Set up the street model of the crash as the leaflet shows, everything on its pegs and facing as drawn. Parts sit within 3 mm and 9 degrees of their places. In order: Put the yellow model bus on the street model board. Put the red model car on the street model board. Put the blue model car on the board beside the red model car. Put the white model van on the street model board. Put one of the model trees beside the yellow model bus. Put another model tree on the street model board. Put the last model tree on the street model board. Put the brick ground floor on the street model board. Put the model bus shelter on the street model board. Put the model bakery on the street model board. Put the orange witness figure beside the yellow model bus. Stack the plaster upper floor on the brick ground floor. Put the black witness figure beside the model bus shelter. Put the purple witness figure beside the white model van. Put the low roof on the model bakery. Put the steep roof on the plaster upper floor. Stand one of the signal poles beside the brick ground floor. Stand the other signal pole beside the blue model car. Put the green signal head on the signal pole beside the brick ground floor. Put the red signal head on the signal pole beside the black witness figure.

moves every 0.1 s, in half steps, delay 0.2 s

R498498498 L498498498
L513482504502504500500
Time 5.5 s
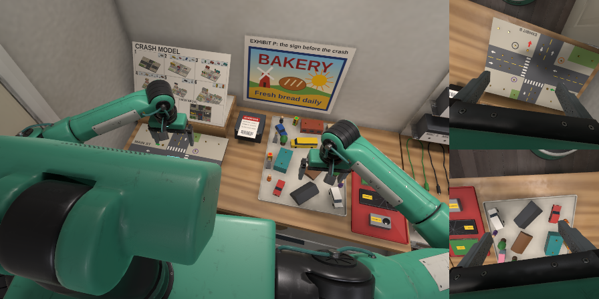C555 R566695356500600501401500513110e621652281 L448690390500600499401500513110e363648358

L539458511504510499500
L560436517508514498500e552448545
L573424518508518498500e556436548
L576418522510518498500e562426547
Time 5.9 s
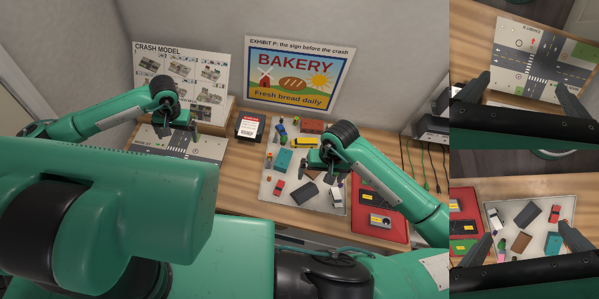C555 R566695357500600501401500513110e621652281 L453684392500600501402500518110e366647360

L576418522510518498500e565426542
L574416522509518496500
L576416522507520496500
L576418522507520496500
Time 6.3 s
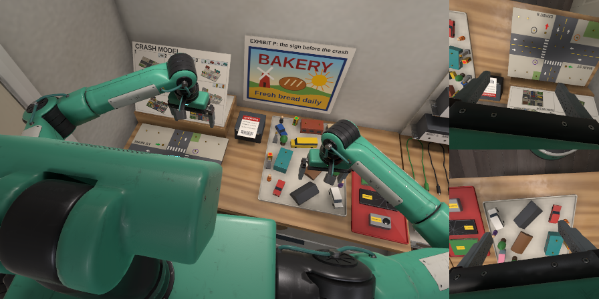C555 R566696357500600501401500513110e621652281 L469668397502600508405499530110e378632370

L575418520509518496500
L575418520509518494500
L575418520507518495500
L576418522507518495500
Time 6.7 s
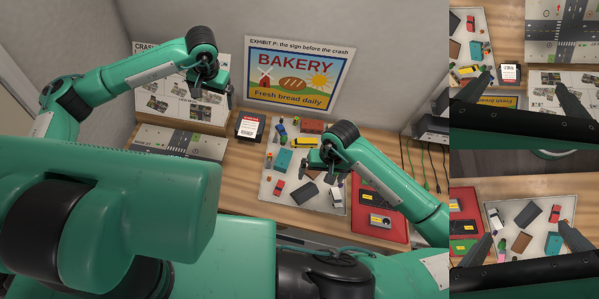C555 R566696357500600501401500513110e621652281 L485651402506599513410500543110e393621375

L576418522509518496500
L576418522509520494500
L575418520509520494500
L571422518507518495500
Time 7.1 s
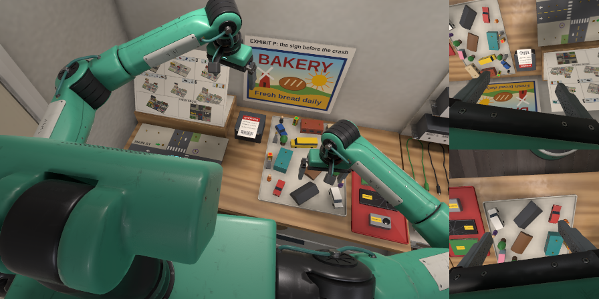C555 R566696357500600501401500513110e621652281 L502634407510598516416500555110e409610376

L564430516507516495500
L545450511505510495500
L519476504504504497500
hold
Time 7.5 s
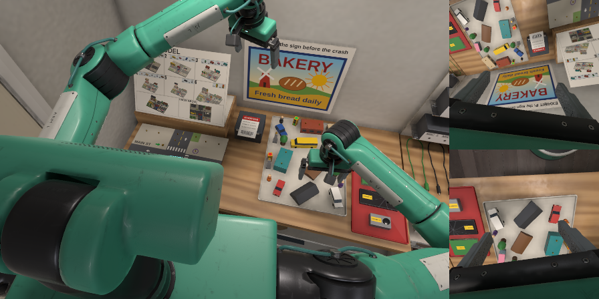C555 R566696357500600501401500513110e621652281 L517619412516597519424500565110e424599374

hold
hold
hold
L497498496
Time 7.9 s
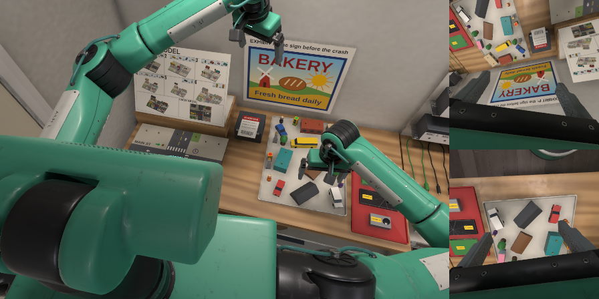C555 R566695357500600501401500513110e621653281 L518618412517597520424500565110e426597373

L495496495
hold
L495498495
hold
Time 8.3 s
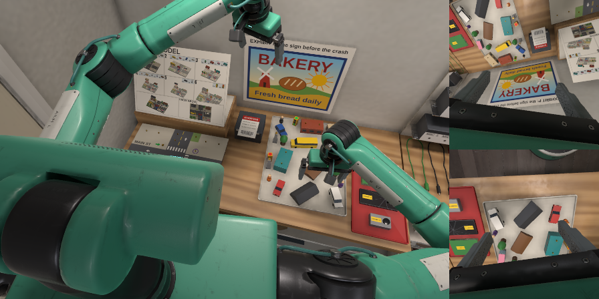C555 R566696357500600501401500513110e621652281 L518618412517597520424500565110e426597374

hold
hold
L498496498e508508498
Le510510498
R498496498
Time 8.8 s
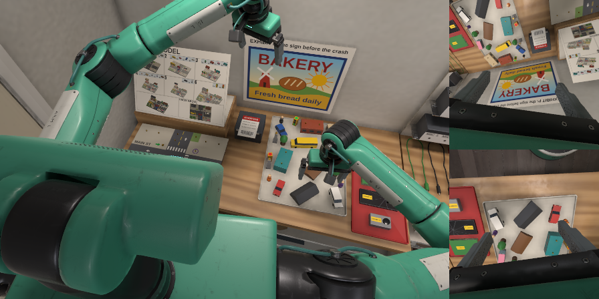C555 R566696357500600501401500513110e621652281 L518618412517597520424500565110e426597374

Re501512506 Le507506496
Re501518506 Le509508496
Re500524508 Le509512496
R498494498e500522510 Le511510494
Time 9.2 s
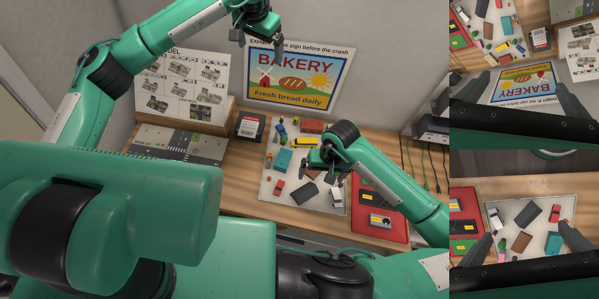C555 R566696357500600501401500513110e621654282 L518618412517597520424500565110e427598373

Re500526510 L497496496e513514493
Re500528512 Le513514493
Re500530512 Le513514491
Re501532514 Le515516491
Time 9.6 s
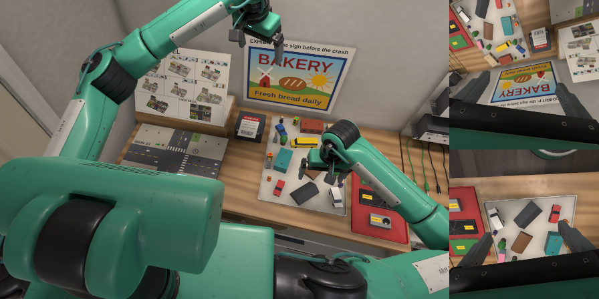C555 R566695356500600501401500513110e621658283 L518617412517597520424500565110e428601372

Re501534514 L495498497e515516491
Re499534516 Le516516489
R498498498e499536516 Le518516488
Re499534516 Le520516486
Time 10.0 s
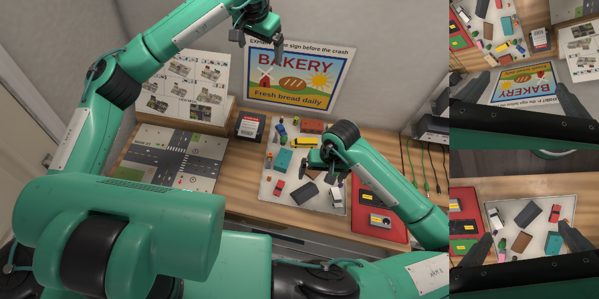C555 R566695356500600501401500513110e622664285 L518617412517597520424500565110e430604371

Re498534519 Le520514486
Re498536519 Le520516486
Re498536519 L497498496e519516484
Re498534519 Le521516484
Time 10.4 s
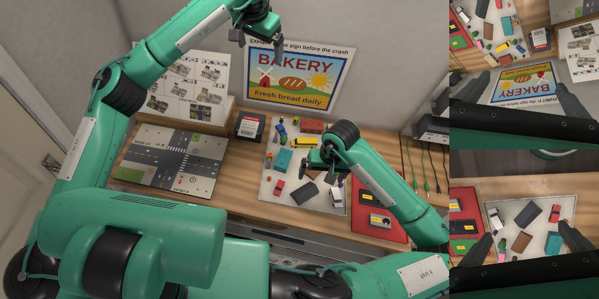C555 R566695356500600501401500513110e622671288 L518617412517597520424500565110e433607368

Re500526518 L497498496e521514482
R498498498e503518516 Le523514481
Re505512513 L497500496e522514479
Re505510513 Le524514479
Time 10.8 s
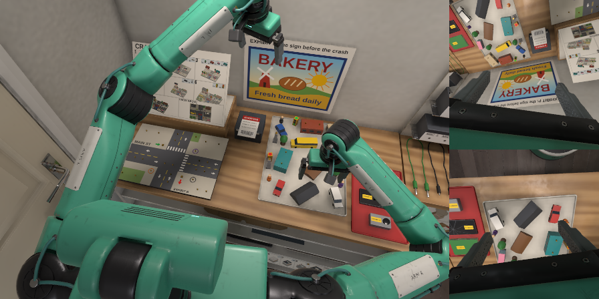C555 R566695356500600501401500513110e622678291 L518617412517597520424500565110e436610365

Re504508511 Le522512479
Re504504507 Le521510482
Re503502505 L495500497e518508486
R498500498 Le514506489
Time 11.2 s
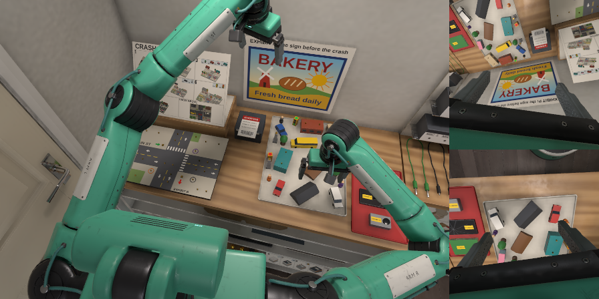C555 R566695356500600501401500513110e623680294 L518617412517596520424500565110e440613361

hold
R498500498
Re502500500 Le511504494
hold
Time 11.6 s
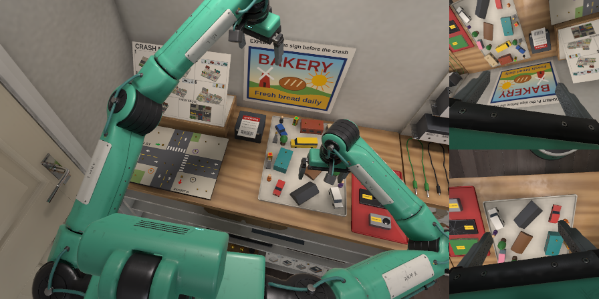C555 R566695356500600501401500513110e623680294 L518617412517596520424500565110e441614359

hold
hold
hold
B500500501
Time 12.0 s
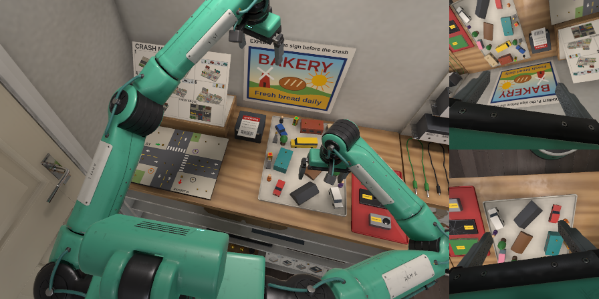C555 R566695356500600501401500513110e623680294 L518617412517596520424500565110e442614359

B502503509
B506508523
B510513540
B513518554
B516522565
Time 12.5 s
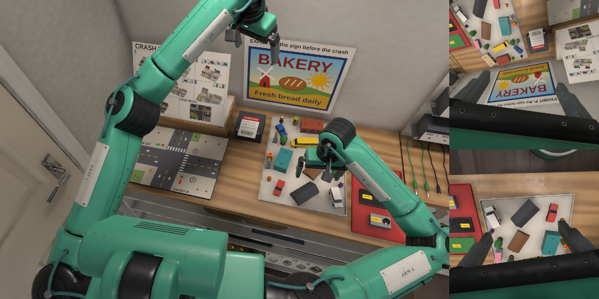C555 R563696360499600501400499510110e621680300 L513617413516596521422500563110e438614359

B517524570
B517524570
B515523566
B513519557
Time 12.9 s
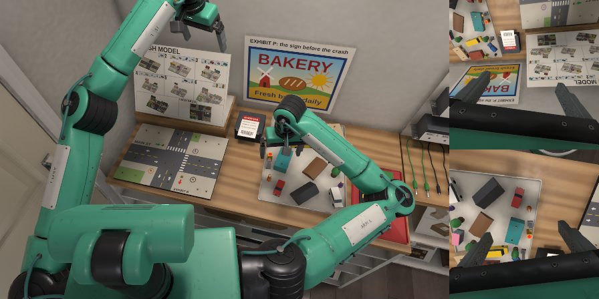C555 R533696383500600501400500492110e602680334 L474618427513596523412500548110e411614359

B511515546
B508509530
hold
hold
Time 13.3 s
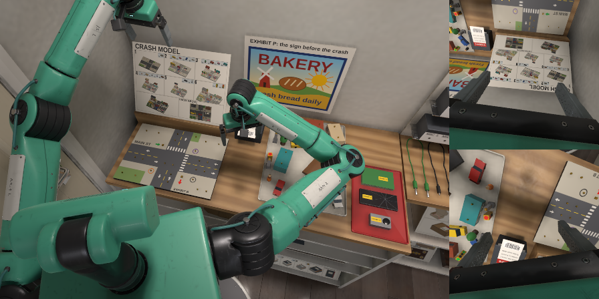C555 R503695398500600501403500476110e579680361 L437617432509596525406500533110e386614355

hold
hold
hold
hold
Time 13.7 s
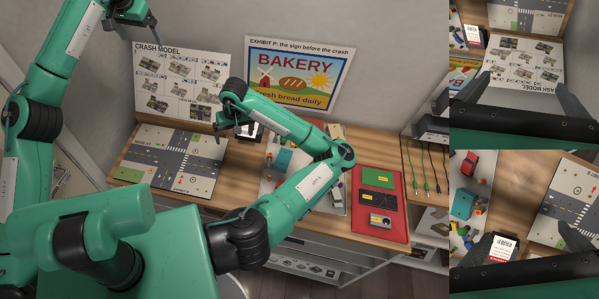C555 R500696400499600501404500473110e576680364 L434617432508596525405500531110e384614354

hold
hold
hold
hold
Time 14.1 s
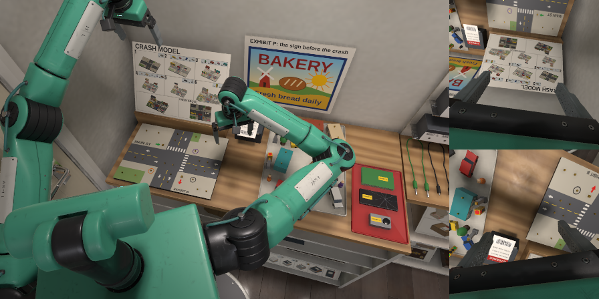C555 R499696400500600501404500473110e576680364 L433618432508596525405500531110e383614354

hold
E490498
E465494
E432489
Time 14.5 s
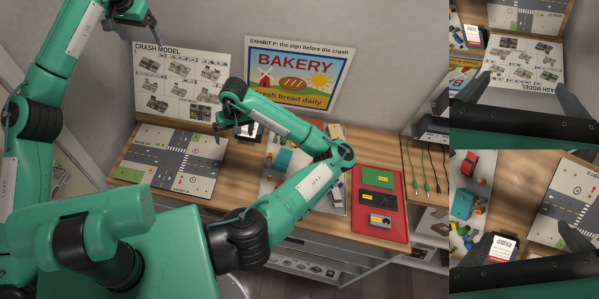C555 R499696400500600501404500474110e576680364 L433618432508596525405500531110e383614354

E401484
E383480
E383480
E402483
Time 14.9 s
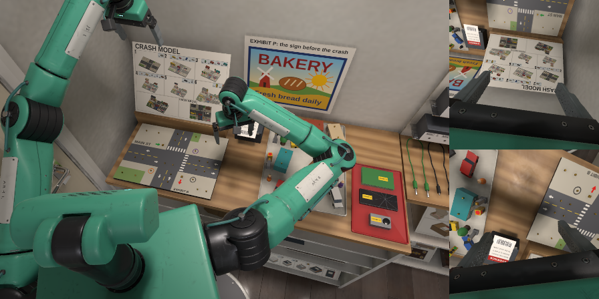C555 R499696400500600501404500474110e576680364 L433618432508596525405500531110e383614354

E436489
hold
hold
hold
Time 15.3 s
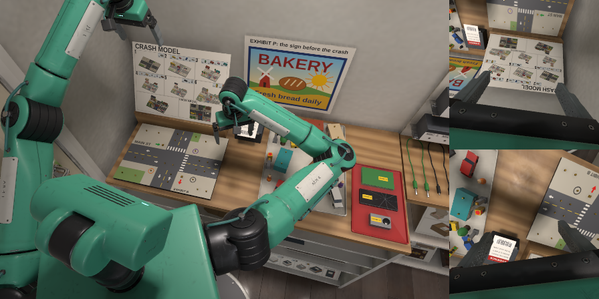C555 R499696400500600501404500474110e576680364 L433618432508596525405500531110e383614354

hold
hold
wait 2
Re506480499
Re515462494
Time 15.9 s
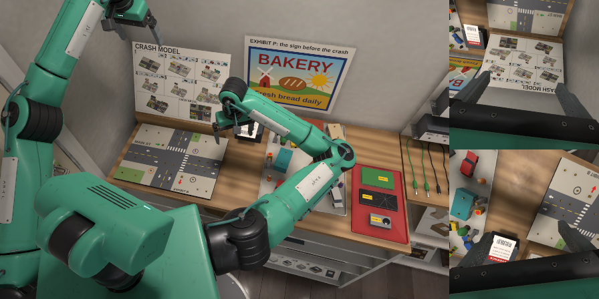C555 R499696400500600501404500474110e576680364 L433618432508596525405500531110e383614354

Re517454493
Re516456491
Re512458493
Re511458494
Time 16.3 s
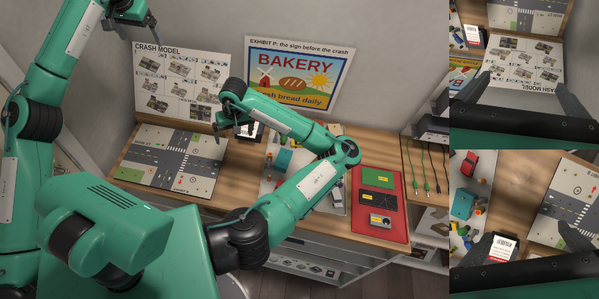C555 R499696400500600501404500474110e578674363 L433617432508596525405500531110e383614354

Re509460495
Re508462493 Le507500501
Re508464493
Re507464492
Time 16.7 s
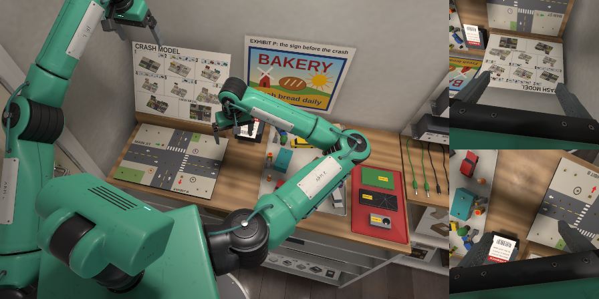C555 R499696400500600501404500473110e581665362 L433618432508596525405500531110e384615354

Re505464493 Le507502501
hold
hold
hold
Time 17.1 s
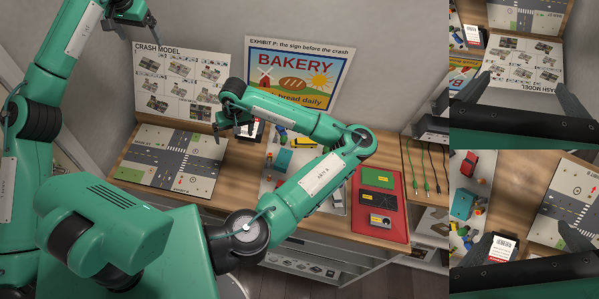C555 R499696400500600501404500473110e582657360 L433618432508596525405500531110e383614354

hold
R501498497500504500494
R513504502500528500500
R526510506500552500488
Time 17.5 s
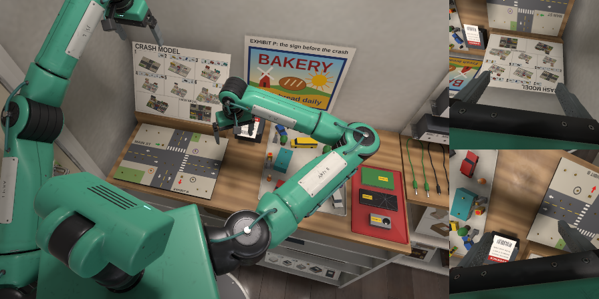C555 R499696400500600501404500473110e582656360 L433618432508596525405500531110e383614354

R533514510500564500500e517498477
R533512510500566500494
R533512510502566499500
R533512510501566497494
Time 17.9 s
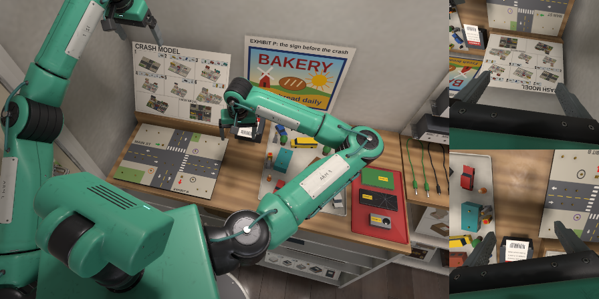C555 R504698401499600500400499504098e585656357 L433618432508596525405500531110e383614354

R533512510499566498500
R533512510500566500494
R534514509502564499500
R534512509502564499494
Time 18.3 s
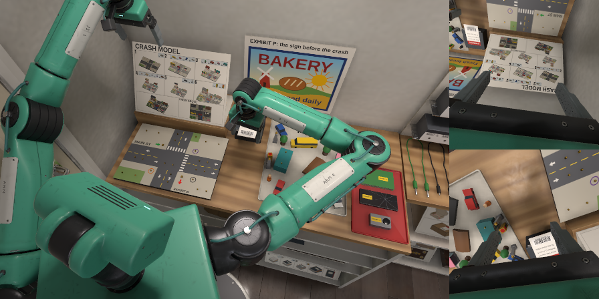C555 R511701404500600500413500550086e588657353 L433618432508596525405500531110e383614354

R533512510500566500500
R533512510500566500494
R533514510500566500500
R534512511502566499493
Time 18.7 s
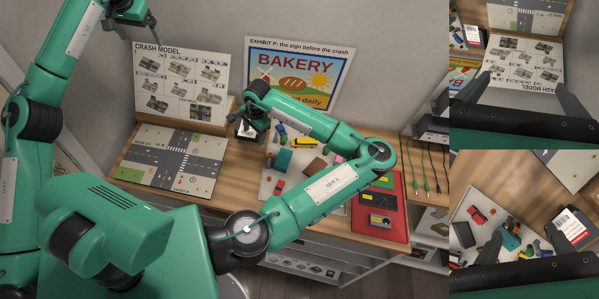C555 R518704406500600500446500584074e590658348 L433618432508596525405500531110e383614354

R533512510502564499500
R533512510499566498494
R533512510500566500500
R533512510500566500494
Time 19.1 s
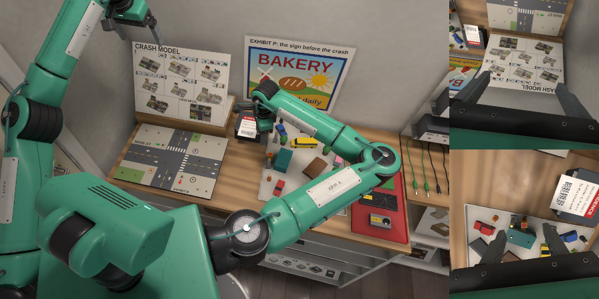C555 R525707409500600501490500600061e592659344 L433618432508596525405500531110e383614354

R533512510502566499500
R533512510502566499497e505498493
R533512510500566500500e505496493
R533512510500566500500e504500495
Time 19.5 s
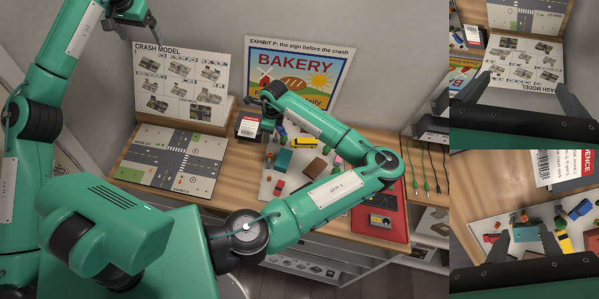C555 R532710412500600500538500593049e594660341 L433618432508596525405500531110e383614354

R533514510501566497500e504502495
R534512511501564497500e504502495
R533512510500564500500e503500494
R533512510500566500500
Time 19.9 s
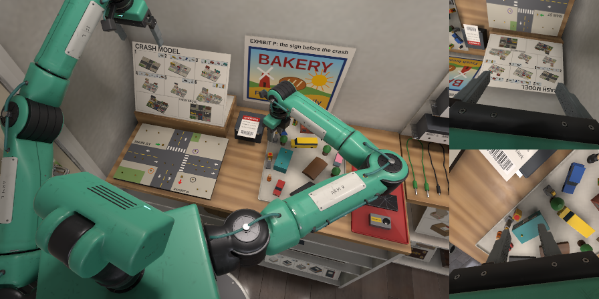C555 R540713414500600500576500565046e595660339 L433618432508596525405500531110e383614354

R533512510502566499500
R533512510502566499500
R533512510500566500500
R533512510500566500500
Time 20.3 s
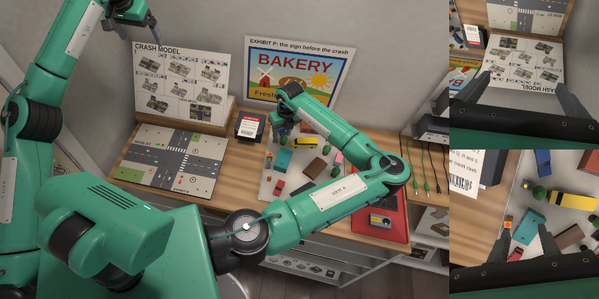C555 R547716417500600500597500522046e596660337 L433618432508596525405500531110e383614354

R533512510501564497500
R534512509501566497500
R533512510500566500500
R534512511500566500500
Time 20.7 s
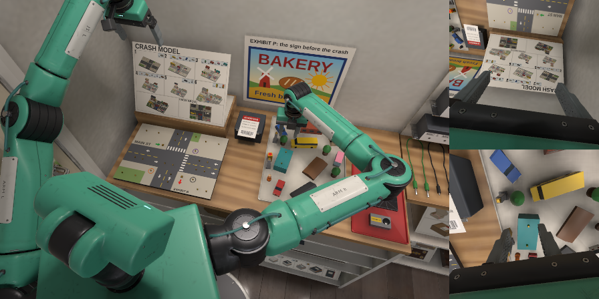C555 R554720419500600500597500475046e596660336 L433618432508596525405500531110e383614354

R533514510502566499500
R533514510501566497500
R534512509499564498500
R533510510500564500500
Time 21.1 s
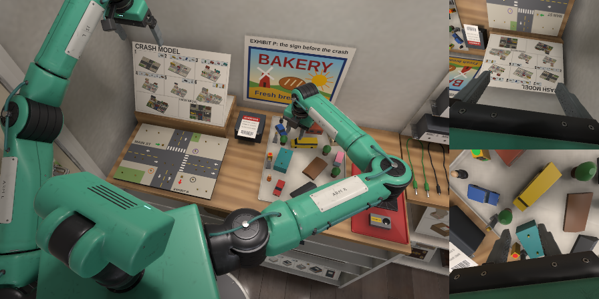C555 R561723422499600500574500433046e597661335 L433618432508596525405500531110e383614354

R533512510502566499500
R534512511502566499500
R533512510502566499500
R530510509499562498500
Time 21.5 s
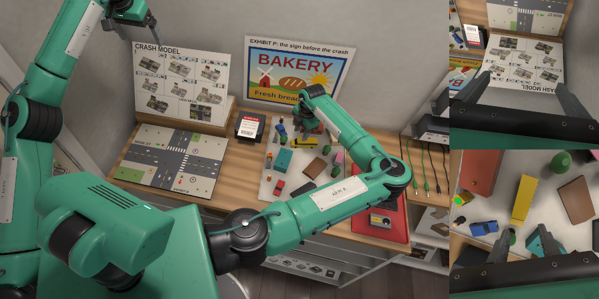C555 R568726425500600500535500406046e597661335 L433618432508596525405500531110e383614354

R519506506499540498500
R505500502
hold
hold
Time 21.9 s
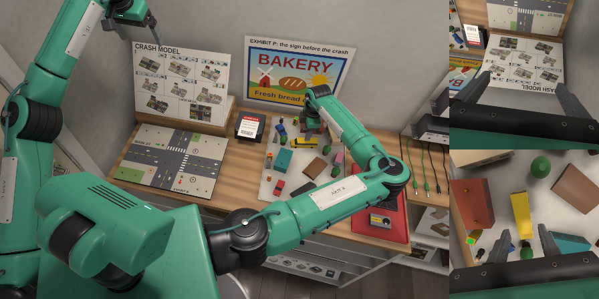C555 R574729427500600500495500400046e596662336 L433618432508596525405500531110e383614354

hold
hold
R497494495
hold
hold
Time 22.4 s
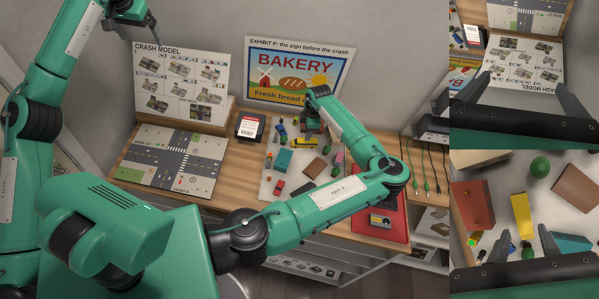C555 R574729427500600500494500400046e596662336 L433618432508596525405500531110e383614354

hold
hold
R500522500
R503548501
R502562499
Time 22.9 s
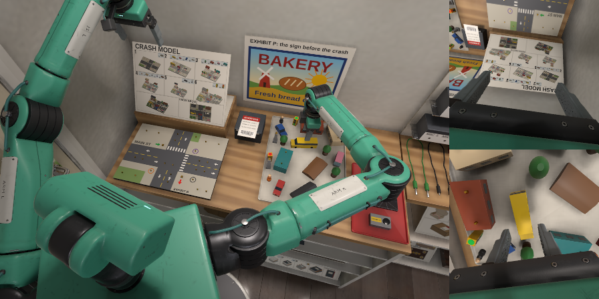C555 R574728426500600500495500400046e596661336 L433618432508596525405500531110e383614354

R499560498
R498552496
R498538496
R499522498
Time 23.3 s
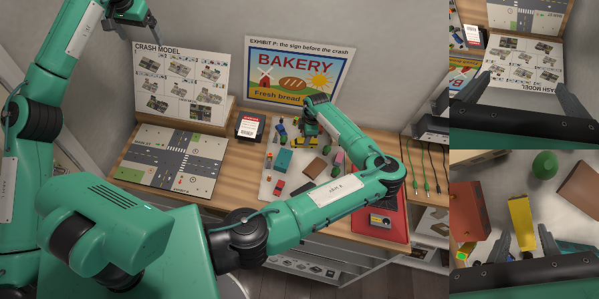C555 R575740427500600499495499400046e595663338 L433618432508596525405500531110e383614354

R499510498502500499460
R499502498502500499460
R499498498500500500460
R499496498500500500490
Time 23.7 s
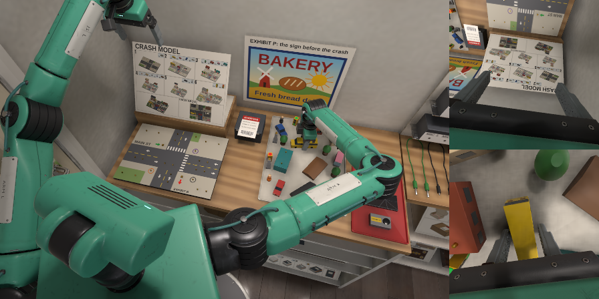C555 R575746427500600500495500400046e595664339 L433618432508596525405500531110e383614354

R499494498500500500490
R499474498500500500490
R498450496
R496424497
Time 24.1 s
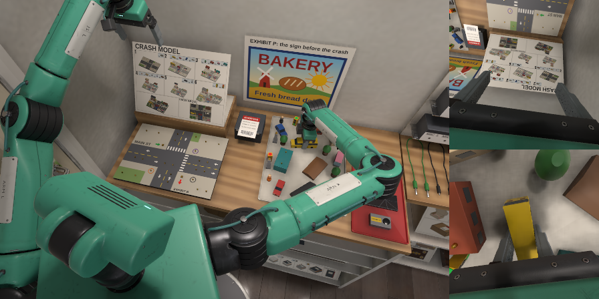C555 R575746427500600500495500400031e595664339 L433618432508596525405500531110e383614354

R491410496500496500500
R473402497501478502500
R451408495500460500500
R425428493500452500500
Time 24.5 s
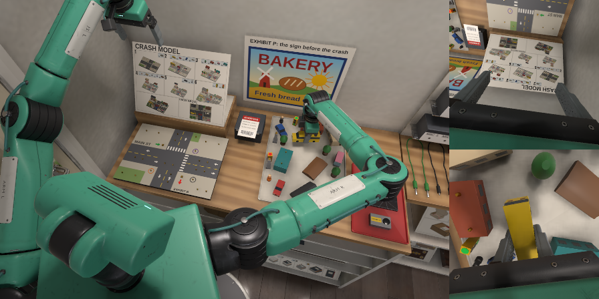C555 R574733427500600500495500400031e596662337 L433618432508596525405500531110e383614354

R405452493500450500500
R392480490498450501500
R388498491498450501500e482502542
R387506489500450500500
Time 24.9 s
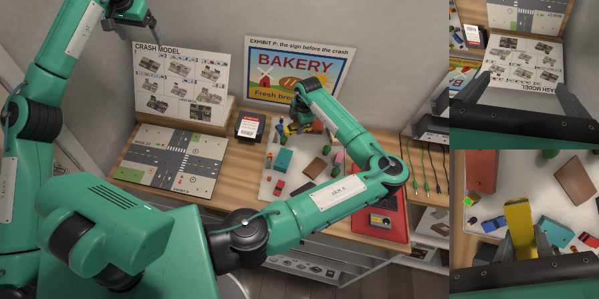C555 R560718426500600501527501404031e595661339 L433618432508596525405500531110e383614354

R389506488500450500500
R389510488500450500500
R390510490501450502500
R388508491501450502500
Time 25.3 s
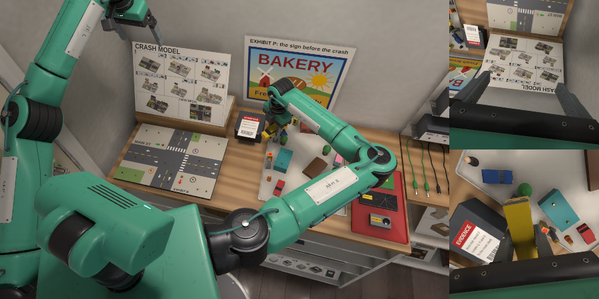C555 R537719424501600500559500420031e591662347 L433618432508596525405500531110e383614354

R390508490498450501500e456508561
R389508488498450501500
R390508490500450500500
R389510488501450502500
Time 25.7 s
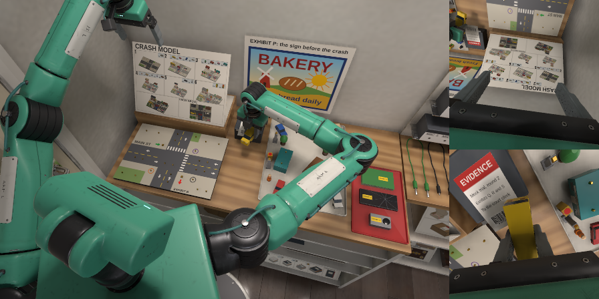C555 R514721422500600500584500446031e583665359 L433618432508596525405500531110e383614354

R389508488501450502500
R390508490500450500500
R390508490500450500500e423508560
R388508491501450502500e421504557
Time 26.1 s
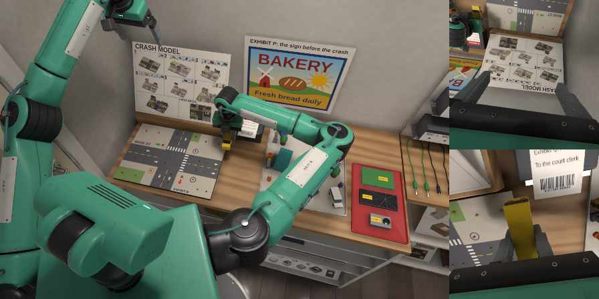C555 R491724420500600500598500480031e571668372 L433618432508596525405500531110e383614354

R388508491501450502500
R390508490500450500500
R390508490500450500500
R390508490501452502500
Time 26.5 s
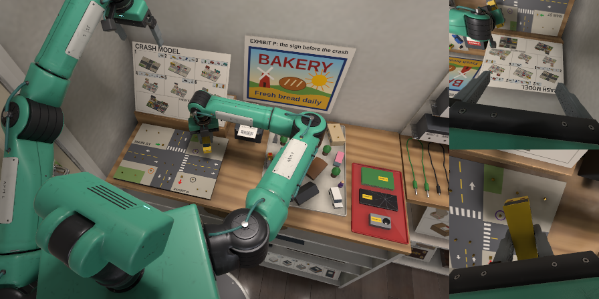C555 R468726419500600500599500517031e554669384 L433618432508596525405500531110e384614354

R390510490501452502500
R390508490501450502500
R389508488501450502500
R389508488501450502500
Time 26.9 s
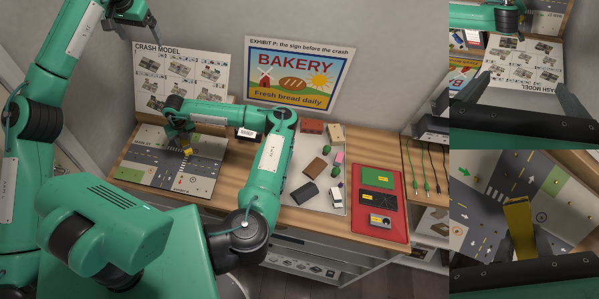C555 R445728417500600500586500550031e535671392 L433618432508596525405500531110e384614354

R390510490502450499500
R390508490502450499500
R390508490501450502500
R398510489501454502500
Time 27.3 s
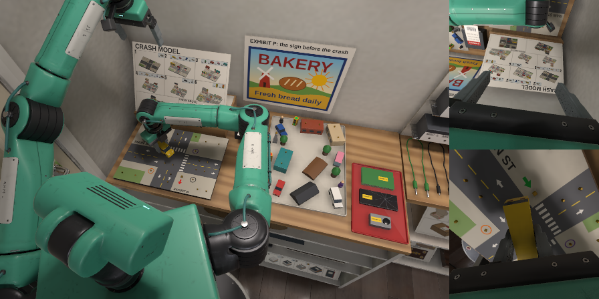C555 R422731415500600500562500578031e513673396 L433618432508596525405500531110e384614354

R413514491501460502500
R440524494501472502500
R466532496501482502500
R487524498
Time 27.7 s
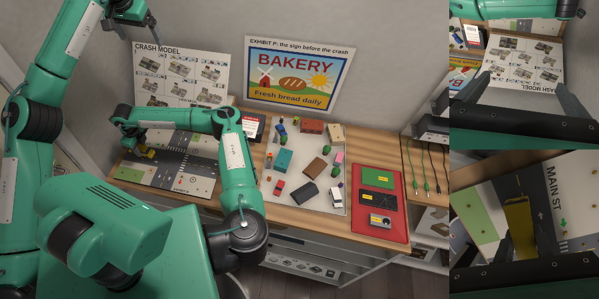C555 R401734414501600500533500594031e492674396 L433618432508596525405500531110e384614354

hold
hold
hold
hold
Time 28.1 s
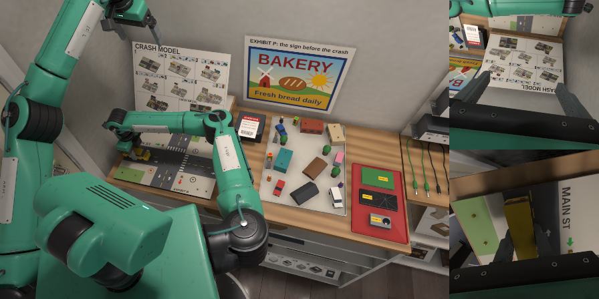C555 R396738413500600500525500597031e488676395 L433618432508596525405500531110e384614354

hold
hold
R502500499
hold
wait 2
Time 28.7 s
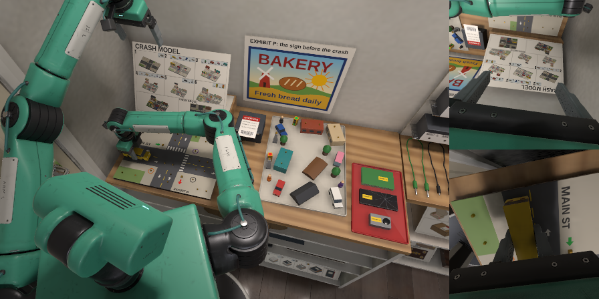C555 R396739413500600500526500597031e488676395 L433618432508596525405500531110e384614354

R500502496
R501506493
R502508495
R501508497
R501508497
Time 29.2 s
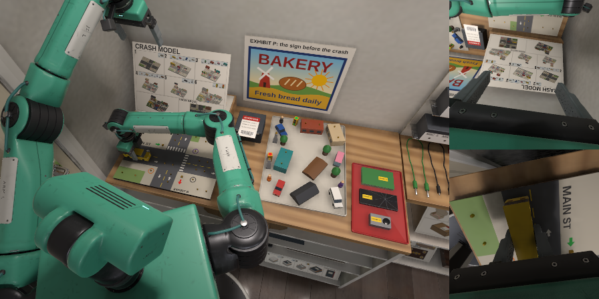C555 R397739413500600500526500597031e488677395 L433618432508596525405500531110e384614354

R498508496
R499508498
R499508498
hold
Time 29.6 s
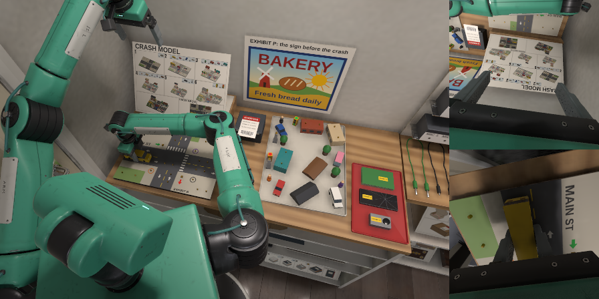C555 R397742413500600500526500597031e488678395 L433618432508596525405500531110e384614354

R501500497
hold
hold
R499498498500500500510
hold
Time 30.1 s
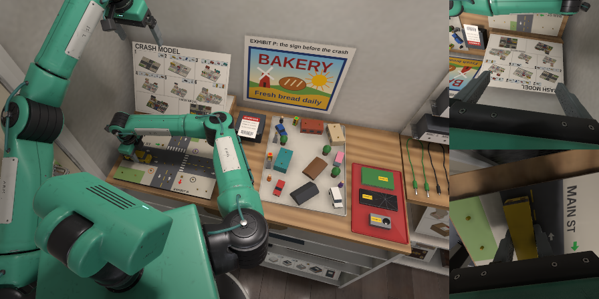C555 R397743413500600500526500597031e488678395 L433618432508596525405500531110e384614354

hold
hold
R501494497
R503470496
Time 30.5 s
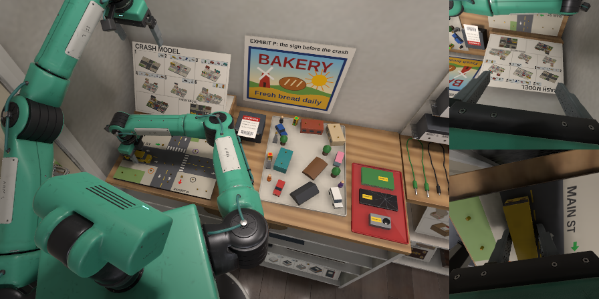C555 R397743413500600500526500597041e488678395 L433618432508596525405500531110e384614354

R509444495500502500500
R539440488500514500500
R573454479500528500500
R599474473500536500500
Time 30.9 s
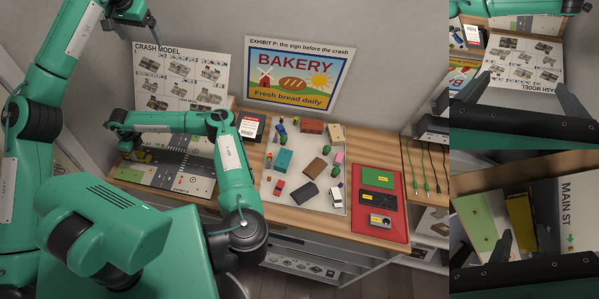C555 R398736412500600500527500596041e489676395 L433618432508596525405500531110e384614354

R609488470499538498500e607492501
R613496470499540498500
R613496468499540498500
R612498466499540498500
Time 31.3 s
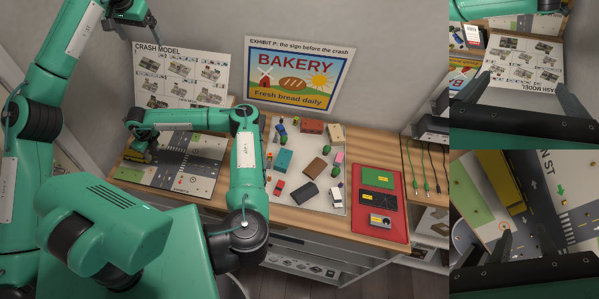C555 R418731407500600500550500586041e508673397 L433617432508596525405500531110e384614354

R613496468499540498500
R613498468499540498500
R613498468499540498500
R612498466499538498500
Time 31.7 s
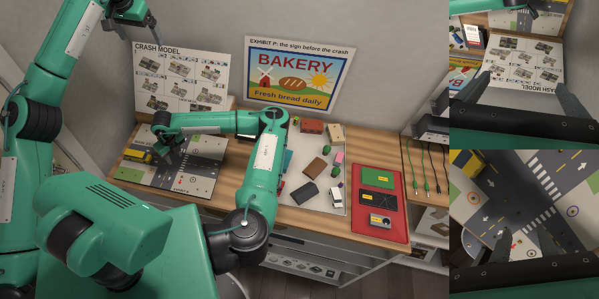C555 R442730401500600501573500569041e532672393 L433618432508596525405500531110e383614354

R612496466499538498500
R612496466500540500500
R613496468500540500500
R613496468499540498500e599482423
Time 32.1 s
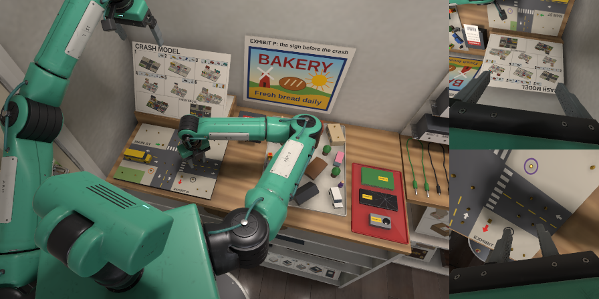C555 R465730395500600501589500546041e554672383 L433618432508596525405500531110e383614354

R611496469499538498500e595476416
R610496467499538498500
R610494467499540498500
R610494467499540498500
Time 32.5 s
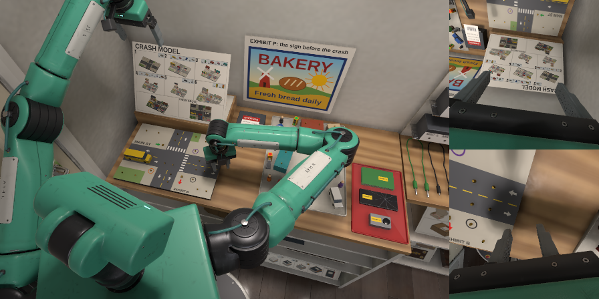C555 R489730389500600501598500519041e576669367 L433618432508596525405500531110e383614354

R611496469500538500500
R611496469500538500500
R611496469499538498500
R608494468499538498500
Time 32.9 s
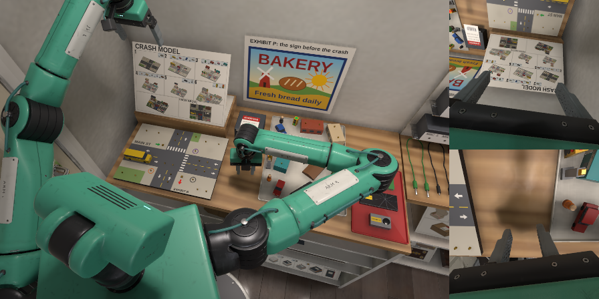C555 R512729383500600500600500491041e593664343 L433618432508596525405500531110e383614354

R604496469500538500500
R592496473500534500500
R577496478499528498500
R543496488
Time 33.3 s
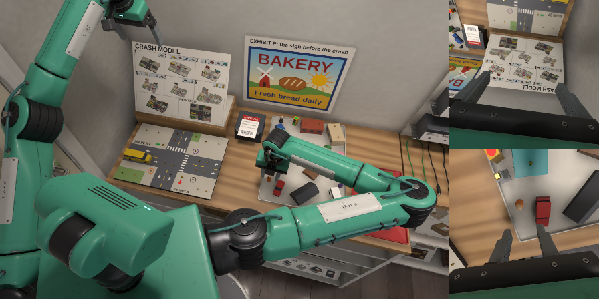C555 R535729377499600500593501464041e602657318 L433618432508596525405500531110e383614354

R515498494500504500500
R499498498
hold
hold
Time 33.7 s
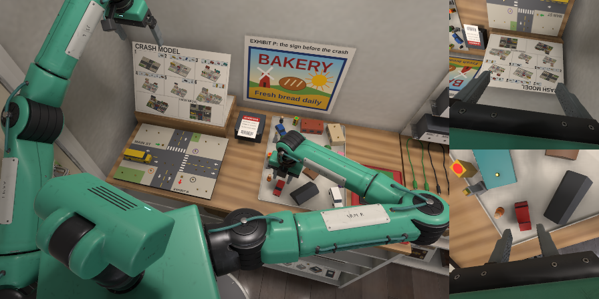C555 R543729375500600500589500455041e603654307 L433618432508596525405500531110e383614354

hold
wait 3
R496522497502502499500
R495548496
R496564497
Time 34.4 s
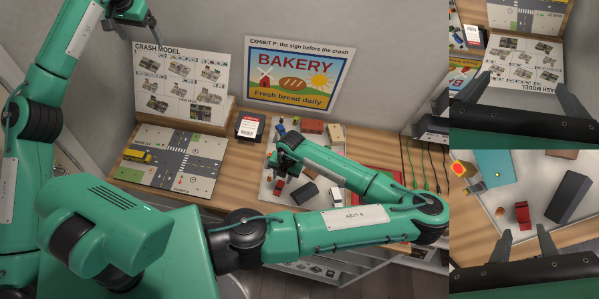C555 R543729375500600500590500455041e604654307 L433618432508596525405500531110e383614354

R499564498
R499554498
R498540496
R498522496
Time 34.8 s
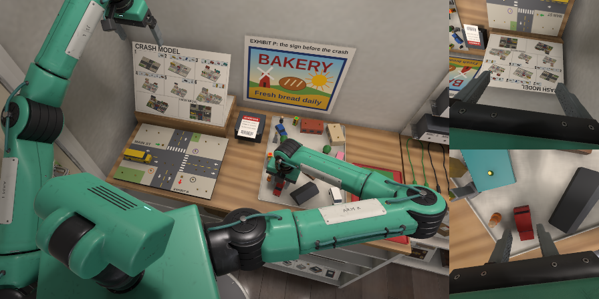C555 R542741375500600500589500455041e603654311 L433618432508596525405500531110e383614354

R499510498500500500460
hold
hold
hold
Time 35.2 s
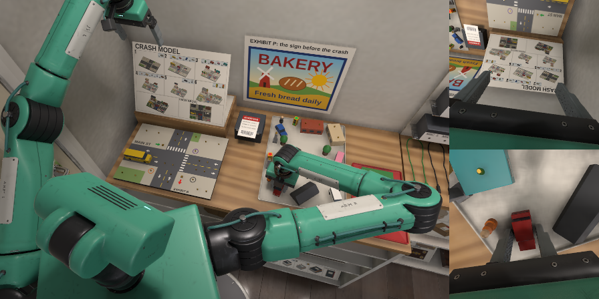C555 R542747375500600500589500455027e603655313 L433618432508596525405500531110e383614354

R498494496
R498476496e503506489
R495452498500498500500
R480432504500490500500
R457430510500480500500
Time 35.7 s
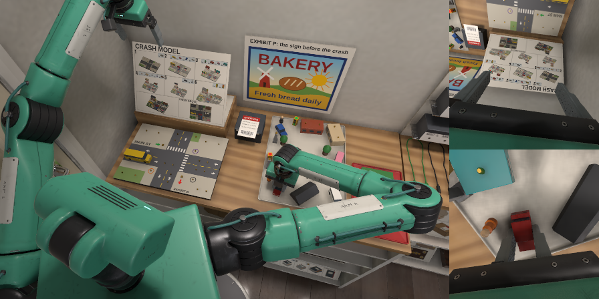C555 R542745374500600500589500455027e603656312 L433618432508596525405500531110e383614354

R425454518500466500500
R402482526499454498500
R390500528499450498500
R387504527500450500500
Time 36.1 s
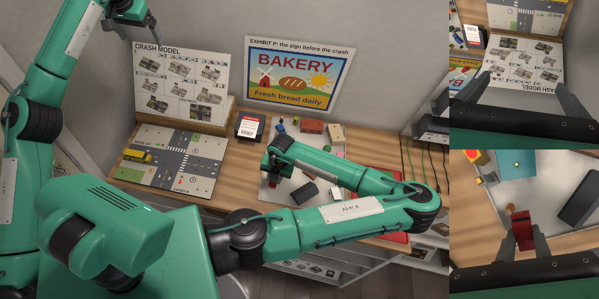C555 R534733377500600500595500468027e602657317 L433617432508596525405500531110e383614354

R387504527501450502500e444528624
R386504526501448502500e435528620
R387504527501450502500e425530614
R387506527500450500500e418530609
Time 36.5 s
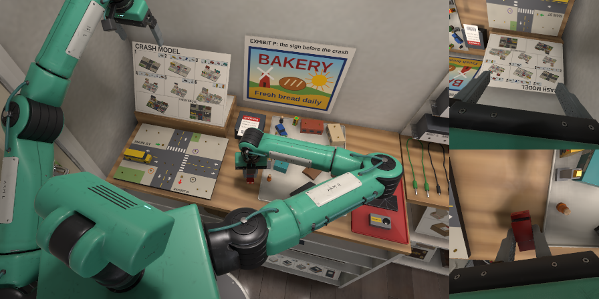C555 R511734383500600500600500504027e593665343 L433618432508596525405500531110e383614354

R388504529500450500500e412522603
R389504526501450502500
R387504527501450502500
R387504527501450502500
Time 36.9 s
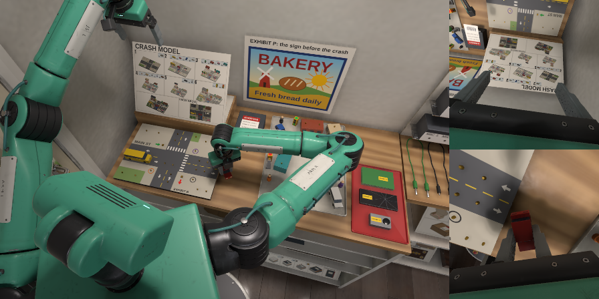C555 R487735389501600500592499539027e576670366 L433618432508596525405500531110e383614354

R389504526500450500500
R389504526501450502500e398506560
R387504527501450502500
R390502528501450502500
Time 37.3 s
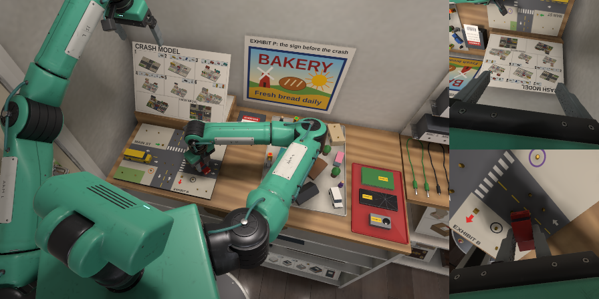C555 R464736395501600500572500570027e556674382 L433618432508596525405500531110e383614354

R398502526500452500500
R408504523501458502500
R427508517501468502500
R449510512503478501500
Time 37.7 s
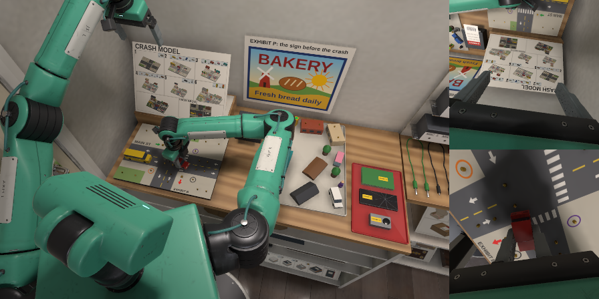C555 R442738401501600499542500591027e533675392 L433618432508596525405500531110e383614354

R475506504503488501500
R491502500
hold
hold
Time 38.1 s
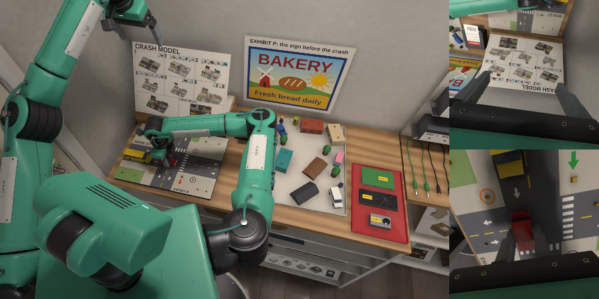C555 R430739404500600500526500597027e522676395 L433618432508596525405500531110e384614354

R501504497
R500510496
R500512496
R499510498
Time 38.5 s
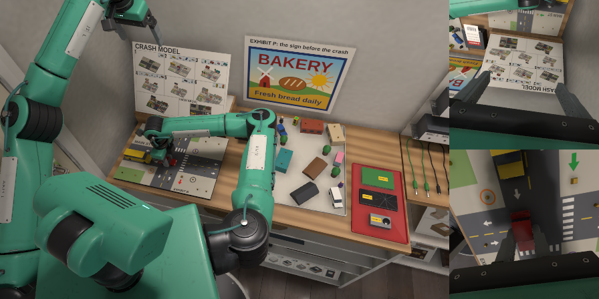C555 R430740404500600501525500597027e522676395 L433618432508596525405500531110e384614354

R499510498
R499510498
R499506498
R499502498
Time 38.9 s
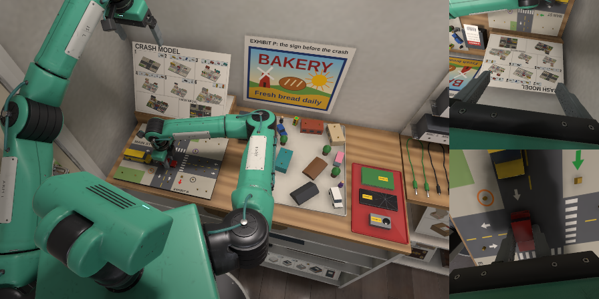C555 R430743404500600500525500597027e522677394 L433618432508596525405500531110e384614354

hold
hold
R499502498500500500510
hold
hold
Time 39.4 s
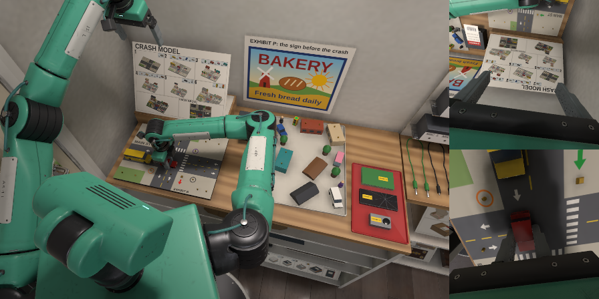C555 R430743404500600501525499597027e522678394 L433618432508596525405500531110e384614354

hold
R501482497
R504454500
R516430505500504500500
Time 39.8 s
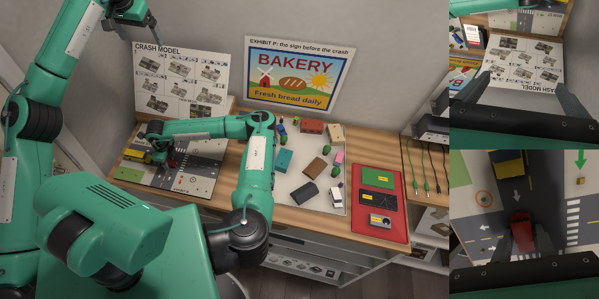C555 R430744404500600500525500597037e522678394 L433618432508596525405500531110e384614354

R534416511499510503500
R558422518501516502500
R582444526502520504500
R597468531502522504503e589478472
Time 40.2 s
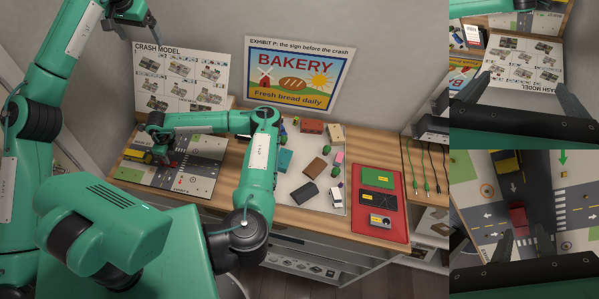C555 R434732406499600500528500596037e527672394 L433618432508596525405500531110e384614354

R605486534500524504500
R605494534502524504500
R605498534502524504500
R605498534502522504500
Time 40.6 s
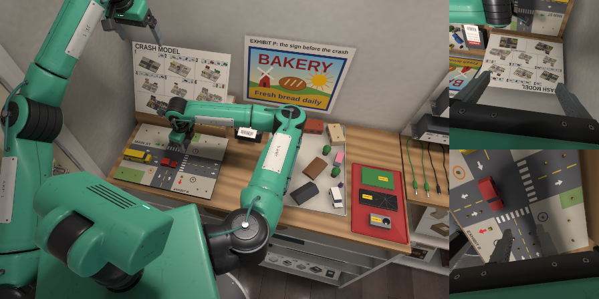C555 R453724412496600502543500590040e545667388 L433618432508596525405500531110e383614354

R605498534501522502500
R606498536503524501500
R606496536504524503503
R606496536504524503500
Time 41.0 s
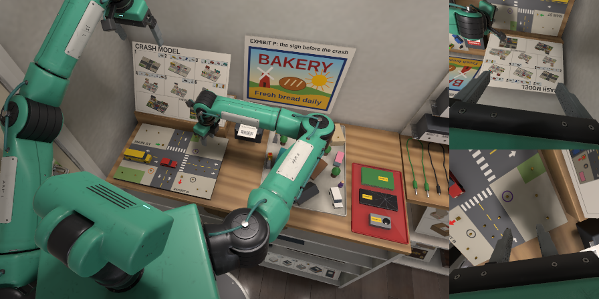C555 R475724420494600504557500582040e563667378 L433618432508596525405500531110e383614354

R605498534504522503500e551490452
R605498534504522503500e544486455
R606496536504524503500
R606496536504524503500
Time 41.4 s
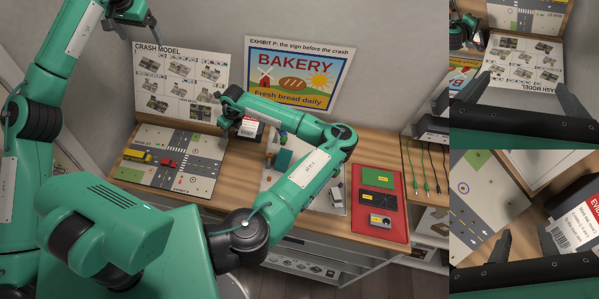C555 R498724428493600507571500571043e576666367 L433618432508596525405500531110e383614354

R608498535504524503500
R608496535505524502500
R606496536505522502500
R603496535504522500500
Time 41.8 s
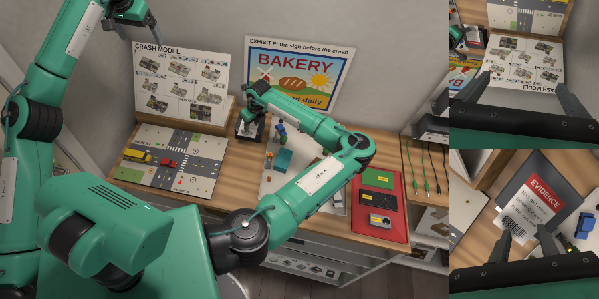C555 R520724436492599510582501558043e584664357 L433618432508596525405500531110e383614354

R603496535504522500500
R591506530504520500500
R568526520503516501500
R538530511503510501500
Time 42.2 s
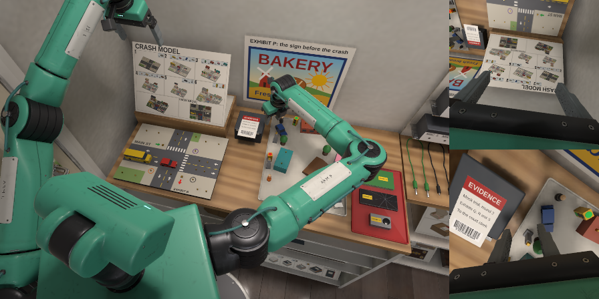C555 R543723443493599514590500544043e588664351 L433618432508596525405500531110e383614354

R515518503
R502502499
hold
hold
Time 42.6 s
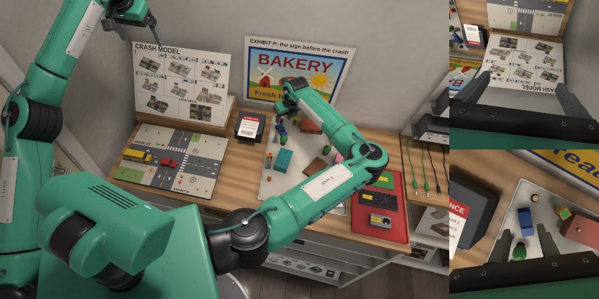C555 R553728447493598516593501537043e589665350 L433618432508596525405500531110e383614354

hold
R499522498
R501548497
R501564497e492508511
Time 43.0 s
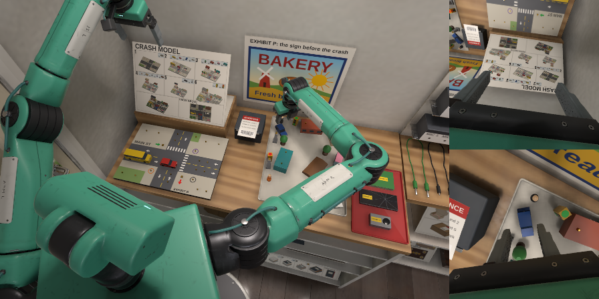C555 R553729447493598517593500537043e589665350 L433618432508596525405500531110e383614354

R501562497
R499550498
R498538496
R499522498
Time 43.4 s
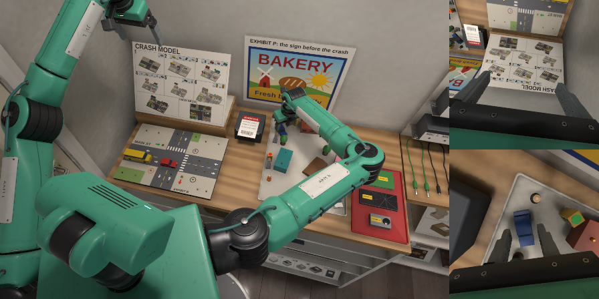C555 R553742447493598516593500537043e588667351 L433618432508596525405500531110e383614354

R501510497500500500460
R499502498500500500460
R498500496500500500460
R498498496501500497490
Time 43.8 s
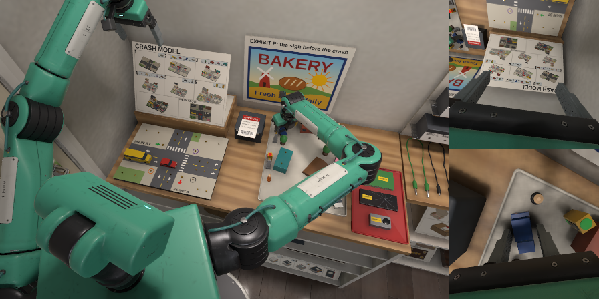C555 R553747447493598516593500537031e587668352 L433618432508596525405500531110e383614354

R498494496501500497490
R499476498500500500490
R499450498
R496424497
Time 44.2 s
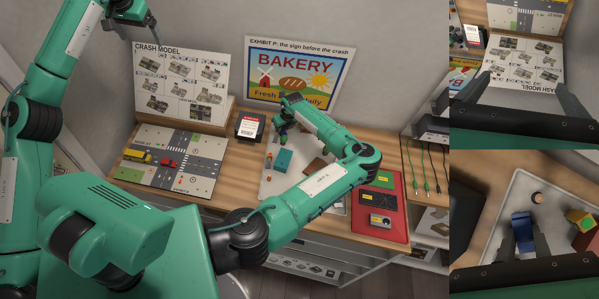C555 R553746447494598517593499537027e587668352 L433618432508596525405500531110e383614354

R490408494500494500500
R472402486500476500500
R451408477500456500500
R428430464500444500500
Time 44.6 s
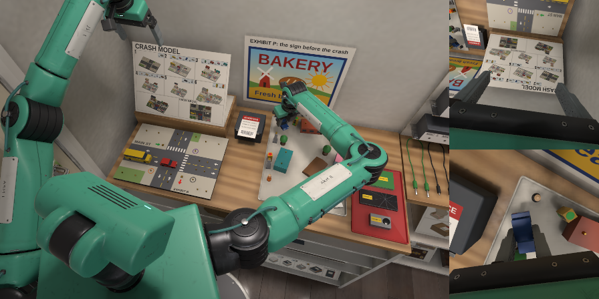C555 R552731446493598516592500540027e589665350 L433618432508596525405500531110e383614354

R410458456498442501500
R400486450498442501500
R394502448498442501500e488498520
R394512448498442501500
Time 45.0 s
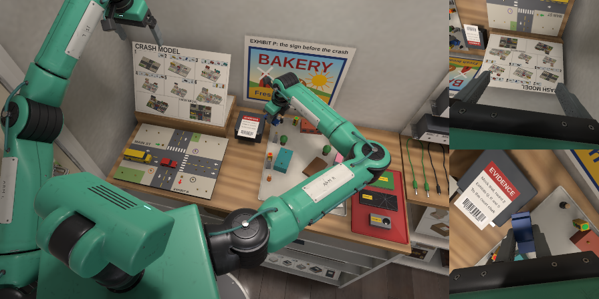C555 R536718439488598513570500572027e589663350 L433618432508596525405500531110e383614354

R394512448500444500500
R398514446500444500500
R398514446499444503500
R399514448499442503500
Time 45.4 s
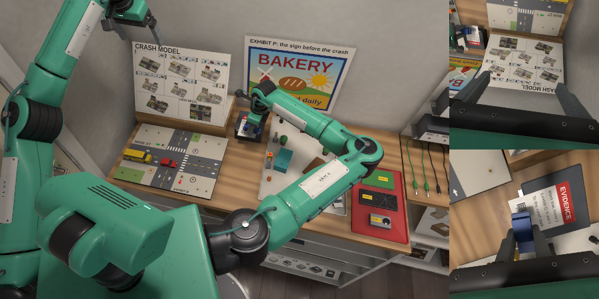C555 R515721428484599506535499594027e586663354 L433618432508596525405500531110e383614354

R399514448498442501500
R398512446500444500500
R399512448500444500500e449512553
R399512448500442500500e442508557
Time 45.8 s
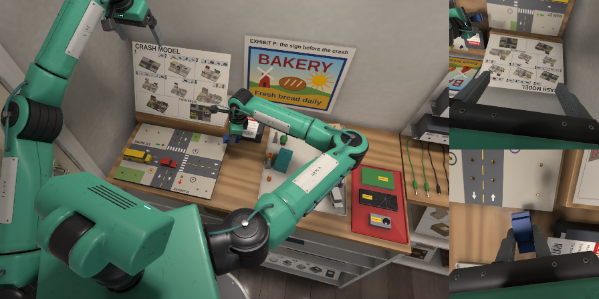C555 R494725418483598499494500600027e580666362 L433618432508596525405500531110e383614354

R399512448498442501500
R399512448498444501500
R401514447500444500500
R401514447501444502500
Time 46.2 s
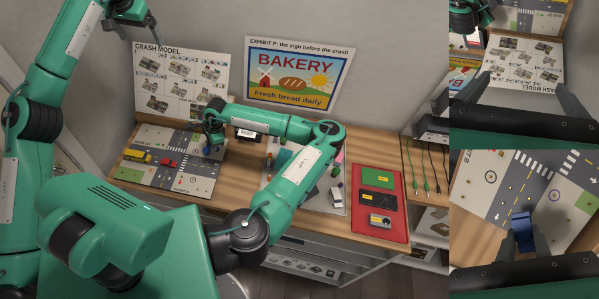C555 R473728407485598491454501589027e568669374 L433618432508596525405500531110e384614354

R401514447501444502500
R401512449498444501500
R401514449498444501500e397510545
R409514454500448500500
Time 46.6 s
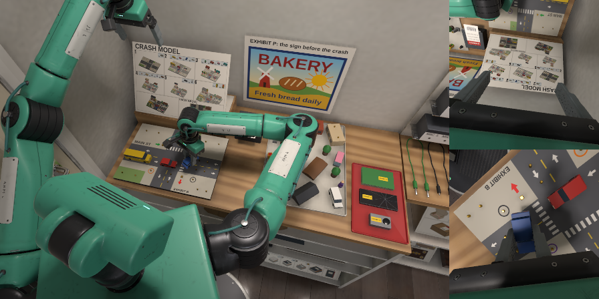C555 R452731397489598486422500563027e552673385 L433618432508596525405500531110e384614354

R421516459501454502500
R444526469501466502500
R470534482500480500500
R489524492500490500500
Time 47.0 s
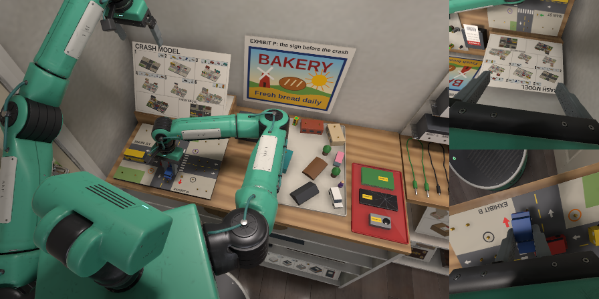C555 R434735388495598483405500531027e532675393 L433618432508596525405500531110e383614354

hold
hold
R499498498
R499500498
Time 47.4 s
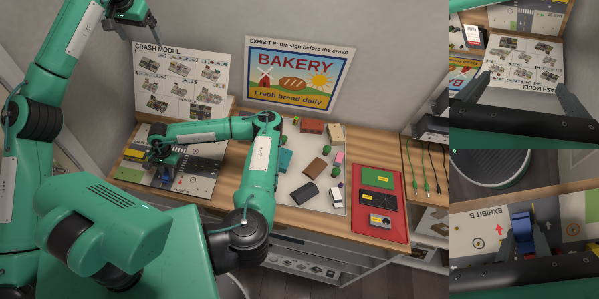C555 R432739387496598482403500525027e527678393 L433618432508596525405500531110e384614354

R499508498
R500514500
R499516498
R499512498
R499510498
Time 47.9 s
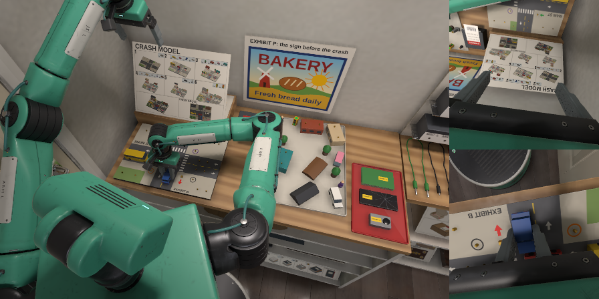C555 R432741387496598482403500525027e527678393 L433618432508596525405500531110e383614354

R499510498
hold
hold
hold
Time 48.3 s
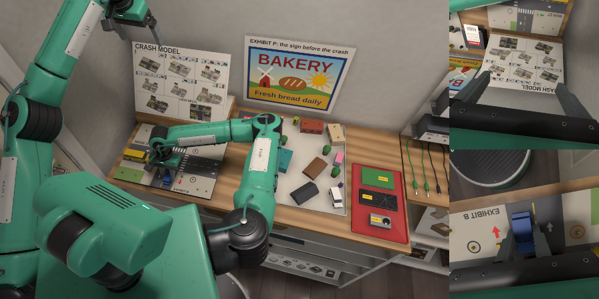C555 R432743387496598483403500525027e527680393 L433618432508596525405500531110e383614354

R501502497500500500510
hold
hold
R498500496
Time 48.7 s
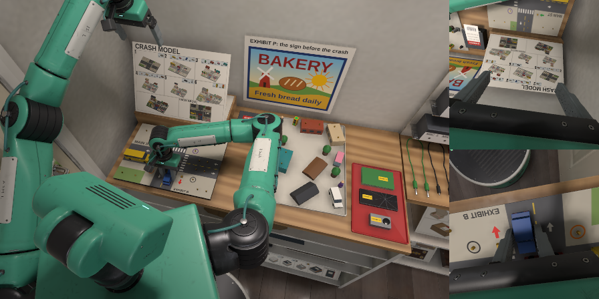C555 R432744387496598483403500525037e527680393 L433618432508596525405500531110e383614354

R498494496
R498472496
R504448498500502500505
R528442494500508500500
R560452488502514499510
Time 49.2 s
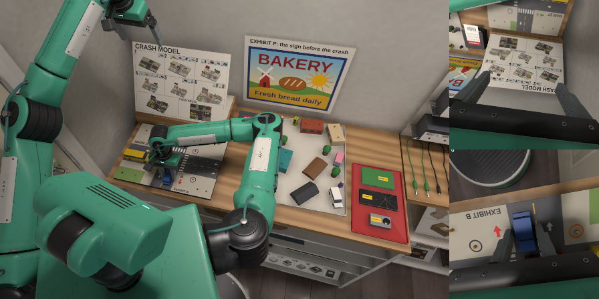C555 R432740387496598483403500525037e527679393 L433618432508596525405500531110e383614354

R587470484504520498500
R600486482504522498506
R606496481502524499500
R608496480501524497506
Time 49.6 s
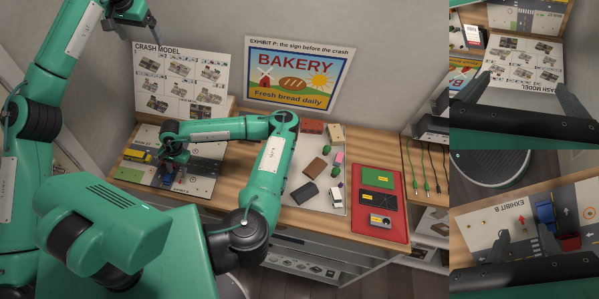C555 R446732385494599485407500536054e539674390 L433618432508596525405500531110e383614354

R608496480503524496500e602482437
R606496481503524496507e599480430
R606496481504524498500e597482420
R606496481503524496506e594480414
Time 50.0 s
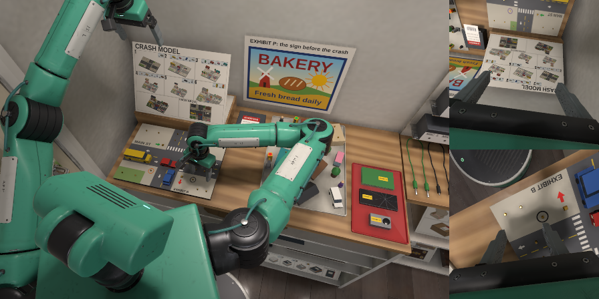C555 R469732381493599488414500552067e562672378 L433618432508596525405500531110e383614354

R608496480503524496500
R606494481503522496506
R607494478503522496500
R607494478503524496503
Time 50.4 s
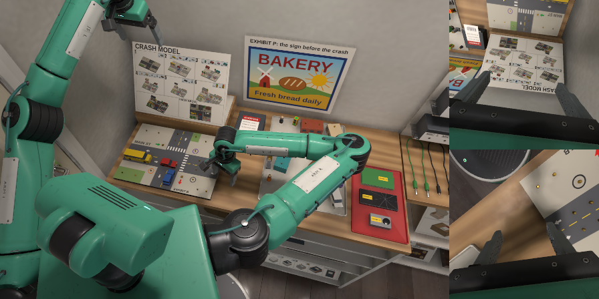C555 R491731378492599492425500566079e582667360 L433618432508596525405500531110e384614354

R606496481501524497500
R607496483501524497500
R609496482503524496500
R608494480503524496500
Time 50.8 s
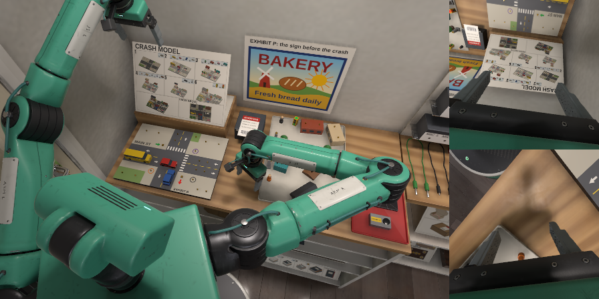C555 R514731374493600494437500577082e597662335 L433618432508596525405500531110e384614354

R608494480503524496500
R608496480502524495500
R606496481502524495500e507480400
R606496481503524496500
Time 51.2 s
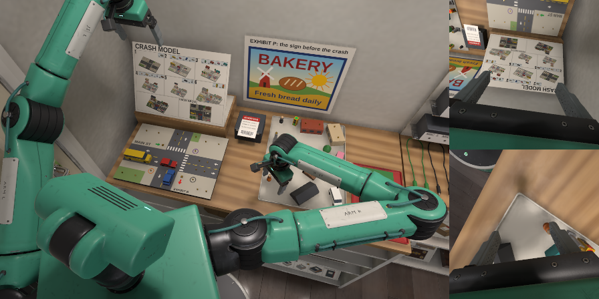C555 R537730371494600497451500587082e603656310 L433618432508596525405500531110e384614354

R606494481501522497500
R609496479500524496500
R609494482502524495500e491492434
R608494480502524495500
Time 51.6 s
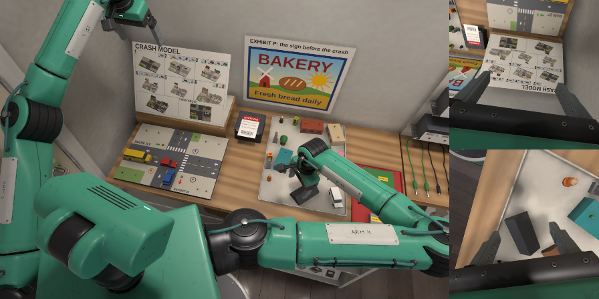C555 R559729367496600498467500594082e603651289 L433618432508596525405500531110e383614354

R605494479500522496500
R601496481500522496500
R590496485503520496500e493500470
R574496485501516497500
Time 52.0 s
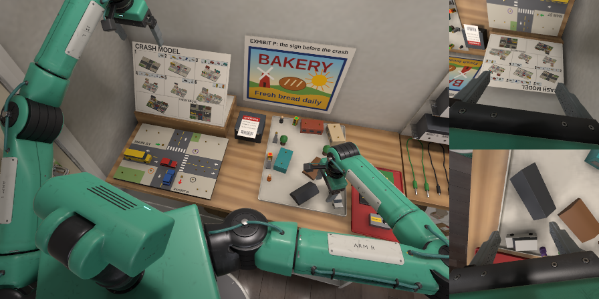C555 R582729363498600499483501599082e601649276 L433618432508596525405500531110e383614354

R543496490501510497500
hold
hold
hold
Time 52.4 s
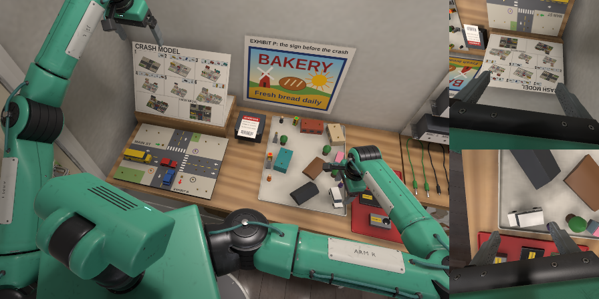C555 R595729361500600500493500600082e600648271 L433618432508596525405500531110e383614354

hold
R500522500
R498548501
R498562501
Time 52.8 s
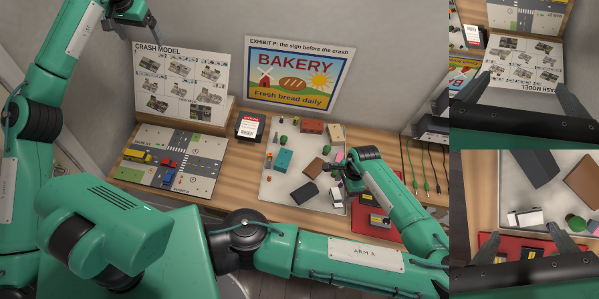C555 R595729361500600500493500600082e600648271 L433618432508596525405500531110e383614354

R499562498e507512526
R499552498e506514524
R498538496e504510520
R498522496
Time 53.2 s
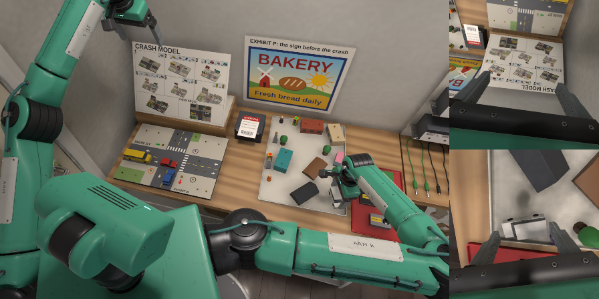C555 R595742362500600500493500600082e601649276 L433618432508596525405500531110e383614354

R499510498
R499502498
hold
hold
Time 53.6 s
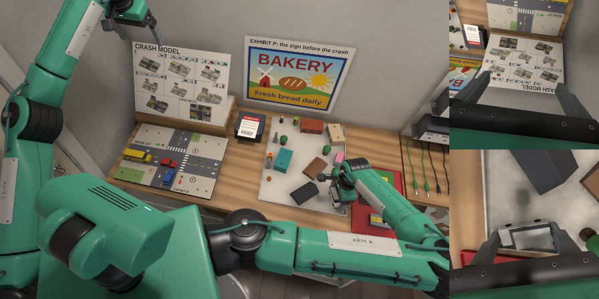C555 R595747362500600500493500600082e602650278 L433618432508596525405500531110e383614354

R499496498500500500460
R499498498500500500460
R501498497500500500460
R499498498500500500490
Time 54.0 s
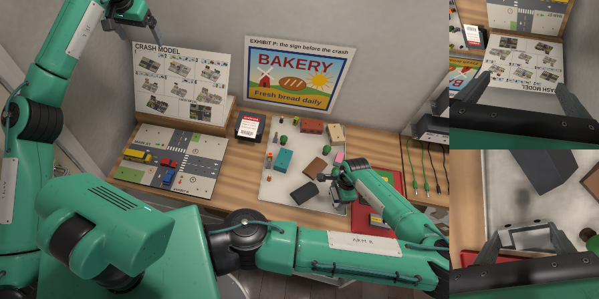C555 R595747362500600500493500600075e602650278 L433618432508596525405500531110e383614354

R499494498500500500490
R495474498500500500490
R489450501500502500500
R470436507500514500500e499500489
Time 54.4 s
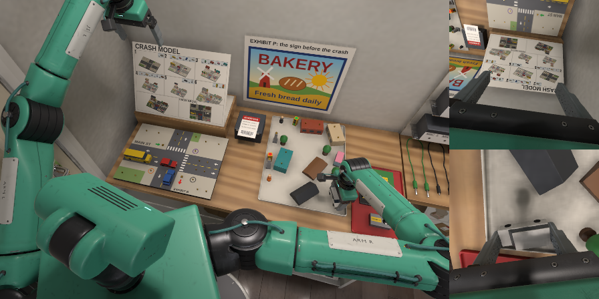C555 R595746362500600500493500600075e602650278 L433618432508596525405500531110e383614354

R449434514500526500500
R428452523500534500500
R413476529500538500500
R404492532500540500500e511516558
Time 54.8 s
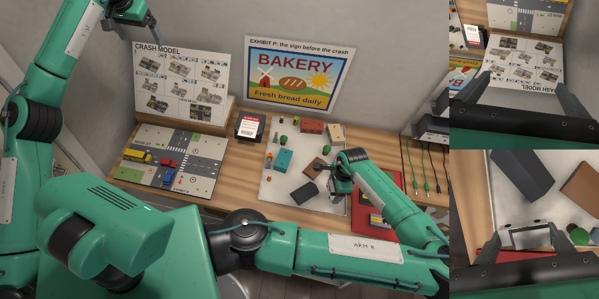C555 R587734364500600500506500600075e601649276 L433617432508596525405500531110e383614354

R402498533500540500500e511520569
R403500530500540500500e509520575
R403500530500540500500e505520584
R403500530500540500500
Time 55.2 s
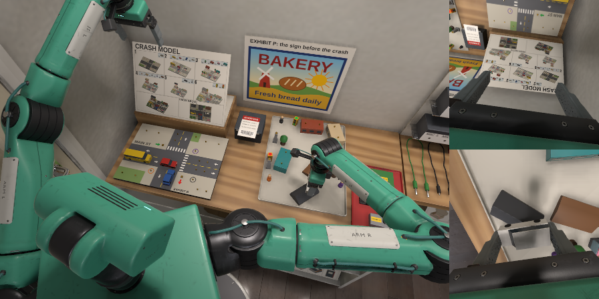C555 R568732371500600500534500594075e603652287 L433618432508596525405500531110e383614354

R404500532500540500500
R404500532500540500500
R403500530500540500500
R404500532502540499500
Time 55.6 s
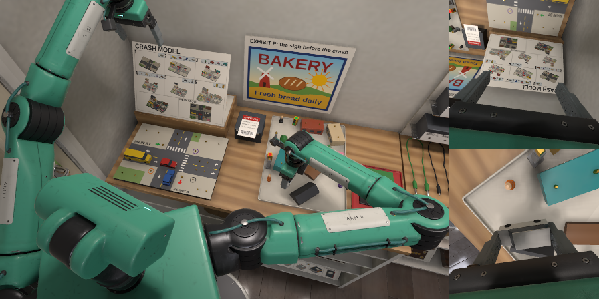C555 R548733378500600500559500580075e604656304 L433618432508596525405500531110e384614354

R404500532502540499500
R403500530500540500500
R403500530501540502500e460518606
R404500532502540499500e455516605
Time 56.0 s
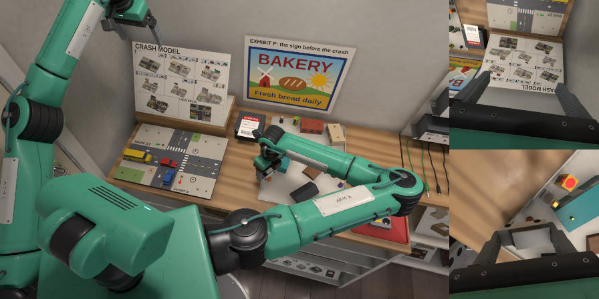C555 R528733385501600500580500560075e600660326 L433618432508596525405500531110e384614354

R404498532502540499500e448518601
R403500530500540500500e442520598
R404500529500540500500e435514595
R404500532502540499500e431516590
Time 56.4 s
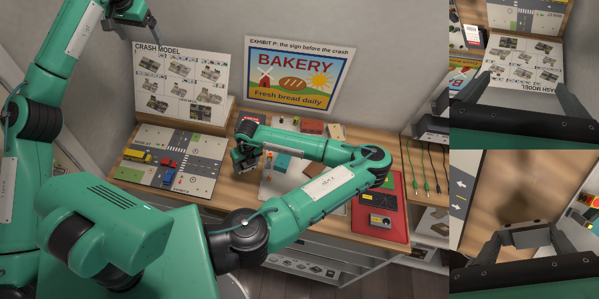C555 R508734392500600500594500535075e591664347 L433618432508596525405500531110e383614354

R404500532502540499500
R403500530501540502500
R404500529501540502500
R407502530502538499500
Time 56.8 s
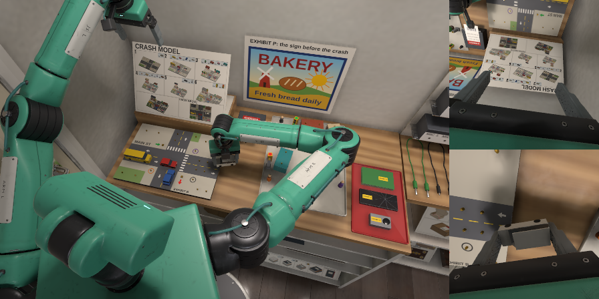C555 R488734399501600500600499506075e576668366 L433618432508596525405500531110e383614354

R414506526502536499500
R437520518500526500500
R465530510501516502500
R486522503503508501500e484508509
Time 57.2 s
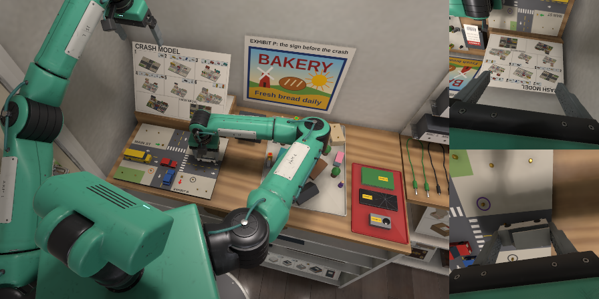C555 R469736406500600500598499480075e560672380 L433618432508596525405500531110e383614354

hold
R499498498500500500500
hold
hold
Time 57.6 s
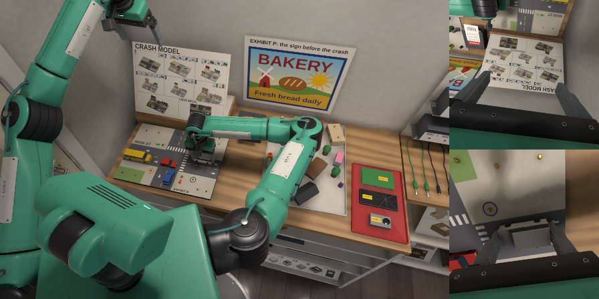C555 R467740407500600500597500475075e556674382 L433618432508596525405500531110e384614354

R498502496
R497506495
R499506494
R498504496
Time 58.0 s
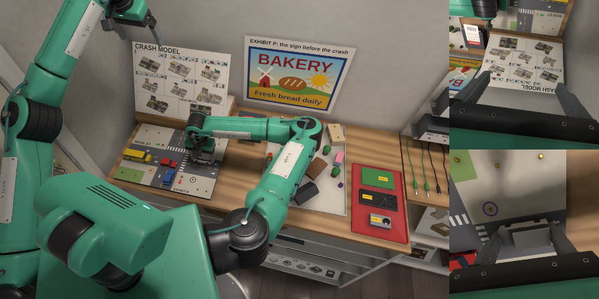C555 R466740407500600500597500475075e556674382 L433618432508596525405500531110e383614354

R498506496
R498508496
R499508498
R499508498
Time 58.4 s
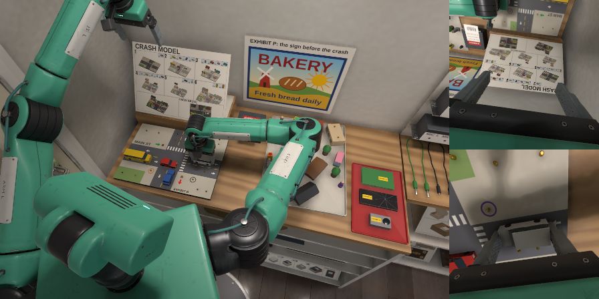C555 R466742406500600500597500475075e555675382 L433618432508596525405500531110e383614354

R499504498
hold
hold
R499502498499500498510
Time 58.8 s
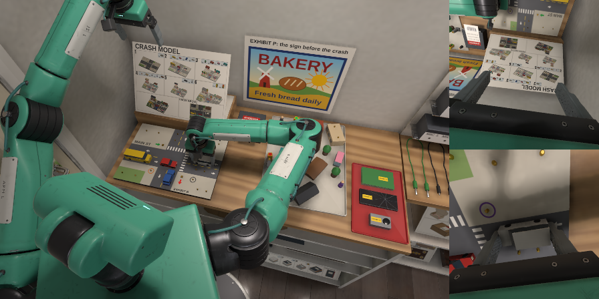C555 R466743406500600500597501475075e555675382 L433617432508596525405500531110e383614354

hold
hold
hold
R500492496
R501470497
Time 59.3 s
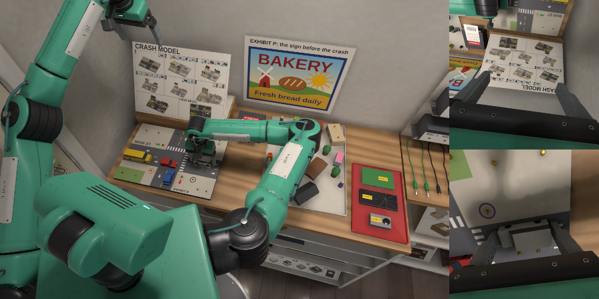C555 R466744406500600500597500475085e555675382 L433618432508596525405500531110e384614354

R505448497500498500492
R529442495500492500500
R560450490500484500490
R585468485500478500500
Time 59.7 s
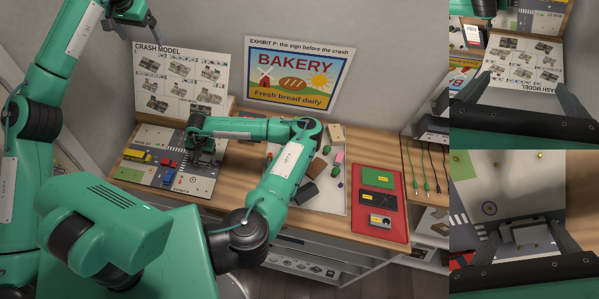C555 R467739406500600500597500475078e556673382 L433618432508596525405500531110e383614354

R599484485500474500491
R604492491500474500500e577480433
R604494498500474500491e568476433
R602492511500474500500e559482436
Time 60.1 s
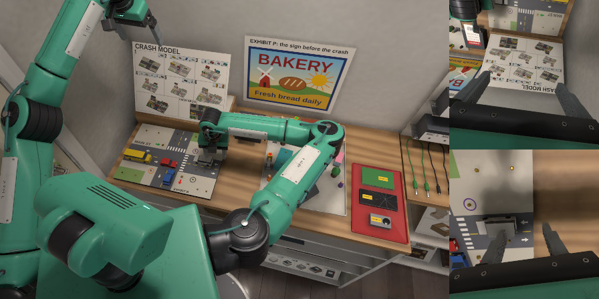C555 R483732404500600500599500490059e570669372 L433618432508596525405500531110e384614354

R601494518499476498496
R602494529500476500500
R599494535500474500500
R596494539500474500500
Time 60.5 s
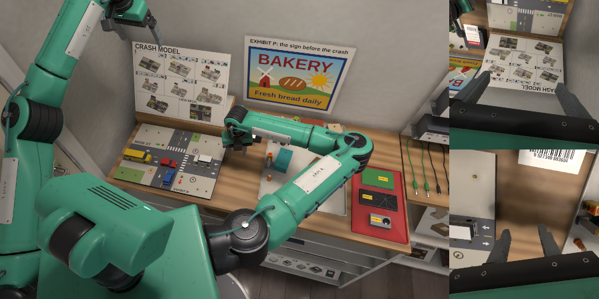C555 R505731406500600500600500508046e584665358 L433618432508596525405500531110e384614354

R595492541500474500500
R593492545500474500500
R591494546502474499500
R589496547502476499500e506492490
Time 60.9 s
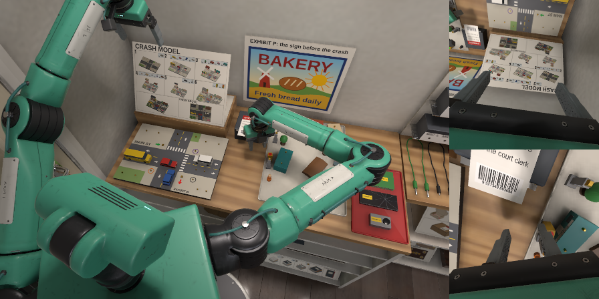C555 R525730414500600500596500527046e590664348 L433618432508596525405500531110e384614354

R587494546502476499500
R576494543502478499500
R559494534500482500500
R536496519
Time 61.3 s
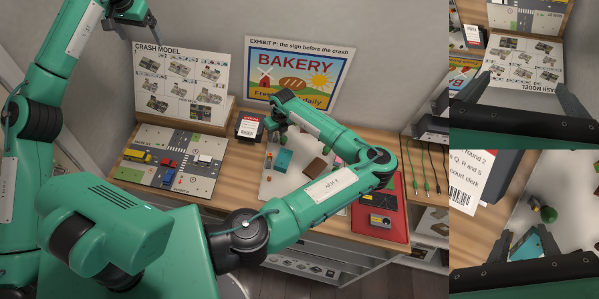C555 R544729425500600500590500544046e592662345 L433617432508596525405500531110e383614354

hold
R499498498501500497500
R496496497
hold
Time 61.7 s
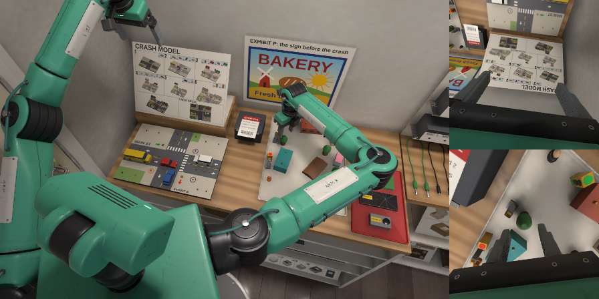C555 R553729430499600499586501551046e592663345 L433618432508596525405500531110e383614354

R498502496
R500522496
R500546496
R501558497
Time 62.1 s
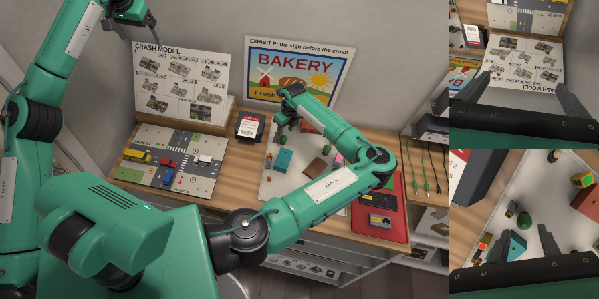C555 R553729430500600500586500551046e592663345 L433618432508596525405500531110e383614354

R499554498
R499536498
R499518498
hold
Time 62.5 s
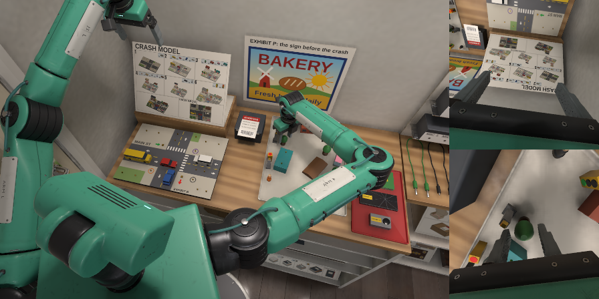C555 R553740429500600499586500551046e591665346 L433618432508596525405500531110e383614354

hold
R498496496502500499460
R498498496502500499460
R499498498500500500468
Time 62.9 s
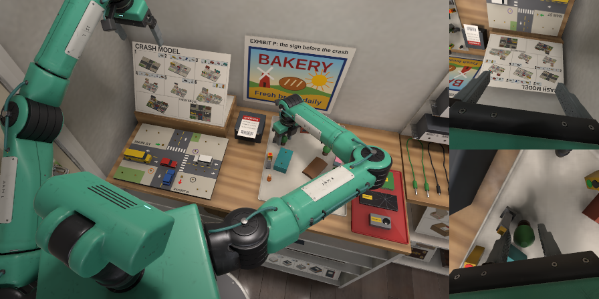C555 R553743430500600500586500551046e591665347 L433618432508596525405500531110e383614354

hold
R499494498
R498474496
R498448496
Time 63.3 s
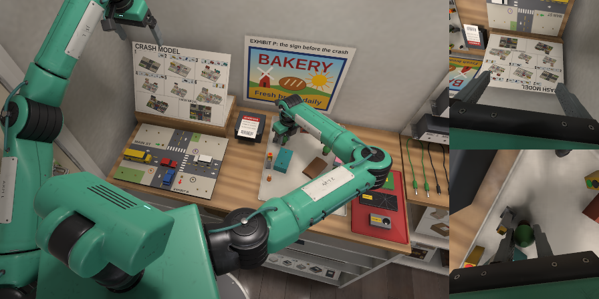C555 R553743430500600500586500551031e591665347 L433618432508596525405500531110e383614354

R496420497
R489406497
R461410492
R432426485e492486518
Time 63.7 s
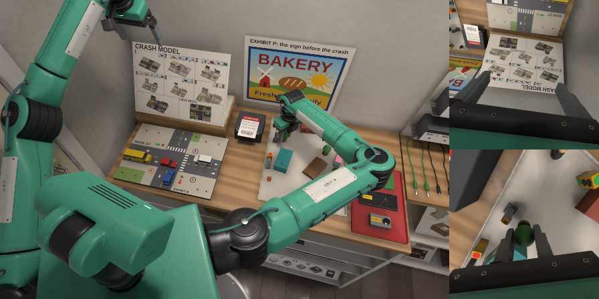C555 R553733429500600500586500551031e592664345 L433618432508596525405500531110e383614354

R404454479
R392482477
R385500474
R386504475
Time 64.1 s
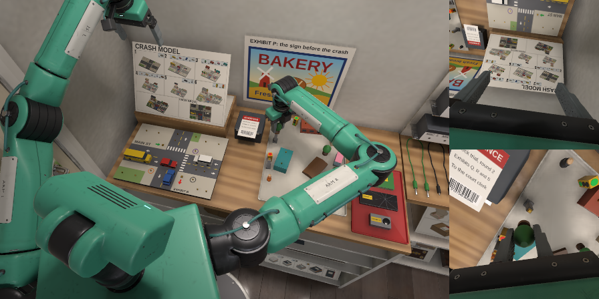C555 R541718427501600500586499551031e591661348 L433617432508596525405500531110e383614354

R384502475e462500555
R384502475e455500559
R385502476
R385504474
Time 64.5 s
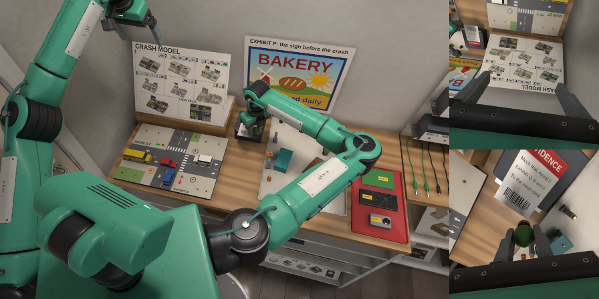C555 R517719422501600500586499551031e584662357 L433618432508596525405500531110e383614354

R386502475
R385502474
R385504474
R385504474e419508560
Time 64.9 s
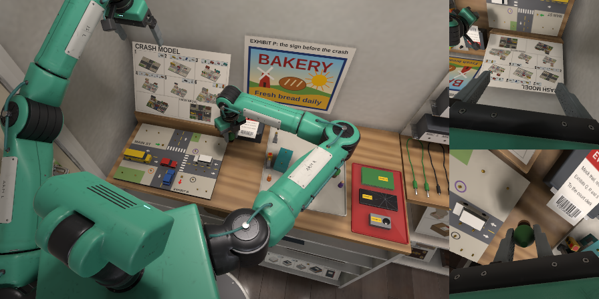C555 R493720417501600500586500551031e573663370 L433618432508596525405500531110e383614354

R385502476e414504559
R385502476e413502554
R386504475
R386502475
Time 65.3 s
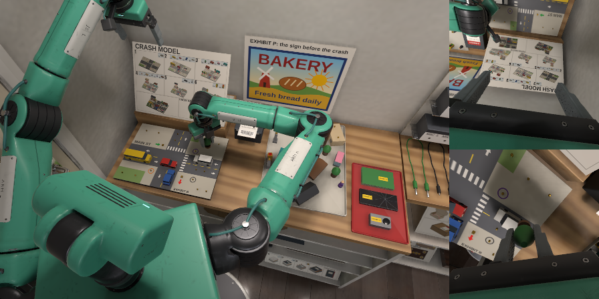C555 R469721413501600500586500551031e557665382 L433617432508596525405500531110e383614354

R385502474
R385504474
R385504474
R386504475
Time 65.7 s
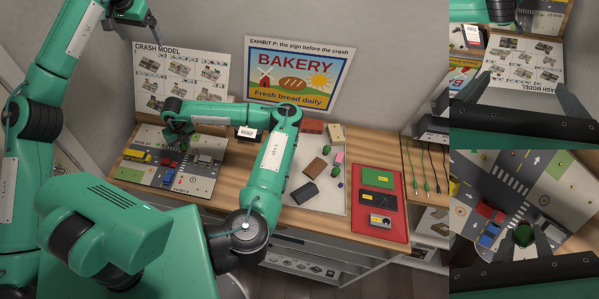C555 R446722408500600500586500551031e537666392 L433618432508596525405500531110e384614354

R386502475
R386502475
R384504475
R384504475
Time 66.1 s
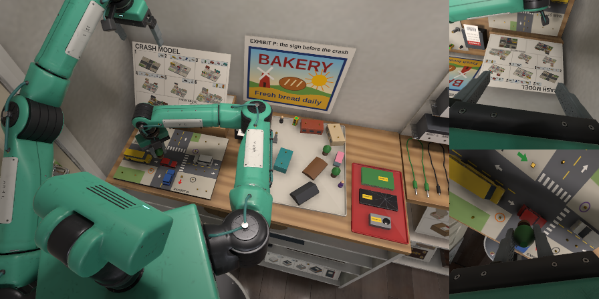C555 R422724403500600499586500551031e515668397 L433618432508596525405500531110e384614354

R385504474
R389506476
R403520478
R422534483503500501500
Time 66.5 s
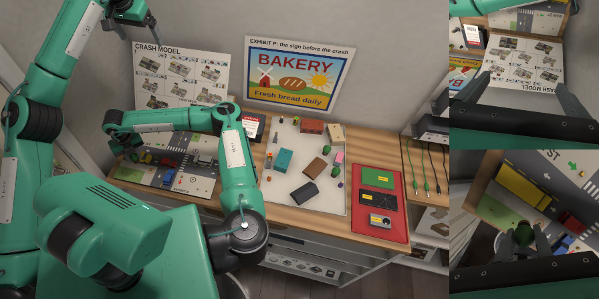C555 R398725398501600499586500551031e491669396 L433618432508596525405500531110e384614354

R456544490
R485546497
R502532499
hold
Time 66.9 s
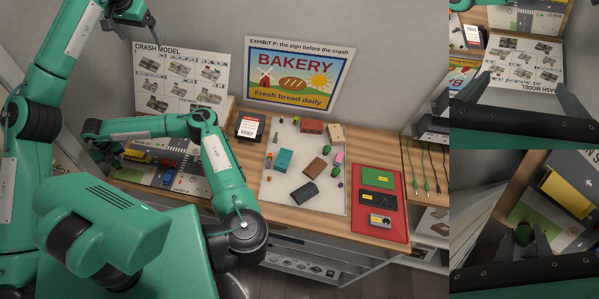C555 R382731395501600500586499551031e474672392 L433618432508596525405500531110e384614354

hold
hold
hold
hold
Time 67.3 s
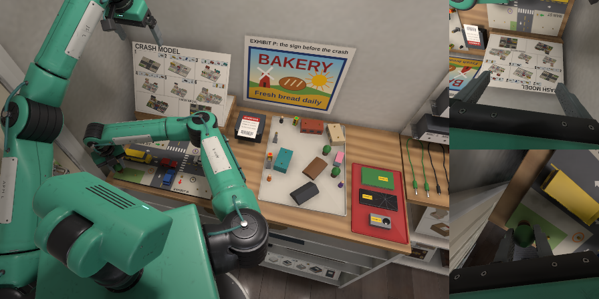C555 R382735395500600500586500551031e475675392 L433618432508596525405500531110e384614354

R502498499
hold
R502498499
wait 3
R501506497
R504512498
R504514498
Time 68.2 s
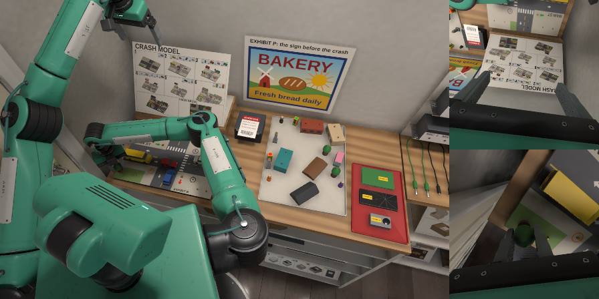C555 R382735395500600500586500551031e475675392 L433618432508596525405500531110e384614354

R501512497
R501512497
R501512497
hold
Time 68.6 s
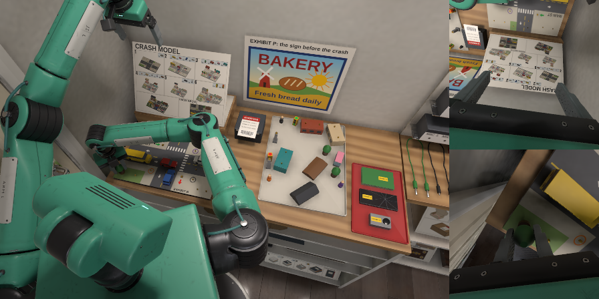C555 R382739395500600500586500551031e475676392 L433618432508596525405500531110e384614354

hold
hold
R499504498500500500511
hold
hold
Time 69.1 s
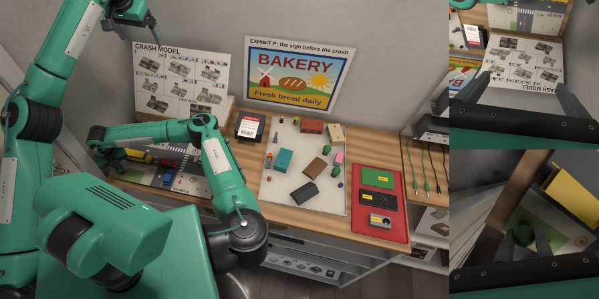C555 R382739395500600500586500551031e475677392 L433618432508596525405500531110e384614354

R502498499
R502492499
R502468499
R505442497
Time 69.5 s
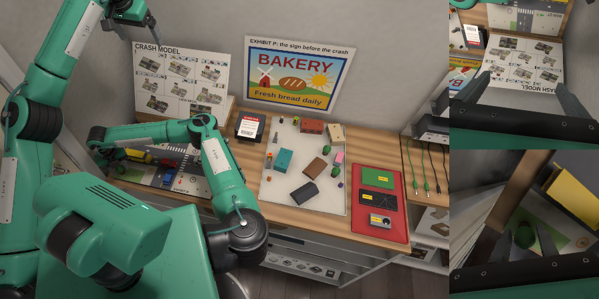C555 R382740395500600500586500551042e475677392 L433618432508596525405500531110e384614354

R527428499
R554432503
R583456507
R605484509
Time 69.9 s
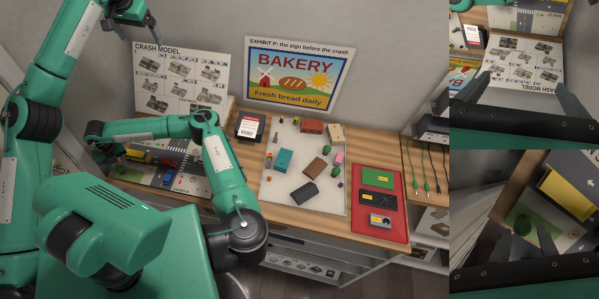C555 R384731395500600500586500551042e478672393 L433618432508596525405500531110e384614354

R614500508
R614502508
R611500508e609496500
R612500509499500498503e608496493
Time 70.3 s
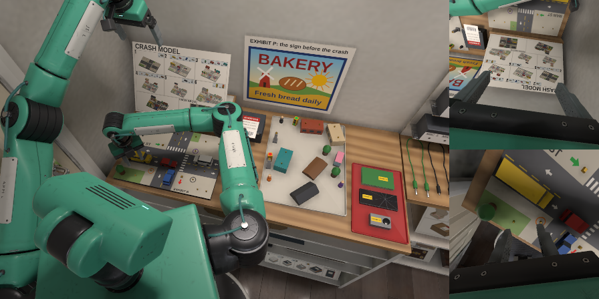C555 R404725397499600501586500551042e498670397 L433618432508596525405500531110e384614354

R612500509e607498487
R613502507e606498481
R611500508
R611500508
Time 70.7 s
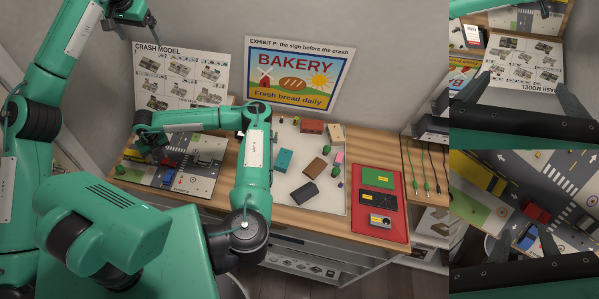C555 R428726399500600501586500551045e521669396 L433618432508596525405500531110e383614354

R611500508
R611500508
R610500509
R611500508
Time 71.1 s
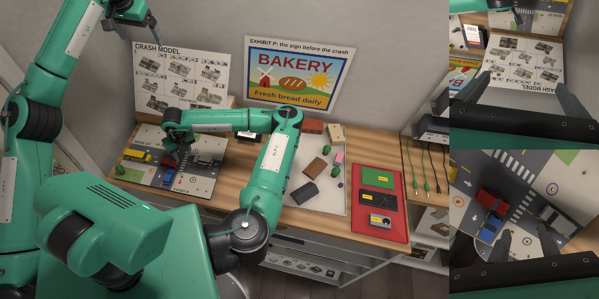C555 R452726401500600501586500551045e544668389 L433618432508596525405500531110e383614354

R611500508e586490441
R611500508e582490437
R610500509e579492432
R610500509e574490430 Le507502501
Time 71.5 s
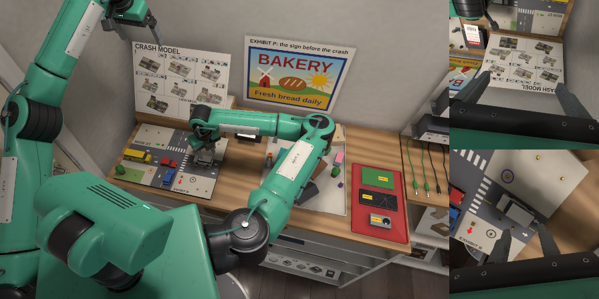C555 R475727404500600501586500551045e564667377 L433618432508596525405500531110e383614354

R610500509e568488429
R611500508
R611498508
R611500508500500500500
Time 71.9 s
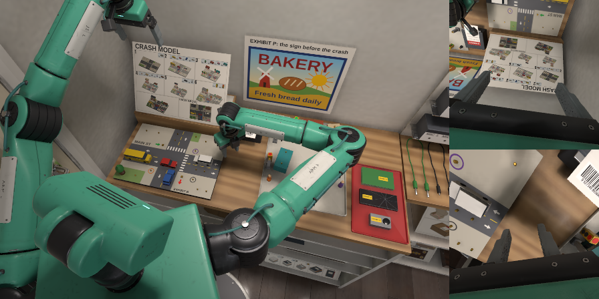C555 R498727406500600500586500551045e580664362 L433618432508596525405500531110e383614354

R610500509
R612500509
R611500508
R611500508
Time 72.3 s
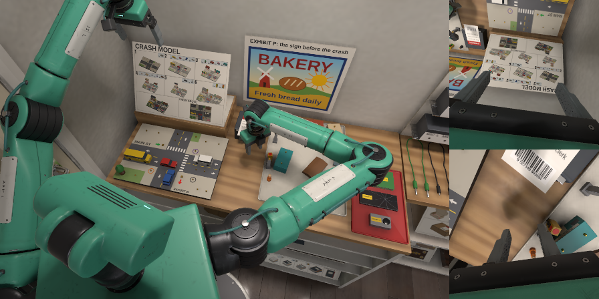C555 R522727408500600500586500551045e591663346 L433618432508596525405500531110e383614354

R610498509
R610498509
R611500508
R611500508
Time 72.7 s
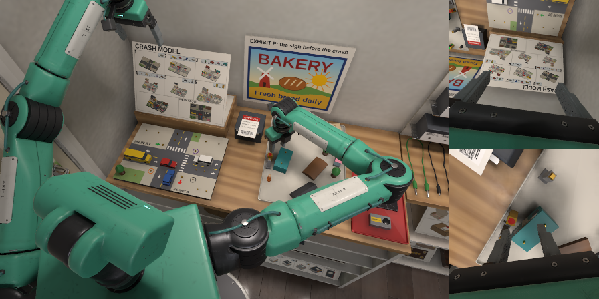C555 R545728410500600500586500551045e597661333 L433618432508596525405500531110e383614354

R611498508
R610498510
R610498509
R607500508
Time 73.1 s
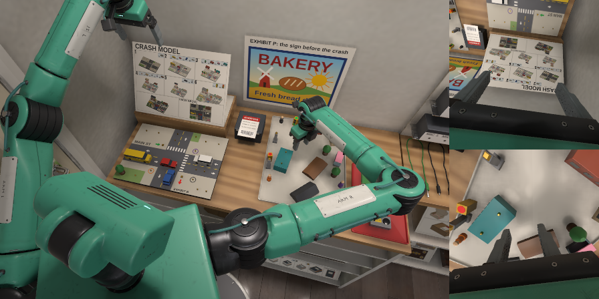C555 R569728412500600500586500551045e600659325 L433618432508596525405500531110e383614354

R594500506
R575498504
R542496502
hold
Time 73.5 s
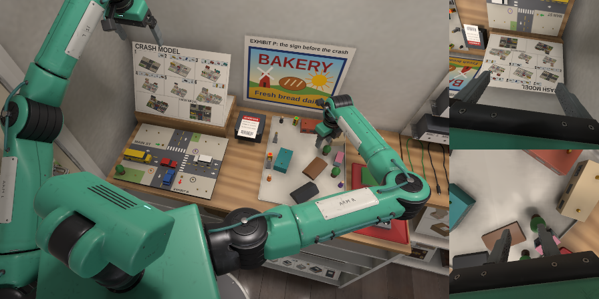C555 R591729415500600500586500551045e601658322 L433618432508596525405500531110e383614354

hold
hold
R499498498500500500500
hold
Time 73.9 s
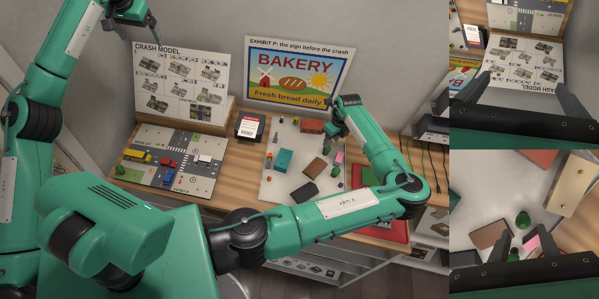C555 R597729415500600500586500551045e601658322 L433618432508596525405500531110e383614354

R498512496
R497534495
R498548496
R498548496
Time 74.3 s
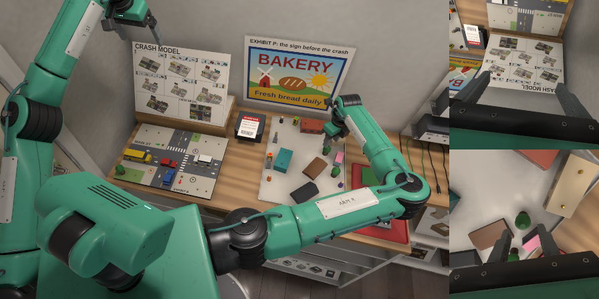C555 R597730415500600500586500551045e601658323 L433618432508596525405500531110e383614354

R499540498
R499528498
R498518496
R498508496
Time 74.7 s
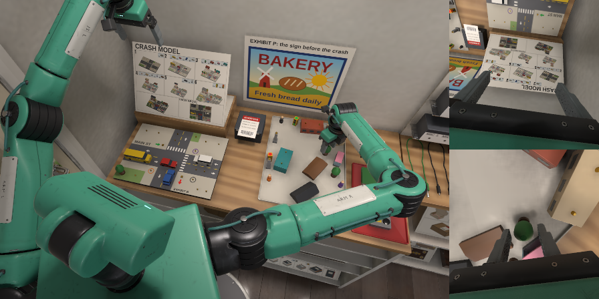C555 R596740415500600500586500551045e600659325 L433618432508596525405500531110e383614354

R499502498
hold
hold
R499496498500500500460
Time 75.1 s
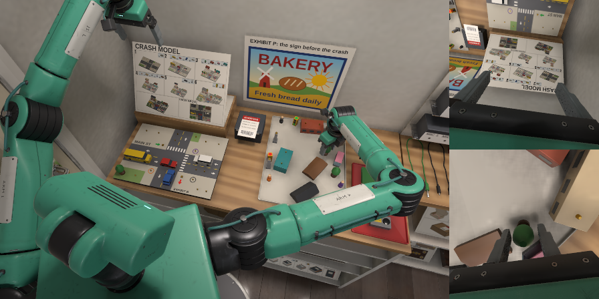C555 R596743415500600500586500551045e600659325 L433618432508596525405500531110e383614354

R499496498500500500460
R497496499500500500468
hold
R498494496
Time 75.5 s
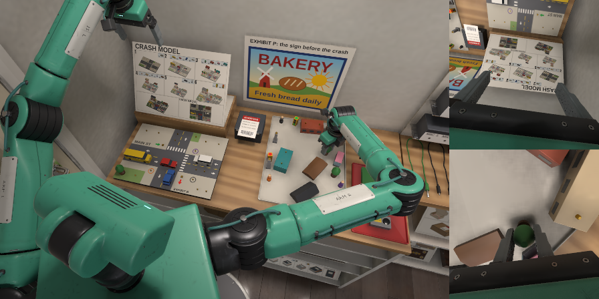C555 R597743415500600500586500551031e600659325 L433618432508596525405500531110e383614354

R496476497
R490452499
R471434497
R450432496
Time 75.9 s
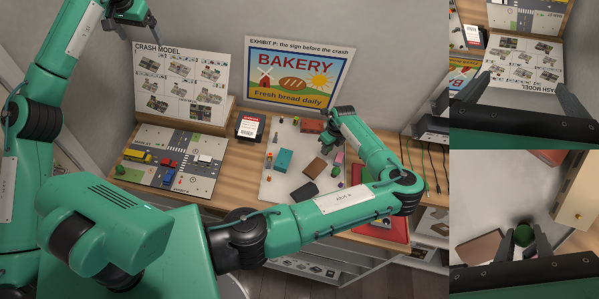C555 R596741415500600500586500551031e600659325 L433618432508596525405500531110e383614354

R423448497
R401470497
R387486498
R386494496
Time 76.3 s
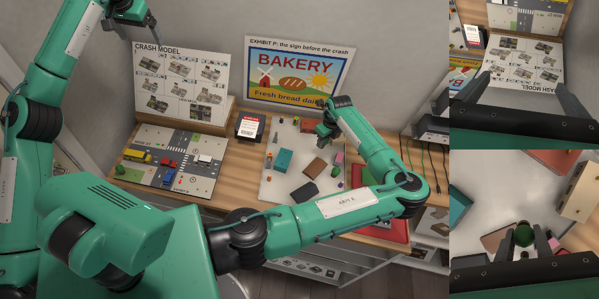C555 R587729415500600500586500551031e601658323 L433617432508596525405500531110e383614354

R387496498
R386496496
R386496496
R387496498
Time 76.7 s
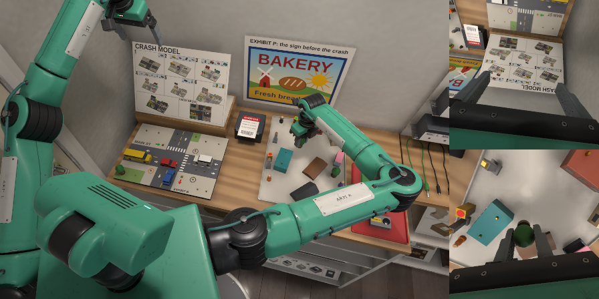C555 R564727415500600500586500551031e599660329 L433618432508596525405500531110e383614354

R389496497e477512558
R387496493
R387496493
R388498491
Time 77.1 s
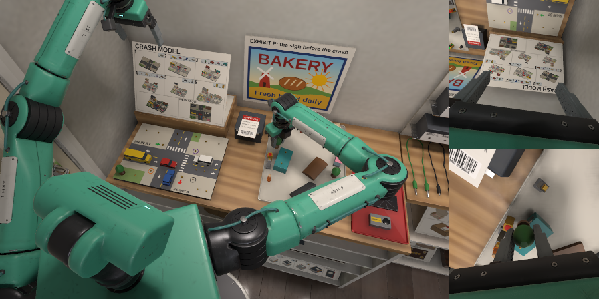C555 R540727414500600500586500551031e595663339 L433618432508596525405500531110e383614354

R388496491
R390496490
R388496486e445516571
R388496486e441512571
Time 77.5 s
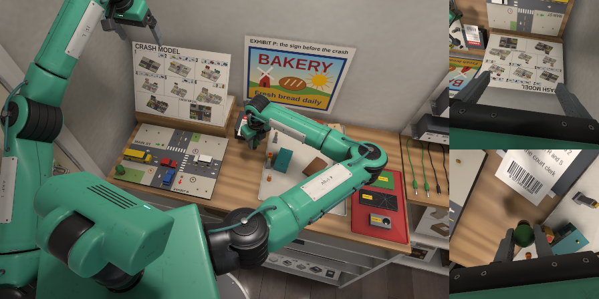C555 R517727413500600500586500551031e588666352 L433618432508596525405500531110e383614354

R387496484e435514569
R388496483e430516568
R390498482e425514566
R389496481
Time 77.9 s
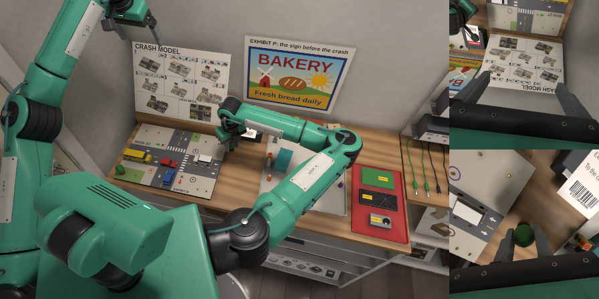C555 R494727411500600500586500551031e576669367 L433618432508596525405500531110e383614354

R388496479
R388496479
R389496476
R391496475
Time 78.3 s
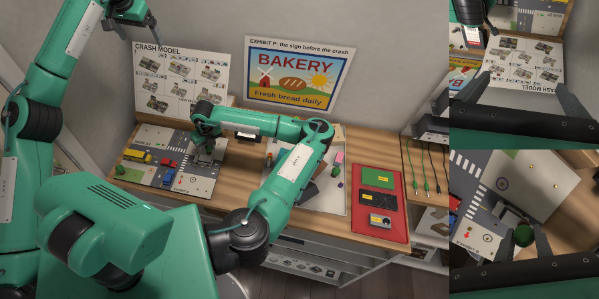C555 R471726407500600500586500551031e560672380 L433618432508596525405500531110e383614354

R391496475
R391498475e393504538
R390498474
R390496474
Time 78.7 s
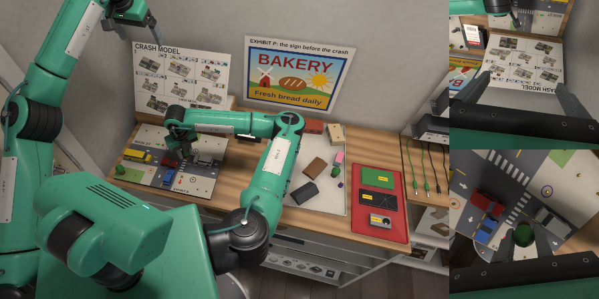C555 R448726403500600500586500551031e540675390 L433618432508596525405500531110e383614354

R390496474
R391496475502500499500
R392498473
R392500473
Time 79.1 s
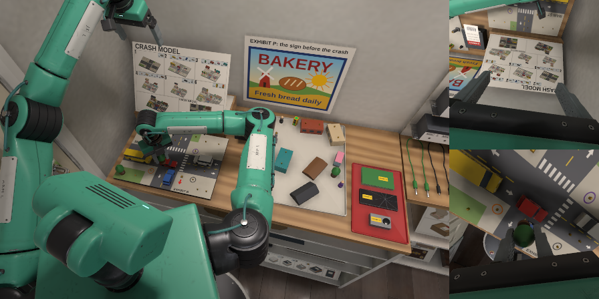C555 R425726398500600499586500551031e518675395 L433618432508596525405500531110e383614354

R405516477
R424532482
R455544488
R480544493
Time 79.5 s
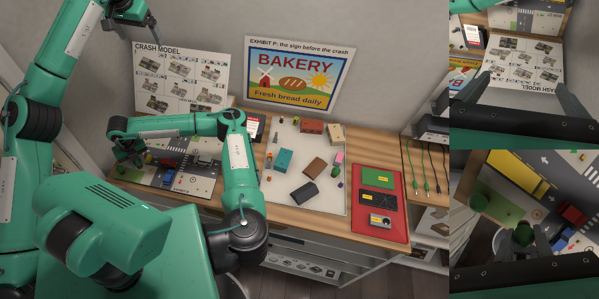C555 R403727393501600500586499551031e496676396 L433618432508596525405500531110e383614354

R495528496
R499510498
hold
hold
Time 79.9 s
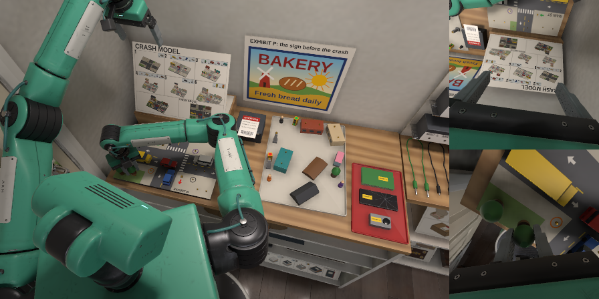C555 R397735391500600500586500551031e490680394 L433618432508596525405500531110e383614354

R501506497
R503512496
R503514496
R501510497
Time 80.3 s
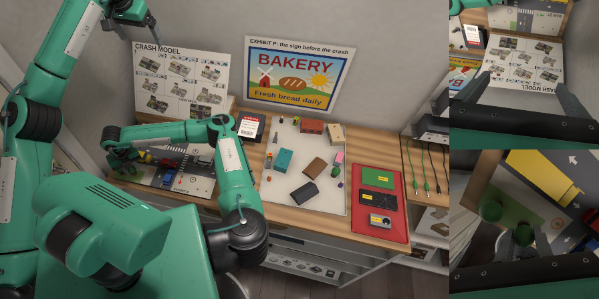C555 R397737391500600500586500551031e489681394 L433618432508596525405500531110e383614354

R499510498
R499510498
hold
hold
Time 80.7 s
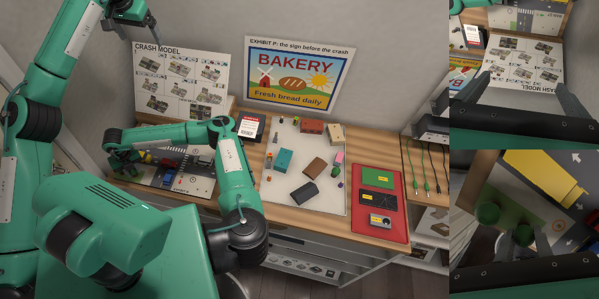C555 R397739391500600500586500551031e490682394 L433618432508596525405500531110e383614354

R501502497500500500510
hold
hold
hold
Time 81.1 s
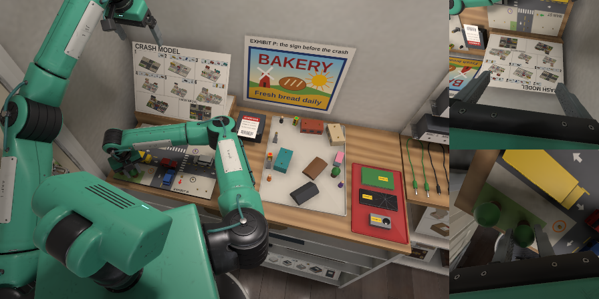C555 R397740391500600500586500551041e490683394 L433618432508596525405500531110e383614354

R499492498
R499468498
R504442498
R522428499
R546432497
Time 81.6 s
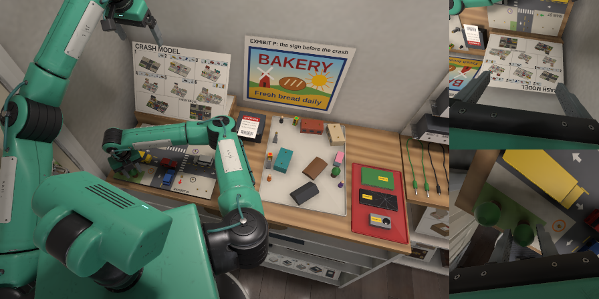C555 R397738391500600500586500551041e490682394 L433618432508596525405500531110e383614354

R576456497
R601484497500500500503
R612500496
R613502495
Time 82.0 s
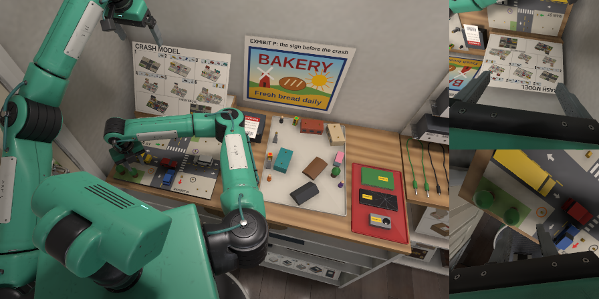C555 R406725391500600500586500551041e499676396 L433618432508596525405500531110e383614354

R613502495
R613502495
R613502495
R614500497
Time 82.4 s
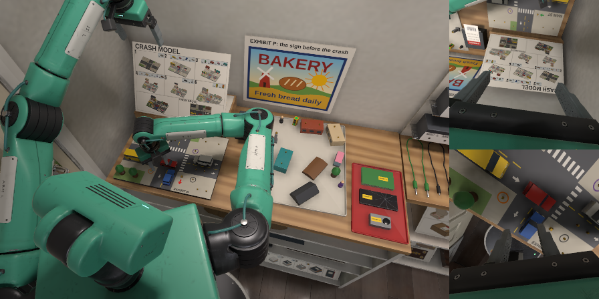C555 R429725391499600501586500551044e522676395 L433618432508596525405500531110e383614354

R613500498
R612500496e609486450
R611502494e604482443
R612500496497500499503
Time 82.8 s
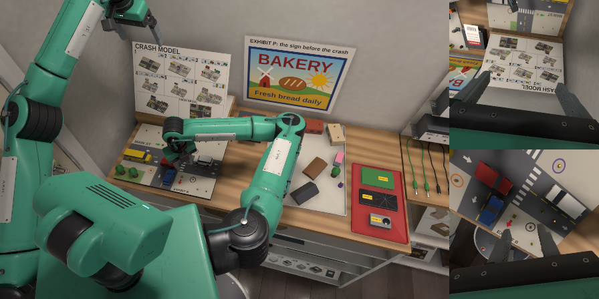C555 R453726391499600501586500551044e546675387 L433618432508596525405500531110e383614354

R612500496
R612500496
R612500496
R612500496
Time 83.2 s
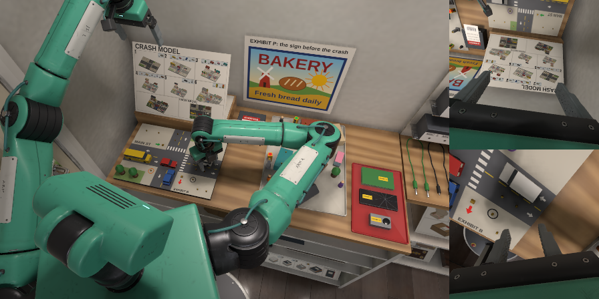C555 R477726390499600500586501551047e569671373 L433618432508596525405500531110e383614354

R612500496
R612500496
R612500496
R612500496
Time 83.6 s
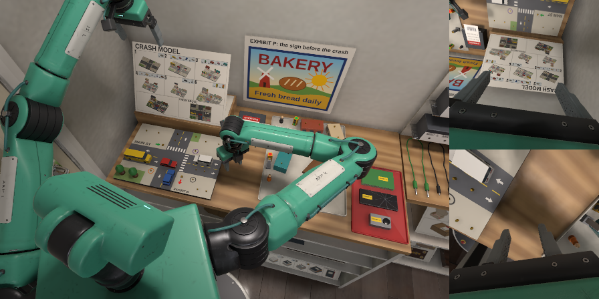C555 R501727390500600500586501551047e587667354 L433618432508596525405500531110e383614354

R612500496
R613500498
R612500496
R612500496
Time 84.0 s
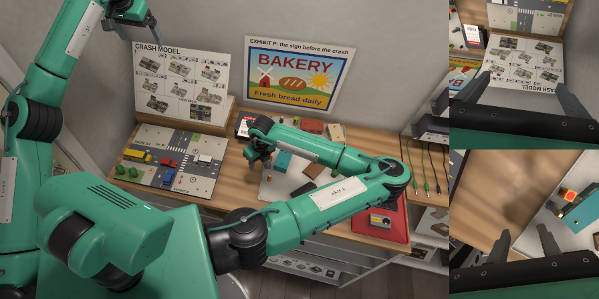C555 R524727389500600500586500551047e598661333 L433618432508596525405500531110e383614354

R612500496e517480427
R612498496e513486432
R610498497
R612500496502500499500
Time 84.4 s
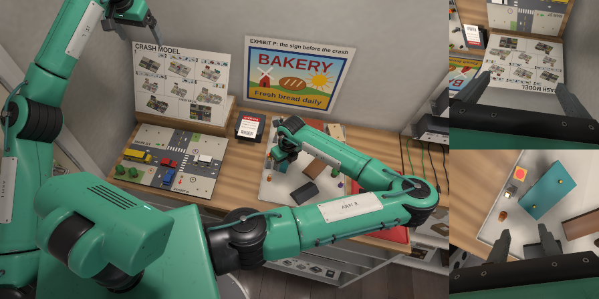C555 R548728389500600499586500551047e602655315 L433618432508596525405500531110e383614354

R612500496
R612500496
R610500497500500500500e502496470
R606500497e500502484
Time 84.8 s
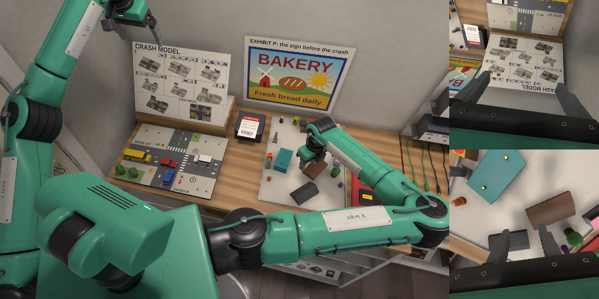C555 R572728389500600500586500551047e604652303 L433618432508596525405500531110e383614354

R597498497e500502488
R578498496
R544498497
hold
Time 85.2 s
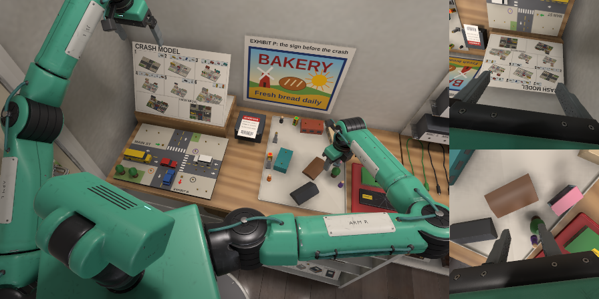C555 R594729389499600499586501551047e604651298 L433618432508596525405500531110e383614354

R499496498
hold
hold
hold
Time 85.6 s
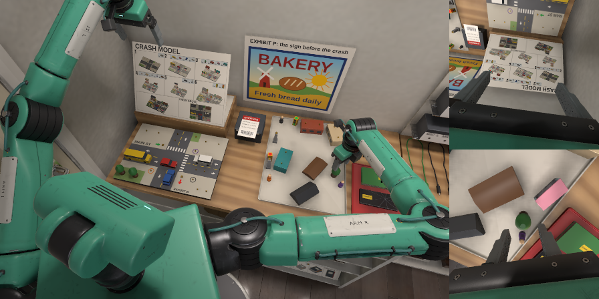C555 R600729388500600500586500551047e604651298 L433618432508596525405500531110e383614354

R496498497
hold
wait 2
R498522496
R497546495
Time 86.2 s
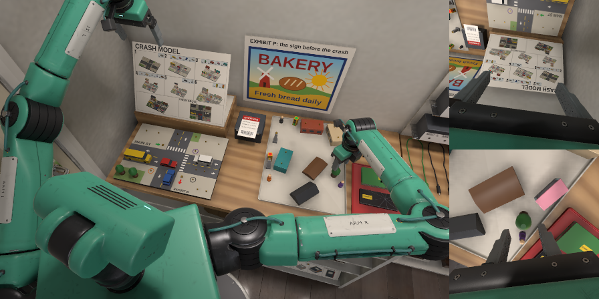C555 R600729388500600500586500551047e604651298 L433618432508596525405500531110e383614354

R497560495
R498556496
R499538498
R499518498
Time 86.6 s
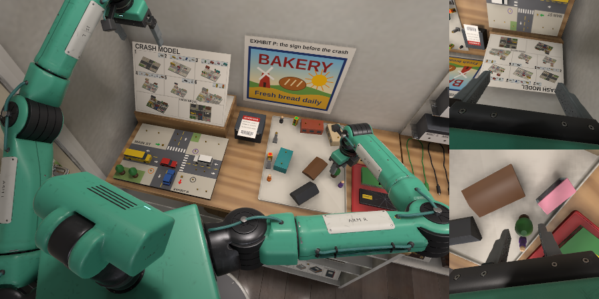C555 R599737388500600500586500551047e604651300 L433618432508596525405500531110e383614354

hold
hold
R498496496502500499460
R499498498502500499460
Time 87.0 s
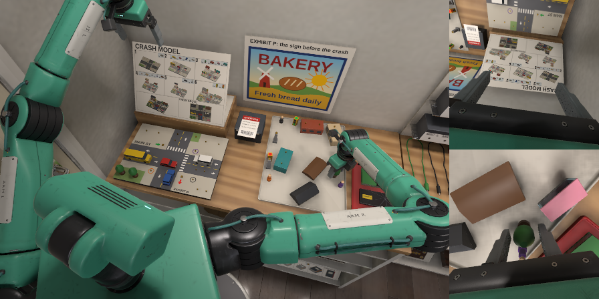C555 R599743388500600500586500551047e604651302 L433618432508596525405500531110e383614354

R499498498500500500460
hold
R499494498
R496474497
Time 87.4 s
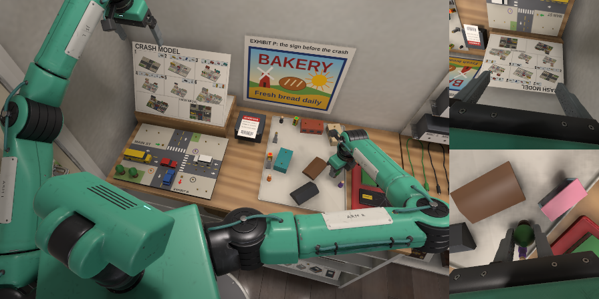C555 R599743388500600500586500551031e604651302 L433618432508596525405500531110e383614354

R491452500e500502488
R473432508500498500500e501506493
R451428515500494500500
R425442525500490500500
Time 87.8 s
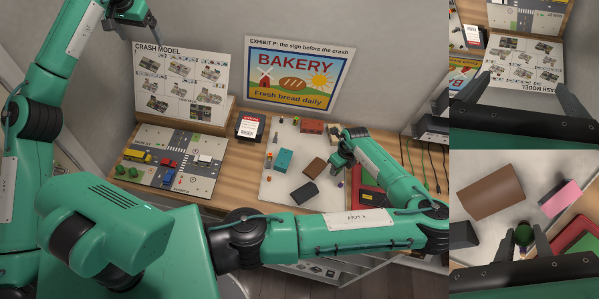C555 R599738388500600500586500551031e604651300 L433618432508596525405500531110e383614354

R405464531500490500500
R394478535500488500500
R392486536500488500500
R392488536500488500500
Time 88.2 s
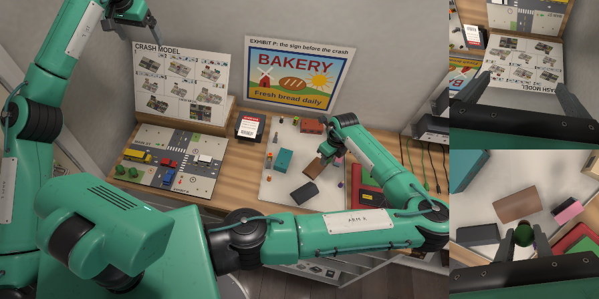C555 R585727393500600500583500556031e604652303 L433618432508596525405500531110e383614354

R390488537500490500500
R392488536500490500500
R392486536500488500500
R392488536501488502500
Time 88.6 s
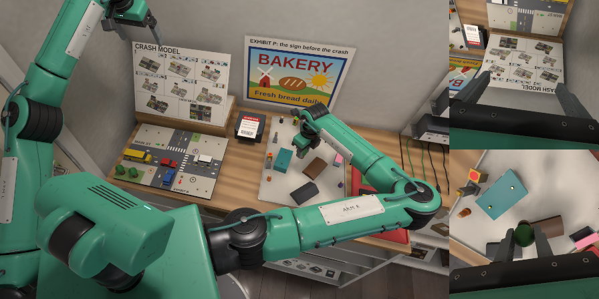C555 R562724401500600500578500562031e602656318 L433618432508596525405500531110e383614354

R392488536501490502500
R392488536500490500500e462520594
R390486537500488500500
R390486537500488500500
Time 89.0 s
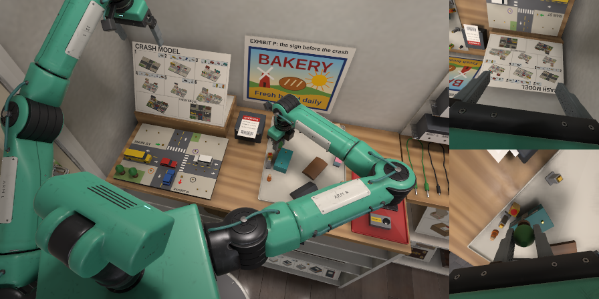C555 R540722409500600500573500568031e597662335 L433618432508596525405500531110e383614354

R392488536500490500500
R394488535500490500500
R392488536501490502500
R391486534501488502500e428506580
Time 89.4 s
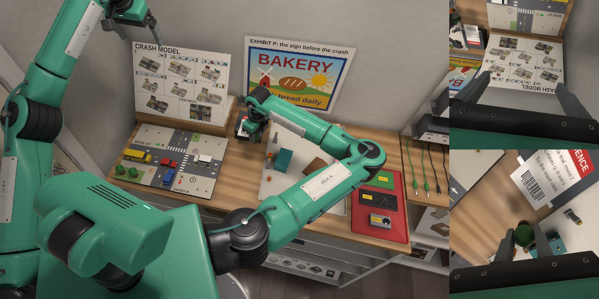C555 R518720417500600500567500574031e586665354 L433618432508596525405500531110e383614354

R392486536503488501500
R392486536502488499500
R392488536500490500500
R392490536500490500500
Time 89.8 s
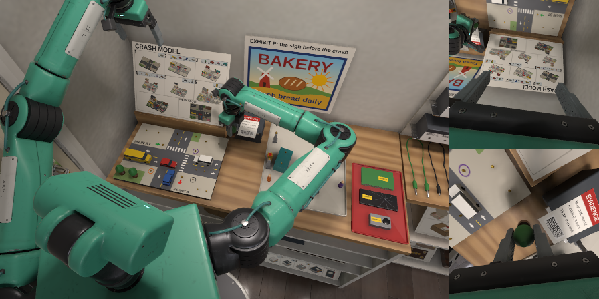C555 R495718425500600500561500579031e571667371 L433618432508596525405500531110e383614354

R394496535503490501500
R397514533503488501500
R405536531503488501500
R428560523500492500500
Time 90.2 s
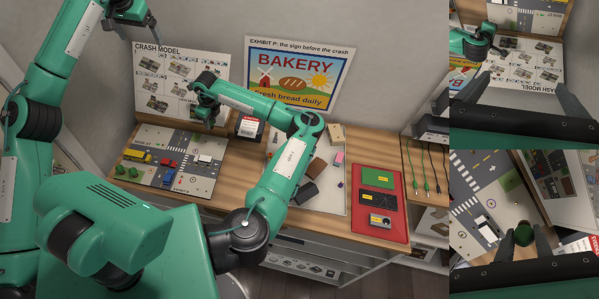C555 R473716433500600499555500584031e552668385 L433618432508596525405500531110e383614354

R455572513500496500500
R478570505503498501500
R491556500503498501500
R499530498
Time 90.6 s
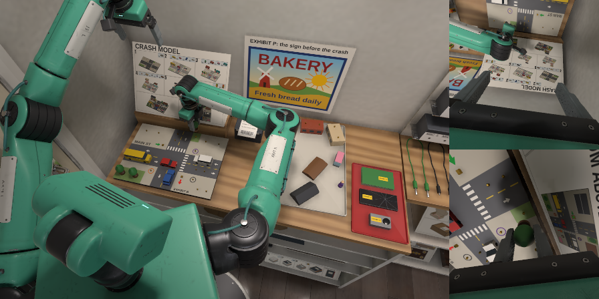C555 R457727439500600499550501587031e538673391 L433618432508596525405500531110e383614354

hold
R499498498
hold
hold
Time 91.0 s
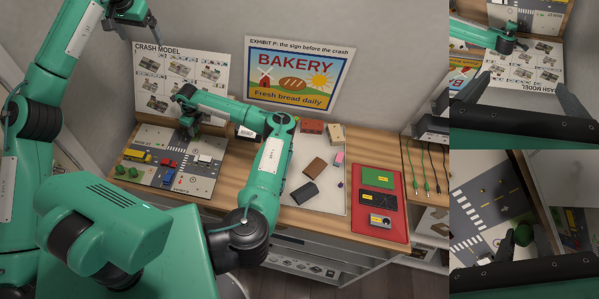C555 R456735439500600500549500587031e536677391 L433618432508596525405500531110e383614354

R501502497
R504506498
R504508498
R501506497
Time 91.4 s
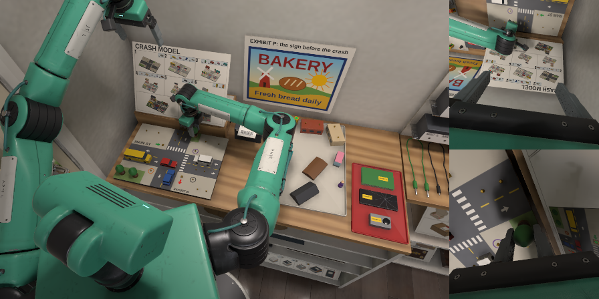C555 R456736439500600500549500587031e536677391 L433618432508596525405500531110e383614354

R498508496
R498508496
R499508498
R499508498
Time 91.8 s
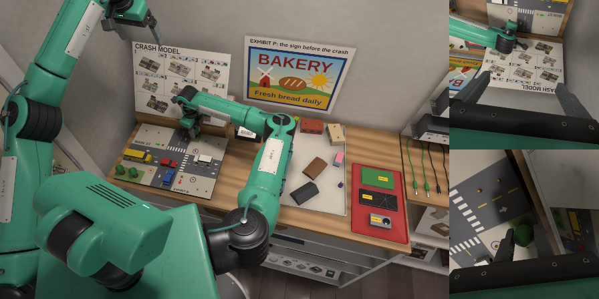C555 R457738439500600500549500587031e537678390 L433618432508596525405500531110e383614354

hold
hold
R498500496500500500511
hold
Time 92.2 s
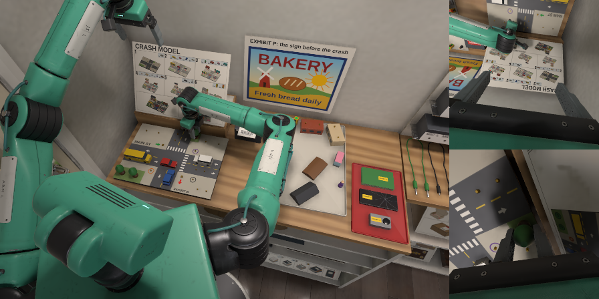C555 R457739439500600500549500587031e536679390 L433617432508596525405500531110e383614354

hold
hold
R502496504
R505472504
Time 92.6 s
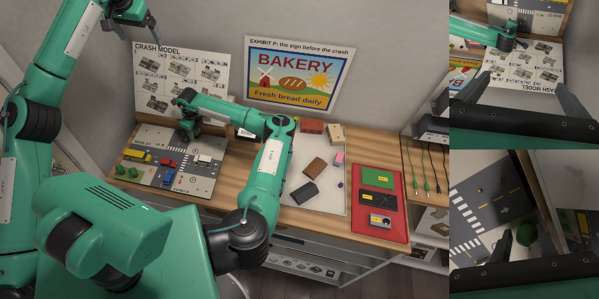C555 R456739438500600500549500587040e536679390 L433617432508596525405500531110e383614354

R506442503500504500503
R519410501502514499500e515454503
R532404492500528500505
R559412486502546499500
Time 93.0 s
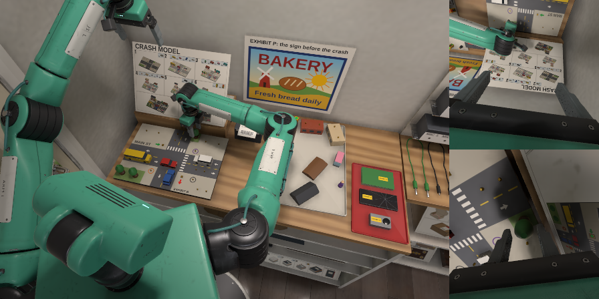C555 R458733439500600500551500586042e537677390 L433618433508596525405500531110e383614354

R581436481500558500505
R598466479500562500500
R604486477499564498505
R606500476499564498500
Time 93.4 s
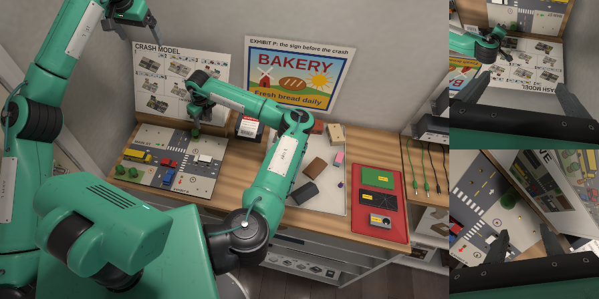C555 R471717436499600500577500564052e548669387 L433617432508596525405500531110e384614354

R604504477499564498504
R606506481500564500500
R606506485500564500505
R609504491499564498500
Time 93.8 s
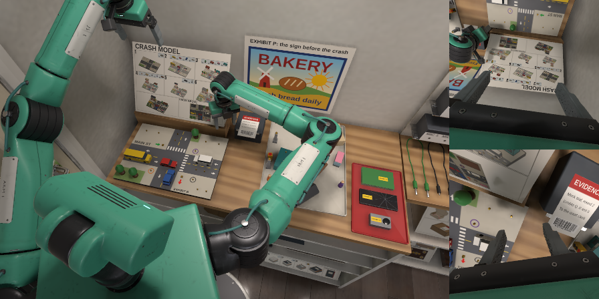C555 R493717432500600500597500523061e565668376 L433618432508596525405500531110e383614354

R609506495499564498500
R608506502499564498500
R607506508500564500500
R607504512502562499500e533486459
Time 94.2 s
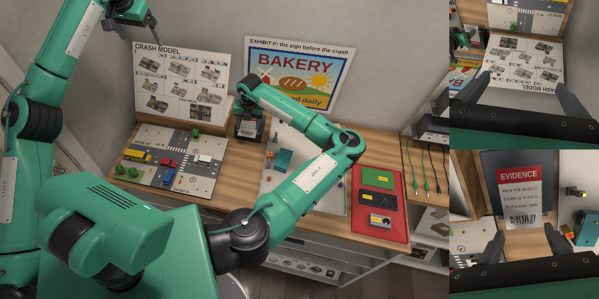C555 R517719431500600500597500476066e579667364 L433618432508596525405500531110e383614354

R606504515501562497500
R605502520499564498500
R605504525500564500500
R604504528502564499500
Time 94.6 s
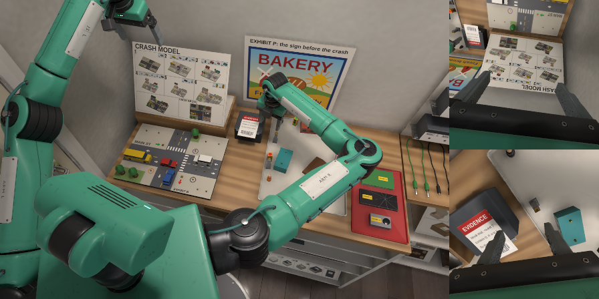C555 R539721434500600500577500436066e586665354 L433617432508596525405500531110e383614354

R604506528501564497500
R603504530501564497500
R603504530502562499500
R601504531502562499500
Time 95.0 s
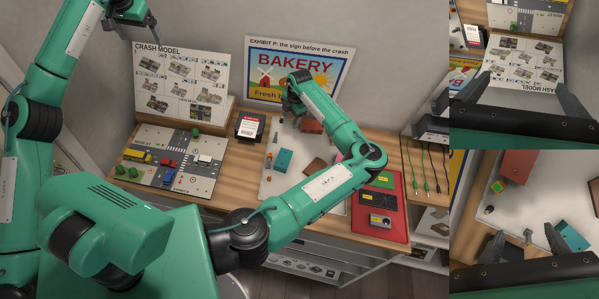C555 R561722441500600500539500408066e588665351 L433618432508596525405500531110e383614354

R595506528499560498500
R576520522499550498500
R551534513502536499500
R523526505502518499500
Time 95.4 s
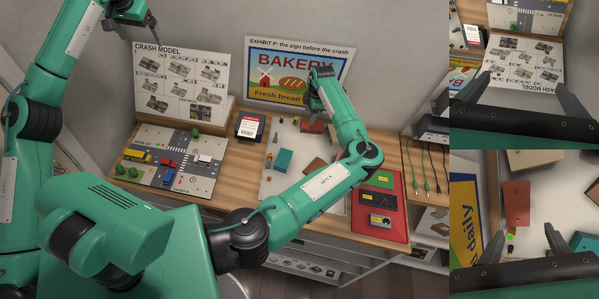C555 R582724447499600499496499400066e587666353 L433618432508596525405500531110e383614354

R507508501
hold
hold
hold
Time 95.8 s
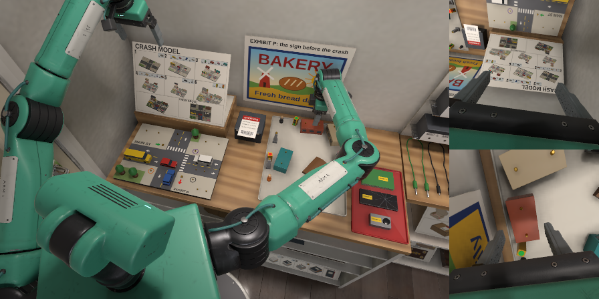C555 R587729449499600500484500401066e586668355 L433618432508596525405500531110e383614354

hold
R496522497
R495546498
R496554497
R498546496
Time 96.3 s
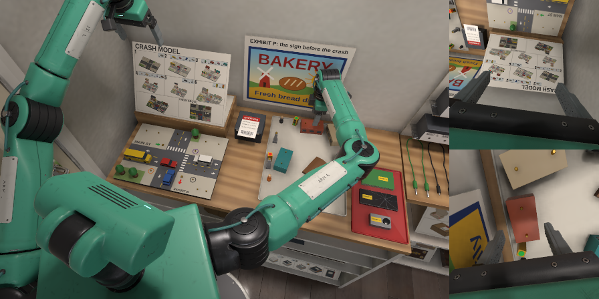C555 R587730449500600500484500401066e585668355 L433618432508596525405500531110e383614354

R500536496
R498526496
R499514498502500499500e493500508
R498506496502500499460
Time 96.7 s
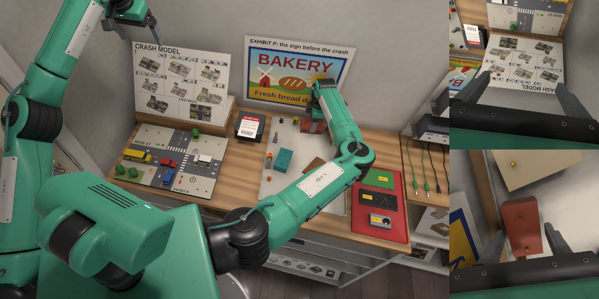C555 R587741449500600500484499401066e584671356 L433618432508596525405500531110e383614354

R499498498502500499460
R498498496500500500460
R499498498500500500490
R499494498499500498490
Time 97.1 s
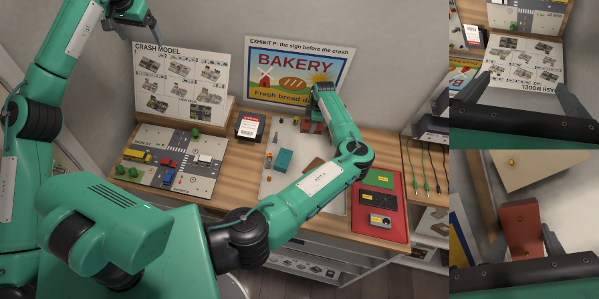C555 R587744449500600500484500401054e584671356 L433618432508596525405500531110e383614354

R499474498499500498490
R498450496500500500500
R495424496
R490408494500496500500
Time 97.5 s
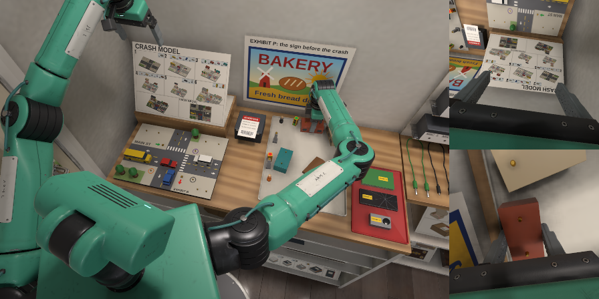C555 R587741449501600500484500401053e584671356 L433618432508596525405500531110e383614354

R474400489500478500500
R455404484500462500500
R429426475500452500500
R409448467498450501500
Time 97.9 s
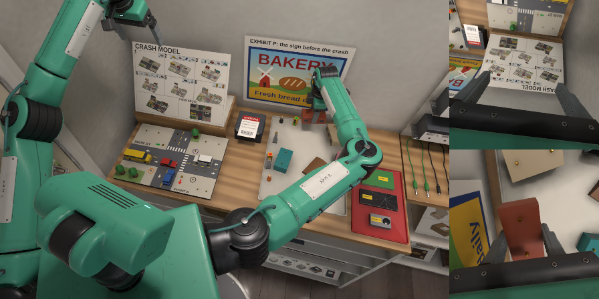C555 R583723448501600500494500400053e586666354 L433618432508596525405500531110e383614354

R399476462498450501500
R393492463499450503500
R392504461498450501500
R392504461498450501500
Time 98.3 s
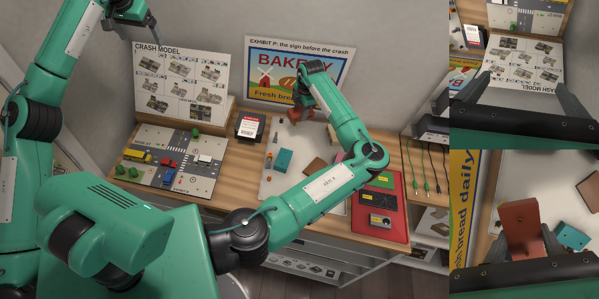C555 R565714441501600500529500404053e589663351 L433618432508596525405500531110e383614354

R391506459498450501500
R389506460499450503500e486502521
R390506462499450503500e484500525
R391504464501450502500
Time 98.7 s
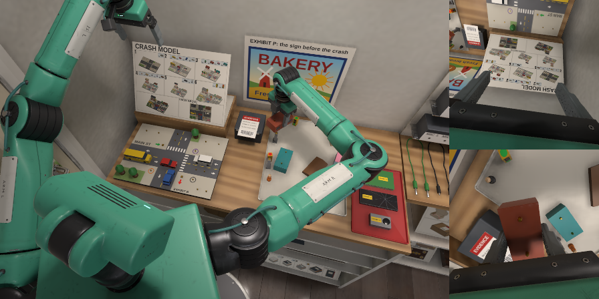C555 R543715434501600500561499421053e588664351 L433618432508596525405500531110e383614354

R390506466500450500500
R390506469500450500500
R389506476498450501500
R388504479498450501500
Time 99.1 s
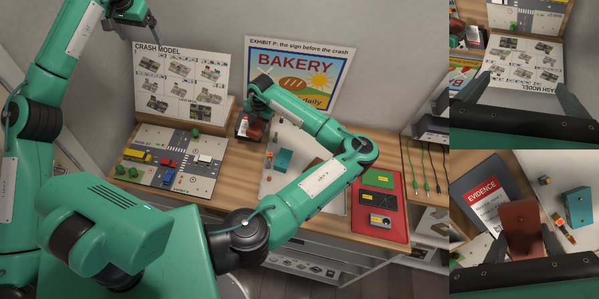C555 R520717427501600500585500448053e584665357 L433618432508596525405500531110e383614354

R388504483500452500500
R389506488501452502500
R388506495501450502500e431508561
R389506501500450500500
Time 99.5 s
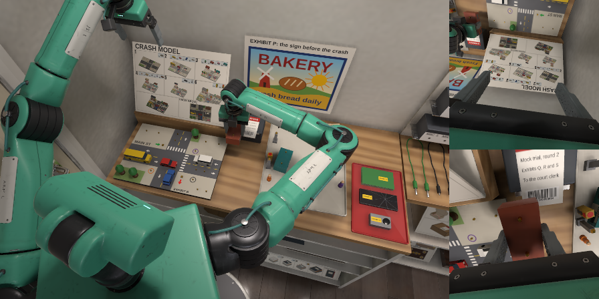C555 R497719423501600500598499481053e575668368 L433618432508596525405500531110e383614354

R387504507500450500500
R389508510500452500500
R389506517501452502500
R392506523501450502500
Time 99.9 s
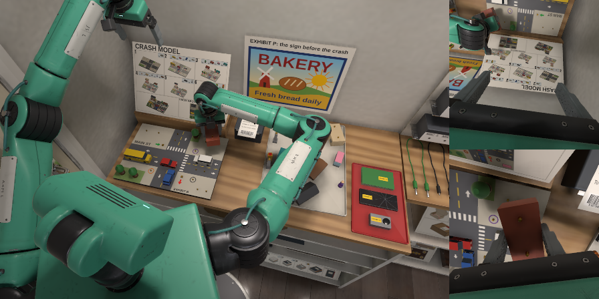C555 R474720424501600500598499518053e559670380 L433618432508596525405500531110e383614354

R393504529501450502500
R393504533501450502500
R395504537501452502500
R396506539501450502500
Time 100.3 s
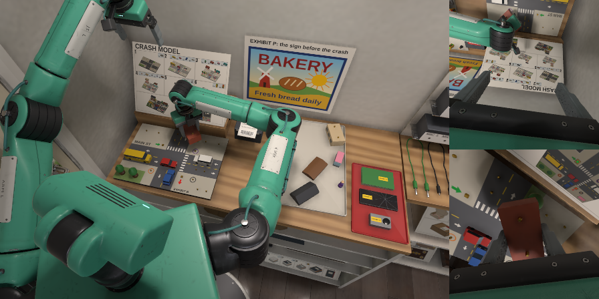C555 R452722430500600499586500551053e539672390 L433618432508596525405500531110e383614354

R397506540503450501500
R397506540503450501500
R397504540503452501500
R399508541503452501500
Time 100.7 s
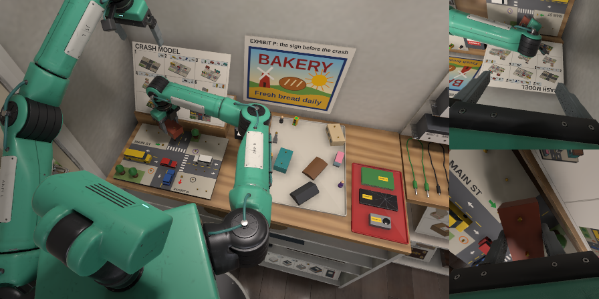C555 R430724438500600499562500579053e516672396 L433618432508596525405500531110e383614354

R413522536503454501500
R430538527500460500500
R459546516501476502500
R481544508503490501500
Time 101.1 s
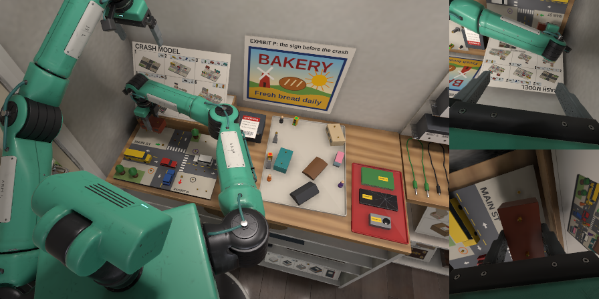C555 R410728446500600500532500595053e492671396 L433618432508596525405500531110e383614354

R499528503
hold
hold
hold
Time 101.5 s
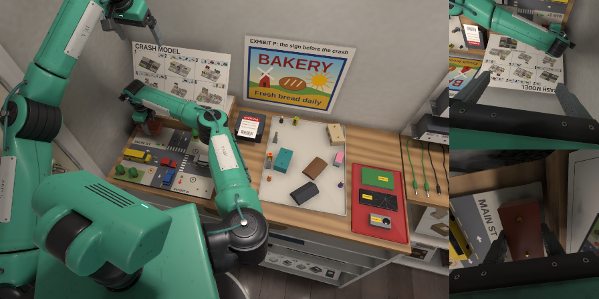C555 R406736448500600500524500597053e483675394 L433618432508596525405500531110e383614354

hold
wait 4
R504504498
R504510498
R503510496
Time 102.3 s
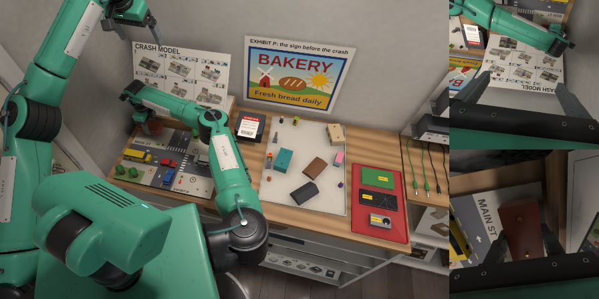C555 R406736448500600500525500597053e483675394 L433618432508596525405500531110e383614354

R501506497
R501506497
R501508497
R500510496
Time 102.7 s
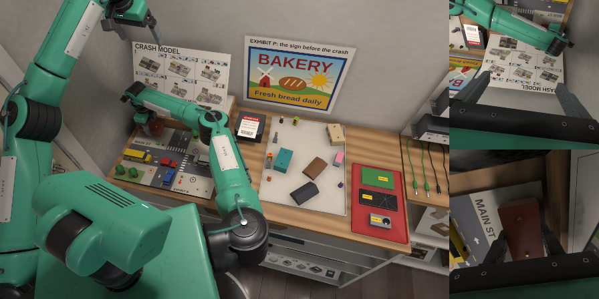C555 R407738448500600500525500597053e483676394 L433618432508596525405500531110e383614354

R501508497
R501504497
hold
hold
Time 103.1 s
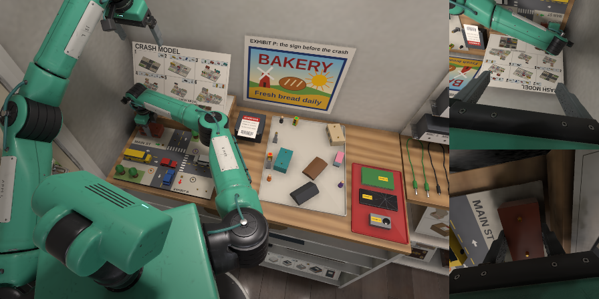C555 R407740448500600500525500597053e483677394 L433618432508596525405500531110e383614354

R501504497500500500510
hold
hold
hold
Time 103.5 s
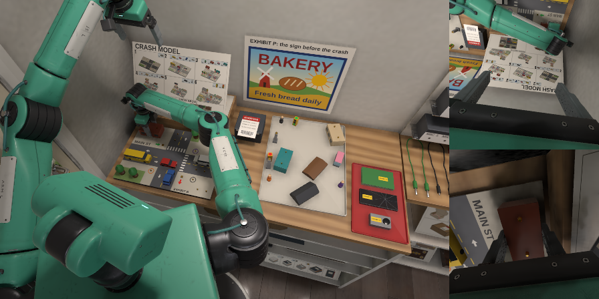C555 R407740448500600500525500597063e483677394 L433618432508596525405500531110e383614354

R500490496
R504468495
R513442495
R538430491500502500500
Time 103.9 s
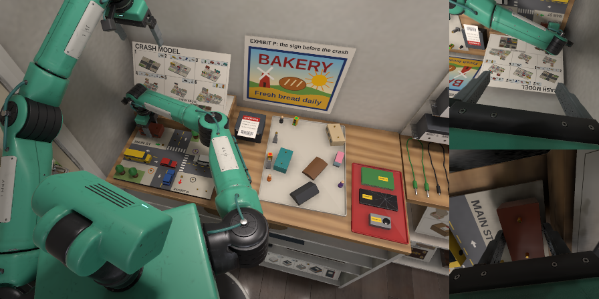C555 R407741448500600500525500597063e483677394 L433618432508596525405500531110e383614354

R564432483500504500500
R590454478
R605476475497504499503
R613494473497504499500
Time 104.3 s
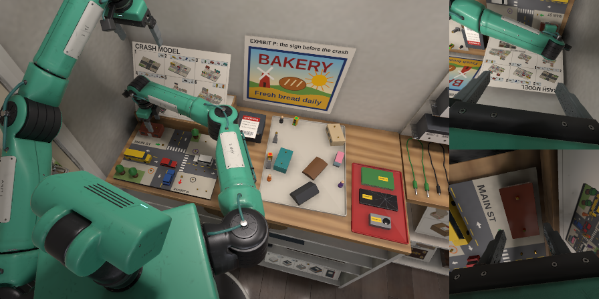C555 R414728446500600501526499597063e494671396 L433618432508596525405500531110e383614354

R613498473
R612498471500504500500
R610498472
R613498473497504499500
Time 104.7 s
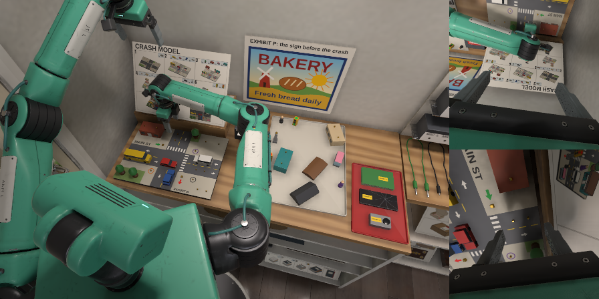C555 R437725442500600501528499596066e519671396 L433618432508596525405500531110e383614354

R613498473497504499500
R613498473
R610498472499504498503
R610496472
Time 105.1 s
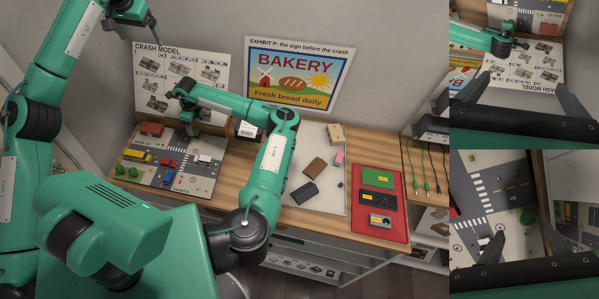C555 R460725437500600501531500595066e541671390 L433618432508596525405500531110e383614354

R610496472499504498500
R611498474
R609498475498504501500
R609496475e573484437
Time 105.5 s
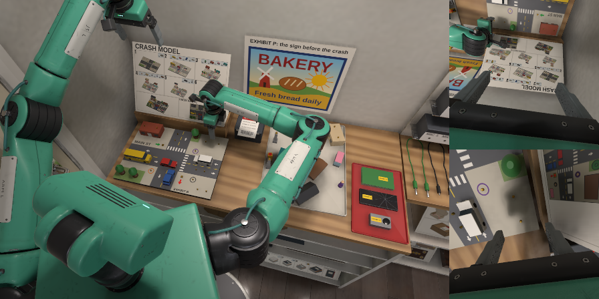C555 R483725431500600500533499594069e561670379 L433618432508596525405500531110e383614354

R610496472500504500500
R610496472
R608496473499504498500
R609496475499504498500
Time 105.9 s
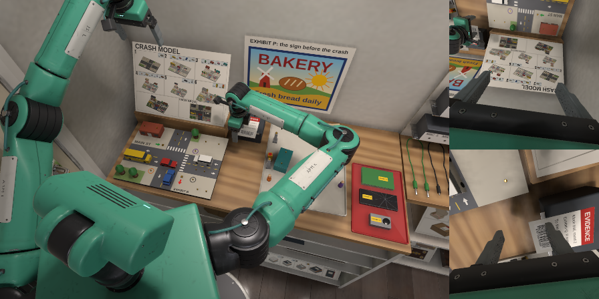C555 R507725426500600500535500594069e578667365 L433618432508596525405500531110e383614354

R611496474500504500500
R610496472
R610496472500504500500
R608496473
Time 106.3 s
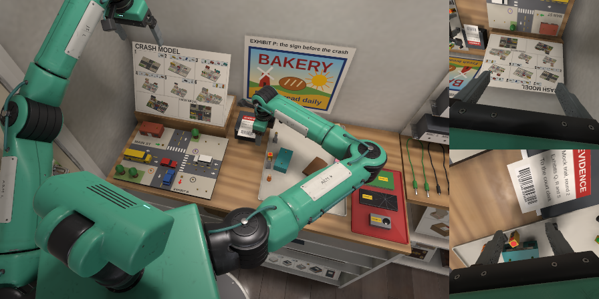C555 R530725421500600500537500593069e590664349 L433618432508596525405500531110e383614354

R609496475499504498500
R611496474
R611496474500504500500
R610496472500504500500
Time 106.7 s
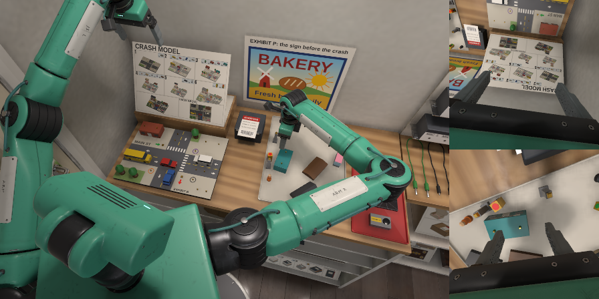C555 R553724416500600500540500592069e597661334 L433618432508596525405500531110e383614354

R608496473502504499500
R609496475502504499500
R609496475e510494460
R609496475499504498500e506500469
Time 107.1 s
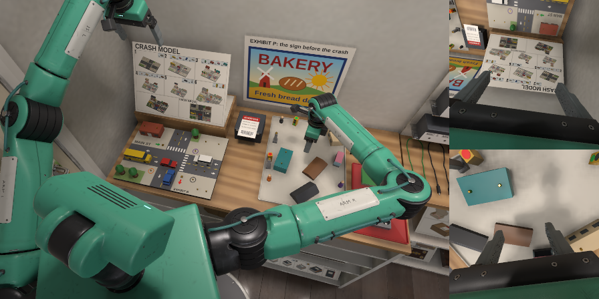C555 R576724411500600500542500591069e601657321 L433618432508596525405500531110e383614354

R603498476e504500475
R582516478500502500500
R555530484500502500500
R526524490
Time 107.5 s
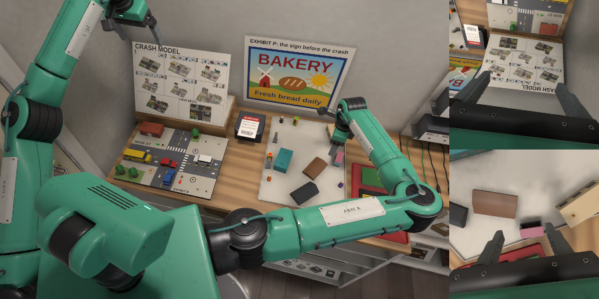C555 R599724406500600500544500590069e603656313 L433618432508596525405500531110e383614354

R507508496
R499498498
hold
hold
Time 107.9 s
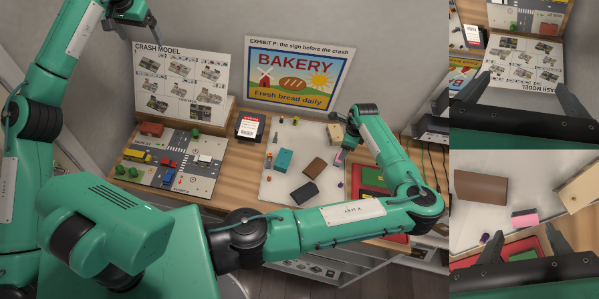C555 R607729404500600500545500589069e603655312 L433618432508596525405500531110e383614354

hold
R496498497
hold
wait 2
R500522500
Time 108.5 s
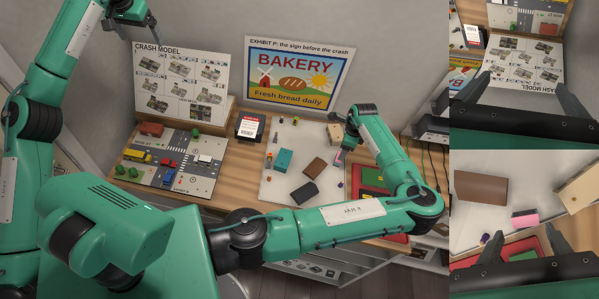C555 R607729404500600500545500589069e603655312 L433618432508596525405500531110e383614354

R503546501
R502558499
R500552500502498499500
R499542498
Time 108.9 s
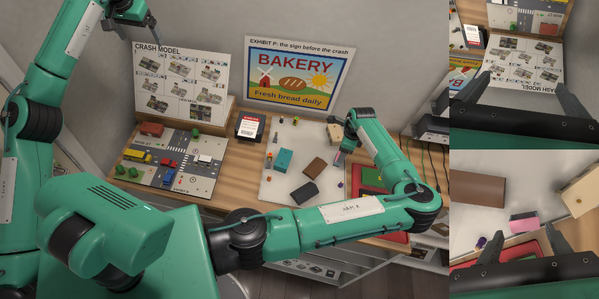C555 R607736405500600499545501589069e603656314 L433618432508596525405500531110e383614354

R499528498
R498518496
R498508496
hold
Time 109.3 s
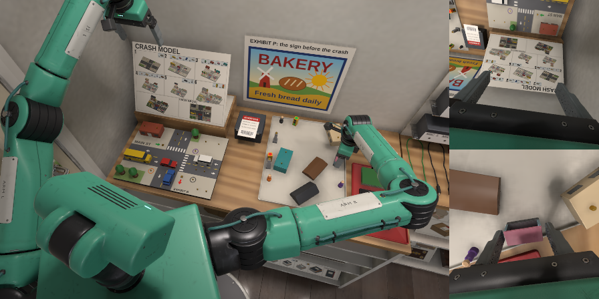C555 R607744405500600500544500590069e602656316 L433618432508596525405500531110e383614354

hold
R497498499500500500460
R497498499500500500460
R499496498500500500460
R499496498500500500490
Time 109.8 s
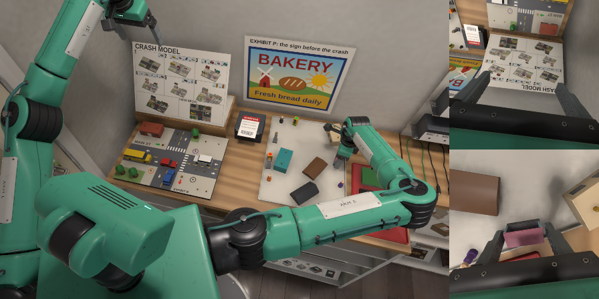C555 R607745405500600500544500590059e602657317 L433618432508596525405500531110e383614354

R499494498500500500490
R495474496500500500490
R490452494
R472436486500490500500
R454434478500478500500
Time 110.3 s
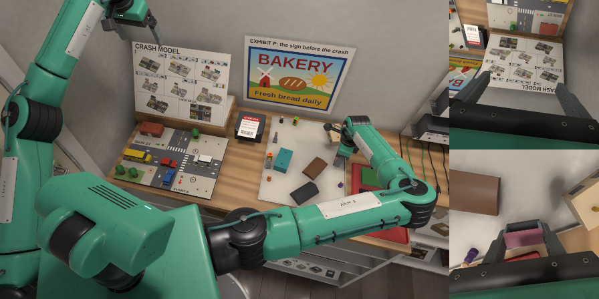C555 R607743405500600500544500590055e602656316 L433618432508596525405500531110e383614354

R429450466500468500500e505496468
R409472459500464500500e504498466
R398490455500462500500
R397498454498462501500
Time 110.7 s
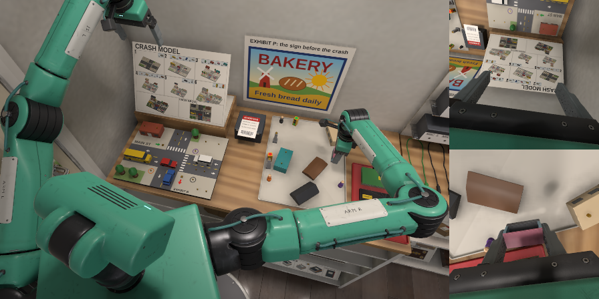C555 R598732401500600500532500595055e603654309 L433617432508596525405500531110e383614354

R396500452499462503500
R396500452499460503500
R395500455498460501500
R395502455498462501500e499508514
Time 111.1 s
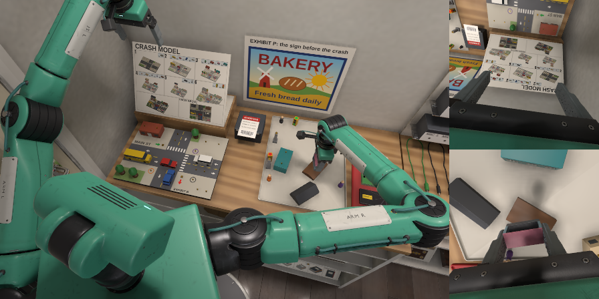C555 R577731392501600500505500600055e604653304 L433618432508596525405500531110e383614354

R394502460501462502500e498512522
R393500463501462502500e498514530
R394500464498462501500
R393500467498462501500
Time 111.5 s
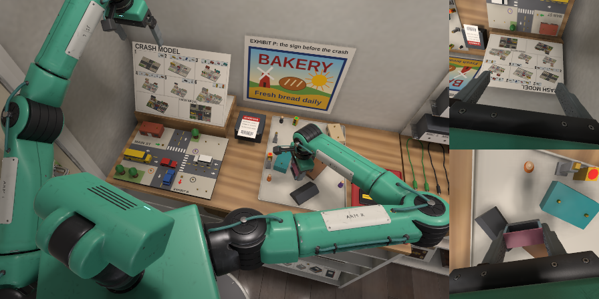C555 R555731383500600500477500597055e604653306 L433618432508596525405500531110e383614354

R391502471498462501500
R390500474500462500500
R388500479500462500500
R388500483500462500500
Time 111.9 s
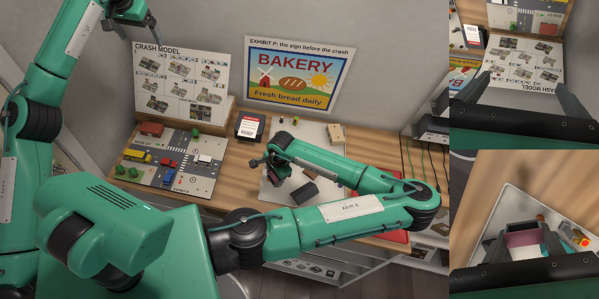C555 R533732376500600500451500587055e602656317 L433618432508596525405500531110e383614354

R389500488501462502500
R389500492501462502500
R390502494498462501500e433534619
R389502497498462501500e418534618
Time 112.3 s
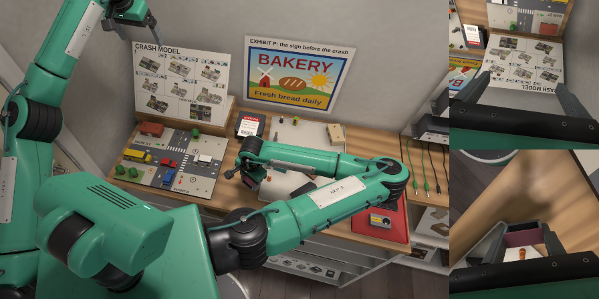C555 R510732373500600500429500570055e595664338 L433618432508596525405500531110e383614354

R389500501500460500500e411530612
R390500499500462500500
R395502500501466502500
R409506500501468502500
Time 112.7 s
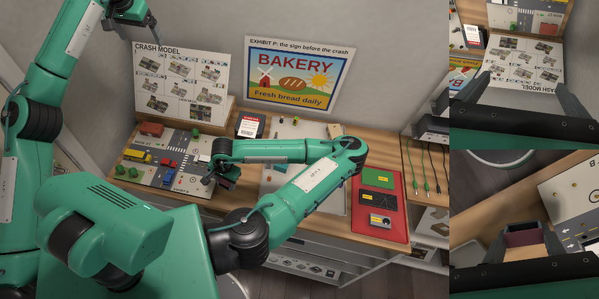C555 R487733373500600500412501548055e579671363 L433618432508596525405500531110e383614354

R436520499501476502500
R465532499500486500500
R487524498
R496508497
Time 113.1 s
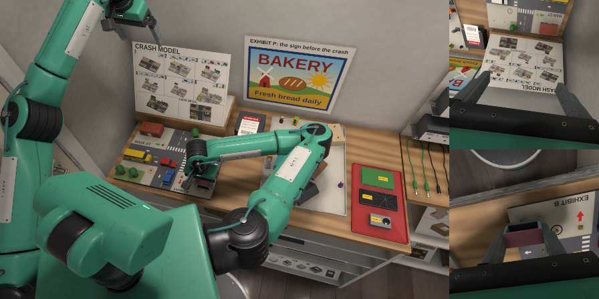C555 R469735373500600500404500527055e561676378 L433618432508596525405500531110e383614354

hold
hold
R495502498
R492506498
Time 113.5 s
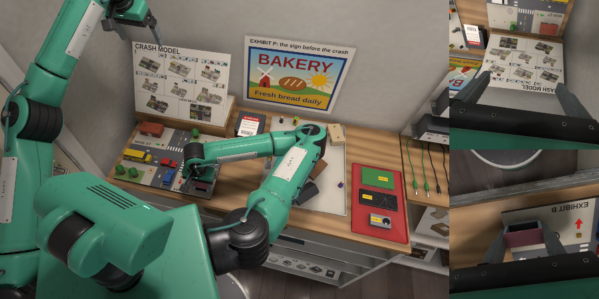C555 R467738373500600500403500525055e559678379 L433618432508596525405500531110e383614354

R495506498
R496504497
R499506498
R498508496
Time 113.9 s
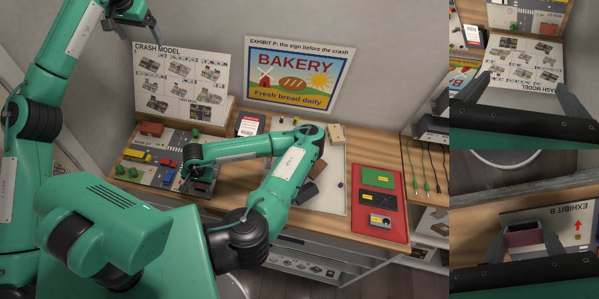C555 R466739373500600500403500525055e558679379 L433618432508596525405500531110e383614354

R499510498
R498510496
R498506496
hold
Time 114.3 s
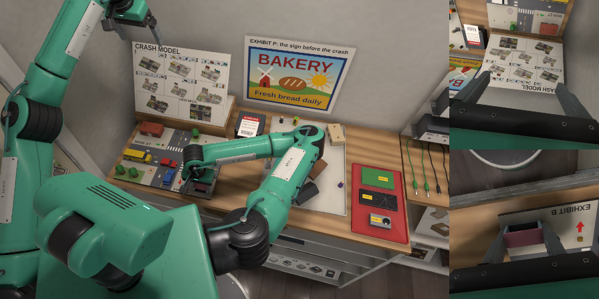C555 R466742373500600500403500525055e558680379 L433618432508596525405500531110e383614354

hold
R498502496500500500510
hold
hold
hold
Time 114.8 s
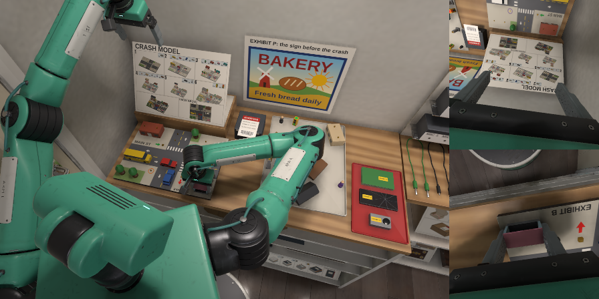C555 R466742373500600500403500525059e558680379 L433618432508596525405500531110e383614354

R499492498
R499468498
R502442499500502500500
R510428501500512500500
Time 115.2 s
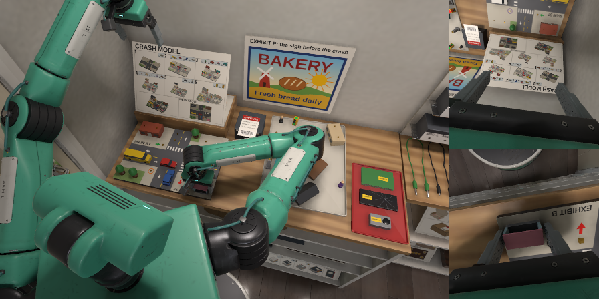C555 R466742373500600500403500525065e558680379 L433618432508596525405500531110e383614354

R517424507500526500500
R529434511500544500500e530464484
R537448514500556500500e535468476
R545464516499562498500e545478469
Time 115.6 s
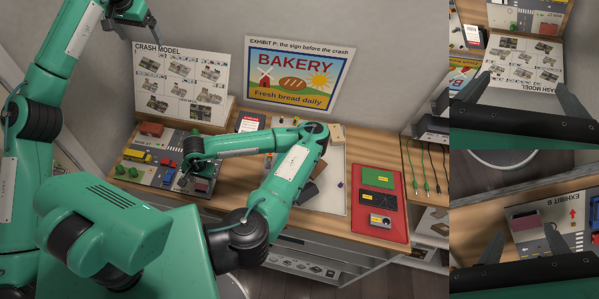C555 R468729374500600500406500534065e561674379 L433618432508596525405500531110e383614354

R551474518499564498500e548484462
R554484520502564499500e549486457
R555494522502562499497
R555500522500562500497
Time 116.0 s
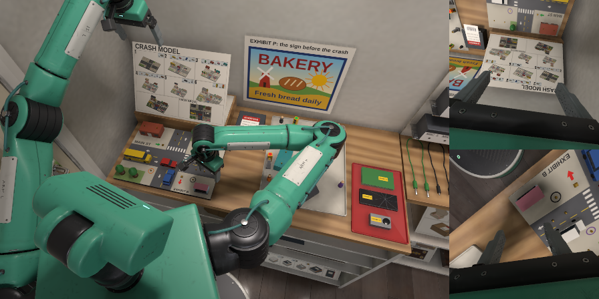C555 R477720378500600500428500570065e570669372 L433618432508596525405500531110e383614354

R557504521500562500500
R557506521502564499500
R557506521501562497500
R557506521499562498500
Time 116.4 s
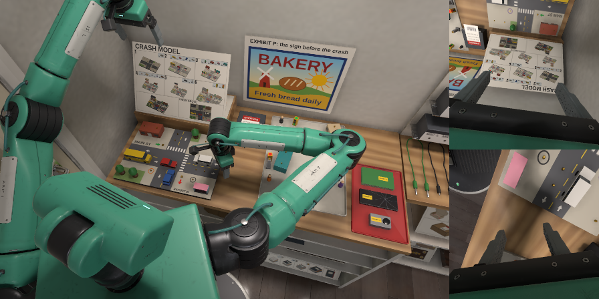C555 R489720383499600500467500594062e580667362 L433618432508596525405500531110e383614354

R557506521500562500500
R554506520502562499500
R557506521502562499500
R557506521502564499500
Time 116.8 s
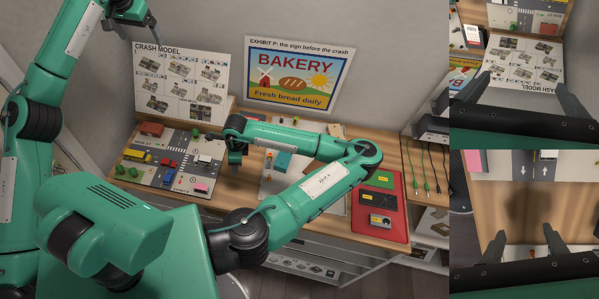C555 R502722388500600500512500599062e588666352 L433618432508596525405500531110e383614354

R557506521500564500500
R554506520500562500500
R557504521501562497500
R557504521501562497500
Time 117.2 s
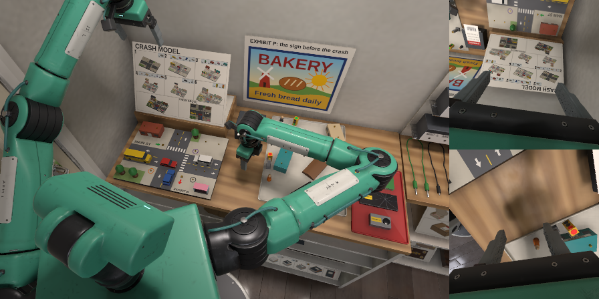C555 R514724393500600500555500584062e593664343 L433618432508596525405500531110e383614354

R557506521502562499500
R557506521500562500500
R555504522500562500500
R555504522502562499500
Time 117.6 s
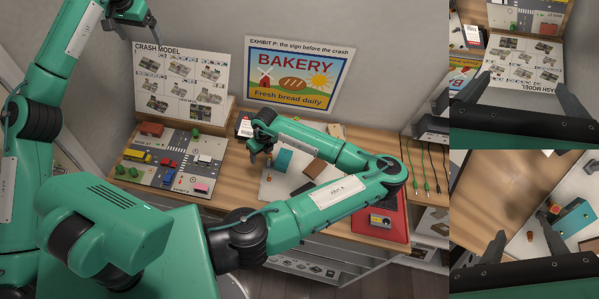C555 R526725397500600500586500551062e596662336 L433618432508596525405500531110e383614354

R556506519502562499500
R557506521501564497500
R555506522499564498500
R555506522500562500500
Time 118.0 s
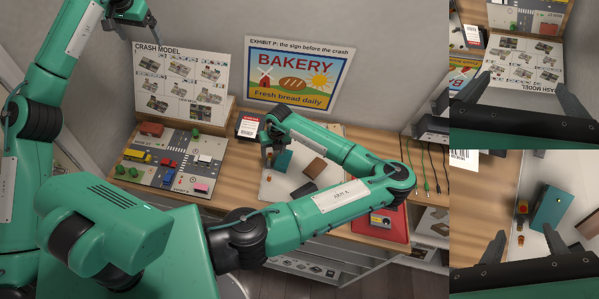C555 R538727402500600500600500508062e598661331 L433618432508596525405500531110e383614354

R553504519502556499500
R533502510502536499500
R511498503
hold
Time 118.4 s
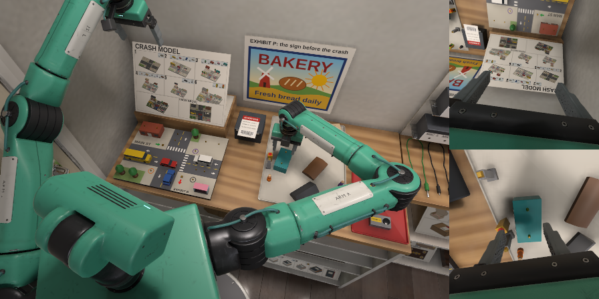C555 R550729407500600500593500464062e599660329 L433618432508596525405500531110e383614354

hold
R495522496
R495548496500496500500
R497560495
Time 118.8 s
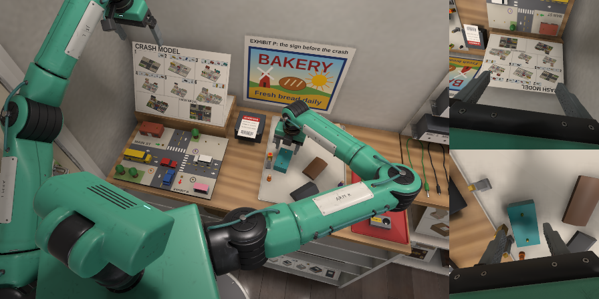C555 R551729408500600500591500459062e599660328 L433618432508596525405500531110e383614354

R498556496
R499546498
R498534496
R500520496
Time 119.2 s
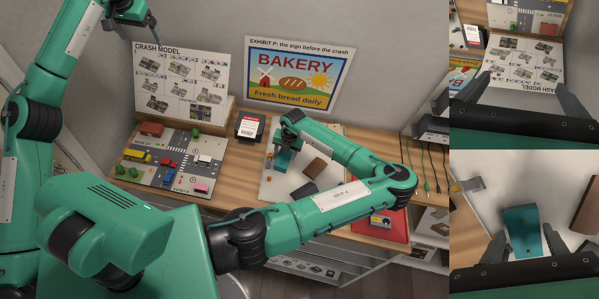C555 R551740408500600500592500460062e598661330 L433618432508596525405500531110e383614354

R499508498502500499460
R499500498502500499460
R499498498500500500460
R499498498500500500490
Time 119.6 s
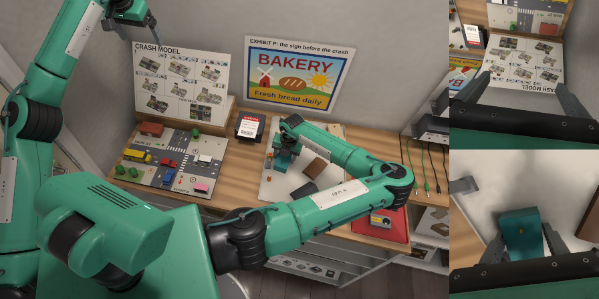C555 R551746408500600500592500460061e598662331 L433618432508596525405500531110e383614354

R499494498500500500490
R499474498500500500490
R497448499
R495422498
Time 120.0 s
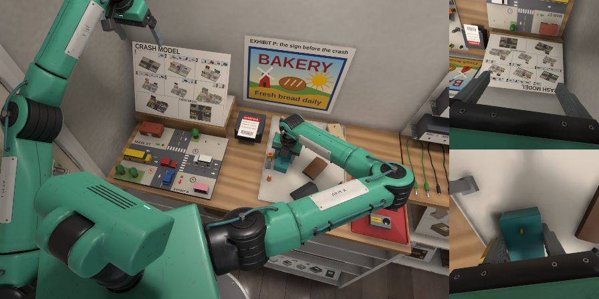C555 R551745408500600500592500460054e598662331 L433618432508596525405500531110e383614354

R490408499500496500500
R467408507500476500500
R439422517499454498500
R411454526499440498500e470514571 Le509498500
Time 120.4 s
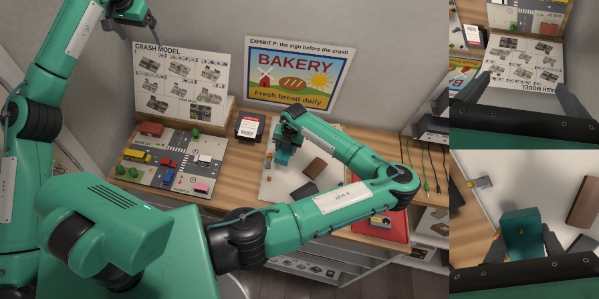C555 R550729408500600501593500463054e599660329 L433617432508596525405500531110e383614354

R398480531500436500500
R392494532500436500500
R392502527498436501500
R390502528501436502500
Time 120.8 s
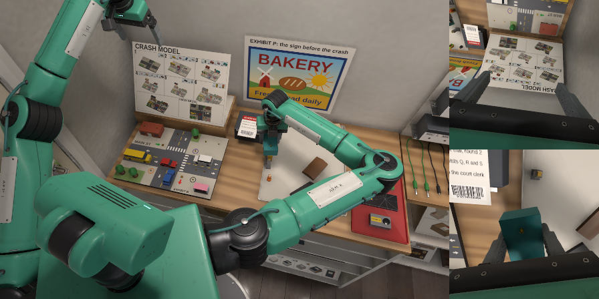C555 R532721414501600500600499505054e594662341 L433618432508596525405500531110e383614354

R393500529501436502500
R392500532501436502500e433514582
R392500532500436500500e428510580
R393500529500436500500e423508576
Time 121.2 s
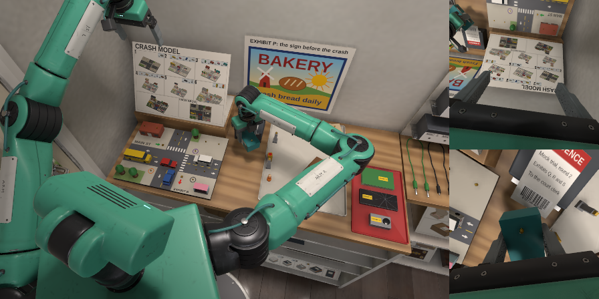C555 R509722420500600500587500549054e583667359 L433618432508596525405500531110e383614354

R393500529501436502500
R393504529501436502500
R398514526500438500500
R422538520502450499500
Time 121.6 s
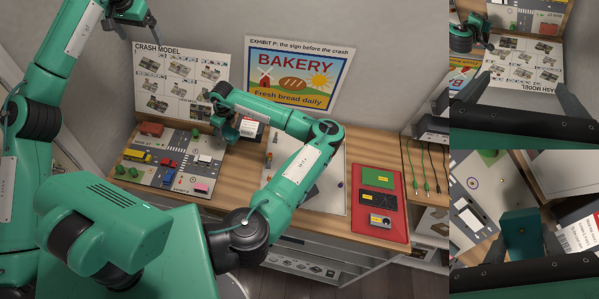C555 R487723427500600500555500583054e567669375 L433618432508596525405500531110e383614354

R450562513503466501500
R478566505501482502500
R495554498
R500530496
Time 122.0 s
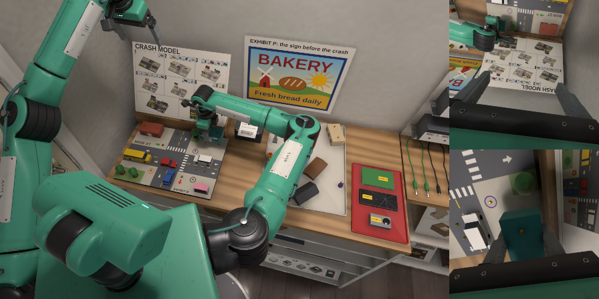C555 R472732431500600500526500597054e553673384 L433618432508596525405500531110e383614354

hold
hold
hold
R496502500500498500500
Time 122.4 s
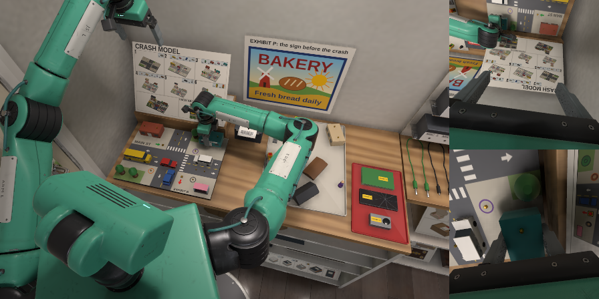C555 R472738431500600500525500597054e552676384 L433618432508596525405500531110e383614354

R492506502
R494506501500498500500
R497502499
R499502498
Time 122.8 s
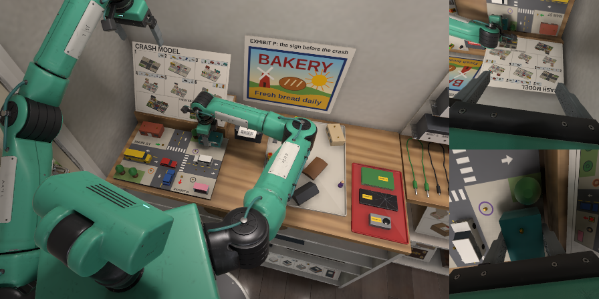C555 R471739432500600500524500597054e551677384 L433618432508596525405500531110e383614354

R501506497
R498508496
R499508498
hold
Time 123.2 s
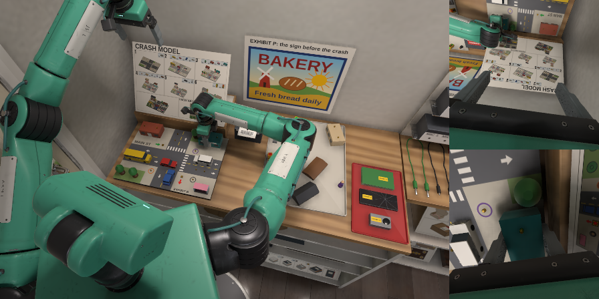C555 R471740432500600500524500597054e551677384 L433618432508596525405500531110e383614354

hold
hold
hold
R498500496
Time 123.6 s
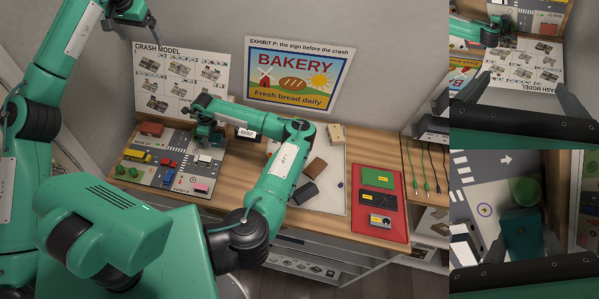C555 R471740432500600500524500597054e551677384 L433617432508596525405500531110e383614354

R498490496
R498484496
R499480498
hold
hold
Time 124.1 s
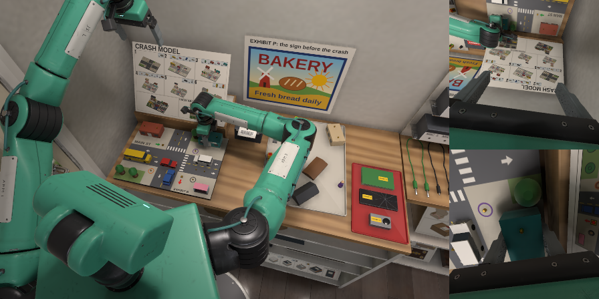C555 R471739432500600500524500597054e551677384 L433618433508597525405500531110e383614354

hold
hold
R503502494
R509508491502502499500
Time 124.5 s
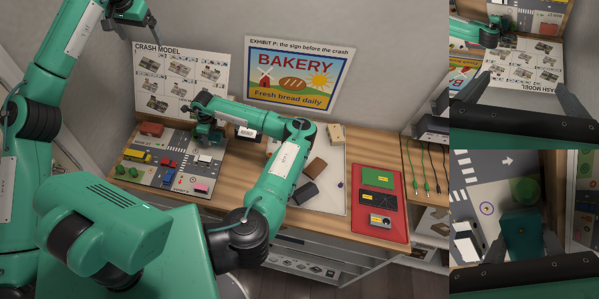C555 R471738432500600500524500597054e551676384 L433617432508596525405500531110e383614354

R508510493
R503508496
R499506498
R498508496
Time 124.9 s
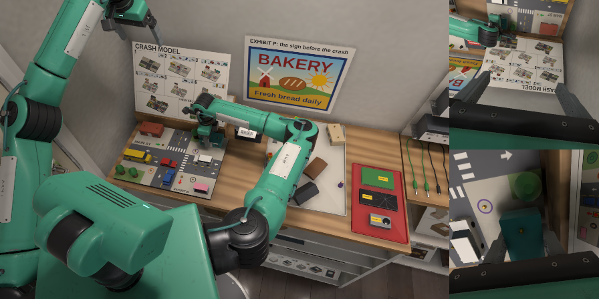C555 R473740431500600501524499597054e553677383 L433618432508596525405500531110e383614354

R499508498
R499506498
R499502498
hold
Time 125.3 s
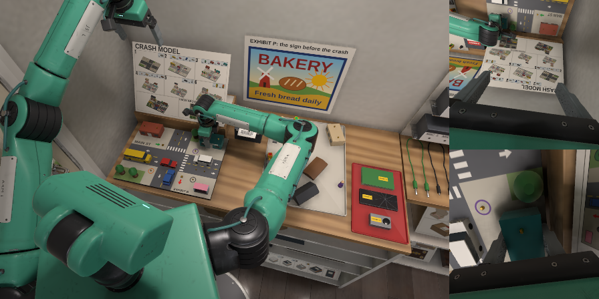C555 R473742431500600500524500597054e552678383 L433618432508596525405500531110e383614354

hold
R498502496500500500510
hold
hold
R499498498
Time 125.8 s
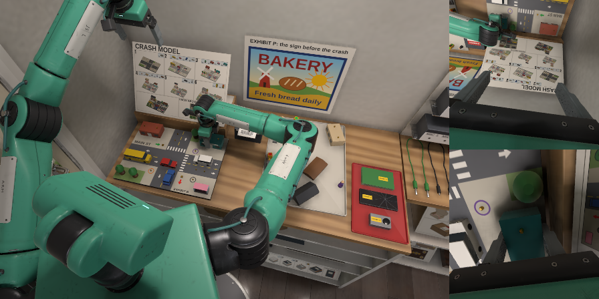C555 R473742431500600501524499597063e552678383 L433618432508596525405500531110e383614354

R499484498
R499458498
R505436493500500500495
R516424484e517462498
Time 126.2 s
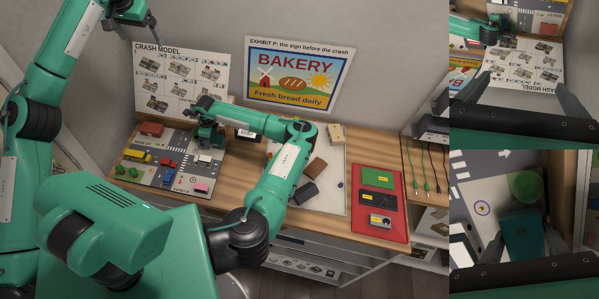C555 R473742431500600500524500597064e552678383 L433618432508596525405500531110e383614354

R537438468499500498491e541470480
R562466450e563484461
R579492436500500500489e576488447
R584500433e578488439
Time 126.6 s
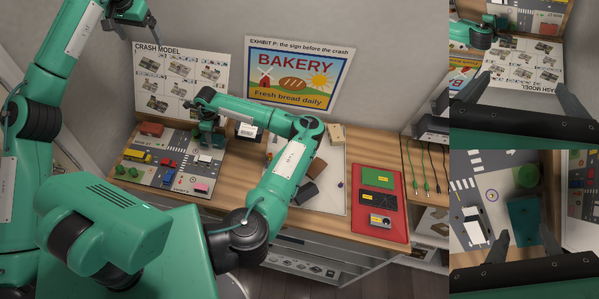C555 R476729428500600501524499597049e557672381 L433618432508596525405500531110e383614354

R583498434498500501490e574490435
R583498434
R583500434
R583500434
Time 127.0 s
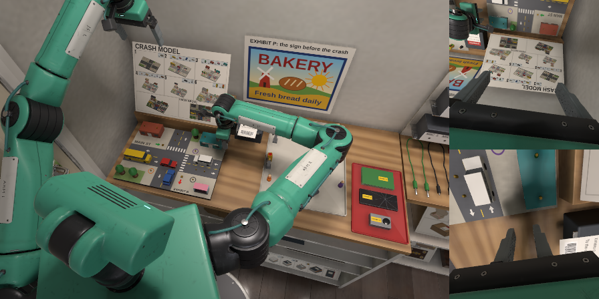C555 R494728415500600501524499597028e574669368 L433617432508596525405500531110e383614354

R583500434
R583498434
R583498434
R579498436
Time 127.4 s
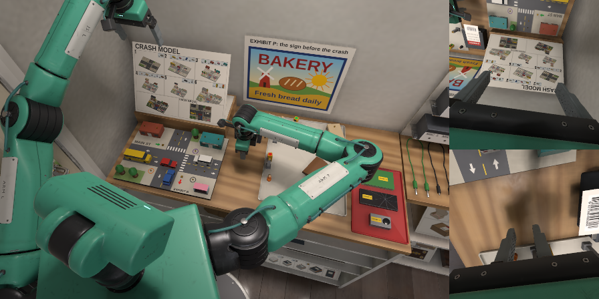C555 R511729402500600501524500597028e589666350 L433618432508596525405500531110e383614354

R573498442
R563500448
R543500463
R520498482
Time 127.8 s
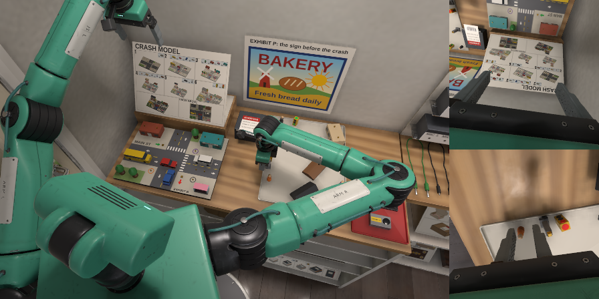C555 R528729389500600500524500597028e599661330 L433618432508596525405500531110e383614354

hold
hold
hold
R499522498
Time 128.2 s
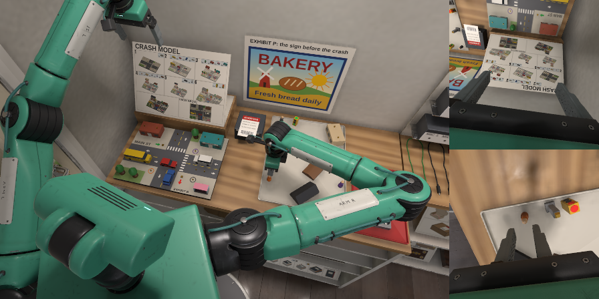C555 R534729385500600500524500597028e601658322 L433618432508596525405500531110e383614354

R499548498
R500558500
R499552498
R499542498
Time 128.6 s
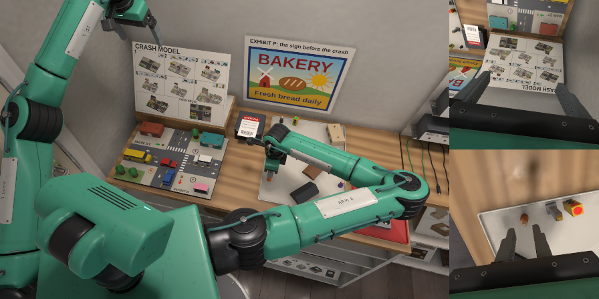C555 R534734385500600500524500597028e601659323 L433617432508596525405500531110e383614354

R499530498
R498518496
R498508496
hold
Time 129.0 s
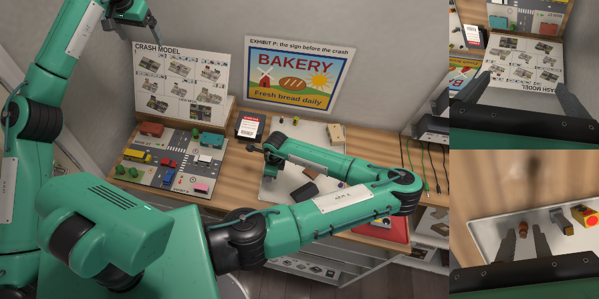C555 R534743385500600500524500597028e600660326 L433618432508596525405500531110e383614354

hold
R499498498500500500472
hold
hold
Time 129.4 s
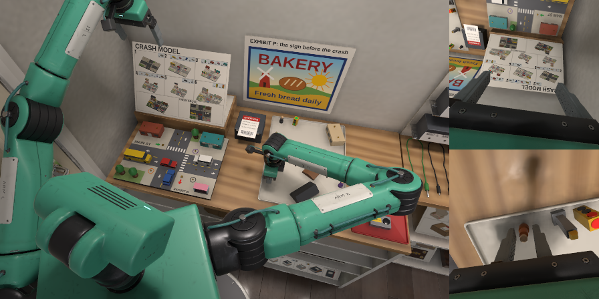C555 R534745385500600500524500597028e600660326 L433618432508596525405500531110e383614354

hold
R497494499
R493474499
R481456499
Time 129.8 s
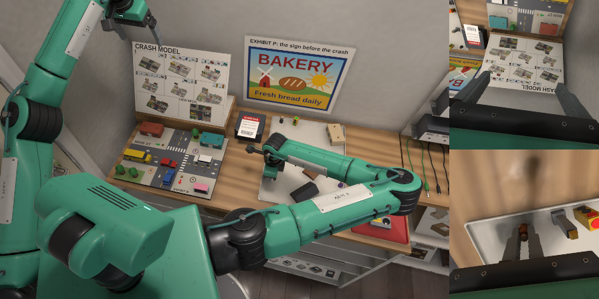C555 R534745385500600500524500597013e600660326 L433618432508596525405500531110e383614354

R453452501502498499500
R421462506500494500500
R398478510499492498500e464528593
R387490509499494498500e451532606
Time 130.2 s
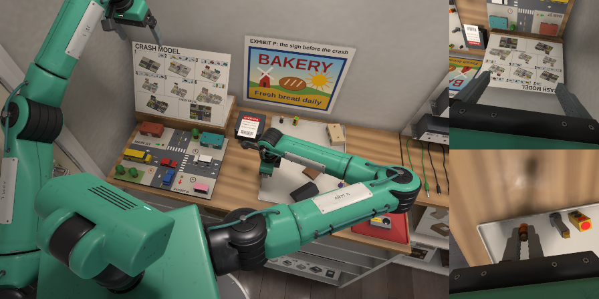C555 R527737386500600501523499597012e599661328 L433617432508596525405500531110e383614354

R384496509500494500500e442530607
R383496507501492502500
R384494509501492502500
R382494510500492500500
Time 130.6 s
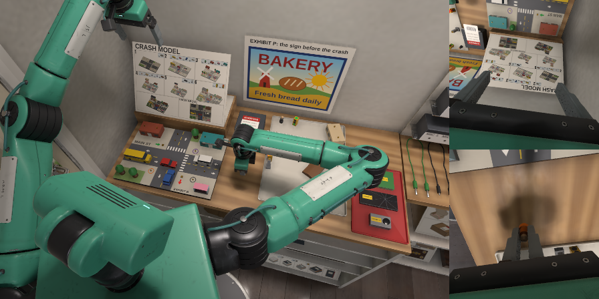C555 R504735388501600500518500598012e590667348 L433618432508596525405500531110e383614354

R382496510500494500500
R381496508502494499500e403518589
R383496507503492501500
R382494510501492502500
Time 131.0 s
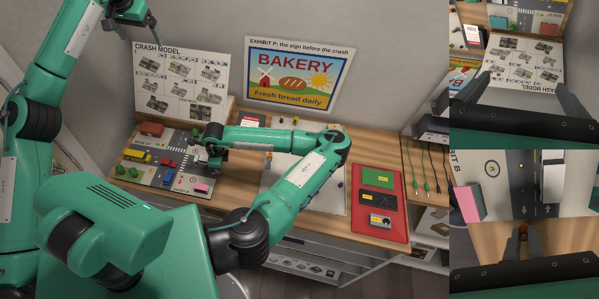C555 R480735390500600499513500599012e573674369 L433618432508596525405500531110e383614354

R382494510500492500500
R382494510500494500500
R384496509501494502500
R384496509501492502500
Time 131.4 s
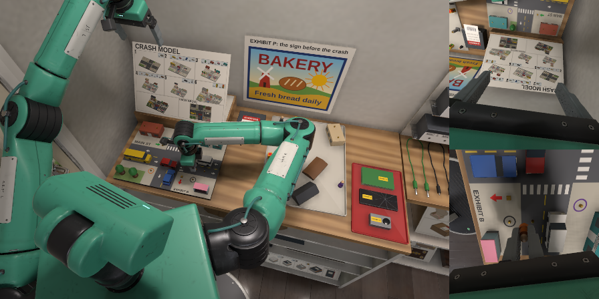C555 R455734393501600500508500600012e550677385 L433618432508596525405500531110e383614354

R383494507501492502500
R384494509503494501500
R391496509503494501500
R404502507500494500500
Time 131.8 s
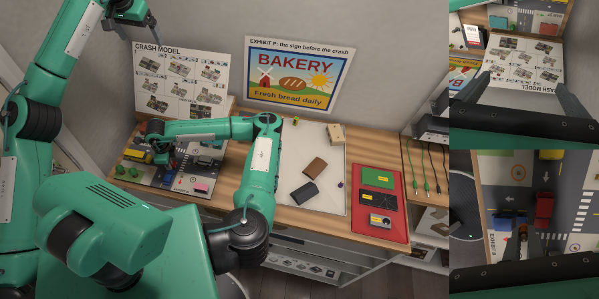C555 R431733395500600499503501600012e527679393 L433618432508596525405500531110e383614354

R431516503500496500500
R460530501501496502500
R485524501
hold
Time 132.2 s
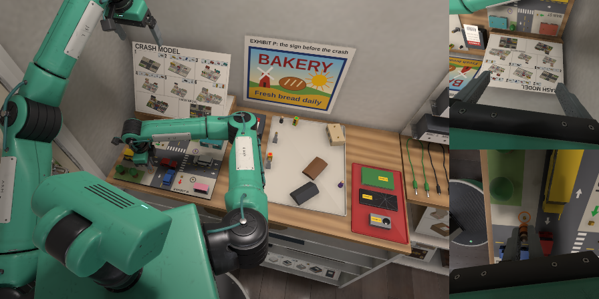C555 R413735396501600500499500600012e507680395 L433618432508596525405500531110e383614354

hold
hold
hold
hold
R501500497
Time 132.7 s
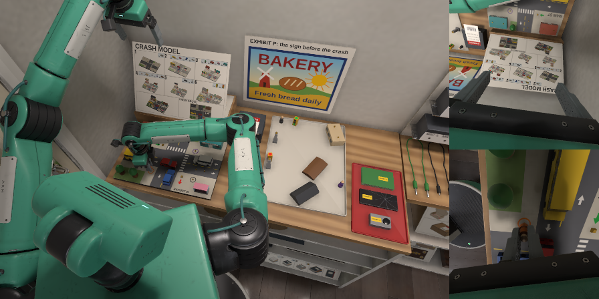C555 R412737397500600500498500600012e505682395 L433618432508596525405500531110e383614354

hold
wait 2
R499504498
R500510500
R500512500
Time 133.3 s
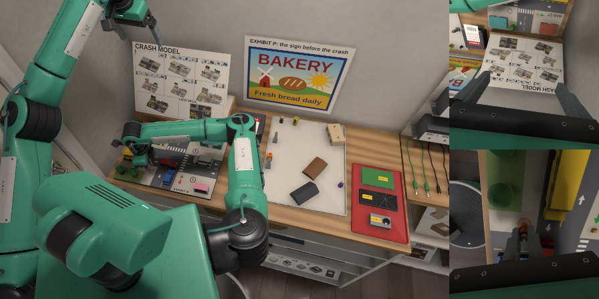C555 R412738397500600500498500600012e505682395 L433618432508596525405500531110e383614354

R499510498
R498510496
R499512498
hold
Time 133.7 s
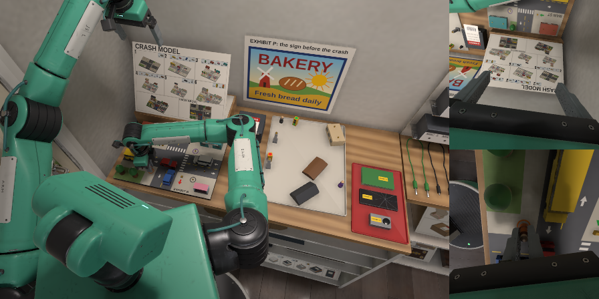C555 R412740397500600500498500600012e505683395 L433618432508596525405500531110e383614354

R499504498
hold
hold
R499504498500500500511
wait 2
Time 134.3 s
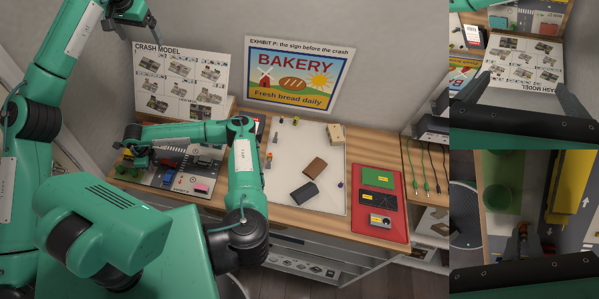C555 R412741397500600500498500600012e505683395 L433618432508596525405500531110e383614354

hold
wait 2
R502482499
R506454499
R524434503500500500509
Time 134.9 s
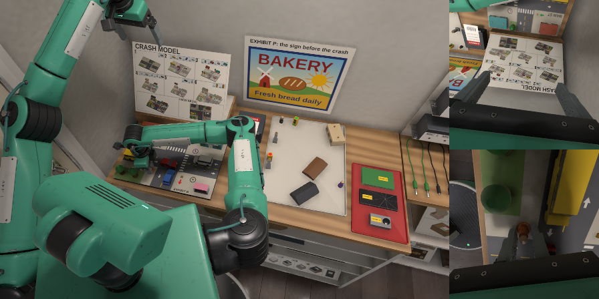C555 R412742397500600500498500600023e505684395 L433618432508596525405500531110e383614354

R549428507
R576442513500500500509
R596466518
R606486519499500498510
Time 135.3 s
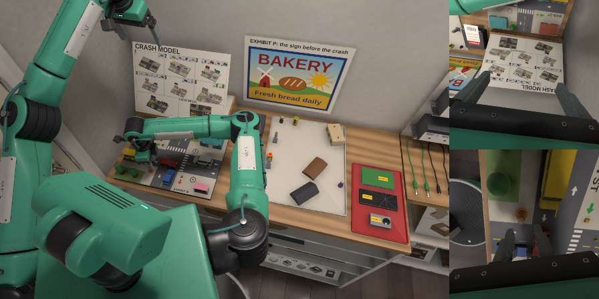C555 R417731398500600500498500600032e511678396 L433617432508596525405500531110e383614354

R611494519e602486478
R610496518499500498510
R609496520
R608496518500500500509
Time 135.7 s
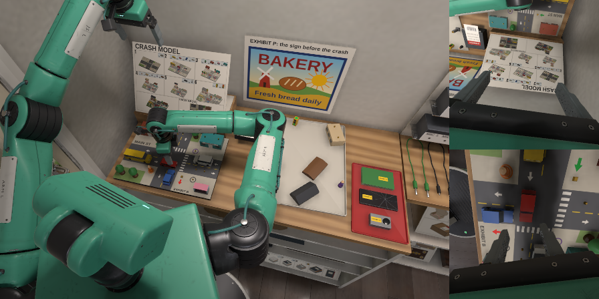C555 R439726402500600500498500600051e531675393 L433618432508596525405500531110e383614354

R609496520
R609496520500500500510
R609496520
R608496518499500498510
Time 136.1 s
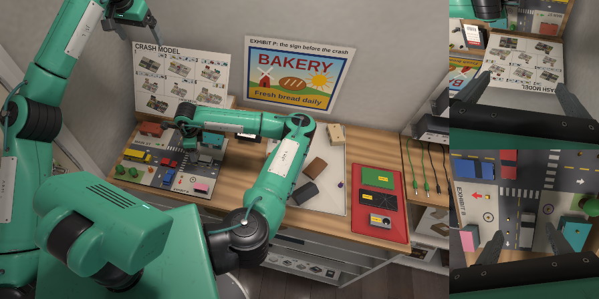C555 R462726407500600500498500600070e553673384 L433618432508596525405500531110e383614354

R608496518
R609496520502500499510e567480443
R611496519
R611496519500500500507
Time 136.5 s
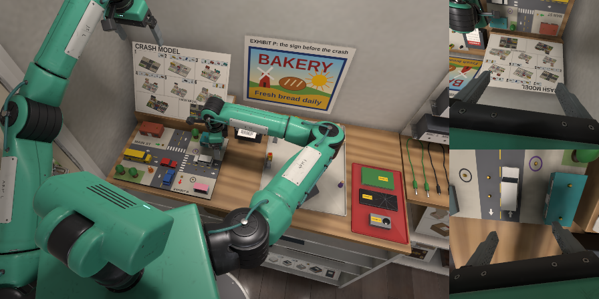C555 R485726411500600500498500600090e570670372 L433618432508596525405500531110e383614354

R609496520
R607496521
R609496520
R610496518
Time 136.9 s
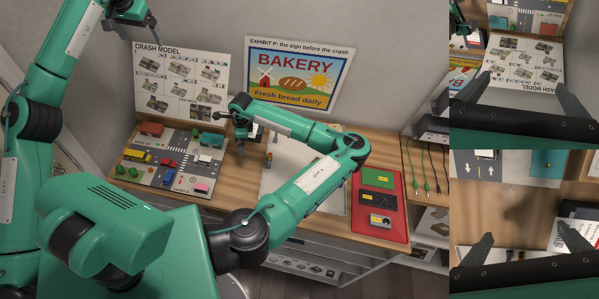C555 R508725416499600500498500600107e583667359 L433617432508596525405500531110e383614354

R610496518
R609496520
R609496520
R609494520
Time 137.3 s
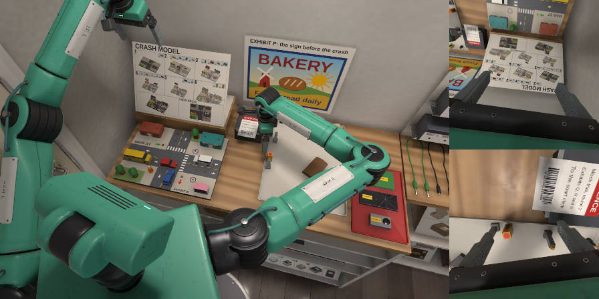C555 R532725420500600500498500600107e590665348 L433618432508596525405500531110e383614354

R609494520
R609496520
R608496518502498499500e508490489
R608494518
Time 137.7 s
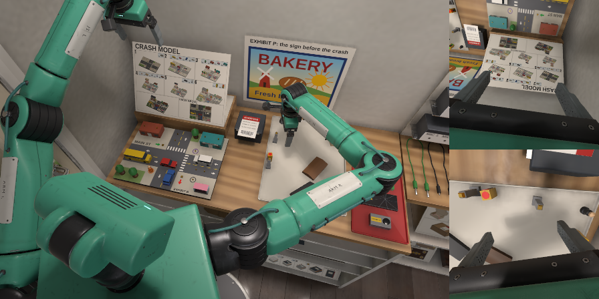C555 R555725425500600500498500600107e594663341 L433618432508596525405500531110e383614354

R609494520
R609496520
R609496520
R608496518
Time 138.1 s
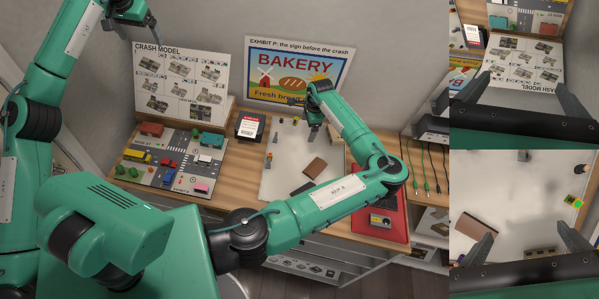C555 R578724430500600500497500600107e596662338 L433618432508596525405500531110e383614354

R606494519
R591504516
R566524512
R538530507
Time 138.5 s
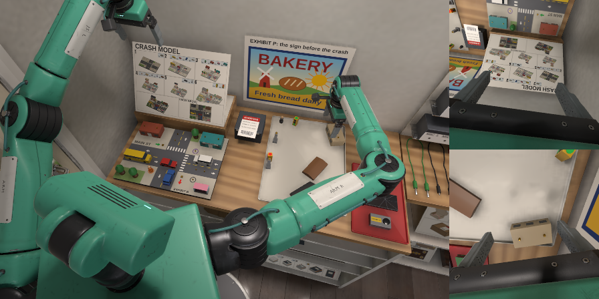C555 R601724434499600500497500600107e594662341 L433618432508596525405500531110e383614354

R514516501
R502502499
hold
hold
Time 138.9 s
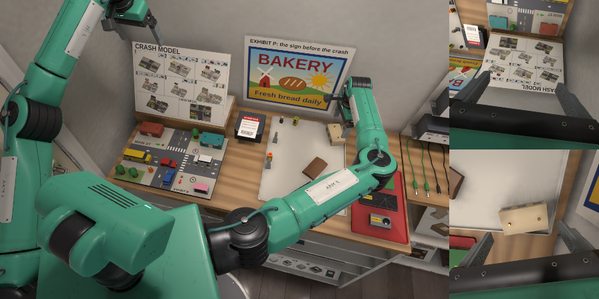C555 R611729436500600500497500600107e592664345 L433618432508596525405500531110e383614354

hold
hold
R496496497
hold
hold
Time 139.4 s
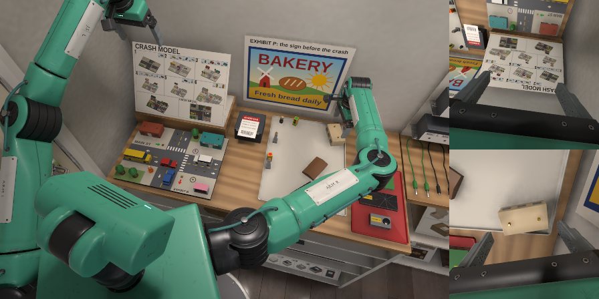C555 R611729437500600500497500600107e592664345 L433618432508596525405500531110e383614354

hold
R499522498
R499546498
R498560496
R498556496
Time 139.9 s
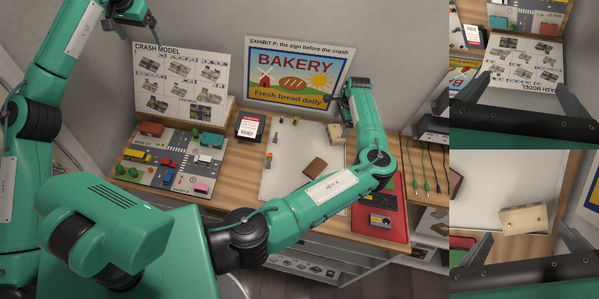C555 R611730437500600500497500600107e592665345 L433617432508596525405500531110e383614354

R498546496
R499532498
R499518498
R499508498
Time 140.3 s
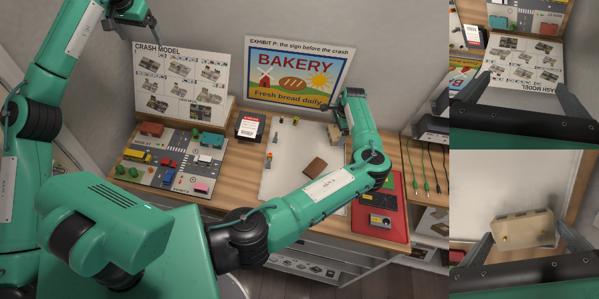C555 R611743437500600500497500600107e591668347 L433618432508596525405500531110e383614354

hold
hold
R498496496500498500460
R498496496500498500460
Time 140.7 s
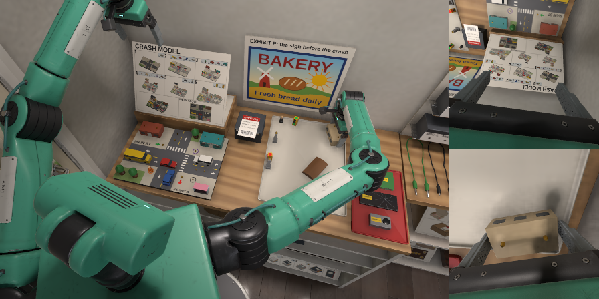C555 R611746437500600500497500600107e590669347 L433618432508596525405500531110e383614354

R498496496500500500460
R496496497500500500490
R498492496500500500490
R496472497500500500490
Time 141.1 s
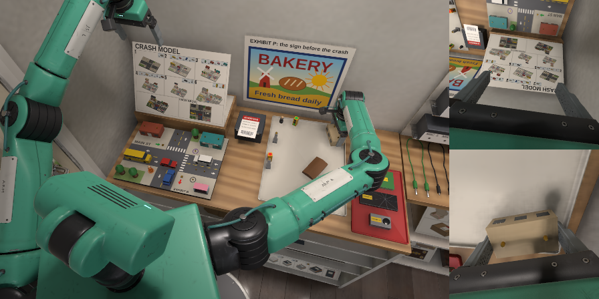C555 R611746437500600500496500600096e590669347 L433618432508596525405500531110e383614354

R496448497
R486424496502498499500e508478493
R472410495500494500500e508474489
R445410491500488500500
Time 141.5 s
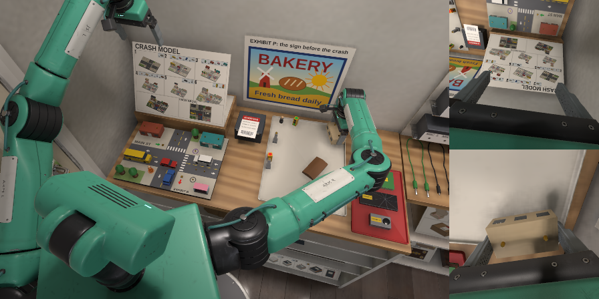C555 R610741437500600500496500600096e591667346 L433618432508596525405500531110e383614354

R419426489500482500500
R400452488500480500500
R390474487498480501500
R383490486498480501500
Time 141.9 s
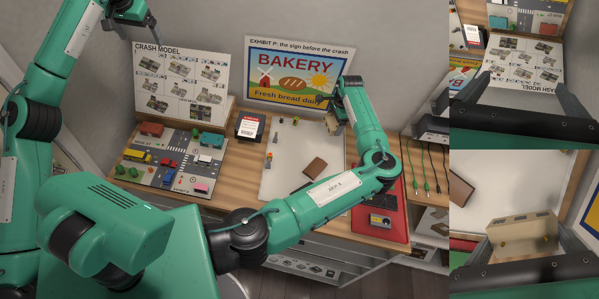C555 R600724435501600501488499599096e594662341 L433618432508596525405500531110e383614354

R380498486498480501500
R380500486498480501500
R380500486499478503500
R381500487501478502500
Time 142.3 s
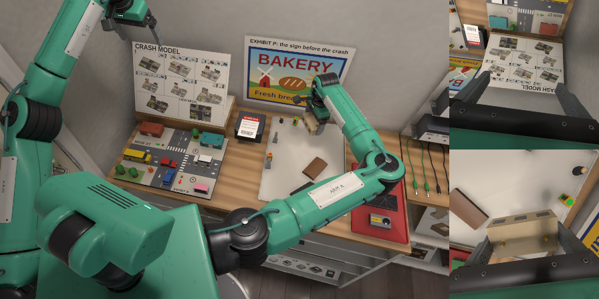C555 R577721433501600500474500597096e594662341 L433618432508596525405500531110e383614354

R383500486500480500500e482502535
R381500487500480500500
R381498490500480500500
R383500491498480501500
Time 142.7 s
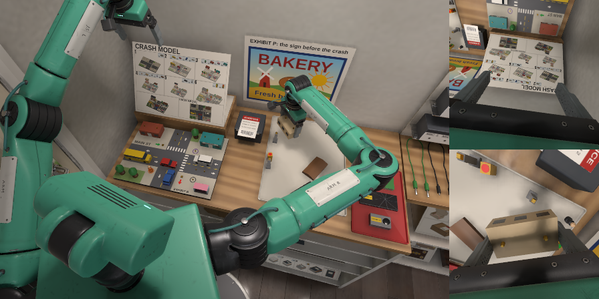C555 R553722430501600500460500592096e592663345 L433618432508596525405500531110e383614354

R383500494499480503500
R383498495501480502500
R383498498500478500500
R385498501500480500500e444510565
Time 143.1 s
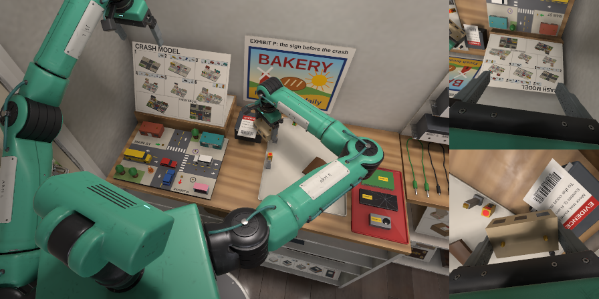C555 R529722429500600500447500585096e586665355 L433618432508596525405500531110e383614354

R384500504500480500500e438508566
R383498507500480500500e430504568
R383500507500480500500
R385498510501480502500
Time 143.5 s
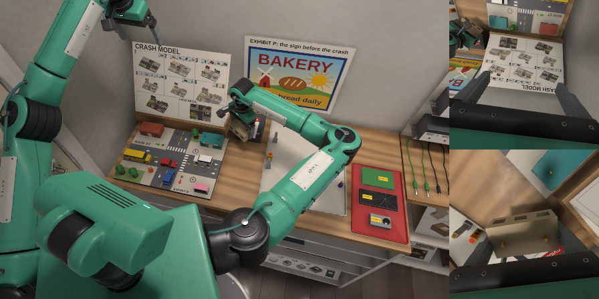C555 R505722430501600500435500576096e575667368 L433618432508596525405500531110e383614354

R383500511501480502500
R385498515500480500500
R384498518500480500500
R385500519501478502500
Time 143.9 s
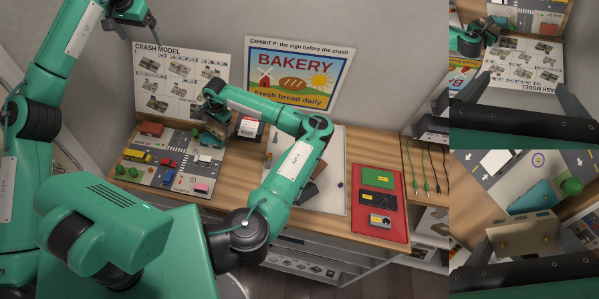C555 R481723432500600500425500566096e558669381 L433618432508596525405500531110e383614354

R384500522503480501500
R387498523503480501500
R387498523502480499500
R387498523500480500500
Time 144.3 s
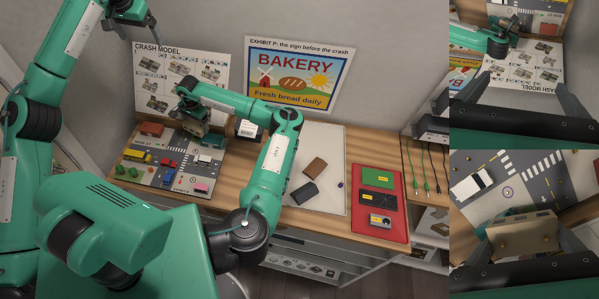C555 R457723437500600499416501554096e538670391 L433618432508596525405500531110e383614354

R385498524501480502500
R386498526503480501500
R388500525503480501500
R393500522503480501500
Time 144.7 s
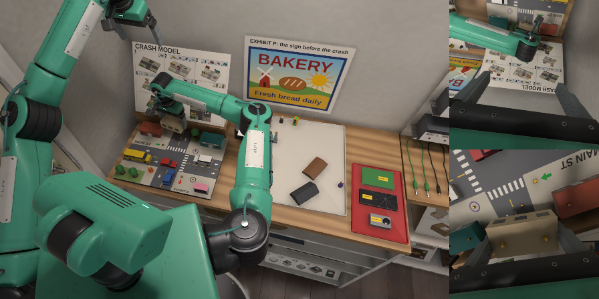C555 R433723442500600499409501541096e514670397 L433618432508596525405500531110e383614354

R408504519501482502500
R435516515501488502500
R464530508503494501500
R488524502
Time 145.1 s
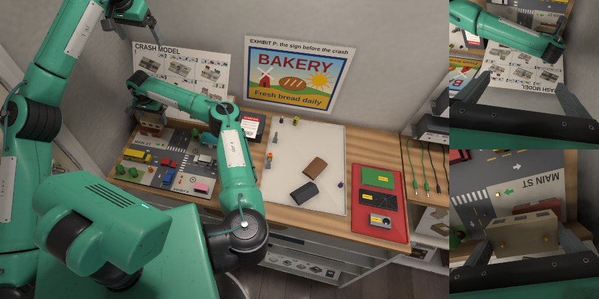C555 R411724447500600499404501528096e490669396 L433618432508596525405500531110e383614354

R499508498500498500500
hold
R501496497500500500500
R499498498
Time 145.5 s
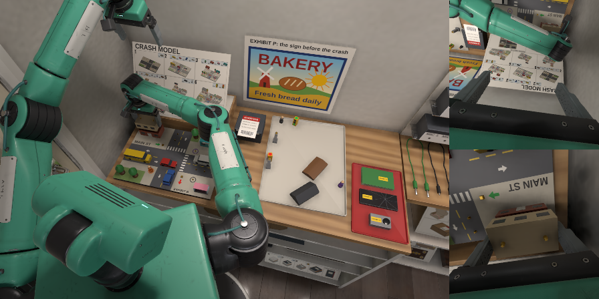C555 R406729448500600500403500525096e483671395 L433618432508596525405500531110e383614354

R502502499
R503508501
R502510499
R501508497
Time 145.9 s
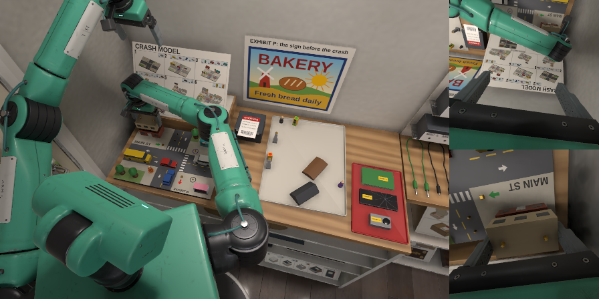C555 R406729448500600500403500525096e483671395 L433618432508596525405500531110e383614354

R500506496
R501506497
R499508498
R499508498
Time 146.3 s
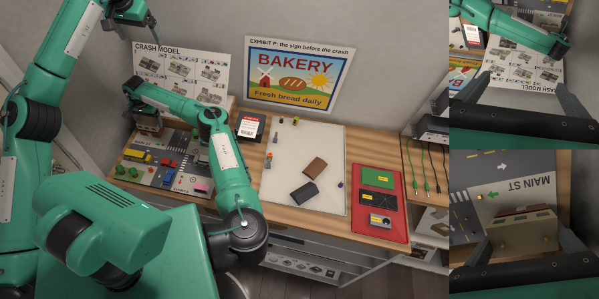C555 R406732449500600500403500525096e483672395 L433618432508596525405500531110e383614354

hold
hold
R501502497500500500510
hold
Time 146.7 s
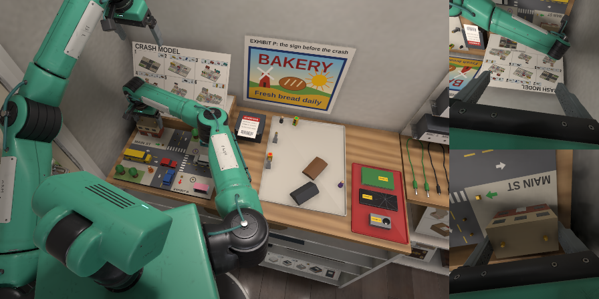C555 R406733449500600500403500525096e483673394 L433617432508596525405500531110e383614354

hold
hold
R500480496
R500452496
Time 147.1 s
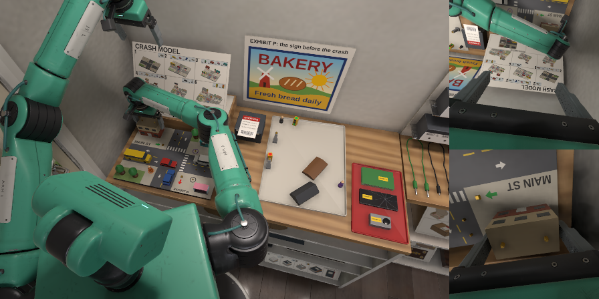C555 R406734449500600500403500525106e483673394 L433618432508596525405500531110e383614354

R503424496
R507404496500500500497
R530404493
R561422487
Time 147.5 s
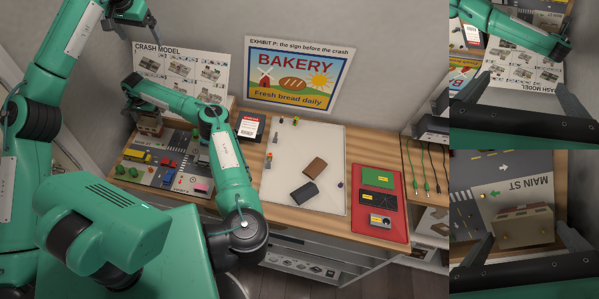C555 R407725449500600500403500525106e484669395 L433618432508596525405500531110e383614354

R592452484
R609480482497500499474
R615498481497500499462
R616504478
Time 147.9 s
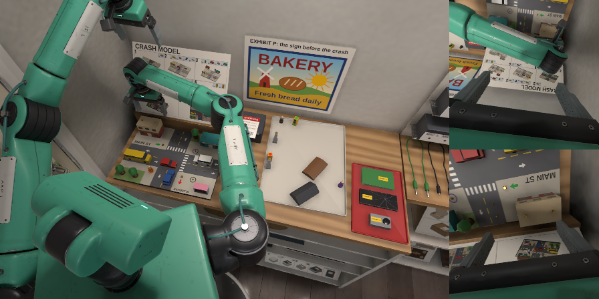C555 R418710447500600501403500525106e497662397 L433618432508596525405500531110e383614354

R614504479499500498478
R615504481
R615504485500500500488
R615504490
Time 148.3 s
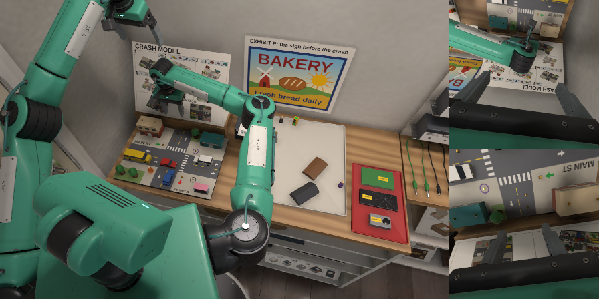C555 R441710443500600501403500525056e522663396 L433618432508596525405500531110e383614354

R615504494497500499488
R614504499497500499500
R612502505499500498496
R613502507
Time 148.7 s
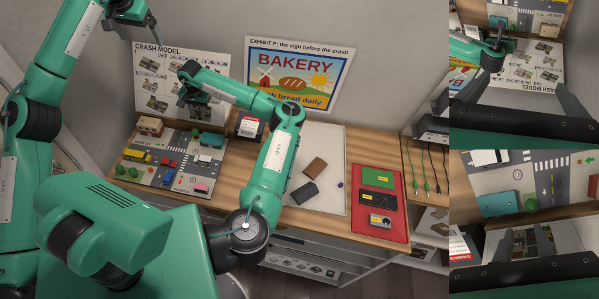C555 R466711442500600500403500525032e543664390 L433618432508596525405500531110e383614354

R613502511500500500500
R612502514
R613502518
R610502522
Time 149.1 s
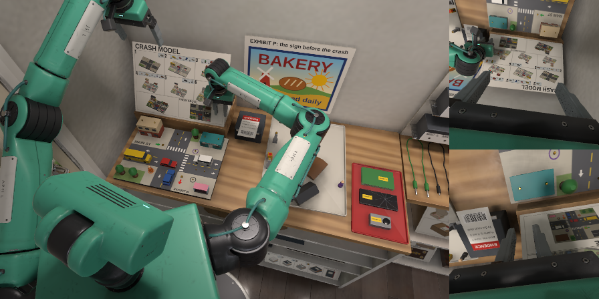C555 R489712444500600500403500524028e559664381 L433618432508596525405500531110e383614354

R609500525
R608500527
R609500529e522494481
R608500530e516490487
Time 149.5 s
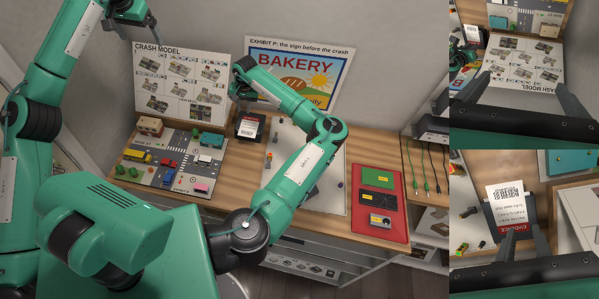C555 R513713448500600500403500524028e569664374 L433618432508596525405500531110e383614354

R608500530
R609502529
R601514527
R585540522
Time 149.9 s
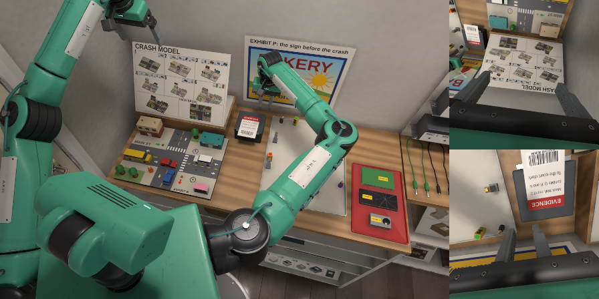C555 R536713455500600500403500524028e574663369 L433618432508596525405500531110e383614354

R558562514
R526572506
R504556500
R498528496
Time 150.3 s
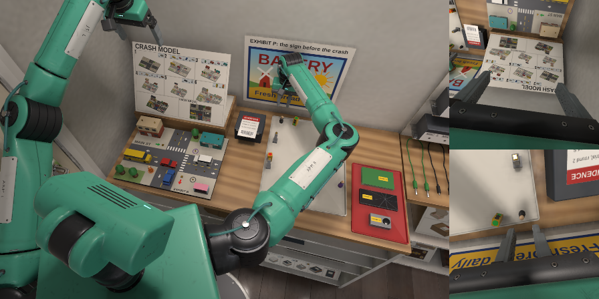C555 R554721460500600500403500525028e574665369 L433618432508596525405500531110e383614354

hold
hold
R499496498
R498510501
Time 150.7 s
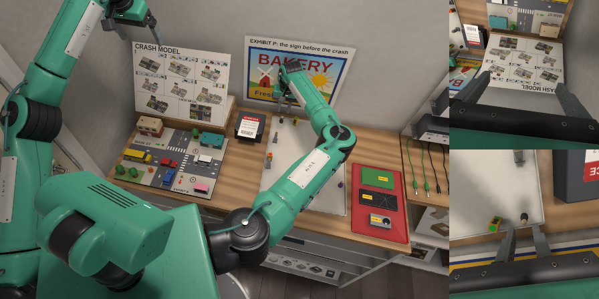C555 R555729461500600500403500524028e574668369 L433618432508596525405500531110e383614354

R498534501
R499552498
R499554498
R499546498
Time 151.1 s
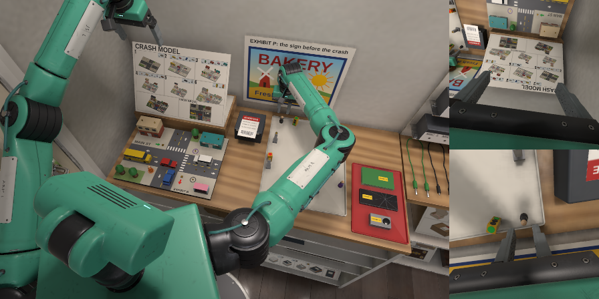C555 R555732461500600500403500524028e573669369 L433618432508596525405500531110e383614354

R499534498
R498522496
R498510496
R498504496
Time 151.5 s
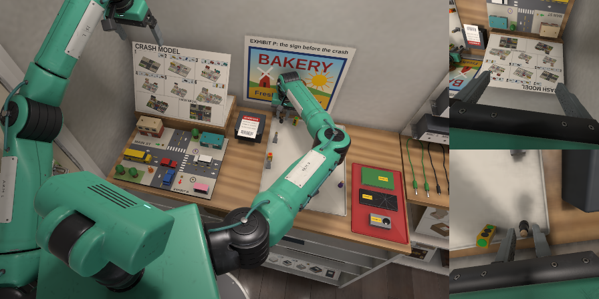C555 R555743461500600500403500524028e572673370 L433618432508596525405500531110e383614354

hold
hold
R499496498500502500472
hold
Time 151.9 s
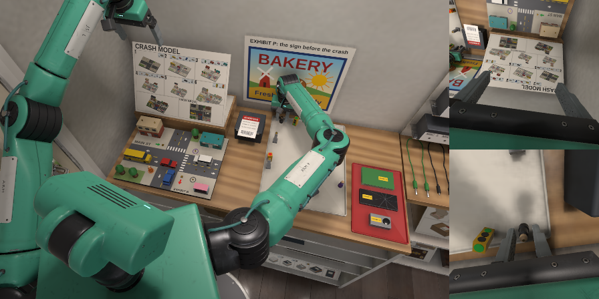C555 R555745461500600500403500524028e572673370 L433618432508596525405500531110e383614354

hold
hold
R498496496
R498476496
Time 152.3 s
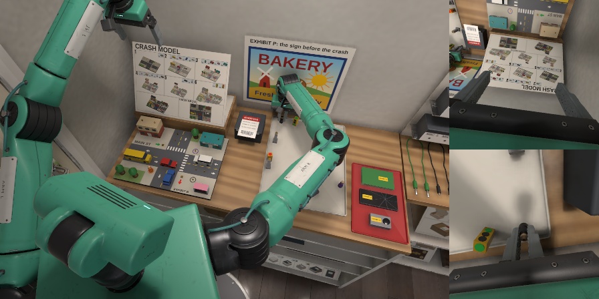C555 R555744461500600500403500525012e571673370 L433617432508596525405500531110e383614354

R497450495
R491424491
R477412483
R457414467
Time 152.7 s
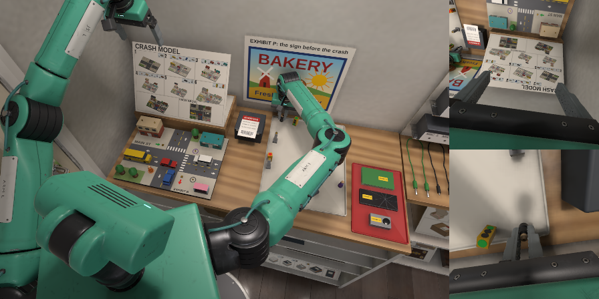C555 R555740461500600500403500525012e573672370 L433618432508596525405500531110e383614354

R439426451
R424450439
R413472433e515486485
R409490429e509494491
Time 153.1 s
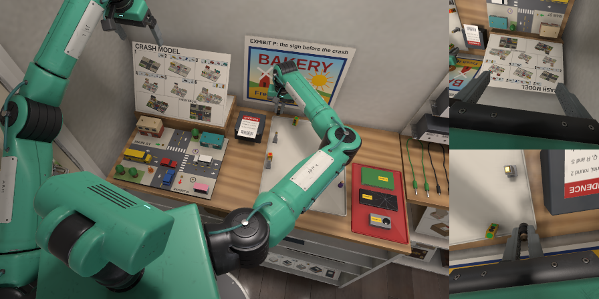C555 R547724455500600500403500525012e577666366 L433618432508596525405500531110e383614354

R406498428e504498495
R408502427e500502500
R408502427e496506505
R406502428
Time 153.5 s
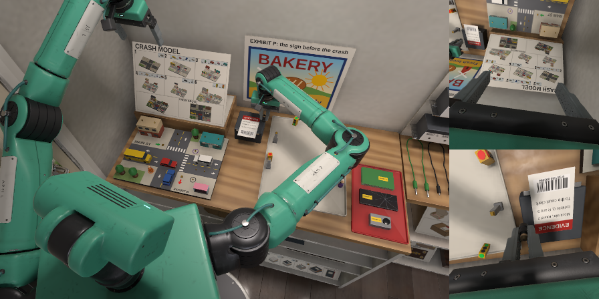C555 R529720441501600501403500525012e580664362 L433617432508596525405500531110e383614354

R406502428
R406502428
R406502428
R407502430
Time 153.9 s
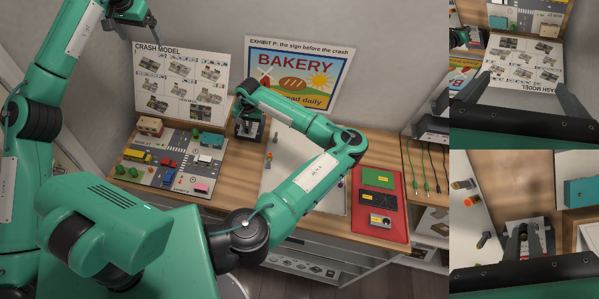C555 R510721427500600501403500525012e579665363 L433618432508596525405500531110e383614354

R409502429
R409502429e461504537
R408502427
R409500429
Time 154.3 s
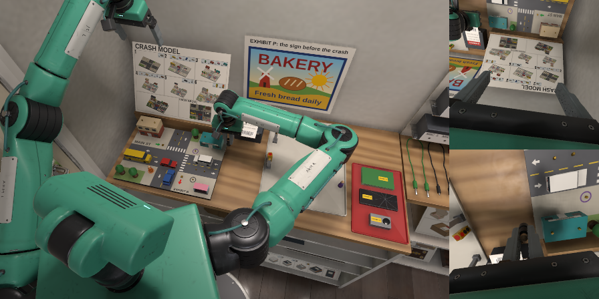C555 R492722413500600500403500525012e574668369 L433618432508596525405500531110e383614354

R409502429
R409508429
R413520433
R431540444
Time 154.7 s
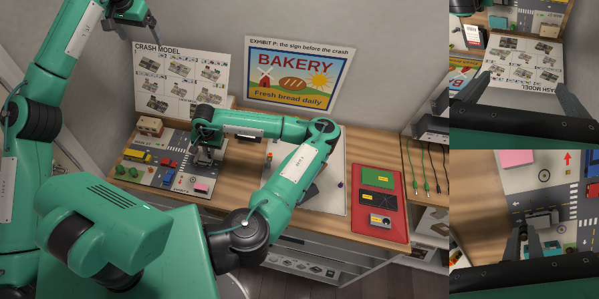C555 R473722398500600500403500525012e563669378 L433618432508596525405500531110e383614354

R450558459
R473562476
R487554489
R497530495
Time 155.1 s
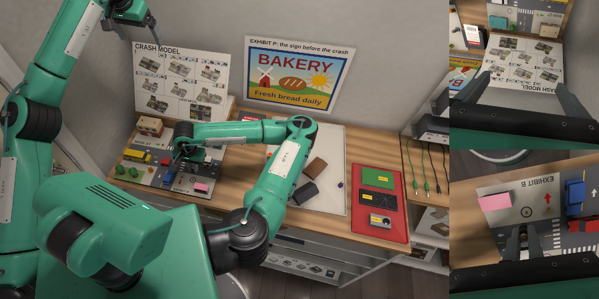C555 R458730387500600500403500525012e551675385 L433618432508596525405500531110e383614354

hold
R499498498
hold
hold
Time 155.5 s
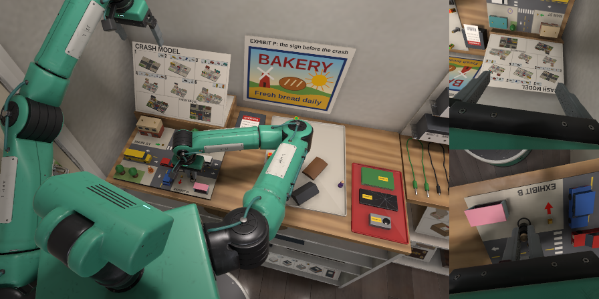C555 R457738386500600500403500525012e550679384 L433618432508596525405500531110e383614354

R497502499
R497508499
R498510496
R498510496
R499510498
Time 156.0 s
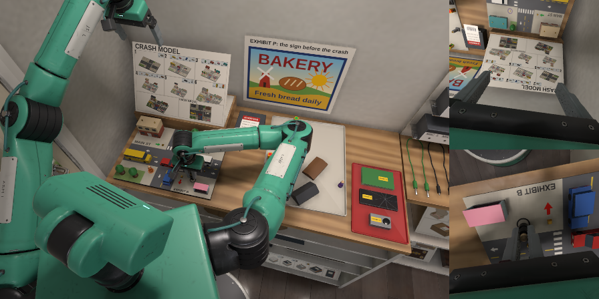C555 R456739386500600500403500525012e549680384 L433618432508596525405500531110e383614354

R499510498
R499506498
hold
hold
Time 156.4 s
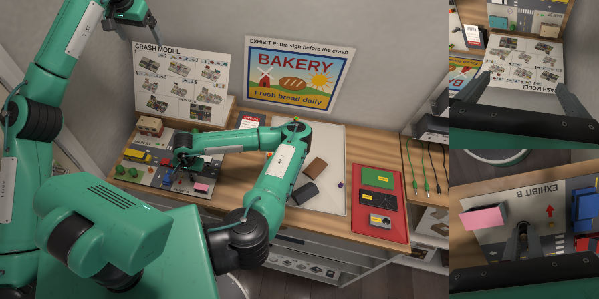C555 R456741386500600500403500525012e549681384 L433618432508596525405500531110e383614354

R499504498499500498511
hold
hold
hold
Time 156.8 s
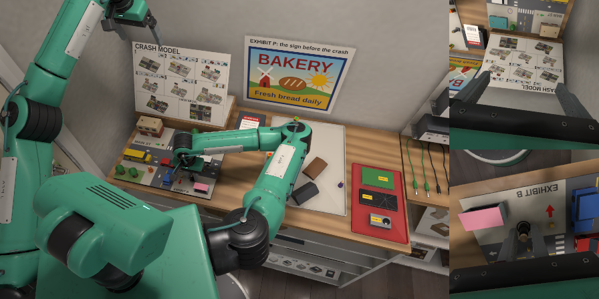C555 R456742386500600500403500525023e549681384 L433618432508596525405500531110e383614354

R499480498
R499454498
R514432497e516460500
R540426494502504499500
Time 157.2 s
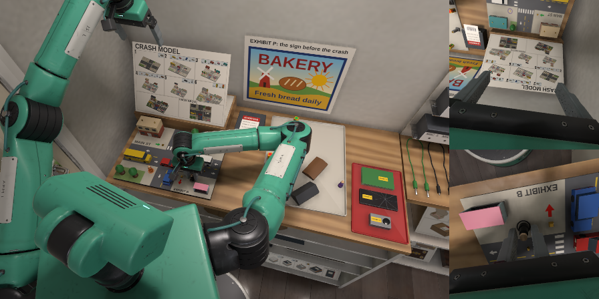C555 R456740386500600500403500525023e549681384 L433618432508596525405500531110e383614354

R571442493502508499500
R595472491500510500500
R611492490498512501500
R613500491500512500500
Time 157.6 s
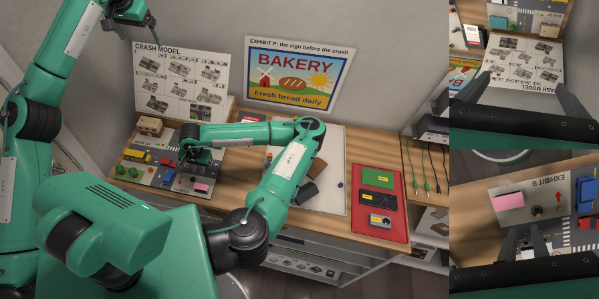C555 R467727385500600501404500529023e557673381 L433618432508596525405500531110e383614354

R613500491500512500503
R612500491499512498500
R612500489499512498500
R612500489500512500500
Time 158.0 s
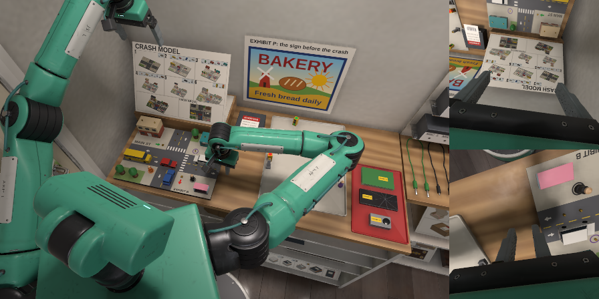C555 R491727384500600500407500537026e579669363 L433618432508596525405500531110e383614354

R613498491500512500500
R613498491502512499500
R612500492501512497500
R612500491499512498500
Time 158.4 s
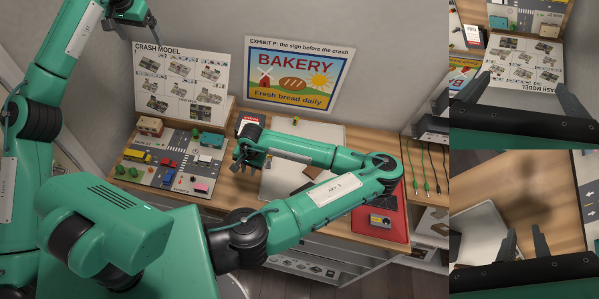C555 R515727382500600500411500545026e595663340 L433618432508596525405500531110e383614354

R613500491500512500500
R613498491500512500500e520474403
R613498491500510500500e513482411
R612498491500512500500
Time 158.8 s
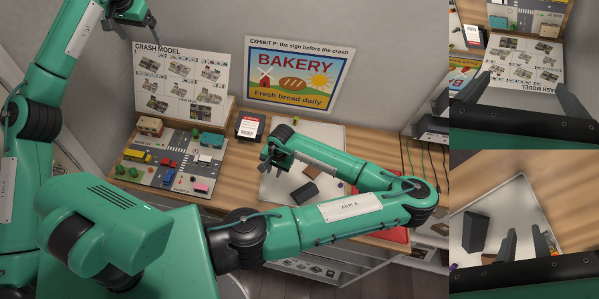C555 R539728381500600500415500552026e602656317 L433618432508596525405500531110e383614354

R613500491501512497500
R613500491501512497500
R613498491501512497500
R613498491500512500500e498496458
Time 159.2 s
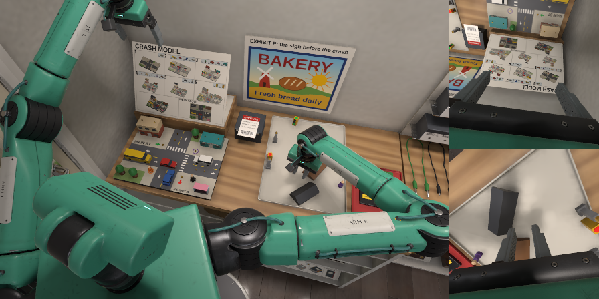C555 R563728379500600500419500559026e604652299 L433618432508596525405500531110e383614354

R611498490500512500500
R611500490502512499500
R603500492501510497500
R589498492499508498500
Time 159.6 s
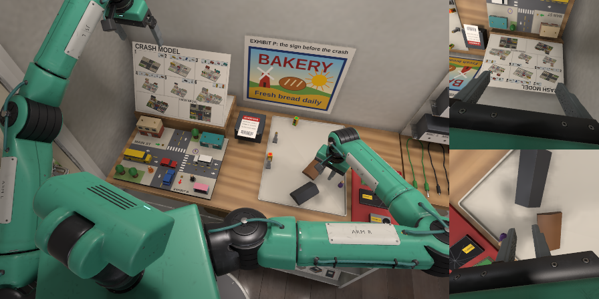C555 R587728378500600500425500566026e603649289 L433618432508596525405500531110e383614354

R561498494500506500500e500502496
R528498496e501510502
Re501506502
hold
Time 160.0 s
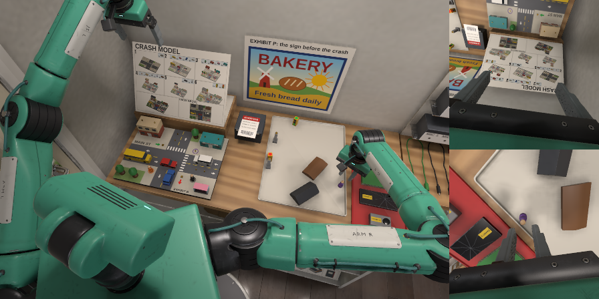C555 R603729377500600500428500570026e603648286 L433618432508596525405500531110e383614354

hold
R499522498
R499546498
R499558498
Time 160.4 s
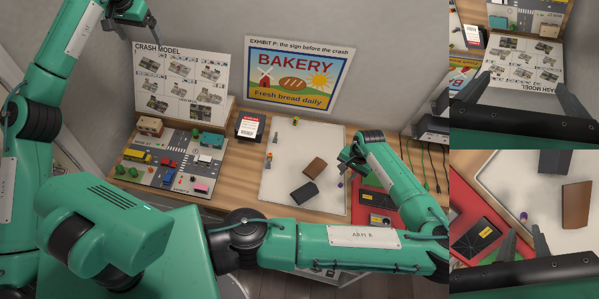C555 R603729377500600500428500570026e603649286 L433618432508596525405500531110e383614354

R499552498
R500542496
R498530496
R498516496
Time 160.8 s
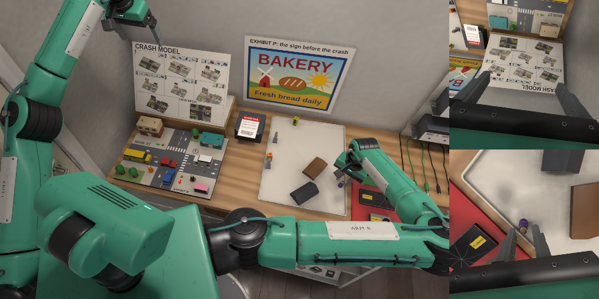C555 R603741377500600500428500570026e603649290 L433618432508596525405500531110e383614354

R499508498
hold
hold
R498496496500502500474
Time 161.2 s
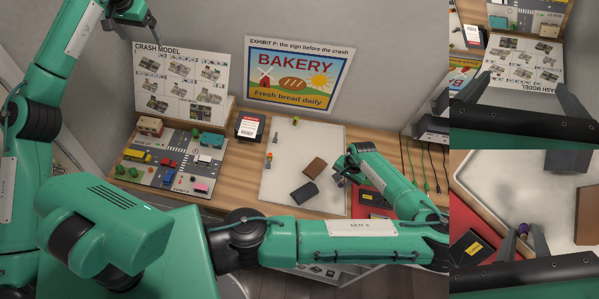C555 R603745377500600500428500570026e603649292 L433618432508596525405500531110e383614354

Re501510502
hold
hold
R499494498
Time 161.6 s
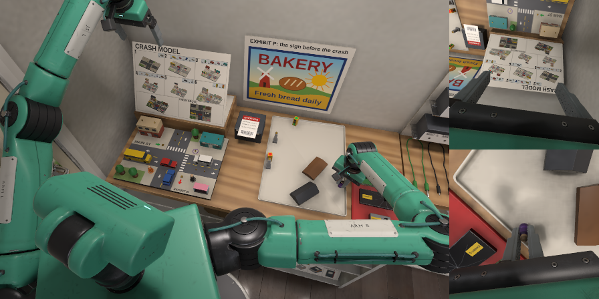C555 R603745376500600500429500571012e603650291 L433618432508596525405500531110e383614354

R493474499
R483454498
R454450500
R422458504
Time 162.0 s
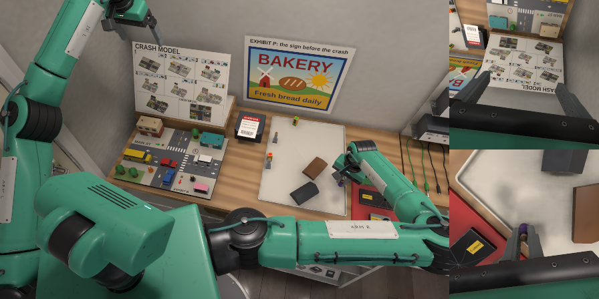C555 R602741377500600500429500571012e603650291 L433618432508596525405500531110e383614354

R398474505e501506515
R387486507e503512526
R383492507500498500500e503510539
R382492505e502512549
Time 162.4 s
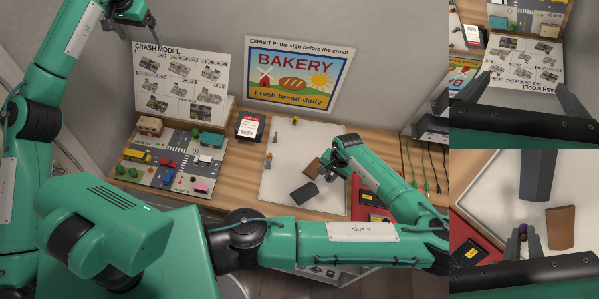C555 R586734378500600500429500571012e603649290 L433618432508596525405500531110e383614354

R380492506500500500500
R381492508
R383492511
R385494515
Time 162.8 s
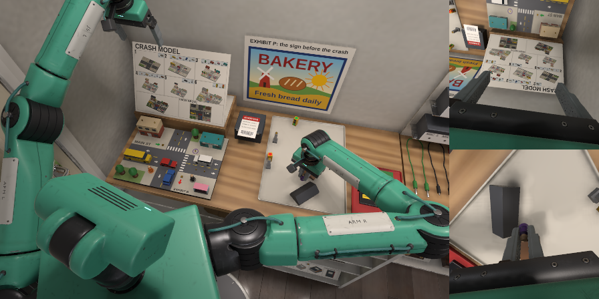C555 R561733379501600500429501570012e604652299 L433618432508596525405500531110e384614354

R383492520
R385492524
R385492527
R387492530e464530618
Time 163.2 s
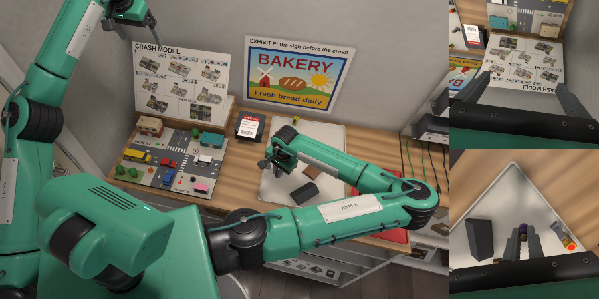C555 R537732383501600500429500570012e602657316 L433618432508596525405500531110e384614354

R388492536
R391490542
R391494543
R393492547
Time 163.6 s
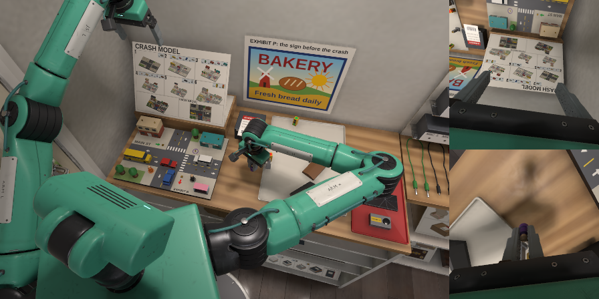C555 R514731391501600500429500570012e595663340 L433618432508596525405500531110e383614354

R394492549
R396492552e415512594
R397492554
R398492556
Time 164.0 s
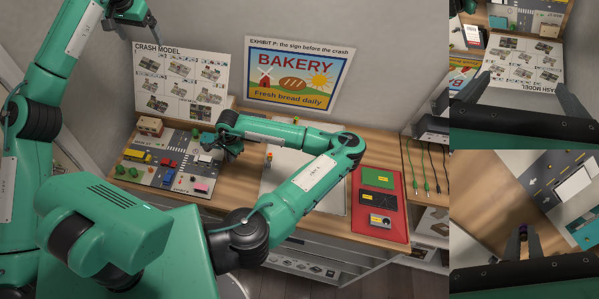C555 R492730401500600500429501570012e579669363 L433618432508596525405500531110e383614354

R398492556
R400494555
R408510548
R424526539
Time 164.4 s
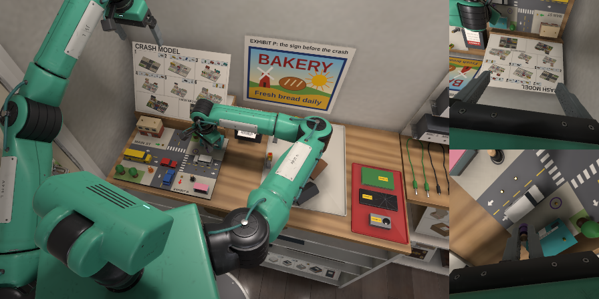C555 R471728413500600499429501570012e560671379 L433618432508596525405500531110e383614354

R452542524
R479546512
R495532503
hold
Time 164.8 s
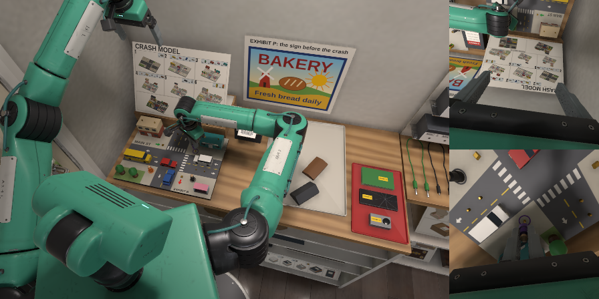C555 R457735420500600499429501570012e545674388 L433618432508596525405500531110e383614354

hold
hold
R503502496
R504506495
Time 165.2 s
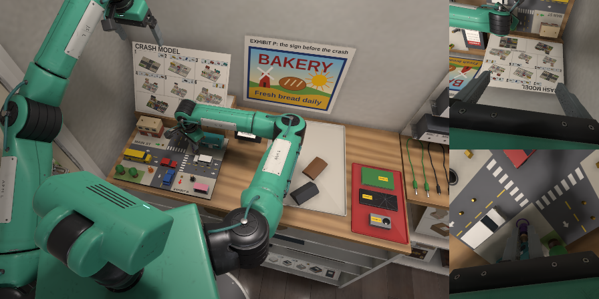C555 R457737421500600500429500570012e544676388 L433618432508596525405500531110e383614354

R503508496
R501506497
R499506498
R498508496
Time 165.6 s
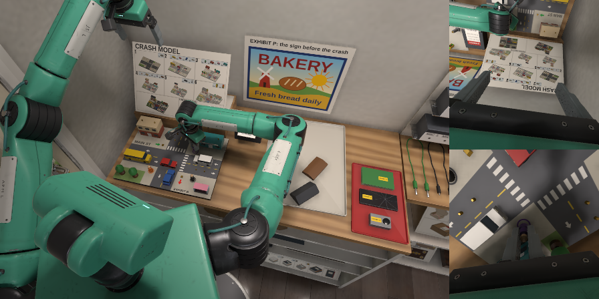C555 R457739421500600500429500570012e544677388 L433618432508596525405500531110e383614354

R498510496
R499510498
R499504498
hold
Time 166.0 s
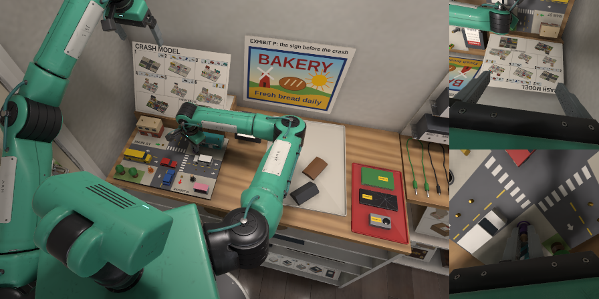C555 R457741420500600500429500570012e544677387 L433618432508596525405500531110e383614354

hold
R499502498500500500511
hold
hold
hold
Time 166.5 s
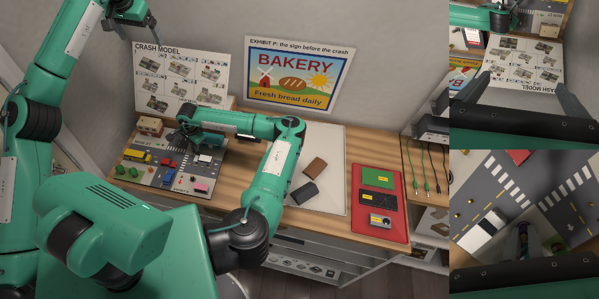C555 R457741420500600500429500570022e544678387 L433618432508596525405500531110e383614354

R498492496
R498470496
R504444498502500499505
R524428494
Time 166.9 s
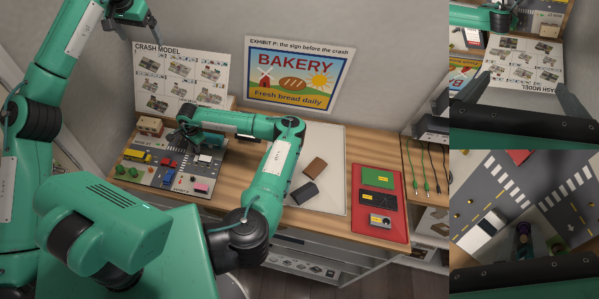C555 R457741420500600500429500570023e544678387 L433618432508596525405500531110e383614354

R546430488500500500508
R575454484
R596482480499500498509e579480457
R606498476
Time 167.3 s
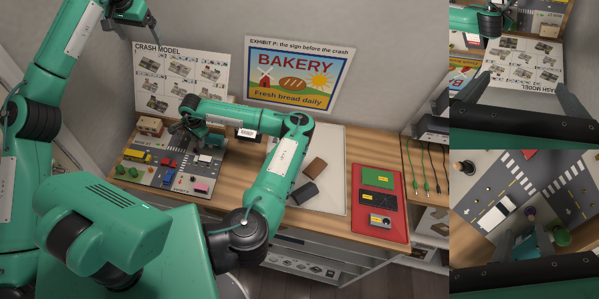C555 R464728419500600501429499570036e549672386 L433618432508596525405500531110e383614354

R606498476500500500508
R606498476
R604500477500500500508
R604500477
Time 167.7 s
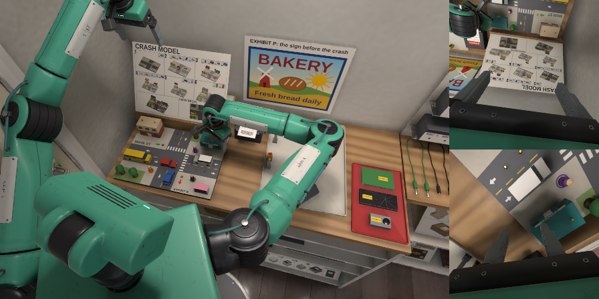C555 R486727415500600501429499570053e567669375 L433618432508596525405500531110e383614354

R606500477499500498509
R607500478
R605500479
R604498477
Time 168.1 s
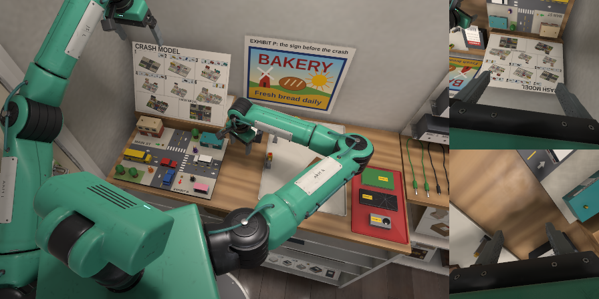C555 R508728411500600501429500570070e583667359 L433618432508596525405500531110e383614354

R606498476
R604498477
R604500477
R606500476
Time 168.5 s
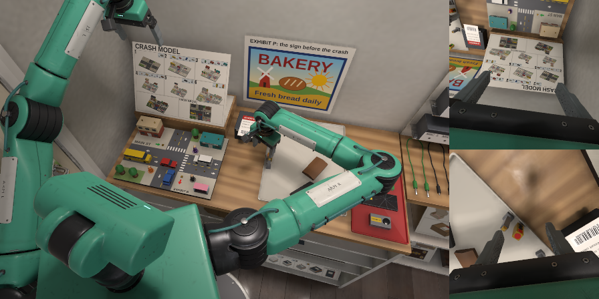C555 R531728407500600501429500570070e594663341 L433618432508596525405500531110e383614354

R606498476
R606498476
R604500477
R603500480500502500500e513488445
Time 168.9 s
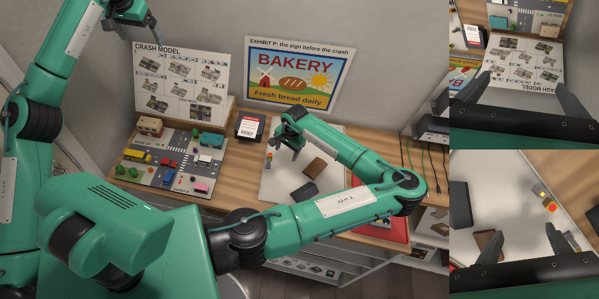C555 R553728402500600500429500570070e600659325 L433618432508596525405500531110e383614354

R600498479e509492450
R588498482e506494460
R572500481
R540498490
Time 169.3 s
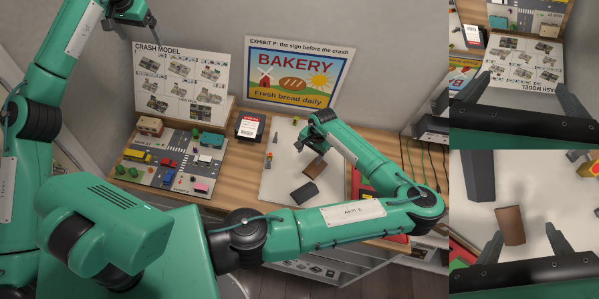C555 R574729398500600500429500571070e603656312 L433618432508596525405500531110e383614354

R513496495
hold
hold
R499522498
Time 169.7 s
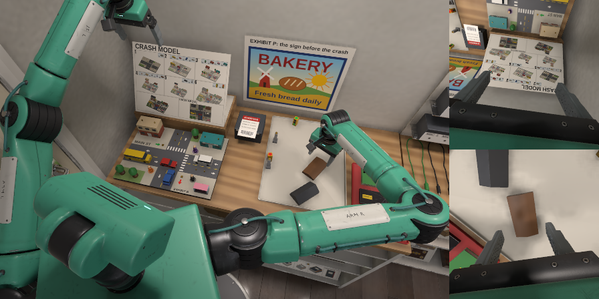C555 R582729397500600500429500571070e603655307 L433618432508596525405500531110e383614354

R499548498
R499564498
R499564498
R501554497
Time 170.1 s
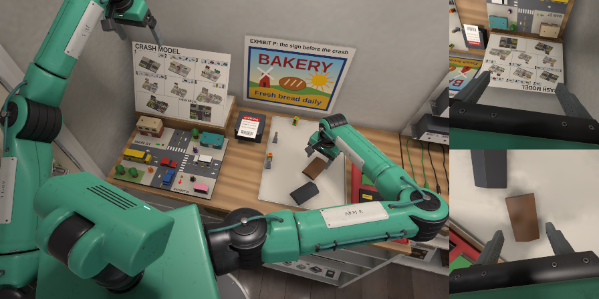C555 R582735397500600500429500571070e603655309 L433618432508596525405500531110e383614354

R498538496
R498522496
R499510498
hold
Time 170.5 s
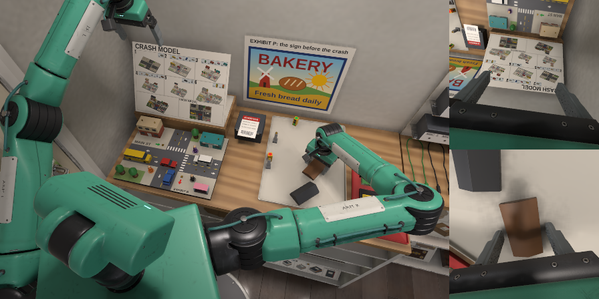C555 R582746397500600500429500571070e603655312 L433618432508596525405500531110e383614354

hold
R499498498500500500460
R498498496500500500460
R498498496500500500460
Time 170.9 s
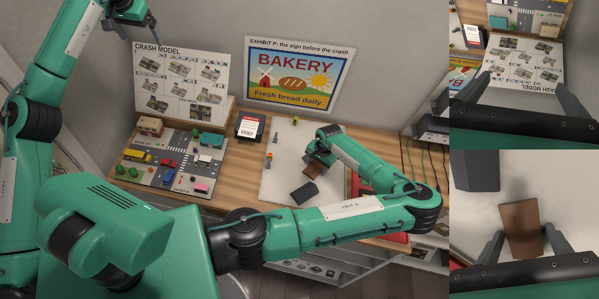C555 R582747397500600500429500571070e603655313 L433618432508596525405500531110e383614354

R499496498500500500490
R499492498500500500490
R497472499500500500490
R493448499
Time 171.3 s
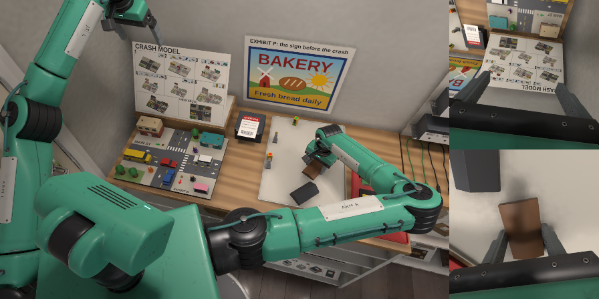C555 R582747397500600500429500571055e603655313 L433618432508596525405500531110e383614354

R477426504502508499500
R457418510500514500500
R433426519500522500500
R411444528500526500500
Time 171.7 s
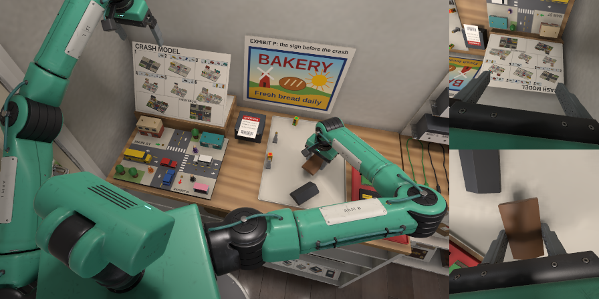C555 R579736398501600501432500573055e603654311 L433618432508596525405500531110e383614354

R395464532500530500500
R388480534500530500500
R388490534500530500500
R388492534500530500500
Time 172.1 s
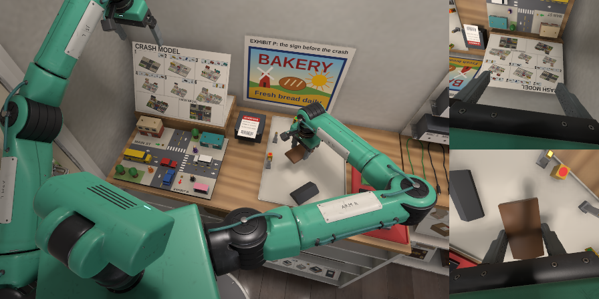C555 R560726404500600500447500585055e602657319 L433618432508596525405500531110e383614354

R387492535500530500500
R387492532500530500500e461518592
R386492533501530502500e453510594
R388490534503530501500e449512590
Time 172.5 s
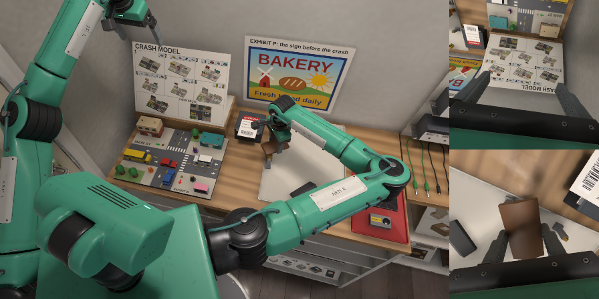C555 R537725411501600500467500594055e596662336 L433618432508596525405500531110e383614354

R388490534502530499500e441516592
R387492532500530500500
R388490534500530500500
R387490535500530500500
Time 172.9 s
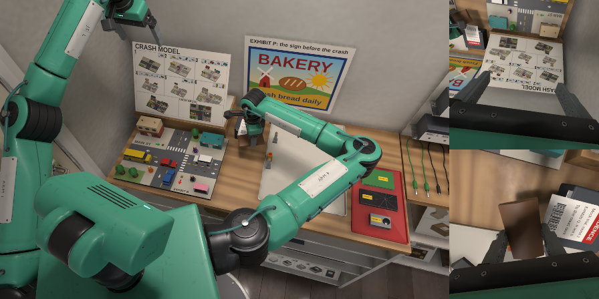C555 R514723418501600500488500599055e586664355 L433618432508596525405500531110e383614354

R387490535502530499500
R389496531503530501500
R402510529503528501500
R418526524502524499500
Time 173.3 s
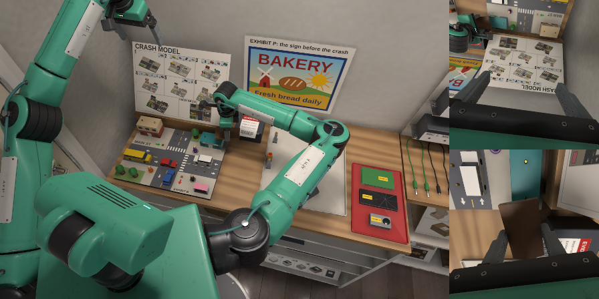C555 R490722426501600500510500599055e570667373 L433618432508596525405500531110e383614354

R448540513500516500500
R475544504
R494530501
hold
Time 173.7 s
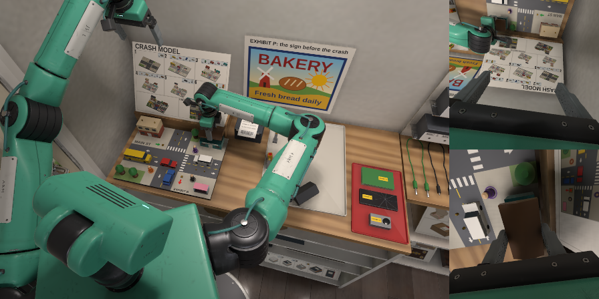C555 R476728430501600500525500597055e556671382 L433618432508596525405500531110e383614354

hold
R498496496
hold
hold
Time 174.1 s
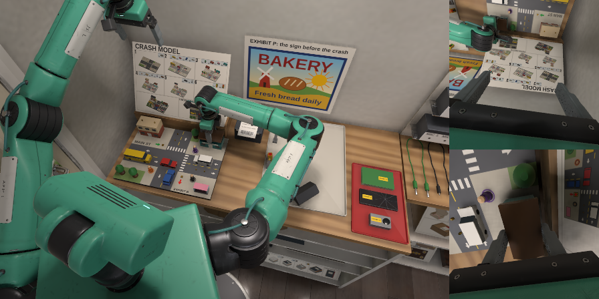C555 R476731431500600500525500597055e555673383 L433618432508596525405500531110e383614354

R501496497
hold
hold
hold
R500504496
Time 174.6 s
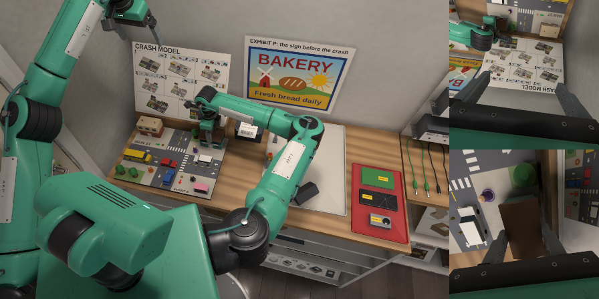C555 R476731431500600500525500597055e555673382 L433618432508596525405500531110e383614354

R500510496502502499500e498498501
R500512496
R501508497
R501510497
R499510498
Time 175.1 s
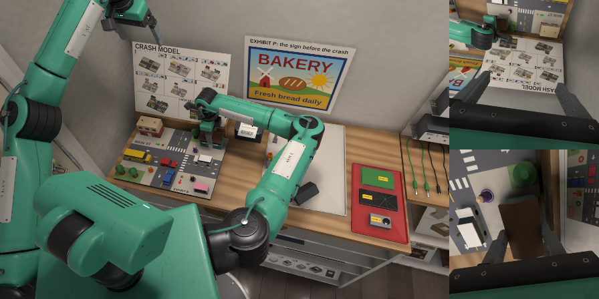C555 R476733430501600501526499597055e556672382 L433617432508596525405500531110e383614354

hold
hold
hold
R499502498499500498510
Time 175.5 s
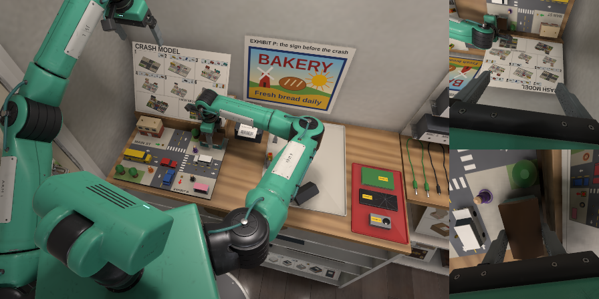C555 R476735430500600500526500597055e556673382 L433617432508596525405500531110e383614354

hold
hold
hold
R500492496
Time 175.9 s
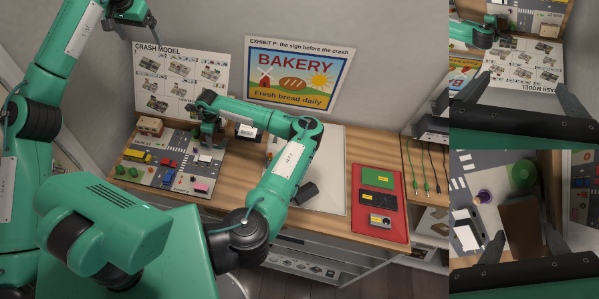C555 R476735431501600500526500597065e555673382 L433618432508596525405500531110e383614354

R505470493
R513448486501496502500
R535444472501490502500
R560456456500482500503
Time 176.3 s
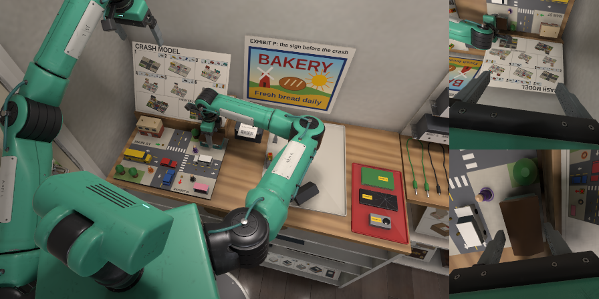C555 R477732430501600500525500597065e556672382 L433618432508596525405500531110e383614354

R578476443499478498500
R586492437499478498500
R590502435498478501500
R590504435498478501500
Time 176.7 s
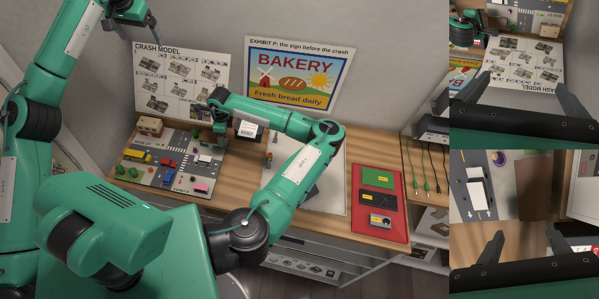C555 R490725421501600501512499599068e568668374 L433618432508596525405500531110e383614354

R588504436500478500500
R588502436499478498500
R590502435499478498503
R588502436498476501500
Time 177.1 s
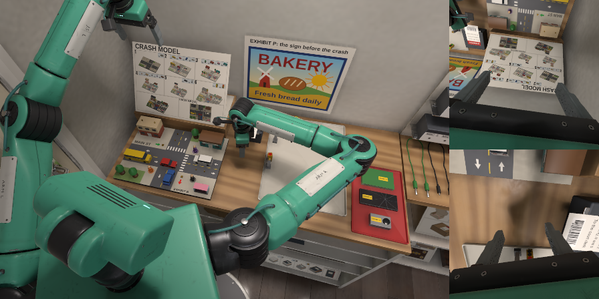C555 R509726408500600501496499600068e584666357 L433618432508596525405500531110e383614354

R588502436498476501500
R588502436500478500500
R588502436500478500500
R590502435500478500500
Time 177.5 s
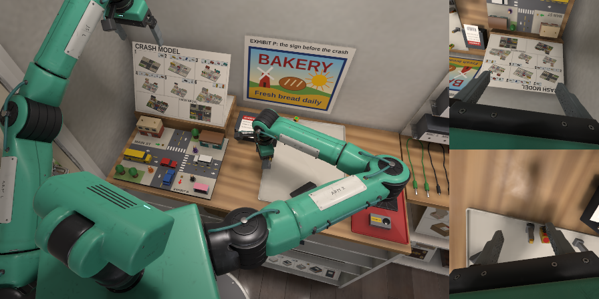C555 R528727395500600500479500598071e596662336 L433618432508596525405500531110e383614354

R590502435499478498500e523478392
R588502436499478498500e513478395
R585502438500478500500e508476393
R585502438500478500500
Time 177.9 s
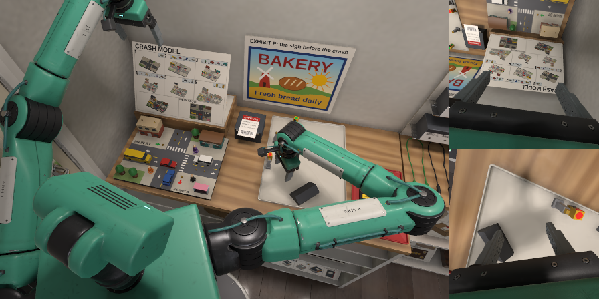C555 R547728382500600501464500593071e603655312 L433618432508596525405500531110e383614354

R573500446500482500500
R560500456499486498500
R536500474499492498500
hold
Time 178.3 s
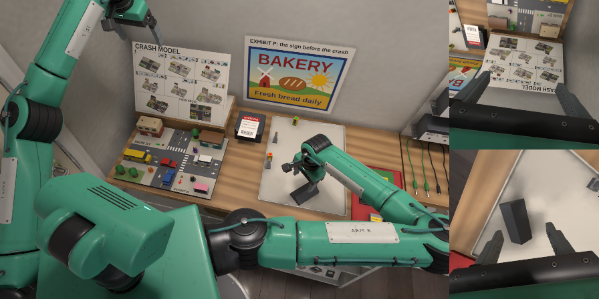C555 R563728370500600501451499587071e603650291 L433617432508596525405500531110e383614354

R499498498
R497498499500500500500
R499502498
R500522500
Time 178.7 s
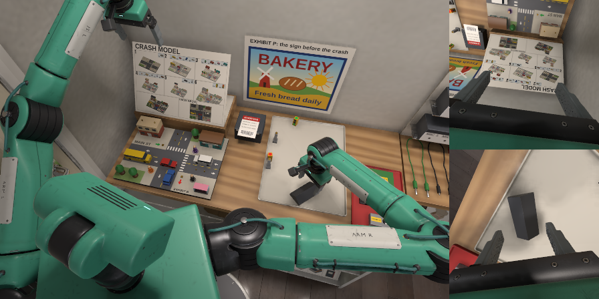C555 R566729368501600500449500586071e603648286 L433618432508596525405500531110e383614354

R501546502
R500562500e503512530
R499564498
R499552498
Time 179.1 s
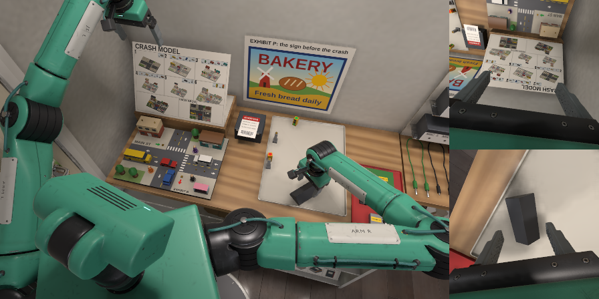C555 R567735369500600500449500586071e603648288 L433618432508596525405500531110e383614354

R500538496
R500522496
R499512498
hold
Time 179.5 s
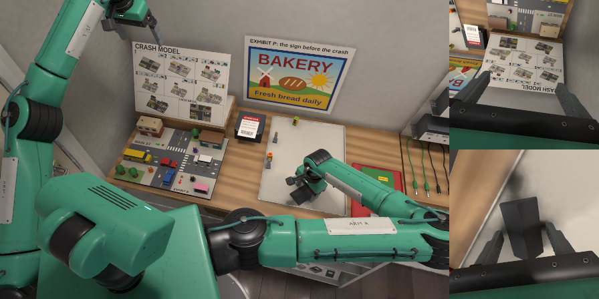C555 R567746369500600500449500586071e603649293 L433618432508596525405500531110e383614354

hold
hold
R498498496500500500460
R498498496500500500460
R499498498500500500460
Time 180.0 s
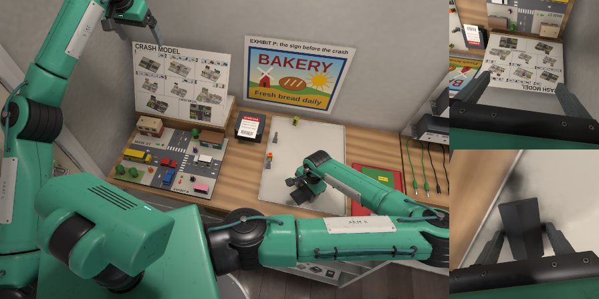C555 R567747369500600500449500586071e604650294 L433618432508596525405500531110e383614354

R499498498500500500490
R497486499500500500490
R495464498500500500490
R488440502
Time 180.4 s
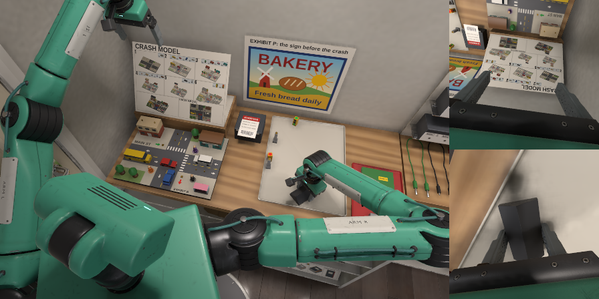C555 R567747369500600500449500586055e604650294 L433618432508596525405500531110e383614354

R475422509500504500500e501504490
R456420519500508500500e502516512
R433432532500510500500
R416452542500512500500
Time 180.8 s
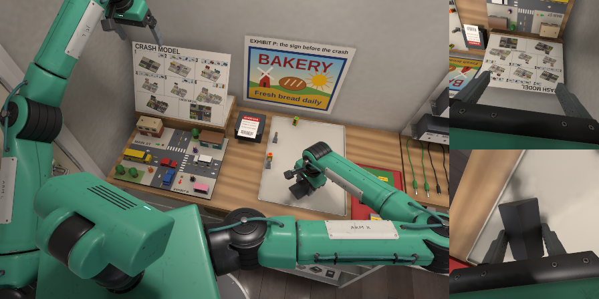C555 R563734370500600500450500587055e603649291 L433617432508596525405500531110e383614354

R403470548500514500500
R399484548500514500500
R398490547500514500500
R398492547500514500500
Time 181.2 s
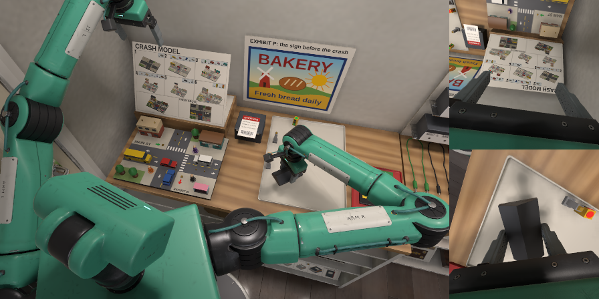C555 R546726379500600500459500591055e604654305 L433618432508596525405500531110e383614354

R398492547500514500500
R399492548500514500500
R401490547503514501500
R399490548503514501500e441518612
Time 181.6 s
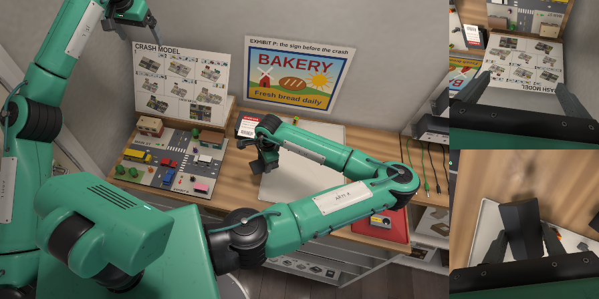C555 R525724390501600499468501595055e599660330 L433618432508596525405500531110e383614354

R398490547500514500500
R398490547500514500500
R400492546502514499500
R401492547503512501500
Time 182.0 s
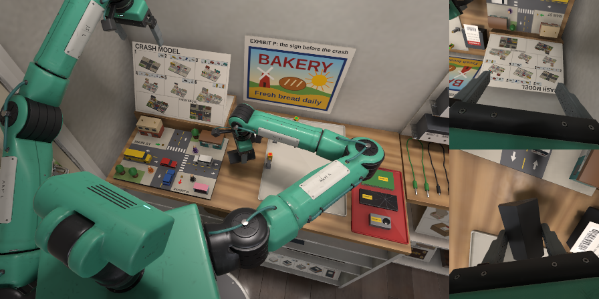C555 R504723400500600499478501598055e587664353 L433618432508596525405500531110e383614354

R399490548503512501500
R399490548500514500500
R398490547500514500500
R400490546503514501500e405502563
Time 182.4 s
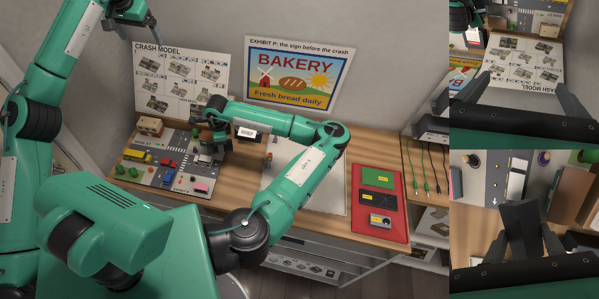C555 R483721410500600500488500599055e570668372 L433618432508596525405500531110e383614354

R401490547503514501500e404496557
R401492547503514501500
R399492548501514502500
R399490548502514499500
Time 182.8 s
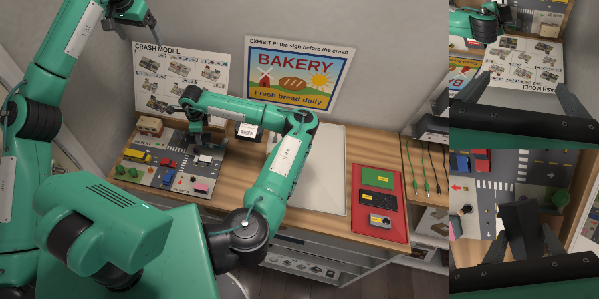C555 R462720421500600500498500600055e551668386 L433618432508596525405500531110e383614354

R401490547502514499500
R400492546503514501500
R400492546501514502500
R399490548503512501500
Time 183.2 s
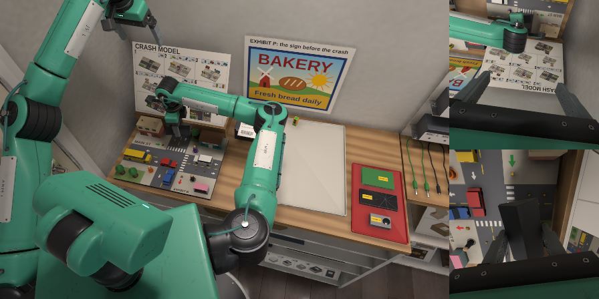C555 R441719431501600499509500600055e529668394 L433618432508596525405500531110e383614354

R399490548503514501500
R404492546503514501500
R412494543503512501500
R431504533503508501500
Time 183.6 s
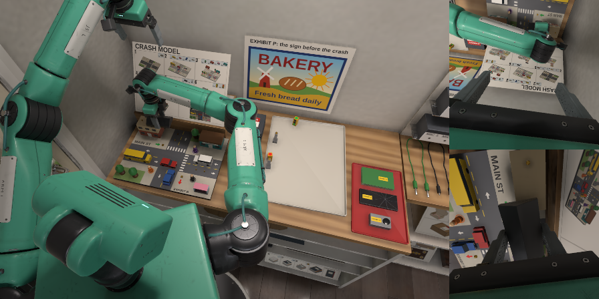C555 R420717441500600499519501598055e505667397 L433618432508596525405500531110e383614354

R457522521503506501500
R481528511
hold
R500500500500500500500
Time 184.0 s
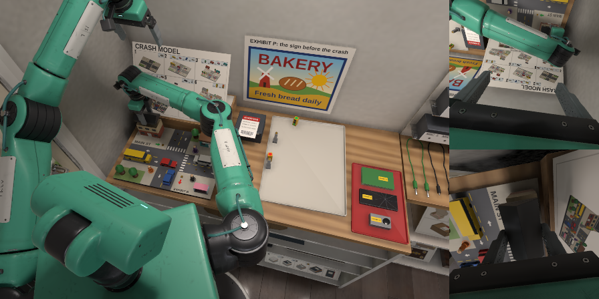C555 R407720448500600500525500597055e486666396 L433618432508596525405500531110e383614354

R501498497
hold
R501498497
hold
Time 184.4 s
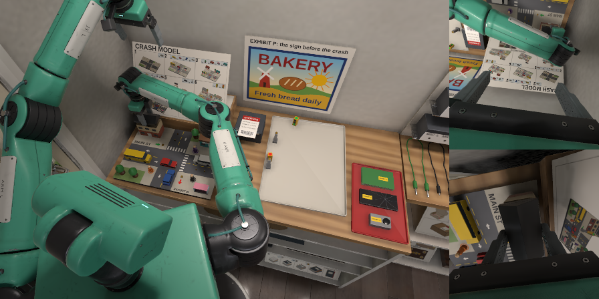C555 R407721448500600500525500597055e484667395 L433618432508596525405500531110e383614354

hold
R501498497
hold
R501498497
hold
R501498497
R501506497
R501514497
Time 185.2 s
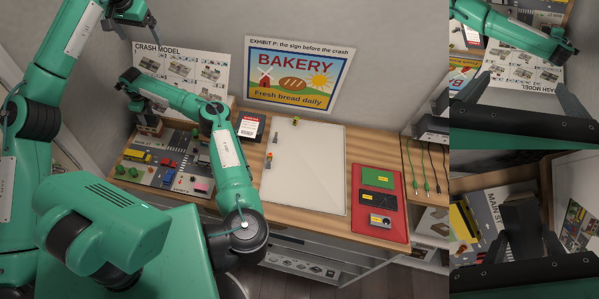C555 R407721448500600500525500597055e484667395 L433618432508596525405500531110e383614354

R501516497
R499512498
R501510497
R500510496
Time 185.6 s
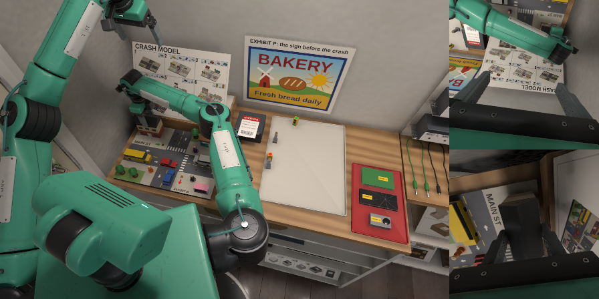C555 R407724448500600500525500597055e484668395 L433618432508596525405500531110e383614354

hold
hold
hold
R501502497500500500510
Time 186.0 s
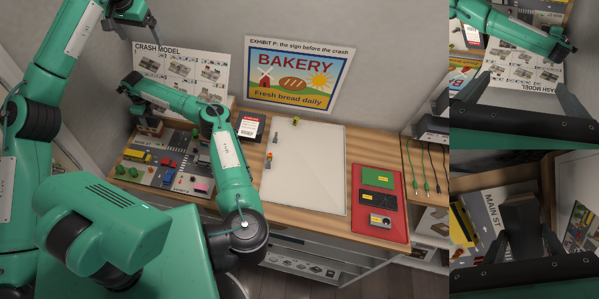C555 R407726448500600500525500597055e484669395 L433617432508596525405500531110e383614354

hold
hold
hold
R500492496
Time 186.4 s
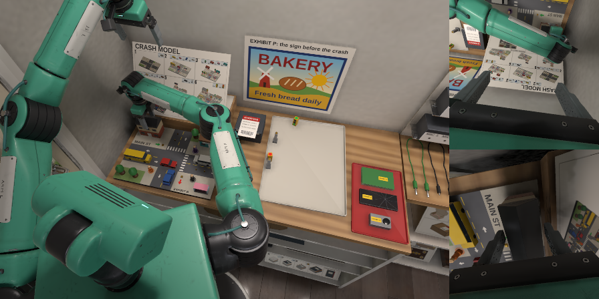C555 R407726448500600500525500597065e485670395 L433618432508596525405500531110e383614354

R506470494502502499500
R518448490500506500492
R547446481500516500500
R575464470500528500494
R596484463500534500500
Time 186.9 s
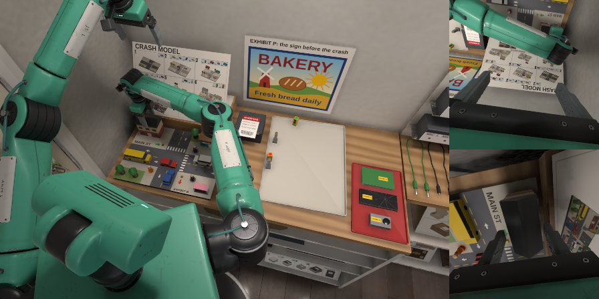C555 R408721447500600500527500596057e487667396 L433618432508596525405500531110e383614354

R603500460499534498493
R604510457497534499500
R604512457497534499493
R606512456499534498500
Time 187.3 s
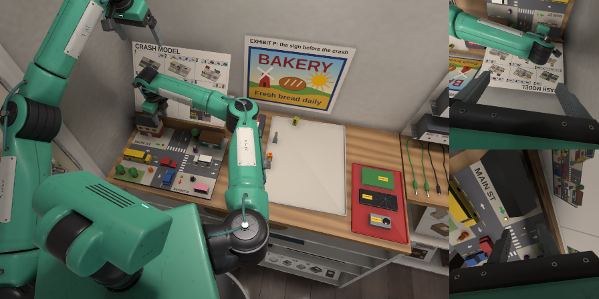C555 R427717441500600501547499588044e509667397 L433618432508596525405500531110e383614354

R605510459500534500493
R605510459500534500500
R605510459497536499495
R604510457497536499500
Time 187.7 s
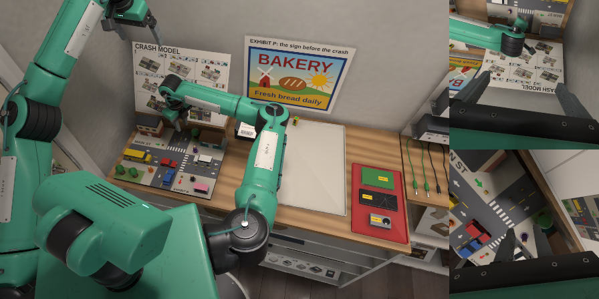C555 R448719433500600501567499575030e533669393 L433618432508596525405500531110e383614354

R604512457499534498500
R604512457499534498500
R605510459500534500500
R605510459500534500500
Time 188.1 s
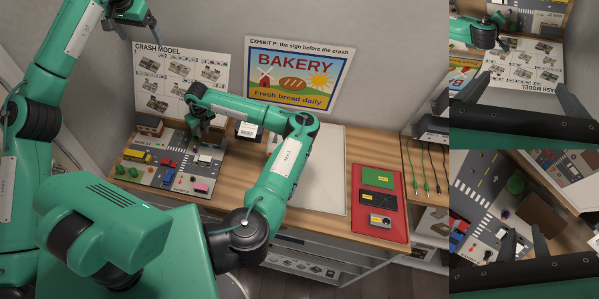C555 R470722424500600501583500556025e554670383 L433618432508596525405500531110e383614354

R603508460499534498500
R602508458499534498500
R602508458500534500500
R604510457500534500500
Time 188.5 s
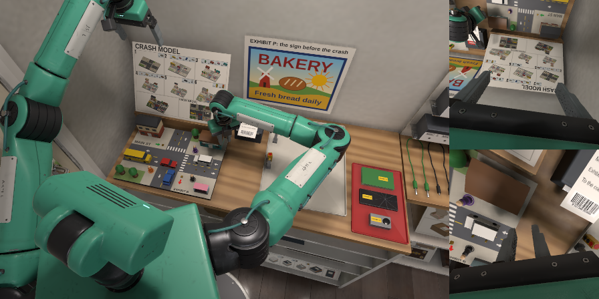C555 R492724416500600501594500533025e573670369 L433618432508596525405500531110e383614354

R604510457497534499500
R602508461499534498500
R598508462500532500500
R586506465500528500500
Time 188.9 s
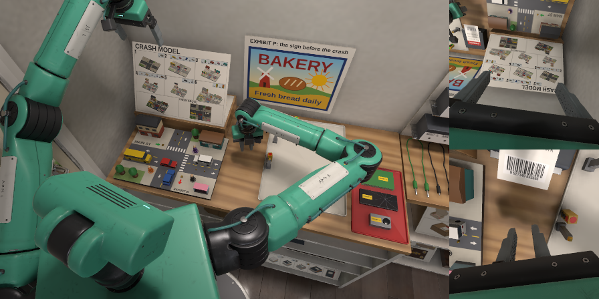C555 R514727408500600500600500509025e588667351 L433618432508596525405500531110e383614354

R571504471500524500500
R541502482
R514500492
R499498498499500498500
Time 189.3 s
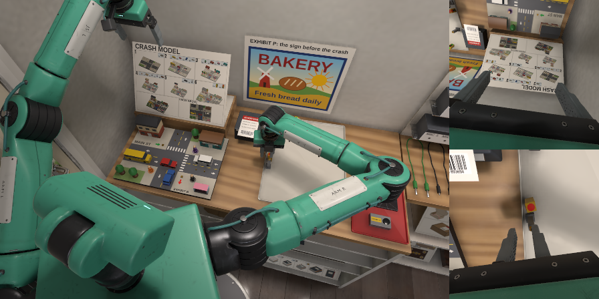C555 R533729401500600500599500488025e597662334 L433617432508596525405500531110e383614354

hold
hold
hold
hold
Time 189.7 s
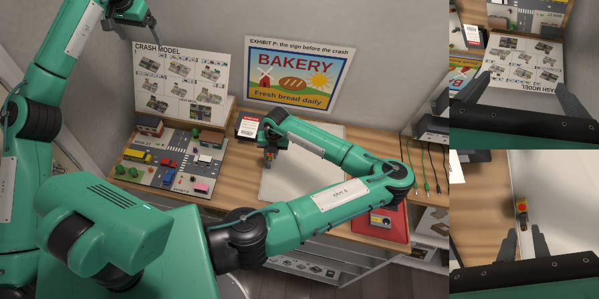C555 R534729401500600500599500486025e598661333 L433618432508596525405500531110e383614354

hold
R496498497
hold
hold
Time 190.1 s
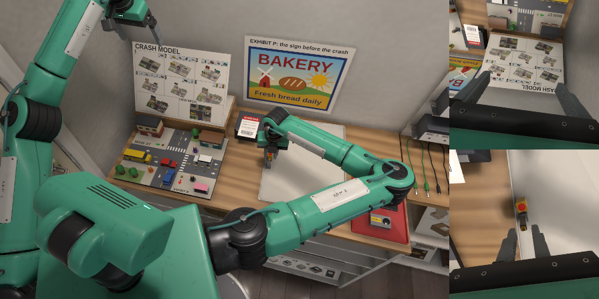C555 R535729400500600500599500486025e598661333 L433618432508596525405500531110e383614354

hold
R499522494500498500500
R498546492500496500500
R499558494
R498552496
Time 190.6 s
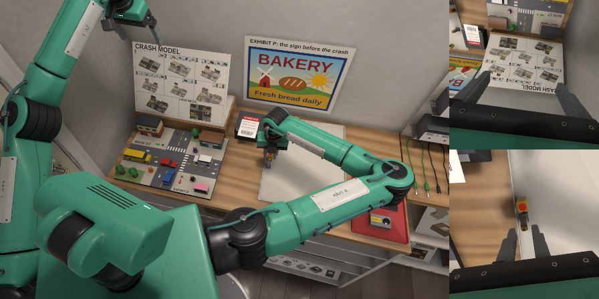C555 R534730400500600500599500487025e598661333 L433618432508596525405500531110e383614354

R498536496
R498516496
R499504498
hold
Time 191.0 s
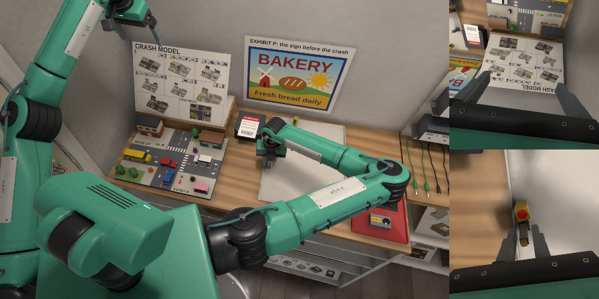C555 R534741400500600500599500488025e597663335 L433618432508596525405500531110e383614354

R499498498
R499498498500500500475
hold
hold
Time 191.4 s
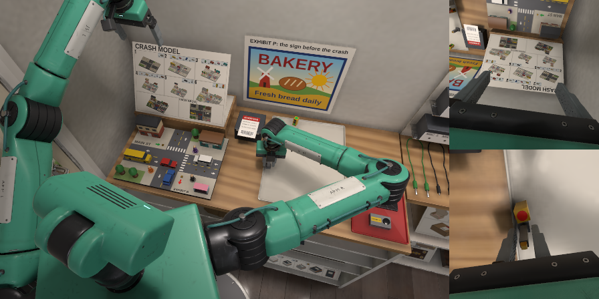C555 R534742400500600500599500488025e597663335 L433618432508596525405500531110e383614354

hold
R498494496
R496474497
R491454500
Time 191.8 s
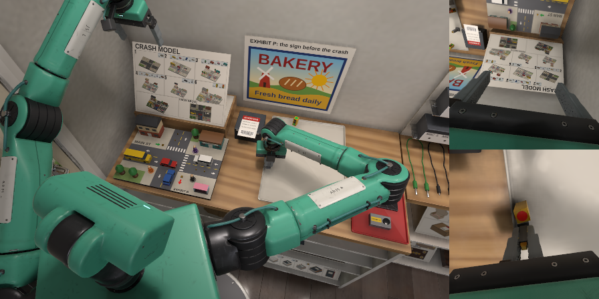C555 R534742400500600500599500488011e597663335 L433618432508596525405500531110e383614354

R475438504
R453432510500502500500
R427446517e474510560
R407468521500504500500e461516578
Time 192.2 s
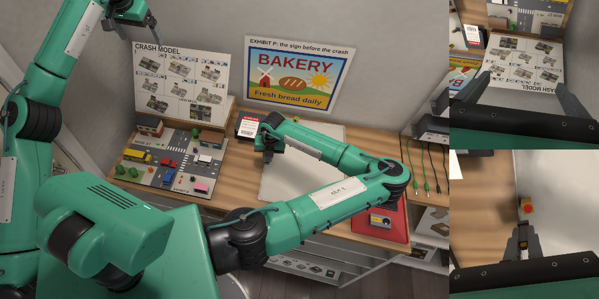C555 R531733401500600500599500488011e597663335 L433617432508596525405500531110e383614354

R395484525e446518593
R393494524500504500500e441522592
R392496527
R393496524502504499500
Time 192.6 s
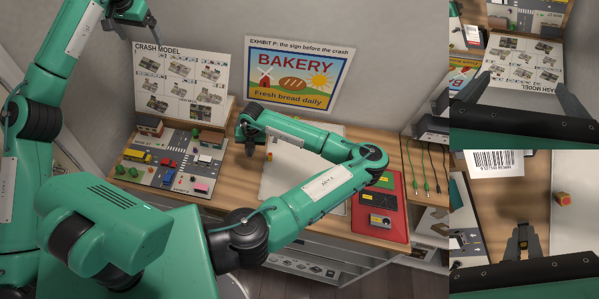C555 R512727406500600500599500486011e589666350 L433618432508596525405500531110e383614354

R393496524
R393496524501504502500
R394496526501504502500
R394496526
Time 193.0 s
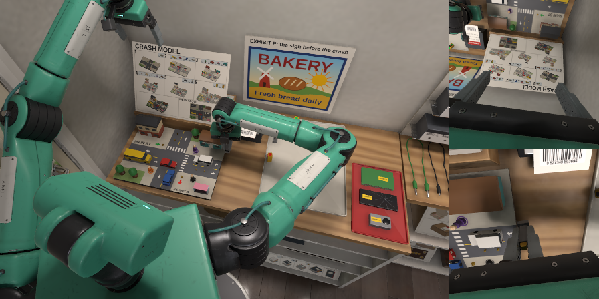C555 R489726411501600500599499483011e575670368 L433618432508596525405500531110e383614354

R394494526502502499500e405508563
R393494524502504499500e402504558
R393496524e402506551
R394498524501504502500e401506545
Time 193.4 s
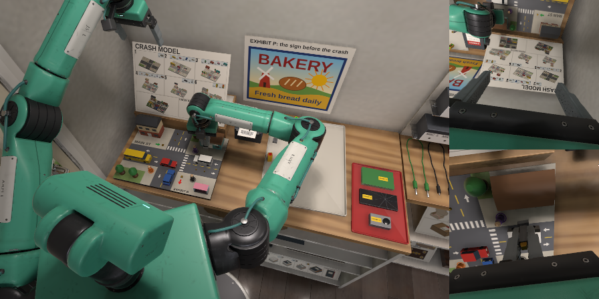C555 R467726417500600500598500481011e556673382 L433617432508596525405500531110e383614354

R395496525501504502500
R394494526501504502500
R393496524502504499500
R395498525
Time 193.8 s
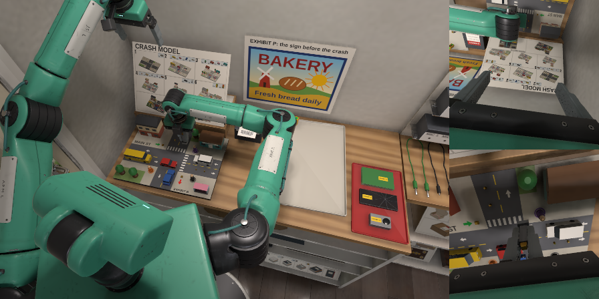C555 R445726423500600500598500478011e536674391 L433618432508596525405500531110e383614354

R410514522503502501500
R427532517501502502500
R456544508501502502500
R481544503
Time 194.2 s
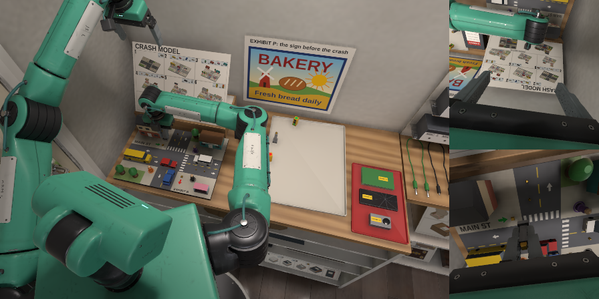C555 R425728428500600500597500476011e514674396 L433618432508596525405500531110e383614354

R497530499
R499510498
hold
hold
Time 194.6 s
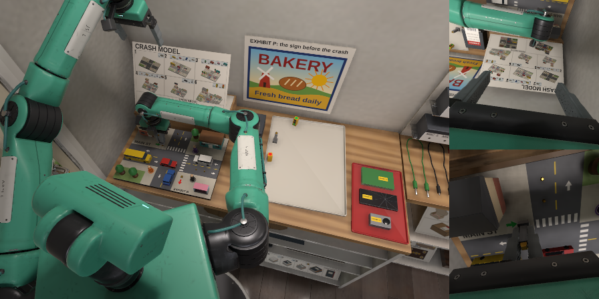C555 R421735429500600500597500475011e508678396 L433618432508596525405500531110e383614354

R498502496
R498506496
R498508496500502500500
R498506496
R498508496
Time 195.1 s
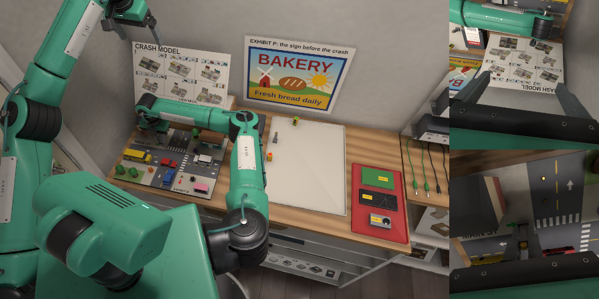C555 R420736429500600500597500475011e508679396 L433618432508596525405500531110e383614354

R499508498
R499508498
R499508498
hold
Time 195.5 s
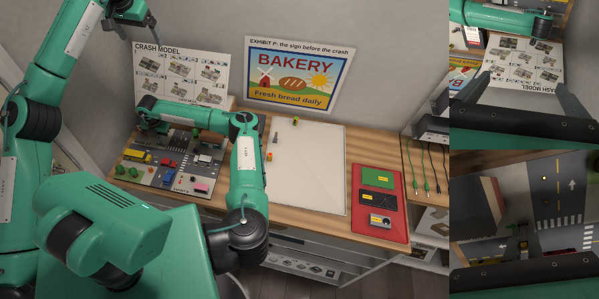C555 R420738429500600500597500475011e508680395 L433618432508596525405500531110e383614354

hold
hold
R499500498500500500510
R499500498500500500509
hold
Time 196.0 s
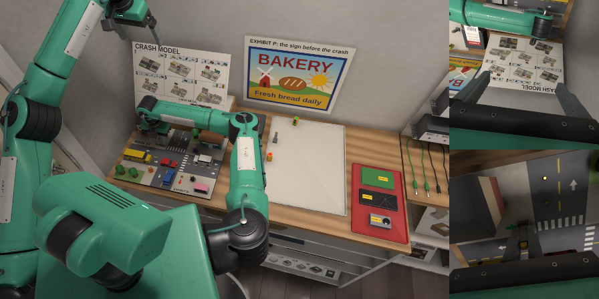C555 R420739429500600500597500475011e508680395 L433618432508596525405500531110e383614354

hold
R500482496
R501454497
R504426498
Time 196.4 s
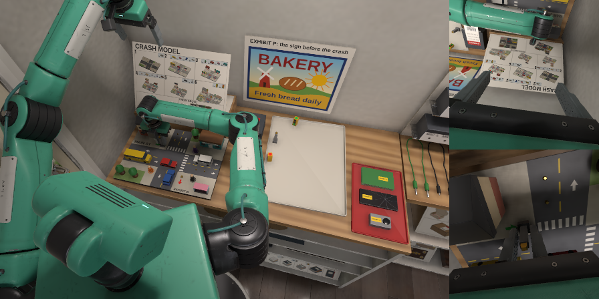C555 R420739429500600500597500475020e508680395 L433618432508596525405500531110e383614354

R509406500
R534416500
R572450499
R605484500499500498503
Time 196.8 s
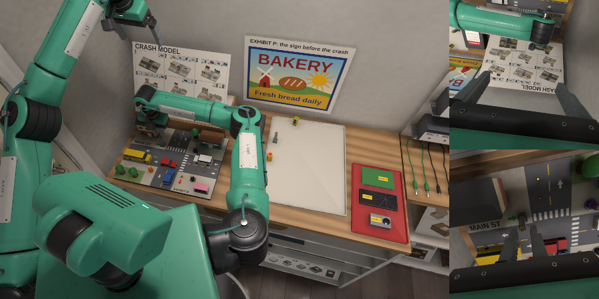C555 R422724429499600500597501475020e509674396 L433618432508596525405500531110e383614354

R615498501
R615500501
R614502499
R612502500
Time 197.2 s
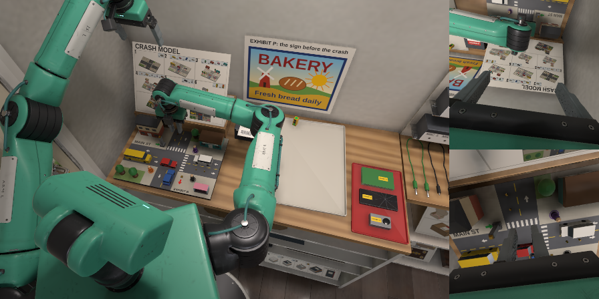C555 R443720430500600500597500475023e527671394 L433618432508596525405500531110e383614354

R612502500
R612502500500502500500
R612502500500502500503
R613502502e579488452
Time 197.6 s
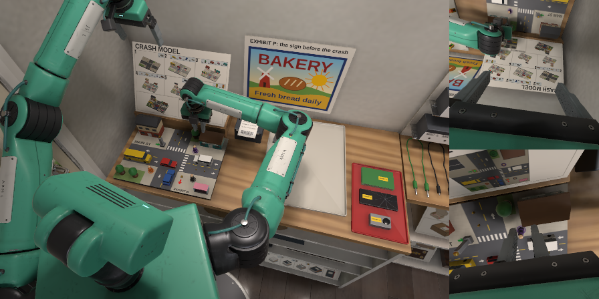C555 R467721430500600500597500475023e547671387 L433618432508596525405500531110e383614354

R613500502
R612500500
R612502500
R612502500
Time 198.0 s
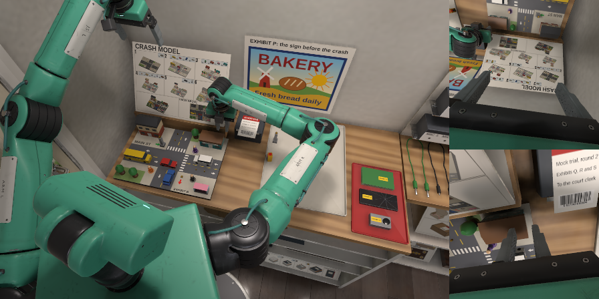C555 R491722431500600500597500474026e564669377 L433618432508596525405500531110e383614354

R613502502
R615502501
R612500500500502500500
R612500500
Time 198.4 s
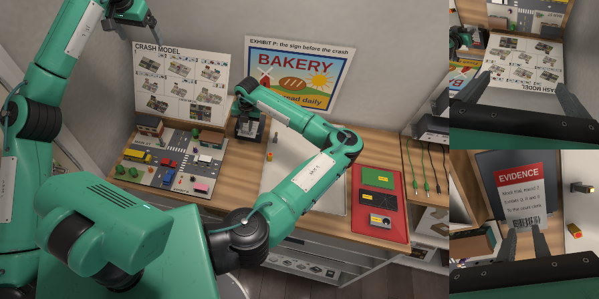C555 R515723432500600500597500474026e578668365 L433618432508596525405500531110e383614354

R610500501
R594512501
R564528499
R533532498
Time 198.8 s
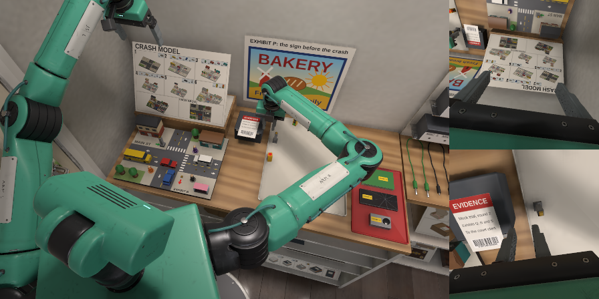C555 R538723433500600500596501473026e587666354 L433618432508596525405500531110e383614354

hold
R501502497
hold
hold
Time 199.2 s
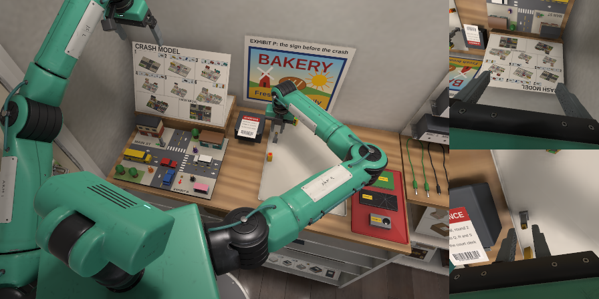C555 R545729433500600500596500473026e589667350 L433618432508596525405500531110e383614354

R499522498500502500500
R500548500499504498500
R499560498e492508511
R499552498
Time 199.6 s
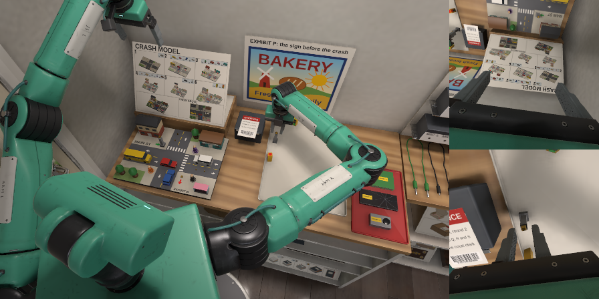C555 R545732433500600500596500472026e589667350 L433617432508596525405500531110e383614354

R499532498
R498518496
hold
hold
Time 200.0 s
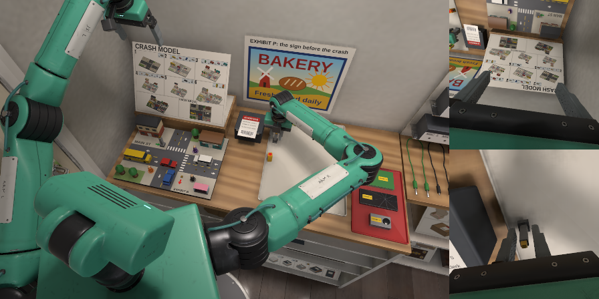C555 R545742433500600499596499471026e588668352 L433618432508596525405500531110e383614354

R499496498
R499496498503500501474
hold
R500498496500500500500
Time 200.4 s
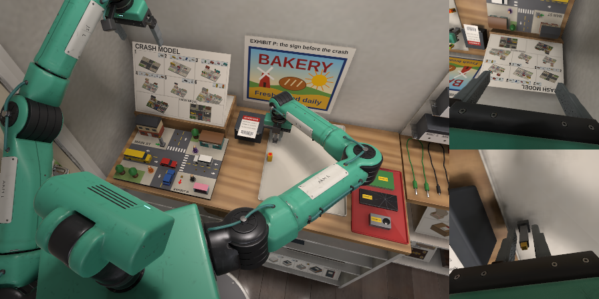C555 R545742433500600500596500471025e588669352 L433618432508596525405500531110e383614354

R499498498
R499486498
R497464499
R493440495
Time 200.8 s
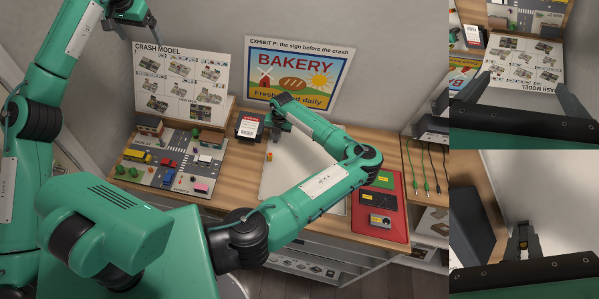C555 R545742433500600500596500471011e588669351 L433618432508596525405500531110e383614354

R486422492
R468416483
R445420475
R424438466
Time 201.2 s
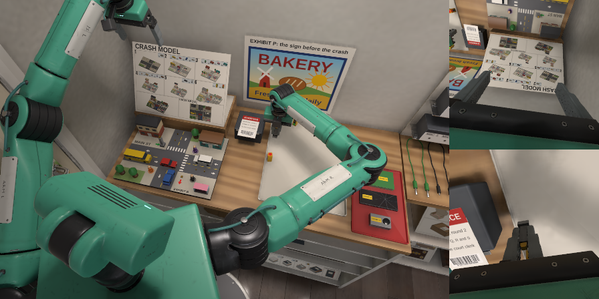C555 R543730432500600500596500471011e589666350 L433618432508596525405500531110e383614354

R409464459
R401486456
R400498454498498501500
R399504453e471504539
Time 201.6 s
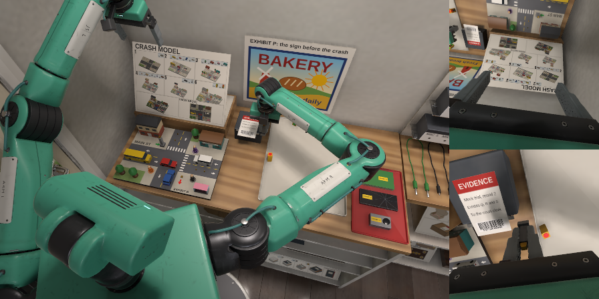C555 R527719425500600501596500471011e587665352 L433618432508596525405500531110e383614354

R402506453500498500500
R399506453
R399506453
R400506454
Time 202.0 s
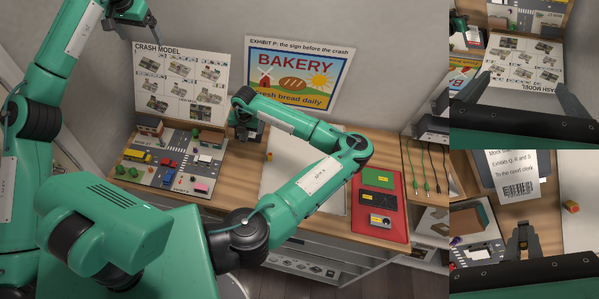C555 R506720416500600500596500473011e582666360 L433618432508596525405500531110e383614354

R400506454500498500500
R400506454
R400506454e434514554
R399506453e431510554
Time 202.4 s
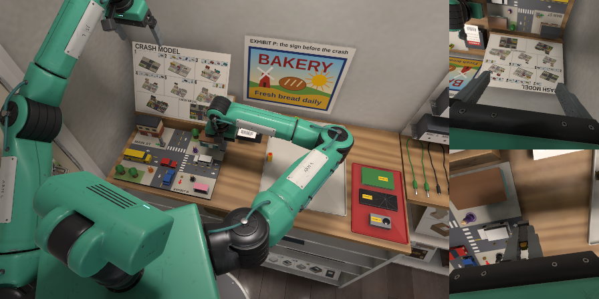C555 R485722406501600500596500473011e573670370 L433618432508596525405500531110e383614354

R400504454500498500500
R402506453
R401508452
R408516457
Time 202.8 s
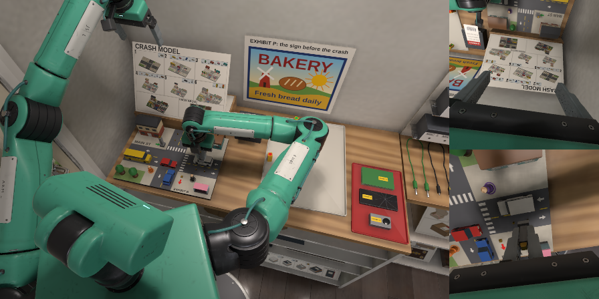C555 R465723397501600500597499474011e558672381 L433618432508596525405500531110e383614354

R424532464
R447544474
R472548486501498502500
R490538494
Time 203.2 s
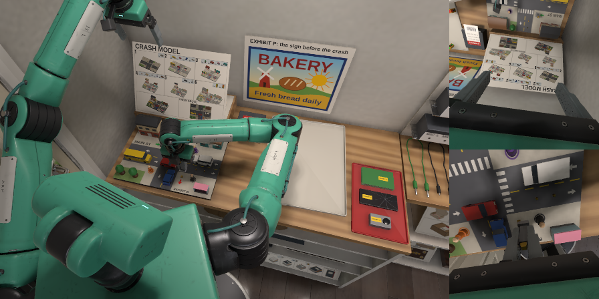C555 R447729389501600500597499474011e541677389 L433618432508596525405500531110e383614354

hold
R499502498500500500500
hold
hold
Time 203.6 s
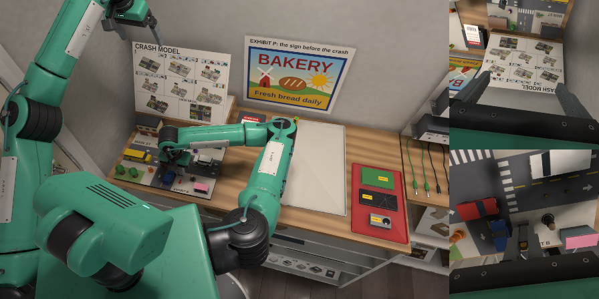C555 R445735388500600500597500475011e538682389 L433618432508596525405500531110e383614354

R498504496
R498510496
R499512498
R499510498
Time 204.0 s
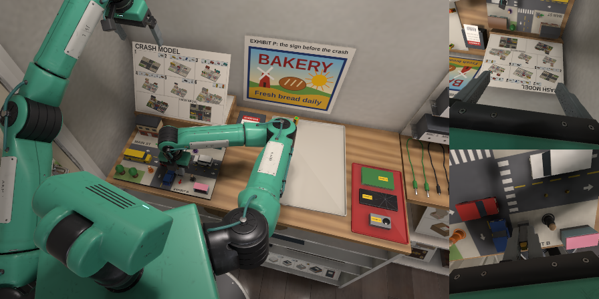C555 R445736388500600500597500475011e538682389 L433618432508596525405500531110e383614354

R499510498
R499510498
R499508498
hold
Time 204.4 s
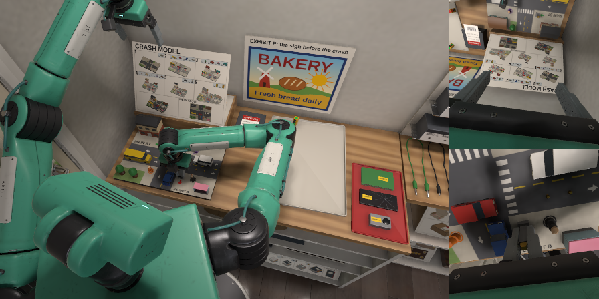C555 R445739388500600500597500475011e538683389 L433618432508596525405500531110e383614354

hold
hold
R499502498500500500510
R499502498500500500509
hold
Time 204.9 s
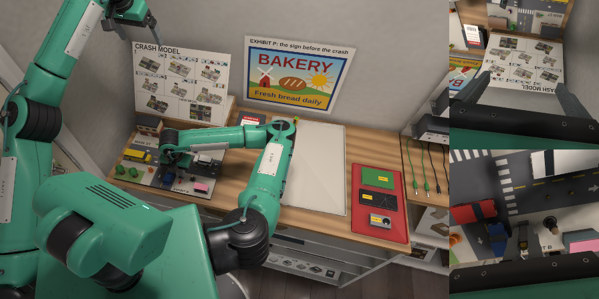C555 R445739388500600500597500475012e538684389 L433618432508596525405500531110e383614354

hold
R498482496
R498456496e499474507
R500428500500502500500
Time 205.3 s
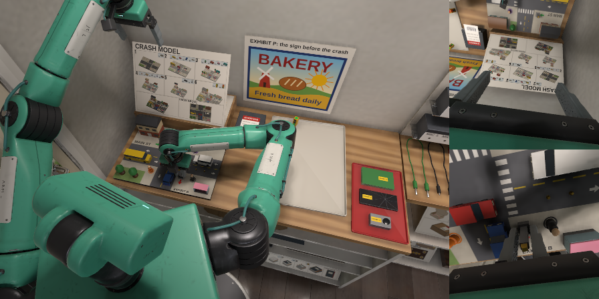C555 R445739388500600500597500475020e538684389 L433618432508596525405500531110e383614354

R506408503500506500500
R528416514498516501503
R563448532498530501500
R590482544497542504504
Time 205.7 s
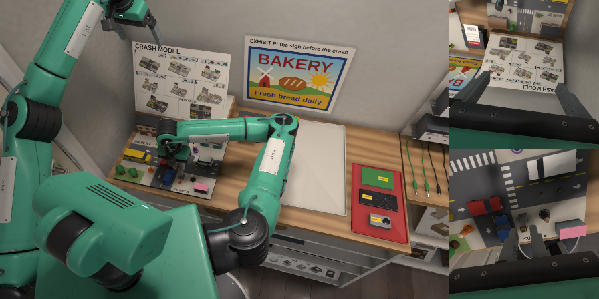C555 R446724389500600500596500472020e538677390 L433618432508596525405500531110e383614354

R600498550497546504500
R603504551497548504500
R599504551497548504500
R599504551500546504504
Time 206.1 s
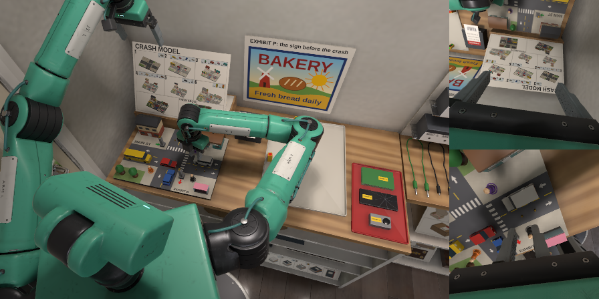C555 R465721399497600498584502445025e555674383 L434618432508596525405500531110e383614354

R599506551500546504500e568486445
R599504553500548504500
R599504553502546504500
R601504552502546504503
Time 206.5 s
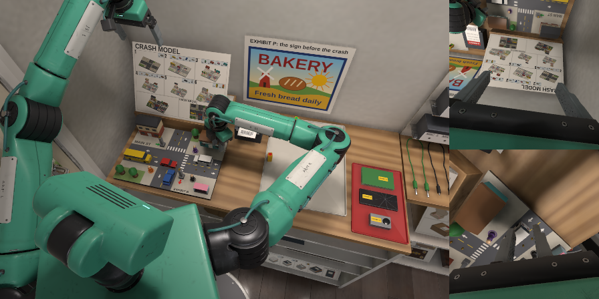C555 R486722410493600499560504420029e571672370 L433618432508596525405500531110e383614354

R601504552502546504500
R599504553502548504500
R599504553502548504500
R599504553503546505500
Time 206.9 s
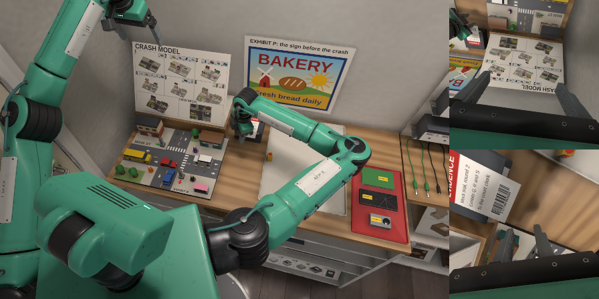C555 R507723422490599503530506405032e582670359 L433618432508596525405500531110e383614354

R601504552505546504500
R600502555505546502500e515490478
R600502555504548503500e508492489
R602502554504548503500e505496493
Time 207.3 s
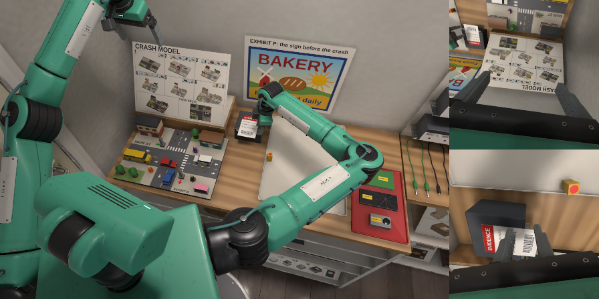C555 R528725433488599508496508400032e588668352 L433618432508596525405500531110e383614354

R601504552505546502500e503500496
R599504553505546502500
R597502552505544502500
R587502546504540500500
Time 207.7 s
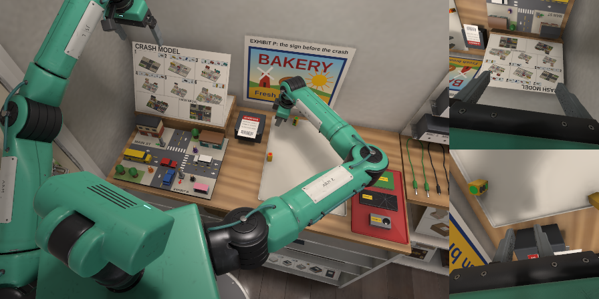C555 R550726445489598515463510408032e589667349 L433618432508596525405500531110e383614354

R573500538504534500500
R548500526504524500500
R522498511
hold
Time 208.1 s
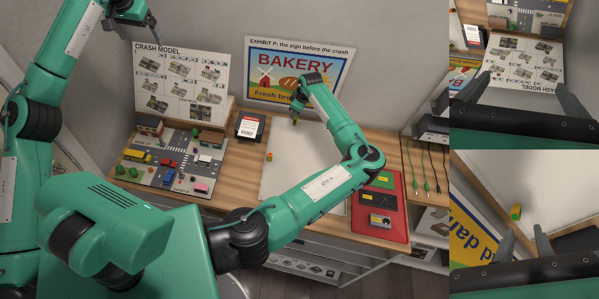C555 R567727454493598519439511421032e588668351 L433618432508596525405500531110e383614354

hold
hold
hold
R501520502500502500500
R500544504500504500500
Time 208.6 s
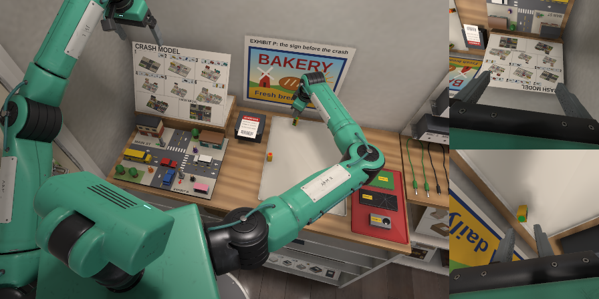C555 R569727455493598520437512423032e588668351 L433618432508596525405500531110e383614354

R501558506
R503556505
R503548501
R502536499
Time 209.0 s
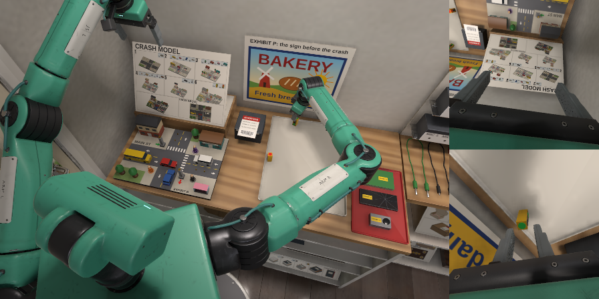C555 R569735457494598520436512424032e587670353 L433618432508596525405500531110e383614354

R500522500
R500512500502500499468
R499504498
hold
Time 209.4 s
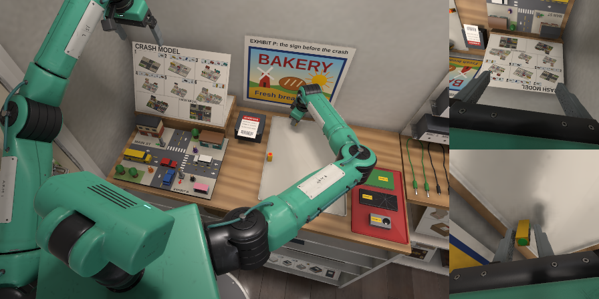C555 R570744457494598520436512424032e585673354 L433618432508596525405500531110e383614354

R499500498
R499498498
R498492496
R498482496
R498458496
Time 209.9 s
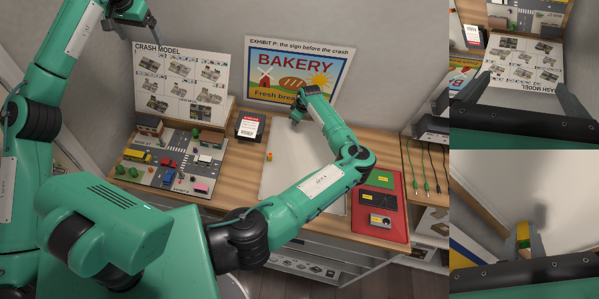C555 R570744457494598521436512424017e585673354 L433618432508596525405500531110e383614354

R494436497
R477416495498490501500
R456410490498480501500
R426426486498470501500e496480509
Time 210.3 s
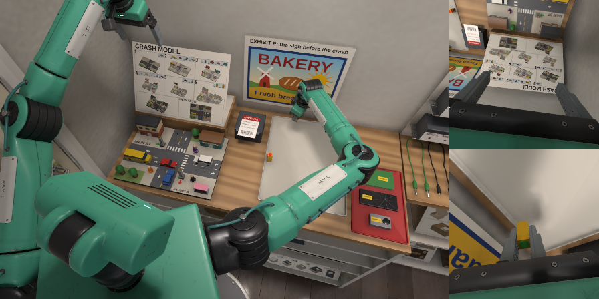C555 R569735457494598521437512424017e586671353 L433618432508596525405500531110e383614354

R403452480498462501500
R387474477496456502500
R382488476496456502500
R382492476496456502500
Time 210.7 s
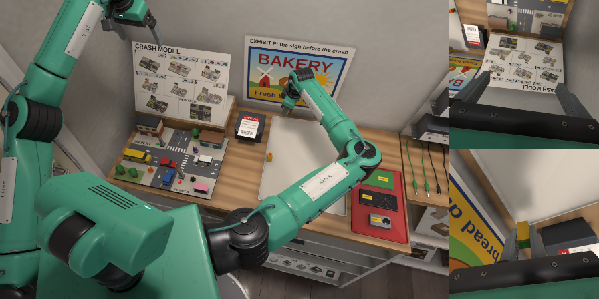C555 R553722454489598518456511411017e586667354 L433618432508596525405500531110e383614354

R382494476496456502500
R384492475496456502500
R384492475498456501500
R383492477498456501500
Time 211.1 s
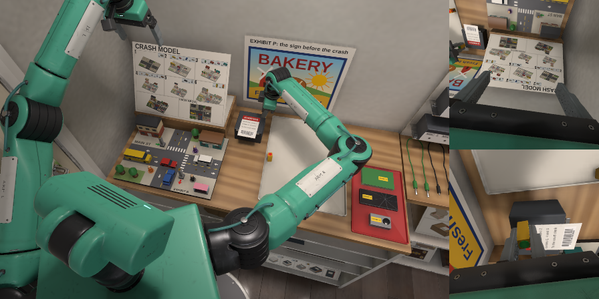C555 R529721449484598511486508401017e582669360 L433618432508596525405500531110e383614354

R383492477497458499500
R384492475497458499500e445504553
R384494475497456499500e444502549
R385494474498456501500
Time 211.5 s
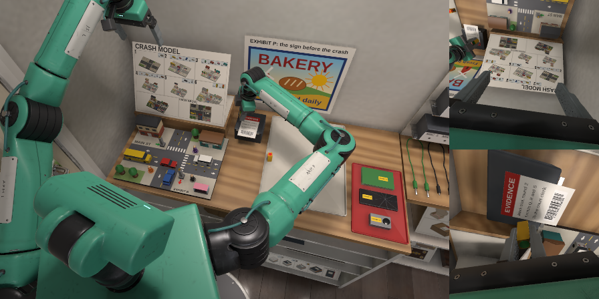C555 R504720445482598503517507402017e574671368 L433618432508596525405500531110e383614354

R385494474497456499500
R385492476497458499500
R385492476497458499500
R386492475497456499500
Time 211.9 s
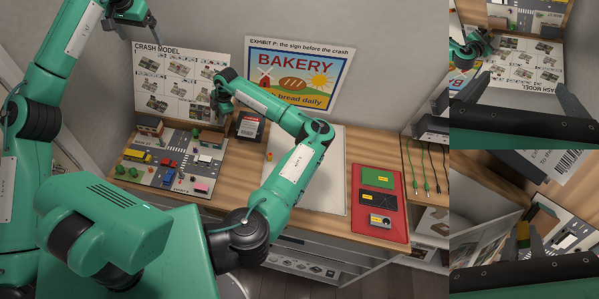C555 R481719440483598496548505412017e562672378 L433618432508596525405500531110e383614354

R386492475497456499500
R386492475499458498500
R386494475499458498500
R387494477499456498500
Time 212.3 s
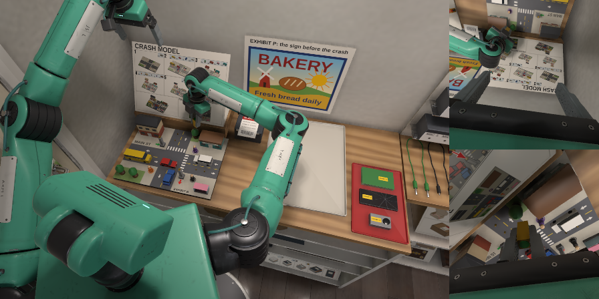C555 R457718435486598488573502431017e544673388 L433618432508596525405500531110e383614354

R389494476500458500500
R389494476500458500500
R399498478499462498500
R425518484501472497500
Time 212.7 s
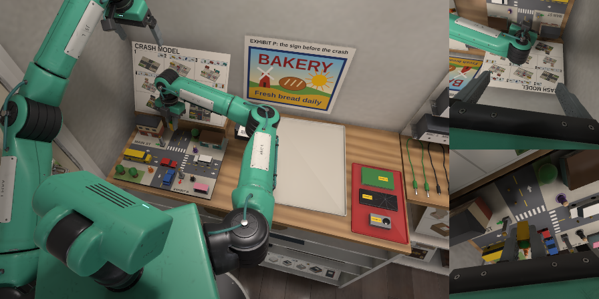C555 R434717431491598484590501457017e523672395 L433618432508596525405500531110e383614354

R458538491502482499500
R484532495
hold
hold
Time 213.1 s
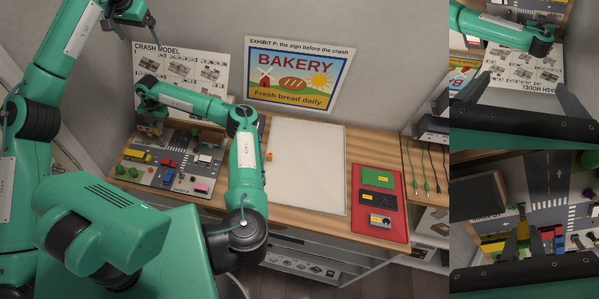C555 R420722428496598483597499474017e507673397 L433618432508596525405500531110e383614354

hold
R500502496
R502506495500498500500
R503508496
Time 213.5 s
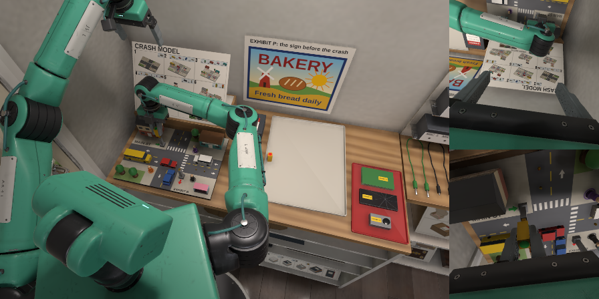C555 R420723428495598483597500474017e506674397 L433618432508596525405500531110e383614354

R501508497
R499508498
R498508496
R498510496
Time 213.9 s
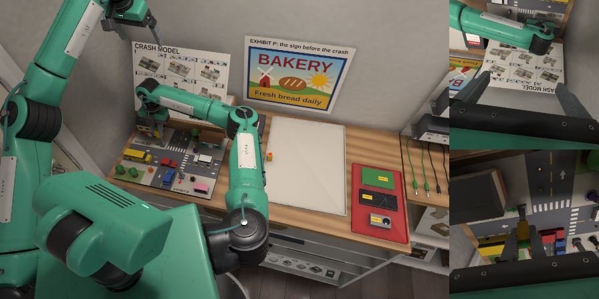C555 R420725428496598483597500475017e507675396 L433618432508596525405500531110e383614354

R501510497
hold
hold
R498502496
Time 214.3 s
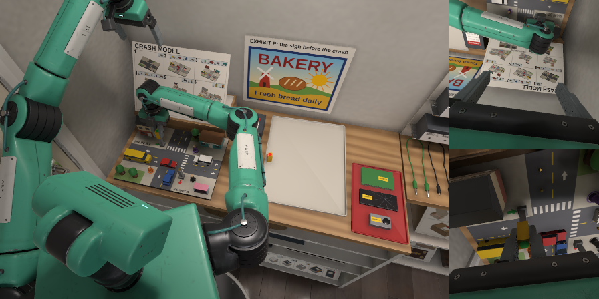C555 R420727428495598483597500475017e507676396 L433618432508596525405500531110e383614354

hold
R498502496499500498510
hold
hold
hold
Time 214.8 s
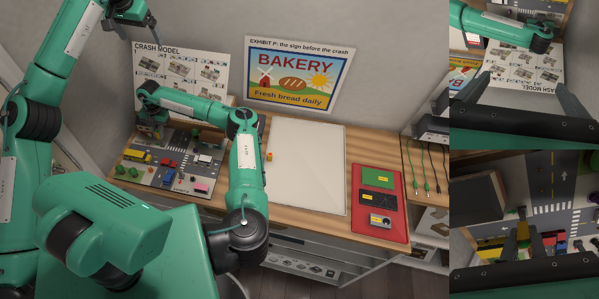C555 R420727428496598483597500475027e506676396 L433618432508596525405500531110e383614354

R501492497
R501470497
R501442497
R504416498
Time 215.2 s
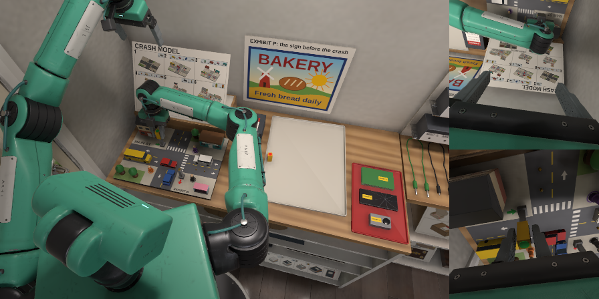C555 R420726428496598482597499475027e506676396 L433618432508596525405500531110e383614354

R513410495
R549436489503498501500
R583472482504494500503
R606498481504494498500
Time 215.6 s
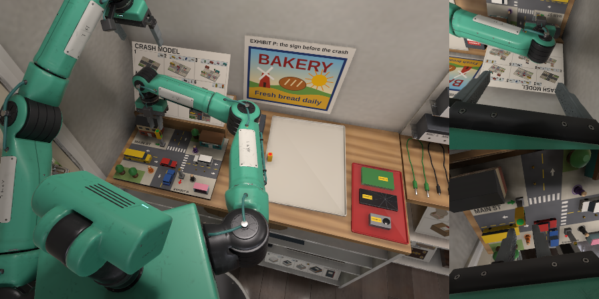C555 R423710428496598483597500475027e508669397 L433618432508596525405500531110e383614354

R608510480504494498500
R608516480504494498500
R607516478504492498500
R607514478504492498500
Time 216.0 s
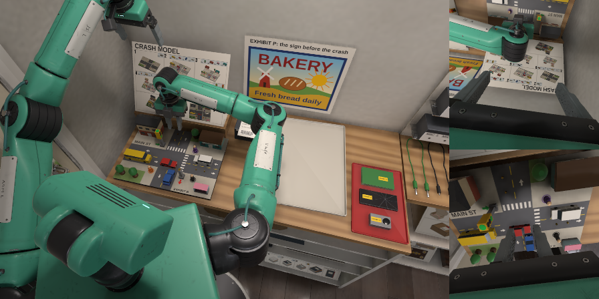C555 R444710424497599486598500480030e527668395 L433618432508596525405500531110e383614354

R605512479504492498503
R608514480504494498500e591496455
R606514481504494500500
R608512480504494500500
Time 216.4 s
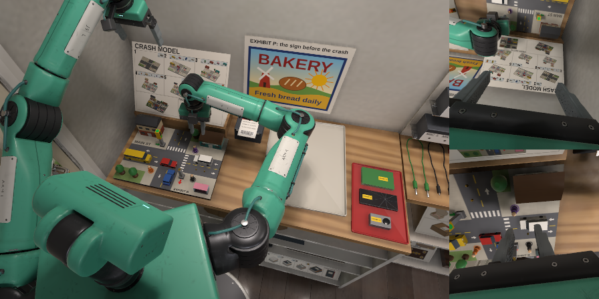C555 R466714420498599489599500485033e548670387 L433618432508596525405500531110e383614354

R605512479504494498500
R605512479504494498500
R605514479504494500500
R608514480504494500500
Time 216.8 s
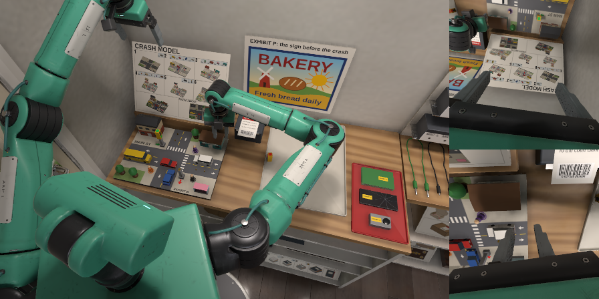C555 R489717417499600493599500489033e567669375 L433618432508596525405500531110e383614354

R608512480504492498500
R605512479504492500500
R605512479506494499500
R603512480506494499500
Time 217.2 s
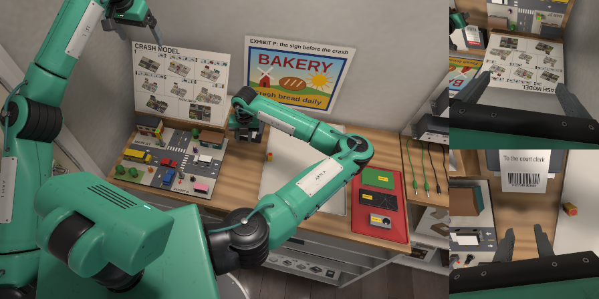C555 R511720413500600496600500495033e583667359 L433618432508596525405500531110e383614354

R597514481504494500500
R572528486502496499500
R543538490502498499500
R516528496
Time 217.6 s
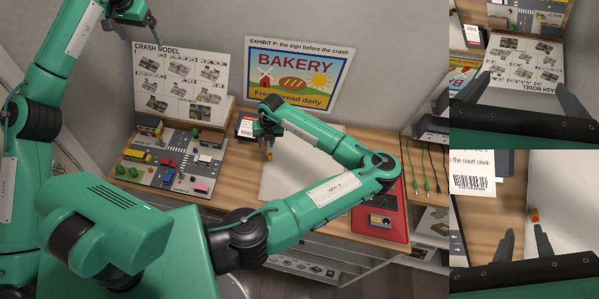C555 R533724409500600499600500499033e594664342 L433617432508596525405500531110e383614354

R505508497
hold
R498498496
hold
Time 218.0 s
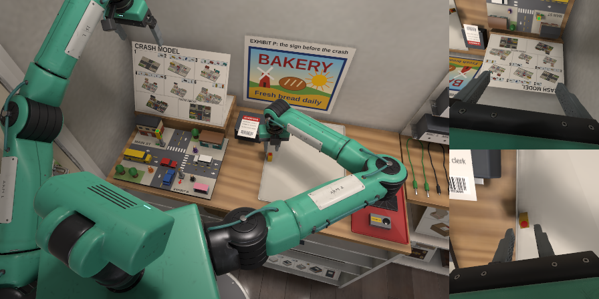C555 R536729409500600500600500499033e596663338 L433618432508596525405500531110e383614354

hold
hold
R497498499
hold
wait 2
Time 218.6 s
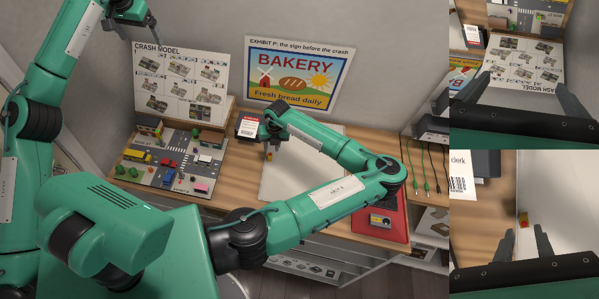C555 R536729409500600500600500499033e596663338 L433618432508596525405500531110e383614354

R499522494
R501548493
R501560493
R500554496
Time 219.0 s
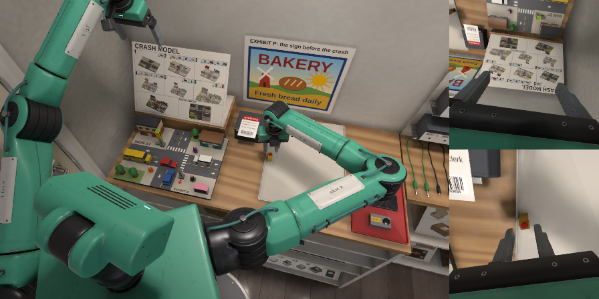C555 R536732409500600500600500499033e596663338 L433618432508596525405500531110e383614354

R499544498
R499532498
R499518498
R499508498
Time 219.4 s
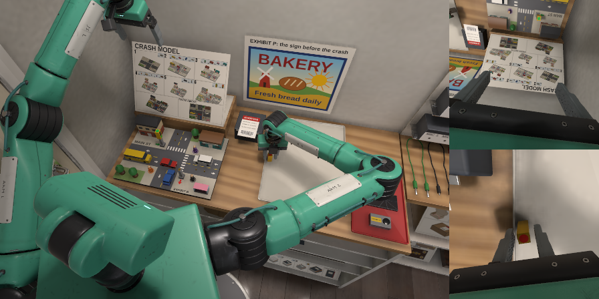C555 R536743408500600500600500499033e595666339 L433618432508596525405500531110e383614354

hold
hold
R498498496500500500467
hold
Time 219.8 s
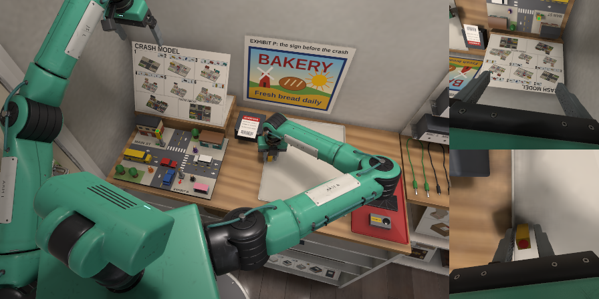C555 R536745408500600500600500499033e595666339 L433618432508596525405500531110e383614354

hold
R499496498
R497492499
R494474497502498499500
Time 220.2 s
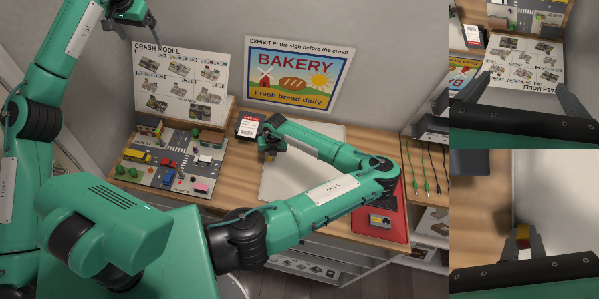C555 R536745408500600500600500499017e595666339 L433618432508596525405500531110e383614354

R484456495502492499500
R460446490500480500500e494492515
R434450484498470501500
R414462481500464500500
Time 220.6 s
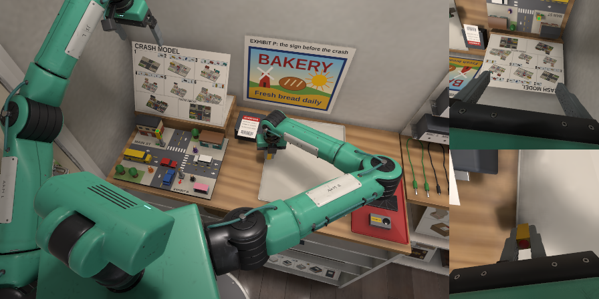C555 R534740408500600501600500503017e595666339 L433618432508596525405500531110e383614354

R408476477500462500500
R403480478500460500500
R403480478500460500500
R402480476500460500500e454510566
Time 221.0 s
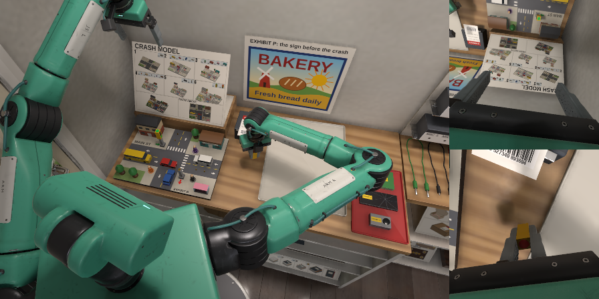C555 R517733404500600500596500529017e591667346 L433618432508596525405500531110e383614354

R402480476498462501500e451510565
R403478478498462501500e445512566
R403478478500460500500
R403480478500460500500
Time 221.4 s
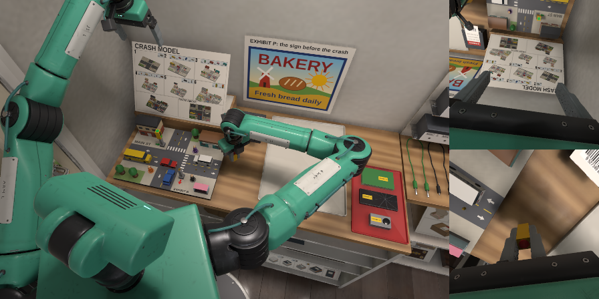C555 R497729400500600500584500555017e582669359 L433617432508596525405500531110e383614354

R403480478500462500500
R403480478500462500500
R402480476501462502500
R402478476499460503500
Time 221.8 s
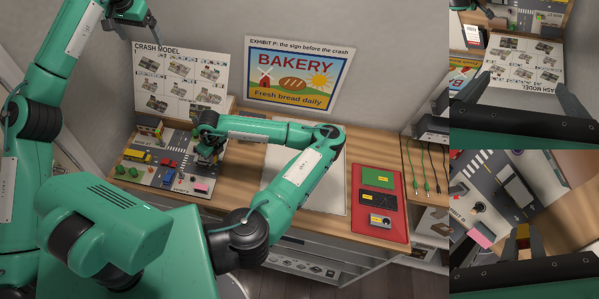C555 R477725395501600500565499576017e569672373 L433618432508596525405500531110e383614354

R405480477498460501500e412496552
R406482478500462500500
R413486479500466500500
R436506483500474500500
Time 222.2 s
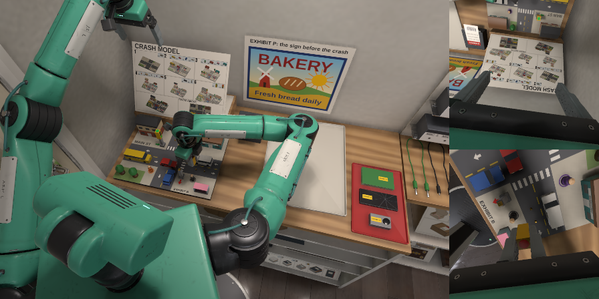C555 R457721391500600500541500591017e551673385 L433617432508596525405500531110e383614354

R462524489501484502500
R484522495
hold
R499498498500500500500
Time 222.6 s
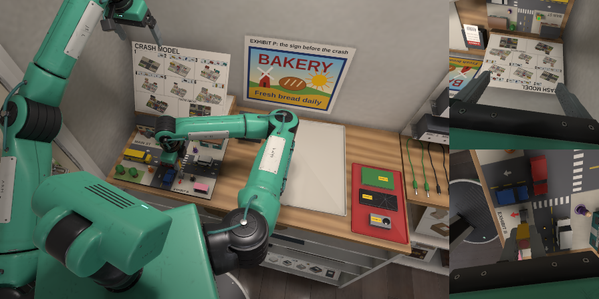C555 R445723388500600500525500597017e538674391 L433618432508596525405500531110e383614354

hold
hold
R499504498
R501510497
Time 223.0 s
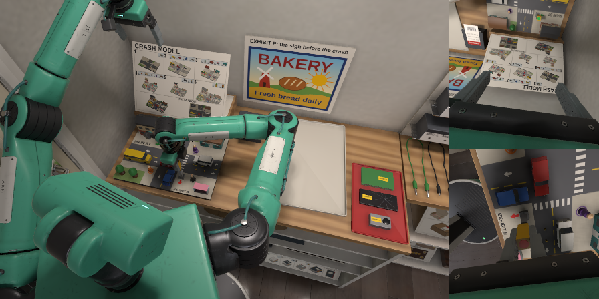C555 R445724388500600500525500597017e538674391 L433618432508596525405500531110e383614354

R501512497
R499510498
R499510498
R499510498
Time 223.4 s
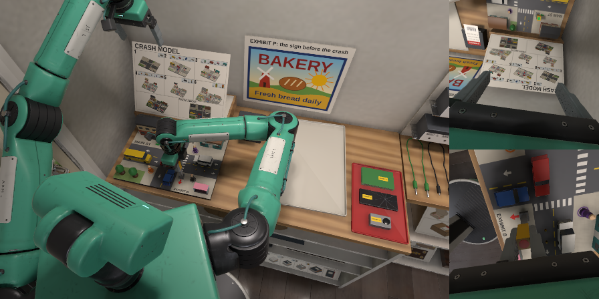C555 R445726388500600500525500597017e538675390 L433618432508596525405500531110e383614354

R501506497
hold
R498500496
hold
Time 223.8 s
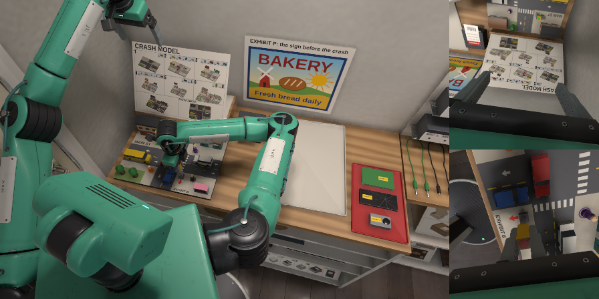C555 R445728389500600500525500597017e538676390 L433618432508596525405500531110e383614354

R498500496500498500510
hold
R499500498500500500500
hold
R501494497500500500518
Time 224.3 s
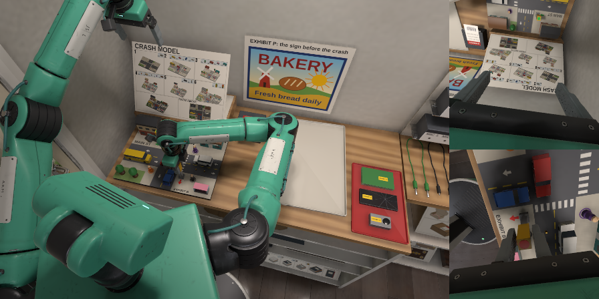C555 R445728388500600500524500597027e538677390 L433618432508596525405500531110e383614354

R512474493
R529450491502500499527
R543428488
R550416484500500500524
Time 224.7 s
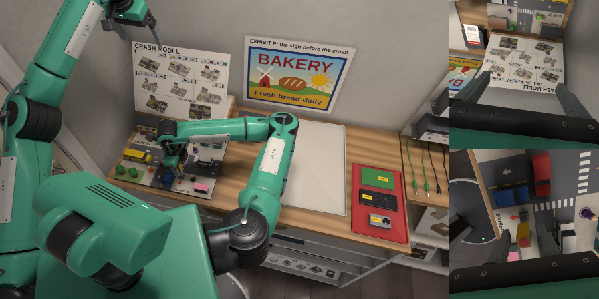C555 R446726388500600500524500597045e539676390 L433618432508596525405500531110e383614354

R554408482
R555404484
R555404484e549450478
R557406483e548450476
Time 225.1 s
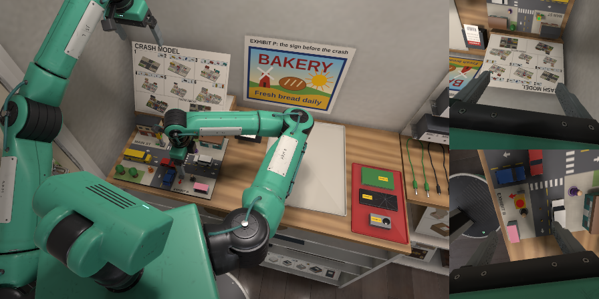C555 R457710386500600500524500597090e549668387 L433618432508596525405500531110e383614354

R552412483e545452473
R544424485e538444473
R526452490e526460481
Re510482492
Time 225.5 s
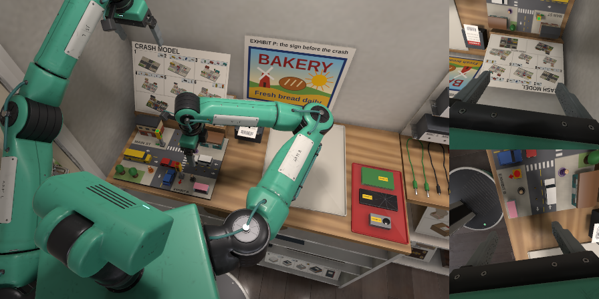C555 R468691383500600501524500597090e559657381 L433618432508596525405500531110e383614354

hold
hold
hold
hold
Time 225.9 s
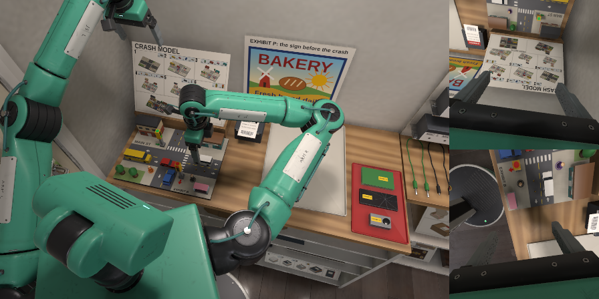C555 R472685382500600500524500597090e562652379 L433618432508596525405500531110e383614354

hold
hold
hold
hold
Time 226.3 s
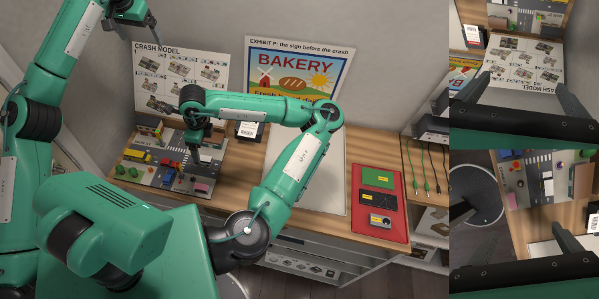C555 R472685382500600500524500597090e562652379 L433618432508596525405500531110e383614354

hold
hold
hold
hold
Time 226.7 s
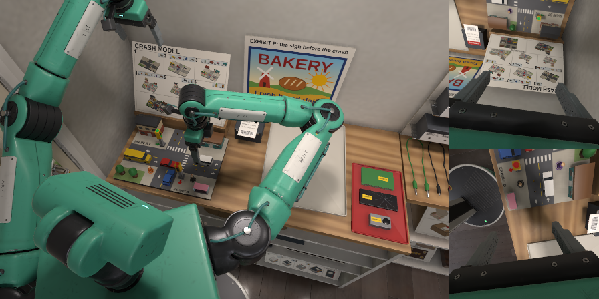C555 R472685382500600500524500597090e562652379 L433618432508596525405500531110e383614354

hold
hold
hold
hold
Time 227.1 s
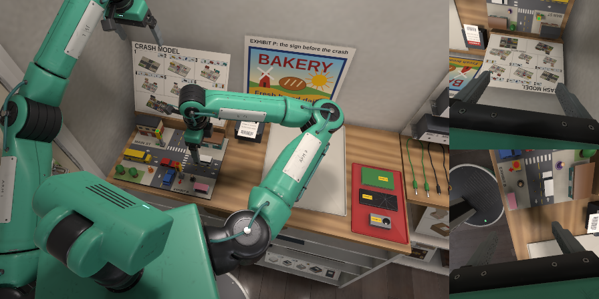C555 R472685382500600500524500597090e562652379 L433618432508596525405500531110e383614354

done
